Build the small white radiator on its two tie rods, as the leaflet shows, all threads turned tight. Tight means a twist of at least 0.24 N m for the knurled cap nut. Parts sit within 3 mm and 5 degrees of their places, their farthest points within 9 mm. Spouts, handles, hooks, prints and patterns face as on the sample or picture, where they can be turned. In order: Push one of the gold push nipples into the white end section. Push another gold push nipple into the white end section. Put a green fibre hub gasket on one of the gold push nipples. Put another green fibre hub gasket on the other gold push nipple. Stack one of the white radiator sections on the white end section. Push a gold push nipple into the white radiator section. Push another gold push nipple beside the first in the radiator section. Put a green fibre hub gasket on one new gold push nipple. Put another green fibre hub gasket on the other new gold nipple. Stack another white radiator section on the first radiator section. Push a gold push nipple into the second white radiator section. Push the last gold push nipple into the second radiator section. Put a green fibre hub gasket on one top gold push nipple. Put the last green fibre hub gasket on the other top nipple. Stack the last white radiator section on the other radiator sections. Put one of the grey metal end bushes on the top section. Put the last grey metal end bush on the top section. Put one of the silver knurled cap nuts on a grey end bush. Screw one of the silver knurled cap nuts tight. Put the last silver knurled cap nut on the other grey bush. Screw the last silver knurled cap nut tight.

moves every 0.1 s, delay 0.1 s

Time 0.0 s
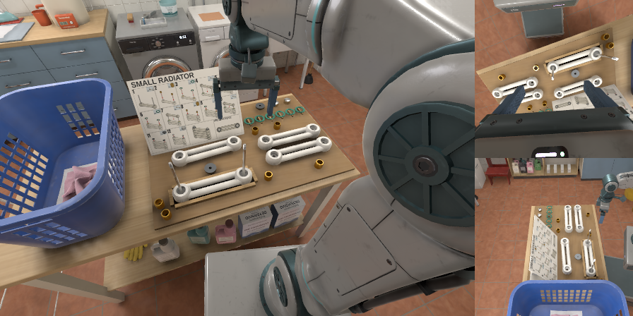C550 R503578354500600500400500494110e530515270 E495551

hold
B503500506
B509500520
B518501540
B525501555
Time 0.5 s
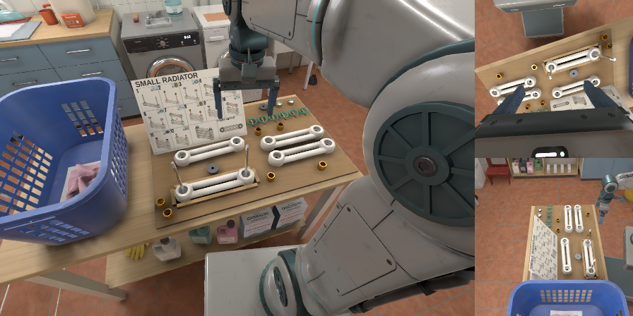C550 R503578354499600500400499494110e530515270 E495551

R498500501 B528502560
R499500500 B525501554
B520501542
B511500523
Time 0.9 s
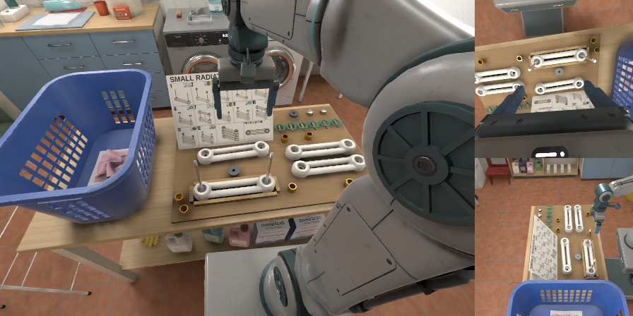C550 R503578353500600500400500494110e530515270 E495551

hold
R502500499
hold
R500500501
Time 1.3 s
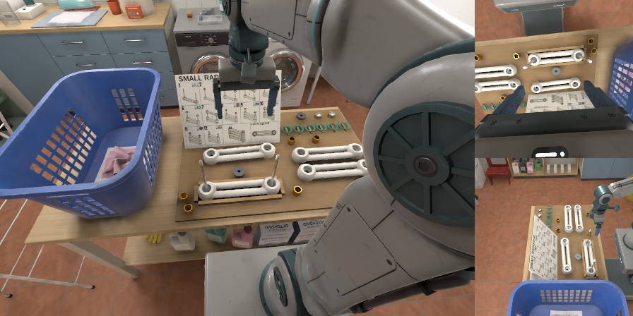C550 R503578354500600500400500494110e530515270 E495551

hold
hold
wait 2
B499500504
B495500514
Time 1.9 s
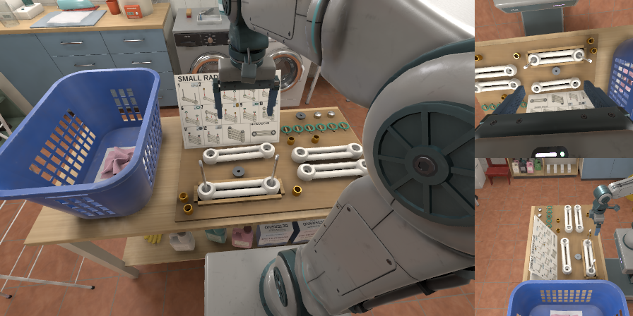C550 R503578354500600500400500494110e530515270 E495551

B489500530
B484499546
R499499498 B479499559
B476499567
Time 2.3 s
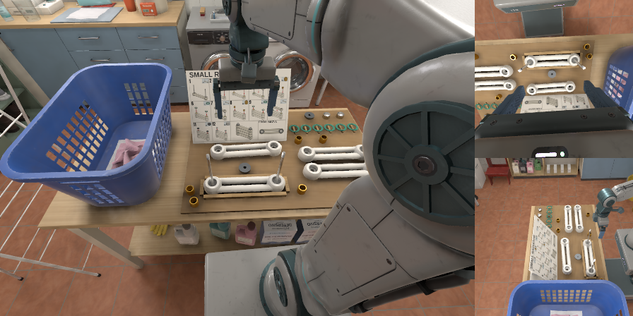C550 R503578354499600500400500494110e530515269 E495551

B474498571
R500500500 B474498574
B474498571
R500500500 B476498565
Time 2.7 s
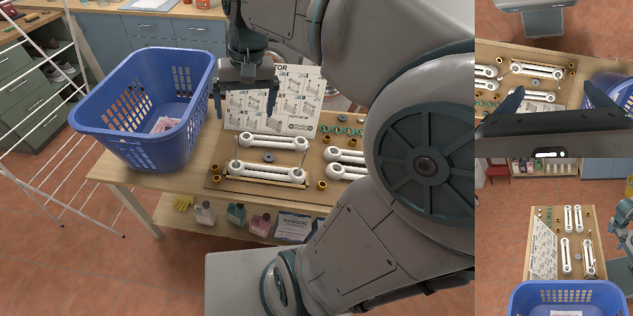C550 R503578354500600500400500494110e530515269 E495551

B479499557
B484499545
B489499531
R501500501 B494500516
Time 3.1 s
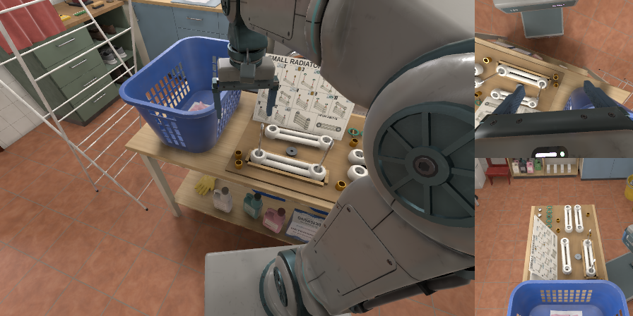C550 R503578353500600500400500494110e530515270 E495551

R502500501 B493500498
B483500479
B468501460
R501499497 B455502444
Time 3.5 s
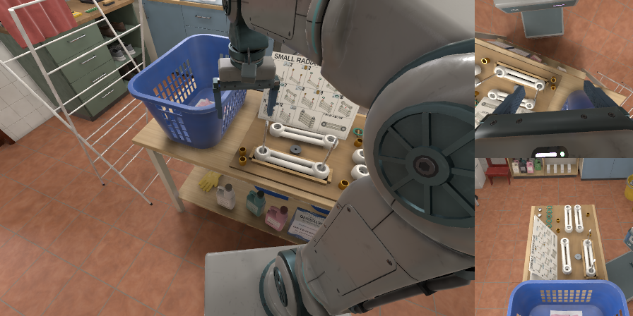C551 R503578353500600500400500494110e531515267 E495551

B449503437
R501500500 B450503440
B458502450
B471501466
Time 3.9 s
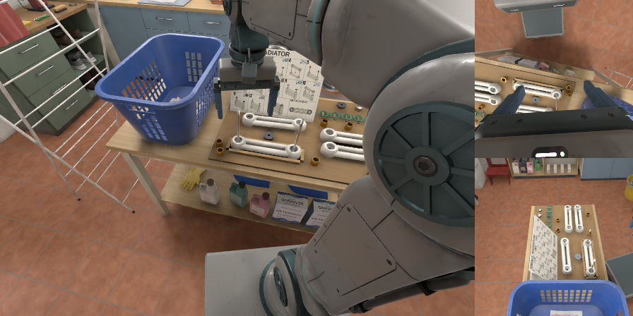C550 R504578354500600500400500494110e530515268 E495551

B489500484
R498501502 B507500491
B524500485
B539499470
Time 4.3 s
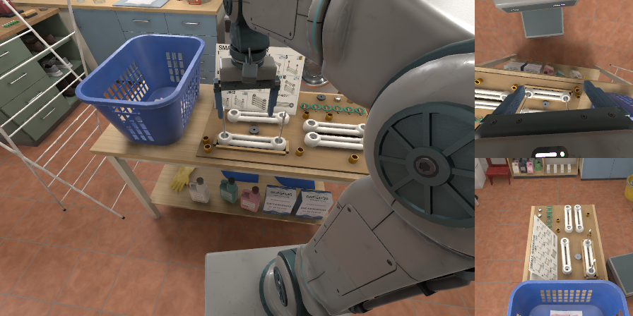C550 R503578354500600501400500494110e530515272 E495551

B550498458
B556498453
R501500501 B558498453
B554498456
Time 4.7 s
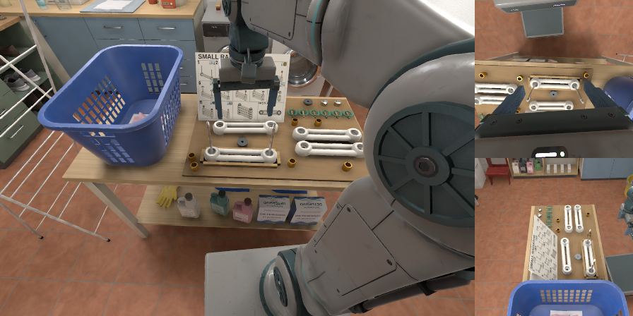C550 R503578354500600500400500494110e530515273 E495551

B546499462
B533499473
B517500486
hold
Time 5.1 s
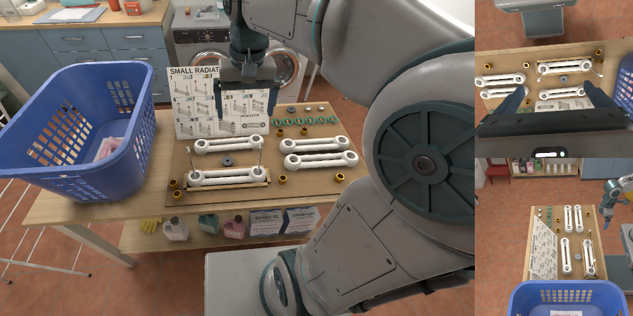C550 R503578353500600500400500494110e530515270 E495551

hold
hold
hold
hold
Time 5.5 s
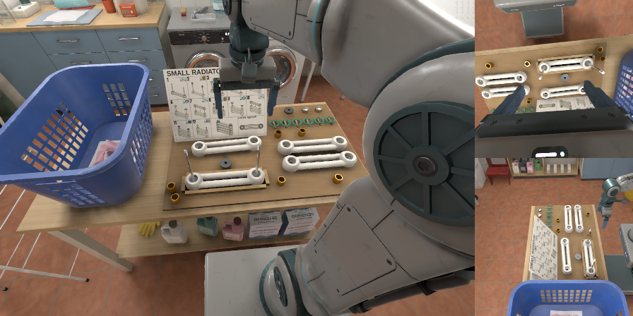C550 R503578354500600500400500494110e530515270 E495551

hold
E497499
E482492
E461482
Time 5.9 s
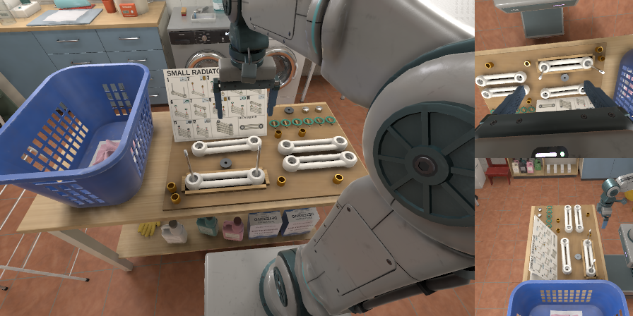C550 R503578354500600500400500493110e530515270 E495551

E448476
E454479
hold
hold
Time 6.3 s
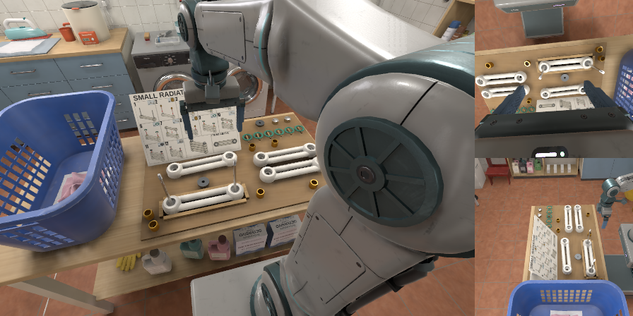C545 R480580351500600500403500475110e522516274 E484546

hold
hold
hold
hold
R498500500
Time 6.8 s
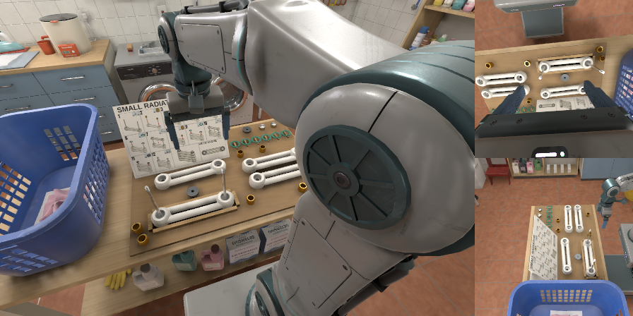C545 R477580351500600500404500472110e521516275 E482545

R490499497498501499500
R479498494495501498500
R465500492491502498500
R455504491489503497500
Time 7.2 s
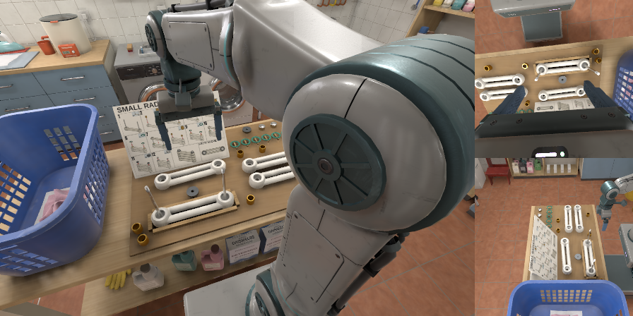C545 R468579349501600493404500474110e518517281 E482545

R451509491488503497500
R450513491487503497500
R453518493487503497500
R455523495487503497460
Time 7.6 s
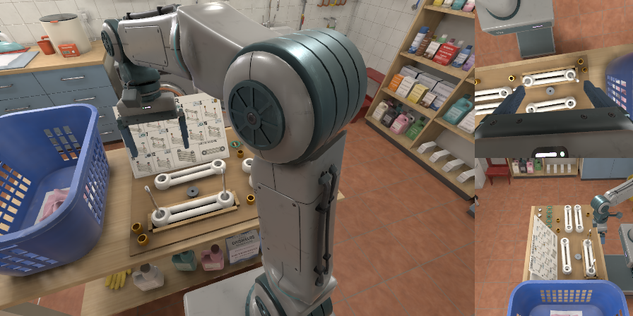C545 R447585346506597475402500478110e506521299 E482545

R458528495487503497460
R460531495488503498460
R464536496488502498477
R468539497489502499500
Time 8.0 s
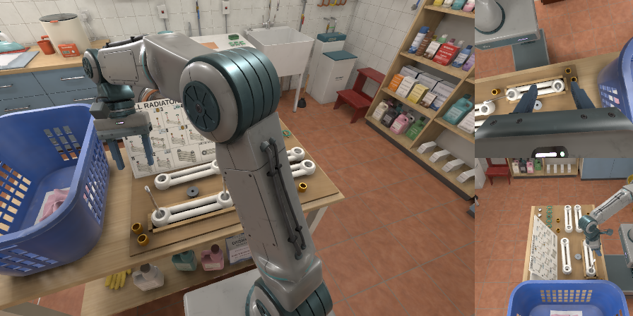C545 R430598344508590457402500482048e492530315 E482545

R472542497490502499500
R476544496490502499500
R480546495490502499500
R483548496492502499500
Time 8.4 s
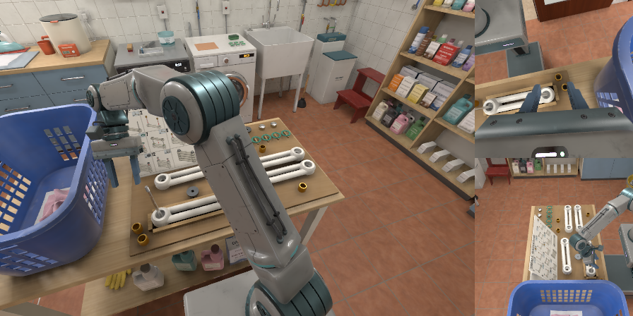C545 R419617343509582444401500485048e482542326 E482545

R486548495492502499500
R489549495493502499500
R491550495493501499500
R493548494493501499500
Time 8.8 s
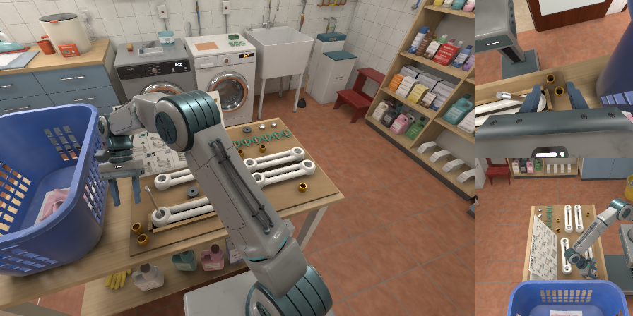C545 R414638341509575435401500487048e474555334 E482545

R495541494495501500500
R497531495497501500500
R499516497498501500500
R499506500
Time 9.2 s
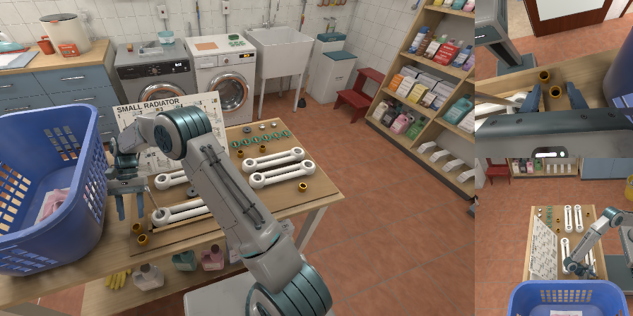C545 R412652339508571430401500488048e470564339 E482545

hold
hold
R501512495
R502524490
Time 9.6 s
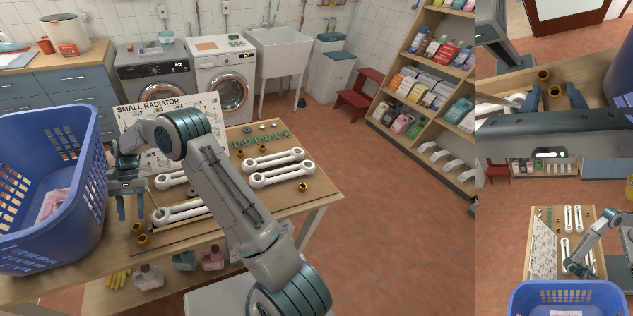C545 R412653338508571430401499488048e470565339 E482545

R502527492
R501522496
R501513499
R500505500
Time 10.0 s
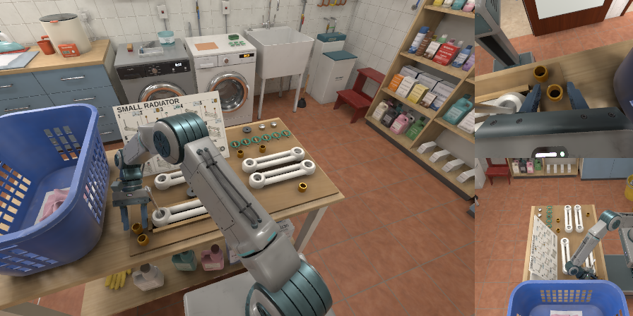C545 R413663336508571430401500488048e468569340 E482545

hold
R500500500501500500472
hold
hold
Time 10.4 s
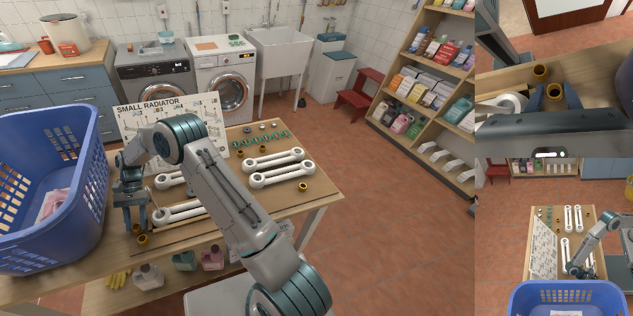C545 R413663336508571430401500488031e468569340 E482545

hold
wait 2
R499491501500501500500
R498481502500504500500
R496467506500509500500
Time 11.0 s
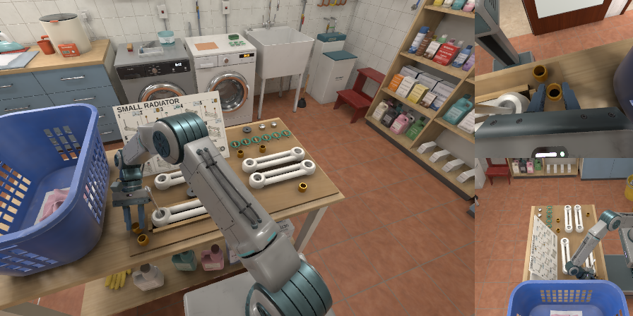C545 R412659336506571430400500491030e469566340 E482545

R495458509499515500500
R496453510499518500500
R498455509499519500500
R500458509500519500500
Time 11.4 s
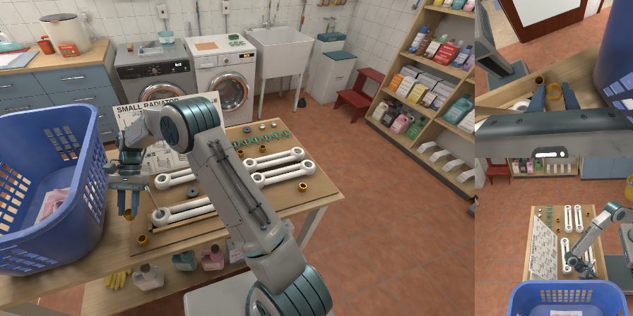C545 R411641340489571430401500515030e477554336 E482545

R502461509500519500500
R505464508500519500500
R507468507500520500500
R509472507500520500500
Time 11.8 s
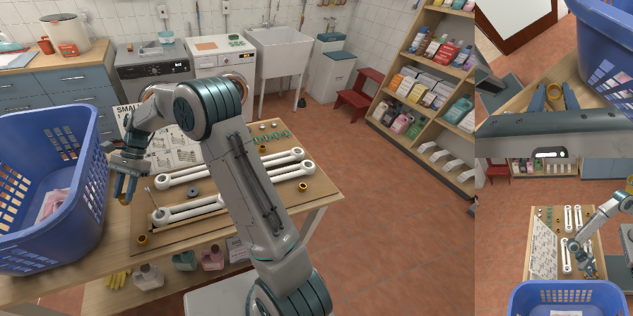C545 R412626344470571437410500543030e488542330 E482545

R511474506500519500500
R513477505500519500500
R515480504500519500500
R517483504500519500500
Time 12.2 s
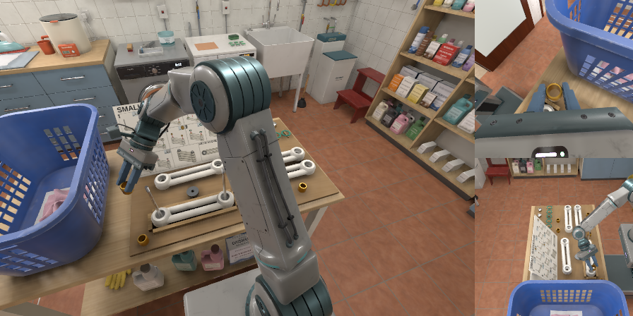C545 R418616346452571448426499567030e498531320 E482545

R518486503500519500500
R520490502500519500500
R520492501500518500500
R518494500500516500500
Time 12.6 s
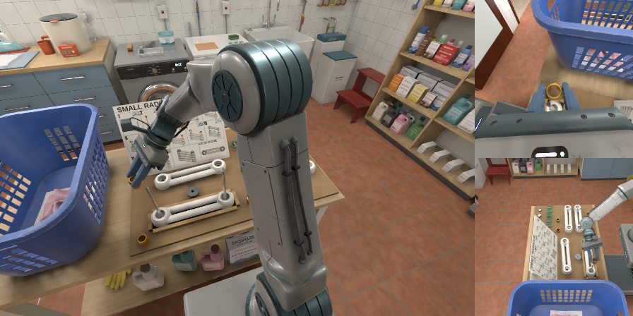C545 R426611347440571463447499585030e506524308 E482545

R514497500500512500500
R508499500500507500500
hold
R500500500
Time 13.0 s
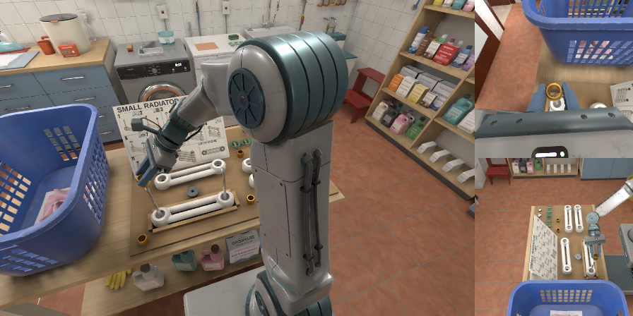C545 R430610346436571471458499591030e510521303 E482545

hold
R500502500
R500515500
R500531500
R500544500
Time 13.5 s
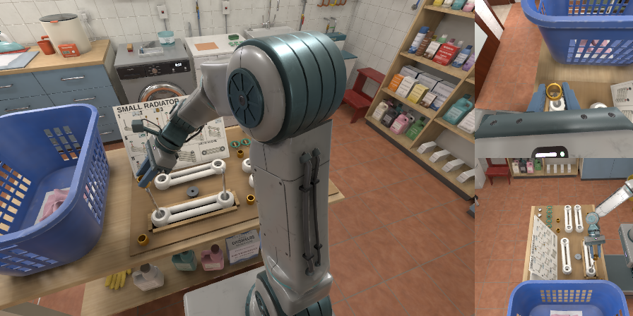C545 R430614347436571471458499591030e508523307 E482545

R500551500
R500554500
R501554500
R501550499
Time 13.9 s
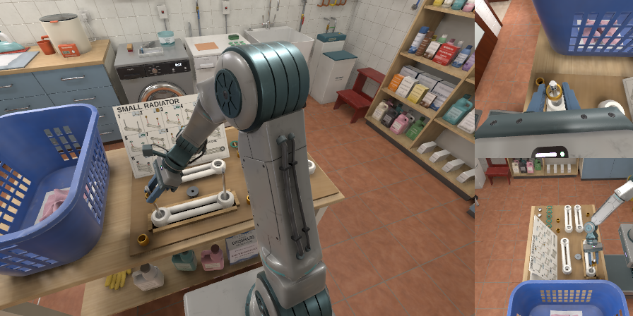C545 R429636347436571470458499591030e503530321 E482545

R500543500
R500531500
R501519500500500500510
R501508499
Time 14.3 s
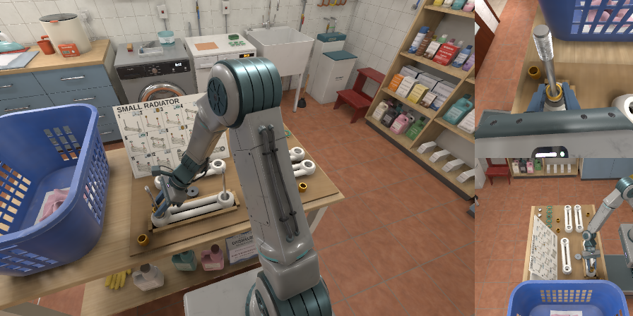C545 R430653346436571470458499591031e500538331 E482545

hold
hold
hold
hold
R499492502
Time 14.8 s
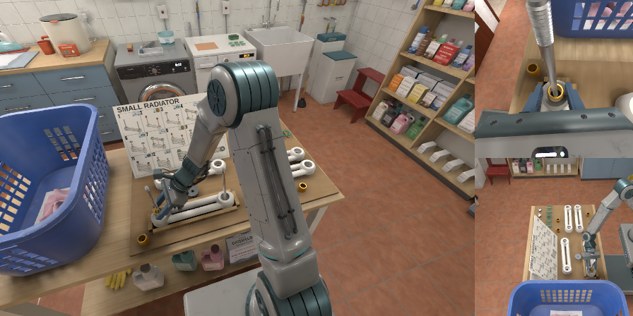C545 R430654346436571470458499591040e500538331 E482545

R499485503500501500477
R499488502
hold
R500500500
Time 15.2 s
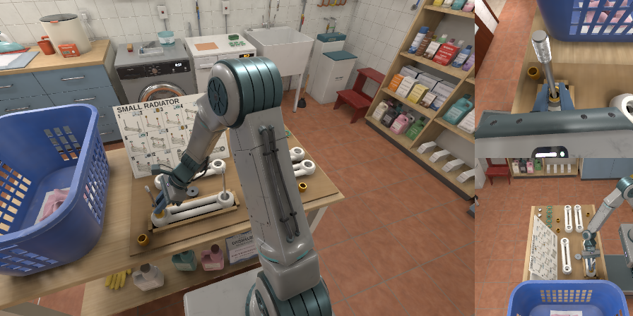C545 R429650347435571471458499591017e501536329 E482545

R500501499
R501506499
R501513499
R500516500
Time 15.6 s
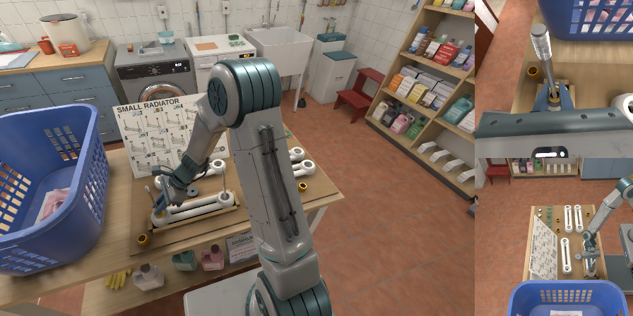C545 R429652347435570471458499591018e500537330 E482545

R500517500500500499500
R500516500
hold
hold
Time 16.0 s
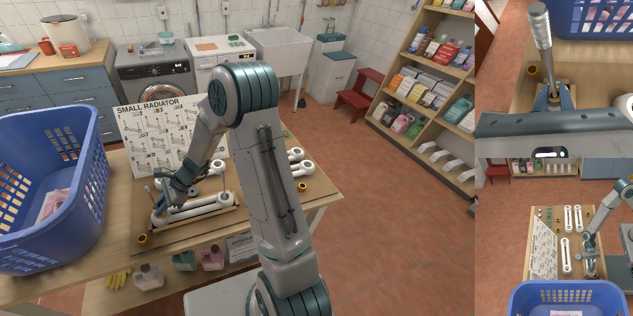C545 R429653348434569470458499591017e500539333 E482545

hold
R499508500
R500501500
R504496502
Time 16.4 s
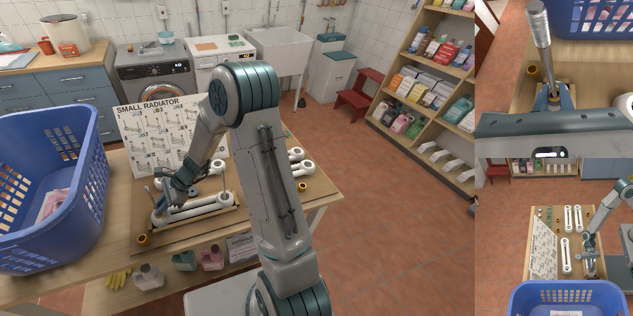C545 R430653347435570470458500591017e501538331 E482545

R511490503
R517485501501502498500
R518483496501505497500
R515486488501506498500
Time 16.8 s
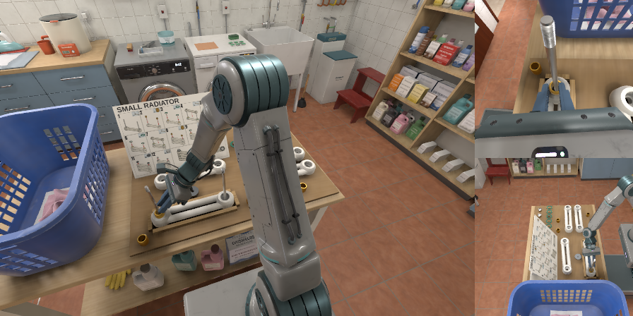C545 R435648347436572472460500592017e503535327 E482545

R511492481501508499500
R501502474500509499500
R490510470500510500530
R477515469500511501500
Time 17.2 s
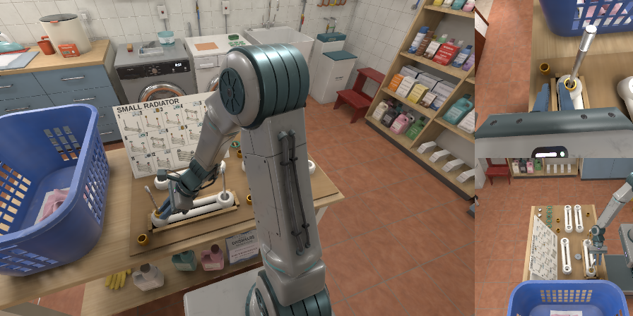C545 R436647337434573482474500597026e505528318 E482545

R470515471499511502500
R469509479499509502500
R473503489500507501500
R484500495
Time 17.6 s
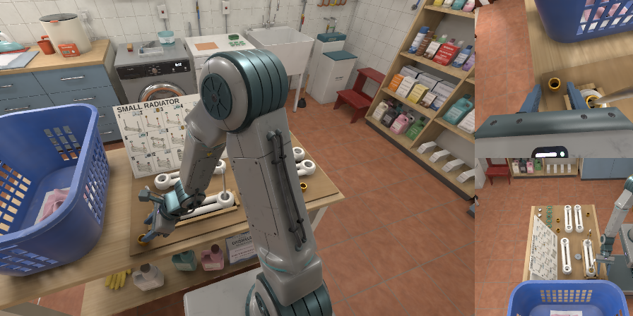C545 R423652328430571491487500599047e498530318 E482545

R495500498500502500500
hold
hold
R494512501500500501500
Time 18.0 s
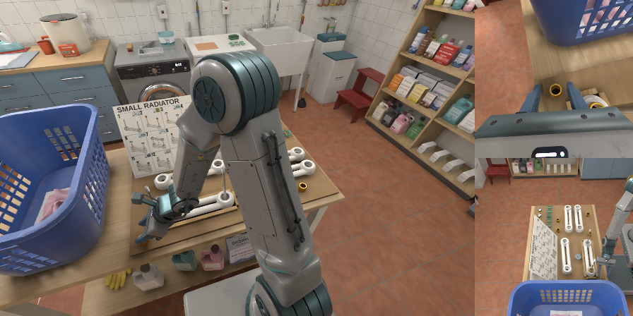C545 R422652328430571492489500599047e497530318 E482545

R489524501
R490528501499500501500
R496523500
R500513500
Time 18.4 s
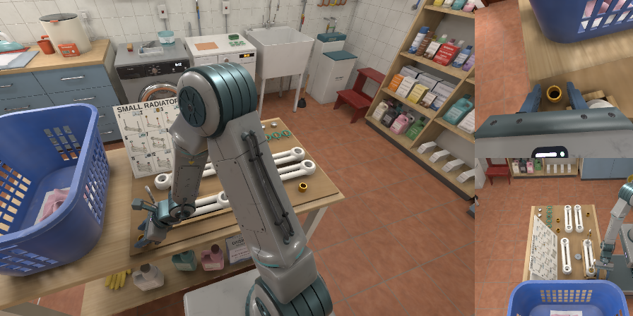C545 R419662328429570492488500599047e489538325 E482545

R500504500
hold
R501500500501500500473
hold
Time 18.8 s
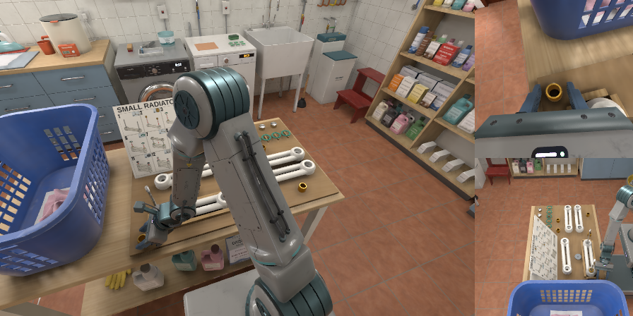C545 R419663328429570492489500599046e488539326 E482545

hold
hold
hold
hold
R503492501
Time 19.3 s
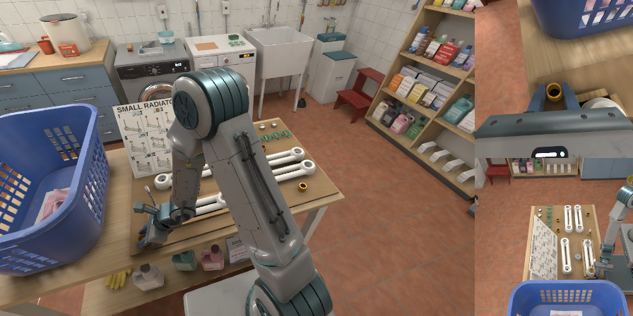C545 R419663328429570492489499599031e488539325 E482545

R507483503
R517473509500499500500
R527466514
R534462518
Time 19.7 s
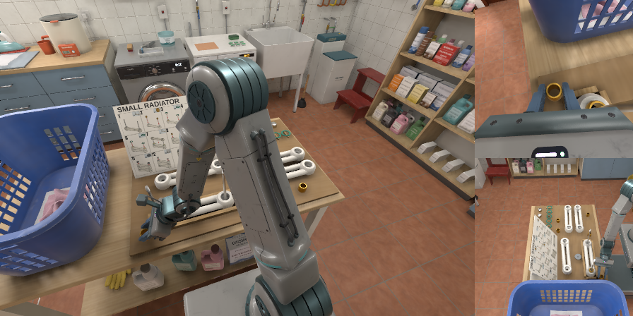C545 R425653331429570492488499599031e499531320 E482545

R536462519
R537463521500499500500
R538464522
R539465522
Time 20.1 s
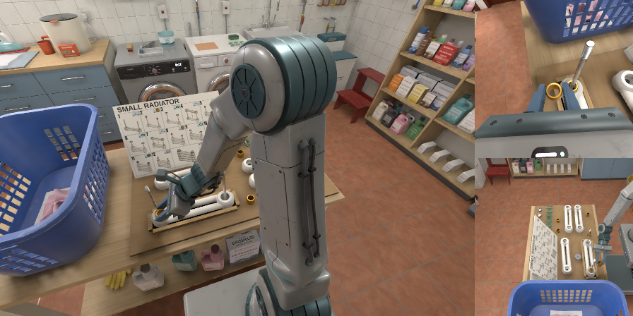C545 R442637339429570491487499599031e513522306 E482545

R538466522499499500500
R539467524
R540468525
R541470526
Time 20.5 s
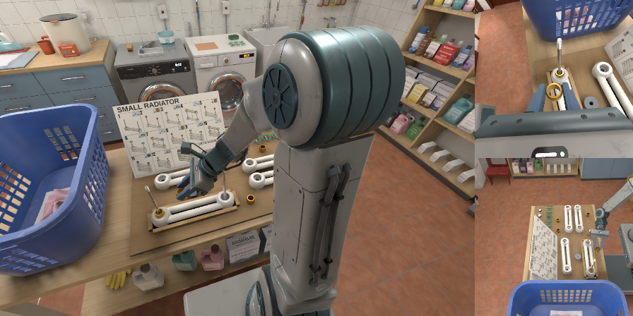C545 R459622349430570490486500599031e519519296 E482545

R542472526500499500500
R543476528
R543480527
R538486524500499501500
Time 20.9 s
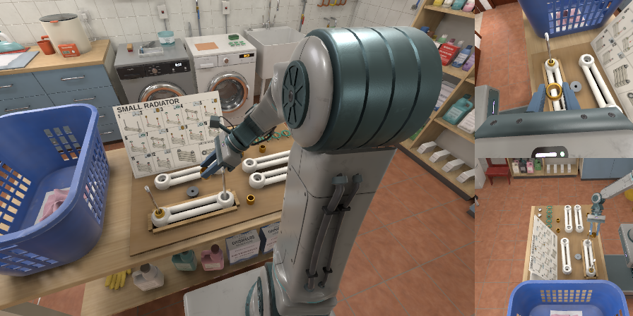C545 R477612359430570490485500599031e522519295 E482545

R531492519
R518497510
R505499503
hold
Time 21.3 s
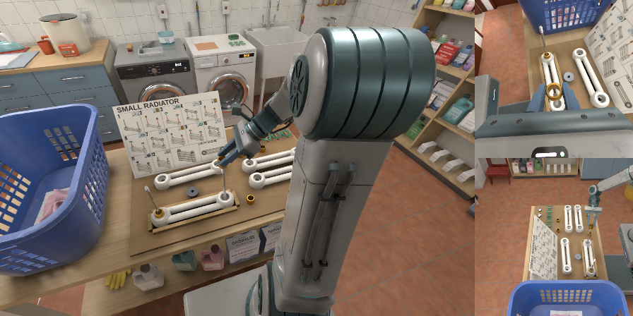C545 R486610364429570489485500599031e524519298 E482545

R499500500
R500502500
R500515500
R500531500
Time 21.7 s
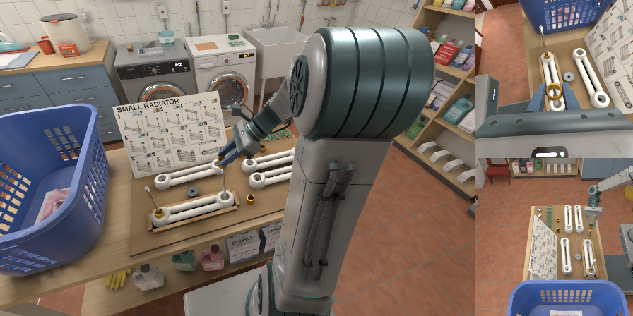C545 R486612365429570489485499599031e524520300 E482545

R500545500500500499500
R500552500
R499554500
R500554500
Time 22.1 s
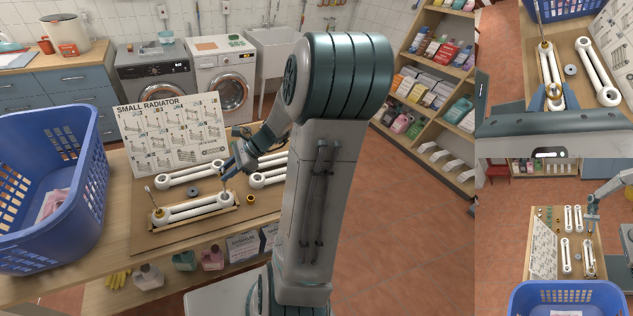C545 R486633365430570489484500599031e525525314 E482545

R500550500
R500543499
R500530500
R500519500501500499510
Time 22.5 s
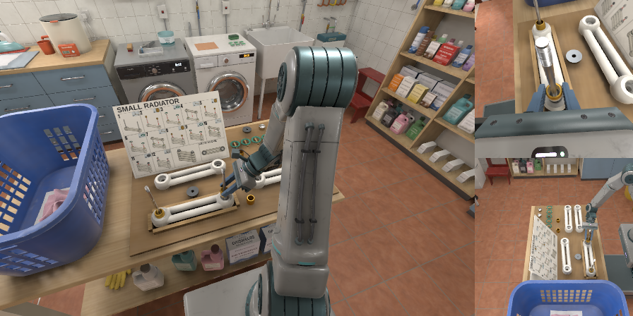C545 R486651364430571489485500599031e527532327 E482545

R500508500
R500502500500500500500
hold
hold
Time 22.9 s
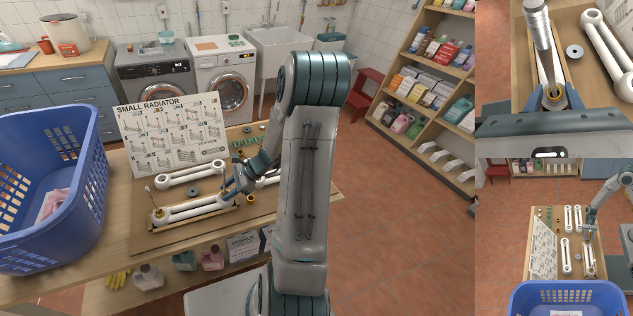C545 R486654365430571490484499599041e527534331 E482545

R500500500
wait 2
R500494500
R501489500500500500477
R501491500
hold
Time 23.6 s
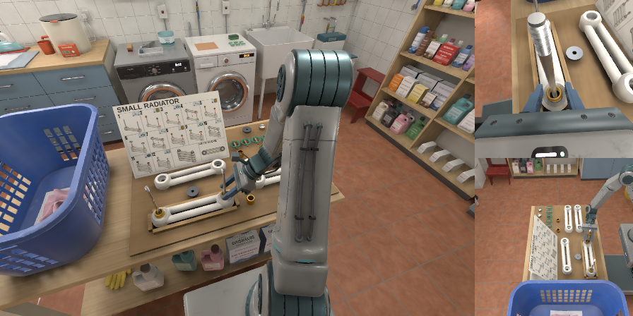C545 R486651365430571490485499599018e527533328 E482545

R500499500
R500500499
R500505499
R500511500
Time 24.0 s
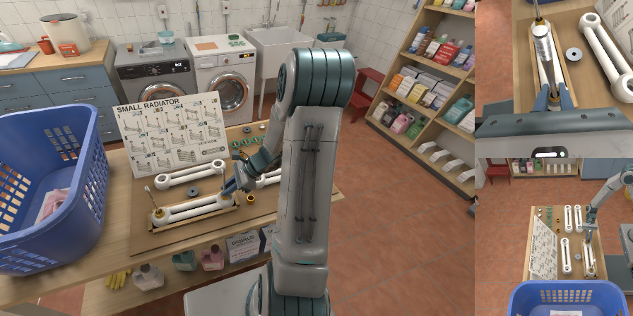C545 R486651365430571490485499599018e527533329 E482545

R500513501
R500514501
R499515501
hold
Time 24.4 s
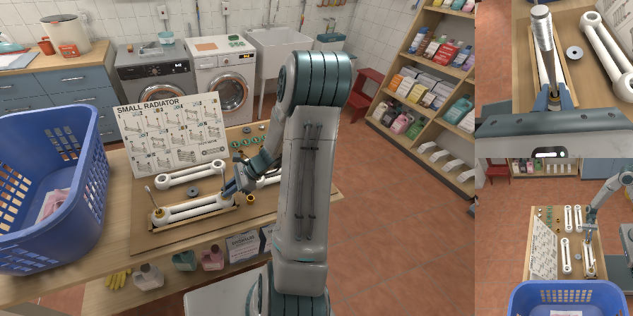C545 R486653365429570489484499599018e528535332 E482545

hold
R499507500
R500501500
R507494502
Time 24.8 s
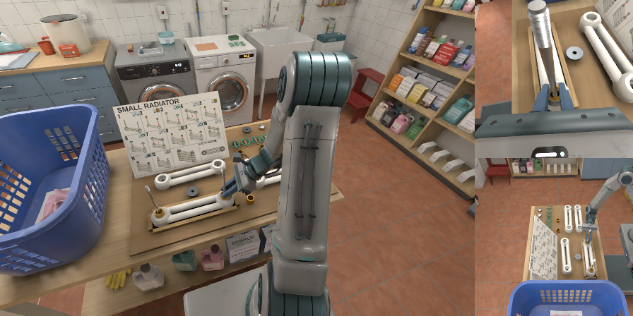C545 R486653365429570489484499599018e528534330 E482545

R516488504
R519488509500501499500
R518493516500503500500
R522496528500505500500
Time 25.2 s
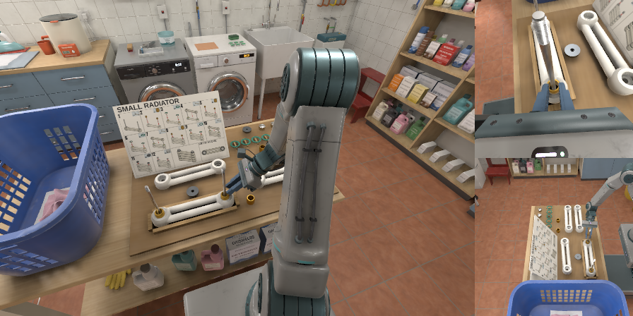C545 R491649367430571490485499599018e529532328 E482545

R528497539500507500500
R530498545500509500500
R528500547500509500500
R527501548500509500500
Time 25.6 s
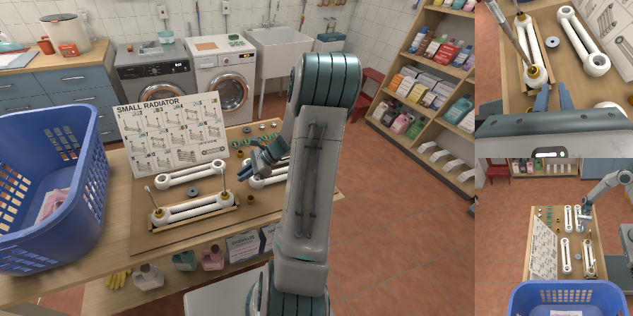C545 R504648384429571498496500600018e534538334 E482545

R526502549500509500500
R525503550500510500500
R524504550501510500540
R523505551501510500540
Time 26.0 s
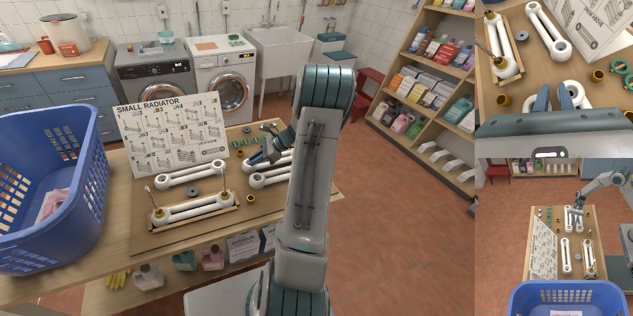C545 R515649404430571507510500600018e538546343 E482545

R522506551501509500528
R521506552500509500500
R520506552500510500500
R519506552501510500500
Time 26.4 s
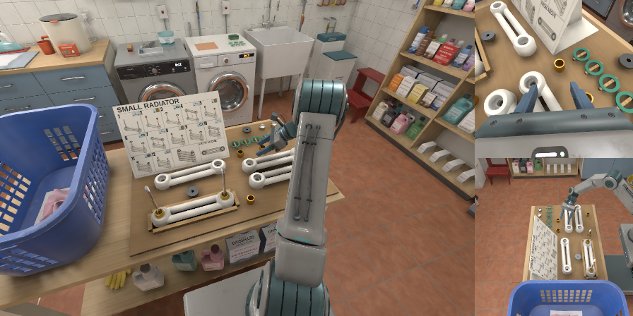C545 R525651426431571516523500597060e542559352 E482545

R519506552501510500500
R520505552501509500500
R520505551501509500500
R517503544501508500500
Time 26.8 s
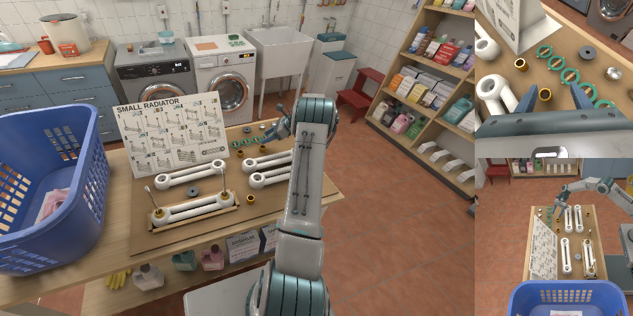C545 R534653448434571525535500594060e546576360 E482545

R513502534500506500500
R507501519500504500500
hold
hold
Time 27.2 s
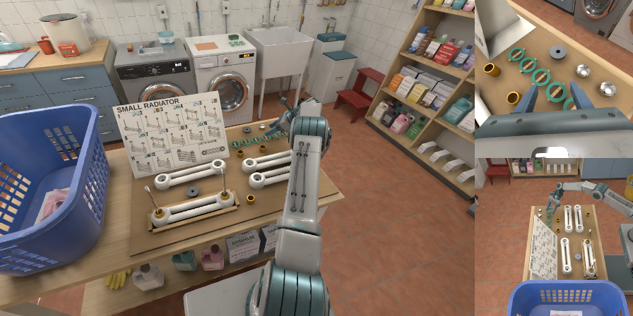C545 R539654459436571529542500591060e547586363 E482545

R500499500
R500502501
R496511503
R491522504501500499500
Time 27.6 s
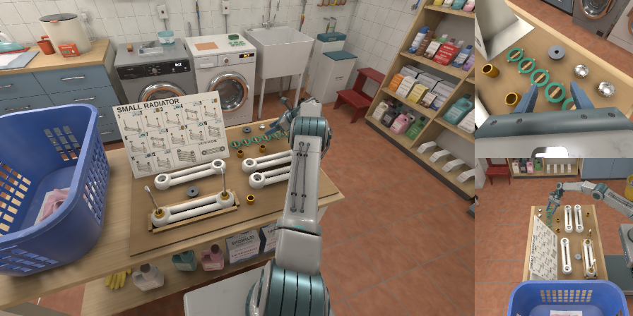C545 R539654460436571530542500591060e547587364 E482545

R492527503
R496523501
R499514500
hold
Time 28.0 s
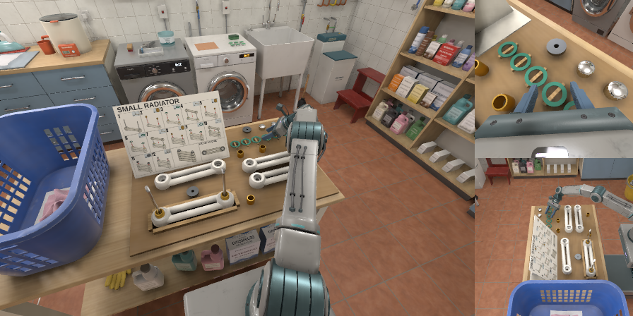C545 R536664461436571530542499591060e547592365 E482545

hold
R500499500500500500485
hold
R500500500
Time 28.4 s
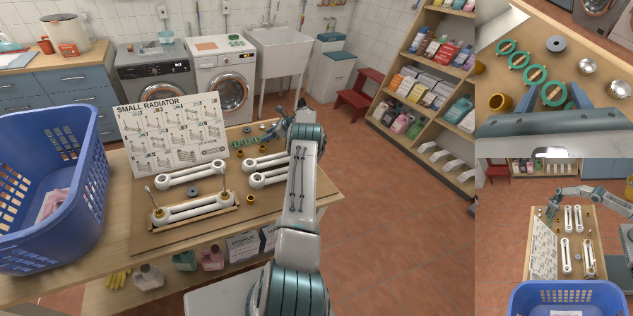C545 R536665461436571531542499591048e547592365 E482545

hold
hold
R500500500500500500497
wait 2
R499494497
R496487493500499500500
R490479482500497500500
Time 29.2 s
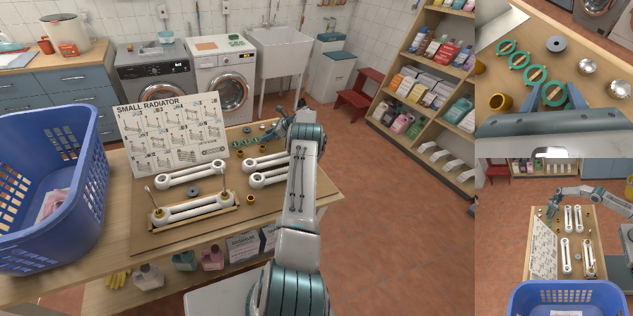C545 R536663460436571530542499591048e546589364 E482545

R485474472500495500500
R482469465500493500500
R481469461500493500500
R481470460499493500500
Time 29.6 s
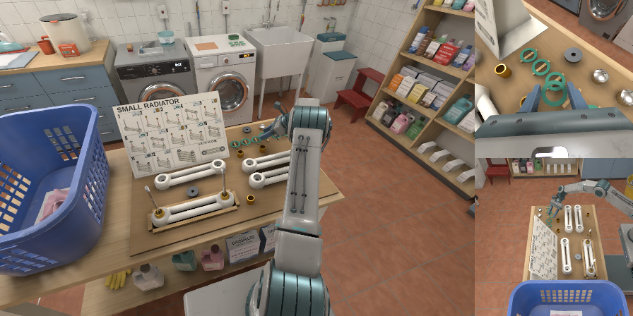C545 R529652448434571526535498594048e542568358 E482545

R480470460499493500500
R479470460500492501500
R479471459500492501500
R479472458499493500500
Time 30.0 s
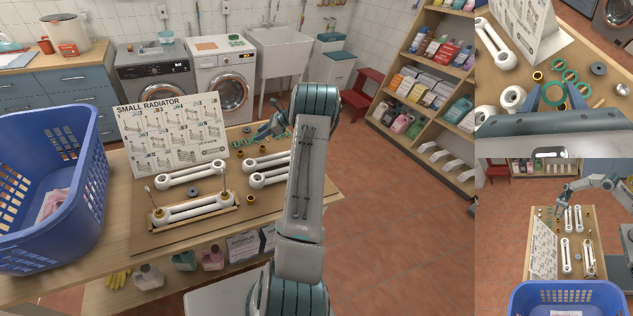C545 R520640431431570519526498597048e538551347 E482545

R479473458499493500500
R479473458500492500500
R479474457500492500500
R478476456499492500500
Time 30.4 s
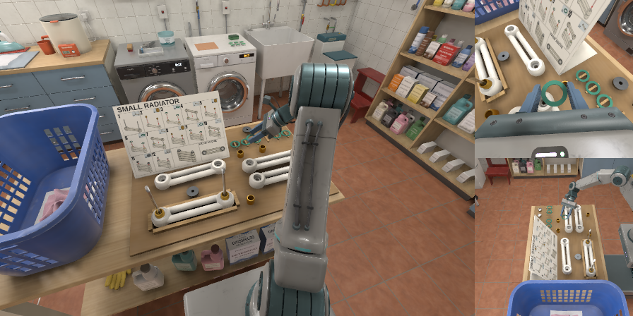C545 R511628414430570512516498599048e533537334 E482545

R478478456499492500500
R478479456499491501500
R478480455500491500500
R478483454500491500500
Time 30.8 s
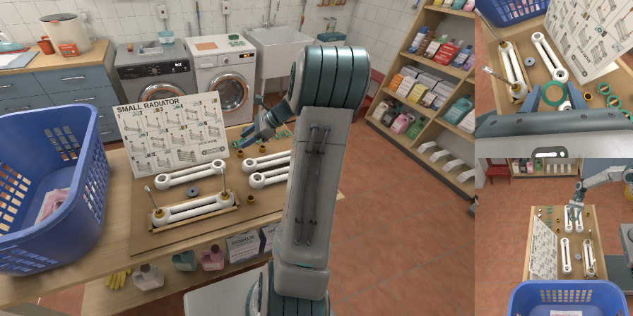C545 R501619395429570503504499600048e529528319 E482545

R477485454499492500500
R477489453499491500500
R478492454500491500500
R481496460500492500500
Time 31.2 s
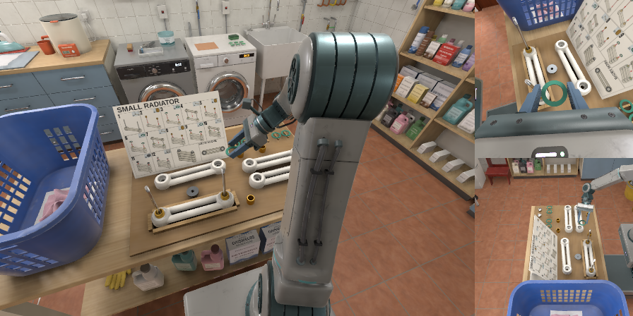C545 R491614375429570495491499600048e525521305 E482545

R485499469500494499500
R492501483
R498500495499499500500
hold
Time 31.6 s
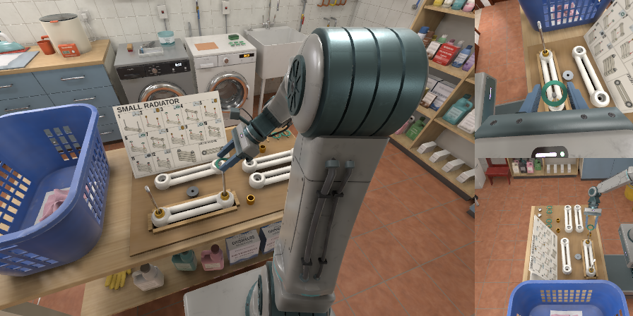C545 R485613364430571490485499599048e524520300 E482545

hold
R500516500
R500533499
R499546500
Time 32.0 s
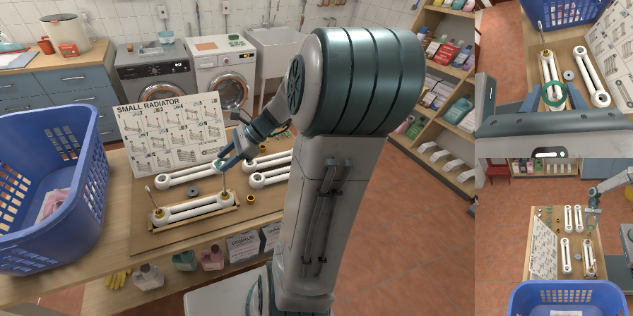C545 R486617365430571490485499599048e524521305 E482545

R500551500
R500554500
R500554500
R500547500
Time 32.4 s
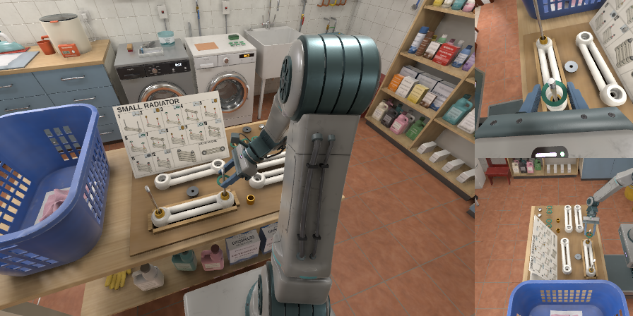C545 R485639365430571489485500599048e526528321 E482545

R500537500
R500527500
R500520500500500500510
R500511500
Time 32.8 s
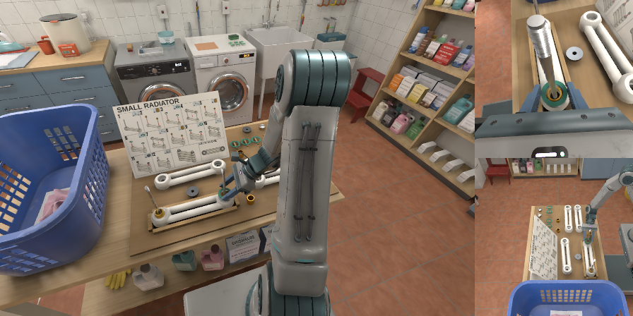C545 R485654365430571489485500599050e527535332 E482545

hold
hold
hold
hold
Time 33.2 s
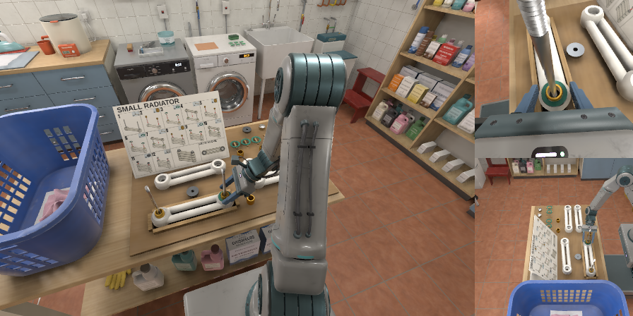C545 R485656365430571489485500599058e527536333 E482545

R504494502
R509487506500501500500
R519482516500502500500
R528480526500504500500
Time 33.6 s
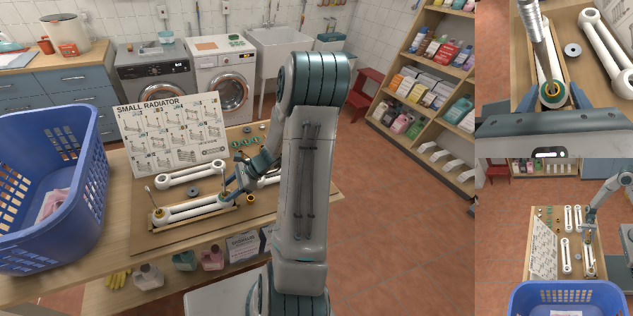C545 R489652368430571490486499599058e528534330 E482545

R533481535500505500500
R533484541500505500500
R531489545500506500500
R528493548500506500500
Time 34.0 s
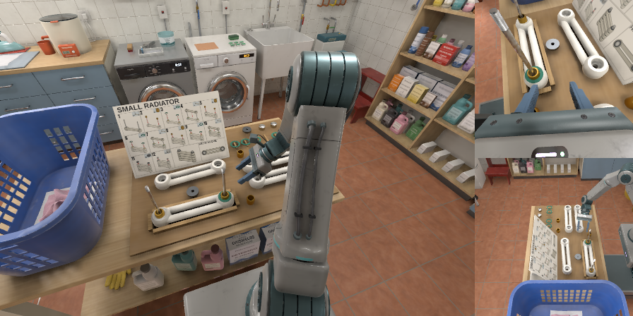C545 R502645382430571495492500600058e531535330 E482545

R524498550500506500500
R520503552500506500503
R517507554500507500500
R515510554501507500500
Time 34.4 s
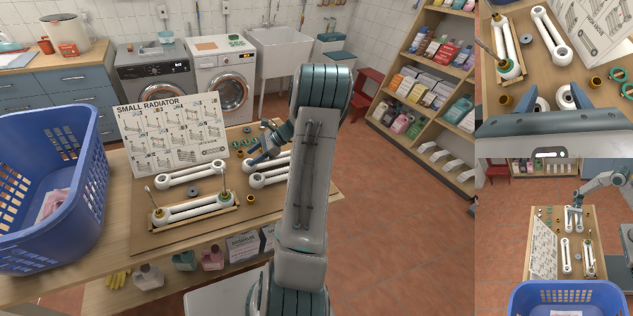C545 R513645406430571502502500600061e536545342 E482545

R512512554501507500500
R510513554501507500500
R509514555501507500500
R508514555501506500500
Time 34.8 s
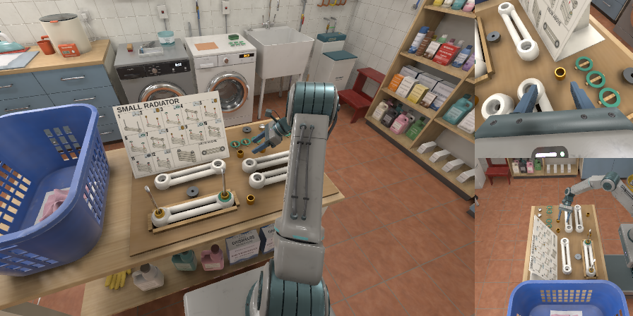C545 R519650429430571508512500599061e539560354 E482545

R509512555500506500500
R510509554500507500500
R511505547501506500500
R510501536501505500500
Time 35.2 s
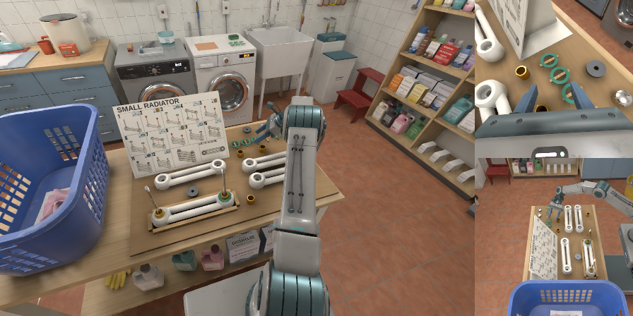C545 R523654450431571514520500598061e541581363 E482545

R506499520
hold
hold
hold
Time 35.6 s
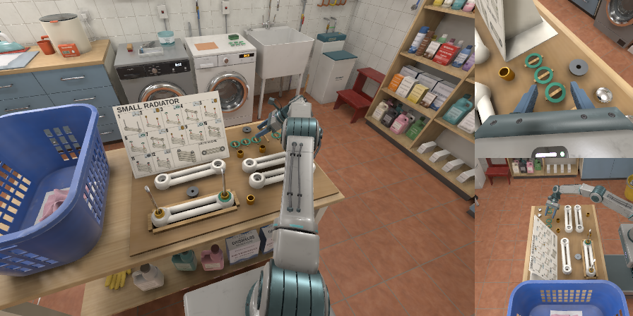C545 R525654456432571516522500598061e542587365 E482545

R495513502501500501500
R490524503
R492529503
R496523501
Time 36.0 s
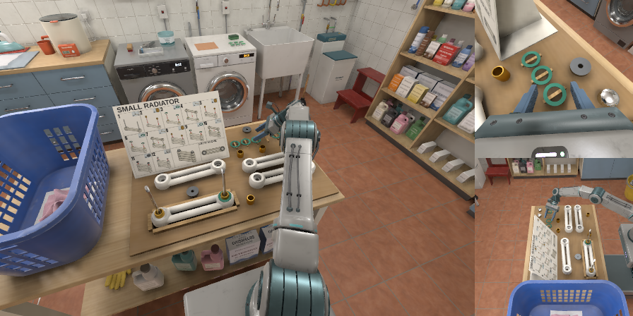C545 R522662456431570516522499598061e542592366 E482545

R499513500
R500504500
hold
R500500500500500500484
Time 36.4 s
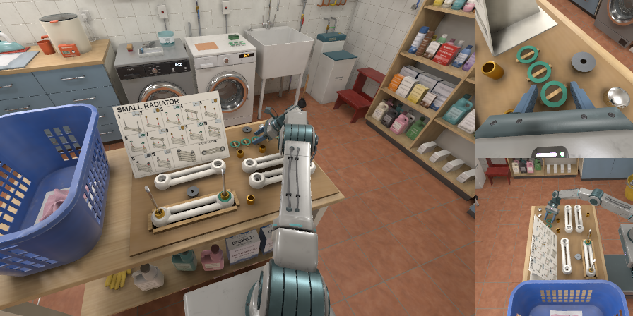C545 R522665457431570516522499598061e542595367 E482545

R500500500
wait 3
R500500500500500500495
hold
hold
R497494496
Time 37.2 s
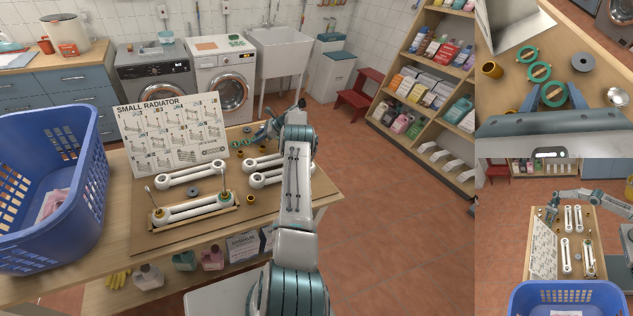C545 R522665457431570516522499598049e542595367 E482545

R494487491
R485480481500498500500
R477477470500497500500
R471474463500496500500
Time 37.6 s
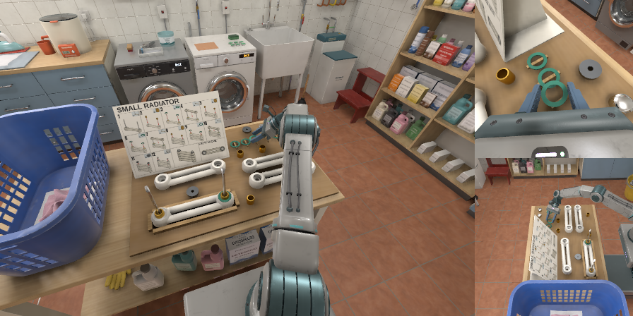C545 R516658449430570515520499598049e538579363 E482545

R470473460500496500500
R469475460499496500500e481454477
R468475460499496500500
R468475460499495499500
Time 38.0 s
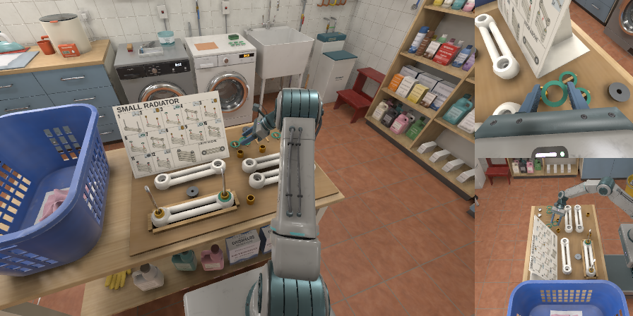C545 R503647433430570512515499599049e531558353 E482545

R468475460500495500500
R467476461500496500500
R467476460499496500500
R468477460499495500500
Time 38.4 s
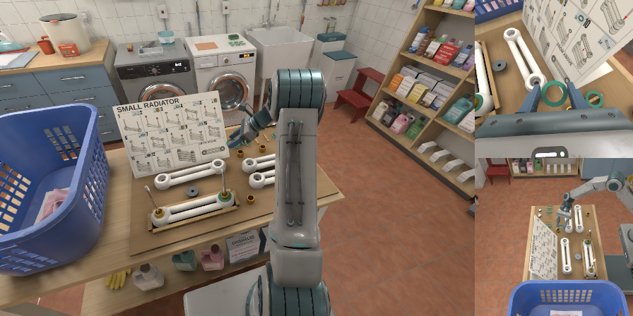C545 R488637416429570507509499600049e525543341 E482545

R468478460500495500500
R467479460500496500500
R466479460500496500500
R466480460500496500500
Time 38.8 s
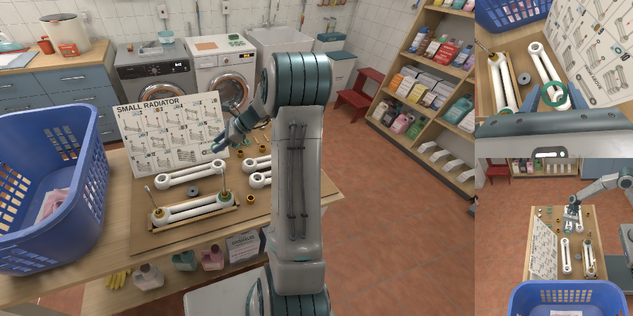C545 R474628399429571503503499600049e520533328 E482545

R466481459499496500500
R466482459499496500500
R465483459500495500500
R465485459500495500500
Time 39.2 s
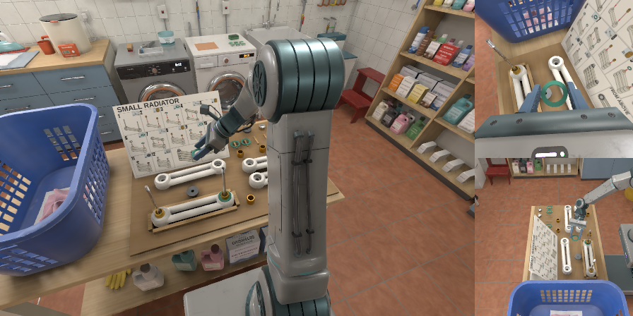C545 R459620382429571499497499600049e516525315 E482545

R465486458500496500500
R465487458500496500500
R465489458500495500500
R464492458500495500500
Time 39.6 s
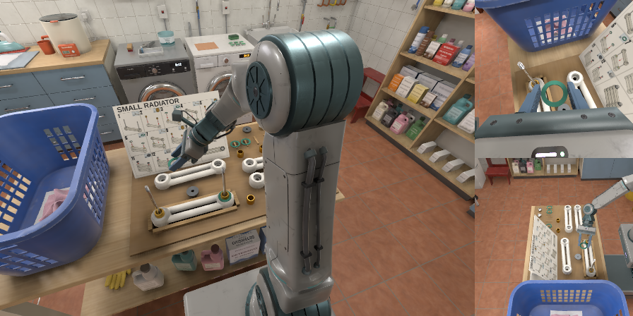C545 R443615364430571494491499600049e514521303 E482545

R465495459500496501500
R470497463499497501500
R477499471499497500500
R487500485500498500500
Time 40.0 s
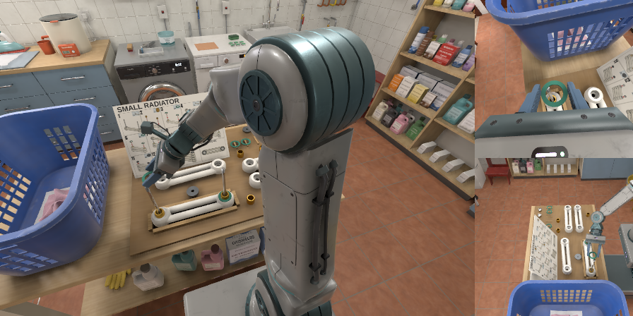C545 R430613349430570490485499599049e512520297 E482545

R496500495
hold
hold
R500516500
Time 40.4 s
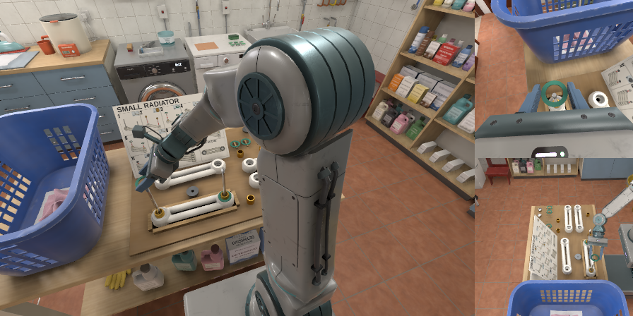C545 R429613347430570490485499599049e512520297 E482545

R500532500499500500500
R500546500
R500552500
R500555500
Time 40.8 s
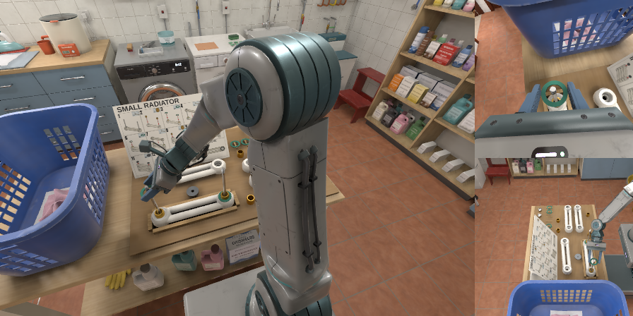C545 R429628347430570489485500599049e509522305 E482545

R500553500500499499500
R501546499
R501537499
R501527499
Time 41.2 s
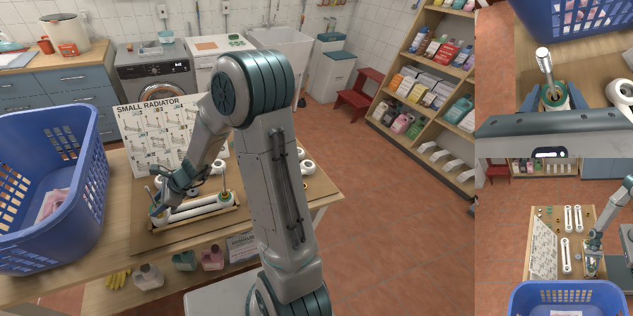C545 R429649347430571488484500599049e503531322 E482545

R500520500500500500510
R500511500500500500509
hold
hold
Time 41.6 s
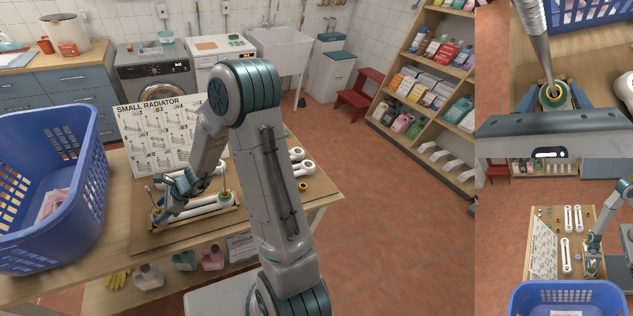C545 R429657347430571489484500599058e501537329 E482545

hold
hold
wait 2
R503494502501500499500
R507487505501499496500
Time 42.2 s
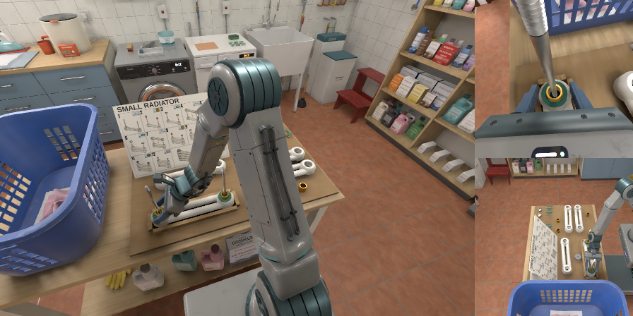C545 R429656347431571489484500599058e501536328 E482545

R515482512502498491500
R522480522503497486500
R525479531504497483500
R526481537504497482500
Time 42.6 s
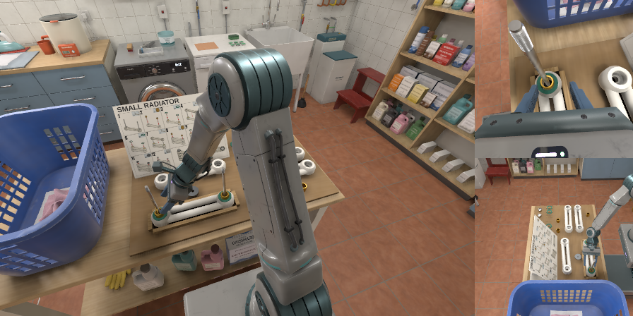C545 R437647356445583489480499598058e501529318 E482545

R524484543504497481500
R522487548504497481517
R519491551505497481500
R516495552505496482500
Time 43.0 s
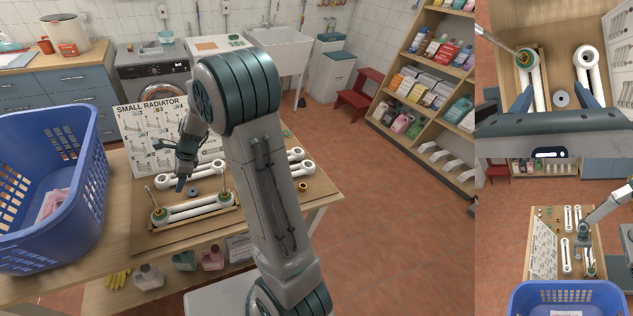C545 R447641375470595492476500597075e495531318 E482545

R513499551506495482500
R510502548506495483500
R506503538505495485500
R504503527504496489500
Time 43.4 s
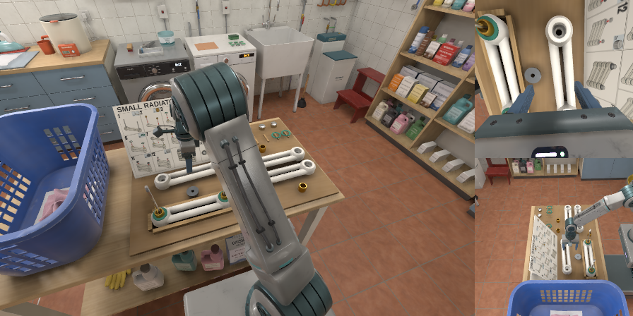C545 R452641395494600498469500595075e485540325 E482545

R502502514503497494500
hold
hold
hold
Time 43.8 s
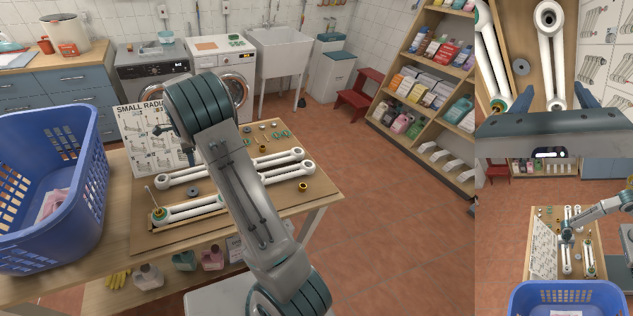C545 R453641398500600500466500594075e483542326 E482545

hold
hold
R500516500
R500533500
R500545500
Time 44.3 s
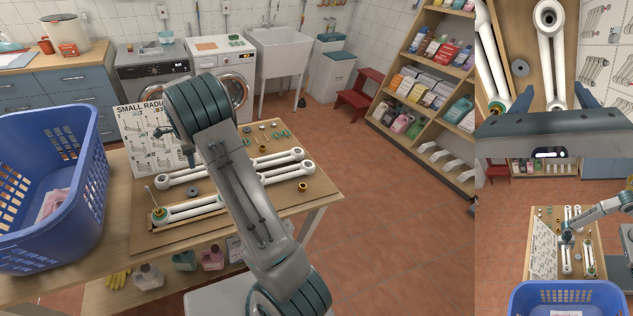C545 R453648398500600500466500594075e481544329 E482545

R500545500500501500500
R500539500
R500529500
R500515500
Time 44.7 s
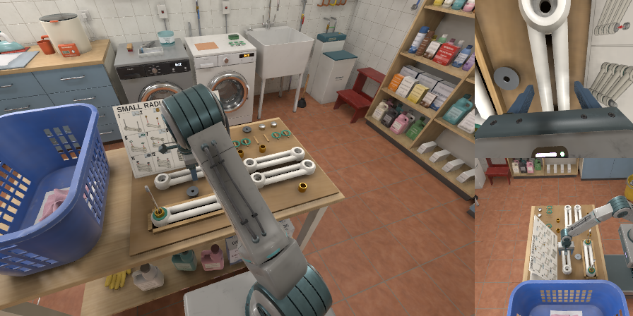C545 R453665398500600500467500595075e478552334 E482545

hold
hold
R501499500500500500470
hold
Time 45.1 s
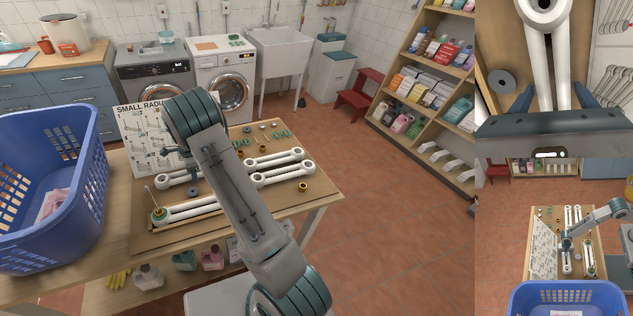C545 R453666398500600500467500594067e478552335 E482545

hold
R500500500
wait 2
R500491498
R501481496
R502465490
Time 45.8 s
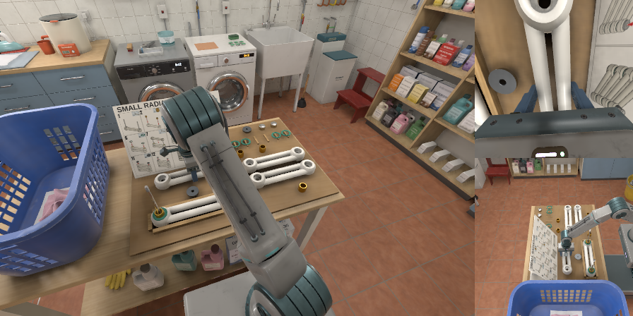C545 R453664397500600500467500595059e479550333 E482545

R503452484500501500500
R503446479
R504446476500501500500
R505448473500501500500
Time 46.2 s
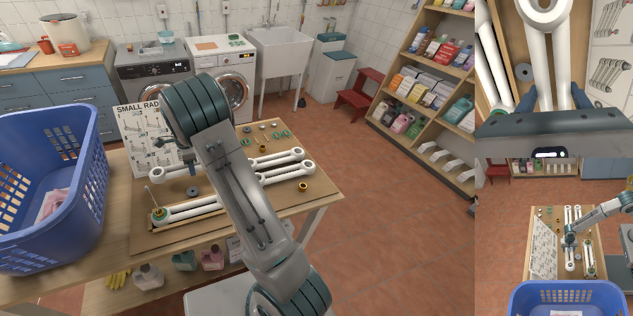C545 R454645391500600500468500595059e484537320 E482545

R505449470
R506452466499501500500
R507455464
R510460460500501500500
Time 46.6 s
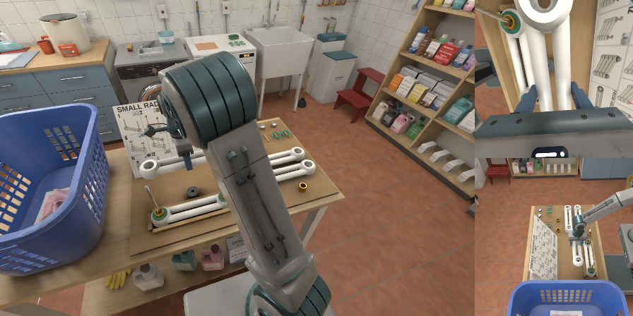C545 R456624377500600500470500595059e494526305 E482545

R511466457
R511478459500501500500
R510490466
R506497480
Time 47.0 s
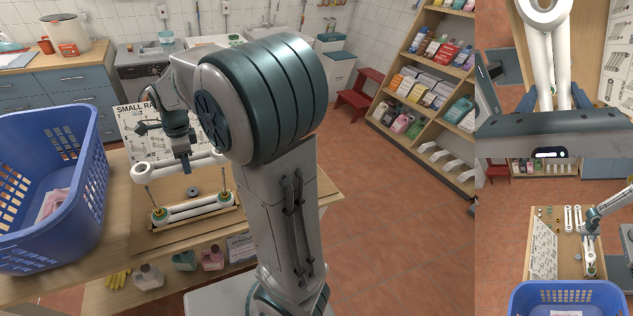C545 R460613360500600501471499596059e506519292 E482545

hold
hold
hold
R500506500
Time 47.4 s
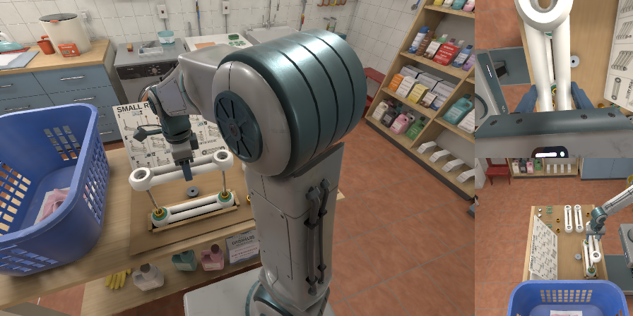C545 R461613357500600500471500596059e507519290 E482545

R500514500500500501500
R500518500
R500519499
R500522499
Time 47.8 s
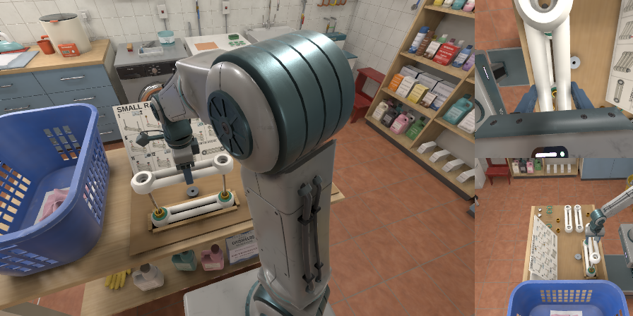C545 R461619357499600500471500596059e504520292 E482545

R500529499
R500538500
R501546500
R500547500
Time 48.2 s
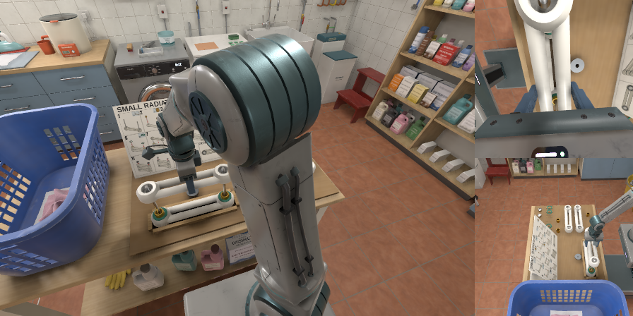C545 R461634357499600500471500596059e497523299 E482545

R500542500
R501530499
R501519499
R501513499
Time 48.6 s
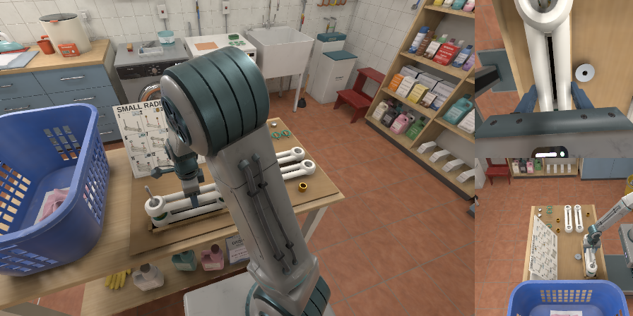C545 R461651357499600500471500596059e490527305 E482545

R500512500
R500513500
R500513500
R500511500
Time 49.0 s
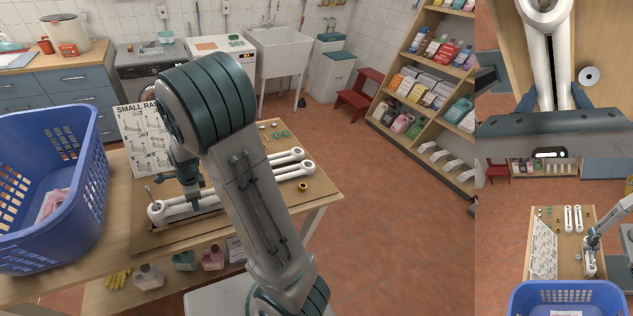C545 R461655357499600500471500596060e488529308 E482545

hold
hold
R500505500
R500502500500500500515
R500501500
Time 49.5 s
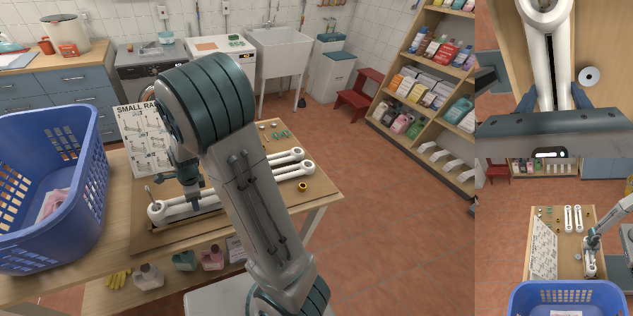C545 R461655357499600500471499596059e488529308 E482545

hold
R501499500
hold
R500499500
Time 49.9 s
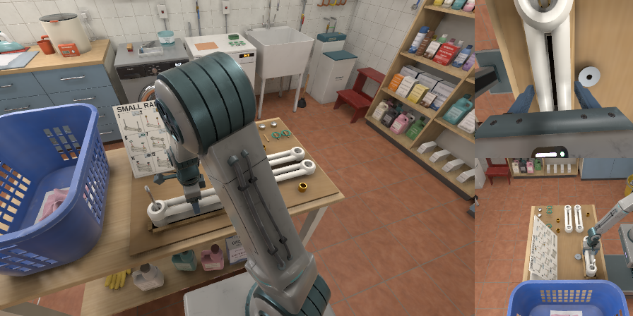C545 R461655357499600500471499596074e489529308 E482545

hold
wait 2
R500492500
R501483502
R503477510499501502500
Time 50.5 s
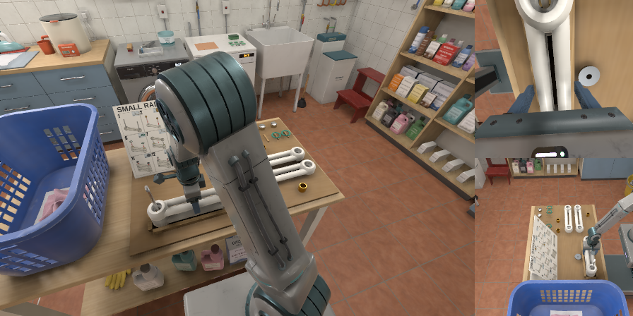C545 R461653357499600500471499596074e490528306 E482545

R505475520498503505500
R508472531497504508500
R512470539497503510500
R516474544497503511500
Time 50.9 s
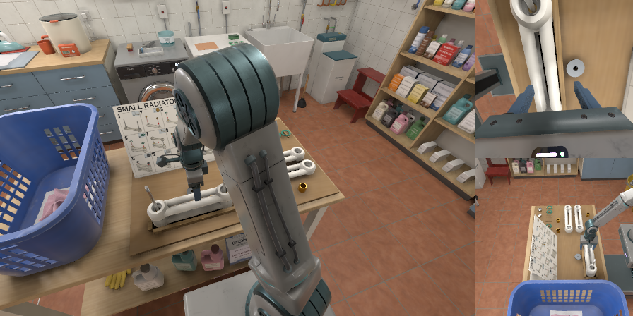C545 R464641367490600498475500597074e498526308 E482545

R519480545497504513500
R522489546497504514500
R525496546497504514474
R527503545497504514500
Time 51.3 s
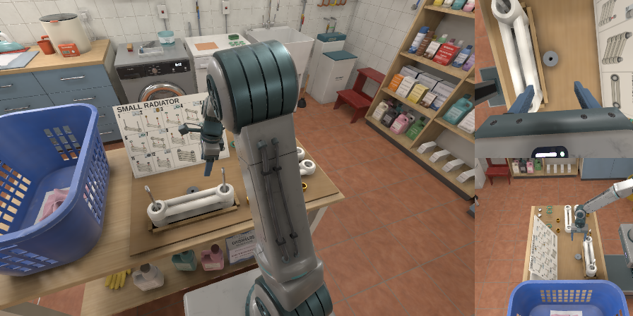C545 R473634386471596495480500598074e505530320 E482545

R528509543497503514500
R529515541497503514500
R529519540498503513500
R529522538498502513500
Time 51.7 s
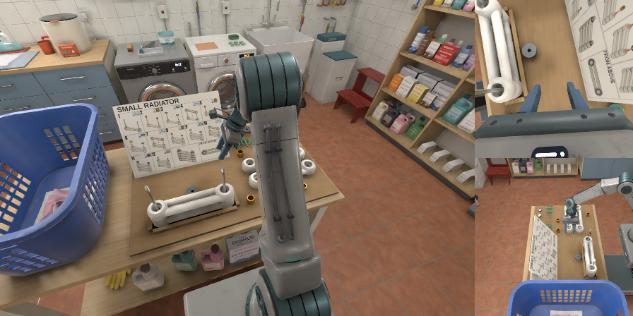C545 R485638404452588492484500599048e514540337 E482545

R530523537498502513500
R530523537498502513500
R529521537499502512500
R524515533499502510500
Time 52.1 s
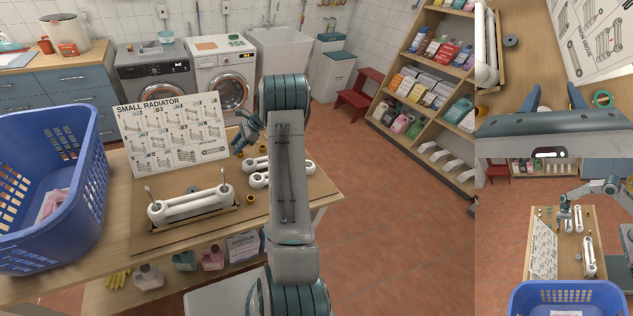C545 R498648420437577491487500599048e526558353 E482545

R519509526499501508500
R511503514
R503501505
hold
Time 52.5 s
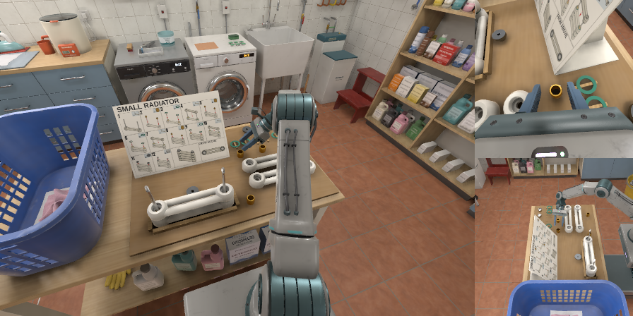C545 R505651429430571491488500599048e532567359 E482545

hold
R495512499
R490524499
R490529499
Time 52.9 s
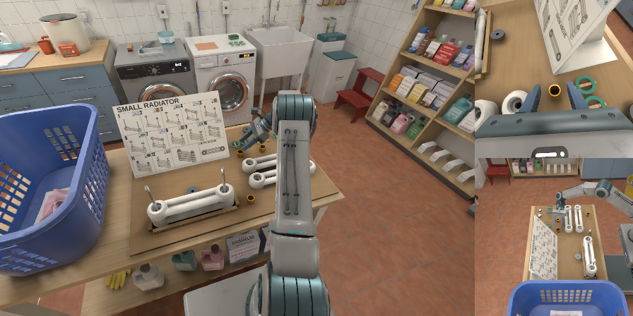C545 R504654429430571492488500599048e531569360 E482545

R495524499
R499514499
hold
hold
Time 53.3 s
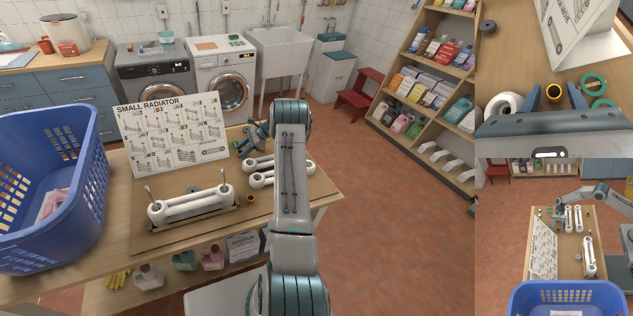C545 R502663428430571491488500599048e531573362 E482545

R501500500500501500472
hold
hold
hold
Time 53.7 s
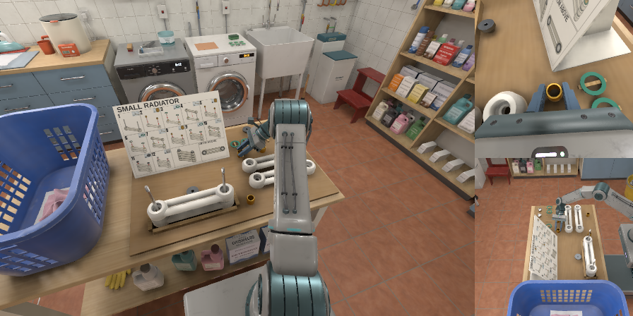C545 R502663428430571492489500599030e531572362 E482545

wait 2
R499493497
R498486493
R496477484501499500500
R494471474
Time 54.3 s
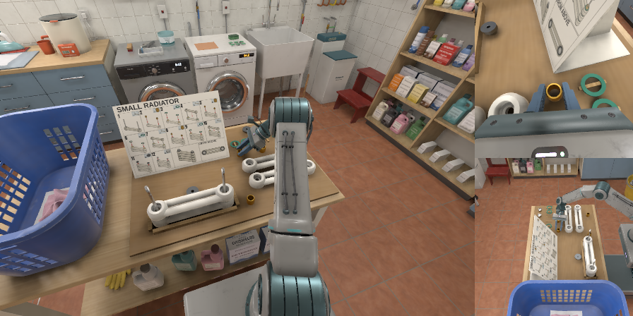C545 R501659426430571492489500599030e530566358 E482545

R492465467
R492463465
R492463464499499500500
R492463463
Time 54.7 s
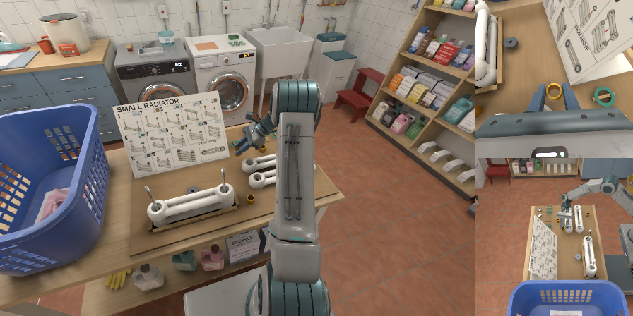C545 R498645413430571493488499599030e528548346 E482545

R491463463
R491464463
R491465463500498500500
R491466462
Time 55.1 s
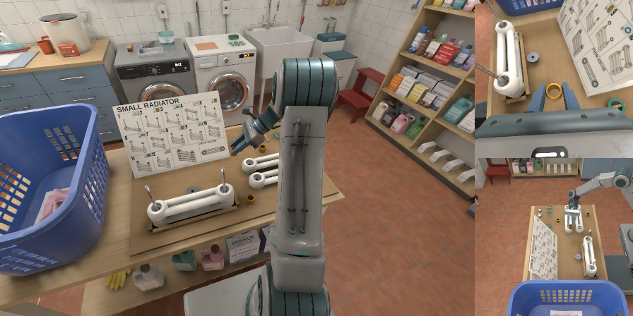C545 R494629397430571492488499599030e526534330 E482545

R491467460
R491469459
R490472457499499501500
R490476457
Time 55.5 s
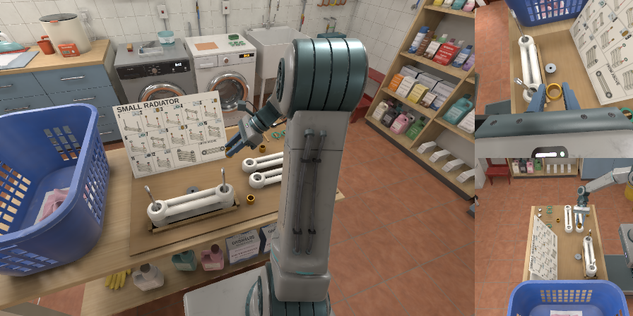C545 R490616380430571491486499599030e524523311 E482545

R491484462
R493491470500499500500
R496497483
hold
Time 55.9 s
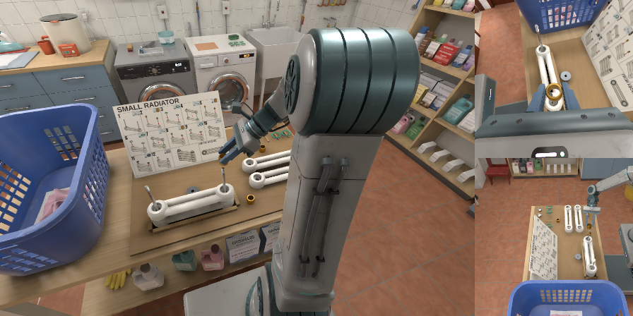C545 R486610365430570490485499599030e523519298 E482545

R500500500
hold
R500502500
R500516500
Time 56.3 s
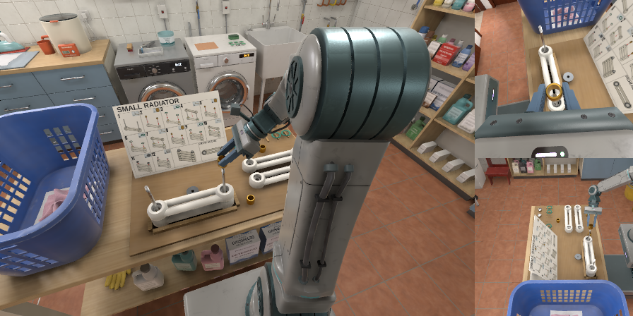C545 R486610365430570490485499599030e523519298 E482545

R500532500499500500500
R500545500
R500551500
R500550500
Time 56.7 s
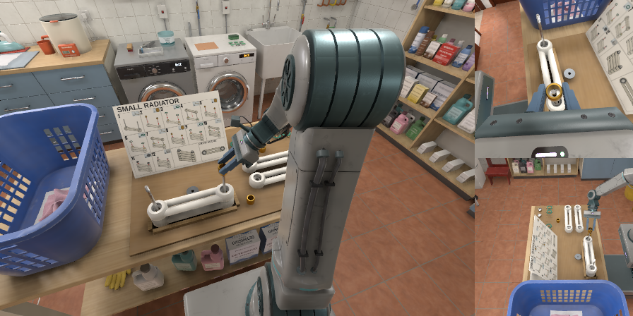C545 R485625365429570489485500599030e523523310 E482545

R501544500500500499500
R501532500
R500520500501500499510
R500508500
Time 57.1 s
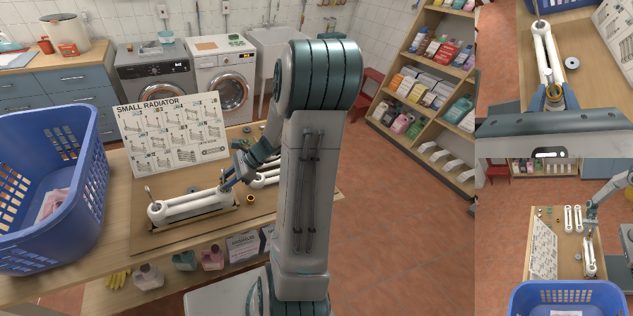C545 R485641365430571489485500599033e524528321 E482545

R500502500500500500500
hold
hold
hold
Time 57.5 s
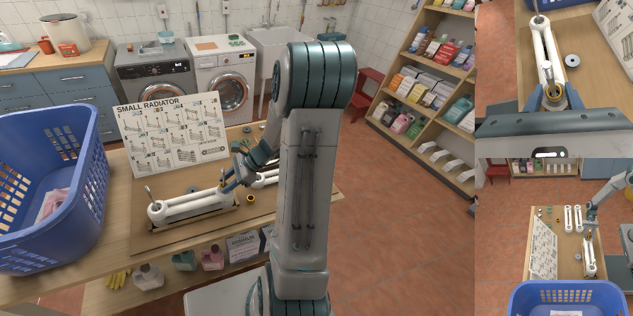C545 R485643365430571489485500599040e524529322 E482545

R501491499
R501483500500500500477
R500486500
hold
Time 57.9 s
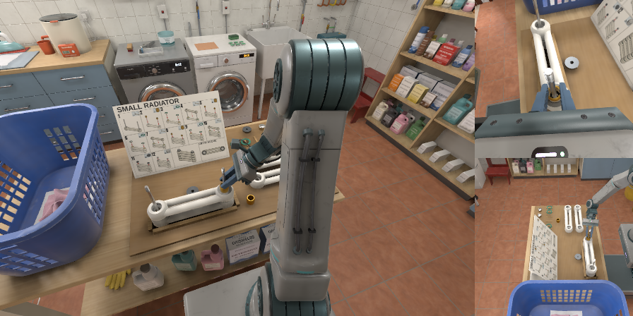C545 R486638365430571489485500599017e523527318 E482545

hold
R500502500
R500507499
R500512500
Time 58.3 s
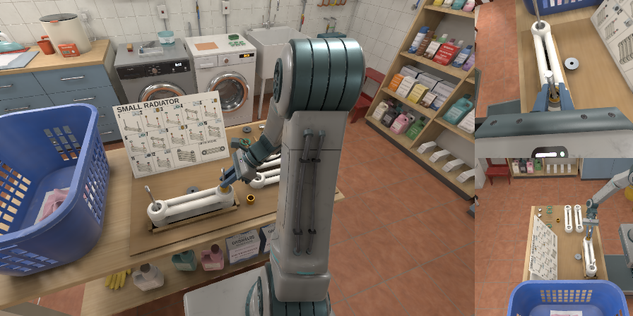C545 R485639365430571489485500599017e523527319 E482545

R500515500
R500519500
R499518500
R500513500500500498500
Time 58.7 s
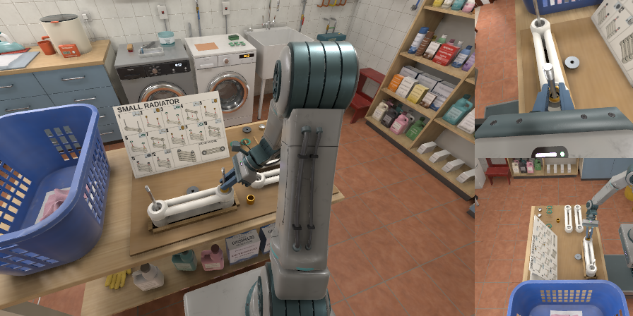C545 R485642365429569490485499599017e524529322 E482545

hold
hold
R499507500
R500501500
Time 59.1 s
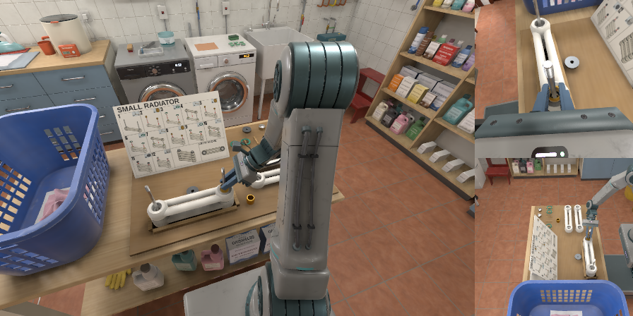C545 R486641365429569490485499599017e524529322 E482545

R504496500
R512492501
R525495502
R536504502500501500531
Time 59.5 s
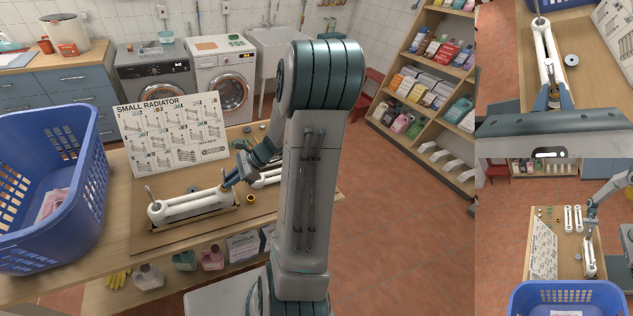C545 R491639365430571490485499599017e525528320 E482545

R543516502
R544524501500502500500
R538526500
R529522499500501499500
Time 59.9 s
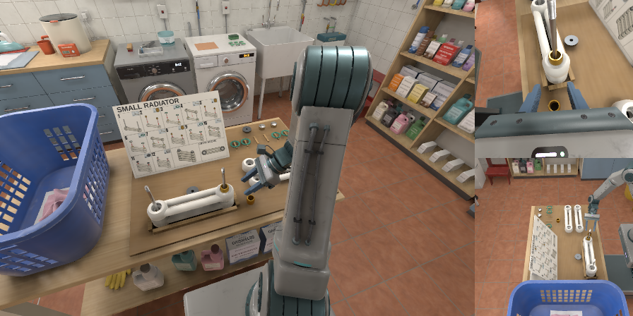C545 R509648365430570491487499599048e533532327 E482545

R516513499500501499500
hold
hold
hold
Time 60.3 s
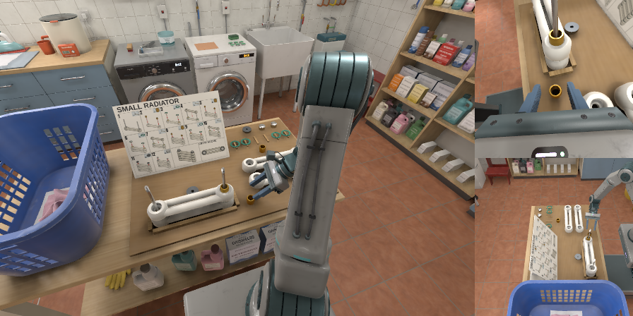C545 R513651365430571492488499599048e535534329 E482545

R494512500
R490525500
R492529500
R496524500
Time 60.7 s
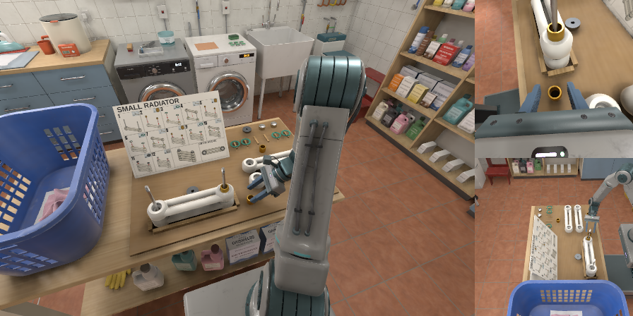C545 R510660365430571492488500599048e536539335 E482545

R499513499
R500505500
hold
R500500500500500500472
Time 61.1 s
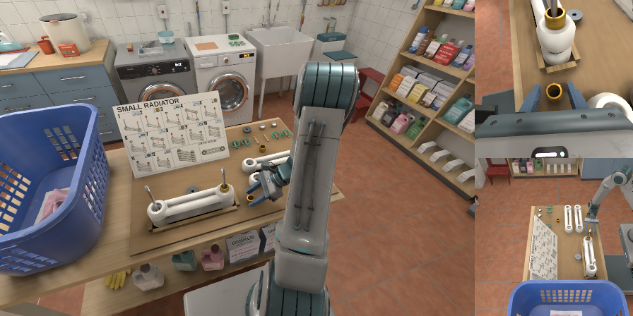C545 R510663365430571492488500599048e536541338 E482545

hold
hold
hold
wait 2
R498487498
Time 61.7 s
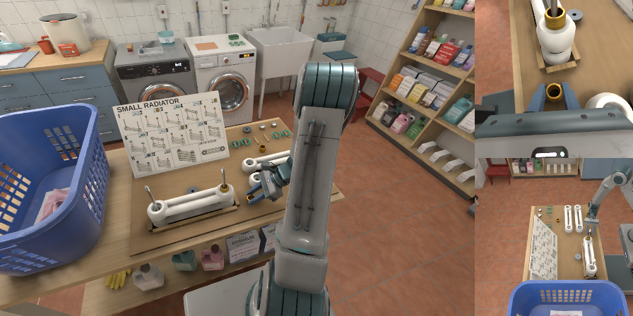C545 R510663365430571492488500599031e536541338 E482545

R494475495
R485465488
R476462482
R470462479500499501500
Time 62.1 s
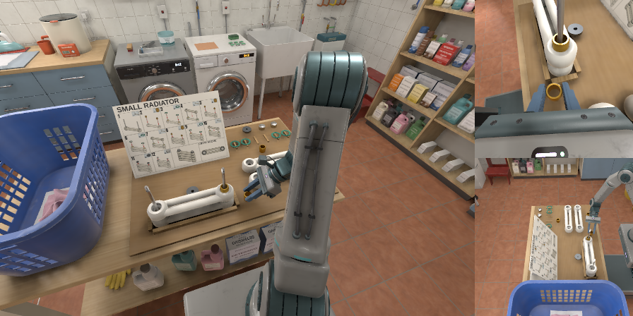C545 R504650360430571492488499599031e531531325 E482545

R467464479
R464466481
R462467483500499500500
R460469486
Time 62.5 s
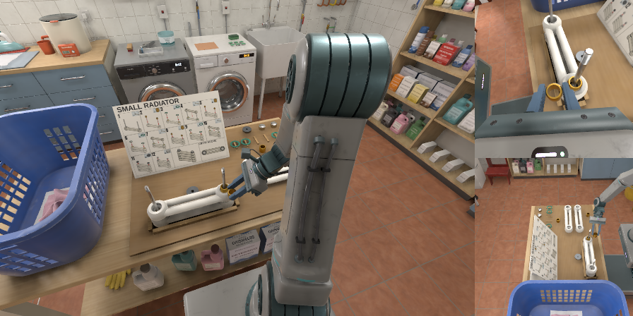C545 R488635352430571491487499599031e524522307 E482545

R458470488
R456472491
R455474493500499501500
R454476496
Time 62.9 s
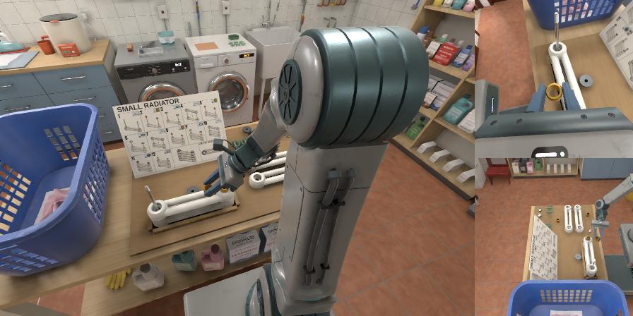C545 R472624349430571491486499599031e521519296 E482545

R453478497
R451479499500499500500
R450482499
R450485499
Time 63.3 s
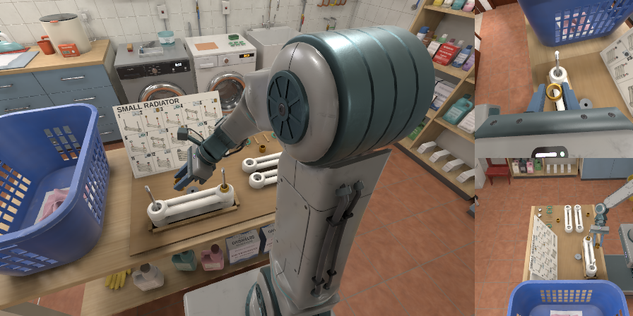C545 R449614348430571489485500599031e517518291 E482545

R451487498
R458489498
R468493498
R483496499
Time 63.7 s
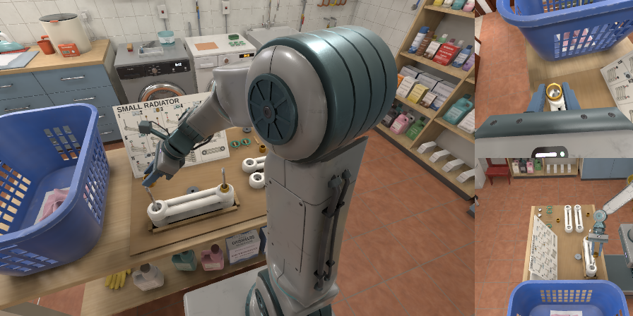C545 R431610347430571489484500599031e513519294 E482545

R494498500
hold
R501500500
hold
hold
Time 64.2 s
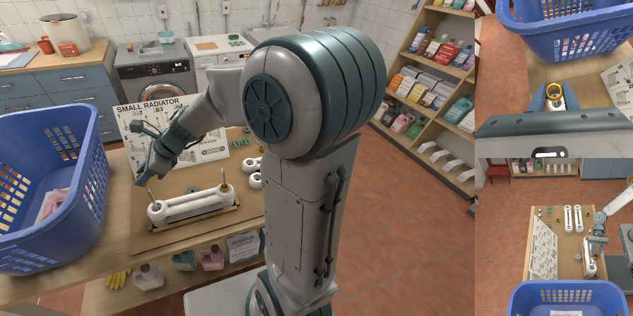C545 R429610347430571489485500599031e513519295 E482545

hold
R501500500
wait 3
R500516500
R500533500
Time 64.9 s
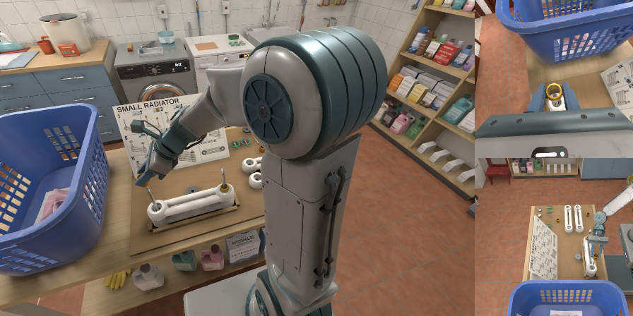C545 R429610347430570489485500599031e512519296 E482545

R500547500
R500551500
R501550500
R501545500
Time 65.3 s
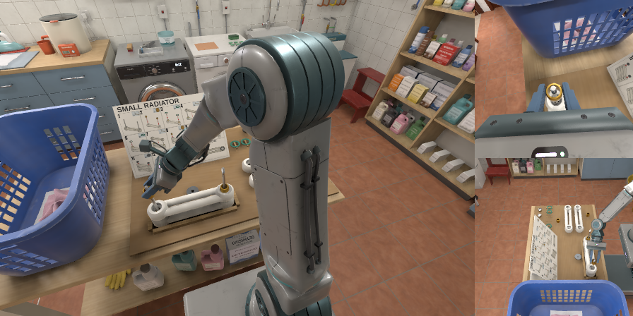C545 R429630347430570489485500599031e507525311 E482545

R501532499
R500519499500499500510
R500509500
hold
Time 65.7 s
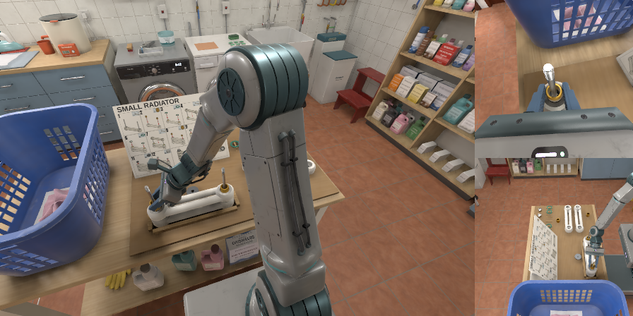C545 R429642347430570489484500599041e505529319 E482545

hold
hold
hold
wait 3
R500499499
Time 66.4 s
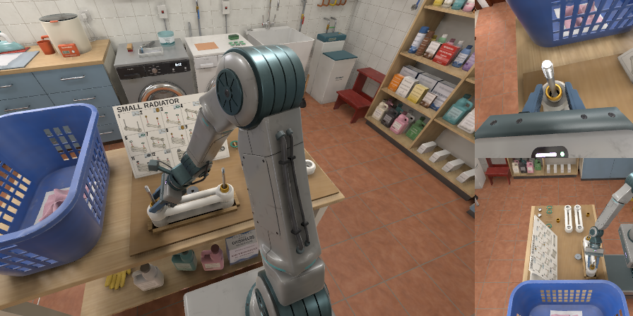C545 R429643347430571489484500599041e505529319 E482545

hold
hold
hold
R500492501501501500500
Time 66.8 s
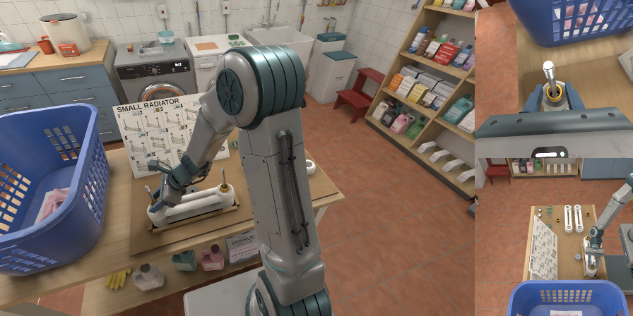C545 R429642347430571489484500599041e505529319 E482545

R500485501501501500477
R501488500500501500500
hold
R500500501
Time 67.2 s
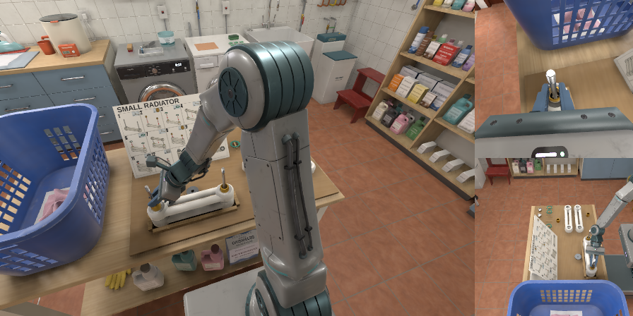C545 R429638347430571490485499599018e506527315 E482545

hold
R500504500
R500509500
R500512500
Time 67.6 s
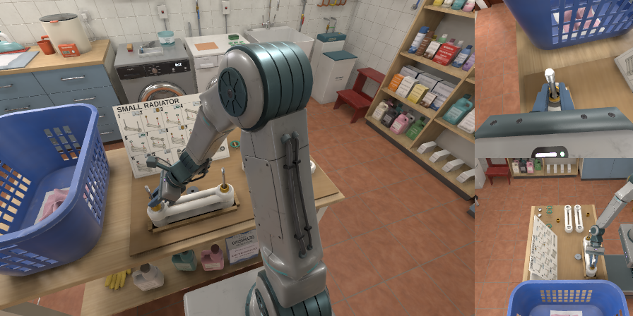C545 R429640348430571490485499599018e506527315 E482545

R500513500
R500517500
R500517500
R501516499
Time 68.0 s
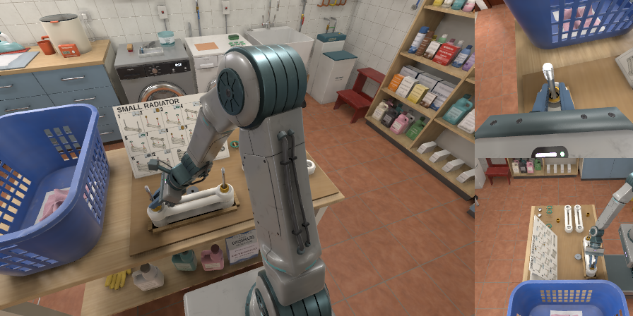C545 R428642348428569491485498599018e505529319 E482545

hold
hold
R500509499
R502501500
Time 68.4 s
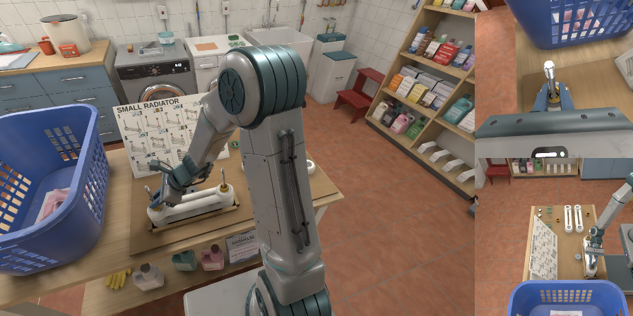C545 R428642348428568491485497599018e505529320 E482545

R510494502
R519486507
R527477518500501499500
R530474529500502499500
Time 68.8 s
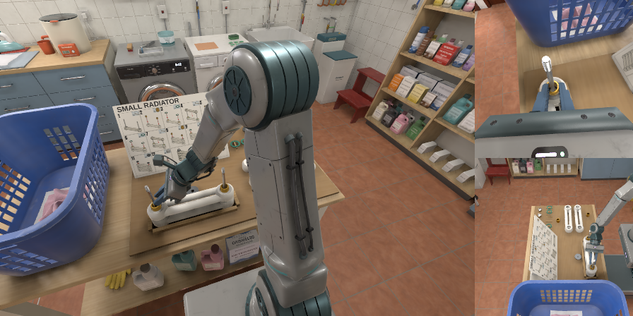C545 R436636351430570491486499599018e509525313 E482545

R531476537500502499500
R532480542500503500500
R532486544500503500500
R532491544500503500500
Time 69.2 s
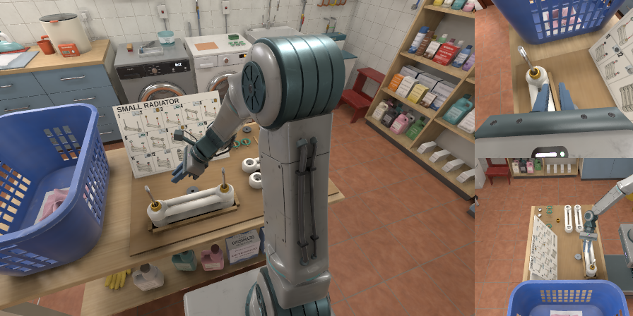C545 R450627368430571493490499599018e514525313 E482545

R532496545500504500500
R533501545500504500500
R534506545500504500500
R533510545500504500540
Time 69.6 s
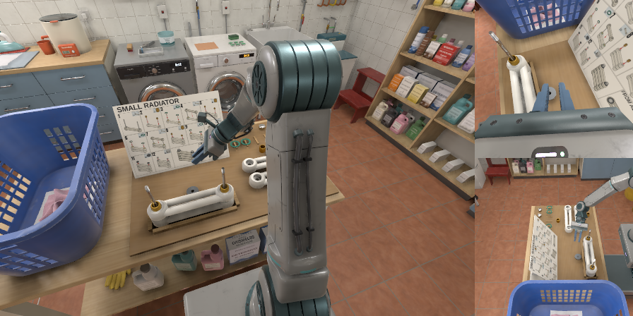C545 R465627387429571497495499600018e518529322 E482545

R532514544500504500540
R531517543500504500531
R530521542500504500500
R529523542501504500500
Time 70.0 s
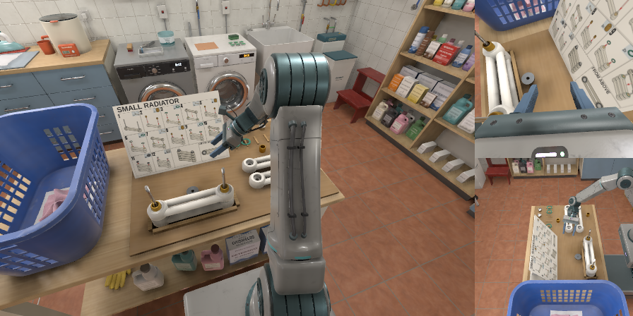C545 R478634405430571501501500600060e522538336 E482545

R528524543501504500500
R526525543500504500500
R525525544500504500500
R522525545501504500500
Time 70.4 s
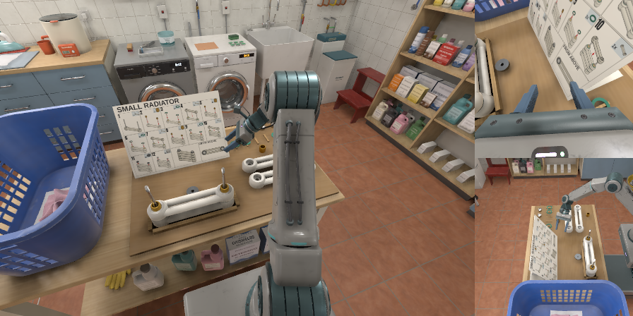C545 R490644423430571504506500600060e526552349 E482545

R519523547501504500500
R515520548500504500500
R511514543500504500500
R507508535
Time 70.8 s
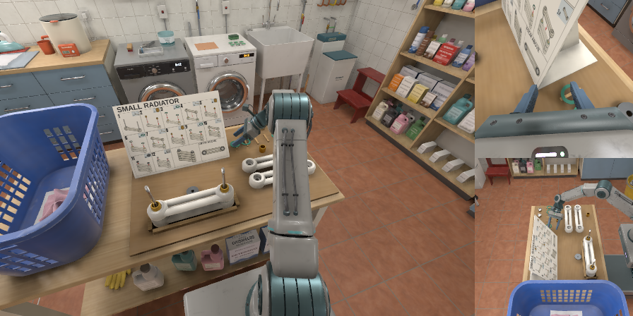C545 R498653442430571508511500599060e529570360 E482545

R503503520501502501500
R500501507
hold
hold
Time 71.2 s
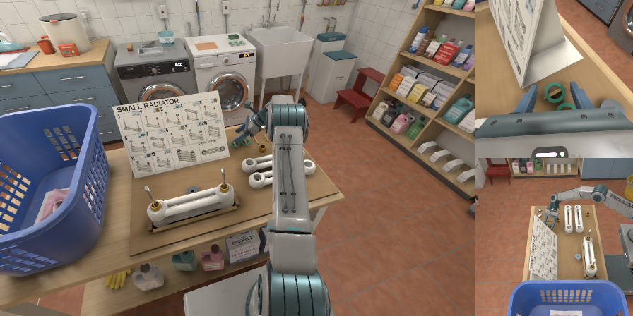C545 R498654448430570509513499599060e530576363 E482545

hold
hold
R495511501
R491523501500499499500
R492528501
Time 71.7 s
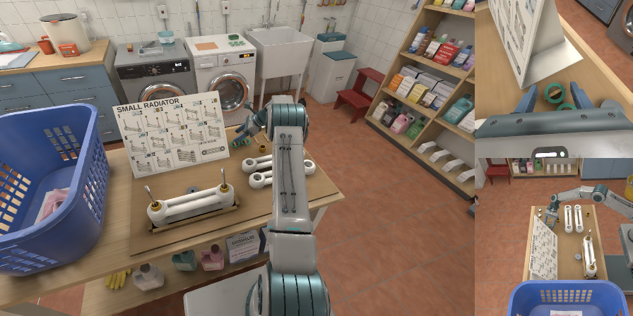C545 R497657448430570509512499599060e529578364 E482545

R496523501500500500500
R499513500
R500505500
hold
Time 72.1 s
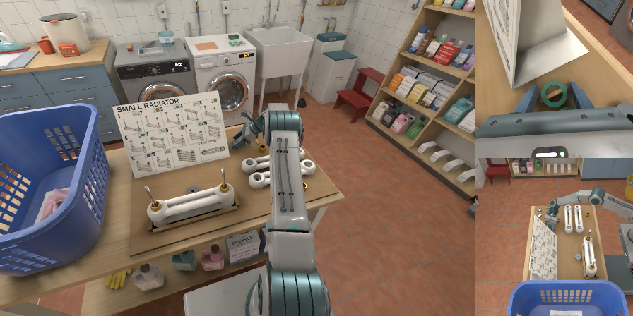C545 R495665448430571509512499599060e529583366 E482545

R500500500500500500485
hold
hold
hold
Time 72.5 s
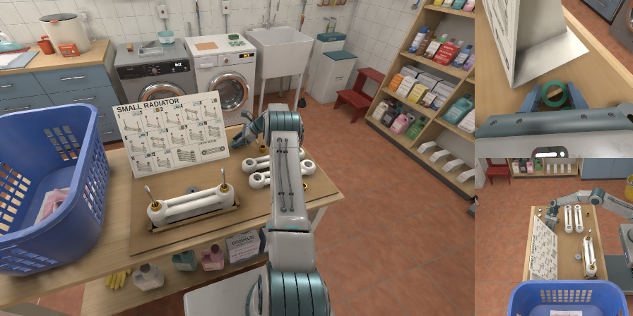C545 R495665448430571509512499599049e529583366 E482545

R500500500500500500496
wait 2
R501491496
R503481491
R505471479500498500500
R505467467500497500500
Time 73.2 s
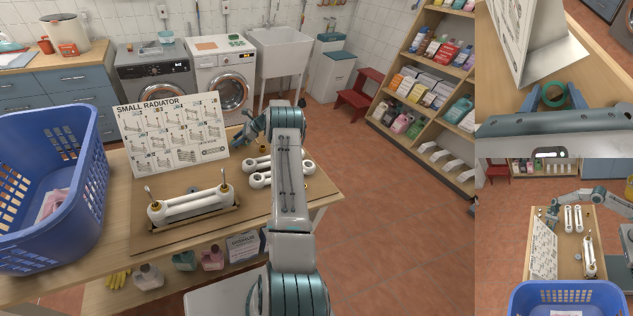C545 R496658444430571508511499599048e530574362 E482545

R503465459500497500500
R498466456500497500500e495451471
R492467455499496500500
R488468455499495500500
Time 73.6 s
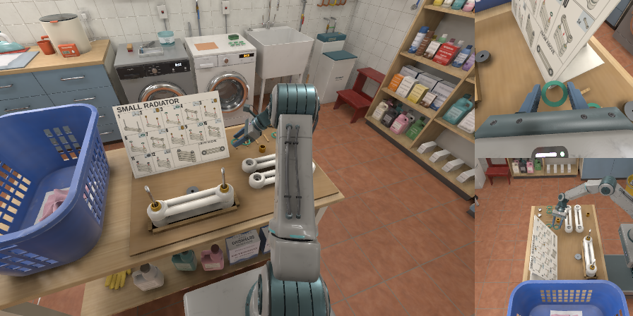C545 R496644426429571506507499600048e528553350 E482545

R484470455499496500500
R479472456500496500500
R474473458500496500500
R471474459499496500500
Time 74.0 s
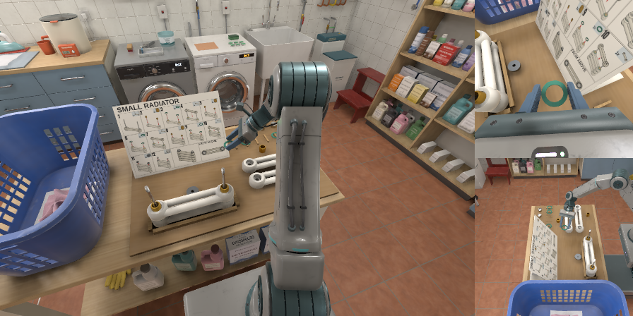C545 R487632408429571502502499600048e525538336 E482545

R468477460499496500500
R466479461500496500500
R464481462500496500500
R463482463500496500500
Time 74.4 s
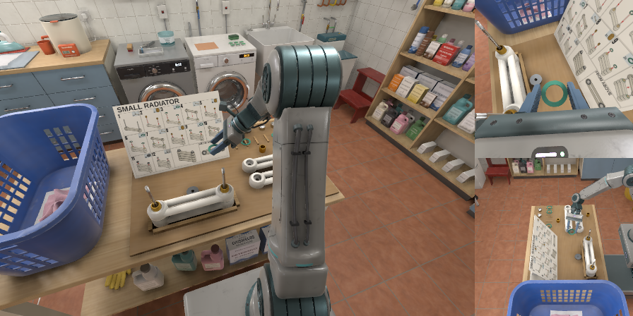C545 R474624393429571499497499600048e521531325 E482545

R461484464499496500500
R461486464499497500500
R460488463500497500500
R460490463500497500500
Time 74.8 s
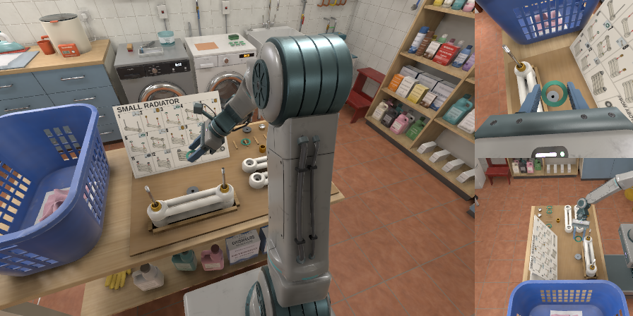C545 R455617376430571495492499600048e515524311 E482545

R461491462500497500500
R462493461500497500500
R463495460500497500500
R465497459500497501500
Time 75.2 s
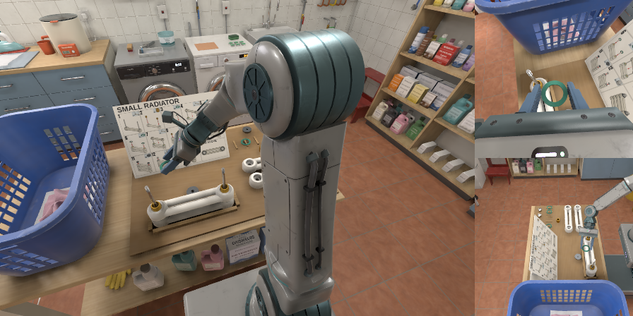C545 R440614361430571492488500599048e513521304 E482545

R472498464500497501500
R480499471500498500500
R489500484
hold
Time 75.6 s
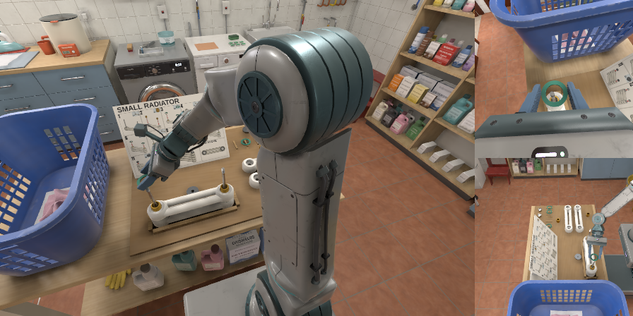C545 R429613347430571490485499599048e512520297 E482545

R500499500
hold
R501502500
R501516499
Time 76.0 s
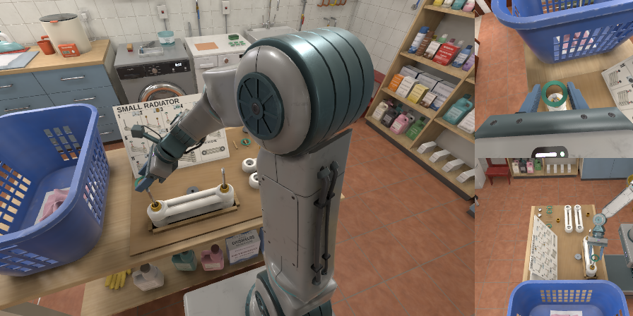C545 R429613347430571490485499599048e512520297 E482545

R501532499
R501546500
R501551500
R501547500
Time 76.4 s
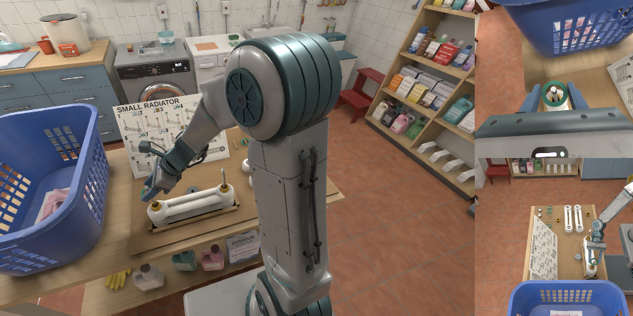C545 R429631347430571489485499599048e507524309 E482545

R500538500500500500500
R500528500
R500520500500500500510
R501511499
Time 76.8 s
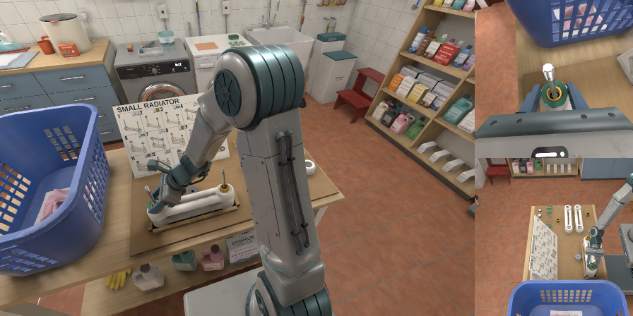C545 R429644347430571489485500599058e504529319 E482545

hold
hold
hold
hold
R503490503
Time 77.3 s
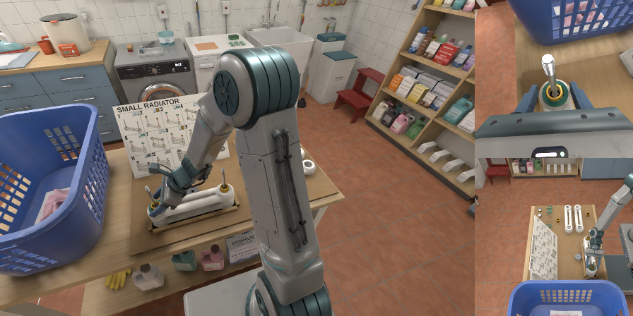C545 R429645347430571489485500599058e504530320 E482545

R508479506500501500500
R519472515500504500500
R529470524500506500500
R536472530500507500500
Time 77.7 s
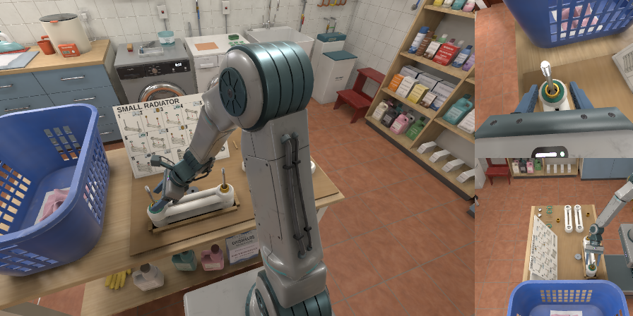C545 R433638350430571491487499599058e507526314 E482545

R539476532500508500500
R540481534500508500500
R540484536500508500500
R541488537500508500500
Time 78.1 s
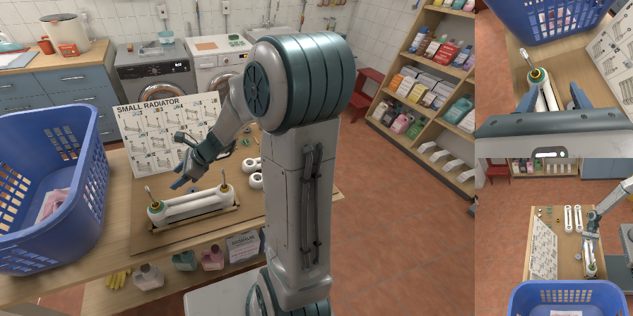C545 R452626365429571500500499600058e515522307 E482545

R541490537500508500500
R541494538500508500500
R541497539500508500500
R541500539500508500500
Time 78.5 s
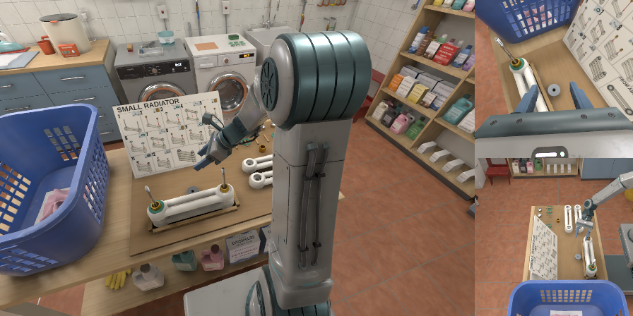C545 R470623381430571509512499599058e520524311 E482545

R541502539500508500500
R540505540500508500500
R539507540500508500500
R539509540500508500500
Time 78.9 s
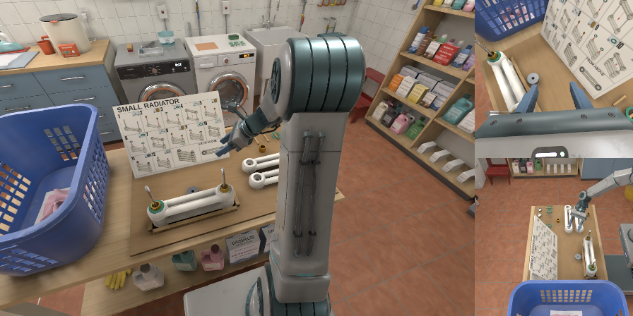C545 R487624397431570516523500597058e524528321 E482545

R539510540500508499500
R538513540500508500500
R537514539501508500500
R537516539501507500500
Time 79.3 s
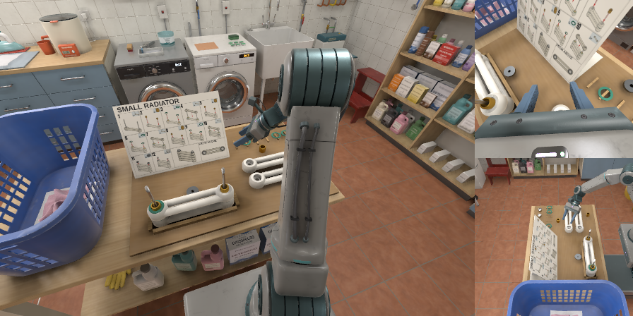C545 R504629414433571524534500594058e529536332 E482545

R537516539500507500500
R537518540500507500500
R536519540500507500500
R536520539500507500500
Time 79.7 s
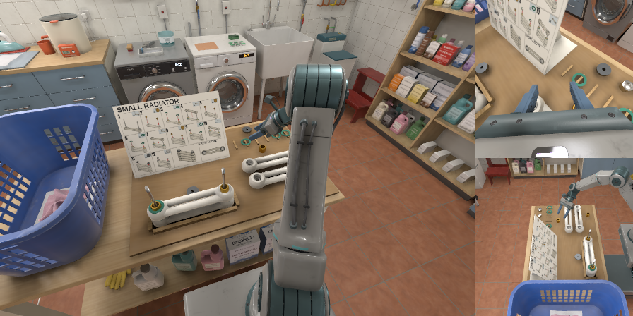C545 R521636431436571530543500590058e536548345 E482545

R536520539501507500500
R535520539501507500500
R535521539501507500500
R535521539501507500500
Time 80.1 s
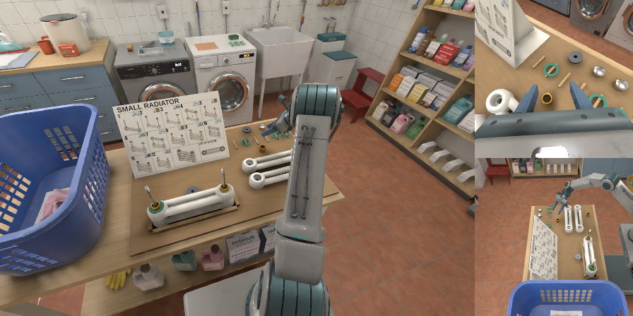C545 R536644447439571536551500586058e543564355 E482545

R535521537501507500500
R529517532500506500500
R523513525500505500500
R512507514
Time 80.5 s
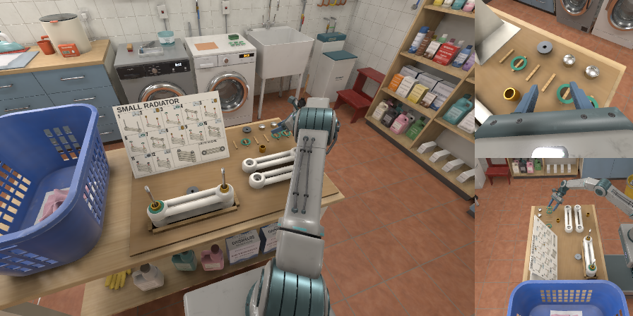C545 R549652460442571541558500581058e549579361 E482545

R504503505
hold
hold
R496511504501500500500
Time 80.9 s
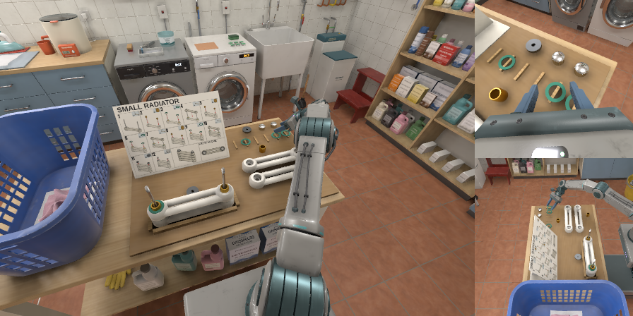C545 R552654463443571542560500580058e551586362 E482545

R492523507
R492528506
R496523503
R499513501
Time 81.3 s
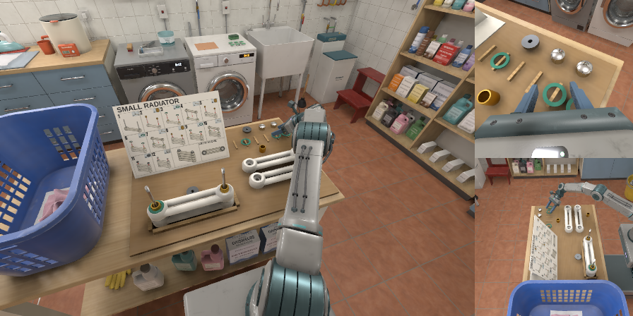C545 R549663465443570542560500580058e551593364 E482545

hold
hold
R500499499500501499487
hold
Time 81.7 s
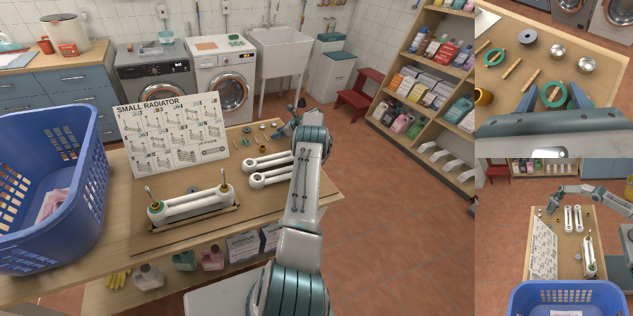C545 R549665466443570543560499580058e551593364 E482545

R500499500500500500500
hold
hold
R500500500500500500496
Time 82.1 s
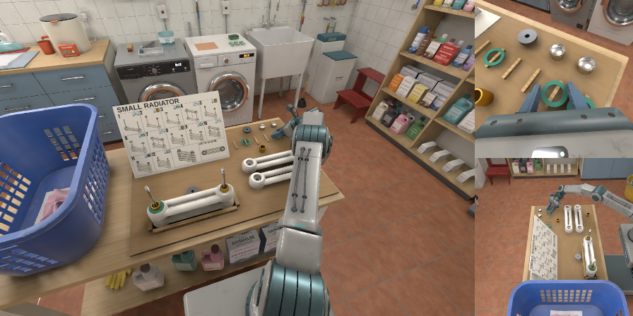C545 R549665466444571543560499580049e551593364 E482545

hold
hold
R497494496500499500500
R494487491500498500500
R487480479500495500500
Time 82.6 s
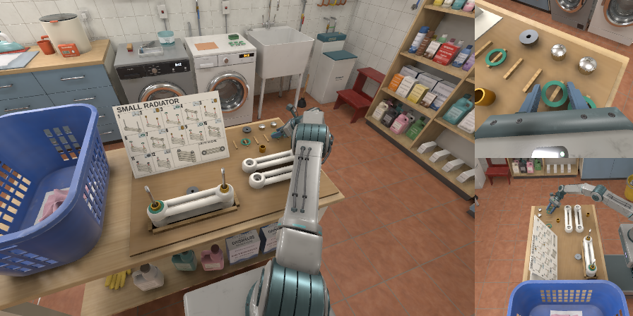C545 R548662464443571542559499581048e550589364 E482545

R480477467500492500500
R474473460500491500500
R473472458500490500500
R473471457499490500500
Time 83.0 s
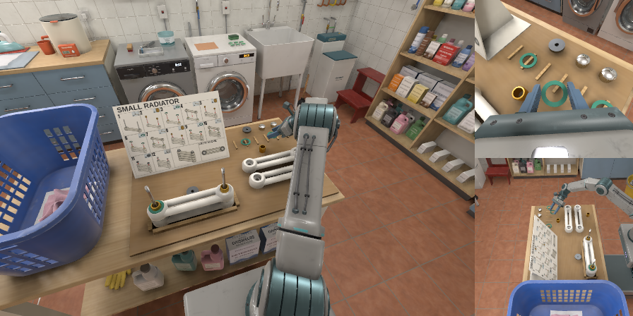C545 R539652449439570536549498587048e546568357 E482545

R473472456499490500500
R473472456500489500500e484461476
R473472457500489500500
R473472457499490500500
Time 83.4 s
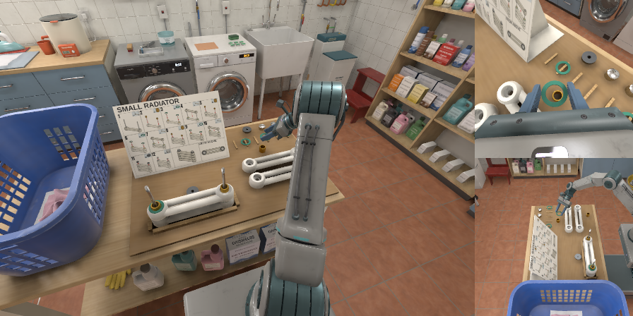C545 R527640431434570527536498593048e539551346 E482545

R473472456499490500500
R473473456499489500500
R473474456499489500500
R473475455500489500500
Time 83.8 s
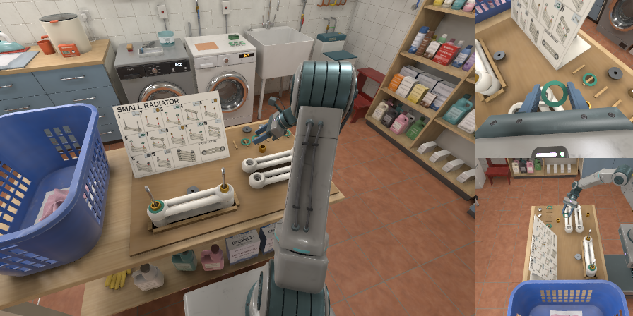C545 R515629413431571517522499597048e534538334 E482545

R473475455500489500500
R473477455499489500500
R472479454499489500500
R472481453500489500500
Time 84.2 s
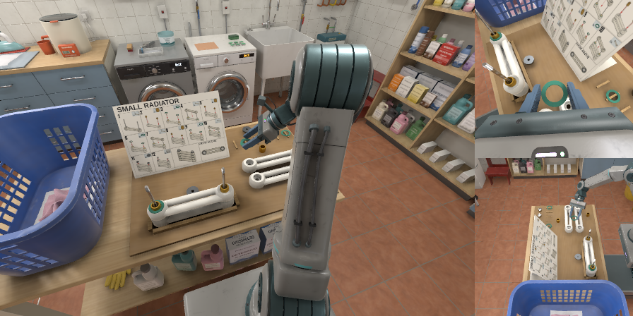C545 R503619393430571506507499600048e529528319 E482545

R471483452500489500500
R472487452499489500500
R472490453499489500500
R476495459500490500500
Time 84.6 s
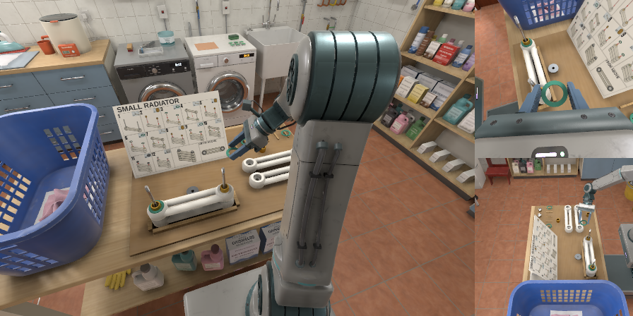C545 R491613373430571495491499600048e525521305 E482545

R481498468500493500500
R490500483499496500500
hold
hold
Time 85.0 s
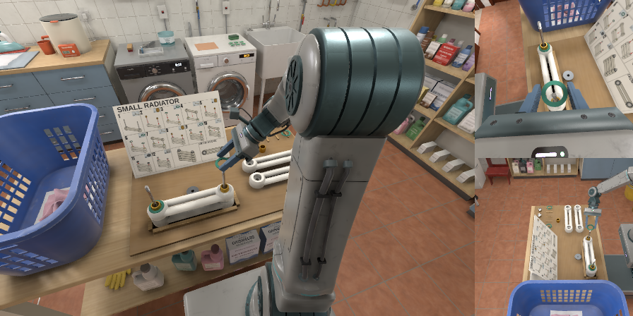C545 R485613365430571490484499599048e523520300 E482545

R500500500
R500502499
R500516499
R500532499500500501500
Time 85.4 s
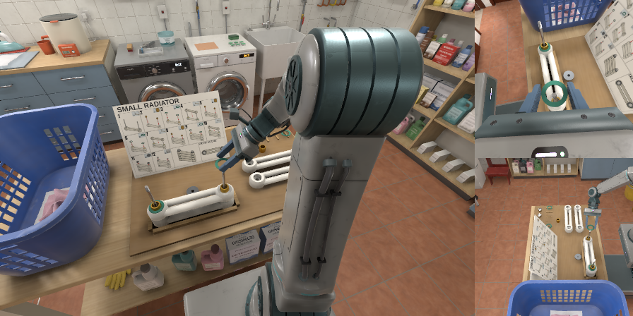C545 R485616365430571490484499599048e523520302 E482545

R500545500
R500551500
R500547500
R500539500
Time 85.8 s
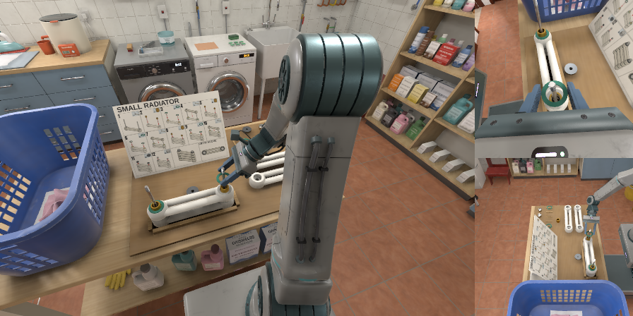C545 R485635364430570489484499599048e524526316 E482545

R501529499
R500521499500501500510
R500511500
hold
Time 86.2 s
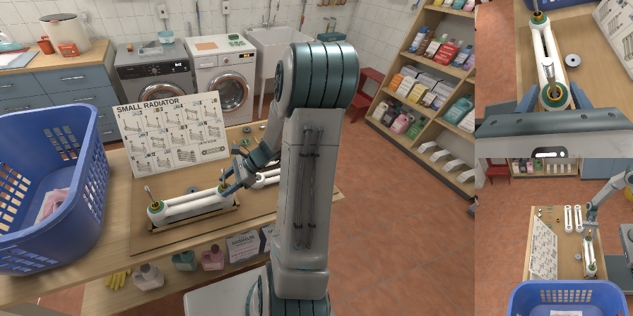C545 R485645364429570490485499599058e525530323 E482545

hold
hold
hold
R504490502500499499500
R510480505501499497500
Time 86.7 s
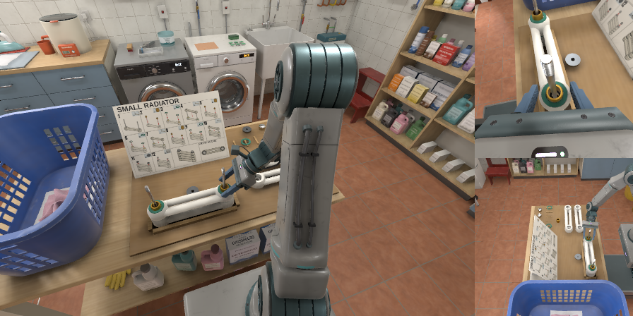C545 R486644365430571490485499599058e525529322 E482545

R523477512502499492500
R537480519502498487500
R547487525503497484500
R551495527504497482500
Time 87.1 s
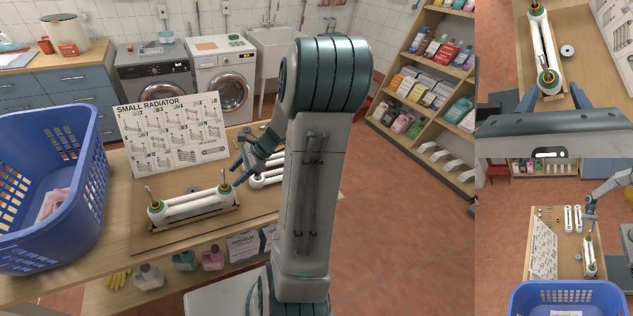C545 R500635372443582490482499598058e525526316 E482545

R553502527504497481500
R553506528504496481517
R553510528505496481500
R553512528505497481500
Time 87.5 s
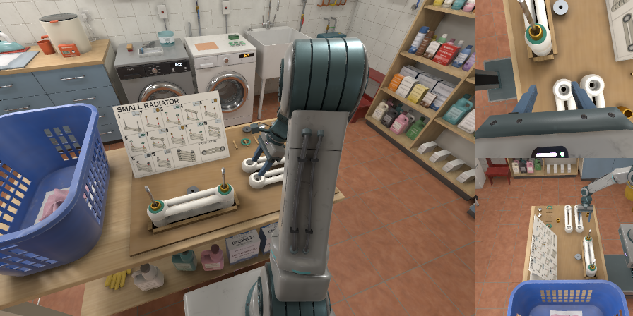C545 R523637383468594493477499597075e525528320 E482545

R553512528505497481500
R552512528505497482500
R545509524505497484500
R535505519504497488500
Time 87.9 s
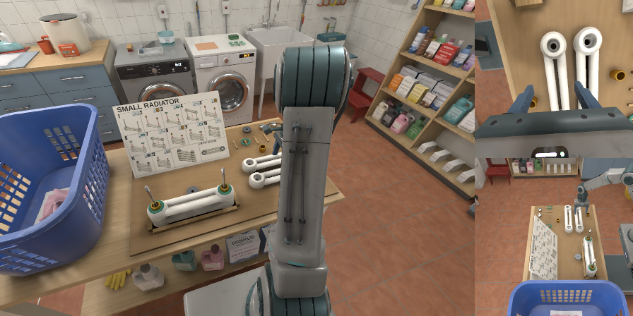C545 R544641394493600499473500596075e524532327 E482545

R519502511503498493500
hold
R501500500
hold
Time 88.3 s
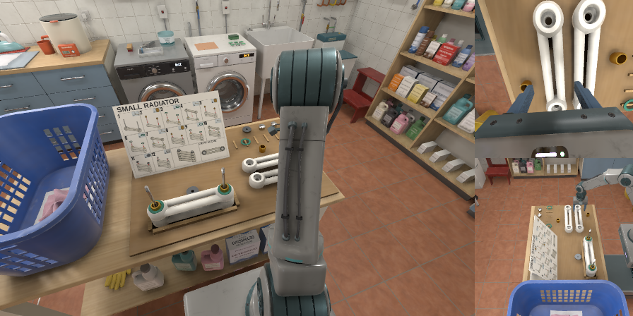C545 R550642396499600501471499596075e524533329 E482545

R500503500
R500516500
R500531499
R500542500
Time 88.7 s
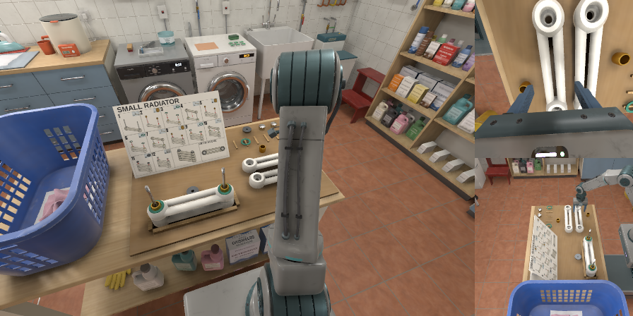C545 R550648396499600501471499596075e525535332 E482545

R500545500500500499500
R500539500
R500529500
R500515500
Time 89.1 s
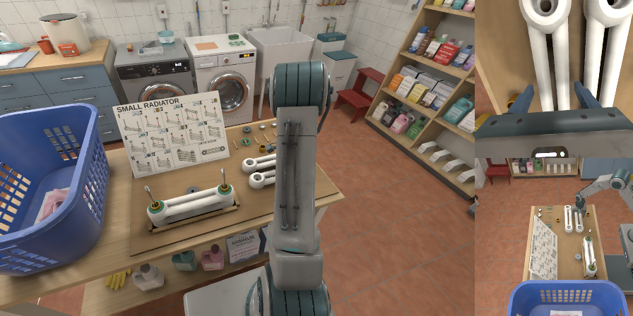C545 R550665396500600501471500596075e526543341 E482545

hold
hold
R500499500500500500470
hold
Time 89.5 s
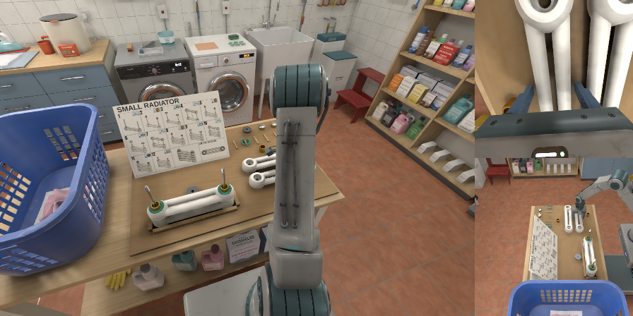C545 R550666396500600501471500596059e526543341 E482545

hold
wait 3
R497493500
R491485500
R479474498
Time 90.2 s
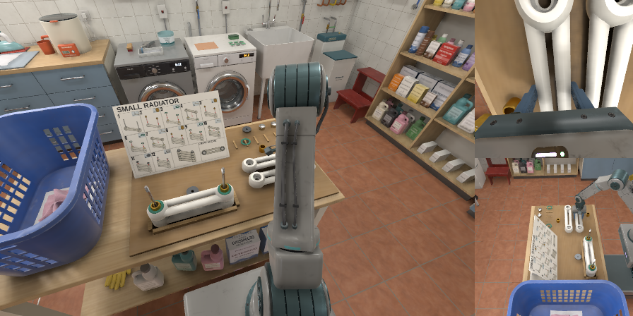C545 R548663396500600501471500596059e525542339 E482545

R468465497
R462461497
R459462495
R458463493
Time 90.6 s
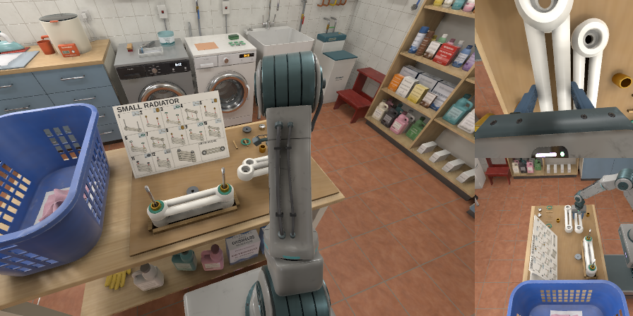C545 R535650396500600501471499596059e518536332 E482545

R458463492
R458463491
R457465489
R456467487
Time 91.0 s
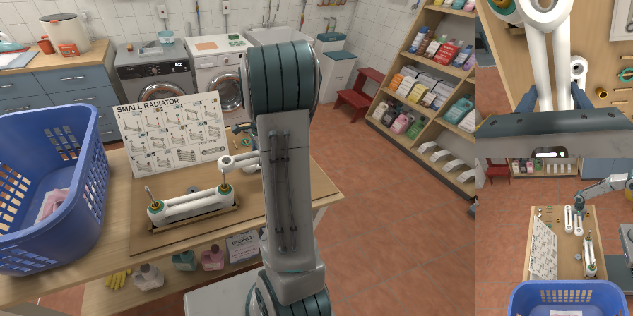C545 R515634392500600501471499596059e510527317 E482545

R456468484
R456470481
R456473478
R456477475
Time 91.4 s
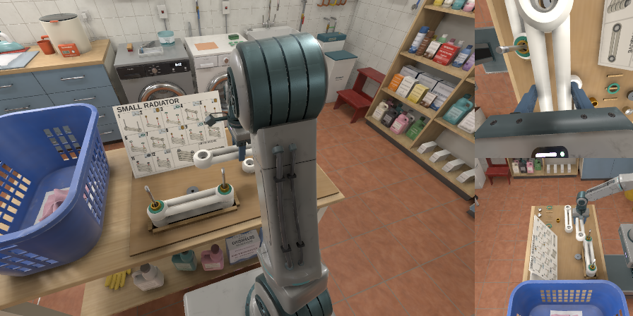C545 R496621384500600501471500596059e508523307 E482545

R457480472
R458483468
R458486466
R459490464
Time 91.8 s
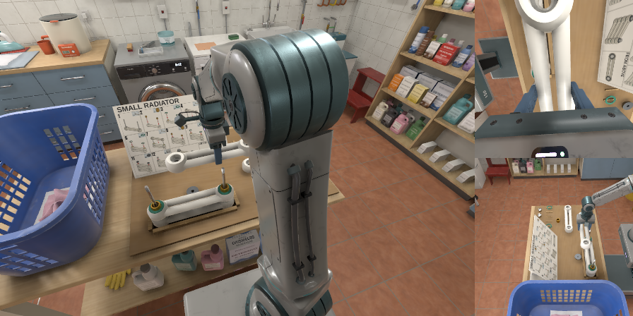C545 R477614371500600501471499596059e508520297 E482545

R461493463
R466495467
R474496474
R486498486
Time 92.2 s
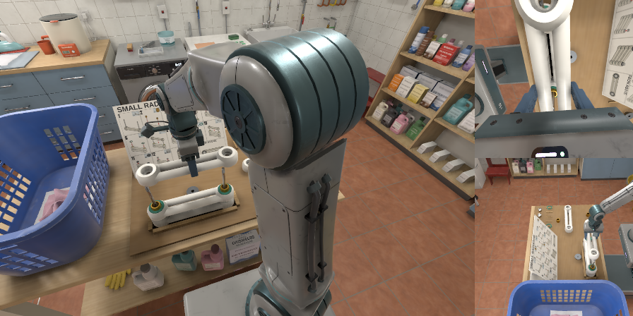C545 R462613358500600500471500596059e508519292 E482545

hold
hold
hold
hold
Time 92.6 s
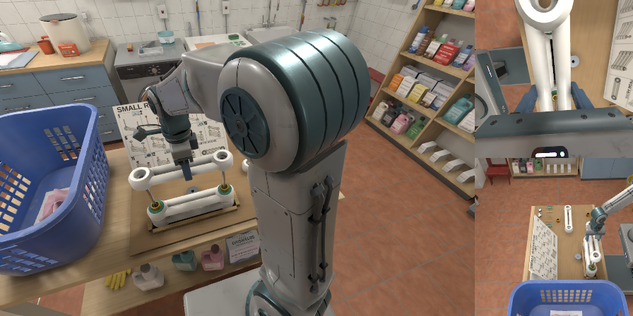C545 R461613357500600500471500596059e508519291 E482545

hold
R501507500
R500515499500500501500
R500518499
R501518499
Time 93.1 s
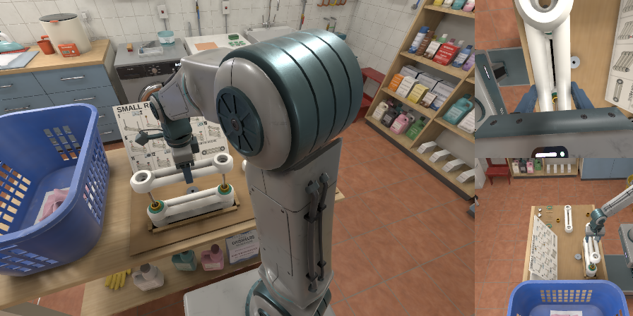C545 R461618356499600500471500596059e507519293 E482545

R501522500
R500528500
R500535500
R501538499
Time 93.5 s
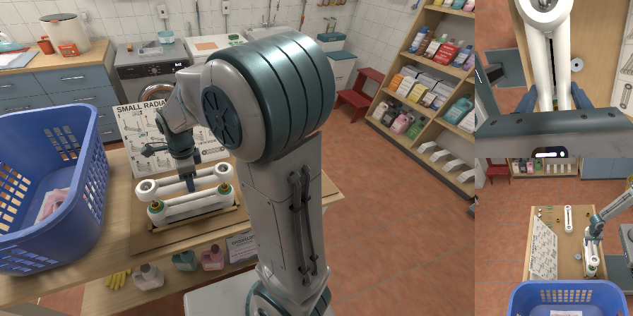C545 R461631357499600500471500596059e502521297 E482545

R501531499
R500520500
R500514500
R500512500
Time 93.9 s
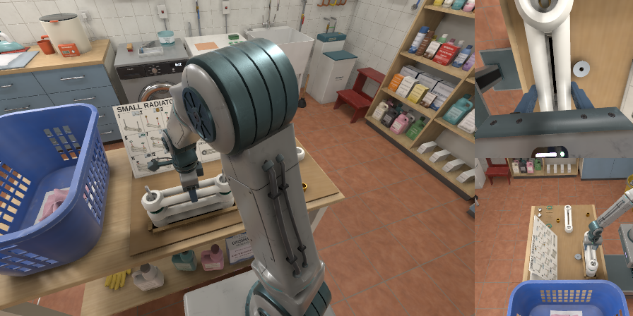C545 R461642357499600500471499596060e497524302 E482545

R500513500
R501513500
R501511499
hold
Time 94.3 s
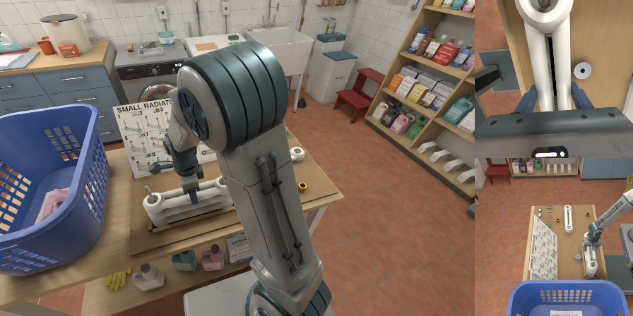C545 R461644357499600501471499596060e496525304 E482545

hold
R501506500
R501502500499500500515
R501501500
hold
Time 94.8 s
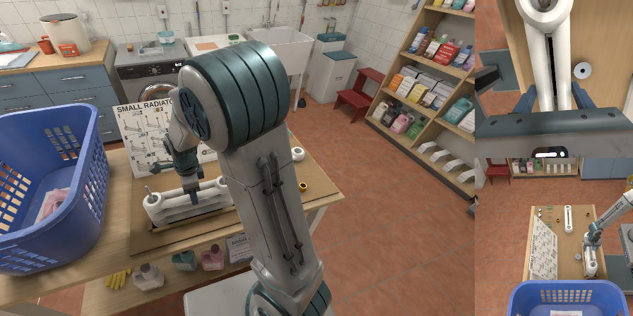C545 R461644357499600500471499596074e497524303 E482545

R500499499
hold
hold
hold
R500492500
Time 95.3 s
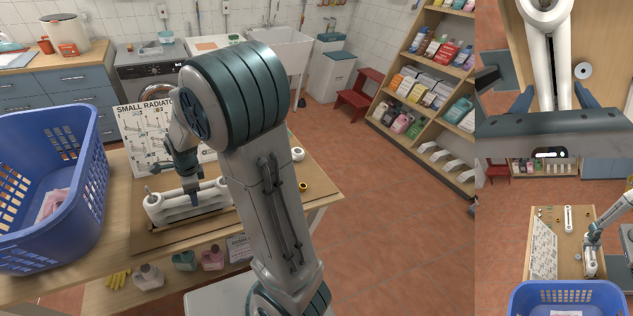C545 R461644357499600500471500596074e497525304 E482545

R502484501
R510481503500500502500
R521483505499501504500
R535485508498502506500
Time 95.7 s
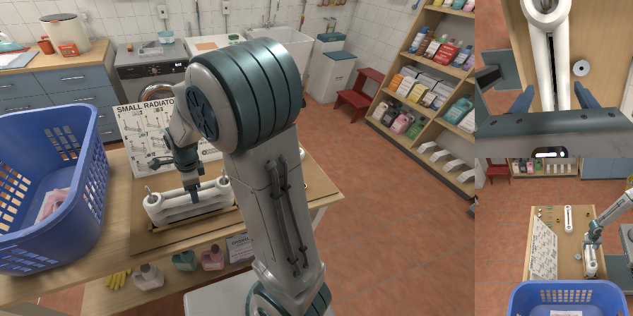C545 R464638357497600500471499596074e502522300 E482545

R544487509497502508500
R548491510497502510500
R549495511497502510500
R550500512497503510500
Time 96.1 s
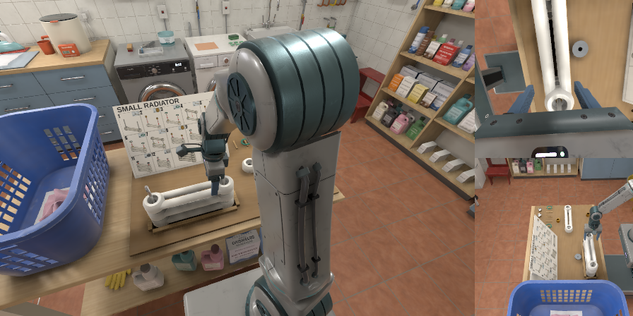C545 R482633361484599497474499597074e512520298 E482545

R550503511497502510500
R549506511497502510500
R548509511497502510474
R548511511497502510500
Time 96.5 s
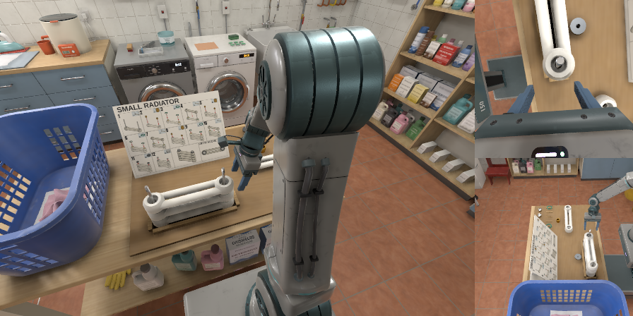C545 R501634365471595494477499597074e517521302 E482545

R548513511498502510500
R547514511498502510500
R547515511498503510500
R547516511498503510500
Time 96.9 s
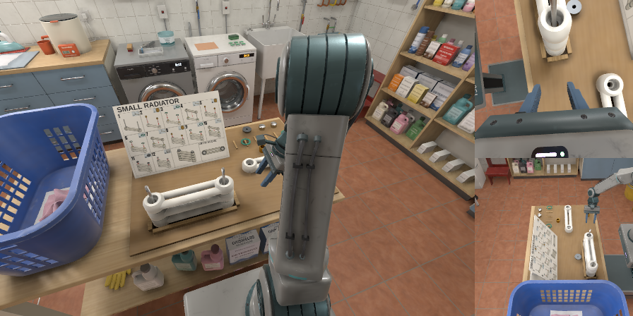C545 R522639369456590492481499598048e524525316 E482545

R547517511498502510500
R547516511498502510500
R547516511498502509500
R547514510498502510500
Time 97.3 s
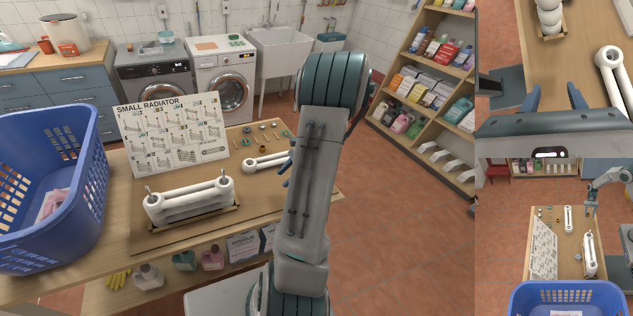C545 R545647374442581491485499599048e540539334 E482545

R546512510498502510500
R540508509499502508500
R531505507499502506500
R516502504
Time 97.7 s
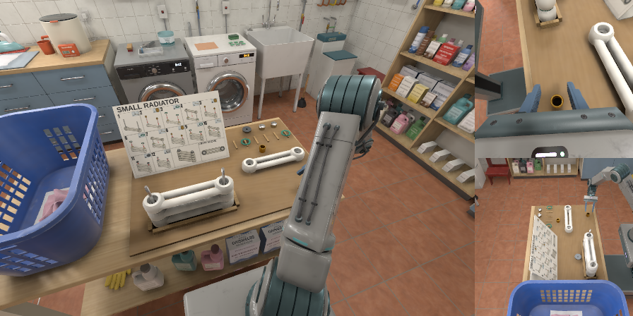C545 R563651378431572491487500599048e555551341 E482545

R505501502500501501500
hold
hold
R500500500
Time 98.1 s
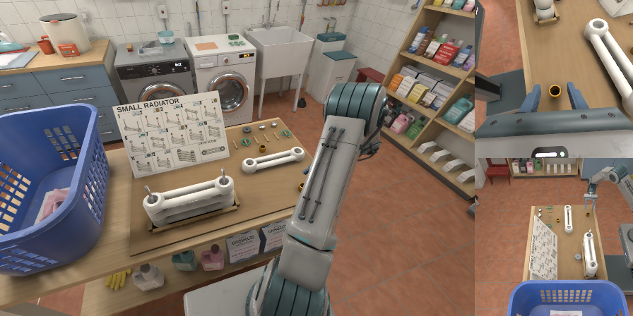C545 R566651378430571492488500599048e556552342 E482545

hold
R497506499
R492518499500499500500
R490526500
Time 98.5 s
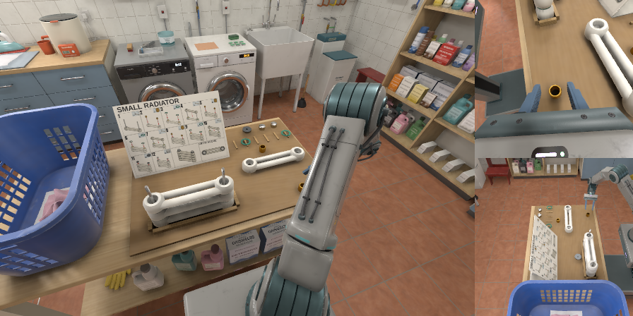C545 R565653378430571492488499599048e556553343 E482545

R494526500
R498519499
R500509499
R500502500
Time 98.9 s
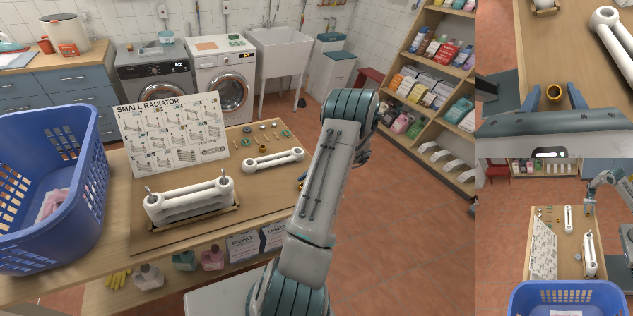C545 R563663378430571491487500599048e557558345 E482545

hold
R500500500500500500472
hold
hold
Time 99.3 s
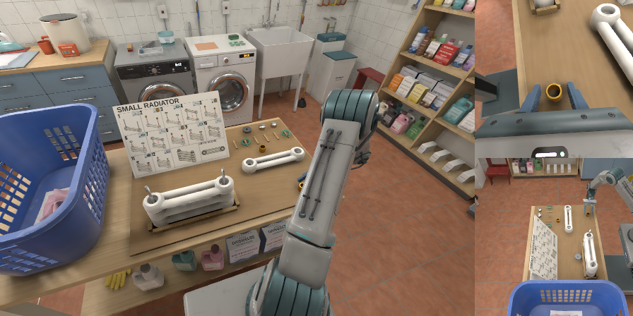C545 R563663378430571491487500599030e557558345 E482545

hold
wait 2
R496493499
R490485498
R478476496
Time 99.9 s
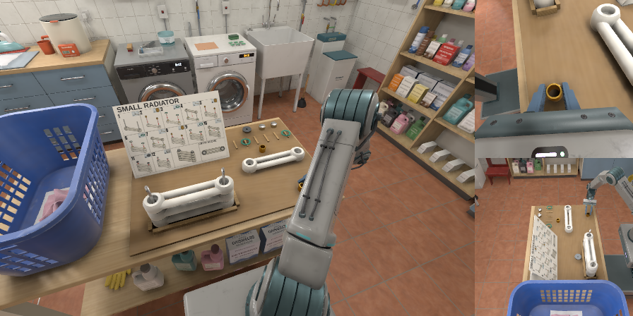C545 R562661378430571492488500599030e555555344 E482545

R467469494
R459464492500499500500
R457463491
R457463492
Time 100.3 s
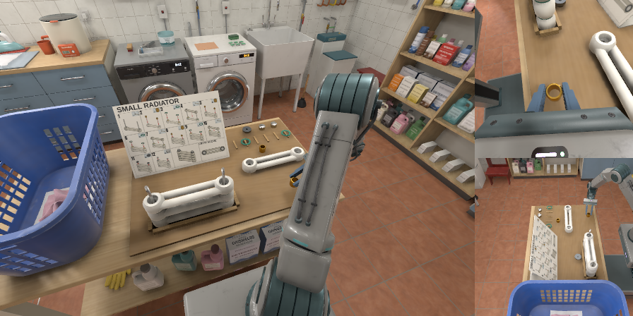C545 R547648375430571491487499599030e544541335 E482545

R457463492
R456464491500499501500
R456465491
R455465492
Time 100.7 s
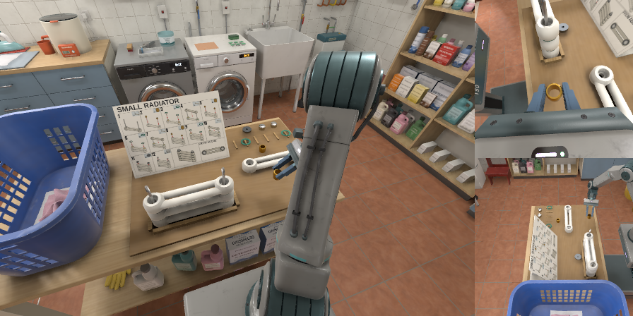C545 R528633372430571491486499599030e534530322 E482545

R454466491500499500500
R453468491
R453470491
R451473491
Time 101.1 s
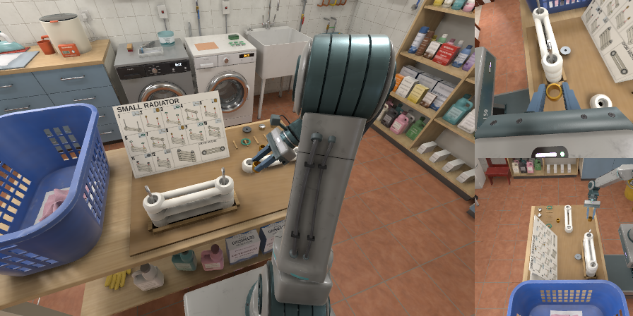C545 R508618369430571490485499599030e526522308 E482545

R451477490500499501500
R456484491
R465491493
R480497496
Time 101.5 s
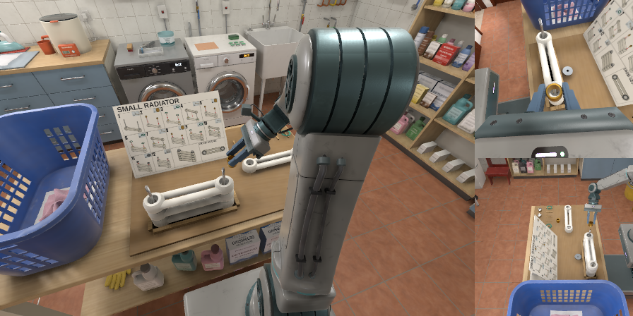C545 R489610365430570489484499599030e522519299 E482545

R493499499
hold
hold
hold
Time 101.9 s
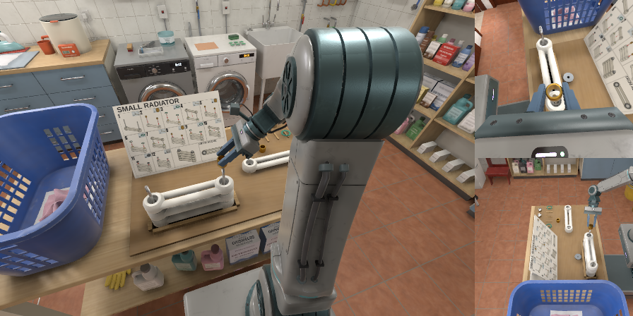C545 R485610365430570490484499599030e522519298 E482545

hold
R501516500
R501533500
R500543500499500499500
R501543500
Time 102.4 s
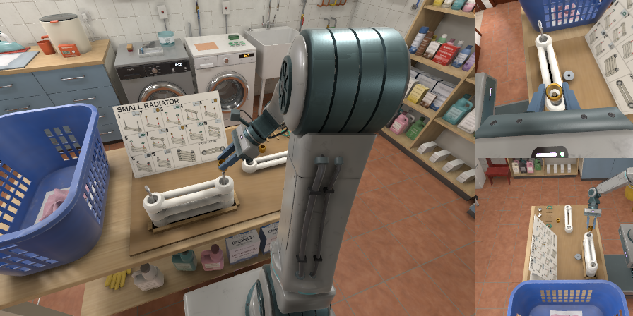C545 R485619365430570489484499599030e521522306 E482545

R501533499
R501521500501500500510
R500509499
hold
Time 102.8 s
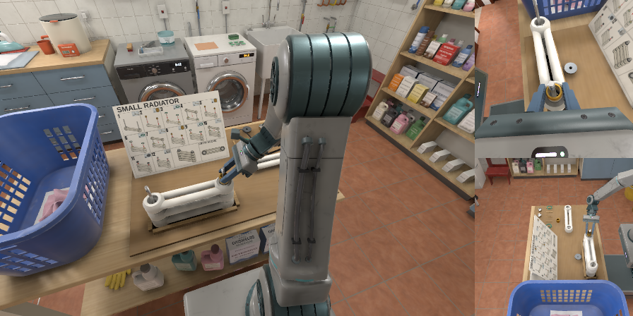C545 R486631365430571489484499599040e521524313 E482545

hold
hold
hold
R501490501
R502482502500500500477
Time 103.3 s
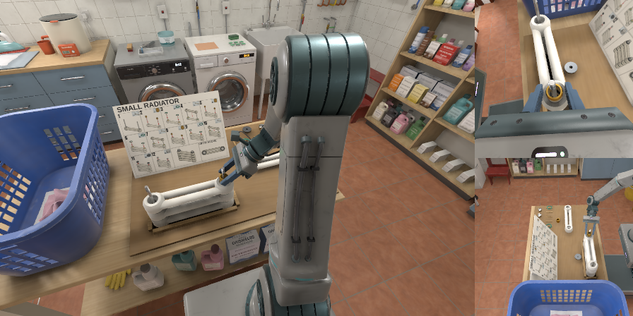C545 R486631364430571489484499599040e521524312 E482545

R501486501
hold
R500500500
R500500500
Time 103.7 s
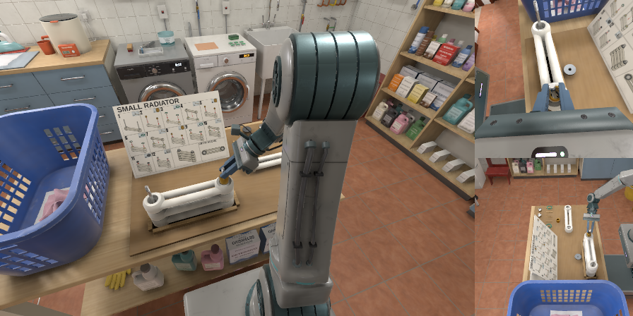C545 R486626365430571489484499599017e521523309 E482545

R500504500
R500509500
R500512500
R499515501
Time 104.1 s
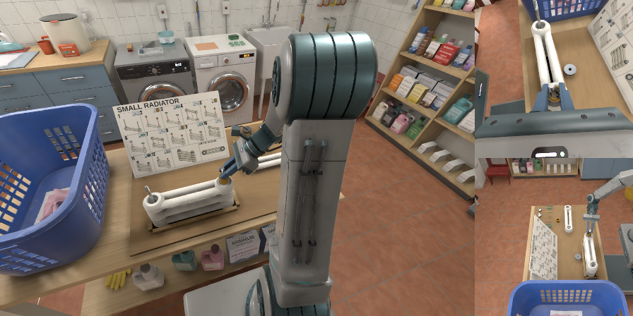C545 R486628365430570489484500599018e521524312 E482545

R499517502
R499519502
R499517502
hold
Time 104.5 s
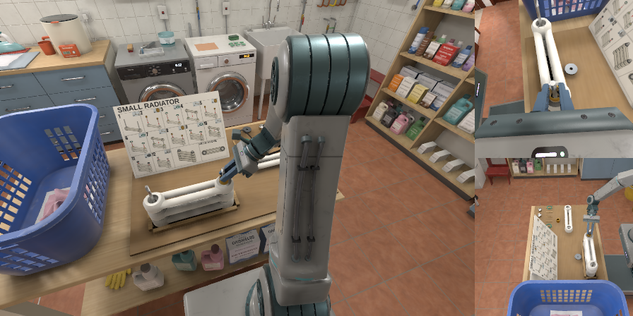C544 R485630365429569489484500599017e521525314 E482545

hold
R499515502
R499516502
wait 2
R499509503
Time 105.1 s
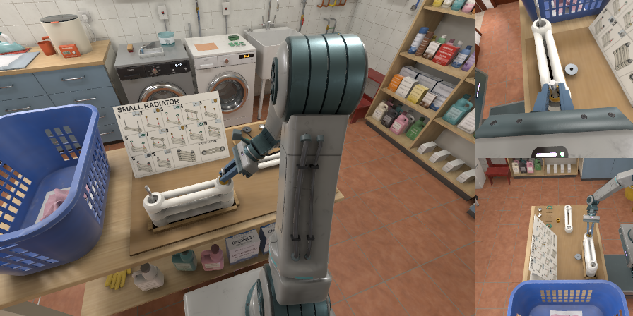C544 R485630365428569488484500599017e521525315 E482545

R500502503
R507495504
R515490505501501498500
R519490508
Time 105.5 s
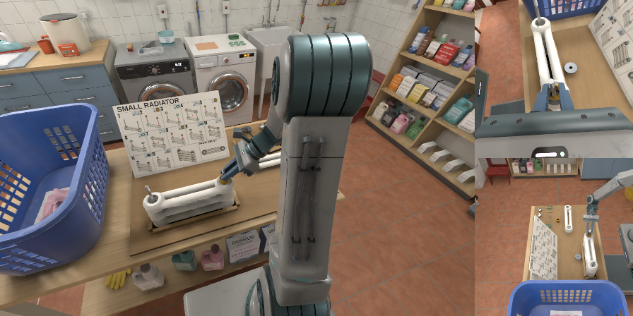C545 R489628365430570489484500599017e522524311 E482545

R518495513
R522501524
R527505533
R530509539500501500500
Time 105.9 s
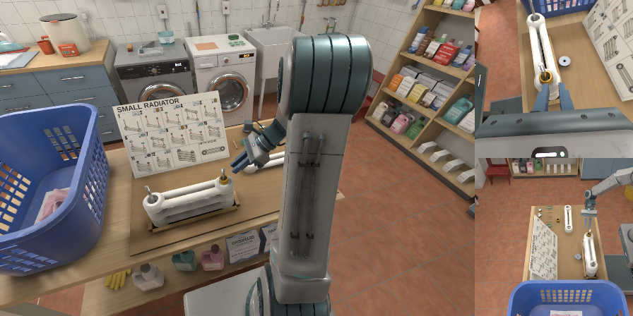C545 R498628375430571489485500599017e524527318 E482545

R529511541
R526513543
R525515543501501500531
R523517543
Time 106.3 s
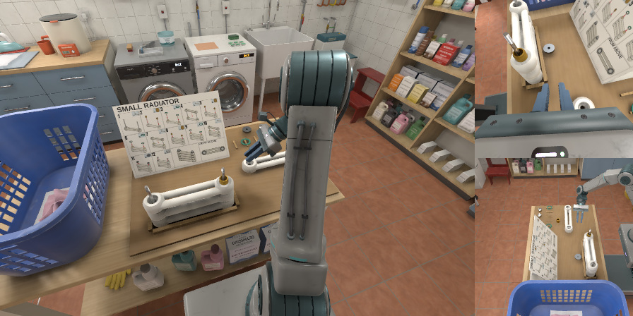C545 R510633392430571490485500599032e529537333 E482545

R522518543500501500500
R520519544500501500500
R519519544
R519519544
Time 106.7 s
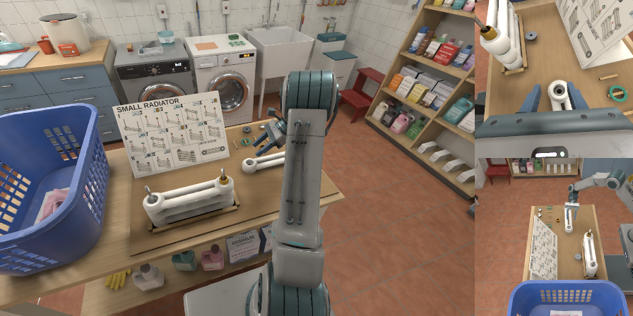C545 R520640411430571490486500599048e534551348 E482545

R518520545500501500500
R518520545
R518518543501501500500
R516514537
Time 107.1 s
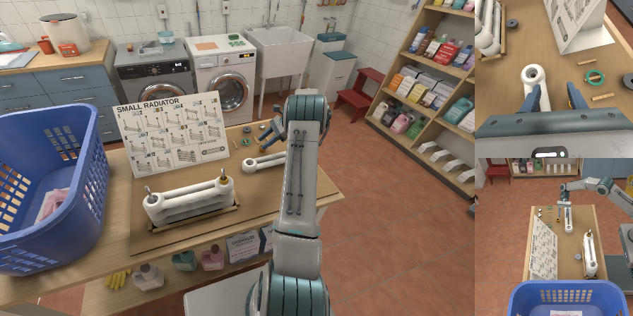C545 R528649429430571490486500599048e541572360 E482545

R512510528501501500500
R507506515
R502502505
hold
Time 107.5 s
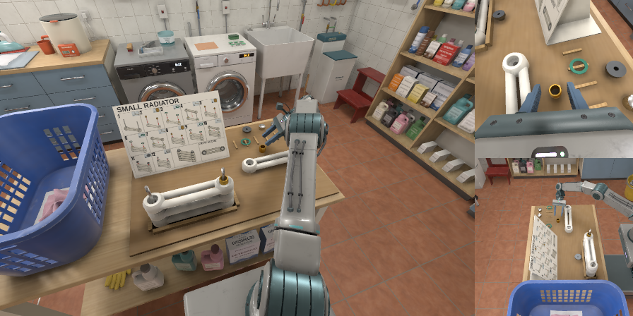C545 R532652437430571491487500599048e544583363 E482545

hold
hold
hold
R495512500500501500500
R490523499
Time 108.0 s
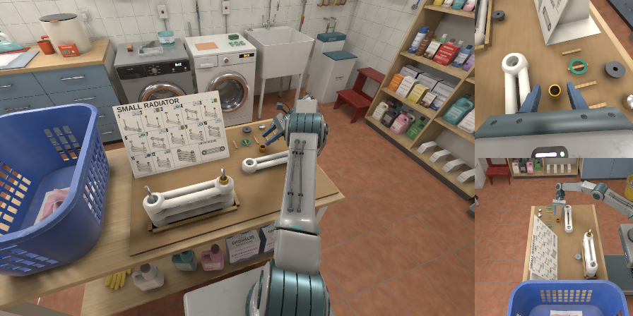C545 R532652437430571492487499599048e544583364 E482545

R491527499
R496523499
R500514499
R500505500
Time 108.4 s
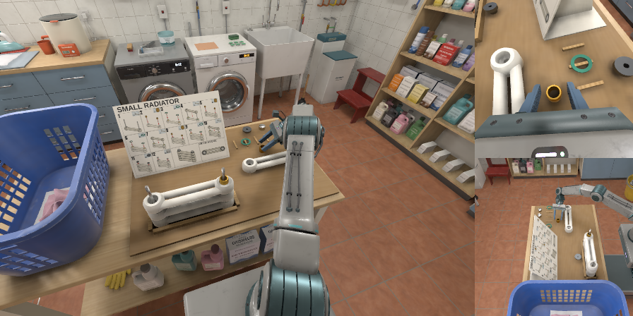C545 R528662437430571492488500599048e543587365 E482545

hold
R500500500500500500472
hold
hold
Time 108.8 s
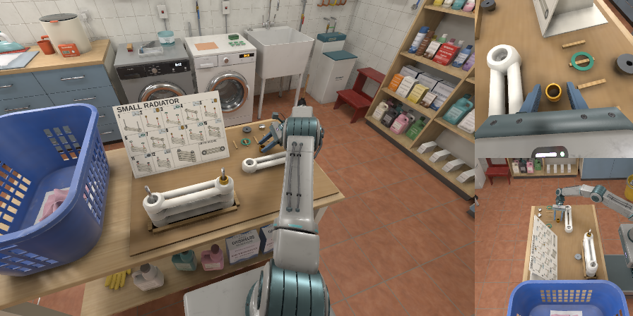C545 R528663437430571492488500599030e543587365 E482545

hold
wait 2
R497494497
R492488492
R481481482
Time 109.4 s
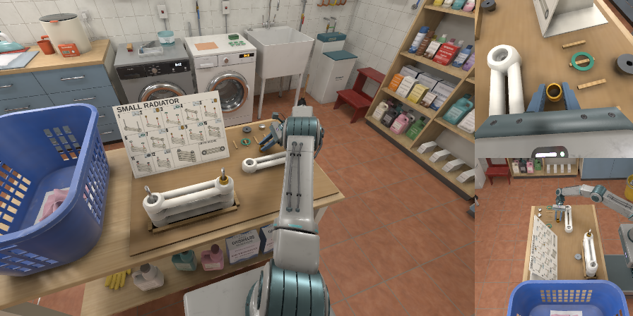C545 R528661436430571492488500599030e542583364 E482545

R471478473
R464475467500499500500e475449481
R463474465e475452478
R463474465e477456475
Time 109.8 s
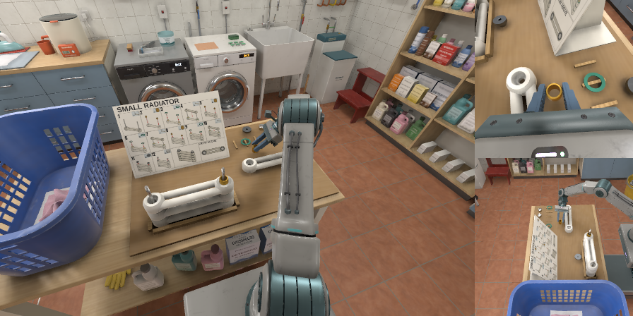C545 R515652425430571492488499599030e532563356 E482545

R463474464
R463474464
R462474465
R462475465499499500500
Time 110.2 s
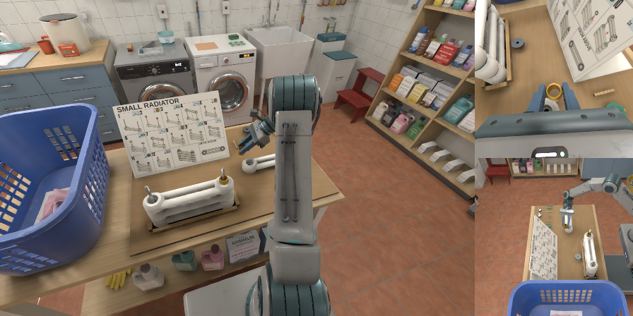C545 R501642412430571492488499599030e526549347 E482545

R463475465
R463475465500499500500
R462475464
R462476464
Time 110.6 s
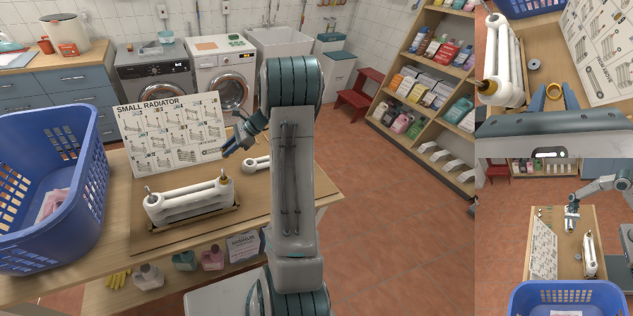C545 R484632397430571491487499599030e519536333 E482545

R462477464500499501500
R462478464
R461479464
R461480463499499500500
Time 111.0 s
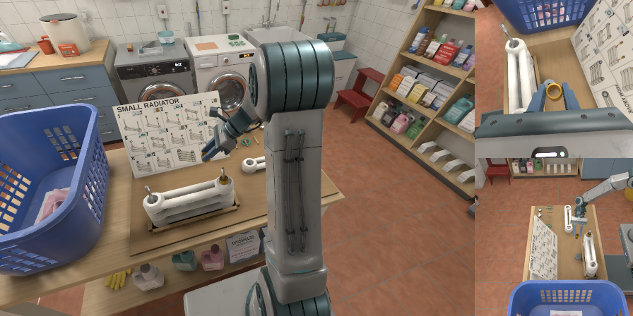C545 R465621380430570491486499599030e514525314 E482545

R461481463
R460482463
R460484462
R460487462
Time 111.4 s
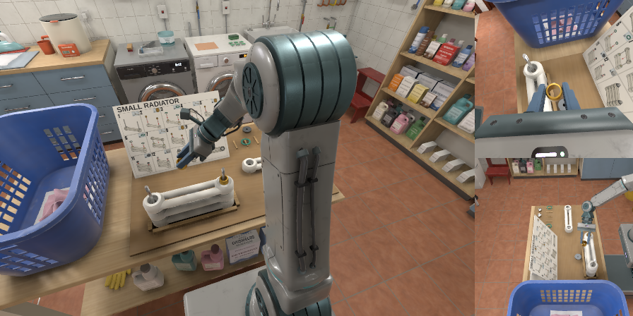C545 R448613364430570490486500599030e513521301 E482545

R461490463
R465493468500499500500
R473496475
R485498486
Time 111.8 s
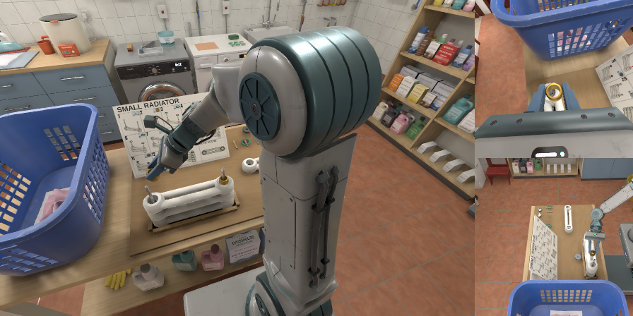C545 R432609350430571489485500599030e512519294 E482545

R495499495
hold
hold
hold
R501511500
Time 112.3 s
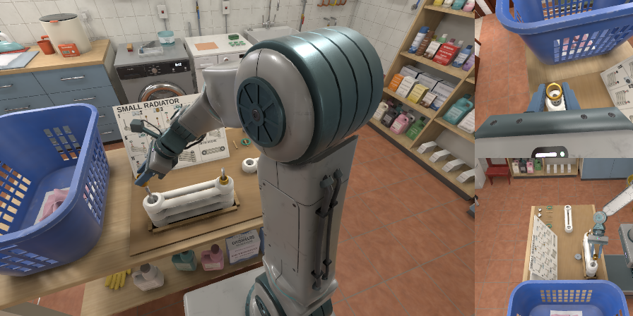C545 R429609347430570489485500599030e512519294 E482545

R501523500
R500533500
R501537500
R501534500
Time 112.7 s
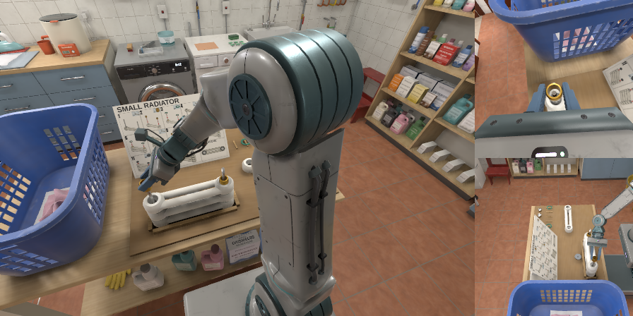C545 R429620347430570489485500599030e508521301 E482545

R501527500
R500518499
R500512499501500500510
R500506500
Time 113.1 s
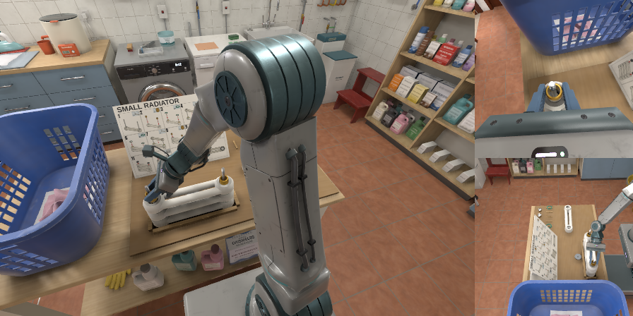C545 R429630347430570489485500599030e505524307 E482545

hold
hold
hold
hold
R500490500499500500500
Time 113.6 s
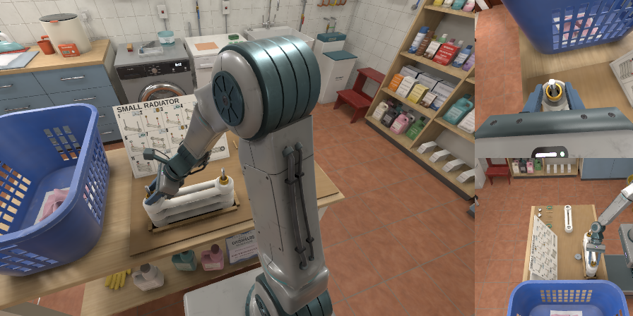C545 R429631347430570490485499599040e505524307 E482545

R501483500499500500477
R501486500
hold
hold
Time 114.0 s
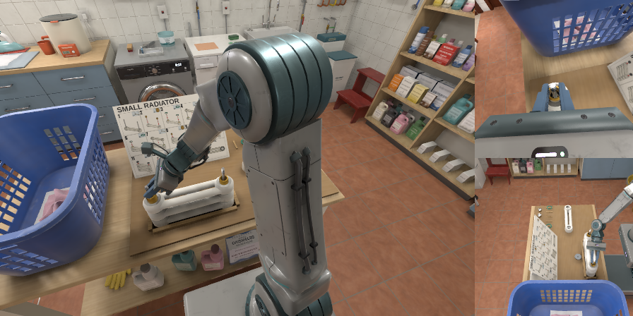C545 R430626347430570489485500599017e507522304 E482545

R500501500
R500505499
R500509500
R500511500
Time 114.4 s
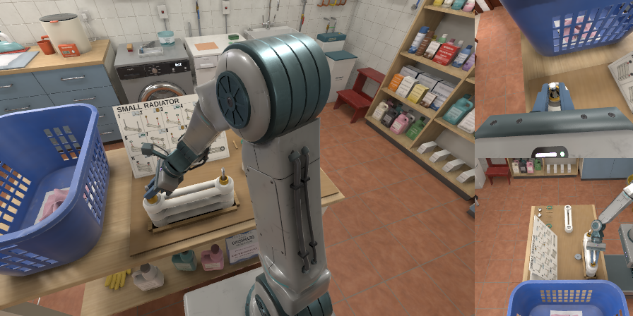C545 R429628347430570489485500599017e506523305 E482545

R500513500
R500518499
R501520500
R501518499
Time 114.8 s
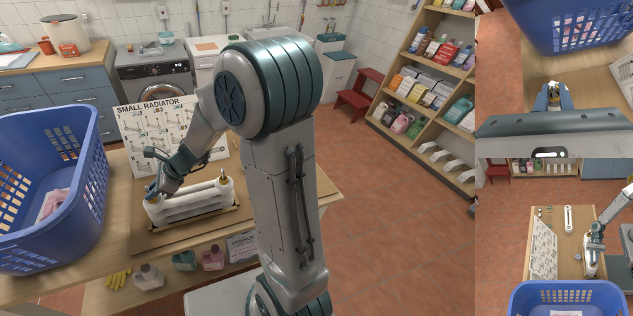C545 R429630348428569489485499599017e505524308 E482545

hold
hold
hold
R499508501
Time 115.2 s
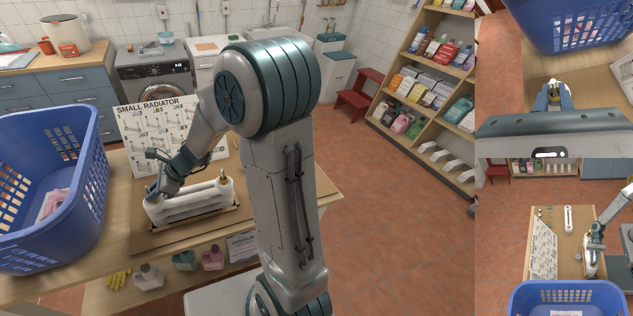C545 R429630348428568489485500599017e505524308 E482545

R500501501
R505495502
R514490506
R523489517
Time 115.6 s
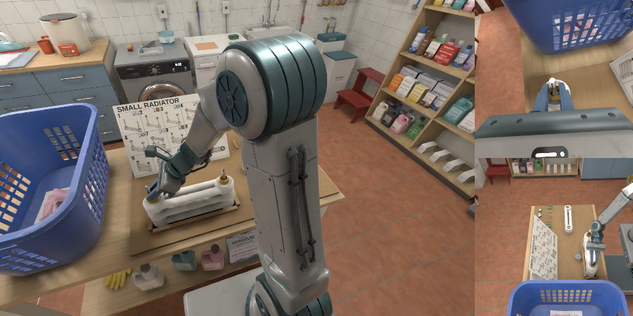C545 R433628348430570489485500599017e507523305 E482545

R527492529500502500500
R530496538500503500500
R532498542500503500500
R533500544500503500500
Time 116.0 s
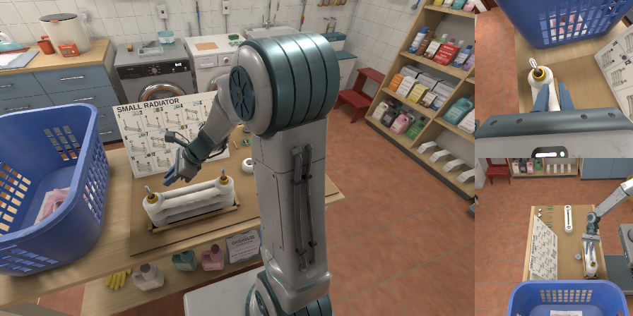C545 R445626363429570492488500599017e510524309 E482545

R532502545500504500500
R532504545500504500500
R532505545500503500500
R531506545500503500500
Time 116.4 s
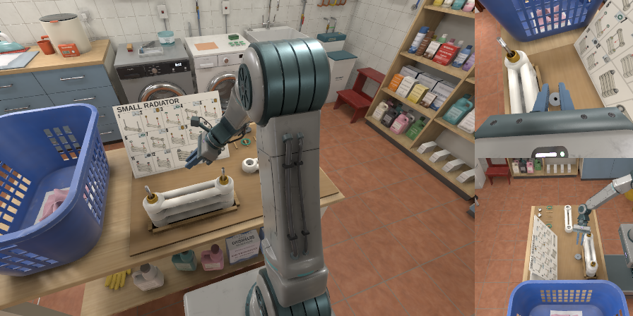C545 R459627381429570495493500600017e513528320 E482545

R531508545500504500540
R531509544500504500540
R531510545500504500528
R531511544501503500500
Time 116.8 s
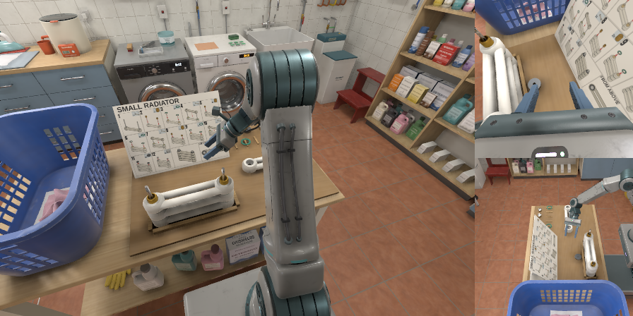C545 R473631400429570498498500600060e516536332 E482545

R531512544501503500500
R531514543500504500500
R531516543500504500500
R530517543500504500500
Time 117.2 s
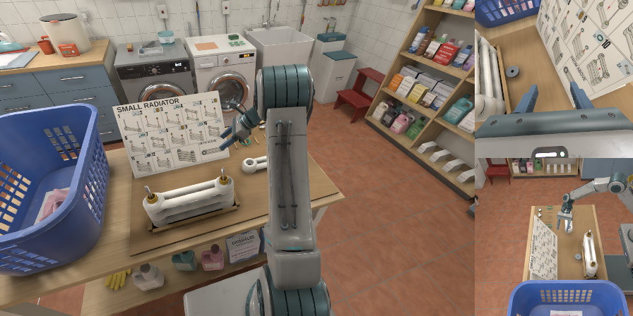C545 R487636419429570502503500600060e521547345 E482545

R530517542500504500500e509534529
R530519542501503500500
R530521542501503500500
R530522541500504500500
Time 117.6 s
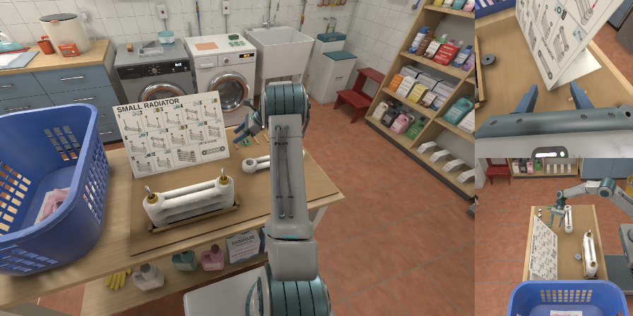C545 R500644436429570505507500600060e526563357 E482545

R528522539500504500500
R523520533501503500500
R518517525501502500500
R510509514
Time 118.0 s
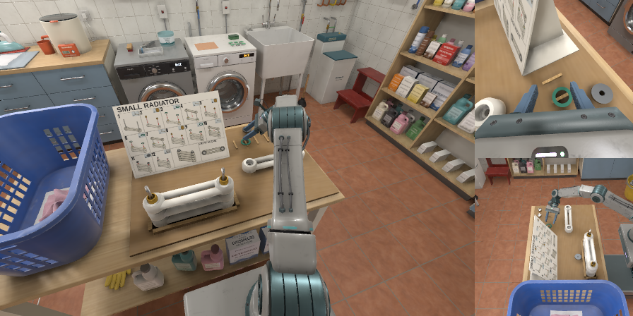C545 R511653450430571508511500599060e533582365 E482545

R503503505
hold
hold
R495512501500501500500
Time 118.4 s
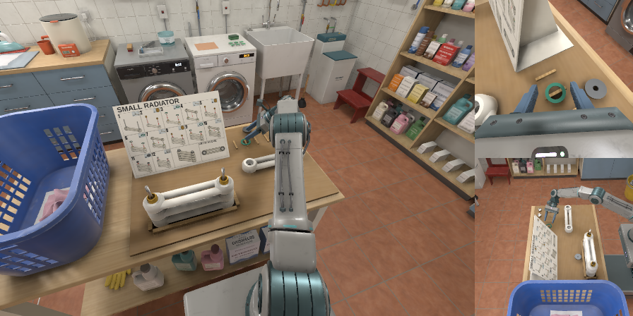C545 R512654452430571508511500599060e534584366 E482545

R490523502
R491528501
R496523501501500500500
R499513500
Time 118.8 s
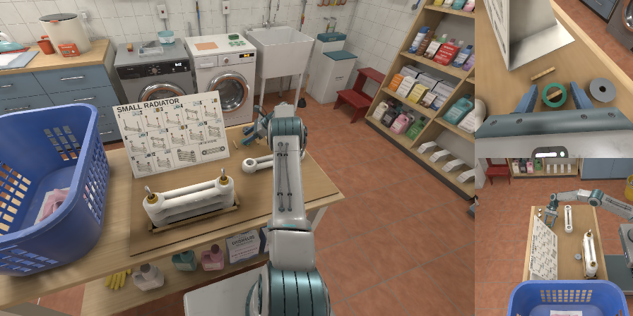C545 R509664452430571509512500599060e533590367 E482545

hold
hold
R500500500500500500485
hold
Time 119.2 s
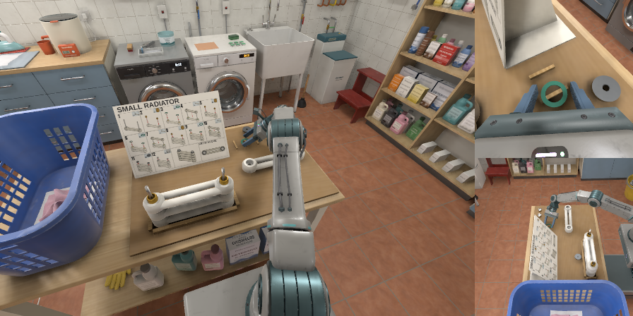C545 R509665452430570509512499599058e533590367 E482545

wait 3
R500500500500500500496
hold
hold
R498494496
R495486491
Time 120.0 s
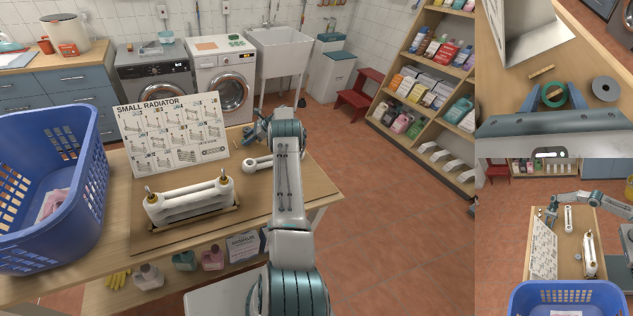C545 R508664452430570509512499599048e533589367 E482545

R488477480
R481472470500499499500
R476468463
R474468460499498500500
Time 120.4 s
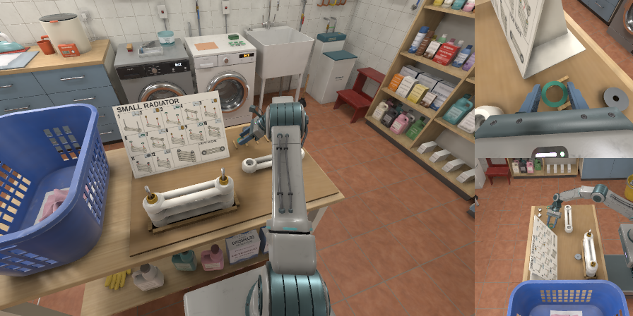C545 R501653441430571509512499599048e527569360 E482545

R473470459499498500500
R472471459499498500500e483457470
R472471459500498500500e483460469
R472472459500498500500
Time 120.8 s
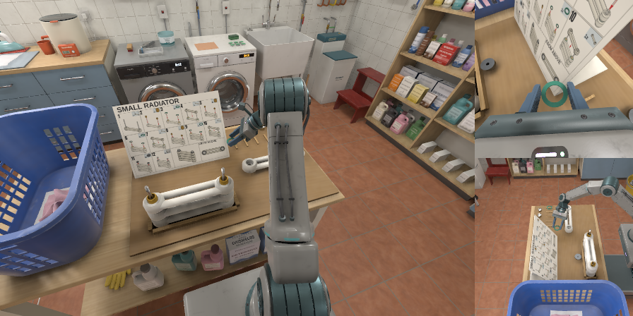C545 R489641423430571508510499600048e521550347 E482545

R471473458500498500500
R470475458499498500500
R470476458499498500500
R469477458500498500500
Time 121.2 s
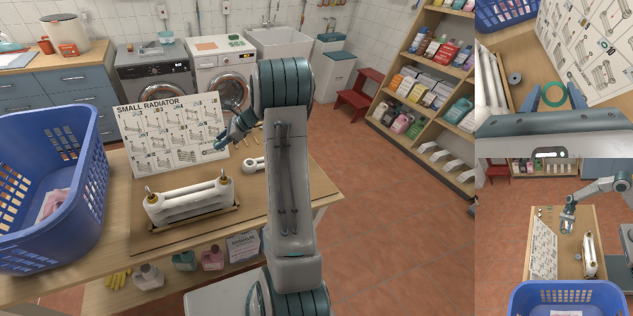C545 R476630406429571506508499600048e516536332 E482545

R469478458500498500500
R468480457499498500500
R467481457499498500500
R467483457500498500500
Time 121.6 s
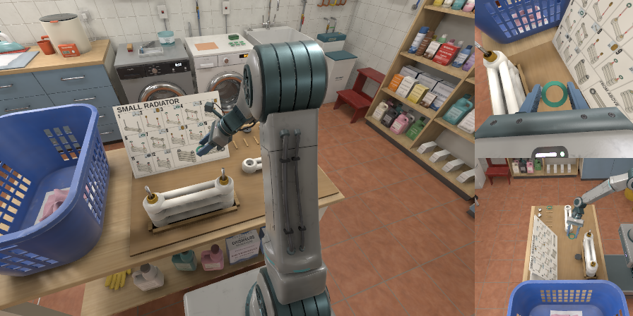C545 R462621388429571504505500600048e513526316 E482545

R466484457500498500500
R466486457500498500500
R465489456500498500500
R465491456500498500500
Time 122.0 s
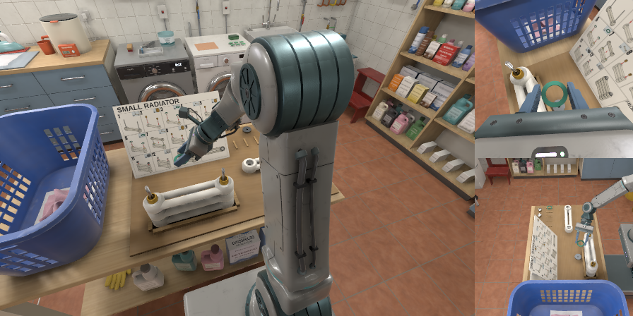C545 R447615369429571502502499600048e512521302 E482545

R465493456500498500500
R466495457500498500500
R470498463500498501500
R477499471
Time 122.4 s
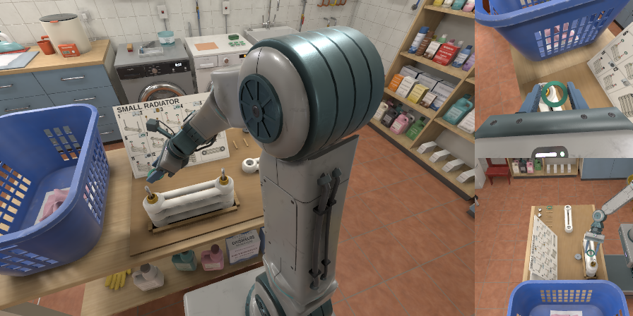C545 R432613352429570500500499600048e512519293 E482545

R487500484499499500500
hold
hold
hold
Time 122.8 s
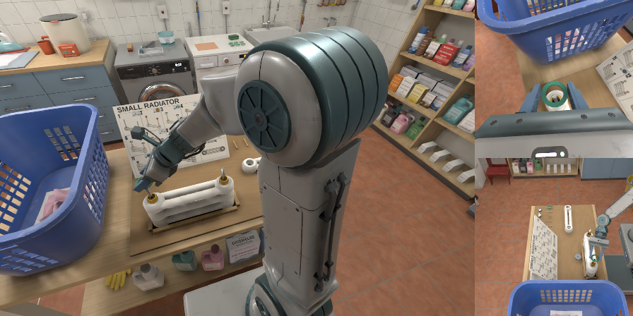C545 R428613348429570499499500600048e512519292 E482545

hold
hold
R501516499
R501532499501500500500
R500539499
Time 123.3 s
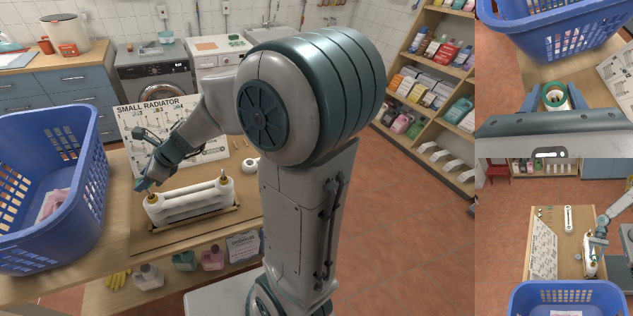C545 R429618348429570499499500600048e509520296 E482545

R500537500
R501530499
R501521500500500500510
R501511500
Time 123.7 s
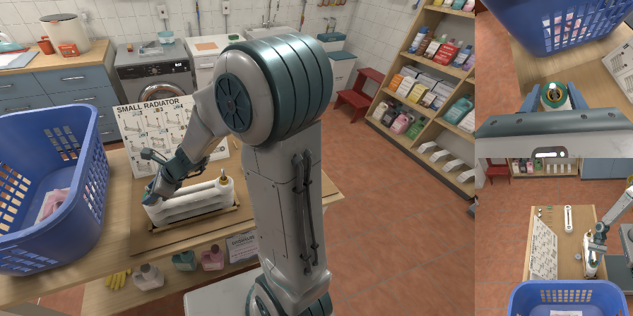C545 R429632347429570500499499600048e505523305 E482545

R500504500
hold
hold
hold
R503490502
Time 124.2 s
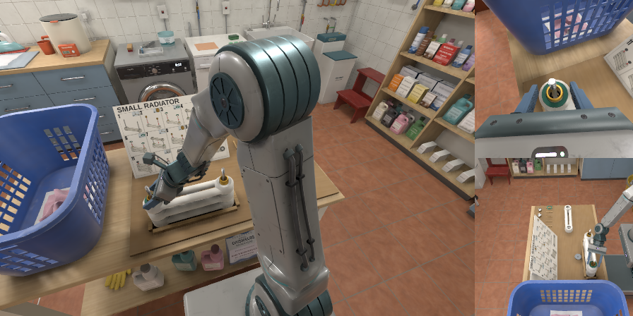C545 R429634347429570500499499600058e504523306 E482545

R508481505500501500500
R520478512500503500500
R532481521500505500500
R541486528500506499500
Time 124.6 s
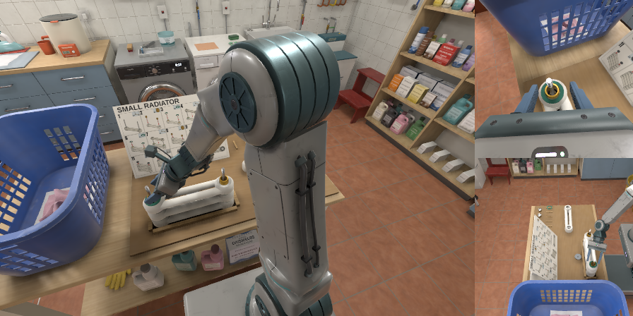C545 R435627351429570502502499600058e510521300 E482545

R544490531500507499500
R544494533499508500500
R543498534499507500500
R543501536500507499500
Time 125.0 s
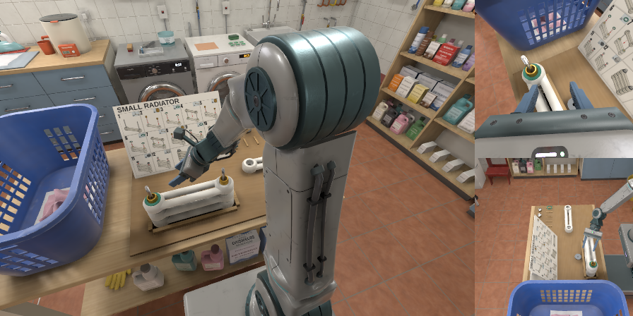C545 R453623364430571509512500599058e515520300 E482545

R542502536500508499500
R542504536500508500500
R541506537500508500500
R541507538500508499500
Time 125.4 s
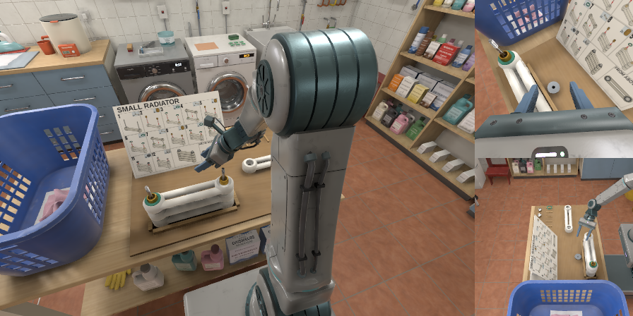C545 R472624379432571517523500597058e517522307 E482545

R540508538500508499500
R540509538500508500500
R539510539501508500500
R539511539501508500500
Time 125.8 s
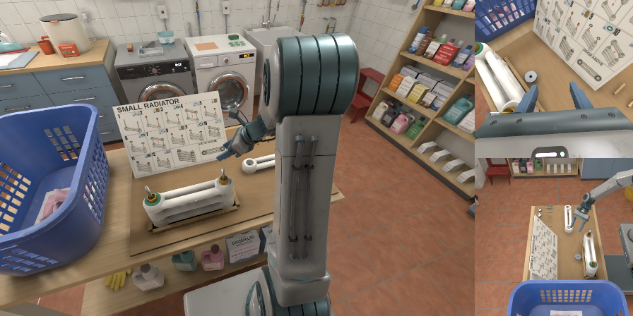C545 R490627395435572524534500594058e520527318 E482545

R538512538500507500500
R538513539500508500500
R538513539500508500500
R537513539501508500500
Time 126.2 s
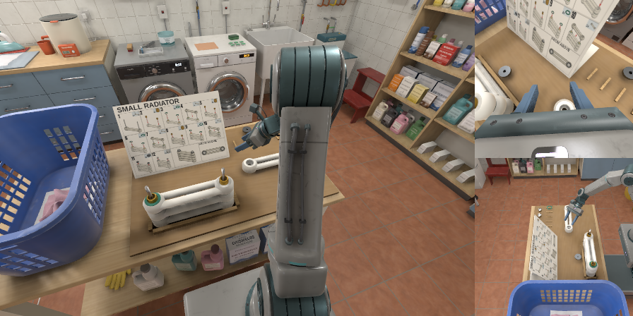C545 R506633411438572531545500590058e525534331 E482545

R537514539501508500500
R537515539500508500500
R537515539500508500500e510527528
R537515539501508500500
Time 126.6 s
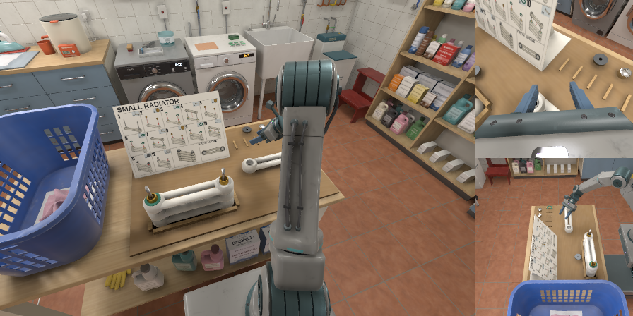C545 R521638426441571537553500585058e529542340 E482545

R537515539501508500500
R537515539501508500500
R537515539501508501500
R538514538501508501500
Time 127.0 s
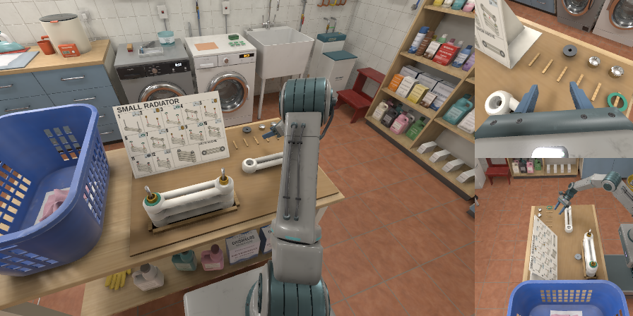C545 R539645444446571545563499578058e537559353 E482545

R539514538501508500500
R540514537501508500500
R539513536501508500500
R535510530501507500500
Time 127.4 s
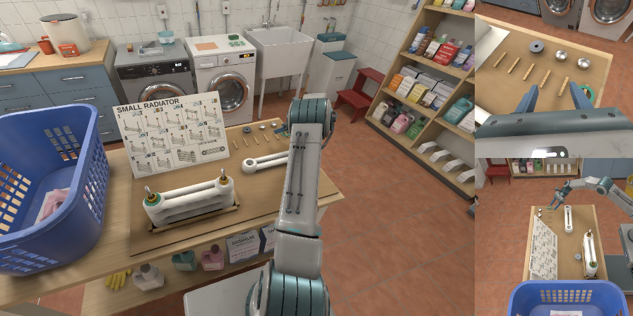C545 R553650458450571550570500571058e544572359 E482545

R527507523501505500500
R515503512
R505501504500501500500
hold
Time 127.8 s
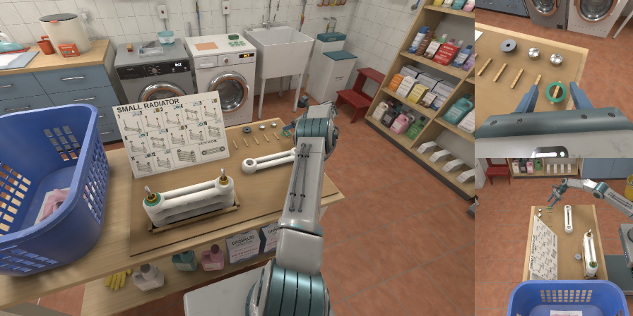C545 R565654467453570554575499566058e551587362 E482545

hold
hold
hold
R496511505
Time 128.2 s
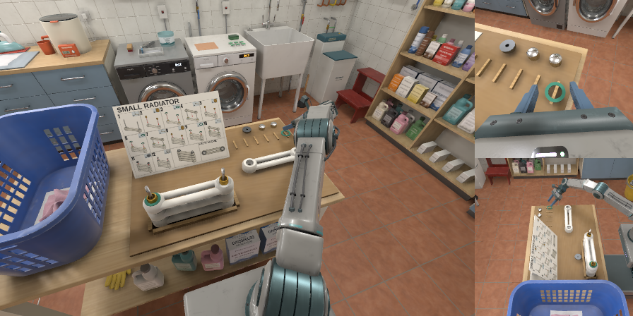C545 R565654467454570554575499566058e552587363 E482545

R493523509
R494528507
R497522503
R500512500
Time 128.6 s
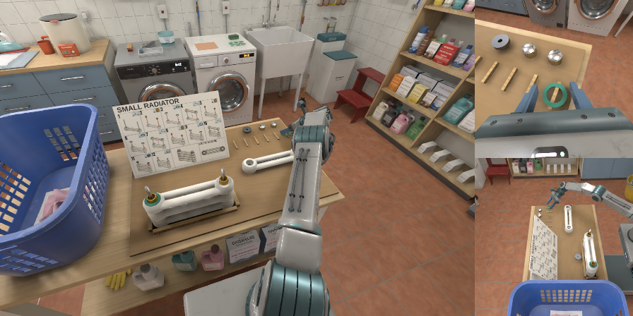C545 R563663470453570554575499566058e552595364 E482545

R500505500
hold
R500500500500501500487
hold
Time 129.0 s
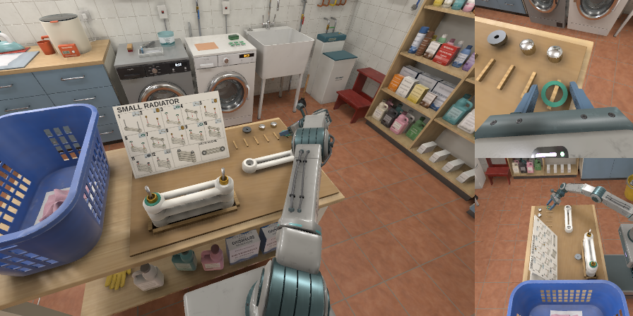C545 R563665470454570554576499566053e552596364 E482545

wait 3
R500499500500500500496
hold
R500500500
hold
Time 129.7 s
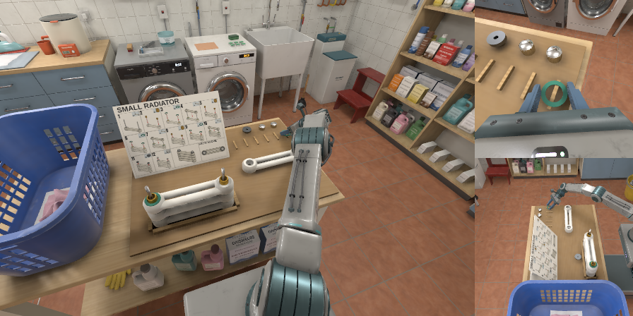C545 R563665470454570554576499565048e552596364 E482545

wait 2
R497494497500498500500
R492488492500497500500
R481481483500494500500
R471478473500491500500e481456493
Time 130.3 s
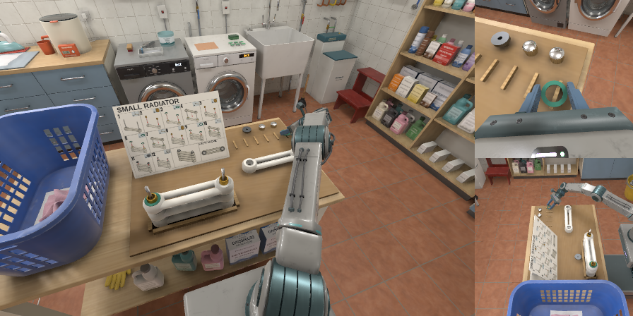C545 R561662468452570553574499567048e550588363 E482545

R467475466500489500500e479453490
R466473463500488500500
R467472462499487500500
R467472461499487500500
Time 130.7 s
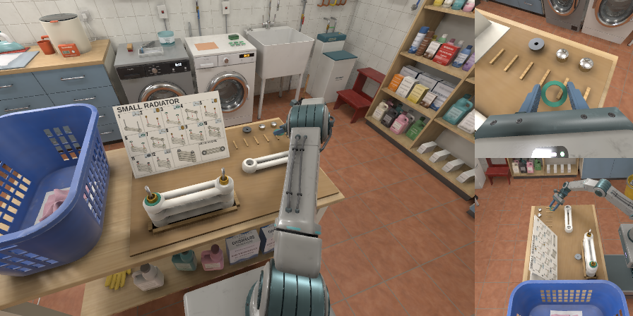C545 R546651454445570545562499578048e541568358 E482545

R468473461499488500500
R468473460499488500500
R469473459499489500500
R470473459500489500500
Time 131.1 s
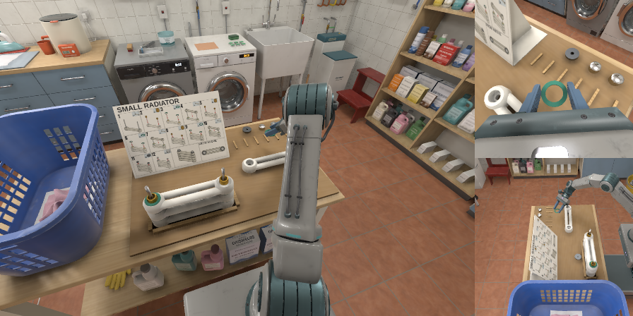C545 R533639438438570535548499588048e535552348 E482545

R471473458500488500500
R471474458499488500500
R471475457499488499500
R471475456500488500500
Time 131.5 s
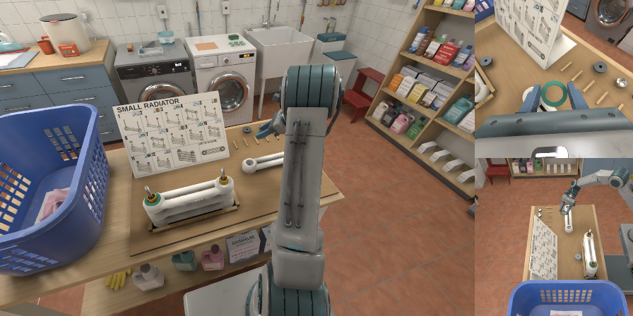C545 R520628420433570524533499594048e529539336 E482545

R472477456500489500500
R473478456499489500500
R472480455499488500500
R472482453500488500500
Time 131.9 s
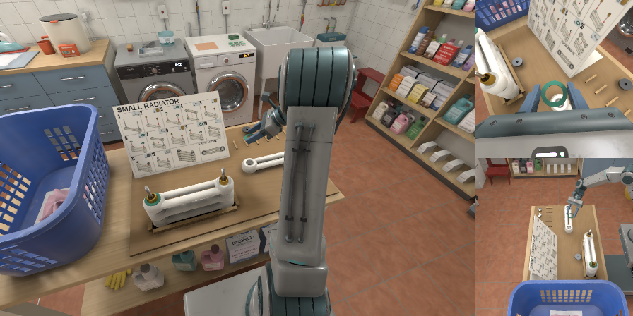C545 R507619401430571513518499598048e525529322 E482545

R472484452500488500500
R472487452499487500500
R472492452499487500500
R472496453500488500500
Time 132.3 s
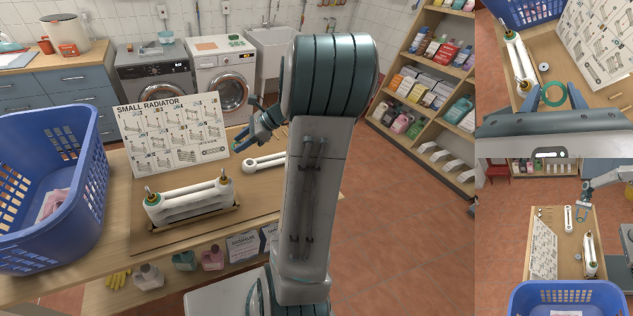C545 R495613381429571500499499600048e522522308 E482545

R476499458500489500500
R482502468499491500500
R490502483
hold
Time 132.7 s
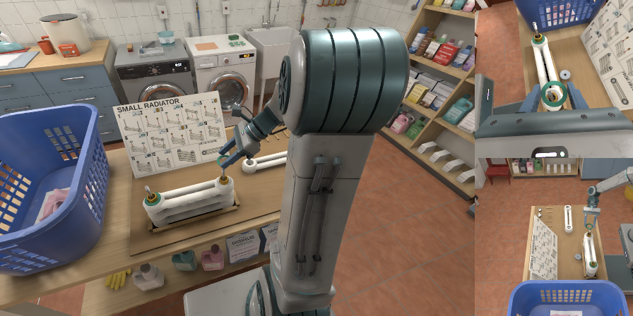C545 R485613365430571490485499599048e521520300 E482545

hold
hold
hold
hold
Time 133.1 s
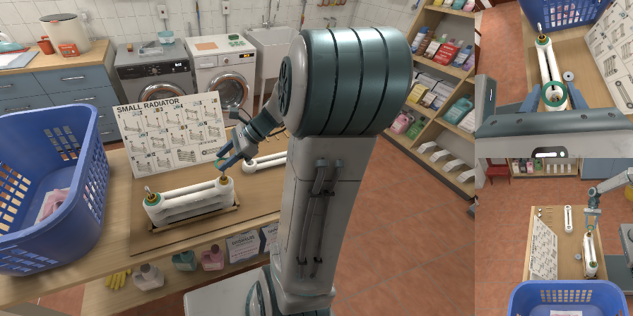C545 R485613365430571490485499599048e521520300 E482545

R501511499
R502523499500499500500
R501532500
R501535500
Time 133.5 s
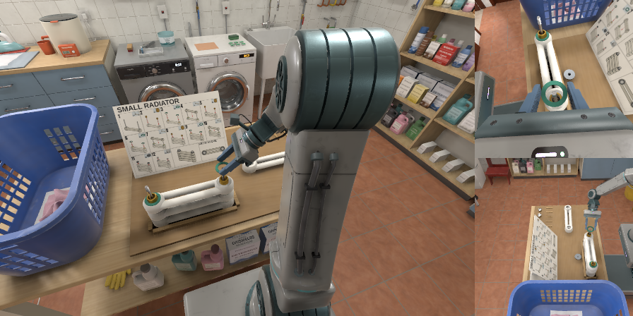C545 R485621365430570489484499599048e521522306 E482545

R500530499
R500522500
R500517500
R500514500501500500510
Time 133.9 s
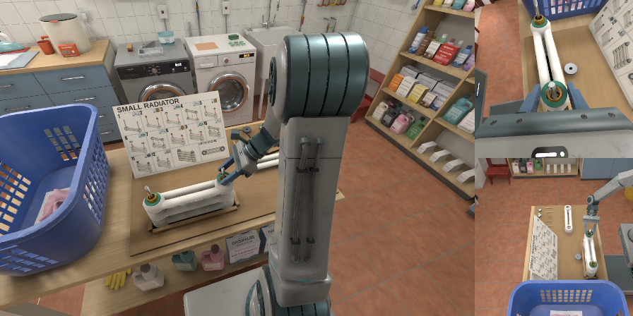C545 R485632365430571489484499599048e520525313 E482545

R500508500
R500503499
hold
hold
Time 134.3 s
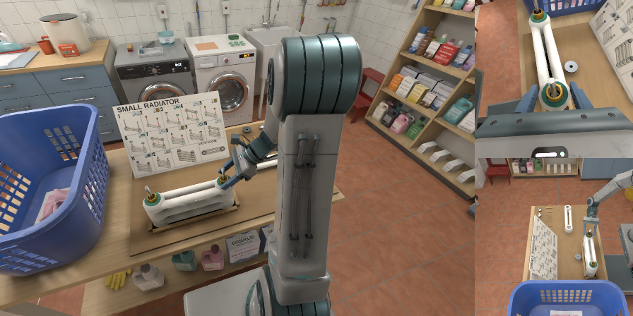C545 R485634364430571490484499599058e520525315 E482545

hold
R503492503500500499500
R507484507500500498500
R519481516501499494500
R530482527502498489500
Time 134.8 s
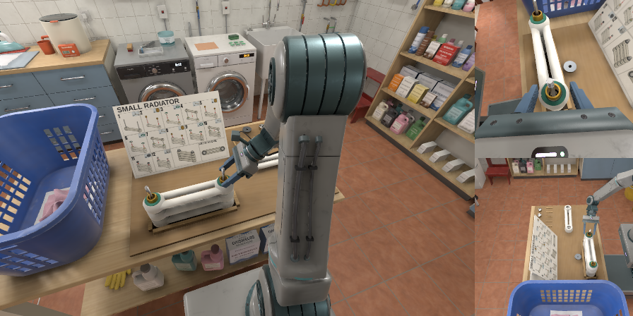C545 R487631366431572490484499599058e521524313 E482545

R537488535503498486500
R540496538503498485500
R541504539503497484500
R541509540504497483517
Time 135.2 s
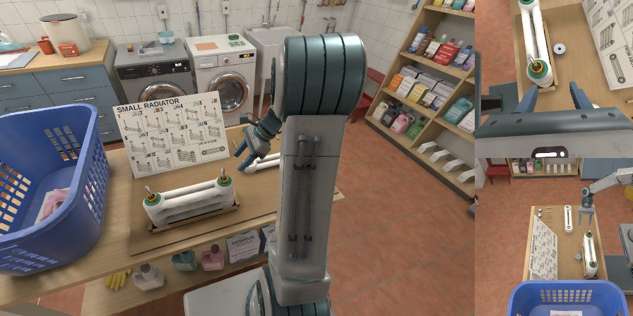C545 R504626381448585491481499598058e521526317 E482545

R540515539504497484500
R539518539505497484500e493517529
R539521539505497484500
R538522538505497484500
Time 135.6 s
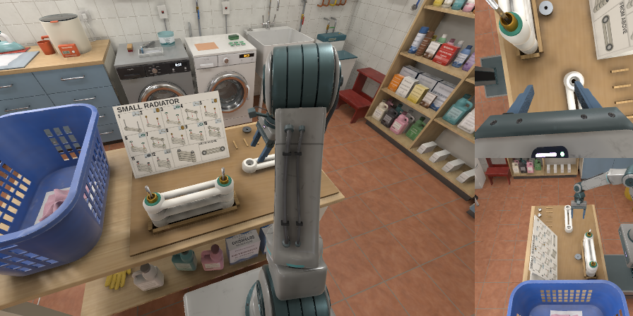C545 R521632397470595494476499597075e519533329 E482545

R539522538505498484500
R538520537505498485500
R533515532504497487500
R526509525504498490500
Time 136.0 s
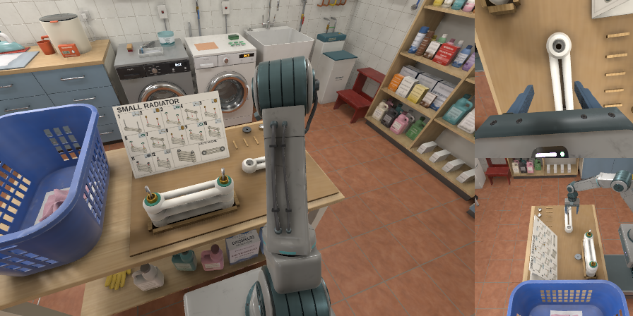C545 R538640412492600498472499596075e518543340 E482545

R515504514503499494500
hold
hold
hold
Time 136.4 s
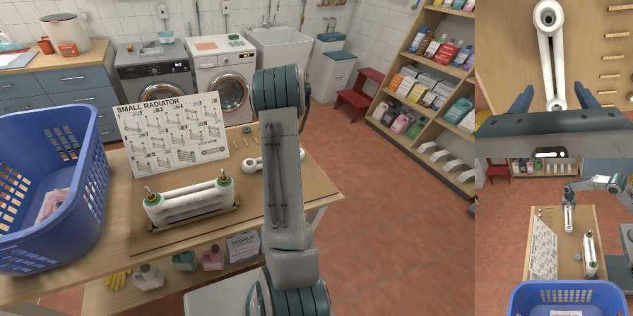C545 R543642417500600501471499596075e518545343 E482545

R500516500
R499532500499500500500
R499544500
R499545500
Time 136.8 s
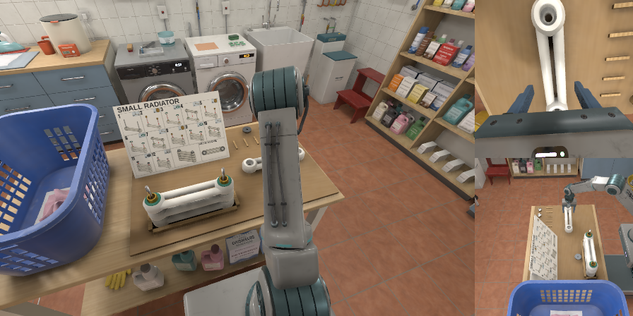C545 R543651418500600500471500596075e518549347 E482545

R500538499
R500528500
R500515500
hold
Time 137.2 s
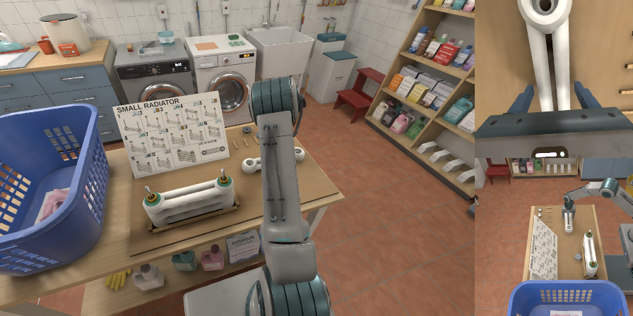C545 R543666417500600500471500596075e518555352 E482545

hold
R500499500500500500470
R500500500
hold
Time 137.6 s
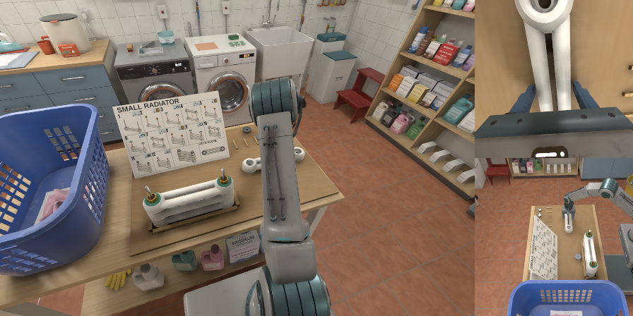C545 R543666417500600500471500596059e518555352 E482545

hold
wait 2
R497489499
R492477496
R480467491
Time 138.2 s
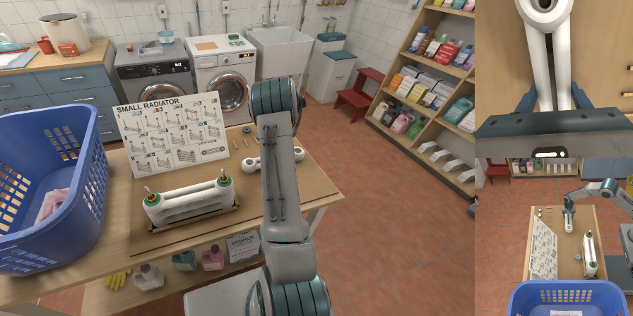C545 R541662417500600500471500596059e517552349 E482545

R469463485
R461465480
R459468477
R459470475
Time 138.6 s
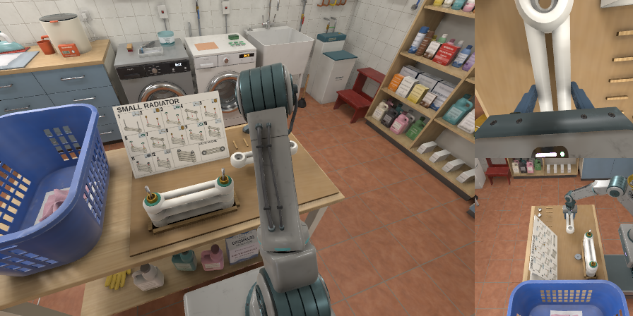C545 R526648409500600501471500596059e509541338 E482545

R460471474
R461471473
R461472472
R461472471
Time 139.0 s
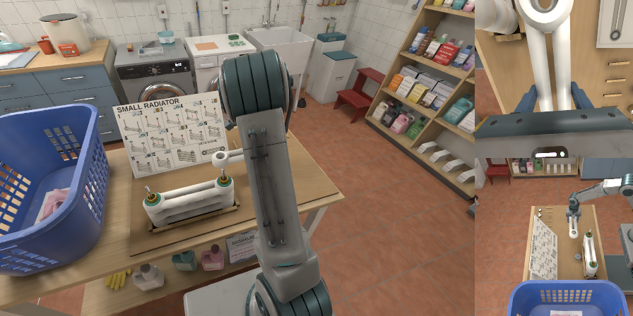C545 R509636398500600500471500596059e504532323 E482545

R461472470
R462473470
R462474469
R463475468
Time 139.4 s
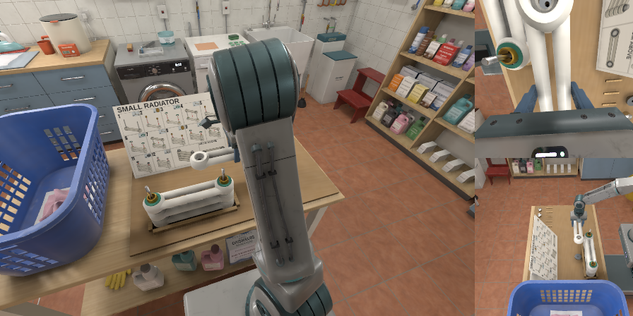C545 R492626385500600500471500596059e502525309 E482545

R463476467
R463478465
R462479464
R462483463
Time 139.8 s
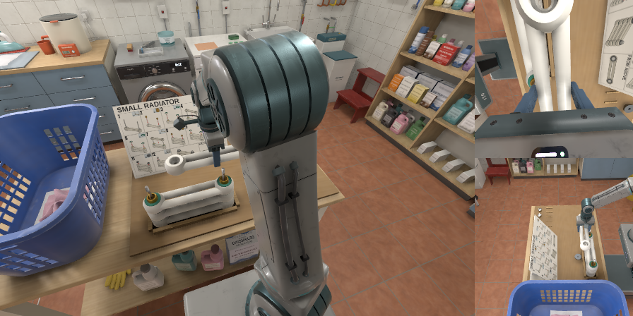C545 R476616371500600500471500596059e505521297 E482545

R463487464
R468492468
R475496474
R486498486
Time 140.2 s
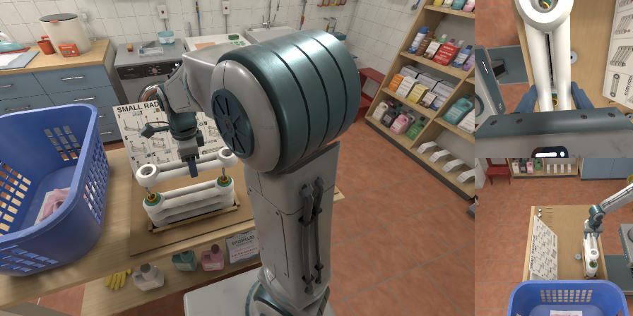C545 R462613358500600500471500596059e506519291 E482545

hold
hold
R501499500
hold
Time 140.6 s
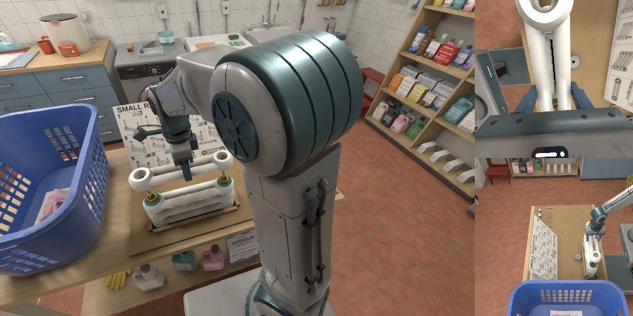C545 R461613356500600500471500596059e506519290 E482545

R500506500
R500514500501500501500
R501518500
R501517499
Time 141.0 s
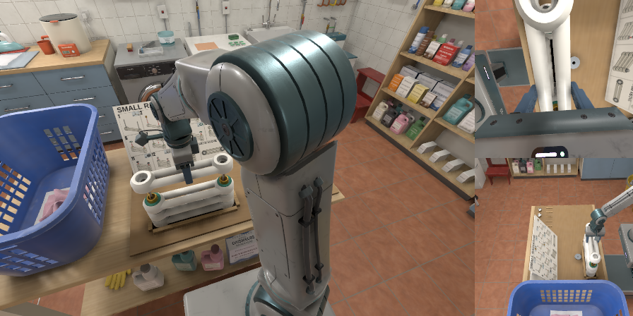C545 R461619356499600501471499596059e505520291 E482545

R501519499
R500522499
R500520500
R501515500
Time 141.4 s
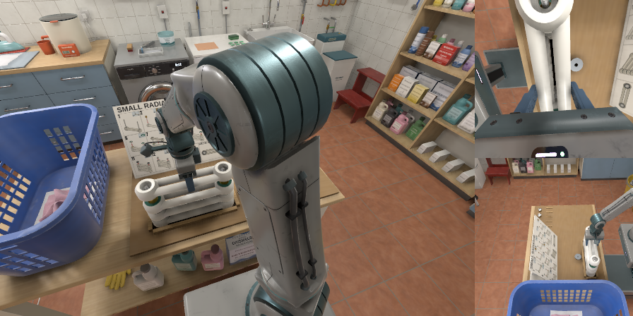C545 R461628356499600501471499596059e501521294 E482545

R501513500
R500512500
R500512500
R500514499
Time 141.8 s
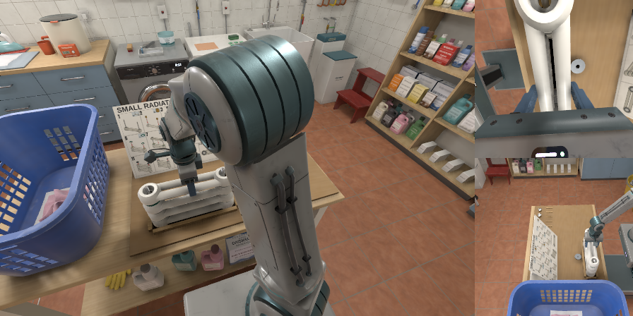C545 R461633357499600501471499596060e499522297 E482545

R500511499
hold
hold
R500505499
R500502499500500499515
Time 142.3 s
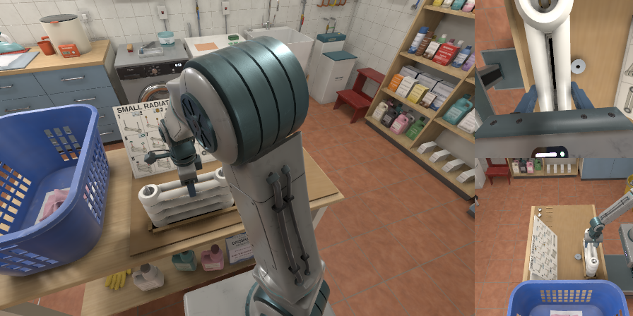C545 R461633357499600501471499596059e498522297 E482545

R500501499
hold
hold
hold
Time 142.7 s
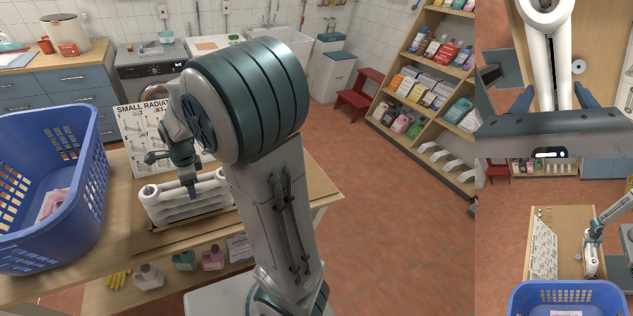C545 R461633356500600501471499596074e499522296 E482545

R500499500
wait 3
R500491501
R501483503499501501500
R506480512499503503500
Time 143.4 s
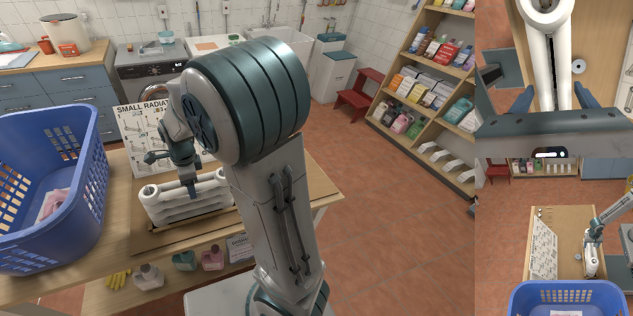C545 R461630357499600501471499596074e501521295 E482545

R511483524499506504500
R516487537498509506500
R520491546498511508500
R522496550498513510500
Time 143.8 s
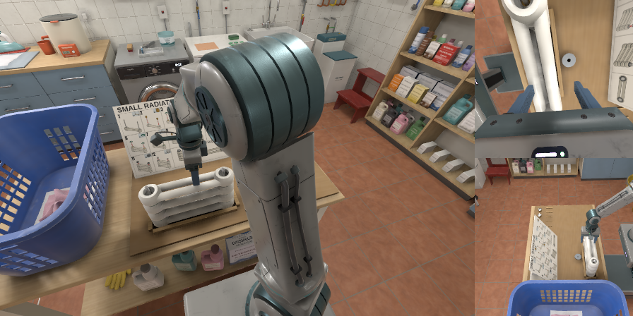C545 R467624368492600499481499598074e502522301 E482545

R522500550499513510500
R521504550500513510500
R521507550500513509500
R522510550500513509500
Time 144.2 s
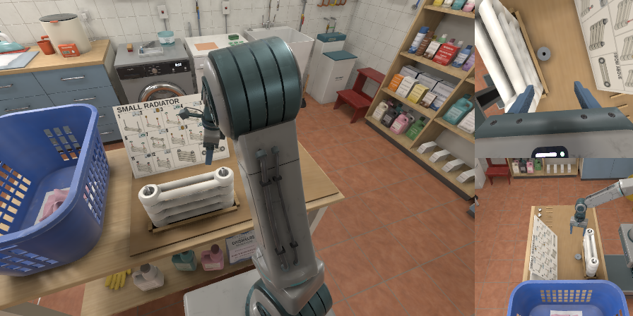C545 R476624390477597501500499600074e502527314 E482545

R521512550501512510488
R521514549502512510500
R521516549502513510500
R520518549502513509500
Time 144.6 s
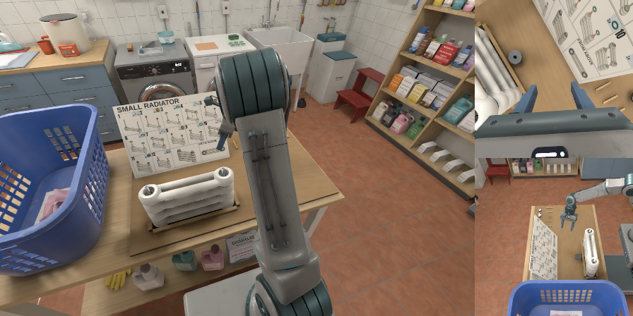C545 R486629411465593507518499598062e505536330 E482545

R520519548503513509500
R520520548503513509500e512528533
R521520548504512509500e513530533
R520521548504512509500
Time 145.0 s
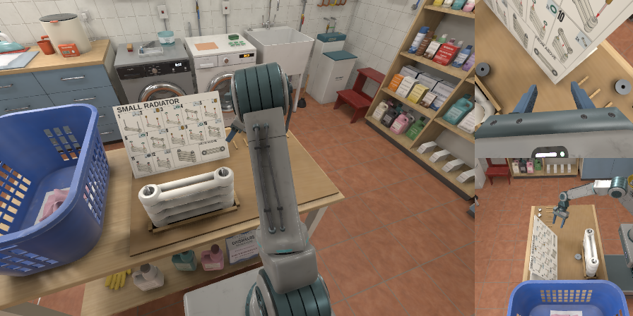C545 R495637431455587518537500593062e510548345 E482545

R520520548505513509500
R521520549505513508500
R521519549505513508500
R521518550506513508500
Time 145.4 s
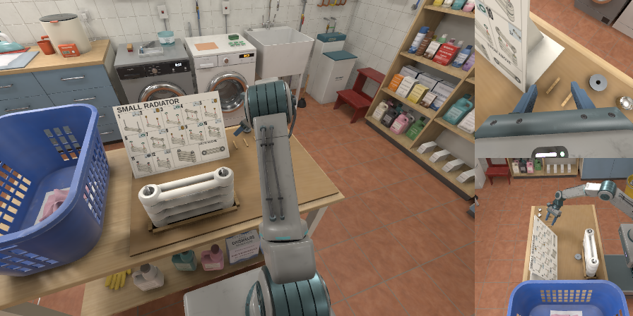C545 R505646452449580532553499585062e519563357 E482545

R521515549506512508500
R518511542505511507500
R513507533504509505500
R506503519503505503500
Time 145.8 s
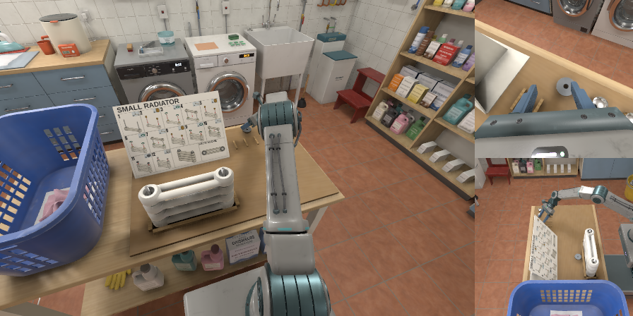C545 R514652471448572546566500575062e527579364 E482545

R502500507
hold
hold
hold
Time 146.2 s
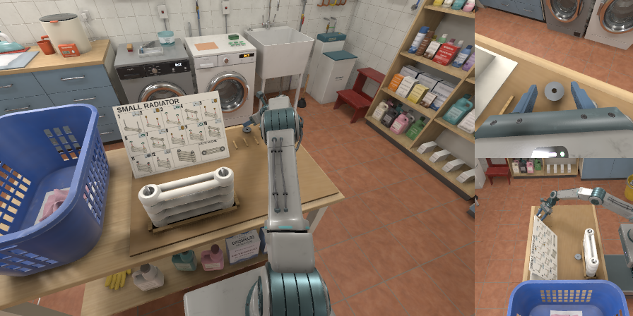C545 R515652474448570549568500573062e528580365 E482545

hold
R498500500
hold
hold
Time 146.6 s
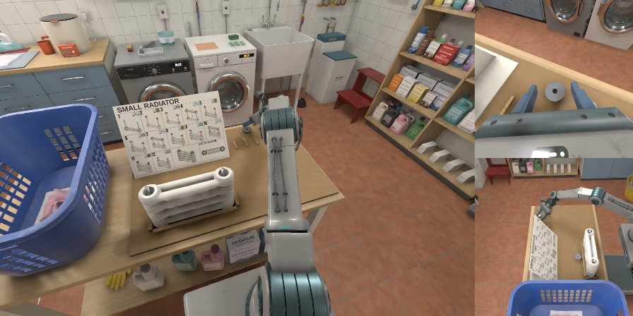C545 R514652474448570549568500573062e527580365 E482545

hold
R496512504500500499500
R493525507
R494530506
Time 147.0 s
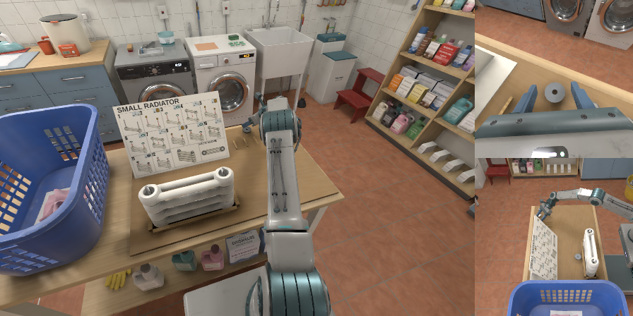C545 R513657475448571548568499573062e527585367 E482545

R498523502
R500512500
R500505500
hold
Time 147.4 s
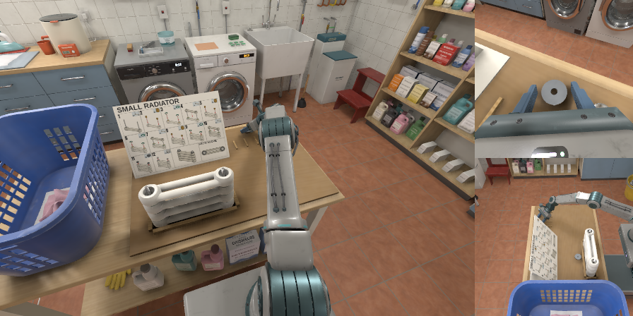C545 R512664476448570549568499573062e527589368 E482545

R500500500500500500476
hold
hold
hold
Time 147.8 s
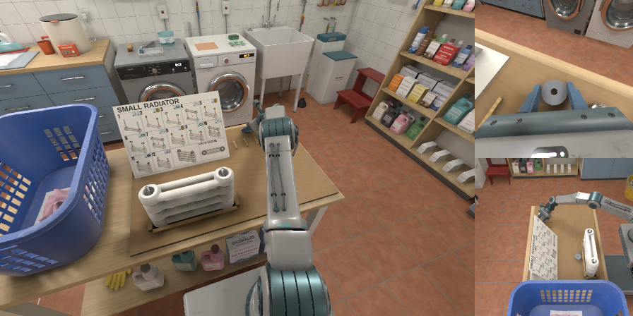C545 R512664476448570549568499573047e527590368 E482545

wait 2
R499494496500499500500
R497488491500497499500
R492479479500491499500
R487474467500486500500
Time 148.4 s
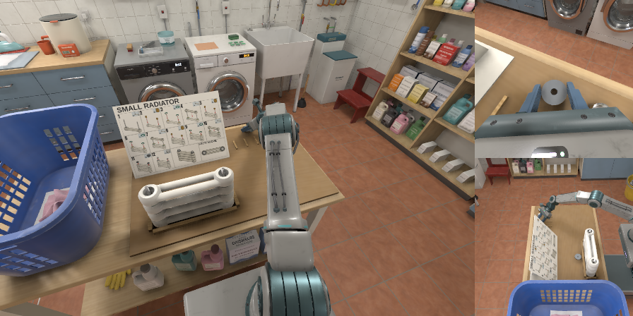C545 R511661474447571547566499576047e527586367 E482545

R485469459500483500500
R485468455499482500500
R486468454499482500500e495463481
R486468454499483500500
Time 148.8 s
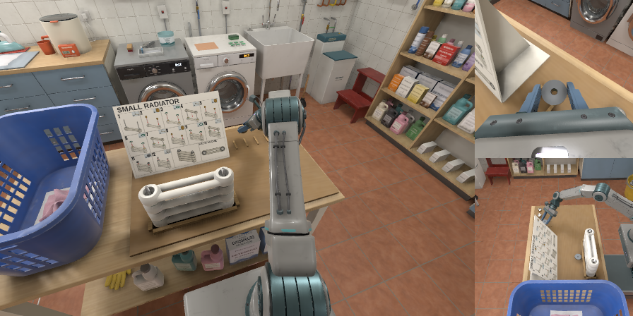C545 R504647454437571531543499590047e525566359 E482545

R487468453499483500500
R488468452500483500500
R489470452500483500500
R489470452499483500500
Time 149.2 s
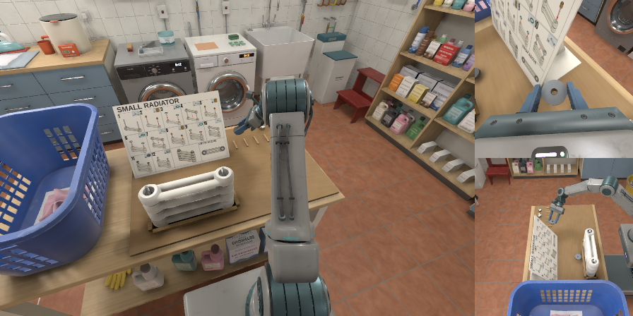C545 R499634434432571515520498598047e524551349 E482545

R489471451499483500500
R490472450499484501500
R490473449499484501500
R491474449500484500500
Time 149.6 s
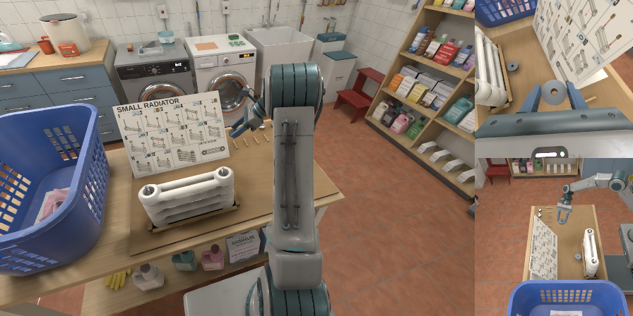C545 R494622413430571499497499600047e523540337 E482545

R491476448500483500500
R491478447499483500500
R492481447499483500500
R492484445500482500500
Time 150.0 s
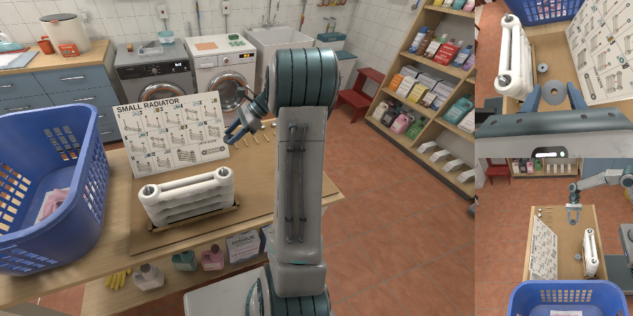C545 R490613391432571482474499596047e521530325 E482545

R492488444500482500500
R493493445499483500500
R494498453499485500500
R496501464499488500500
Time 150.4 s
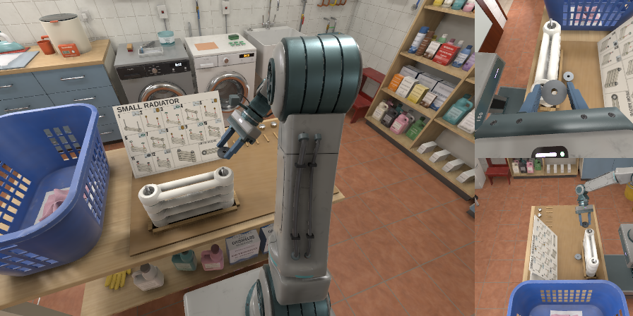C545 R486610369439572467452499588047e520524313 E482545

R498501480499493500500
hold
R500500499500499500500
hold
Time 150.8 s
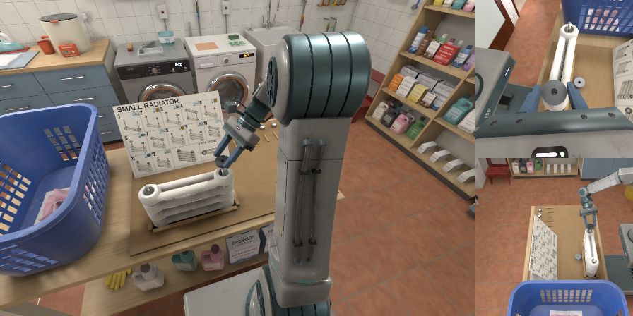C545 R486611364441571462446500584047e520524311 E482545

R500501500
R500508500500500501500
R500515500
R500519499
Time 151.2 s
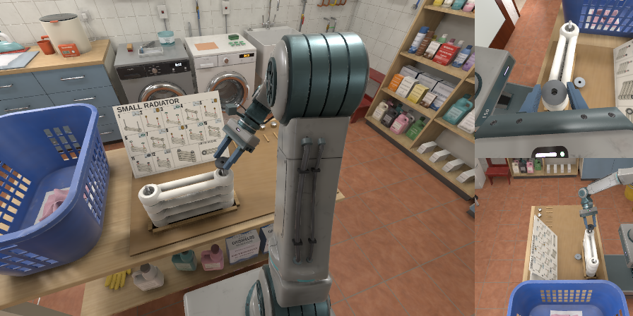C545 R486614364440571462446499584047e520524313 E482545

R501519499
R501517500
R500514500500499500513
R500508500
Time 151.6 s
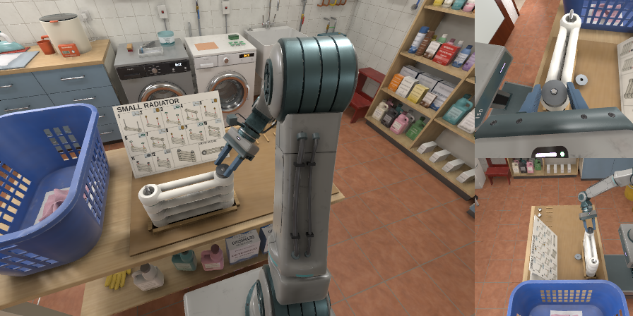C545 R486621364441571462445499584060e520526317 E482545

R500503499500500500500
hold
R500500500
hold
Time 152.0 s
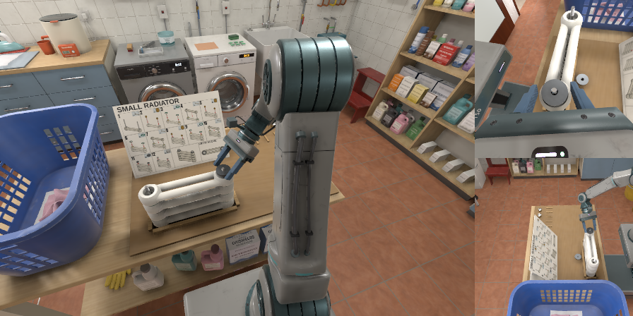C545 R486622363441571462445499584060e520526317 E482545

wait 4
R501500500
hold
hold
hold
R501491501
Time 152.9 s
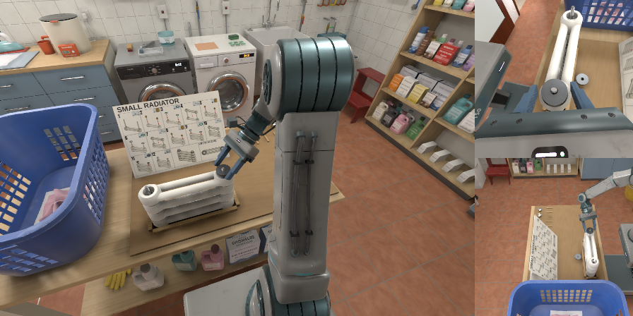C545 R486622364441571462445499584060e520526317 E482545

R501483502500500500464
R501486501
R500495500
hold
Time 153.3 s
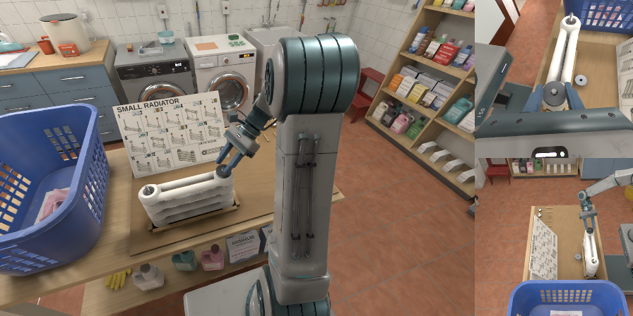C545 R486618364441571462445499584024e520525315 E482545

R500501500
R500506500
R499511500
R499514500
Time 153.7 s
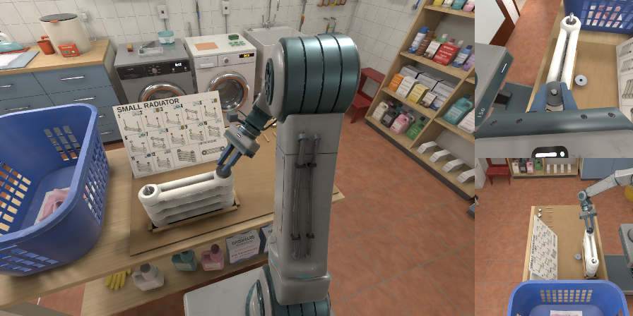C545 R486619364441571462445499584024e520526317 E482545

R499513500
R500511500
hold
hold
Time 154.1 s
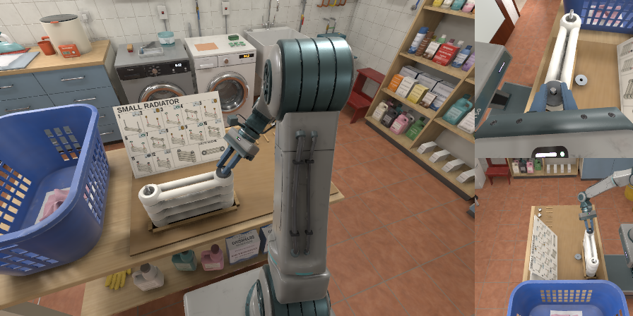C545 R486621365440570462445499584024e520527318 E482545

R499506500
R499500500
R498491500
R496481500
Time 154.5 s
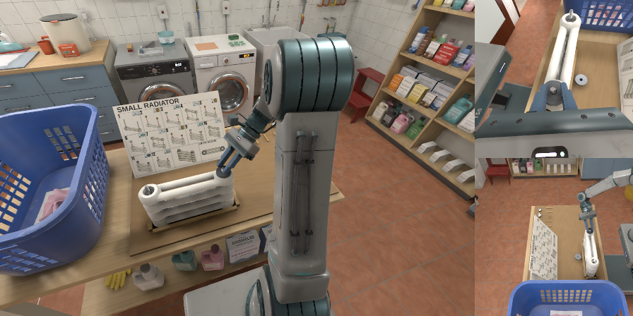C545 R486620364440570461445499584024e520526316 E482545

R488477503500496500500
R479482509500491500500
R470496515500487500500
R466509519500485500538
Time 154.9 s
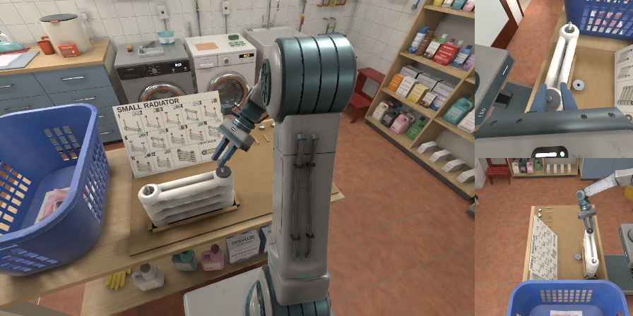C545 R480612367444571457438499579024e517527319 E482545

R466524520500484500500
R469536520500484500500
R473544516500484500500
R476548512500485501500
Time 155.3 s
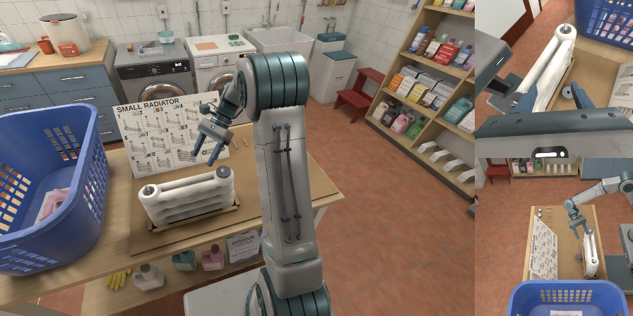C545 R466624375456571444421500562062e508540337 E482545

R479551506500486501500
R482551502501487500500
R486545498501489500500
R490535496501492500500
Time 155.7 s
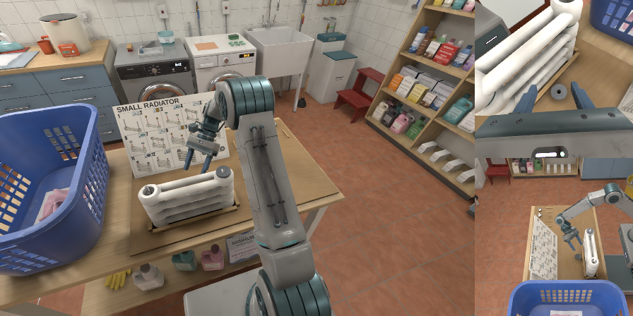C545 R457645378469571437410500544062e500555348 E482545

R495519497
R498506499
hold
R501500500500500500500
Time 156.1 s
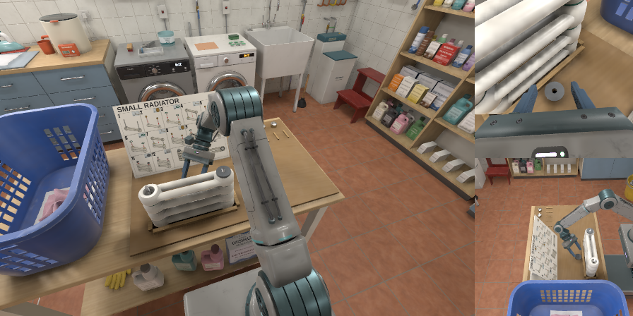C545 R455652377472571435408499539062e498558350 E482545

R500502499
R498512495
R496522491
R497526492
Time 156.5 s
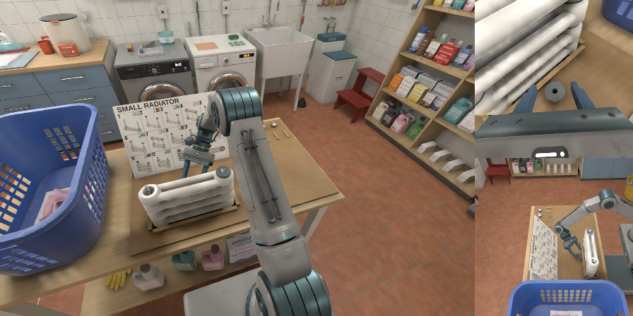C545 R455656376472571435408500539062e497560351 E482545

R499524496
R500514499
hold
hold
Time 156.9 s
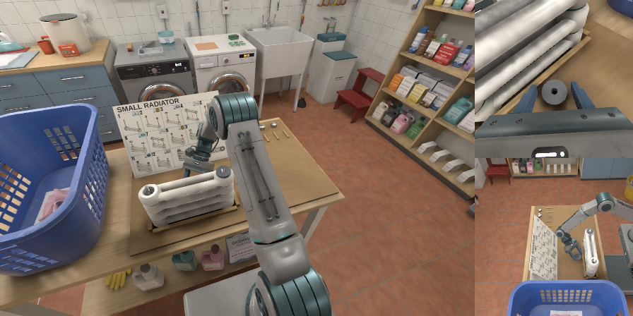C545 R454664374472571435408500539062e497563353 E482545

R500500500500500500476
hold
hold
hold
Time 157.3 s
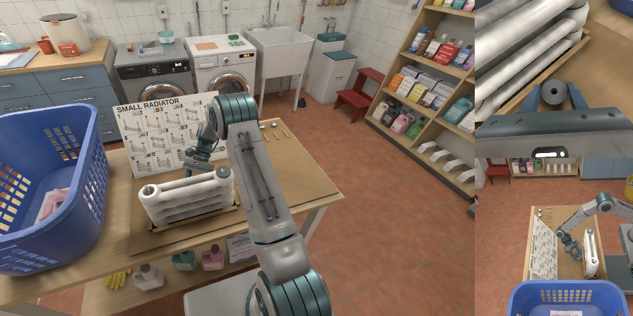C545 R454664374472571435408500539046e497563353 E482545

hold
hold
R498486499500500500490
R495471499500501500500
R490458497500503500500
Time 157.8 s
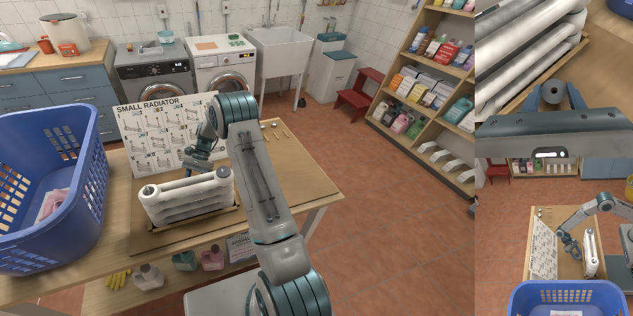C545 R453658374472571436408500540046e497560351 E482545

R486451494500504500500
R484448491500505500500
R484448489500506500500
R485450486500506500500
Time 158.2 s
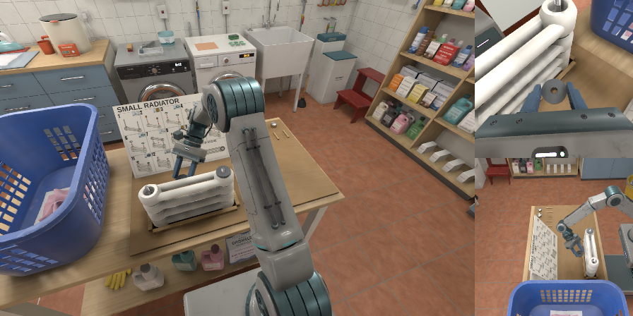C545 R447637371467571438412500547046e498547341 E482545

R484451482499507500500
R484454477499508500500
R484457473500508500500
R482465467500508500500
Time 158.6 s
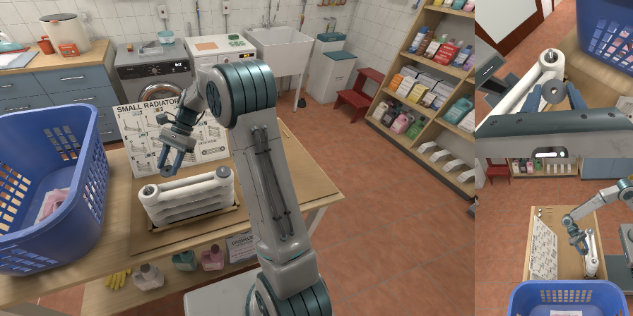C545 R440617361460571442417500556046e500535327 E482545

R480475463500509500500
R480487467500508501500
R482495474499506501500
R489499486499503500500
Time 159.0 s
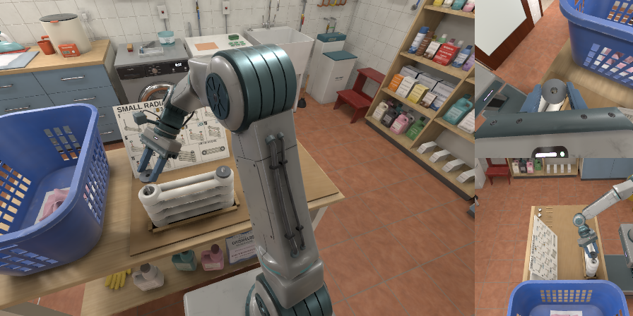C545 R431611348453571447424499565046e502528315 E482545

R496500495
hold
hold
R501508501
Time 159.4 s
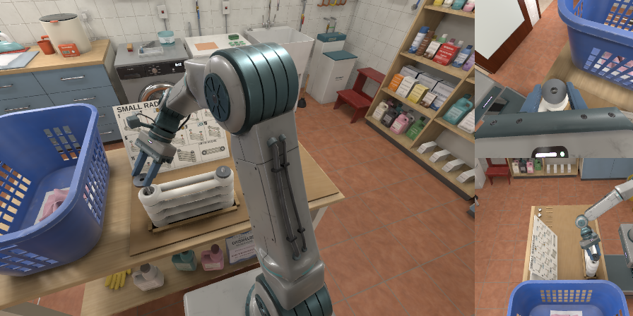C545 R430611346453571447425500566046e502527314 E482545

R502516501
R502521501500500501500
R501520500
R500517500
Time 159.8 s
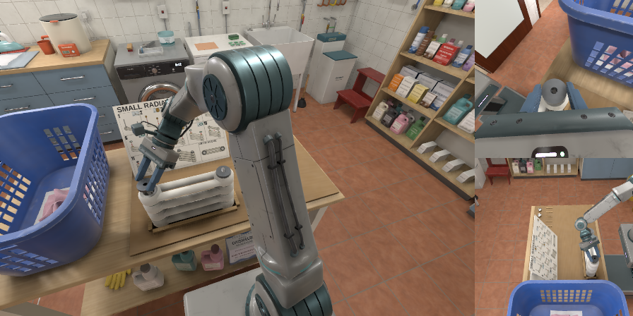C545 R430618346453570447425499566046e501529318 E482545

R500514500500500500514
R500508500
hold
hold
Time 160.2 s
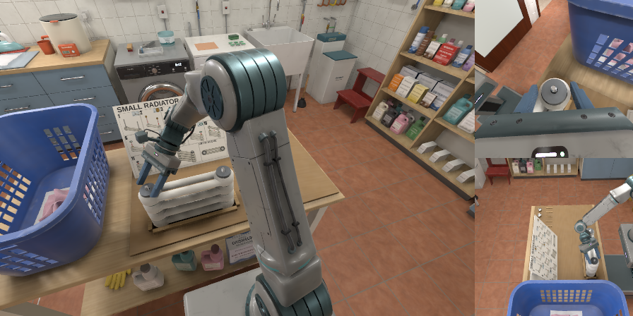C545 R430622347453570447425499566060e500531319 E482545

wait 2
R503496502501498499500
R507493505501495499500
R515492510500490500500
R523493516500485500500
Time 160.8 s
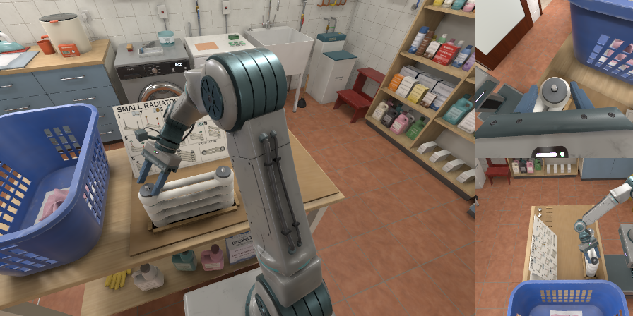C545 R432620348456571445421499562060e500531321 E482545

R527494519501482499500
R528495520501481499500e495510515
R528497520501481500500
R528498520501481500500
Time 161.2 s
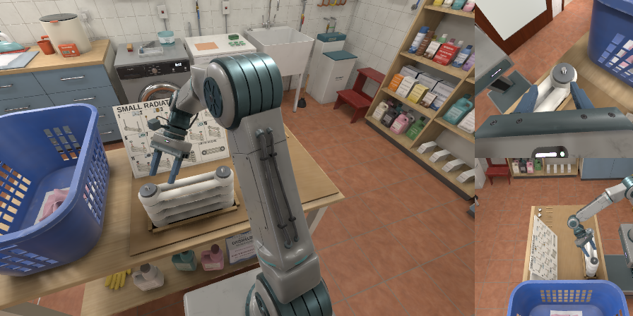C545 R443618355470572437409499542060e499534325 E482545

R529499520501480499500
R529499521500480499500
R528500521500481500500
R528501521501481500500
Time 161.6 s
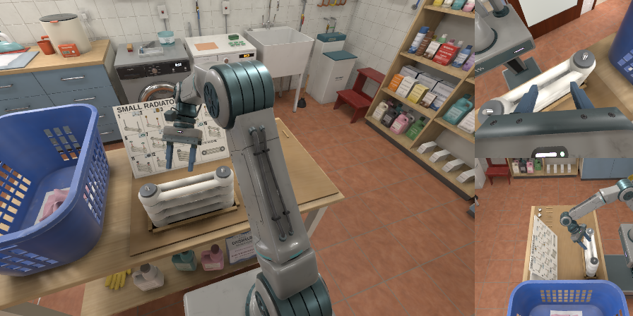C545 R457618364492573432401499511060e499541334 E482545

R528502521501481500500
R528502522501481500500
R528503523501481500500
R528503522501481499500
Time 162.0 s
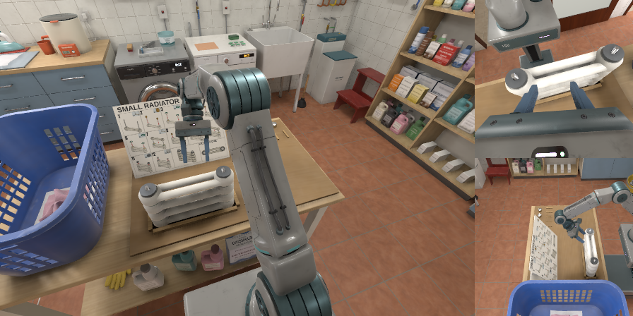C545 R469618373510574433401499483060e499545339 E482545

R528504522500480499500
R528505523500480500500
R527506524501481500500
R527506524501481500500
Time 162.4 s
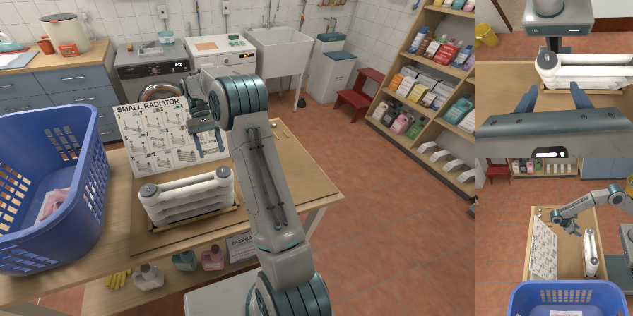C545 R481620383529574440410499456060e499550343 E482545

R526507525500481500500
R526507526500481500489
R526508526501481500500
R525508526501480500500
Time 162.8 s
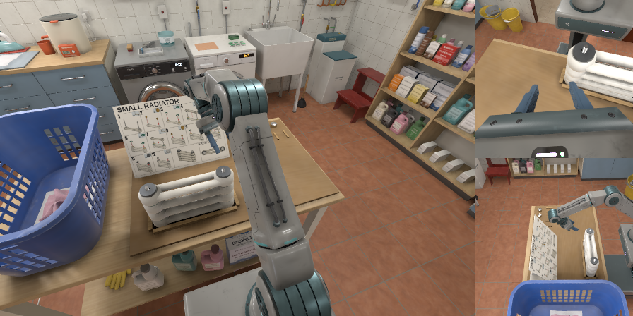C545 R492623393545574450426500433049e500553346 E482545

R525509526500480500500
R524510527500481500500
R524510528501481500500
R523510529501481499500
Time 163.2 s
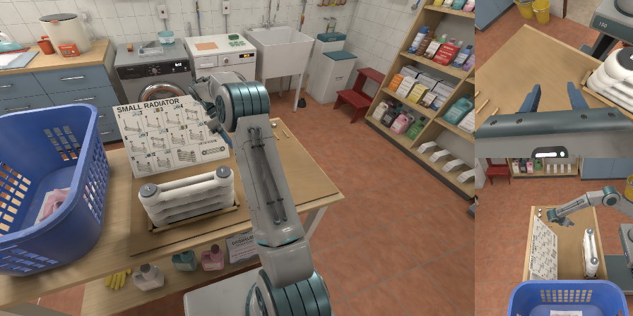C545 R503627405557575465448500415049e502555349 E482545

R522511529500481499500
R521512530500480500500
R521512531501480500500
R520512531501481500500
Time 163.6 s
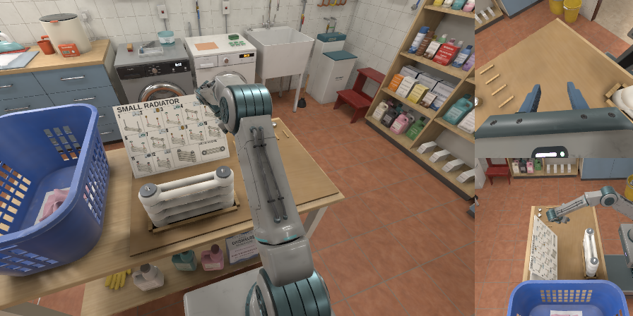C545 R513632417565574483474500403049e504557351 E482545

R519513532500481499500
R518513533501481499500
R517513534501481500500
R516513535501480500500
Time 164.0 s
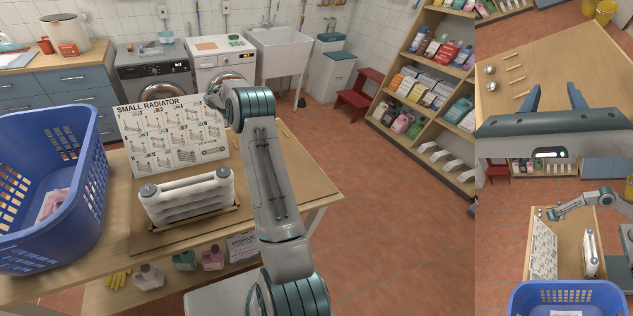C545 R521637431568573502502501400049e507560354 E482545

R515514536501480499500
R514514537501481499500
R513514539500481499500
R512514540501481500500
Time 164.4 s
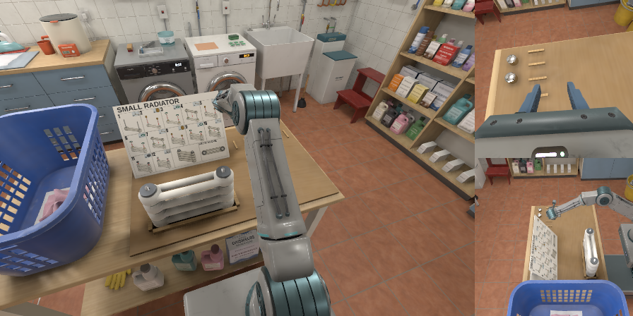C545 R528643447565573521530500405049e511566358 E482545

R510514541501481500500
R508514542501480499500
R507514545501480499500
R506514545502481500500
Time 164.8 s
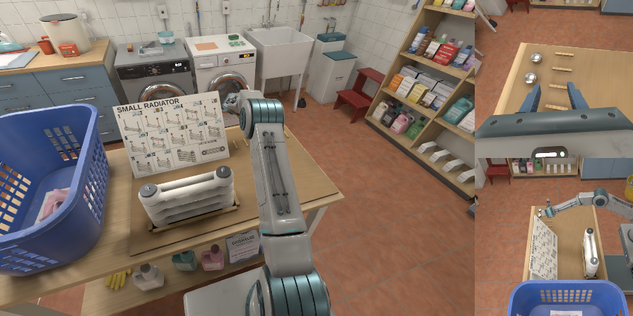C545 R532649464558572539556500417049e516575363 E482545

R504511540502484500500
R502508531501488500500
R500504518501493500500
hold
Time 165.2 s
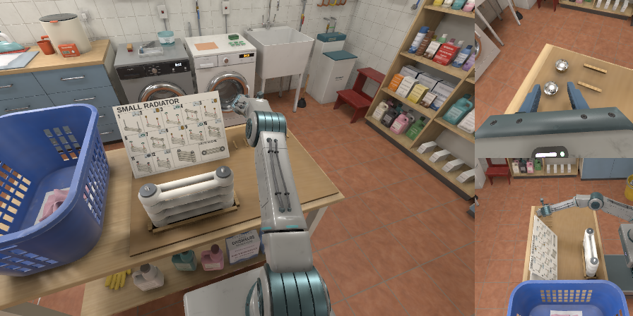C545 R534654479549571551572500431049e519586367 E482545

hold
hold
R503512505
R506524508
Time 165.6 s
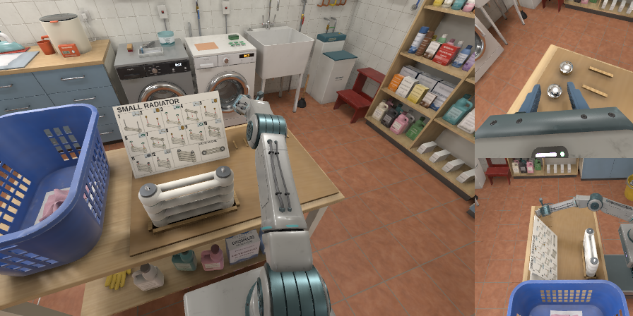C545 R534654480548571552573501432049e519588367 E482545

R505530506
R502523503
R500513500
hold
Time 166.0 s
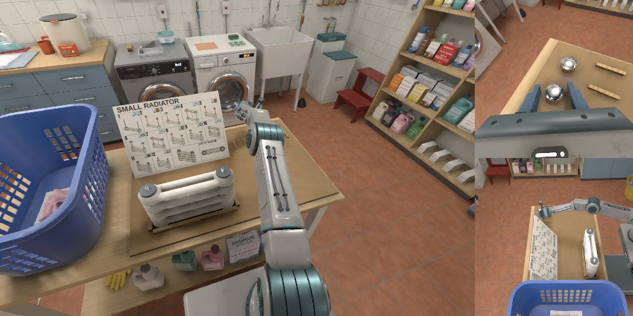C545 R536665483548571552573501432049e519597369 E482545

hold
R500499500500500500475
hold
hold
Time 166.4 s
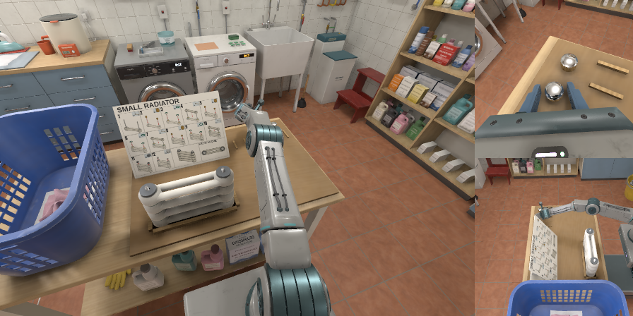C545 R536665483548571552573501432033e519597369 E482545

hold
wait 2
R499495496
R496488491e503478496
R491480479
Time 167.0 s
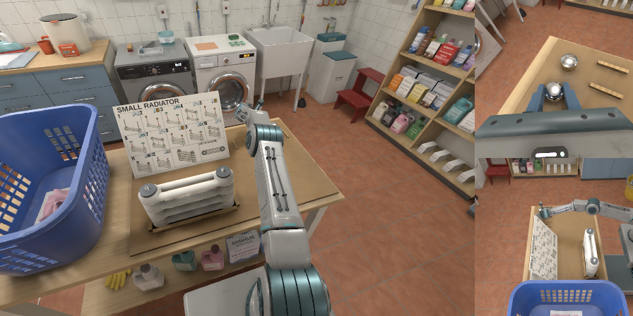C545 R536664481548571552573501432033e519592368 E482545

R487477466
R484475457
R483474455
R482474454500501500500
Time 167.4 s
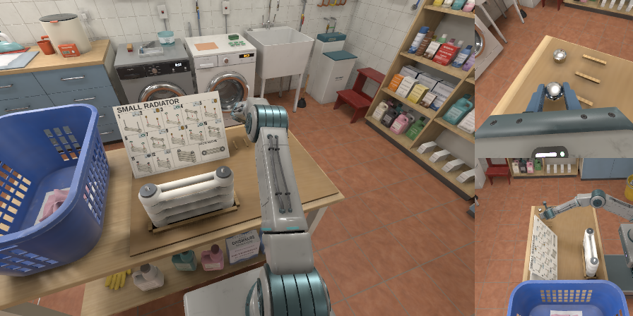C545 R530655467548570553573501432033e516568360 E482545

R483474454
R482474454
R482475455
R482475454499501500500
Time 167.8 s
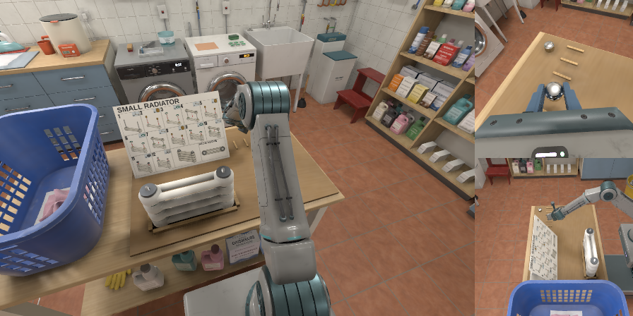C545 R522644448548570553573502431033e511550346 E482545

R482475454
R482475454e498471467
R482475454e500473466
R482476454500501499500
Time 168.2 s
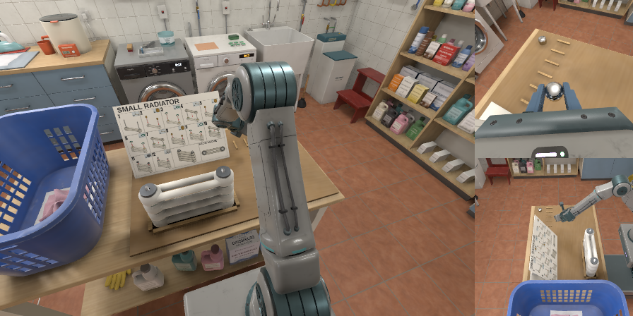C545 R514633428548570552572501431033e510536332 E482545

R481476453
R481478453499501500500
R481478453
R481479453
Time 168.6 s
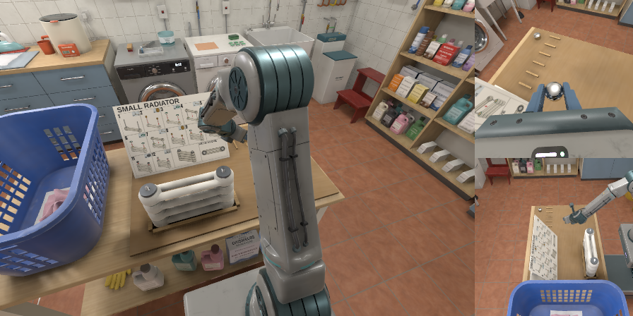C545 R506624408549570551572501430033e509527316 E482545

R481481452500501500500
R480483452
R480484451
R480486450
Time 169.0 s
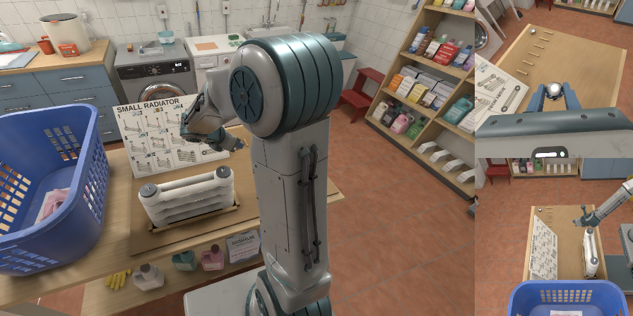C545 R498616388549570551571501430033e510521300 E482545

R480489451499501500500
R483493458
R486496467
R492498482
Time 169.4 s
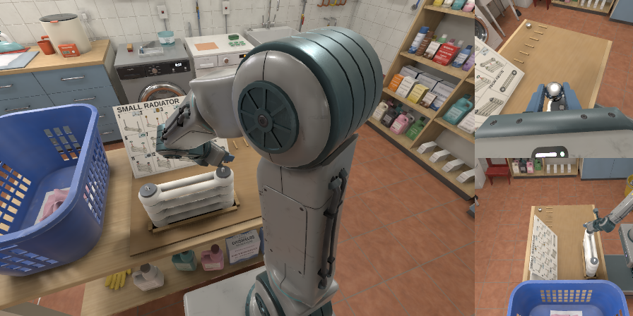C545 R490612369549571551571501429033e512518290 E482545

R497500494
R499500500
hold
hold
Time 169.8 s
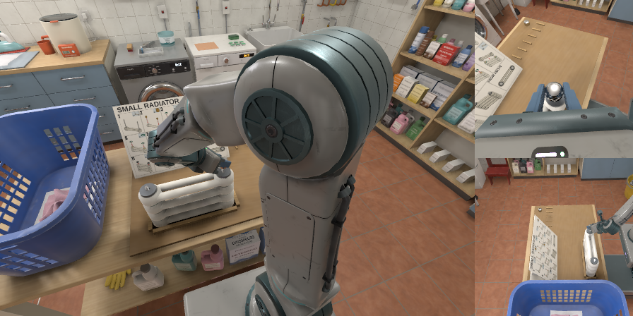C545 R489612366549571550571501429033e512518289 E482545

hold
R500506500
R500512499500500499500
R500515499
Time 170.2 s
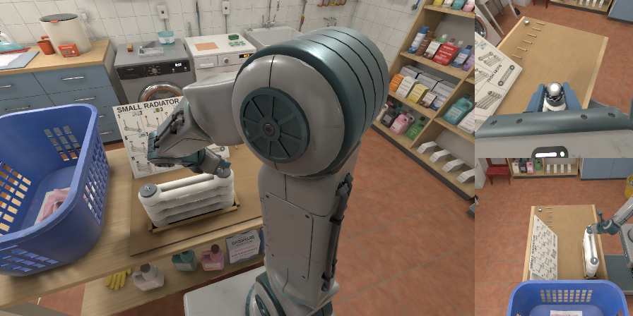C545 R489615366550571550571501429033e511519291 E482545

R500513499
R500508500
R500503500
hold
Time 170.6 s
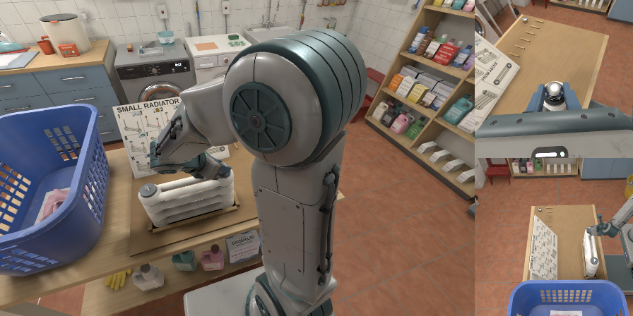C545 R489618366550570550570500429033e509519294 E482545

hold
R500500500500500500500
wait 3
R500500500500500500511
hold
hold
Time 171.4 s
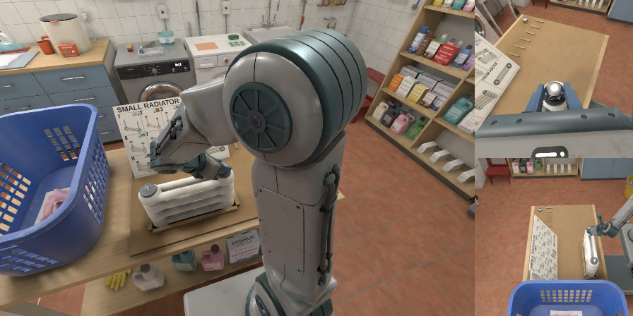C545 R489618366550570550570500429044e509519293 E482545

hold
R500501500498500502500
R499502500494500506500
R499502499490501510500
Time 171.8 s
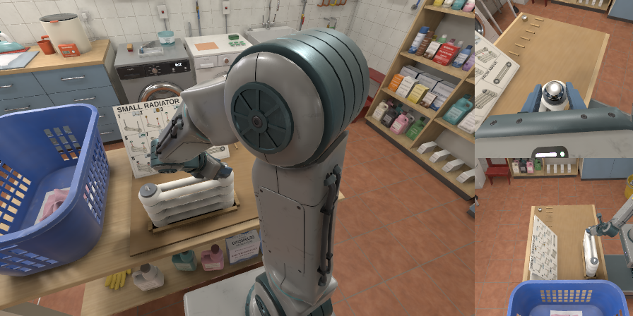C545 R489619366548574547570500429044e510519293 E482545

R500501499487501513500
R500501500487500513500
R499502500487500513500
R498502499487500513500
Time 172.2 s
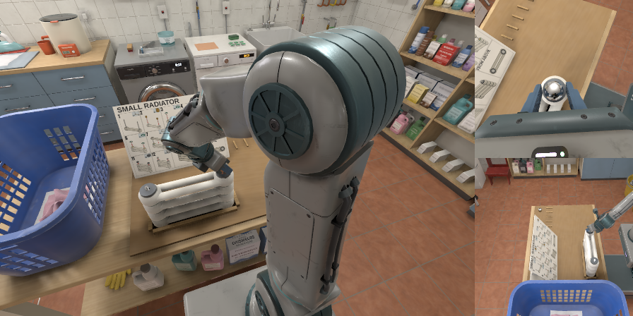C545 R488619365532589532570500429044e514518290 E482545

R499501499486500513500
R499501499486500513500
R499501499487500513500
R499501499487500513500
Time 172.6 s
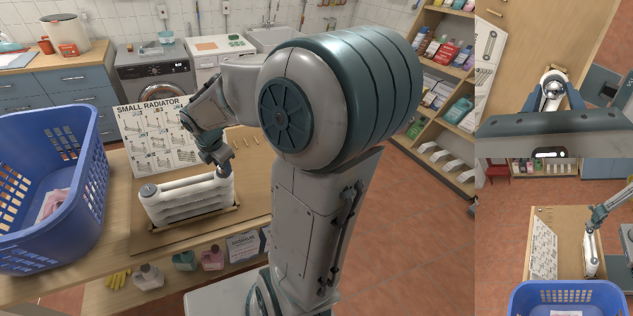C545 R488620365514598514570500429044e516518291 E482545

R499501498488500512500
R499500499490493509500
R499500499494477504500
R500500500498464501500
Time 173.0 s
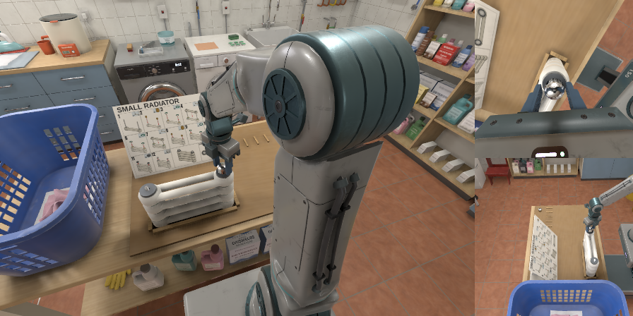C545 R487620364500600501580500440044e517519294 E482545

R500500500500458500500
R500500500500457500500
R500500500500457500500
R500500500500464500500
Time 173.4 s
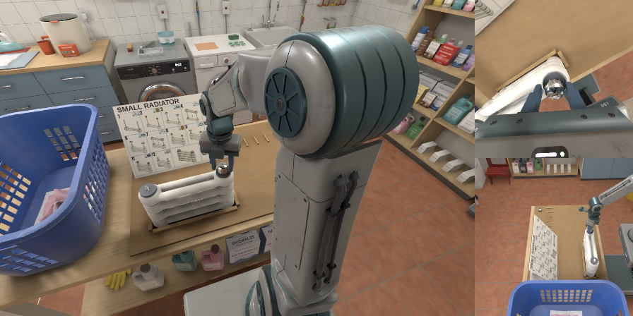C545 R487620365500600501600500497044e518519294 E482545

R500500500500480500500
hold
hold
R500500500500500500480
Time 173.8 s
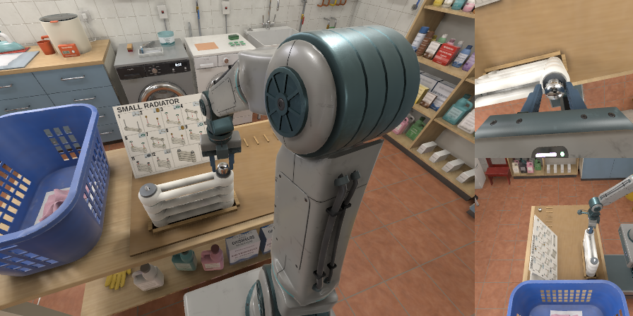C545 R487620365500600501599500515044e518519294 E482545

hold
hold
hold
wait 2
R500500500500522500500
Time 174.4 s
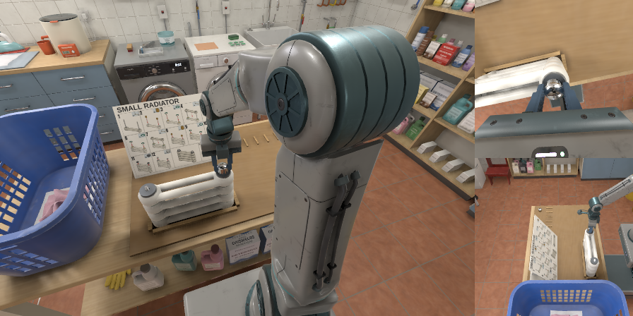C545 R487620365500600501599500515033e518519294 E482545

R500500500500544500500
R499500500500554500500
R499500500500554500500
R499500500501554500500
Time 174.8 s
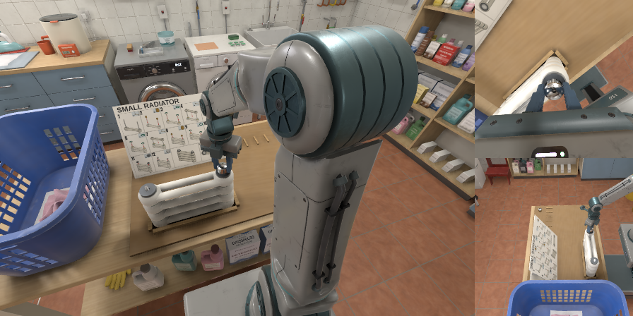C545 R487620365500600500585500447033e517519294 E482545

R499500500501554500500
R499500500500554500500
R499500500500554501500
R499500500501554501500
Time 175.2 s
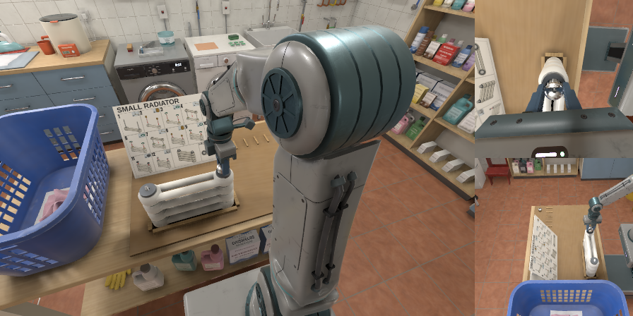C545 R487620365500600500522500402033e517519294 E482545

R499500500501554500500
R499500500501554500500
R499500500501554500500
R499500501501554500500
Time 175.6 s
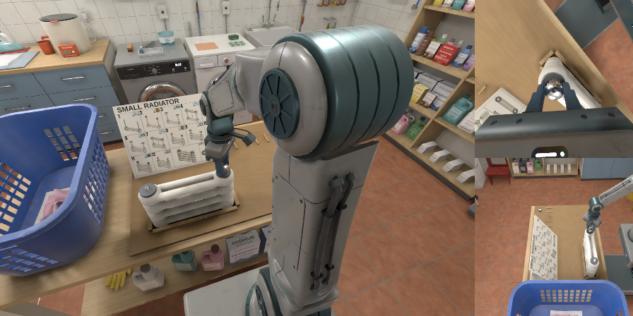C545 R487620364500600500445500416033e516519294 E482545

R499500501501554500500
R499500501501554500500
R499500501501554500500
R499500501502554500500
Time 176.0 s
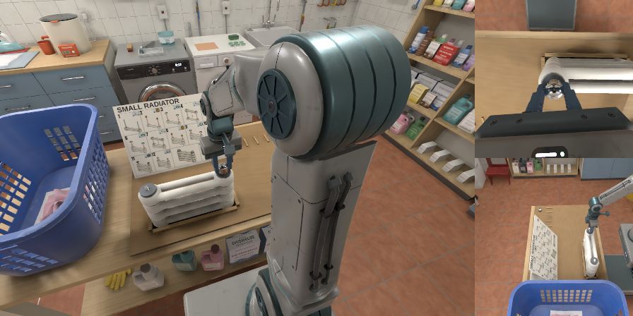C545 R487620364500600500402500480033e516519294 E482545

R499500501501554500500
R499500501501554500500
R500500501501554500500
R500500501501554500500
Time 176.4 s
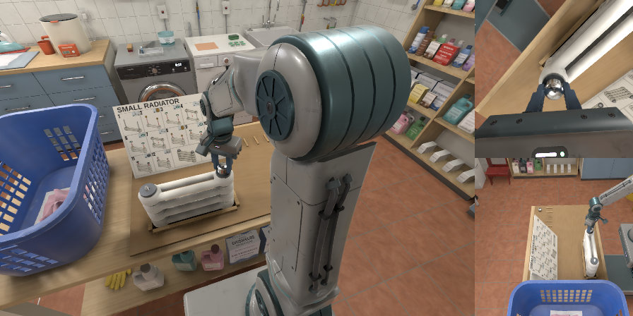C545 R487620364500600501417500556033e515518293 E482545

R500500501500554500500
R500500501500555500500
R500500501501555500500
R500500501501554500500
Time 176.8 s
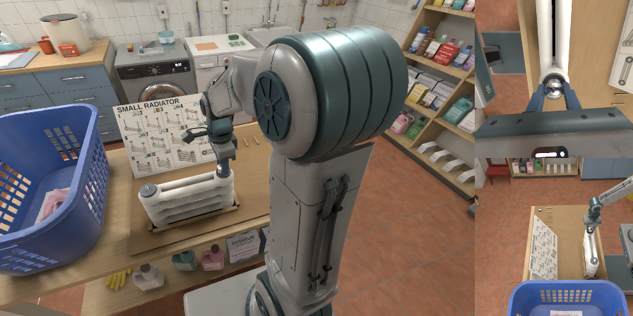C545 R487620364500600500483500599033e515519293 E482545

R500500500500554500500
R500500500501554500500
R500500500501551500500
R500500500501536500500
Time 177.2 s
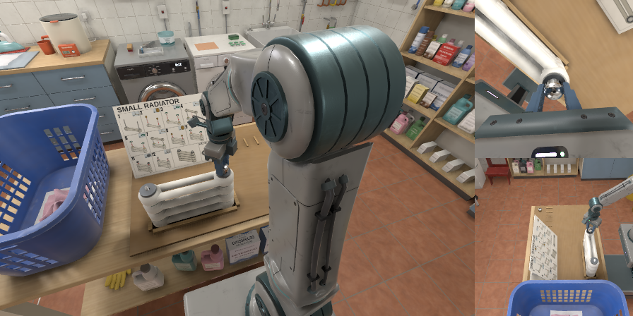C545 R487620364500600500557500582033e514519293 E482545

R500500500501520500500
R500500500501512500500
R500500500501510500500
R500500500500510500500
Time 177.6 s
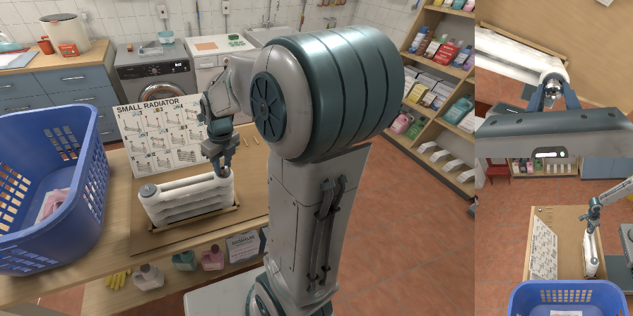C545 R487620365500600500575500566033e514519293 E482545

R500500500500510500500
R500500500501510500500
R500500500500510500500
R500500500500510500500
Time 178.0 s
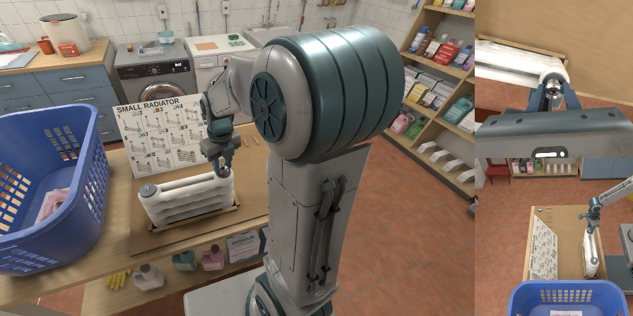C545 R487620365500600500584500555033e514519293 E482545

R500500500500510499500e494500498
R500500500500508499500
hold
hold
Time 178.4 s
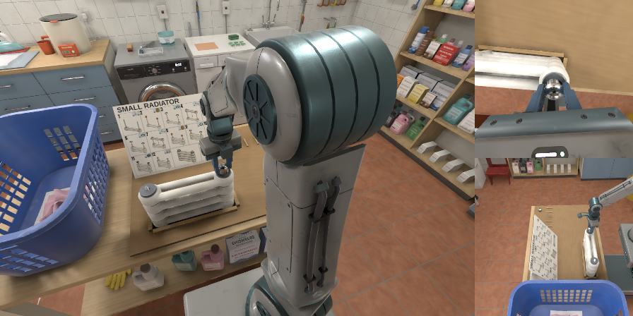C545 R487620365500600500589500545033e513519293 E482545

R500500500501500500511
hold
hold
hold
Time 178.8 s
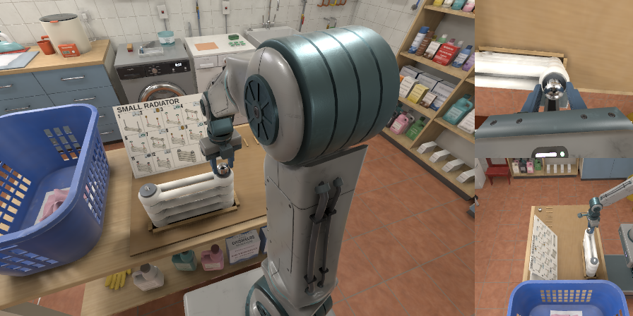C545 R487620365500600501589500545044e513519292 E482545

R500500500500497500500
R500500500499477500500
R500500500499456499500
R500500500500446499500
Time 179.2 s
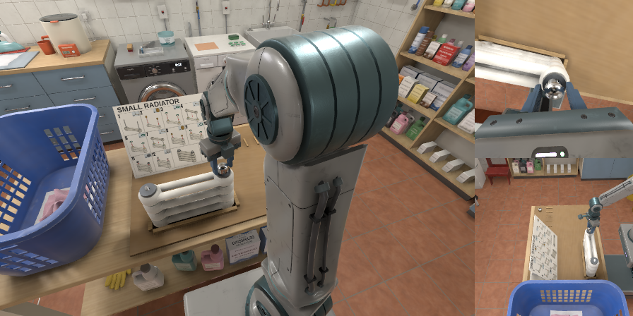C545 R487620365500600500570500571044e513519293 E482545

R500500500500444500500
R501500500500444500500
R501500500499444500500
R500500500499444500500
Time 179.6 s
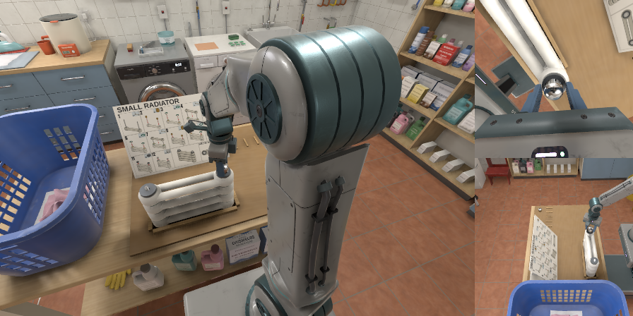C545 R487620365500600501495499600044e514519293 E482545

R500500500500444500500
R500500500500444500500
R500499500500444500500
R500500500499444499500
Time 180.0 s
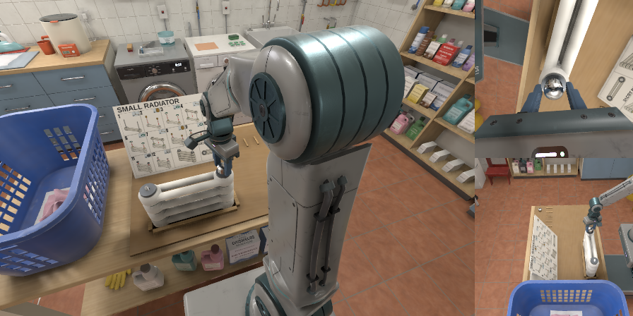C545 R487620365500600501423499564044e514518293 E482545

R500500500500444499500
R500500500500444500500
R500500500499444500500
R500500500499444500500
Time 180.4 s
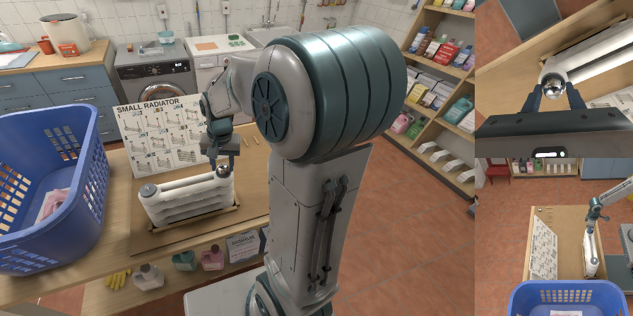C545 R487620365500600501401500487044e515519293 E482545

R500500500500443500500
R500500500500443500500
R500500500500444499500
R500500500500444499500
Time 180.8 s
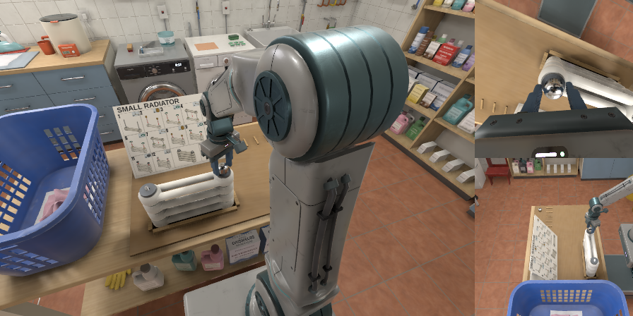C545 R487620365500600501443501418044e515519293 E482545

R500500500500444500500
R501499500499444500500
R500500500499444500500
R500500500500444500500
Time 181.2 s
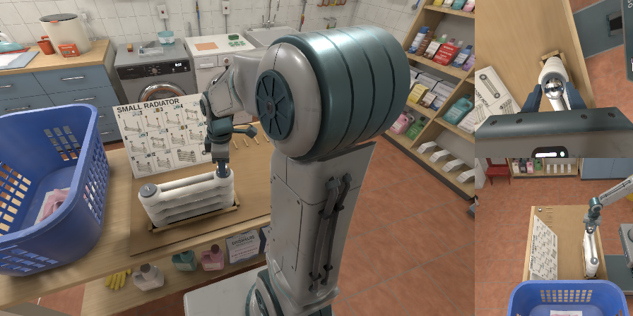C545 R487620365500600500521500402044e516519294 E482545

R500500500500448500500
R500500500500467500500
R500500500500487500500
hold
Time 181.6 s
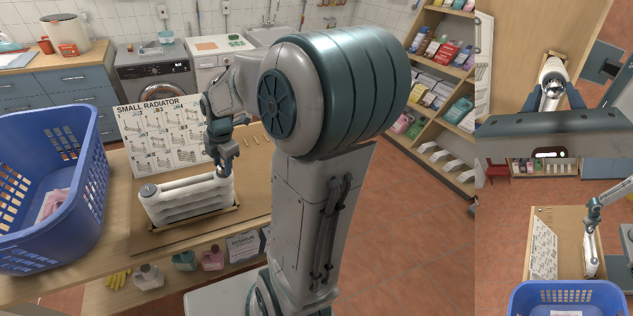C545 R487620365500600500566500425044e516519294 E482545

R500500500500500500480
hold
hold
hold
R500500501
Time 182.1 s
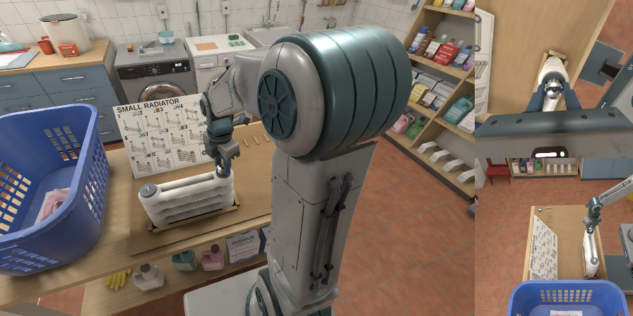C545 R487620364500600500566500425033e516518294 E482545

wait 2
R500500501500523500500
R500500501500546500500
R500500501501555500500
R500500501501555500500
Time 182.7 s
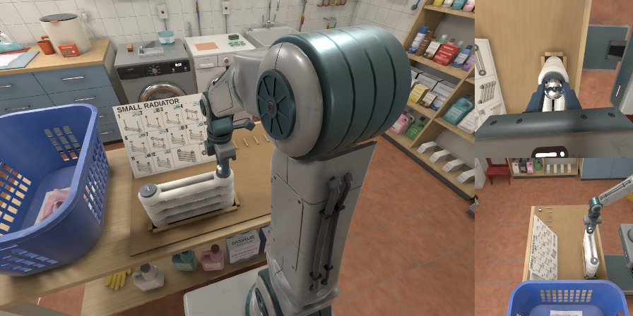C545 R487620364500600501519501402033e516518294 E482545

R500500500500555500500
R500500500501556500500
R500500500501556500500
R500500500501555500500
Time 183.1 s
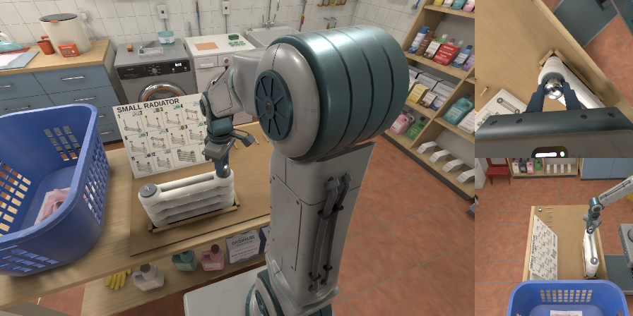C545 R487620364500600500442500419033e515519293 E482545

R500500500501555500500
R500500500501556500500e495500498
R500500500500556500500
R500500500500555500500
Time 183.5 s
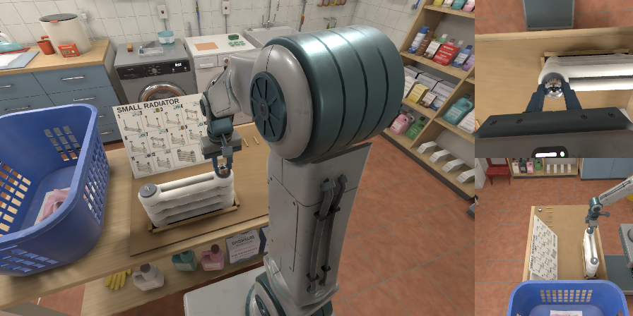C545 R487621365500600500401500487033e514519293 E482545

R500500500501555500500
R500500500501556500500
R499500500500556500500
R499500500500555500500
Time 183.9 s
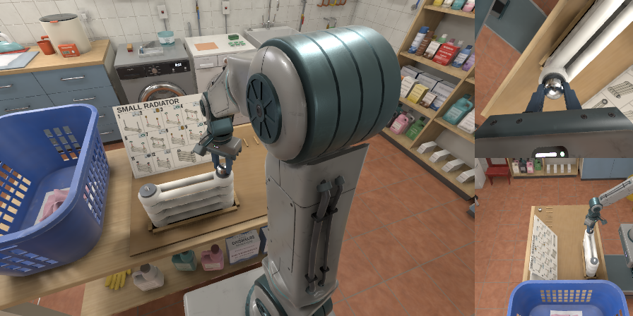C545 R487621365500600500423500563033e513519293 E482545

R499500500501555500500
R499500500501556500500
R499500500501556501500
R499500500501555501500
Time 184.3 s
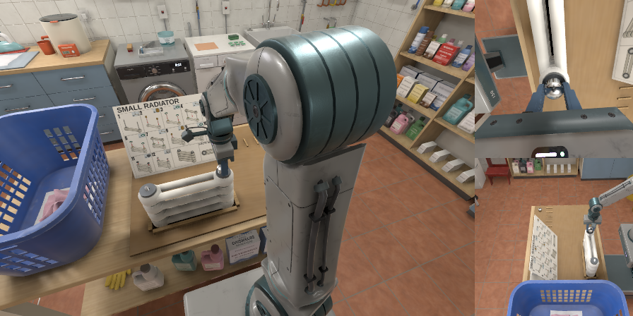C545 R487621364500600500493500600033e513519293 E482545

R499500500501555500500
R499500500501555500500
R499500501501556500500
R499500501501552500500
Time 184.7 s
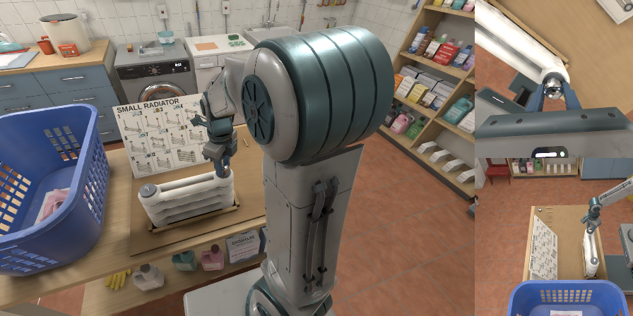C545 R487621364500600500568500574033e512519293 E482545

R499500501501533500500
hold
hold
R499500501501500500500
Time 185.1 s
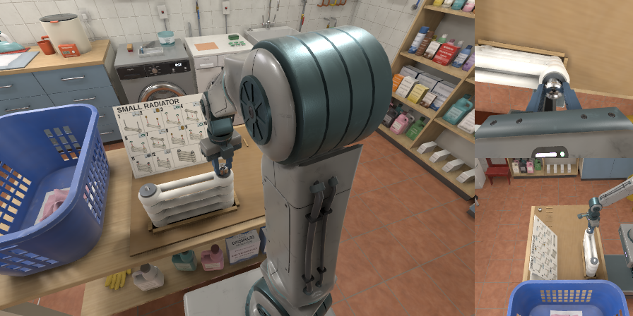C545 R487621364500600500586500551033e512519293 E482545

hold
R499500501501499500511
hold
hold
hold
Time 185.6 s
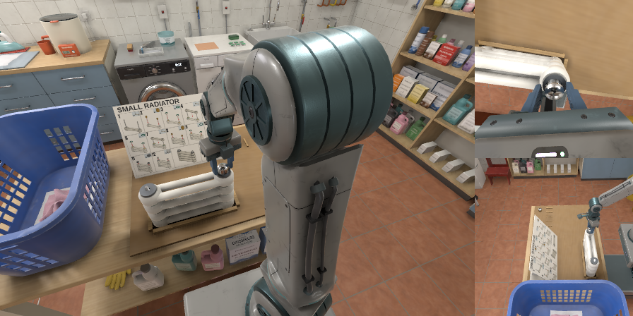C545 R487621365500600500586500551044e512519292 E482545

R500500500500496500500
R500500500500477499500
R500500500500457499500
R500500500500446500500
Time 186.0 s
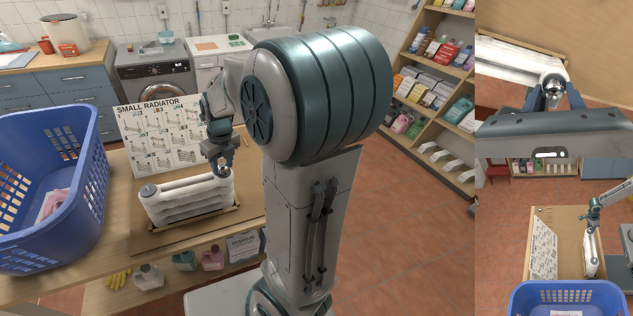C545 R487621365501600501565499576044e512519293 E482545

R501500500500444500500
R501500500499444500500
R500500500499444500500
R500500500500444500500
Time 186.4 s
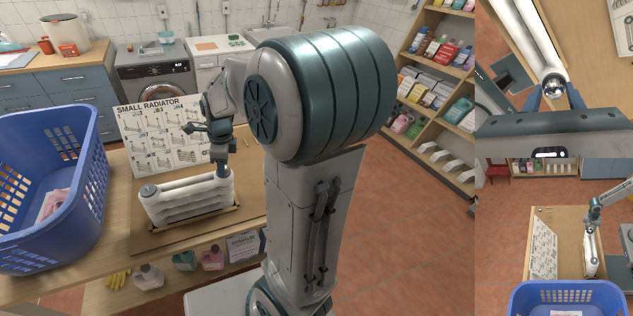C545 R487621365500600500488500599044e513519293 E482545

R500500500500444500500
R500500500499444500500
R500500500499444499500
R500500500500444500500
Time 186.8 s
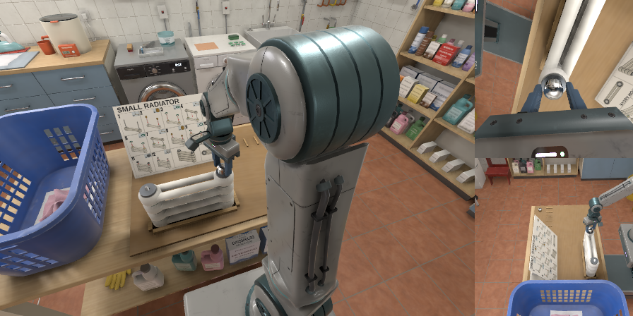C545 R487621364500600500419500559044e514519293 E482545

R500499500500444500500
R500500500500444500500
R500500500500443500500
R500500500499443499500
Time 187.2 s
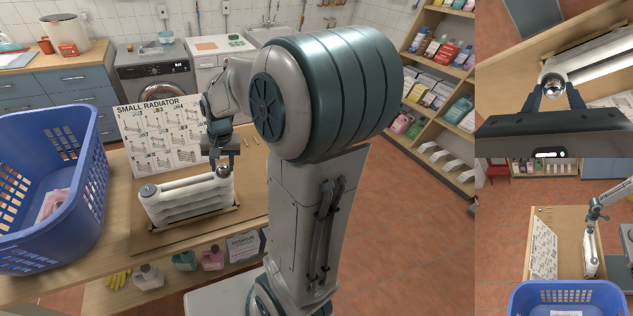C545 R487621364500600501402500480044e514518293 E482545

R500500500499444499500
R500500500500444500500
R501500500500444500500
R501500500500444500500
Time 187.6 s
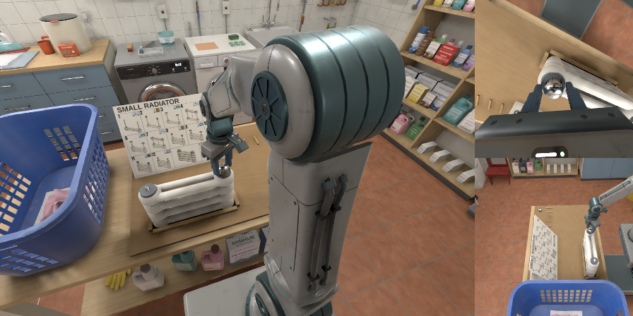C545 R487621365500600501448501414044e515519293 E482545

R500500500499444500500
R500500500500444500500
R500500500500444500500
R500500500500444499500
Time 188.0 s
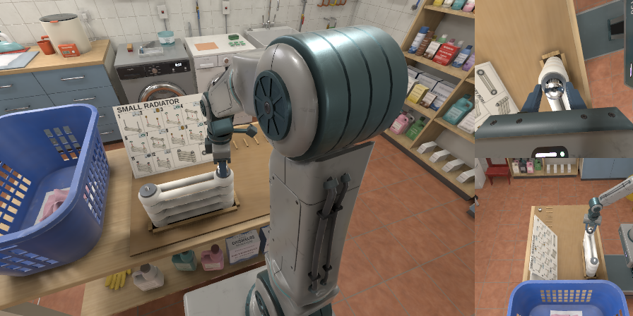C545 R487621365500600501528501404044e515519294 E482545

R500500500500447499500
R500500500500467500500
R500500500500488500500
R500500500500498500500
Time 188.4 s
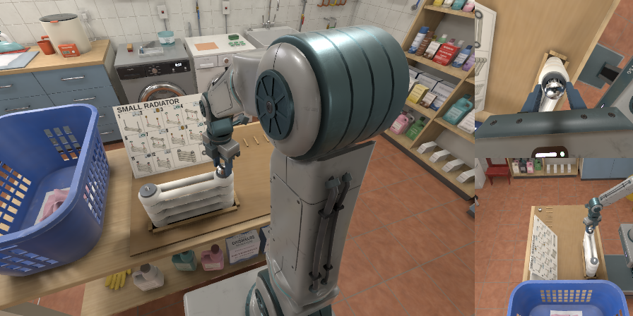C545 R487621365500600501571500429044e516519294 E482545

R500500500500500500480
hold
hold
hold
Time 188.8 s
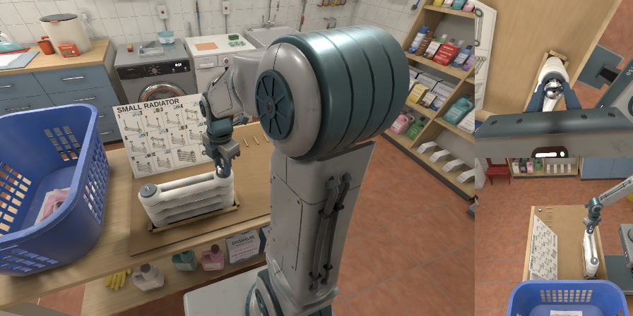C545 R487621364500600501571500430033e516519294 E482545

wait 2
R500499501500523500500
R500500501500545500500
R500500501500555500500
R500500501500556500500
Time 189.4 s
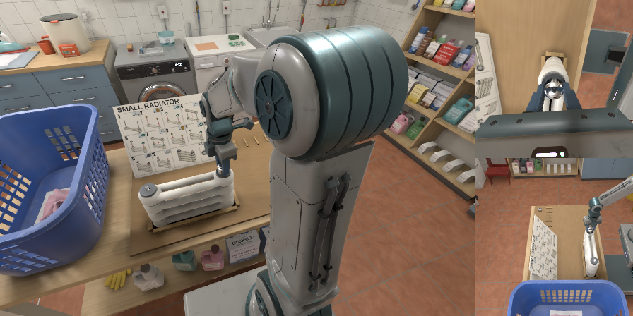C545 R487621365500600500526500404033e515519294 E482545

R500500500501556500500
R500500500501555500500
R500500500501555500500
R500500500501555500500
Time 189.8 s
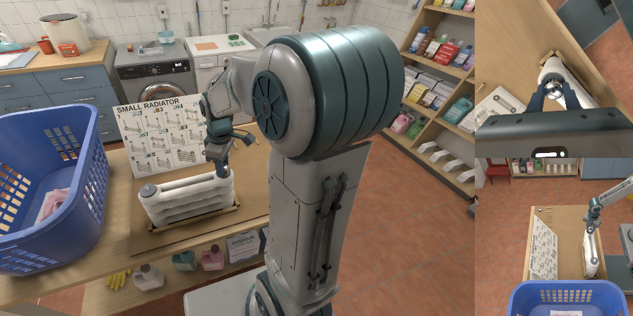C545 R487621364500600500448500415033e515519294 E482545

R500500500501556500500
R500500500501556500500
R500500500501555500500
R500500500501555500500
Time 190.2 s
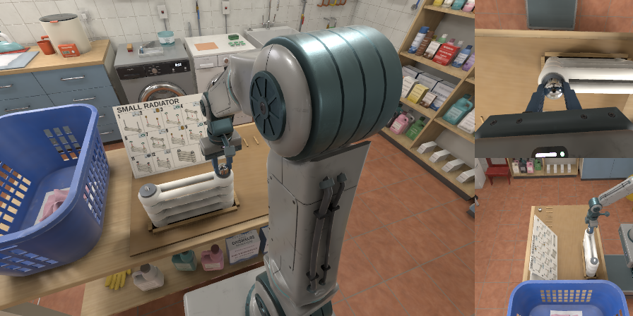C545 R487621365500600500402500480033e514519293 E482545

R500500500501555500500
R500500500501556500500
R499500500500556500500
R499500500500555500500
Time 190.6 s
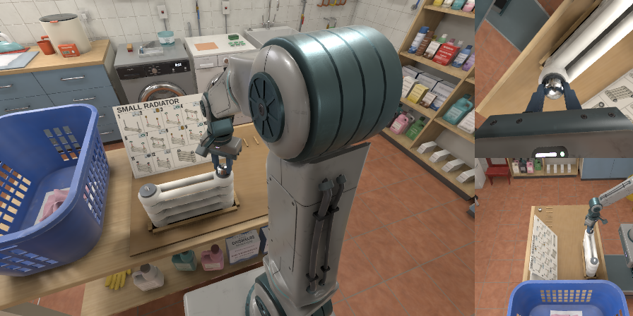C545 R487621365500600501413500549033e514519293 E482545

R499500500500555500500
R499500500500556500500
R499500500501556500500
R499500500501555500500
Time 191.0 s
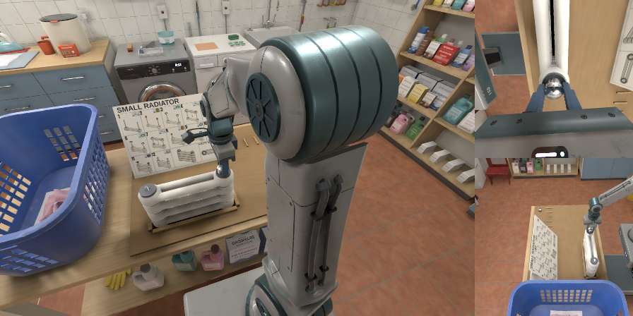C545 R487621364500600500486500599033e513519293 E482545

R499500500501555500500
R499500500501556500500
R499500501501556500500
R499500501501552500500
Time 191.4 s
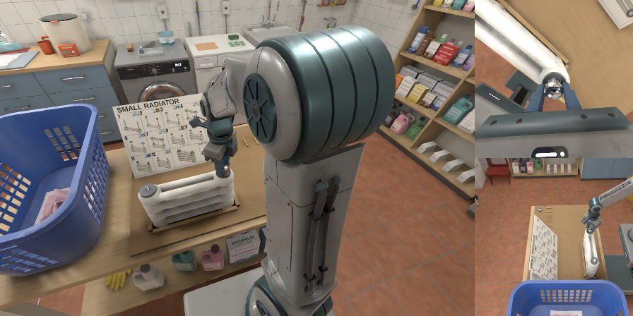C545 R487621364500600500562500578033e513519293 E482545

R499500501502533500500
hold
hold
hold
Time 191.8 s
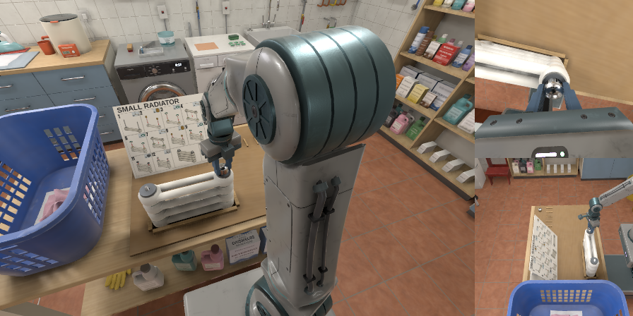C545 R487621364500600500582500557033e513519293 E482545

R499499501501500499511
hold
hold
hold
R501500500500487500500
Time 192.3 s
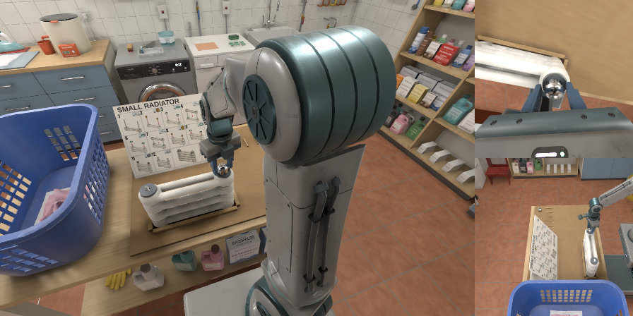C545 R487621365500600501583499556044e513519293 E482545

R500500500499465500500
R500500500499450500500
R500500500500445500500
R500500500500444500500
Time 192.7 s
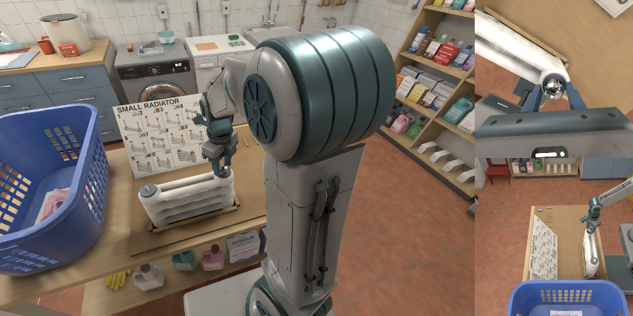C545 R487621365500600500542500591044e513519293 E482545

R500500500500444500500
R500501500500444500500
R501500500499444499500
R501500500499444499500
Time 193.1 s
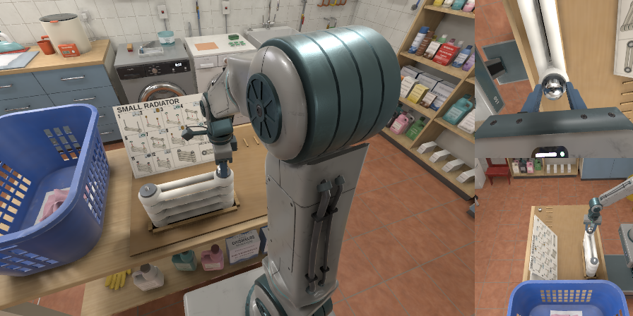C545 R487621364500600501462499593044e514519293 E482545

R500500500500443500500
R500500500500443500500
R500499500500444500500
R500500500499444500500
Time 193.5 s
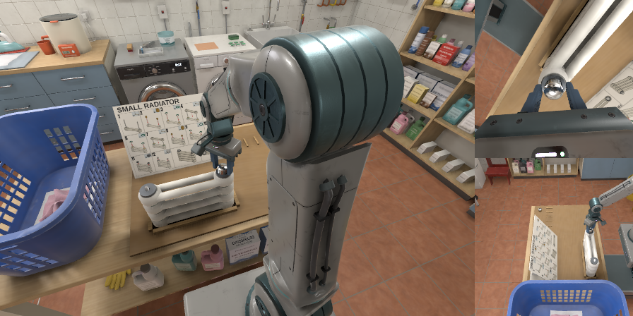C545 R487621365500600501406500534044e514519293 E482545

R500500500499444500500
R500500500500444499500
R500500500500444499500
R500500500500444500500
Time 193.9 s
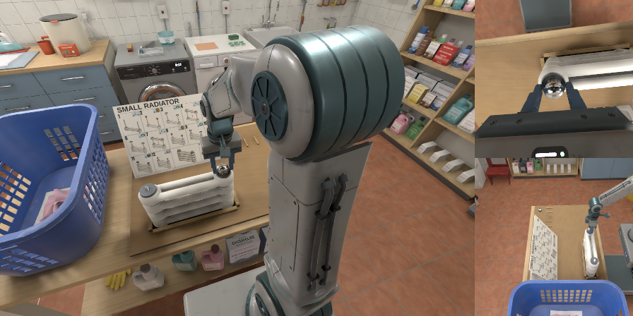C545 R487621364500600501411501454044e515519293 E482545

R500500500499444500500
R500500500499444500500
R500500500500444500500
R500500500500444500500
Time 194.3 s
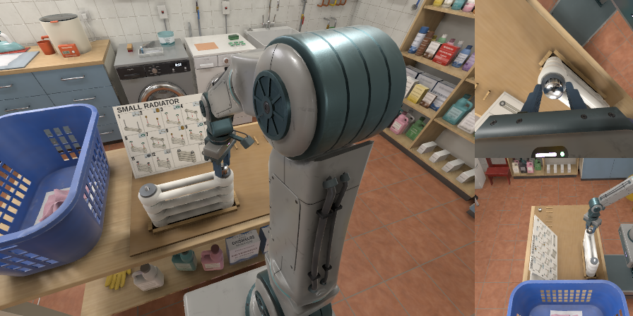C545 R487621365500600500473500404044e515519294 E482545

R500500500500444500500
R500500500500443500500
R501500500500444499500
R500500500500456499500
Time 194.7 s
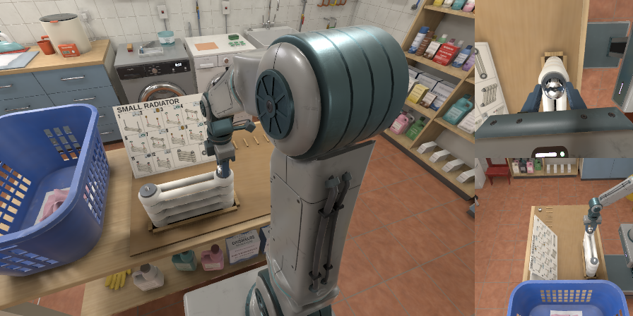C545 R487621364500600501553501415044e516519294 E482545

R500500500500478500500
hold
hold
R500500500500500500480
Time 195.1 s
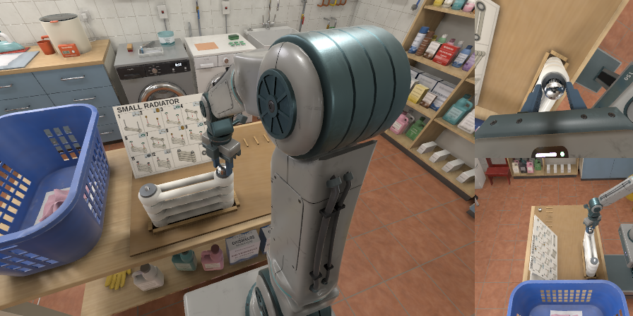C545 R487621364500600501576500435044e516519294 E482545

hold
hold
hold
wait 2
R500500501500523500500
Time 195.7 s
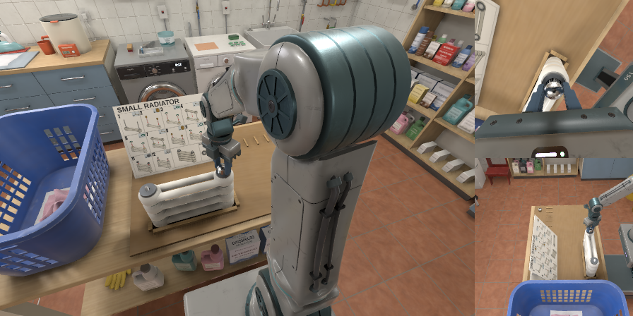C545 R487621364500600501576500435033e516519294 E482545

R500500501500546500500
R500500501500555500500
R500500500500555500500
R500500500501555500500
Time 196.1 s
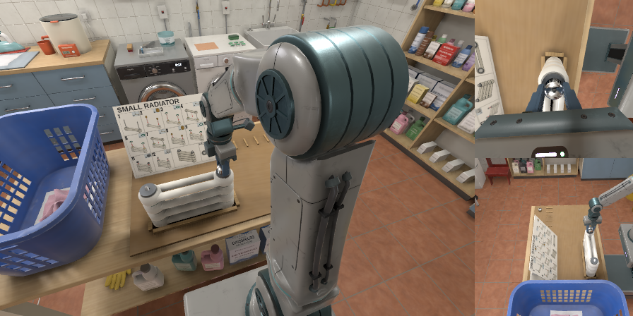C545 R487621365500600500523500403033e516519294 E482545

R500500500501556500500
R500500500501556500500
R500500500501555500500
R500500500501555500500
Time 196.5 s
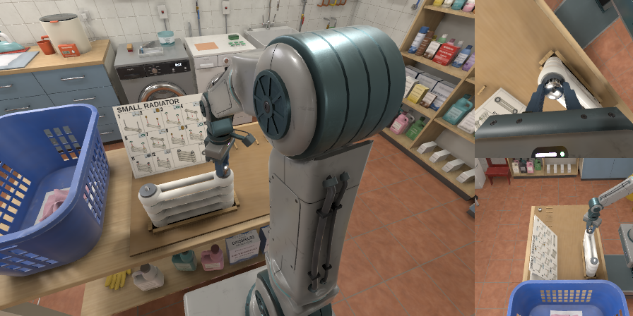C545 R487621364500600500445500417033e515519294 E482545

R500500500501556500500
R500500500501556500500
R500500500501555500500
R500500500501555499500
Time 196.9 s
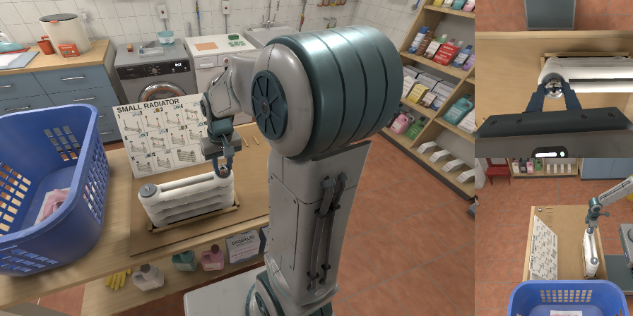C545 R487621365500600500401500483033e515519294 E482545

R500500500501556499500
R500500500501556499500
R499500500501555500500
R499500500500555500500
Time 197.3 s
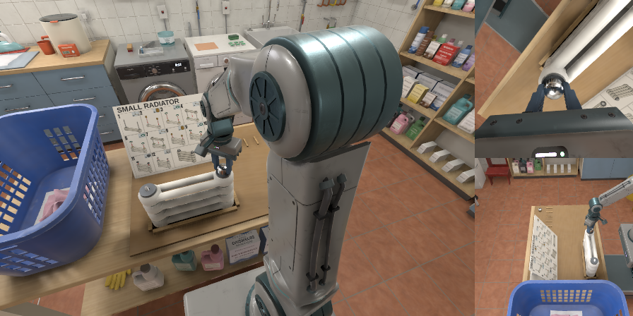C545 R487621365500600501415500552033e514519293 E482545

R499500500500556500500
R499500500501556500500
R499500500501555500500
R499500500501555500500e495500498
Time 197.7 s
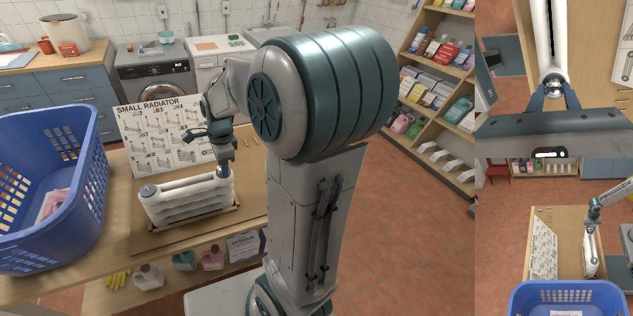C545 R487621364501600500489500599033e513519293 E482545

R499500500501556501500
R499500500501556501500
R499500501501552500500
R499500501501532500500
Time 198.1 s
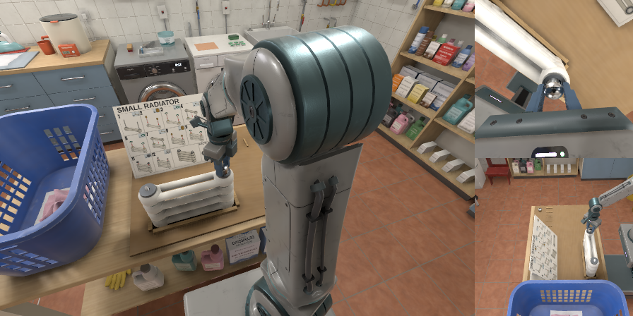C545 R487621364500600500565500576033e512519293 E482545

R499500501501512500500
hold
hold
R499500501501499500511
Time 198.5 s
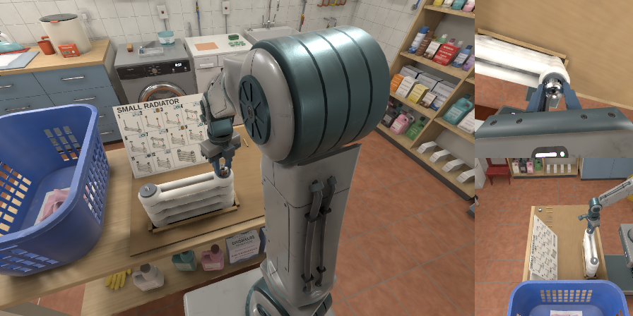C545 R487621364500600500579500562033e512519293 E482545

hold
hold
hold
R501500500500496500500
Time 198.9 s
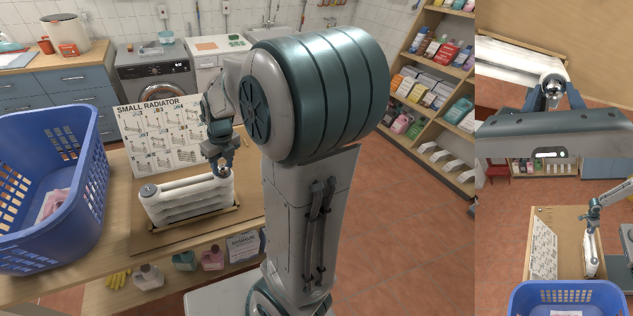C545 R487621365500600500578500562044e512519293 E482545

R500500500500478500500
R500500500500458500500
R500499500500448500500
R501500500500447500500
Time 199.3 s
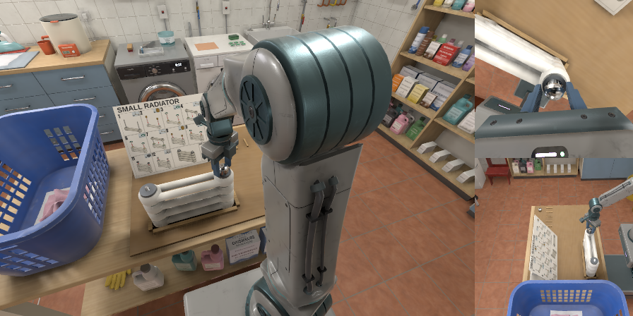C545 R487621365500600501547499588044e512519293 E482545

R500500500500446500500
R500500500500446499500
R500500500500446499500
R500500500499446500500
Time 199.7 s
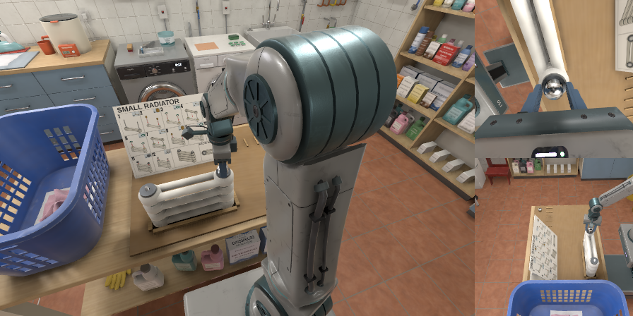C545 R487621365500600501470499595044e513519293 E482545

R500500500499446500500
R500500500500447500500
R500500500500447500500
R501500500500446499500
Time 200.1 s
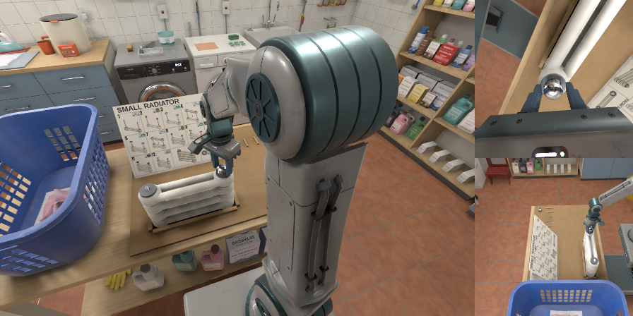C545 R487621365500600501411499546044e514519293 E482545

R500500500499446499500
R500500500499446500500
R500500500500446500500
R500500500500446500500
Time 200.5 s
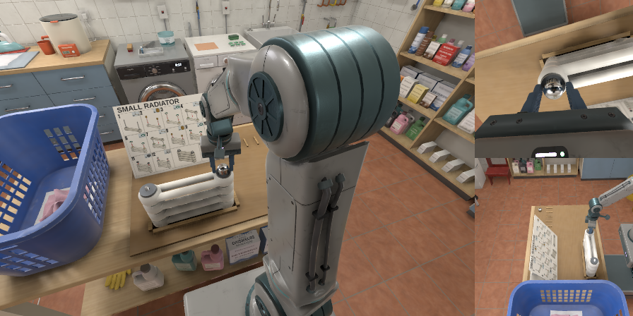C545 R487621365500600501405500468044e514519293 E482545

R500500500500446500500
R500500500500446500500
R500500500500446499500
R500500500500446499500
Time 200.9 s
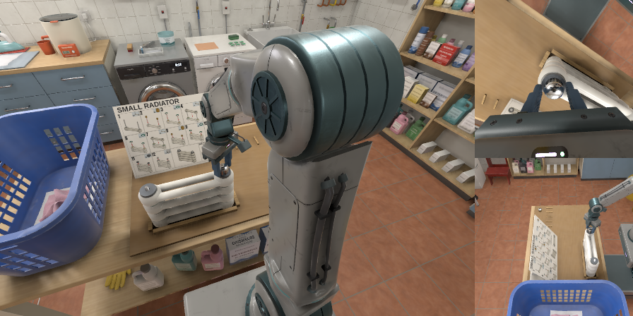C545 R487621365500600501456501410044e515519294 E482545

R500500500499446500500
R501500500499446500500
R500500500500447500500
R500500500500447500500
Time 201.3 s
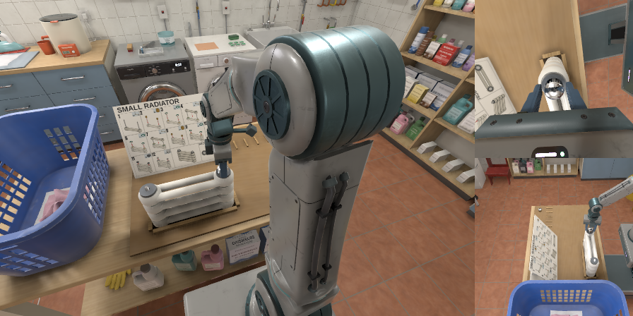C545 R487622365500600500534500406044e515519294 E482545

R500499500500446500500
R500500500500446500500
R500500500500446500500
R500500500500450500500
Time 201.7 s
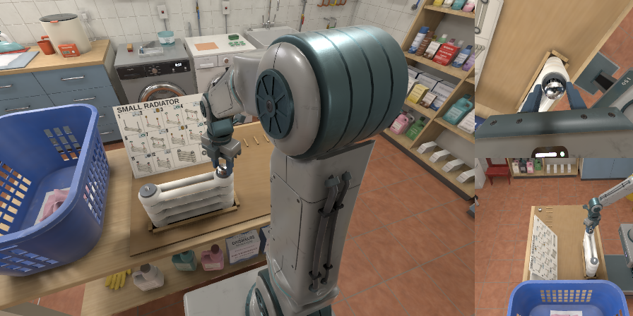C545 R487621365500600501591500458044e516519294 E482545

R501500500500468500500
R500500500
R500500500500498500500
R500500500500500500480
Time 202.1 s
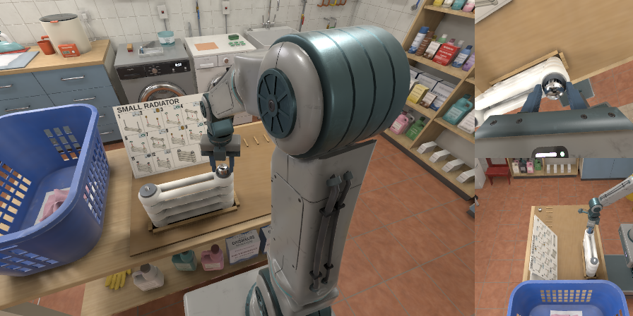C545 R487621365500600501600500495044e516519294 E482545

hold
hold
hold
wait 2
R500500500500523500500
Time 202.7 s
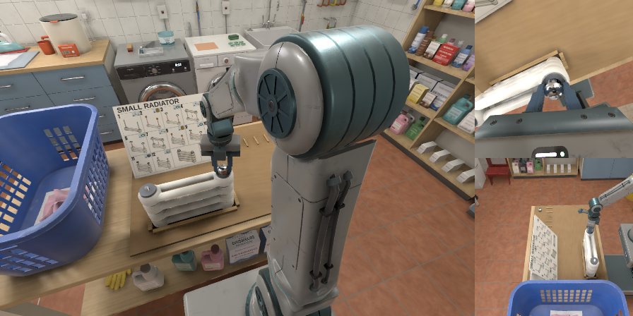C545 R487622365500600501600500495033e516519294 E482545

R500500500500545500500
R500500500500555500500
R500500500501555500500
R500500500501555500500
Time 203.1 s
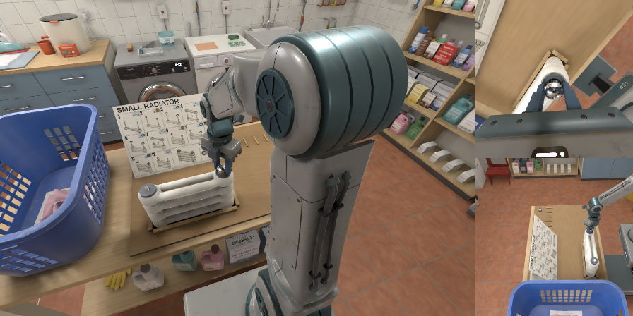C545 R487622364500600500571500430033e516519294 E482545

R499500500501555500500
R499500500501556500500
R499500500501556500500
R499500500501555501500
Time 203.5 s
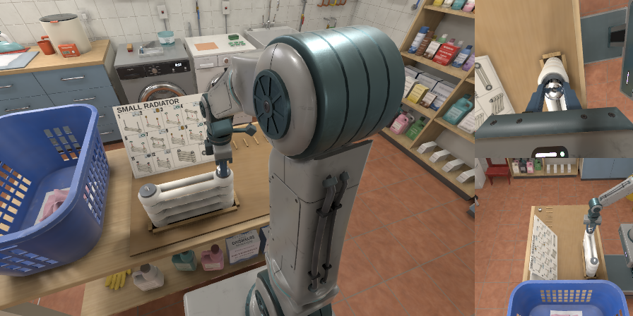C545 R487622364501600500497500400033e515519294 E482545

R499500500501555501500
R499500500501556500500
R499500500501556500500
R500500500501555500500
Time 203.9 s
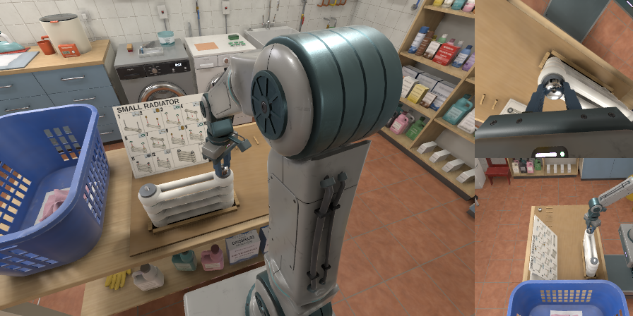C545 R487622364500600500426500433033e514519294 E482545

R500500500501555500500
R500500501501556500500
R500500501501556500500
R500500500501556499500
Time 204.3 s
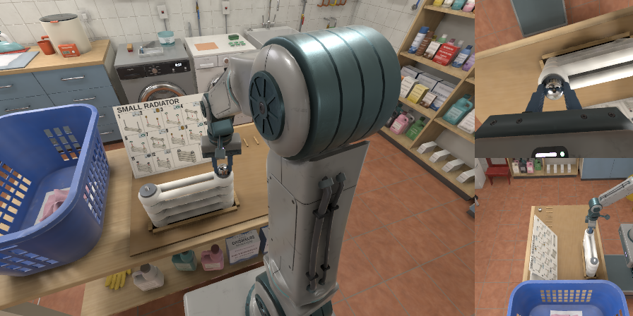C545 R487622365500600500400500508033e514519294 E482545

R500500500501556499500
R500500500501556500500
R500500500500556500500
R500500500500556500500
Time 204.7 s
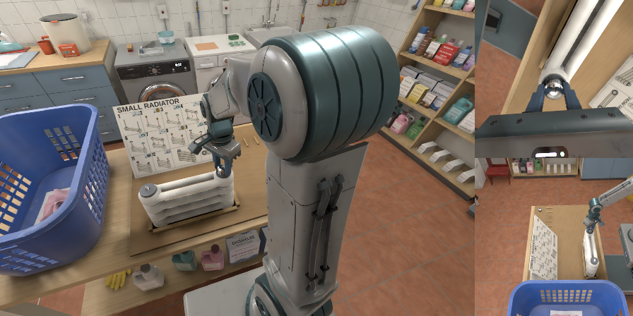C545 R487622364500600501438500578033e514519293 E482545

R500500500501556500500
R500500500501556500500
R500500500501553500500
R500500500501534501500
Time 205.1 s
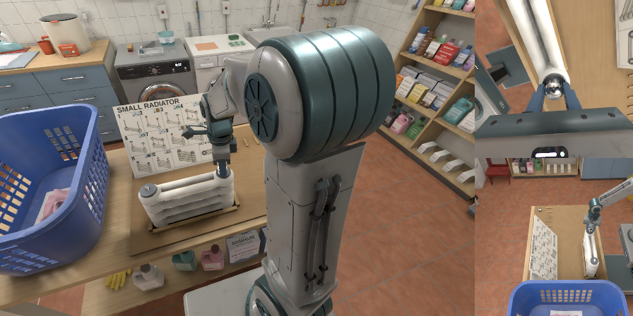C545 R487622364501600501512499599034e513519293 E482545

R500500500500513501500
hold
hold
R500500500500501500511
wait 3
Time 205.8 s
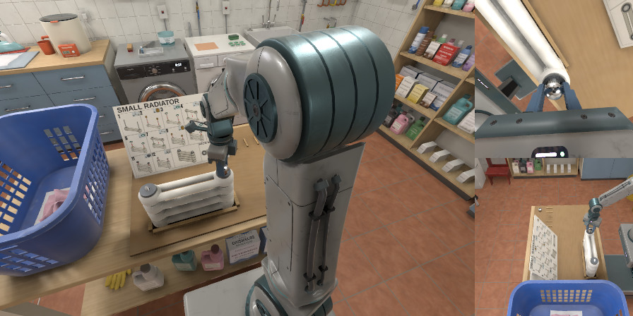C545 R487622364500600500522500597033e513519293 E482545

hold
hold
hold
hold
R500487500
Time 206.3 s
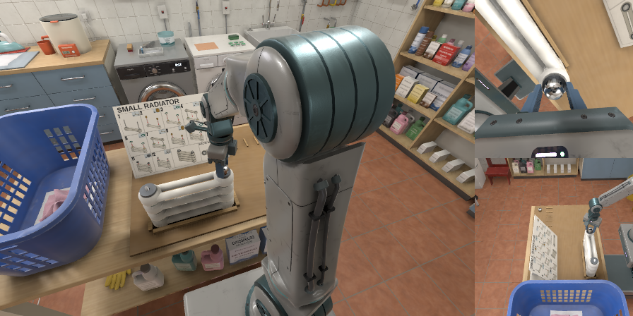C545 R487622364500600500523500597044e513519293 E482545

R501476501500501500500
R504473507501502501500
R508478517501504503500
R515485531501507505500
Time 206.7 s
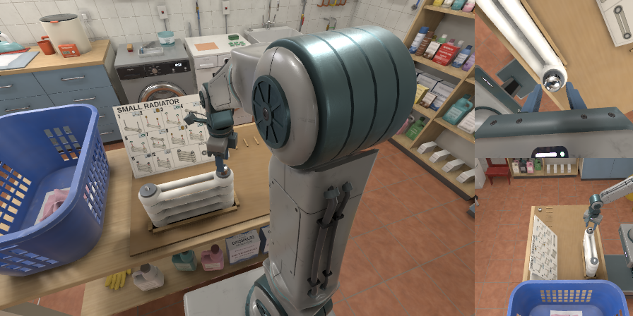C545 R488613367499600501525499597044e515518291 E482545

R521492543502510507500
R524499549503512509500e491507527
R525504550504513509500
R524508549504512508500
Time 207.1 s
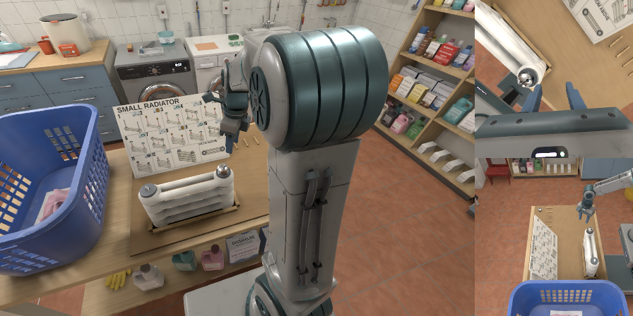C545 R497610384488599506540500592044e512521302 E482545

R525512549504512508500
R525516549505512508500
R525518548506512508500
R524519548506512508500
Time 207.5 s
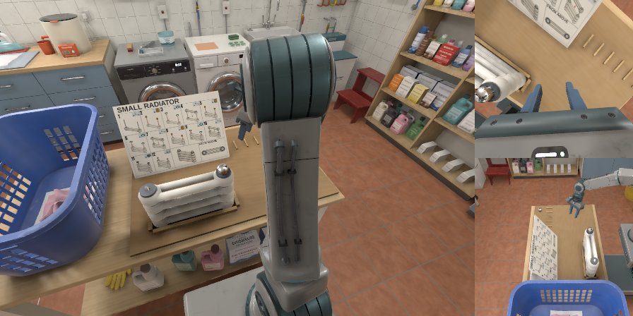C545 R508615405479597515555500583044e512527318 E482545

R524520547506512507505
R523522547506512507500
R522523546506511507500
R523524546507511506500
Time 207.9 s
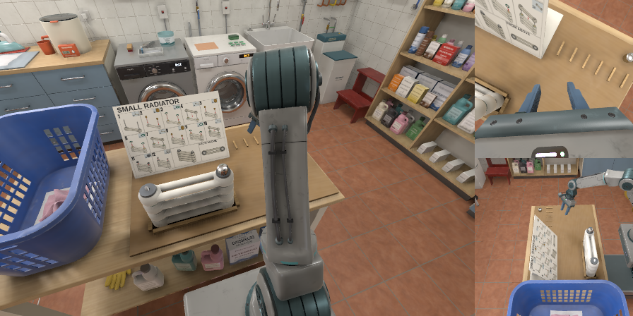C545 R519624425472592527569500572049e517537333 E482545

R523525546507512506500
R522525545507512506500
R523526546507511505500
R523525546508511505500
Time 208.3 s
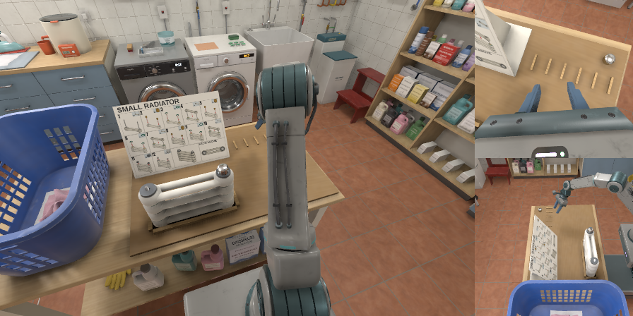C545 R530635445470587540580500560049e523549347 E482545

R523525546508512505500
R524524545508512505500
R523524546508512504500
R524522547509512504500
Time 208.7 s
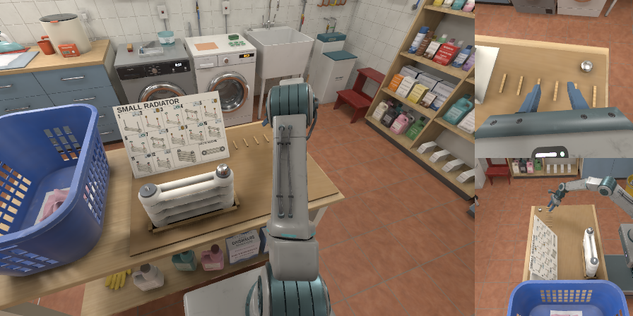C545 R539644462472581552588500548049e529561355 E482545

R523520546509512504500
R521516540508510503500
R516511532506508502500
R508505518504505501500
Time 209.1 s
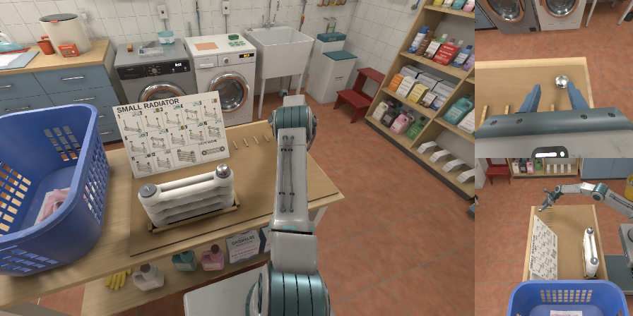C545 R551653482479572566595499532049e537584365 E482545

R502501507
hold
hold
R496512506500499501500
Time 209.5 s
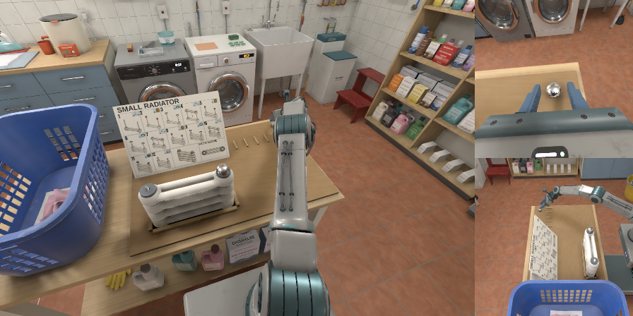C545 R552654485480570568596499529049e537585366 E482545

R494523510
R496529508
R498522504
R499512501
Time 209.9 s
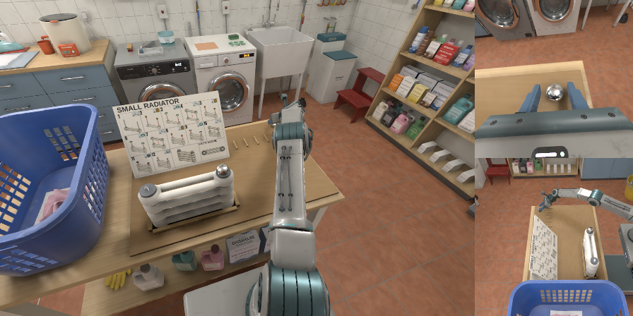C545 R550663488479570568596500530049e538596368 E482545

R500505500
hold
R500499500500500500475
hold
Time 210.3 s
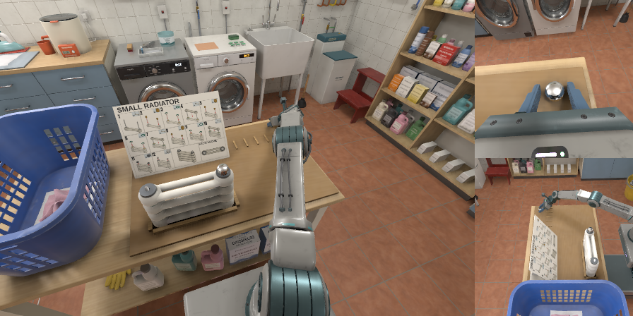C545 R550665488479570568596500530046e538597368 E482545

hold
hold
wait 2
R497496496500498500500
R492490491500496500500
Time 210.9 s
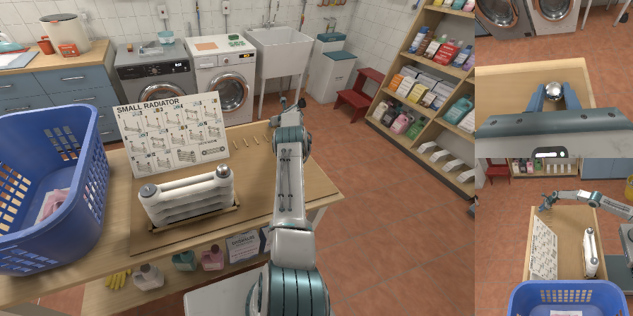C545 R550665487478570568595500531033e538596368 E482545

R483484480500491500500
R472483469500486500500
R465482462500484500500
R462482459500482500500
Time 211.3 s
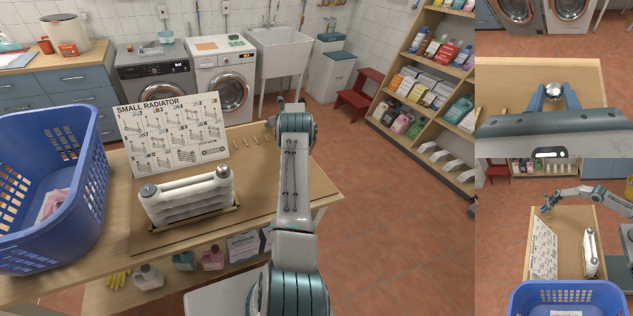C545 R539658476467570564589499546033e538578363 E482545

R462482457500481500500
R463483457499481500500
R463483457499481500500
R462484457499481501500
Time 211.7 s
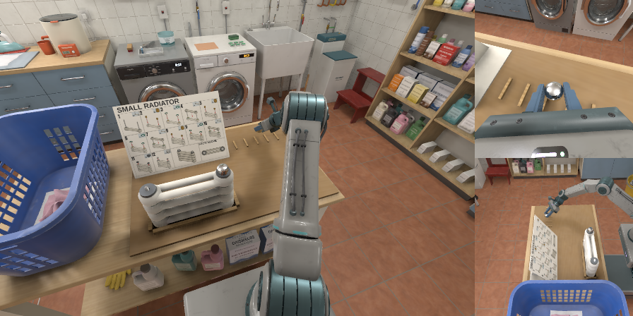C545 R523651459452570552573499568033e537562355 E482545

R462484457500481501500
R463484457500481500500
R463484457500482500500
R463484456499481500500
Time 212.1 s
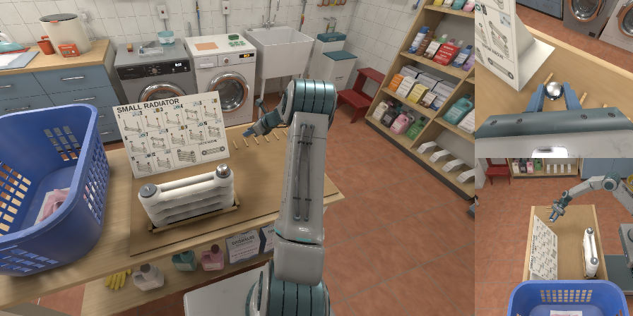C545 R507645441440570538553499585033e535552348 E482545

R464484456499481500500
R464484457500481500500
R463485456500481500500
R464485456499481500500
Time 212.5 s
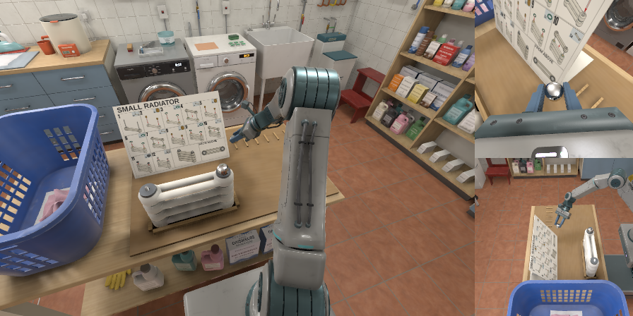C545 R491638422432570520527499596033e531543341 E482545

R464485456499481500500
R465485456500482500500
R465485456500482500500
R465485456500481500500
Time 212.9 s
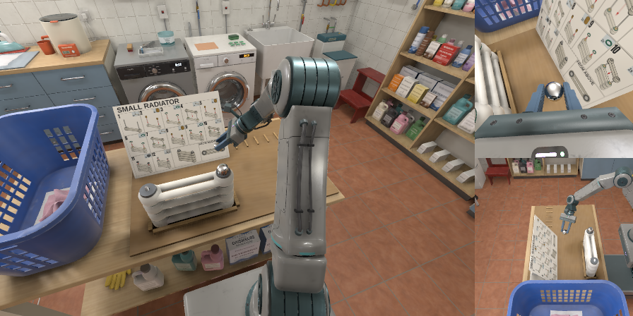C545 R476632404429571501501499600033e525537334 E482545

R465485457500481500500
R465485457499481500500
R466485457499482500500
R467485457500482500500
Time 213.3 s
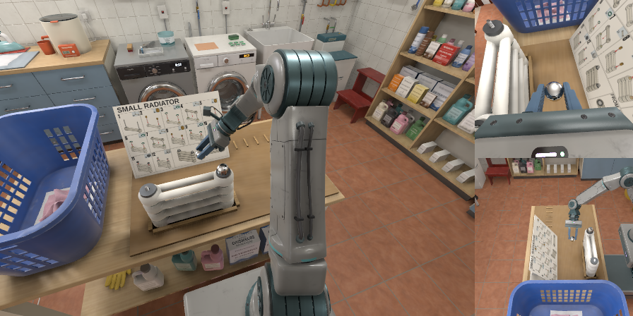C545 R460626386432571482473500596033e520533328 E482545

R467485456500482500500
R467485456500481501500
R467485457500481500500
R467485458499482500500
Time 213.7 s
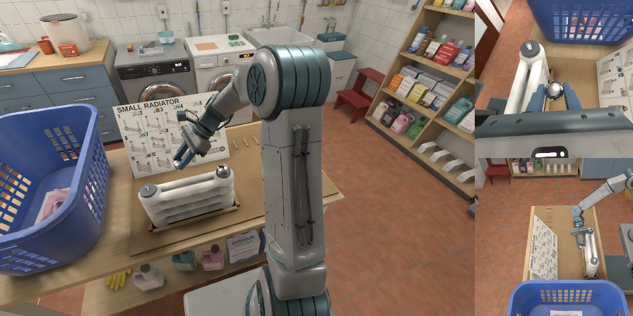C545 R448621369438571466451499587033e516530324 E482545

R467484457499482500500
R468485459500482500500
R473487465500485500500
R480490473500489501500
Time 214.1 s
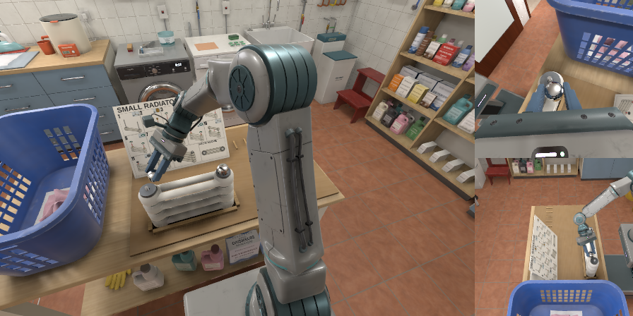C545 R432614350451571450428500570033e508529320 E482545

R489494485500494501500
hold
hold
hold
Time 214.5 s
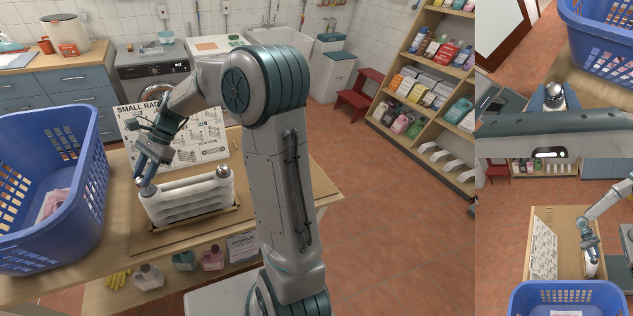C545 R429612346453571447425499566033e507529319 E482545

hold
R502506499
R503512499
R503514499499500500500
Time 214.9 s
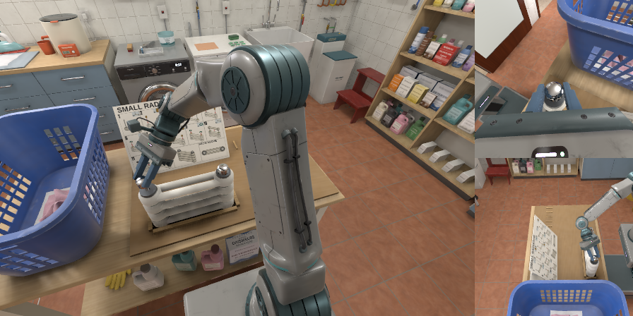C545 R430615346453571447425499566033e507529320 E482545

R501512500
R500507500
R500502500
hold
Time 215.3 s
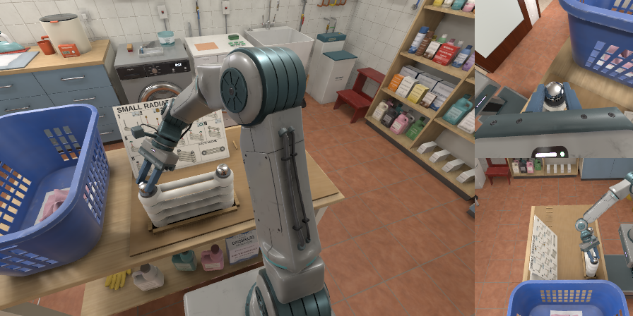C545 R430618346453570447425499566033e506530321 E482545

hold
R500500500
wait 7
R500500500500500500511
hold
hold
hold
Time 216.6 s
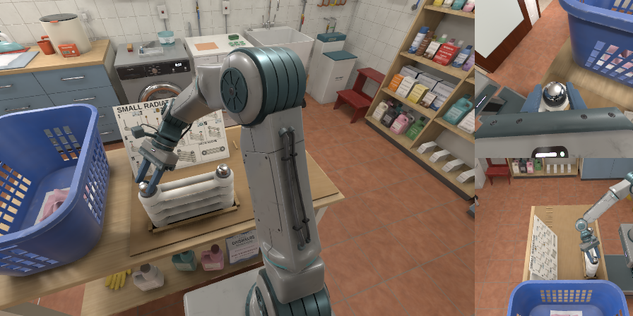C545 R430618346453570447425499566044e506530321 E482545

R500500500501500499500
R500501500506500495500
R501503500511500491500
R501503500514500488500
R501502501514500488500
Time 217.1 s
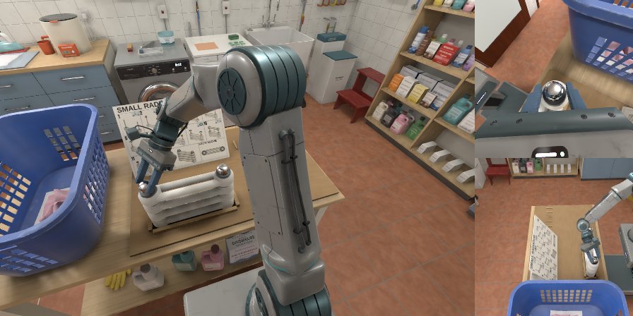C545 R430619346460580455425500566044e504527316 E482545

R500501502514500488500
R501501501514500488500
R501502501515500488500
R502502501515500488500
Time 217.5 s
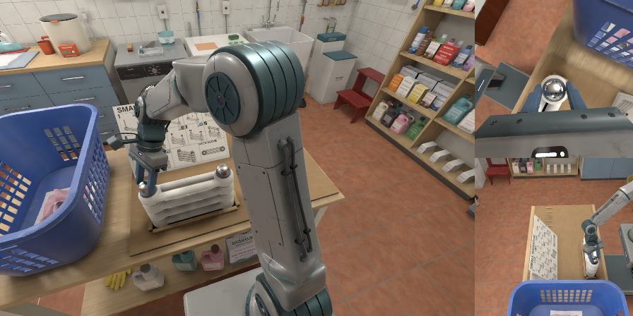C545 R430619346476593472425500566044e501525308 E482545

R501501501514500488500
R501500502514500488500
R501500502513500489500
R501500501512495491500
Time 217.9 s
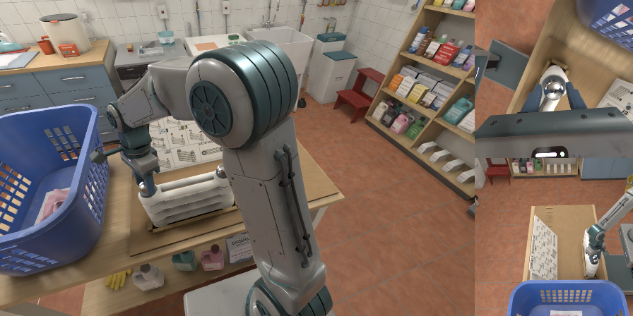C545 R431620347493599492425500566044e498524303 E482545

R501500501507476496500
R500500500502457499500
R501500501500448500500
R500500500500447500500
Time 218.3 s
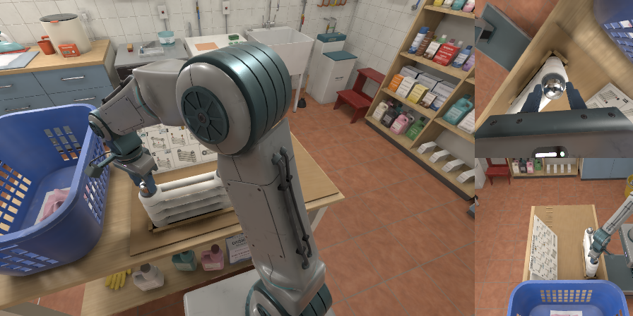C545 R431620347500600500404500529044e497524303 E482545

R500500499500447500500
R500500499500447500500
R500500500500447500500
R500500500500447500500
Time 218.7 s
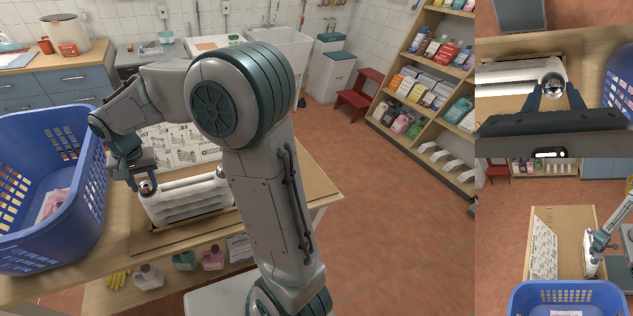C545 R431620347500600500408500462044e499524305 E482545

R500500500500447500500
R501500500500447500500
R501500500500447500500
R500500500500447500500
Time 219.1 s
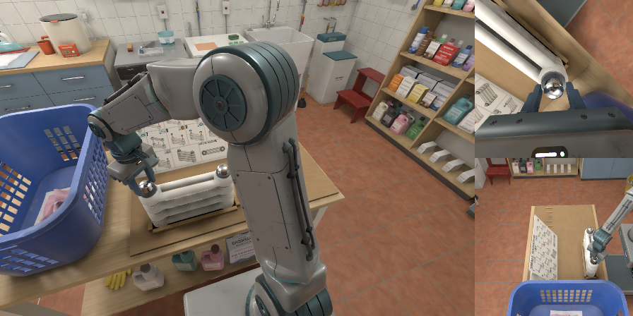C545 R431620347500600500471500404044e501525308 E482545

R500499500500447500500e507503512
R500499500500447500500
R500500500500447500500
R500500500500447500500
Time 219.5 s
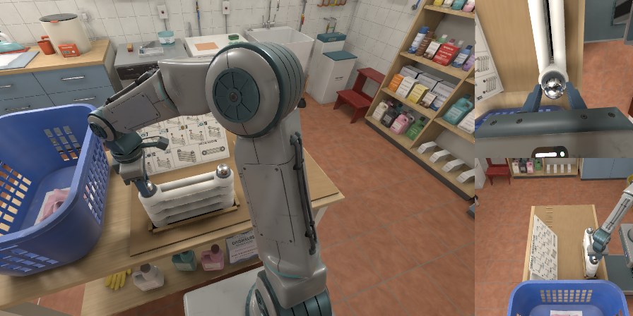C545 R431620347500600500547500412044e504526313 E482545

R500500500500447500500
R500500500500447500500
R500500500500447501500
R500499500500447501500
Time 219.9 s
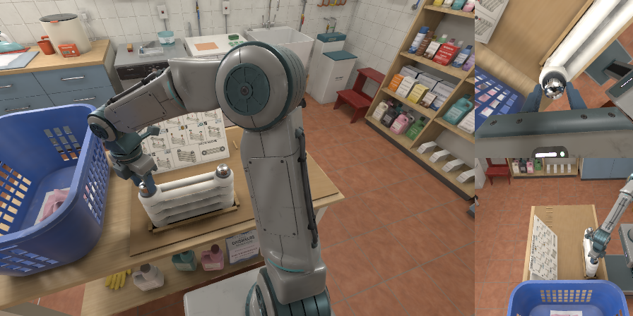C545 R431620347500600500596500471044e507528318 E482545

R501500500500447500500
R500500500501447500500
R500500500500447500500
R500499500500447500500
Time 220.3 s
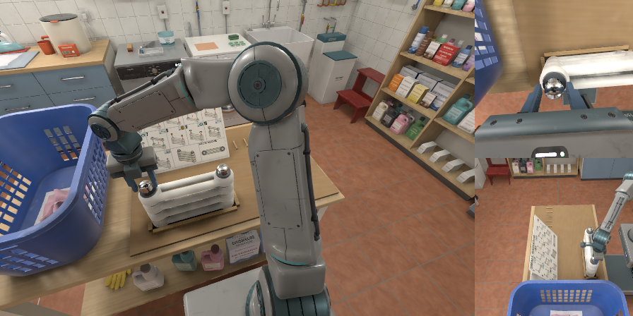C545 R431620347500600500588500547044e511531325 E482545

R500500501500447500500
R500500500500452500500e511517525
R500500500500471500500
R500500500500490501500
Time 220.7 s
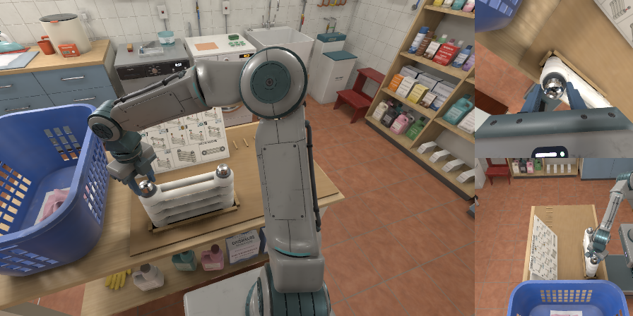C545 R431620347500600500536500593044e515537333 E482545

hold
R500500499500500500480
hold
R500500500
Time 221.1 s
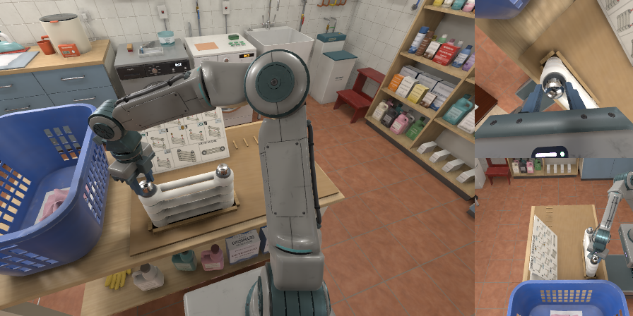C545 R431620347500600500532500595033e515537333 E482545

hold
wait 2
R500500500500523500500
R500500500500545500500
R500500500499554500500
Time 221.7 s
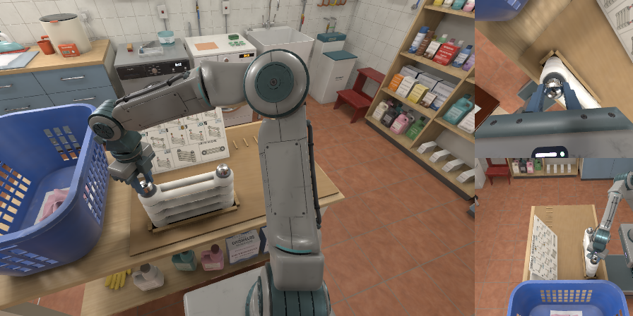C545 R431620347499600500552500585033e513534329 E482545

R500501500499555500500
R500501500499555500500
R500501500500555500500
R500501500500555500500
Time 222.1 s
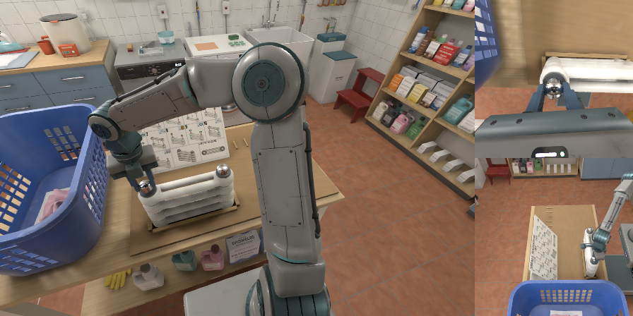C545 R431620347500600500598500521033e509529321 E482545

R500501500500555500500
R500501500499555500500
R500501500499555500500
R499501500500555500500
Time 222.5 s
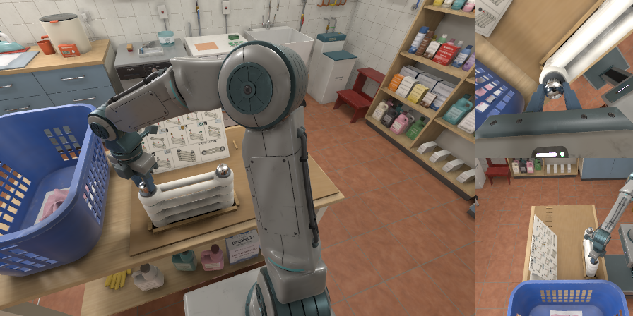C545 R431620347499600500582500443033e505527315 E482545

R499501500500555499500
R499501500500555500500
R499501500500555500500
R499501500499555500500
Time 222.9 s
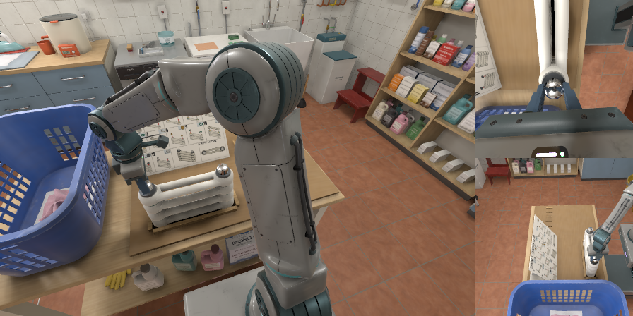C545 R431620347500600501516501401033e502525310 E482545

R499501500500555500500
R499502500500555500500e496499496
R499502500499555500500
R499502500499555500500
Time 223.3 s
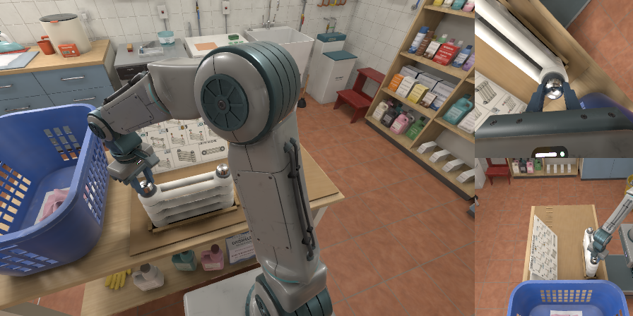C545 R431620347500600501447500415033e501525308 E482545

R499502500500555500500
R499502500500555500500
R500502501500555500500
R500502501500555500500
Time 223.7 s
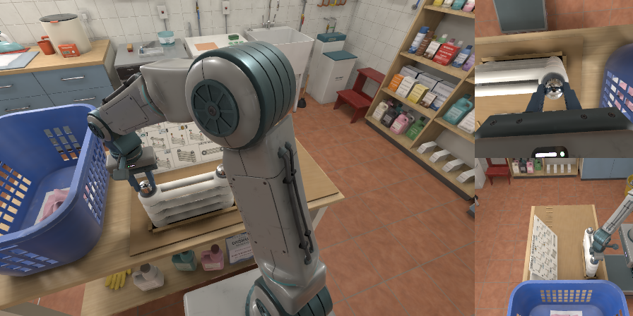C545 R431620347500600500401500490033e498524304 E482545

R500502501500555500500
R500502501500555500500
R500502501500555500500
R500502500500555500500
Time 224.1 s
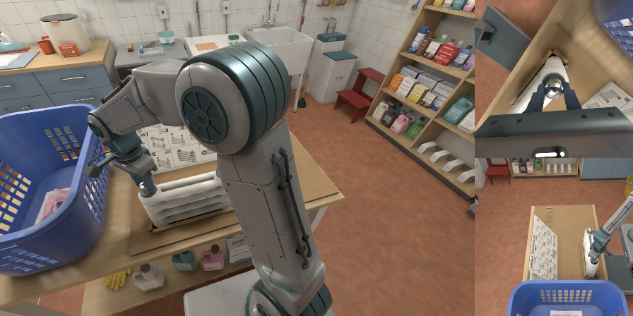C545 R431620347500600500424500565033e496524302 E482545

R500502500500555500500
R500502500500555500500
R500502500500555500500
R500502500500555500500
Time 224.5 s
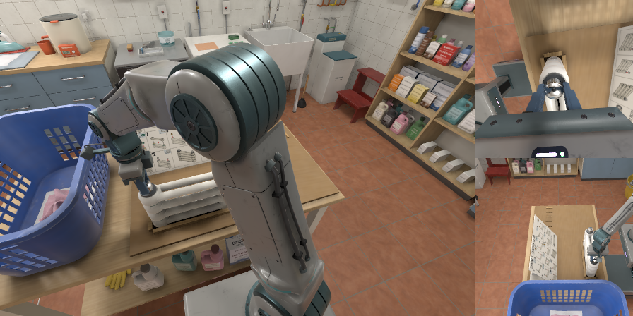C545 R431620347500600500485500599033e495524300 E482545

R501502500500551500500
R501502500500532500500
R501502500500512499500
hold
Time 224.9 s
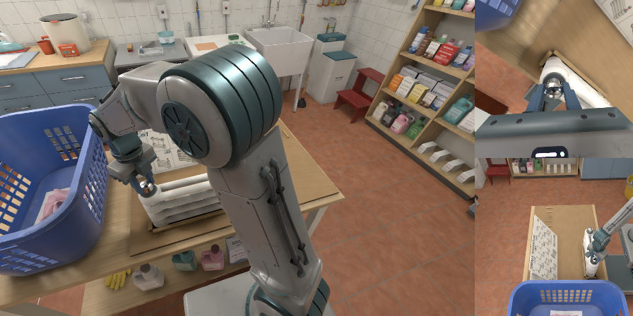C545 R431620347499600500551500586033e493524298 E482545

hold
R501502500500499500511
hold
hold
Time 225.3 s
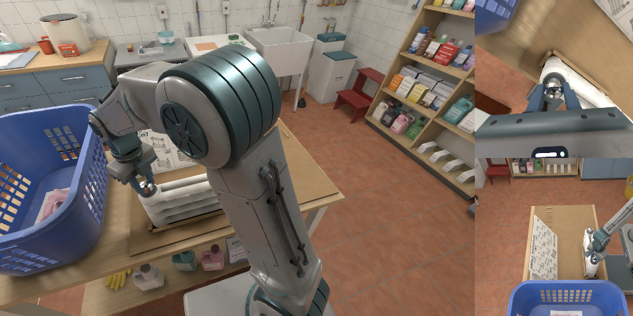C545 R431620347499600500552501585044e493524298 E482545

hold
R500500500500496499500
R500500500500478500500
R500500500500458500500
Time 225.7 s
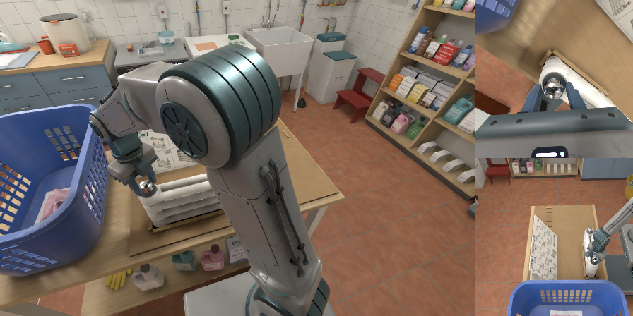C545 R431620347500600500547500588044e493524298 E482545

R500500500500448500500
R500500500500446500500
R500500500500446500500
R500500500500446500500
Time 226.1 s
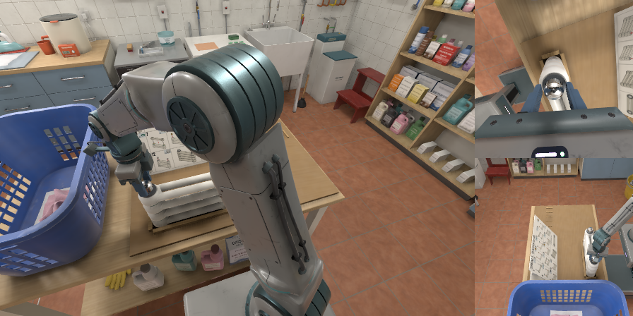C545 R431620347500600500473500596044e495524300 E482545

R500500500500446500500
R500500500500447500500
R500499500500447500500
R500500500500446500500
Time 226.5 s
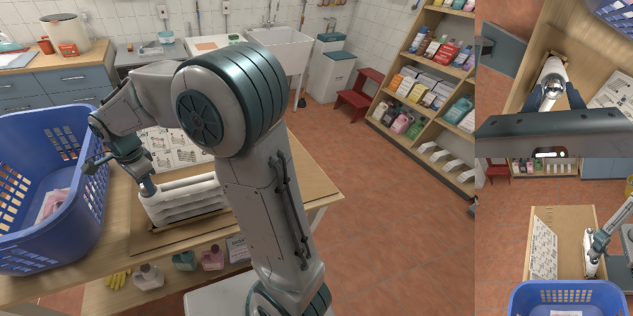C545 R431620347500600501413500549044e497524302 E482545

R500500500499446500500
R500500500499446500500
R500499500500446500500
R500500500500446500500
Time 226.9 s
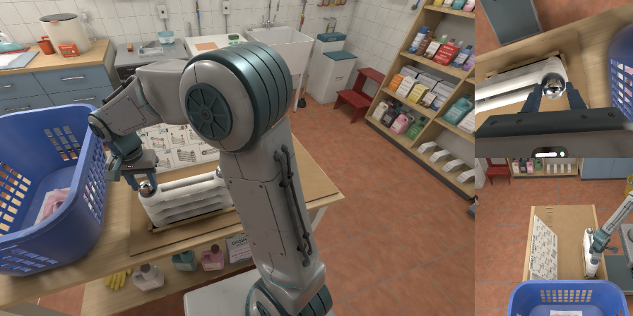C545 R431620347500600500404500472044e498524305 E482545

R501500500500446500500
R501500500500446500500e507501509
R500500500500447500500
R500500500500447500500
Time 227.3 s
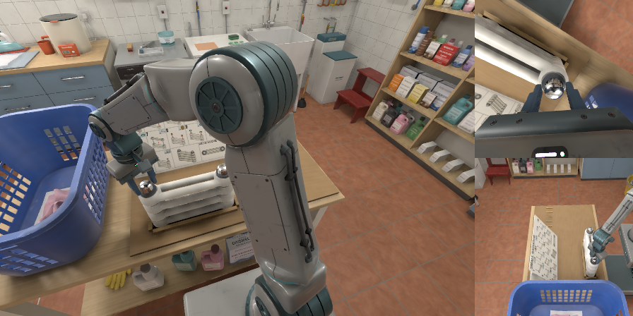C545 R431620347500600500453500412044e501525308 E482545

R500500500500446500500
R500500499500446500500
R500500500500446500500
R500500500500446500500
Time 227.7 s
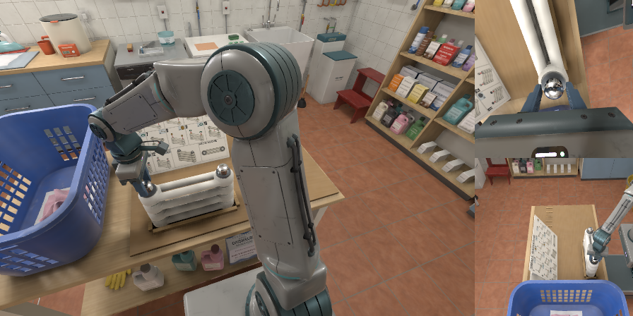C545 R431620347500600500530500405044e503526312 E482545

R500499500500446500500
R500499500500447501500
R500500501500447501500
R501500500500446500500
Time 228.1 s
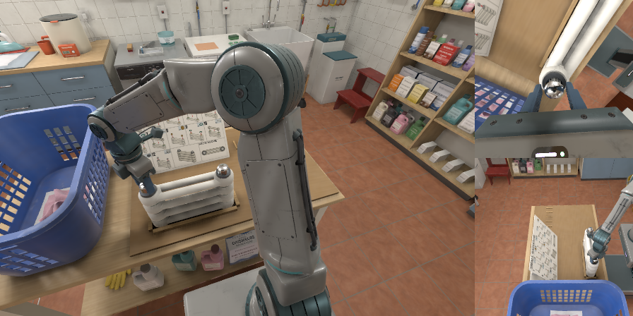C545 R431620347499600500589501454044e506527316 E482545

R500500500500446500500e509507517
R500500500500446500500
R500500501500446500500
R500500500501446500500
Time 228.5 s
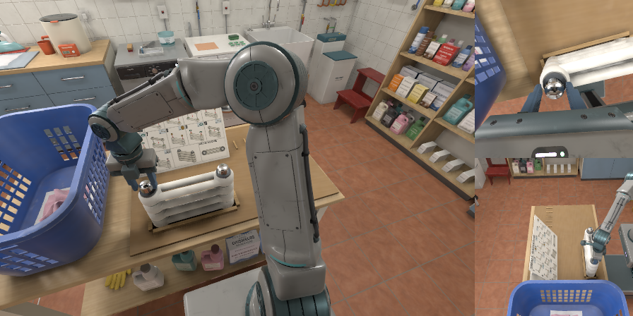C545 R431620347500600500595500532044e510530323 E482545

R500500500500447501500
R501500500500451500500
R500500500500468500500
hold
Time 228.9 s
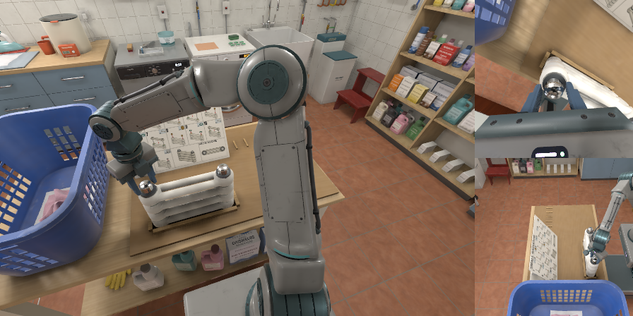C545 R431620347500600500549500587044e513534330 E482545

hold
R501500500500501500480
hold
R500500500500500500500
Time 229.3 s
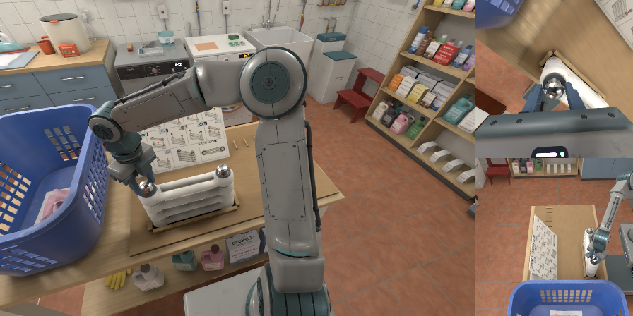C545 R431620347500600500546500589033e513534330 E482545

hold
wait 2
R500500500500523500500
R500500500500547500500
R500500500500556500500
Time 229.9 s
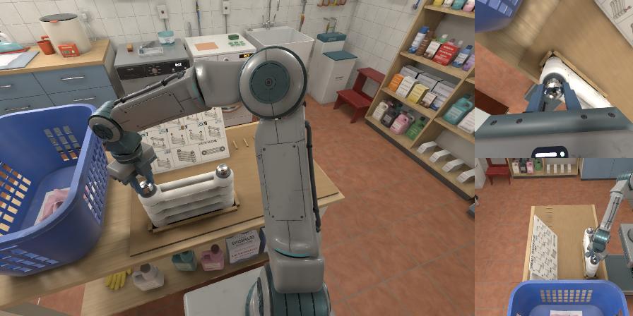C545 R431620347500600500564500577033e511532326 E482545

R500500499499556500500
R500500499499557500500
R500500499500557500500
R500501499500557500500
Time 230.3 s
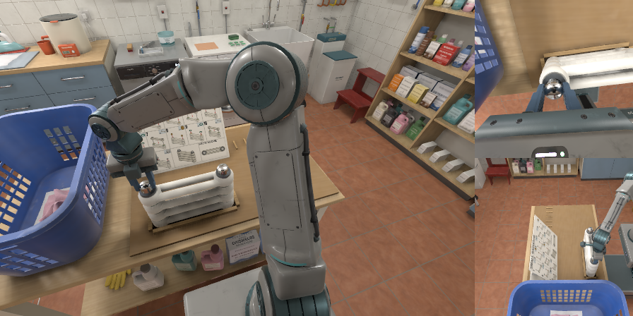C545 R431620347500600500600500504033e507528318 E482545

R500501499500556500500
R500501499500556500500
R499501499500557500500
R499501500500557500500
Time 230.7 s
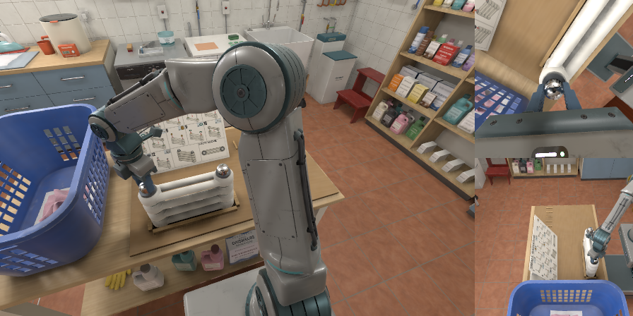C545 R431620347500600500570501428033e504526312 E482545

R499501500500557500500
R499501500500557500500
R499501500500557500500
R499501500500556500500
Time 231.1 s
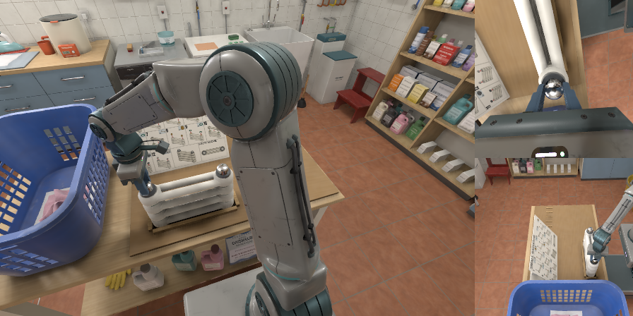C545 R431620347500600501493501400033e501525308 E482545

R499501500500556500500
R499501500500557500500
R499501500500557500500
R499501501500557500500
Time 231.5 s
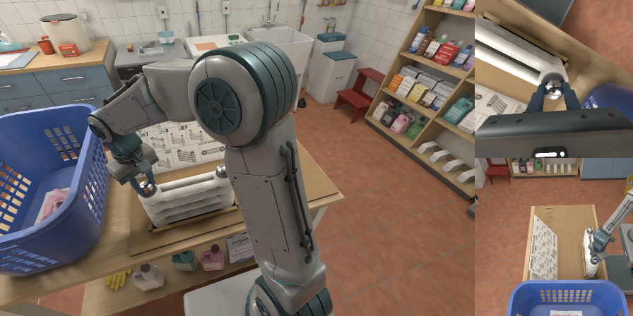C545 R431620347500600500421500438033e498524305 E482545

R499501501500557500500
R499501501500557500500
R500501501500556500500e498500497
R500501501500556500500
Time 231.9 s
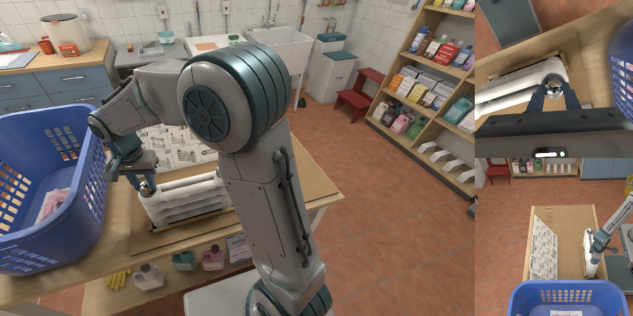C545 R431620347500600500400500507033e497524303 E482545

R500501501500557500500
R500501501500557500500
R500501501500557500500
R500501501500557500500
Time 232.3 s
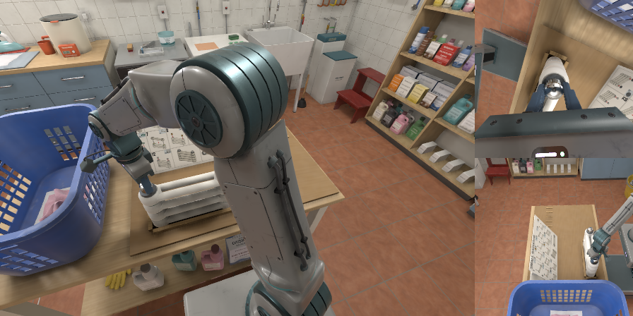C545 R431620347500600500446500584033e495524300 E482545

R501501500500557500500
R501502500500557500500
R501501500500553500500
R501501500500534499500
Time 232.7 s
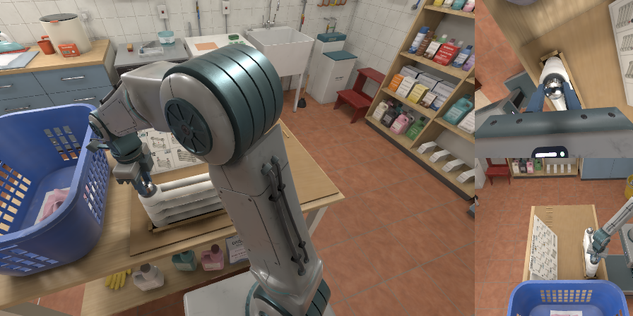C545 R431620347499600500527500596033e493524298 E482545

hold
hold
hold
R501501500500500500511
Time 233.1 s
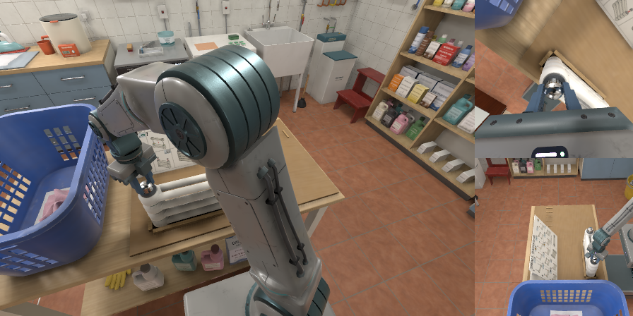C545 R431620347500600500545500589033e493524298 E482545

hold
hold
R500500500
R500500500500488500500
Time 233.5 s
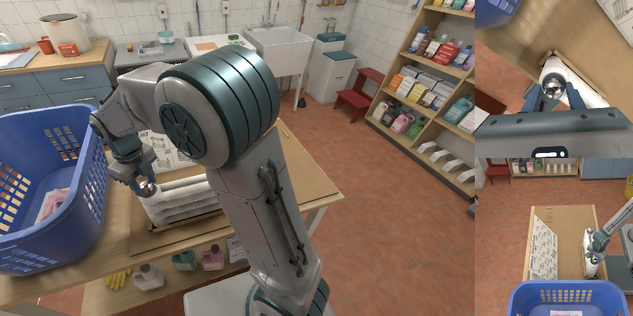C545 R431620347499600500546500589044e493524298 E482545

R500500500500467500500
R500500500500451500500
R500500500500446500500
R500500500500446500500
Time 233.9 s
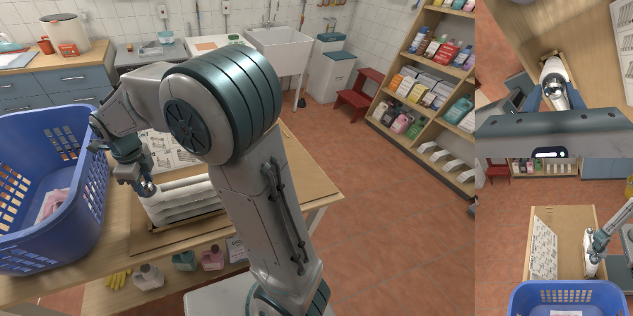C545 R431621347500600500486500599044e494524299 E482545

R500500500500447500500
R500500500500447500500
R500500500500446500500
R500500500500446500500
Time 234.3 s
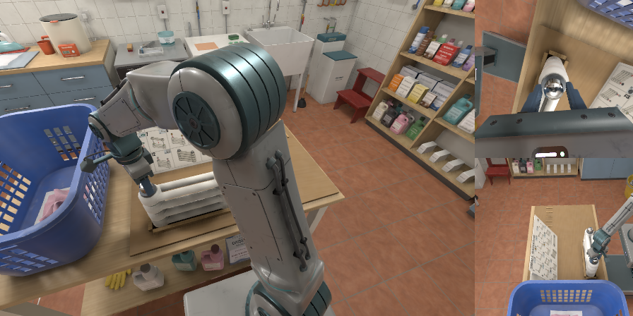C545 R431621347500600500420500560044e496524301 E482545

R500500500500446500500
R501499500500446500500
R501499500499446500500
R500500500500446500500
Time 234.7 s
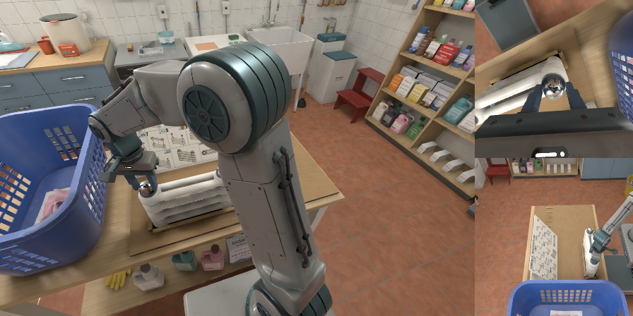C545 R431620347500600500401500484044e498524304 E482545

R500500501500446500500e506501510
R500500500500447500500
R500500501500447500500
R500500499500446500500
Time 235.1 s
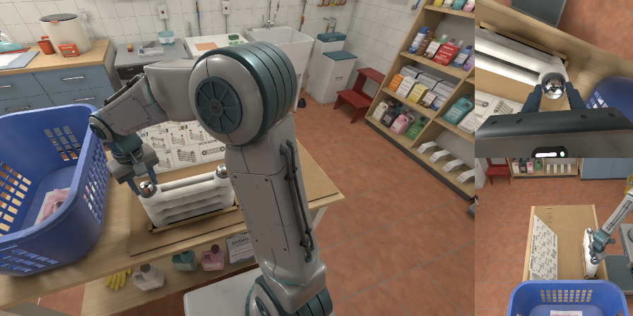C545 R431621347500600500442500419044e500525307 E482545

R500500499500446500500
R501500500500446500500
R500500501500446500500
R500499500500446500500
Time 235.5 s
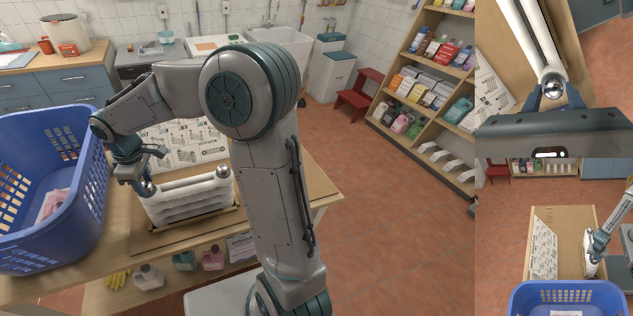C545 R431621347500600500518500402044e502526310 E482545

R500500500500447500500
R500500500500447500500
R500500500500446500500
R500499500500446500500
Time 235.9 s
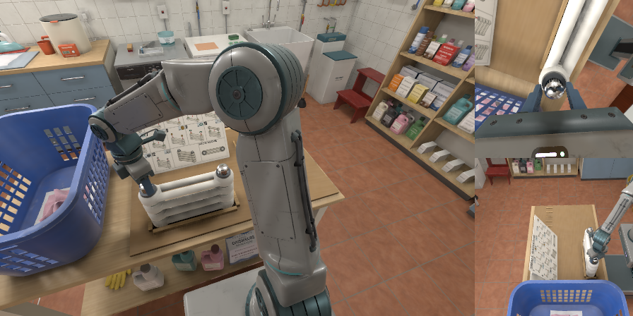C545 R431621347500600500582500443044e505527315 E482545

R500500500500446500500
R500500500500446500500e510506516
R501500500500446500500
R500500500500447501500
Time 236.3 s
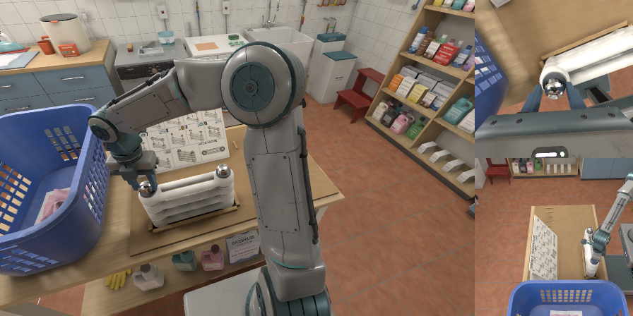C545 R431621347500600500598500520044e508529321 E482545

R500500500500447501500
R500500500500446500500
R500499500500446500500
R500500500500458500500
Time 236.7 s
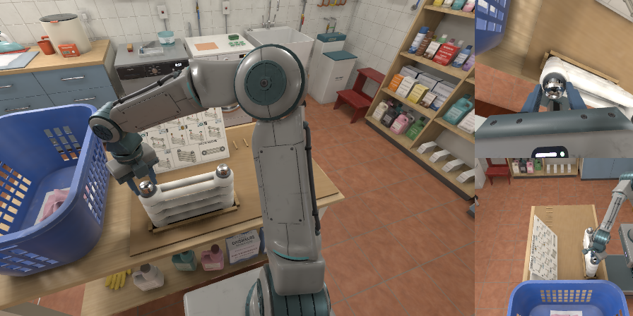C545 R431621347500600500555500584044e512534329 E482545

R500500500500479500500
R500500500500495500500
hold
R500500500500501500480
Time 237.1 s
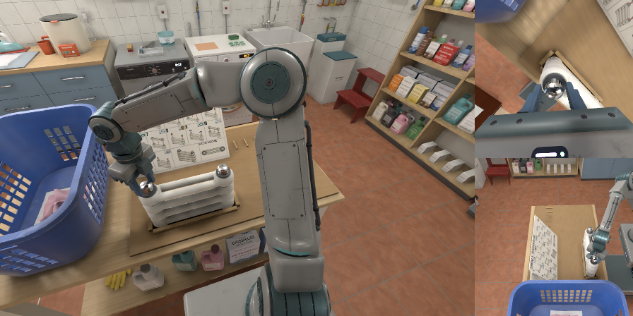C545 R431621347500600500539500592044e513535331 E482545

hold
hold
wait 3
R500500500500523500500
R500500500500546500500
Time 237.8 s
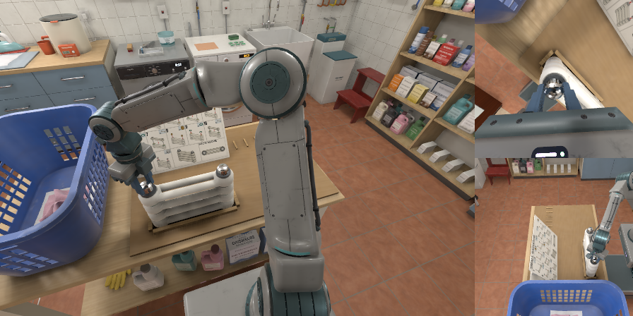C545 R431621347500600500542500591033e512534329 E482545

R500500500500556500500
R500501499500557500500
R500501499500557500500
R500501499500556500500
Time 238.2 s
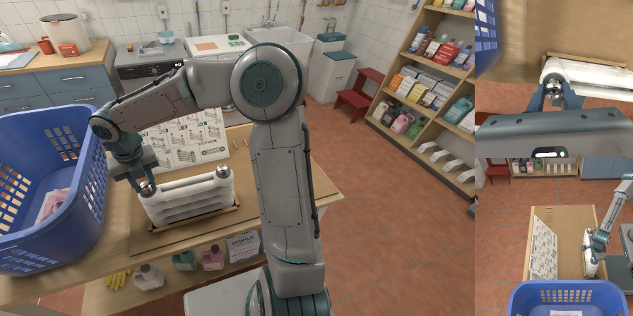C545 R431621347500600500595500531033e508529321 E482545

R500501499500556500500
R500501499500557500500
R500501499499557500500
R499501499499557500500
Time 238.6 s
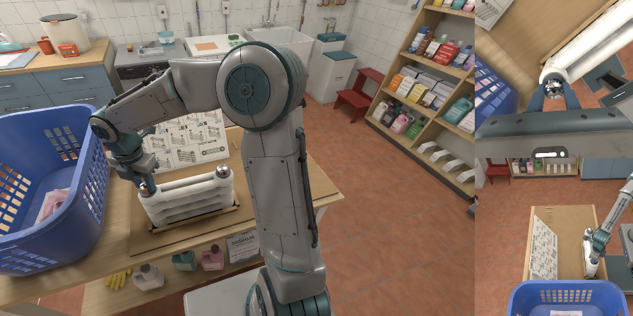C545 R431621347500600500587501450033e505527314 E482545

R499501499500557500500
R499501499500557500500
R499501500499556500500
R499501500499556500500
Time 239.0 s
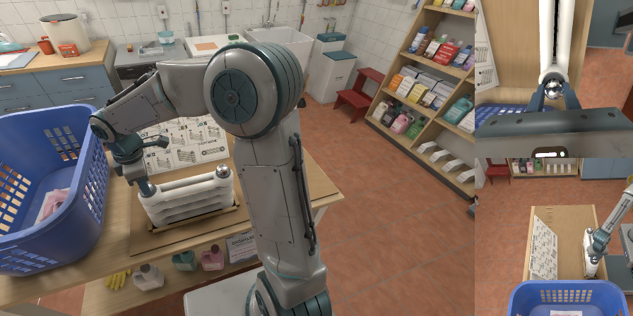C545 R431621347499600501521501402033e502525309 E482545

R499501500499557500500
R499501500499557500500
R499501500499557500500
R499501500499557500500
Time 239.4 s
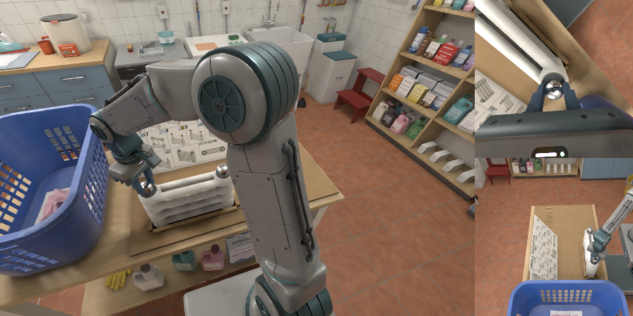C545 R431621347500600501442500419033e499525306 E482545

R499501501500557500500
R499502501500557500500
R499502501500557500500
R499502501500556500500
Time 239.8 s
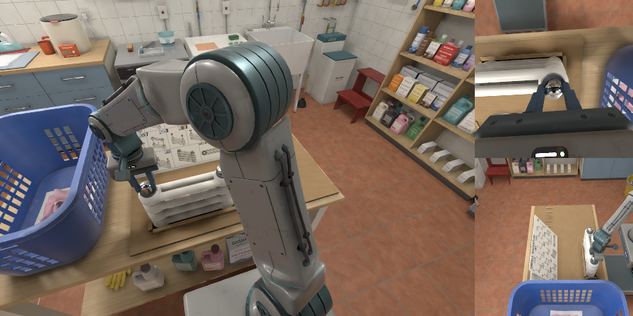C545 R431621347500600500401500489033e497524303 E482545

R500502501500556500500e498500497
R500502501500557500500
R500502501500557500500
R500502501500557500500
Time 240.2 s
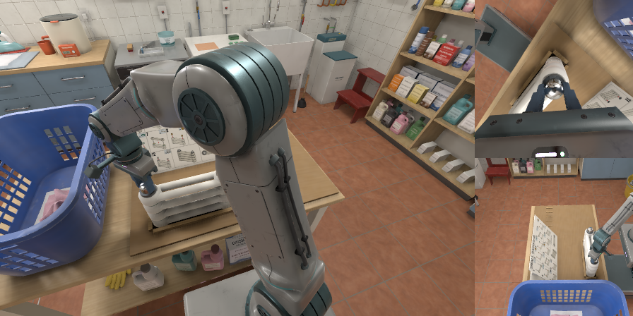C545 R431621347500600500425500566033e495524301 E482545

R501502501500557500500
R501502501500557500500
R501502500500557500500
R501502500500553500500
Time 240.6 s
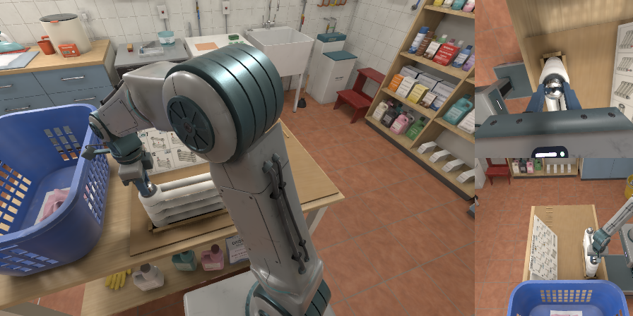C545 R431621347499600500499500600033e494524299 E482545

R501502500500533500500
R501502500500512499500
R501502500500502499500
hold
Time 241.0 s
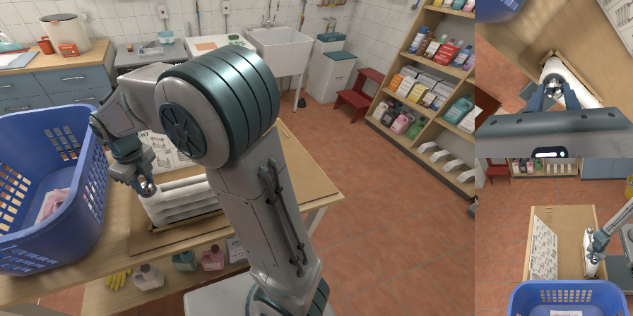C545 R431621347499600500539500592033e493524298 E482545

R501502500500500500511
hold
hold
R501500500500499499500
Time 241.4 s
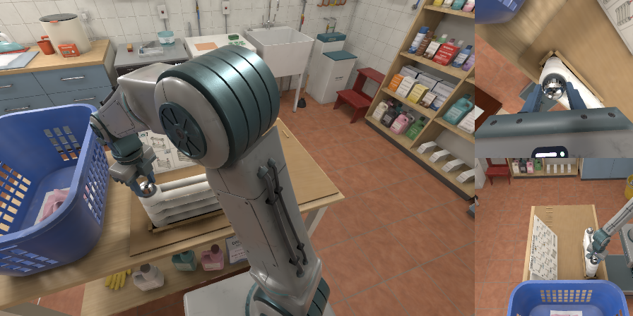C545 R431621347499600500540500592044e493524298 E482545

R500500500500495499500
R500500500500476500500
R500500500500456500500
R501499500500446500500
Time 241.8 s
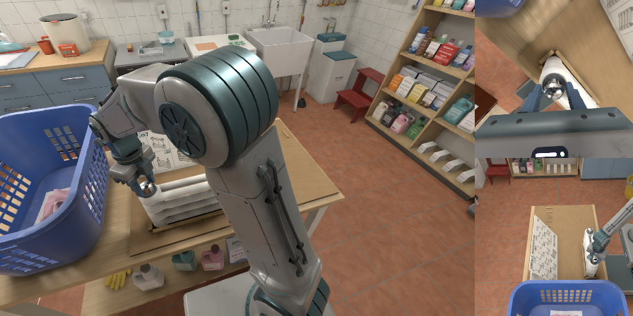C545 R431621347500600500525500597044e493524298 E482545

R500500500500443500500
R500500500500443500500
R500500500500443500500
R500500500500443500500
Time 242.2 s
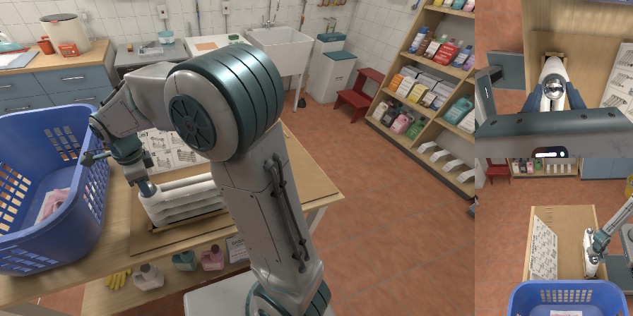C545 R431621347500600501438499579044e495524301 E482545

R500500500499443500500
R500500500499443500500
R500500500500444500500
R500500500500444500500
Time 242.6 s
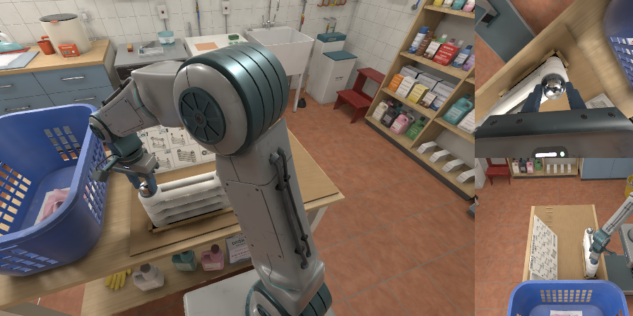C545 R431621347500600500400500507044e497524303 E482545

R500499500500443500500
R500499501500443500500
R501500500500443500500e507501510
R501500500500443500500
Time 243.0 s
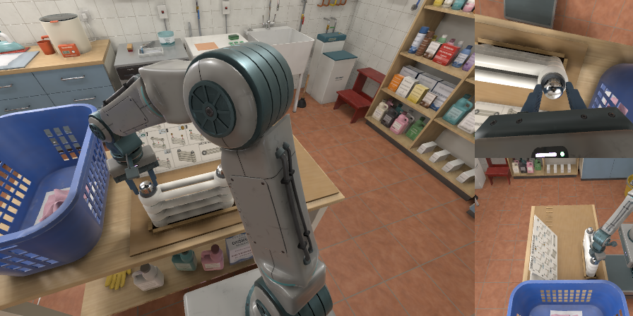C545 R431621347500600500428500430044e499525307 E482545

R500500500500443500500
R500500500500444500500
R500500500500444500500
R500500500500443500500
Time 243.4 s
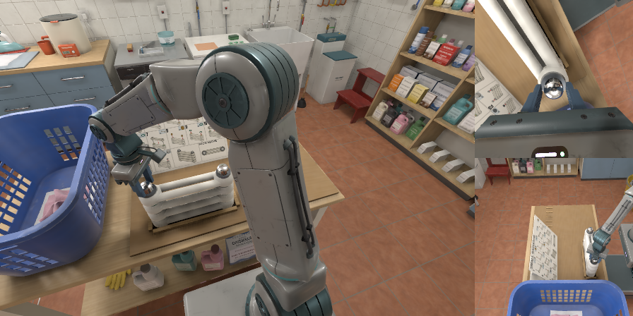C545 R431621347500600500503500400044e502526310 E482545

R500500500500443500500
R500500500500443500500
R500500500500443500500
R500500500500443500500
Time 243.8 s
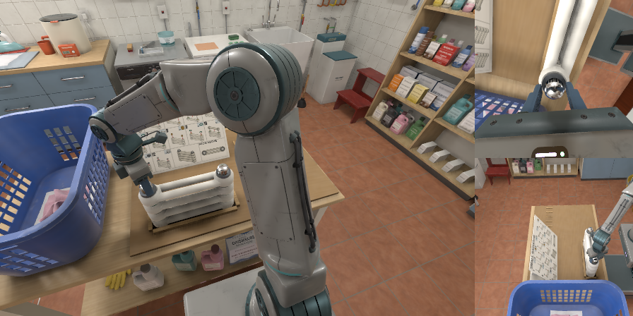C545 R431621347500600500570500428044e504527314 E482545

R500500500500444500500
R500499500500444501500
R500499500500443500500e511508518
R500500500500443500500
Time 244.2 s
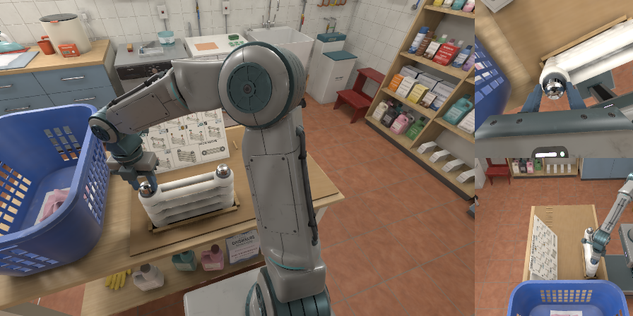C545 R431621347500600500599500514044e508529321 E482545

R500500500500443500500
R501500500500444500500
R500500500500448501500
R500500500500467500500
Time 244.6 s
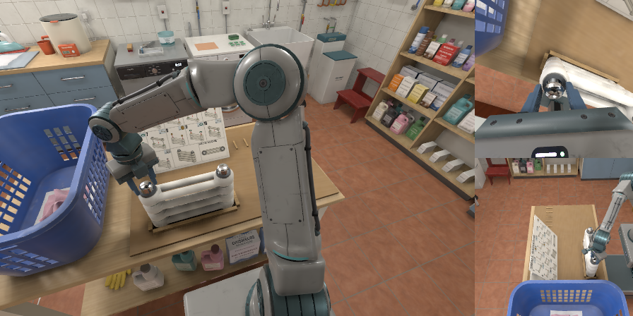C545 R431621347500600500557500582044e513534329 E482545

R500500500500487500500
hold
R500500500500500500480
hold
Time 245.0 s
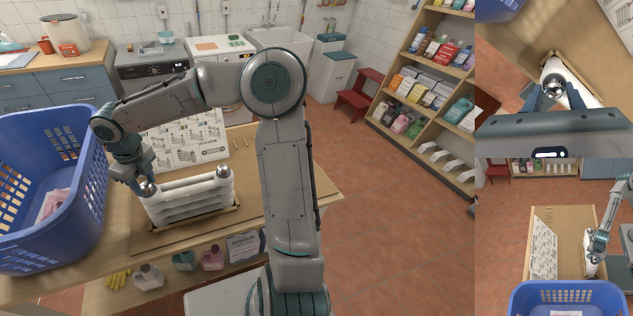C545 R431621347500600500538500592044e513535331 E482545

hold
hold
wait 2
R500500500500523500500
R500500500500545500500
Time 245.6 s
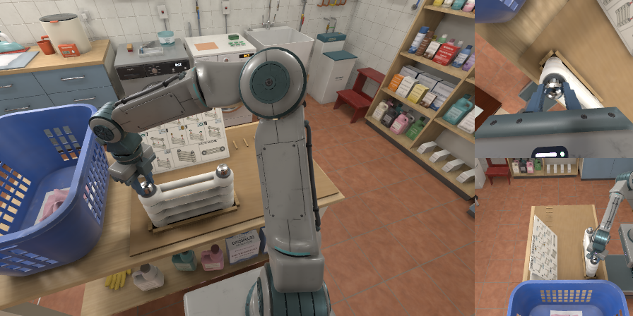C545 R431621347500600500542500591033e512534329 E482545

R500500500500555500500
R500500499500555500500
R500501499500555500500
R500501499500555500500
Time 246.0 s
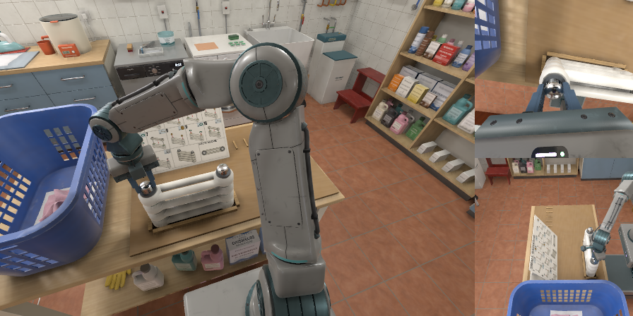C545 R431621347500600500594500534033e508529321 E482545

R500501499499555500500
R500501499499555500500
R500501499500555500500
R499501499500555500500
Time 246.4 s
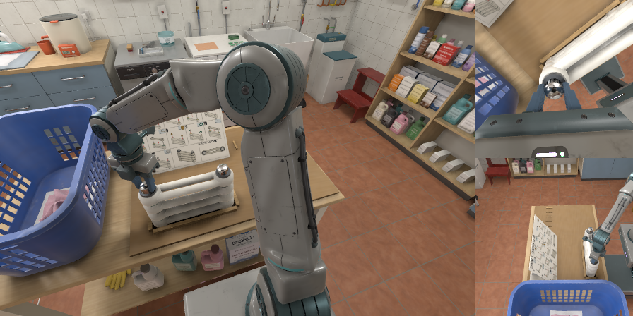C545 R431621347499600500589501455033e505527314 E482545

R499501499500555500500
R499501500499554500500
R499501500499555500500
R499501500499555500500
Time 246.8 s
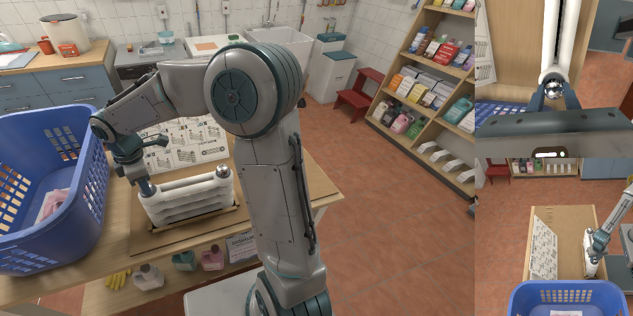C545 R431621347499600500529501404033e502525310 E482545

R499501500499555500500
R499501500499555500500
R499501500499555500500
R499501500499555500500
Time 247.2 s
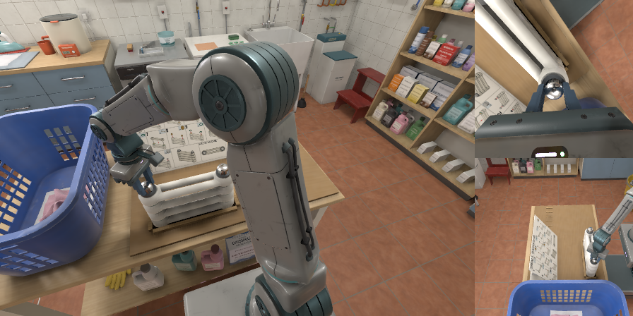C545 R431621347500600501450500413033e499525306 E482545

R499501500500555500500
R499501501500555500500
R499501501500555500500
R499501501500555500500
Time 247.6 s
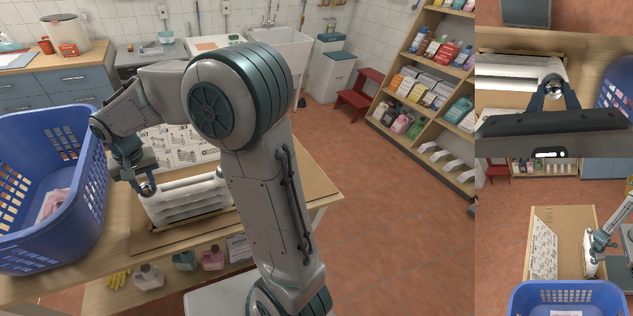C545 R431621347500600500403500476033e497524304 E482545

R500502501500555500500
R500502501500555500500
R500502501500555500500
R500502501500555500500e498500498
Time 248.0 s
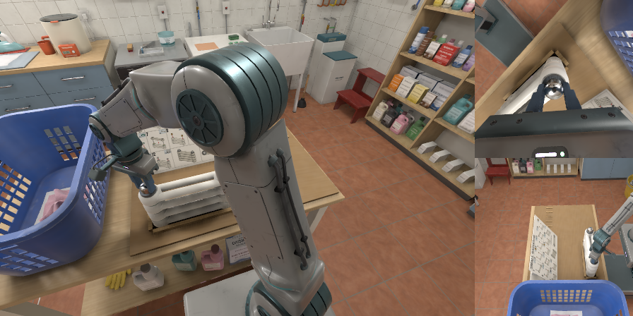C545 R431621347500600500416500554033e495524301 E482545

R500502501500555500500
R501502501500555500500
R501502501500555500500
R501502500500553500500
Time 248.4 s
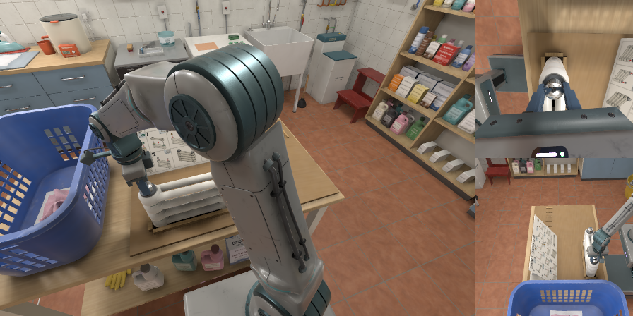C545 R431621347500600500481500598033e494524299 E482545

R501502500500540500500
R501502500500526500500
R501502500500519499500
R501502500500518499500
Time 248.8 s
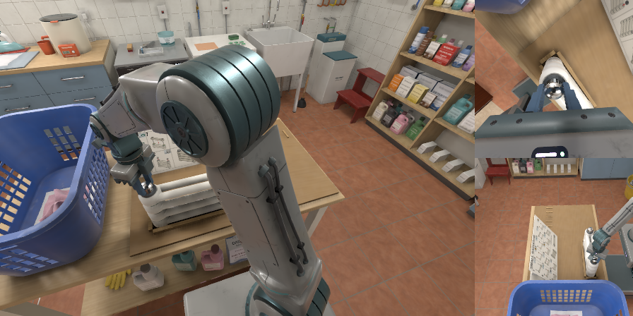C545 R431621347499600500531500595033e493524298 E482545

R501502500500519499500
R501502500500519500500e494500493
R501502500500515500500e491501489
hold
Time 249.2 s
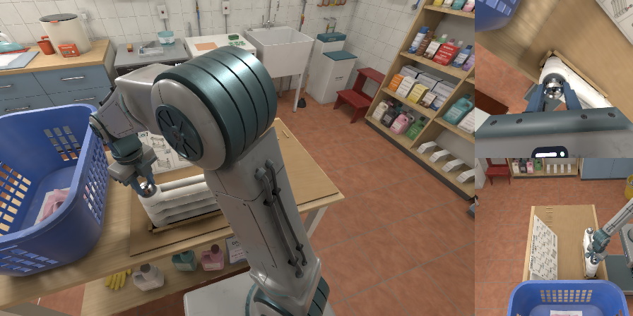C545 R431621347499600500553501585034e491524295 E482545

R501501500500503499500
hold
hold
R501501500500501500511
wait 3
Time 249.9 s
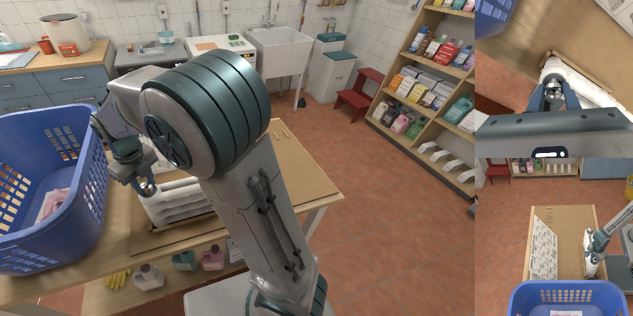C545 R431621347499600500556500583033e490524295 E482545

hold
hold
R500501500
hold
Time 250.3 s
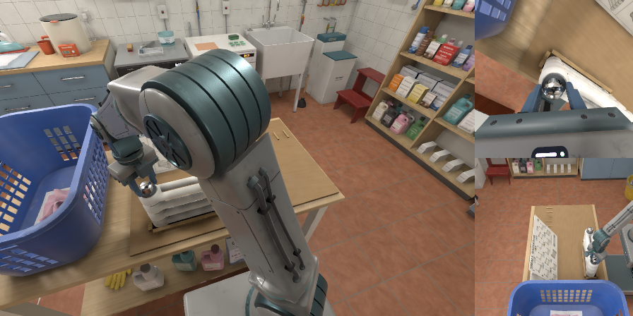C545 R431621347500600500557500582044e490524295 E482545

hold
hold
R500489500500496500500
R500478500500492500500
R503472498500490500500
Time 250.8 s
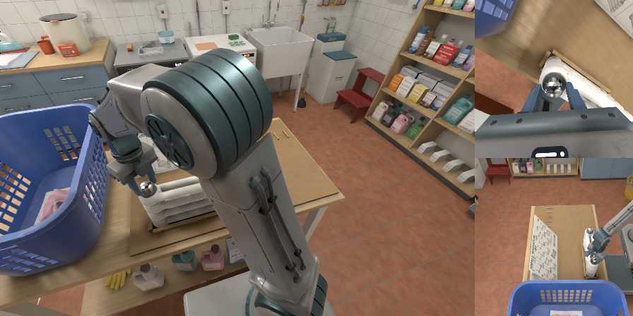C545 R431617347500600500552500585044e492524294 E482545

R507473495500491500536
R513476489500493500500
R520480482500496500500
R527484476
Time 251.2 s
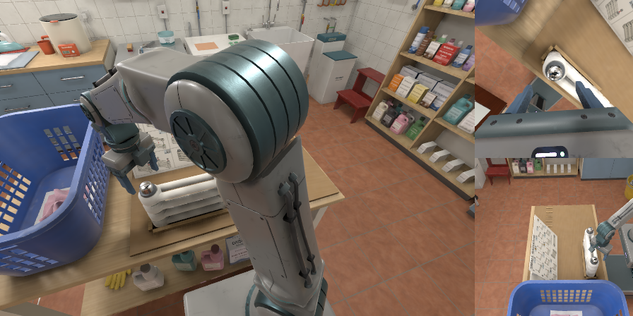C545 R436607343499600500543500590080e500520289 E482545

R530486474
R526488477
R519491483
R510496491
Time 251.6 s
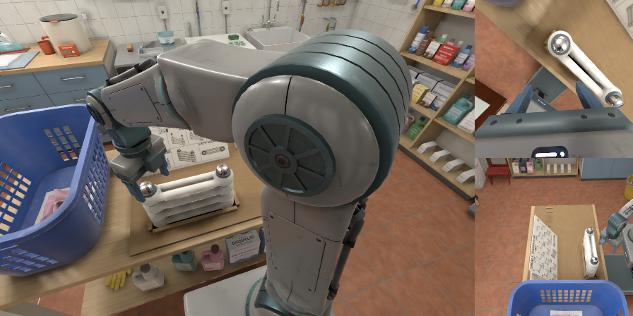C545 R447602333499600500543500590080e513517282 E482545

hold
hold
hold
hold
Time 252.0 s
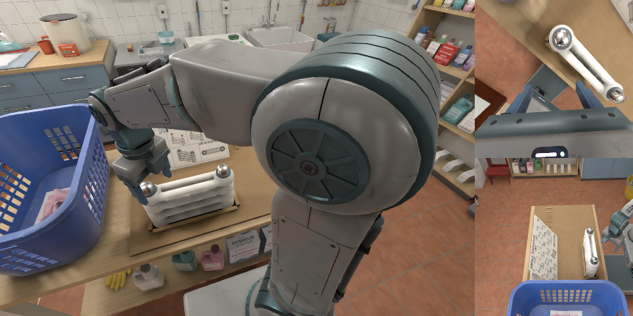C545 R448602332499600500543500590080e514517281 E482545

hold
hold
hold
hold
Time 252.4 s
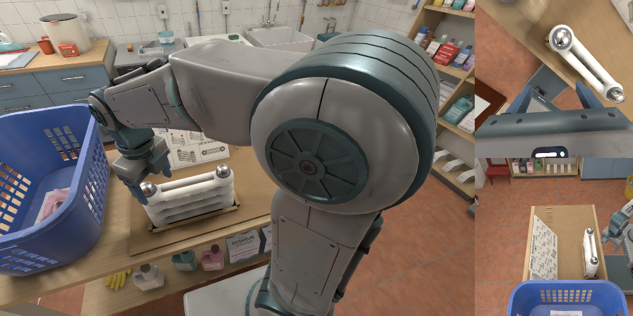C545 R448602332499600500543500590080e514517281 E482545

hold
hold
hold
hold
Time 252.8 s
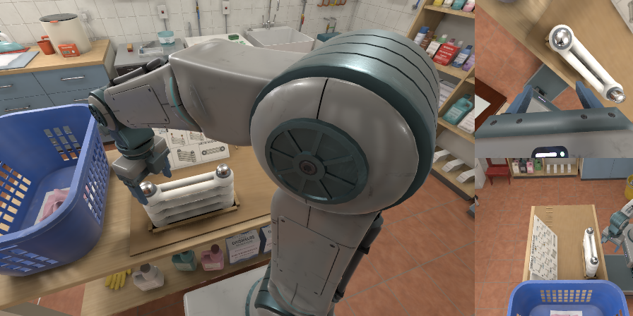C545 R448602332499600500543500590080e514517281 E482545

done
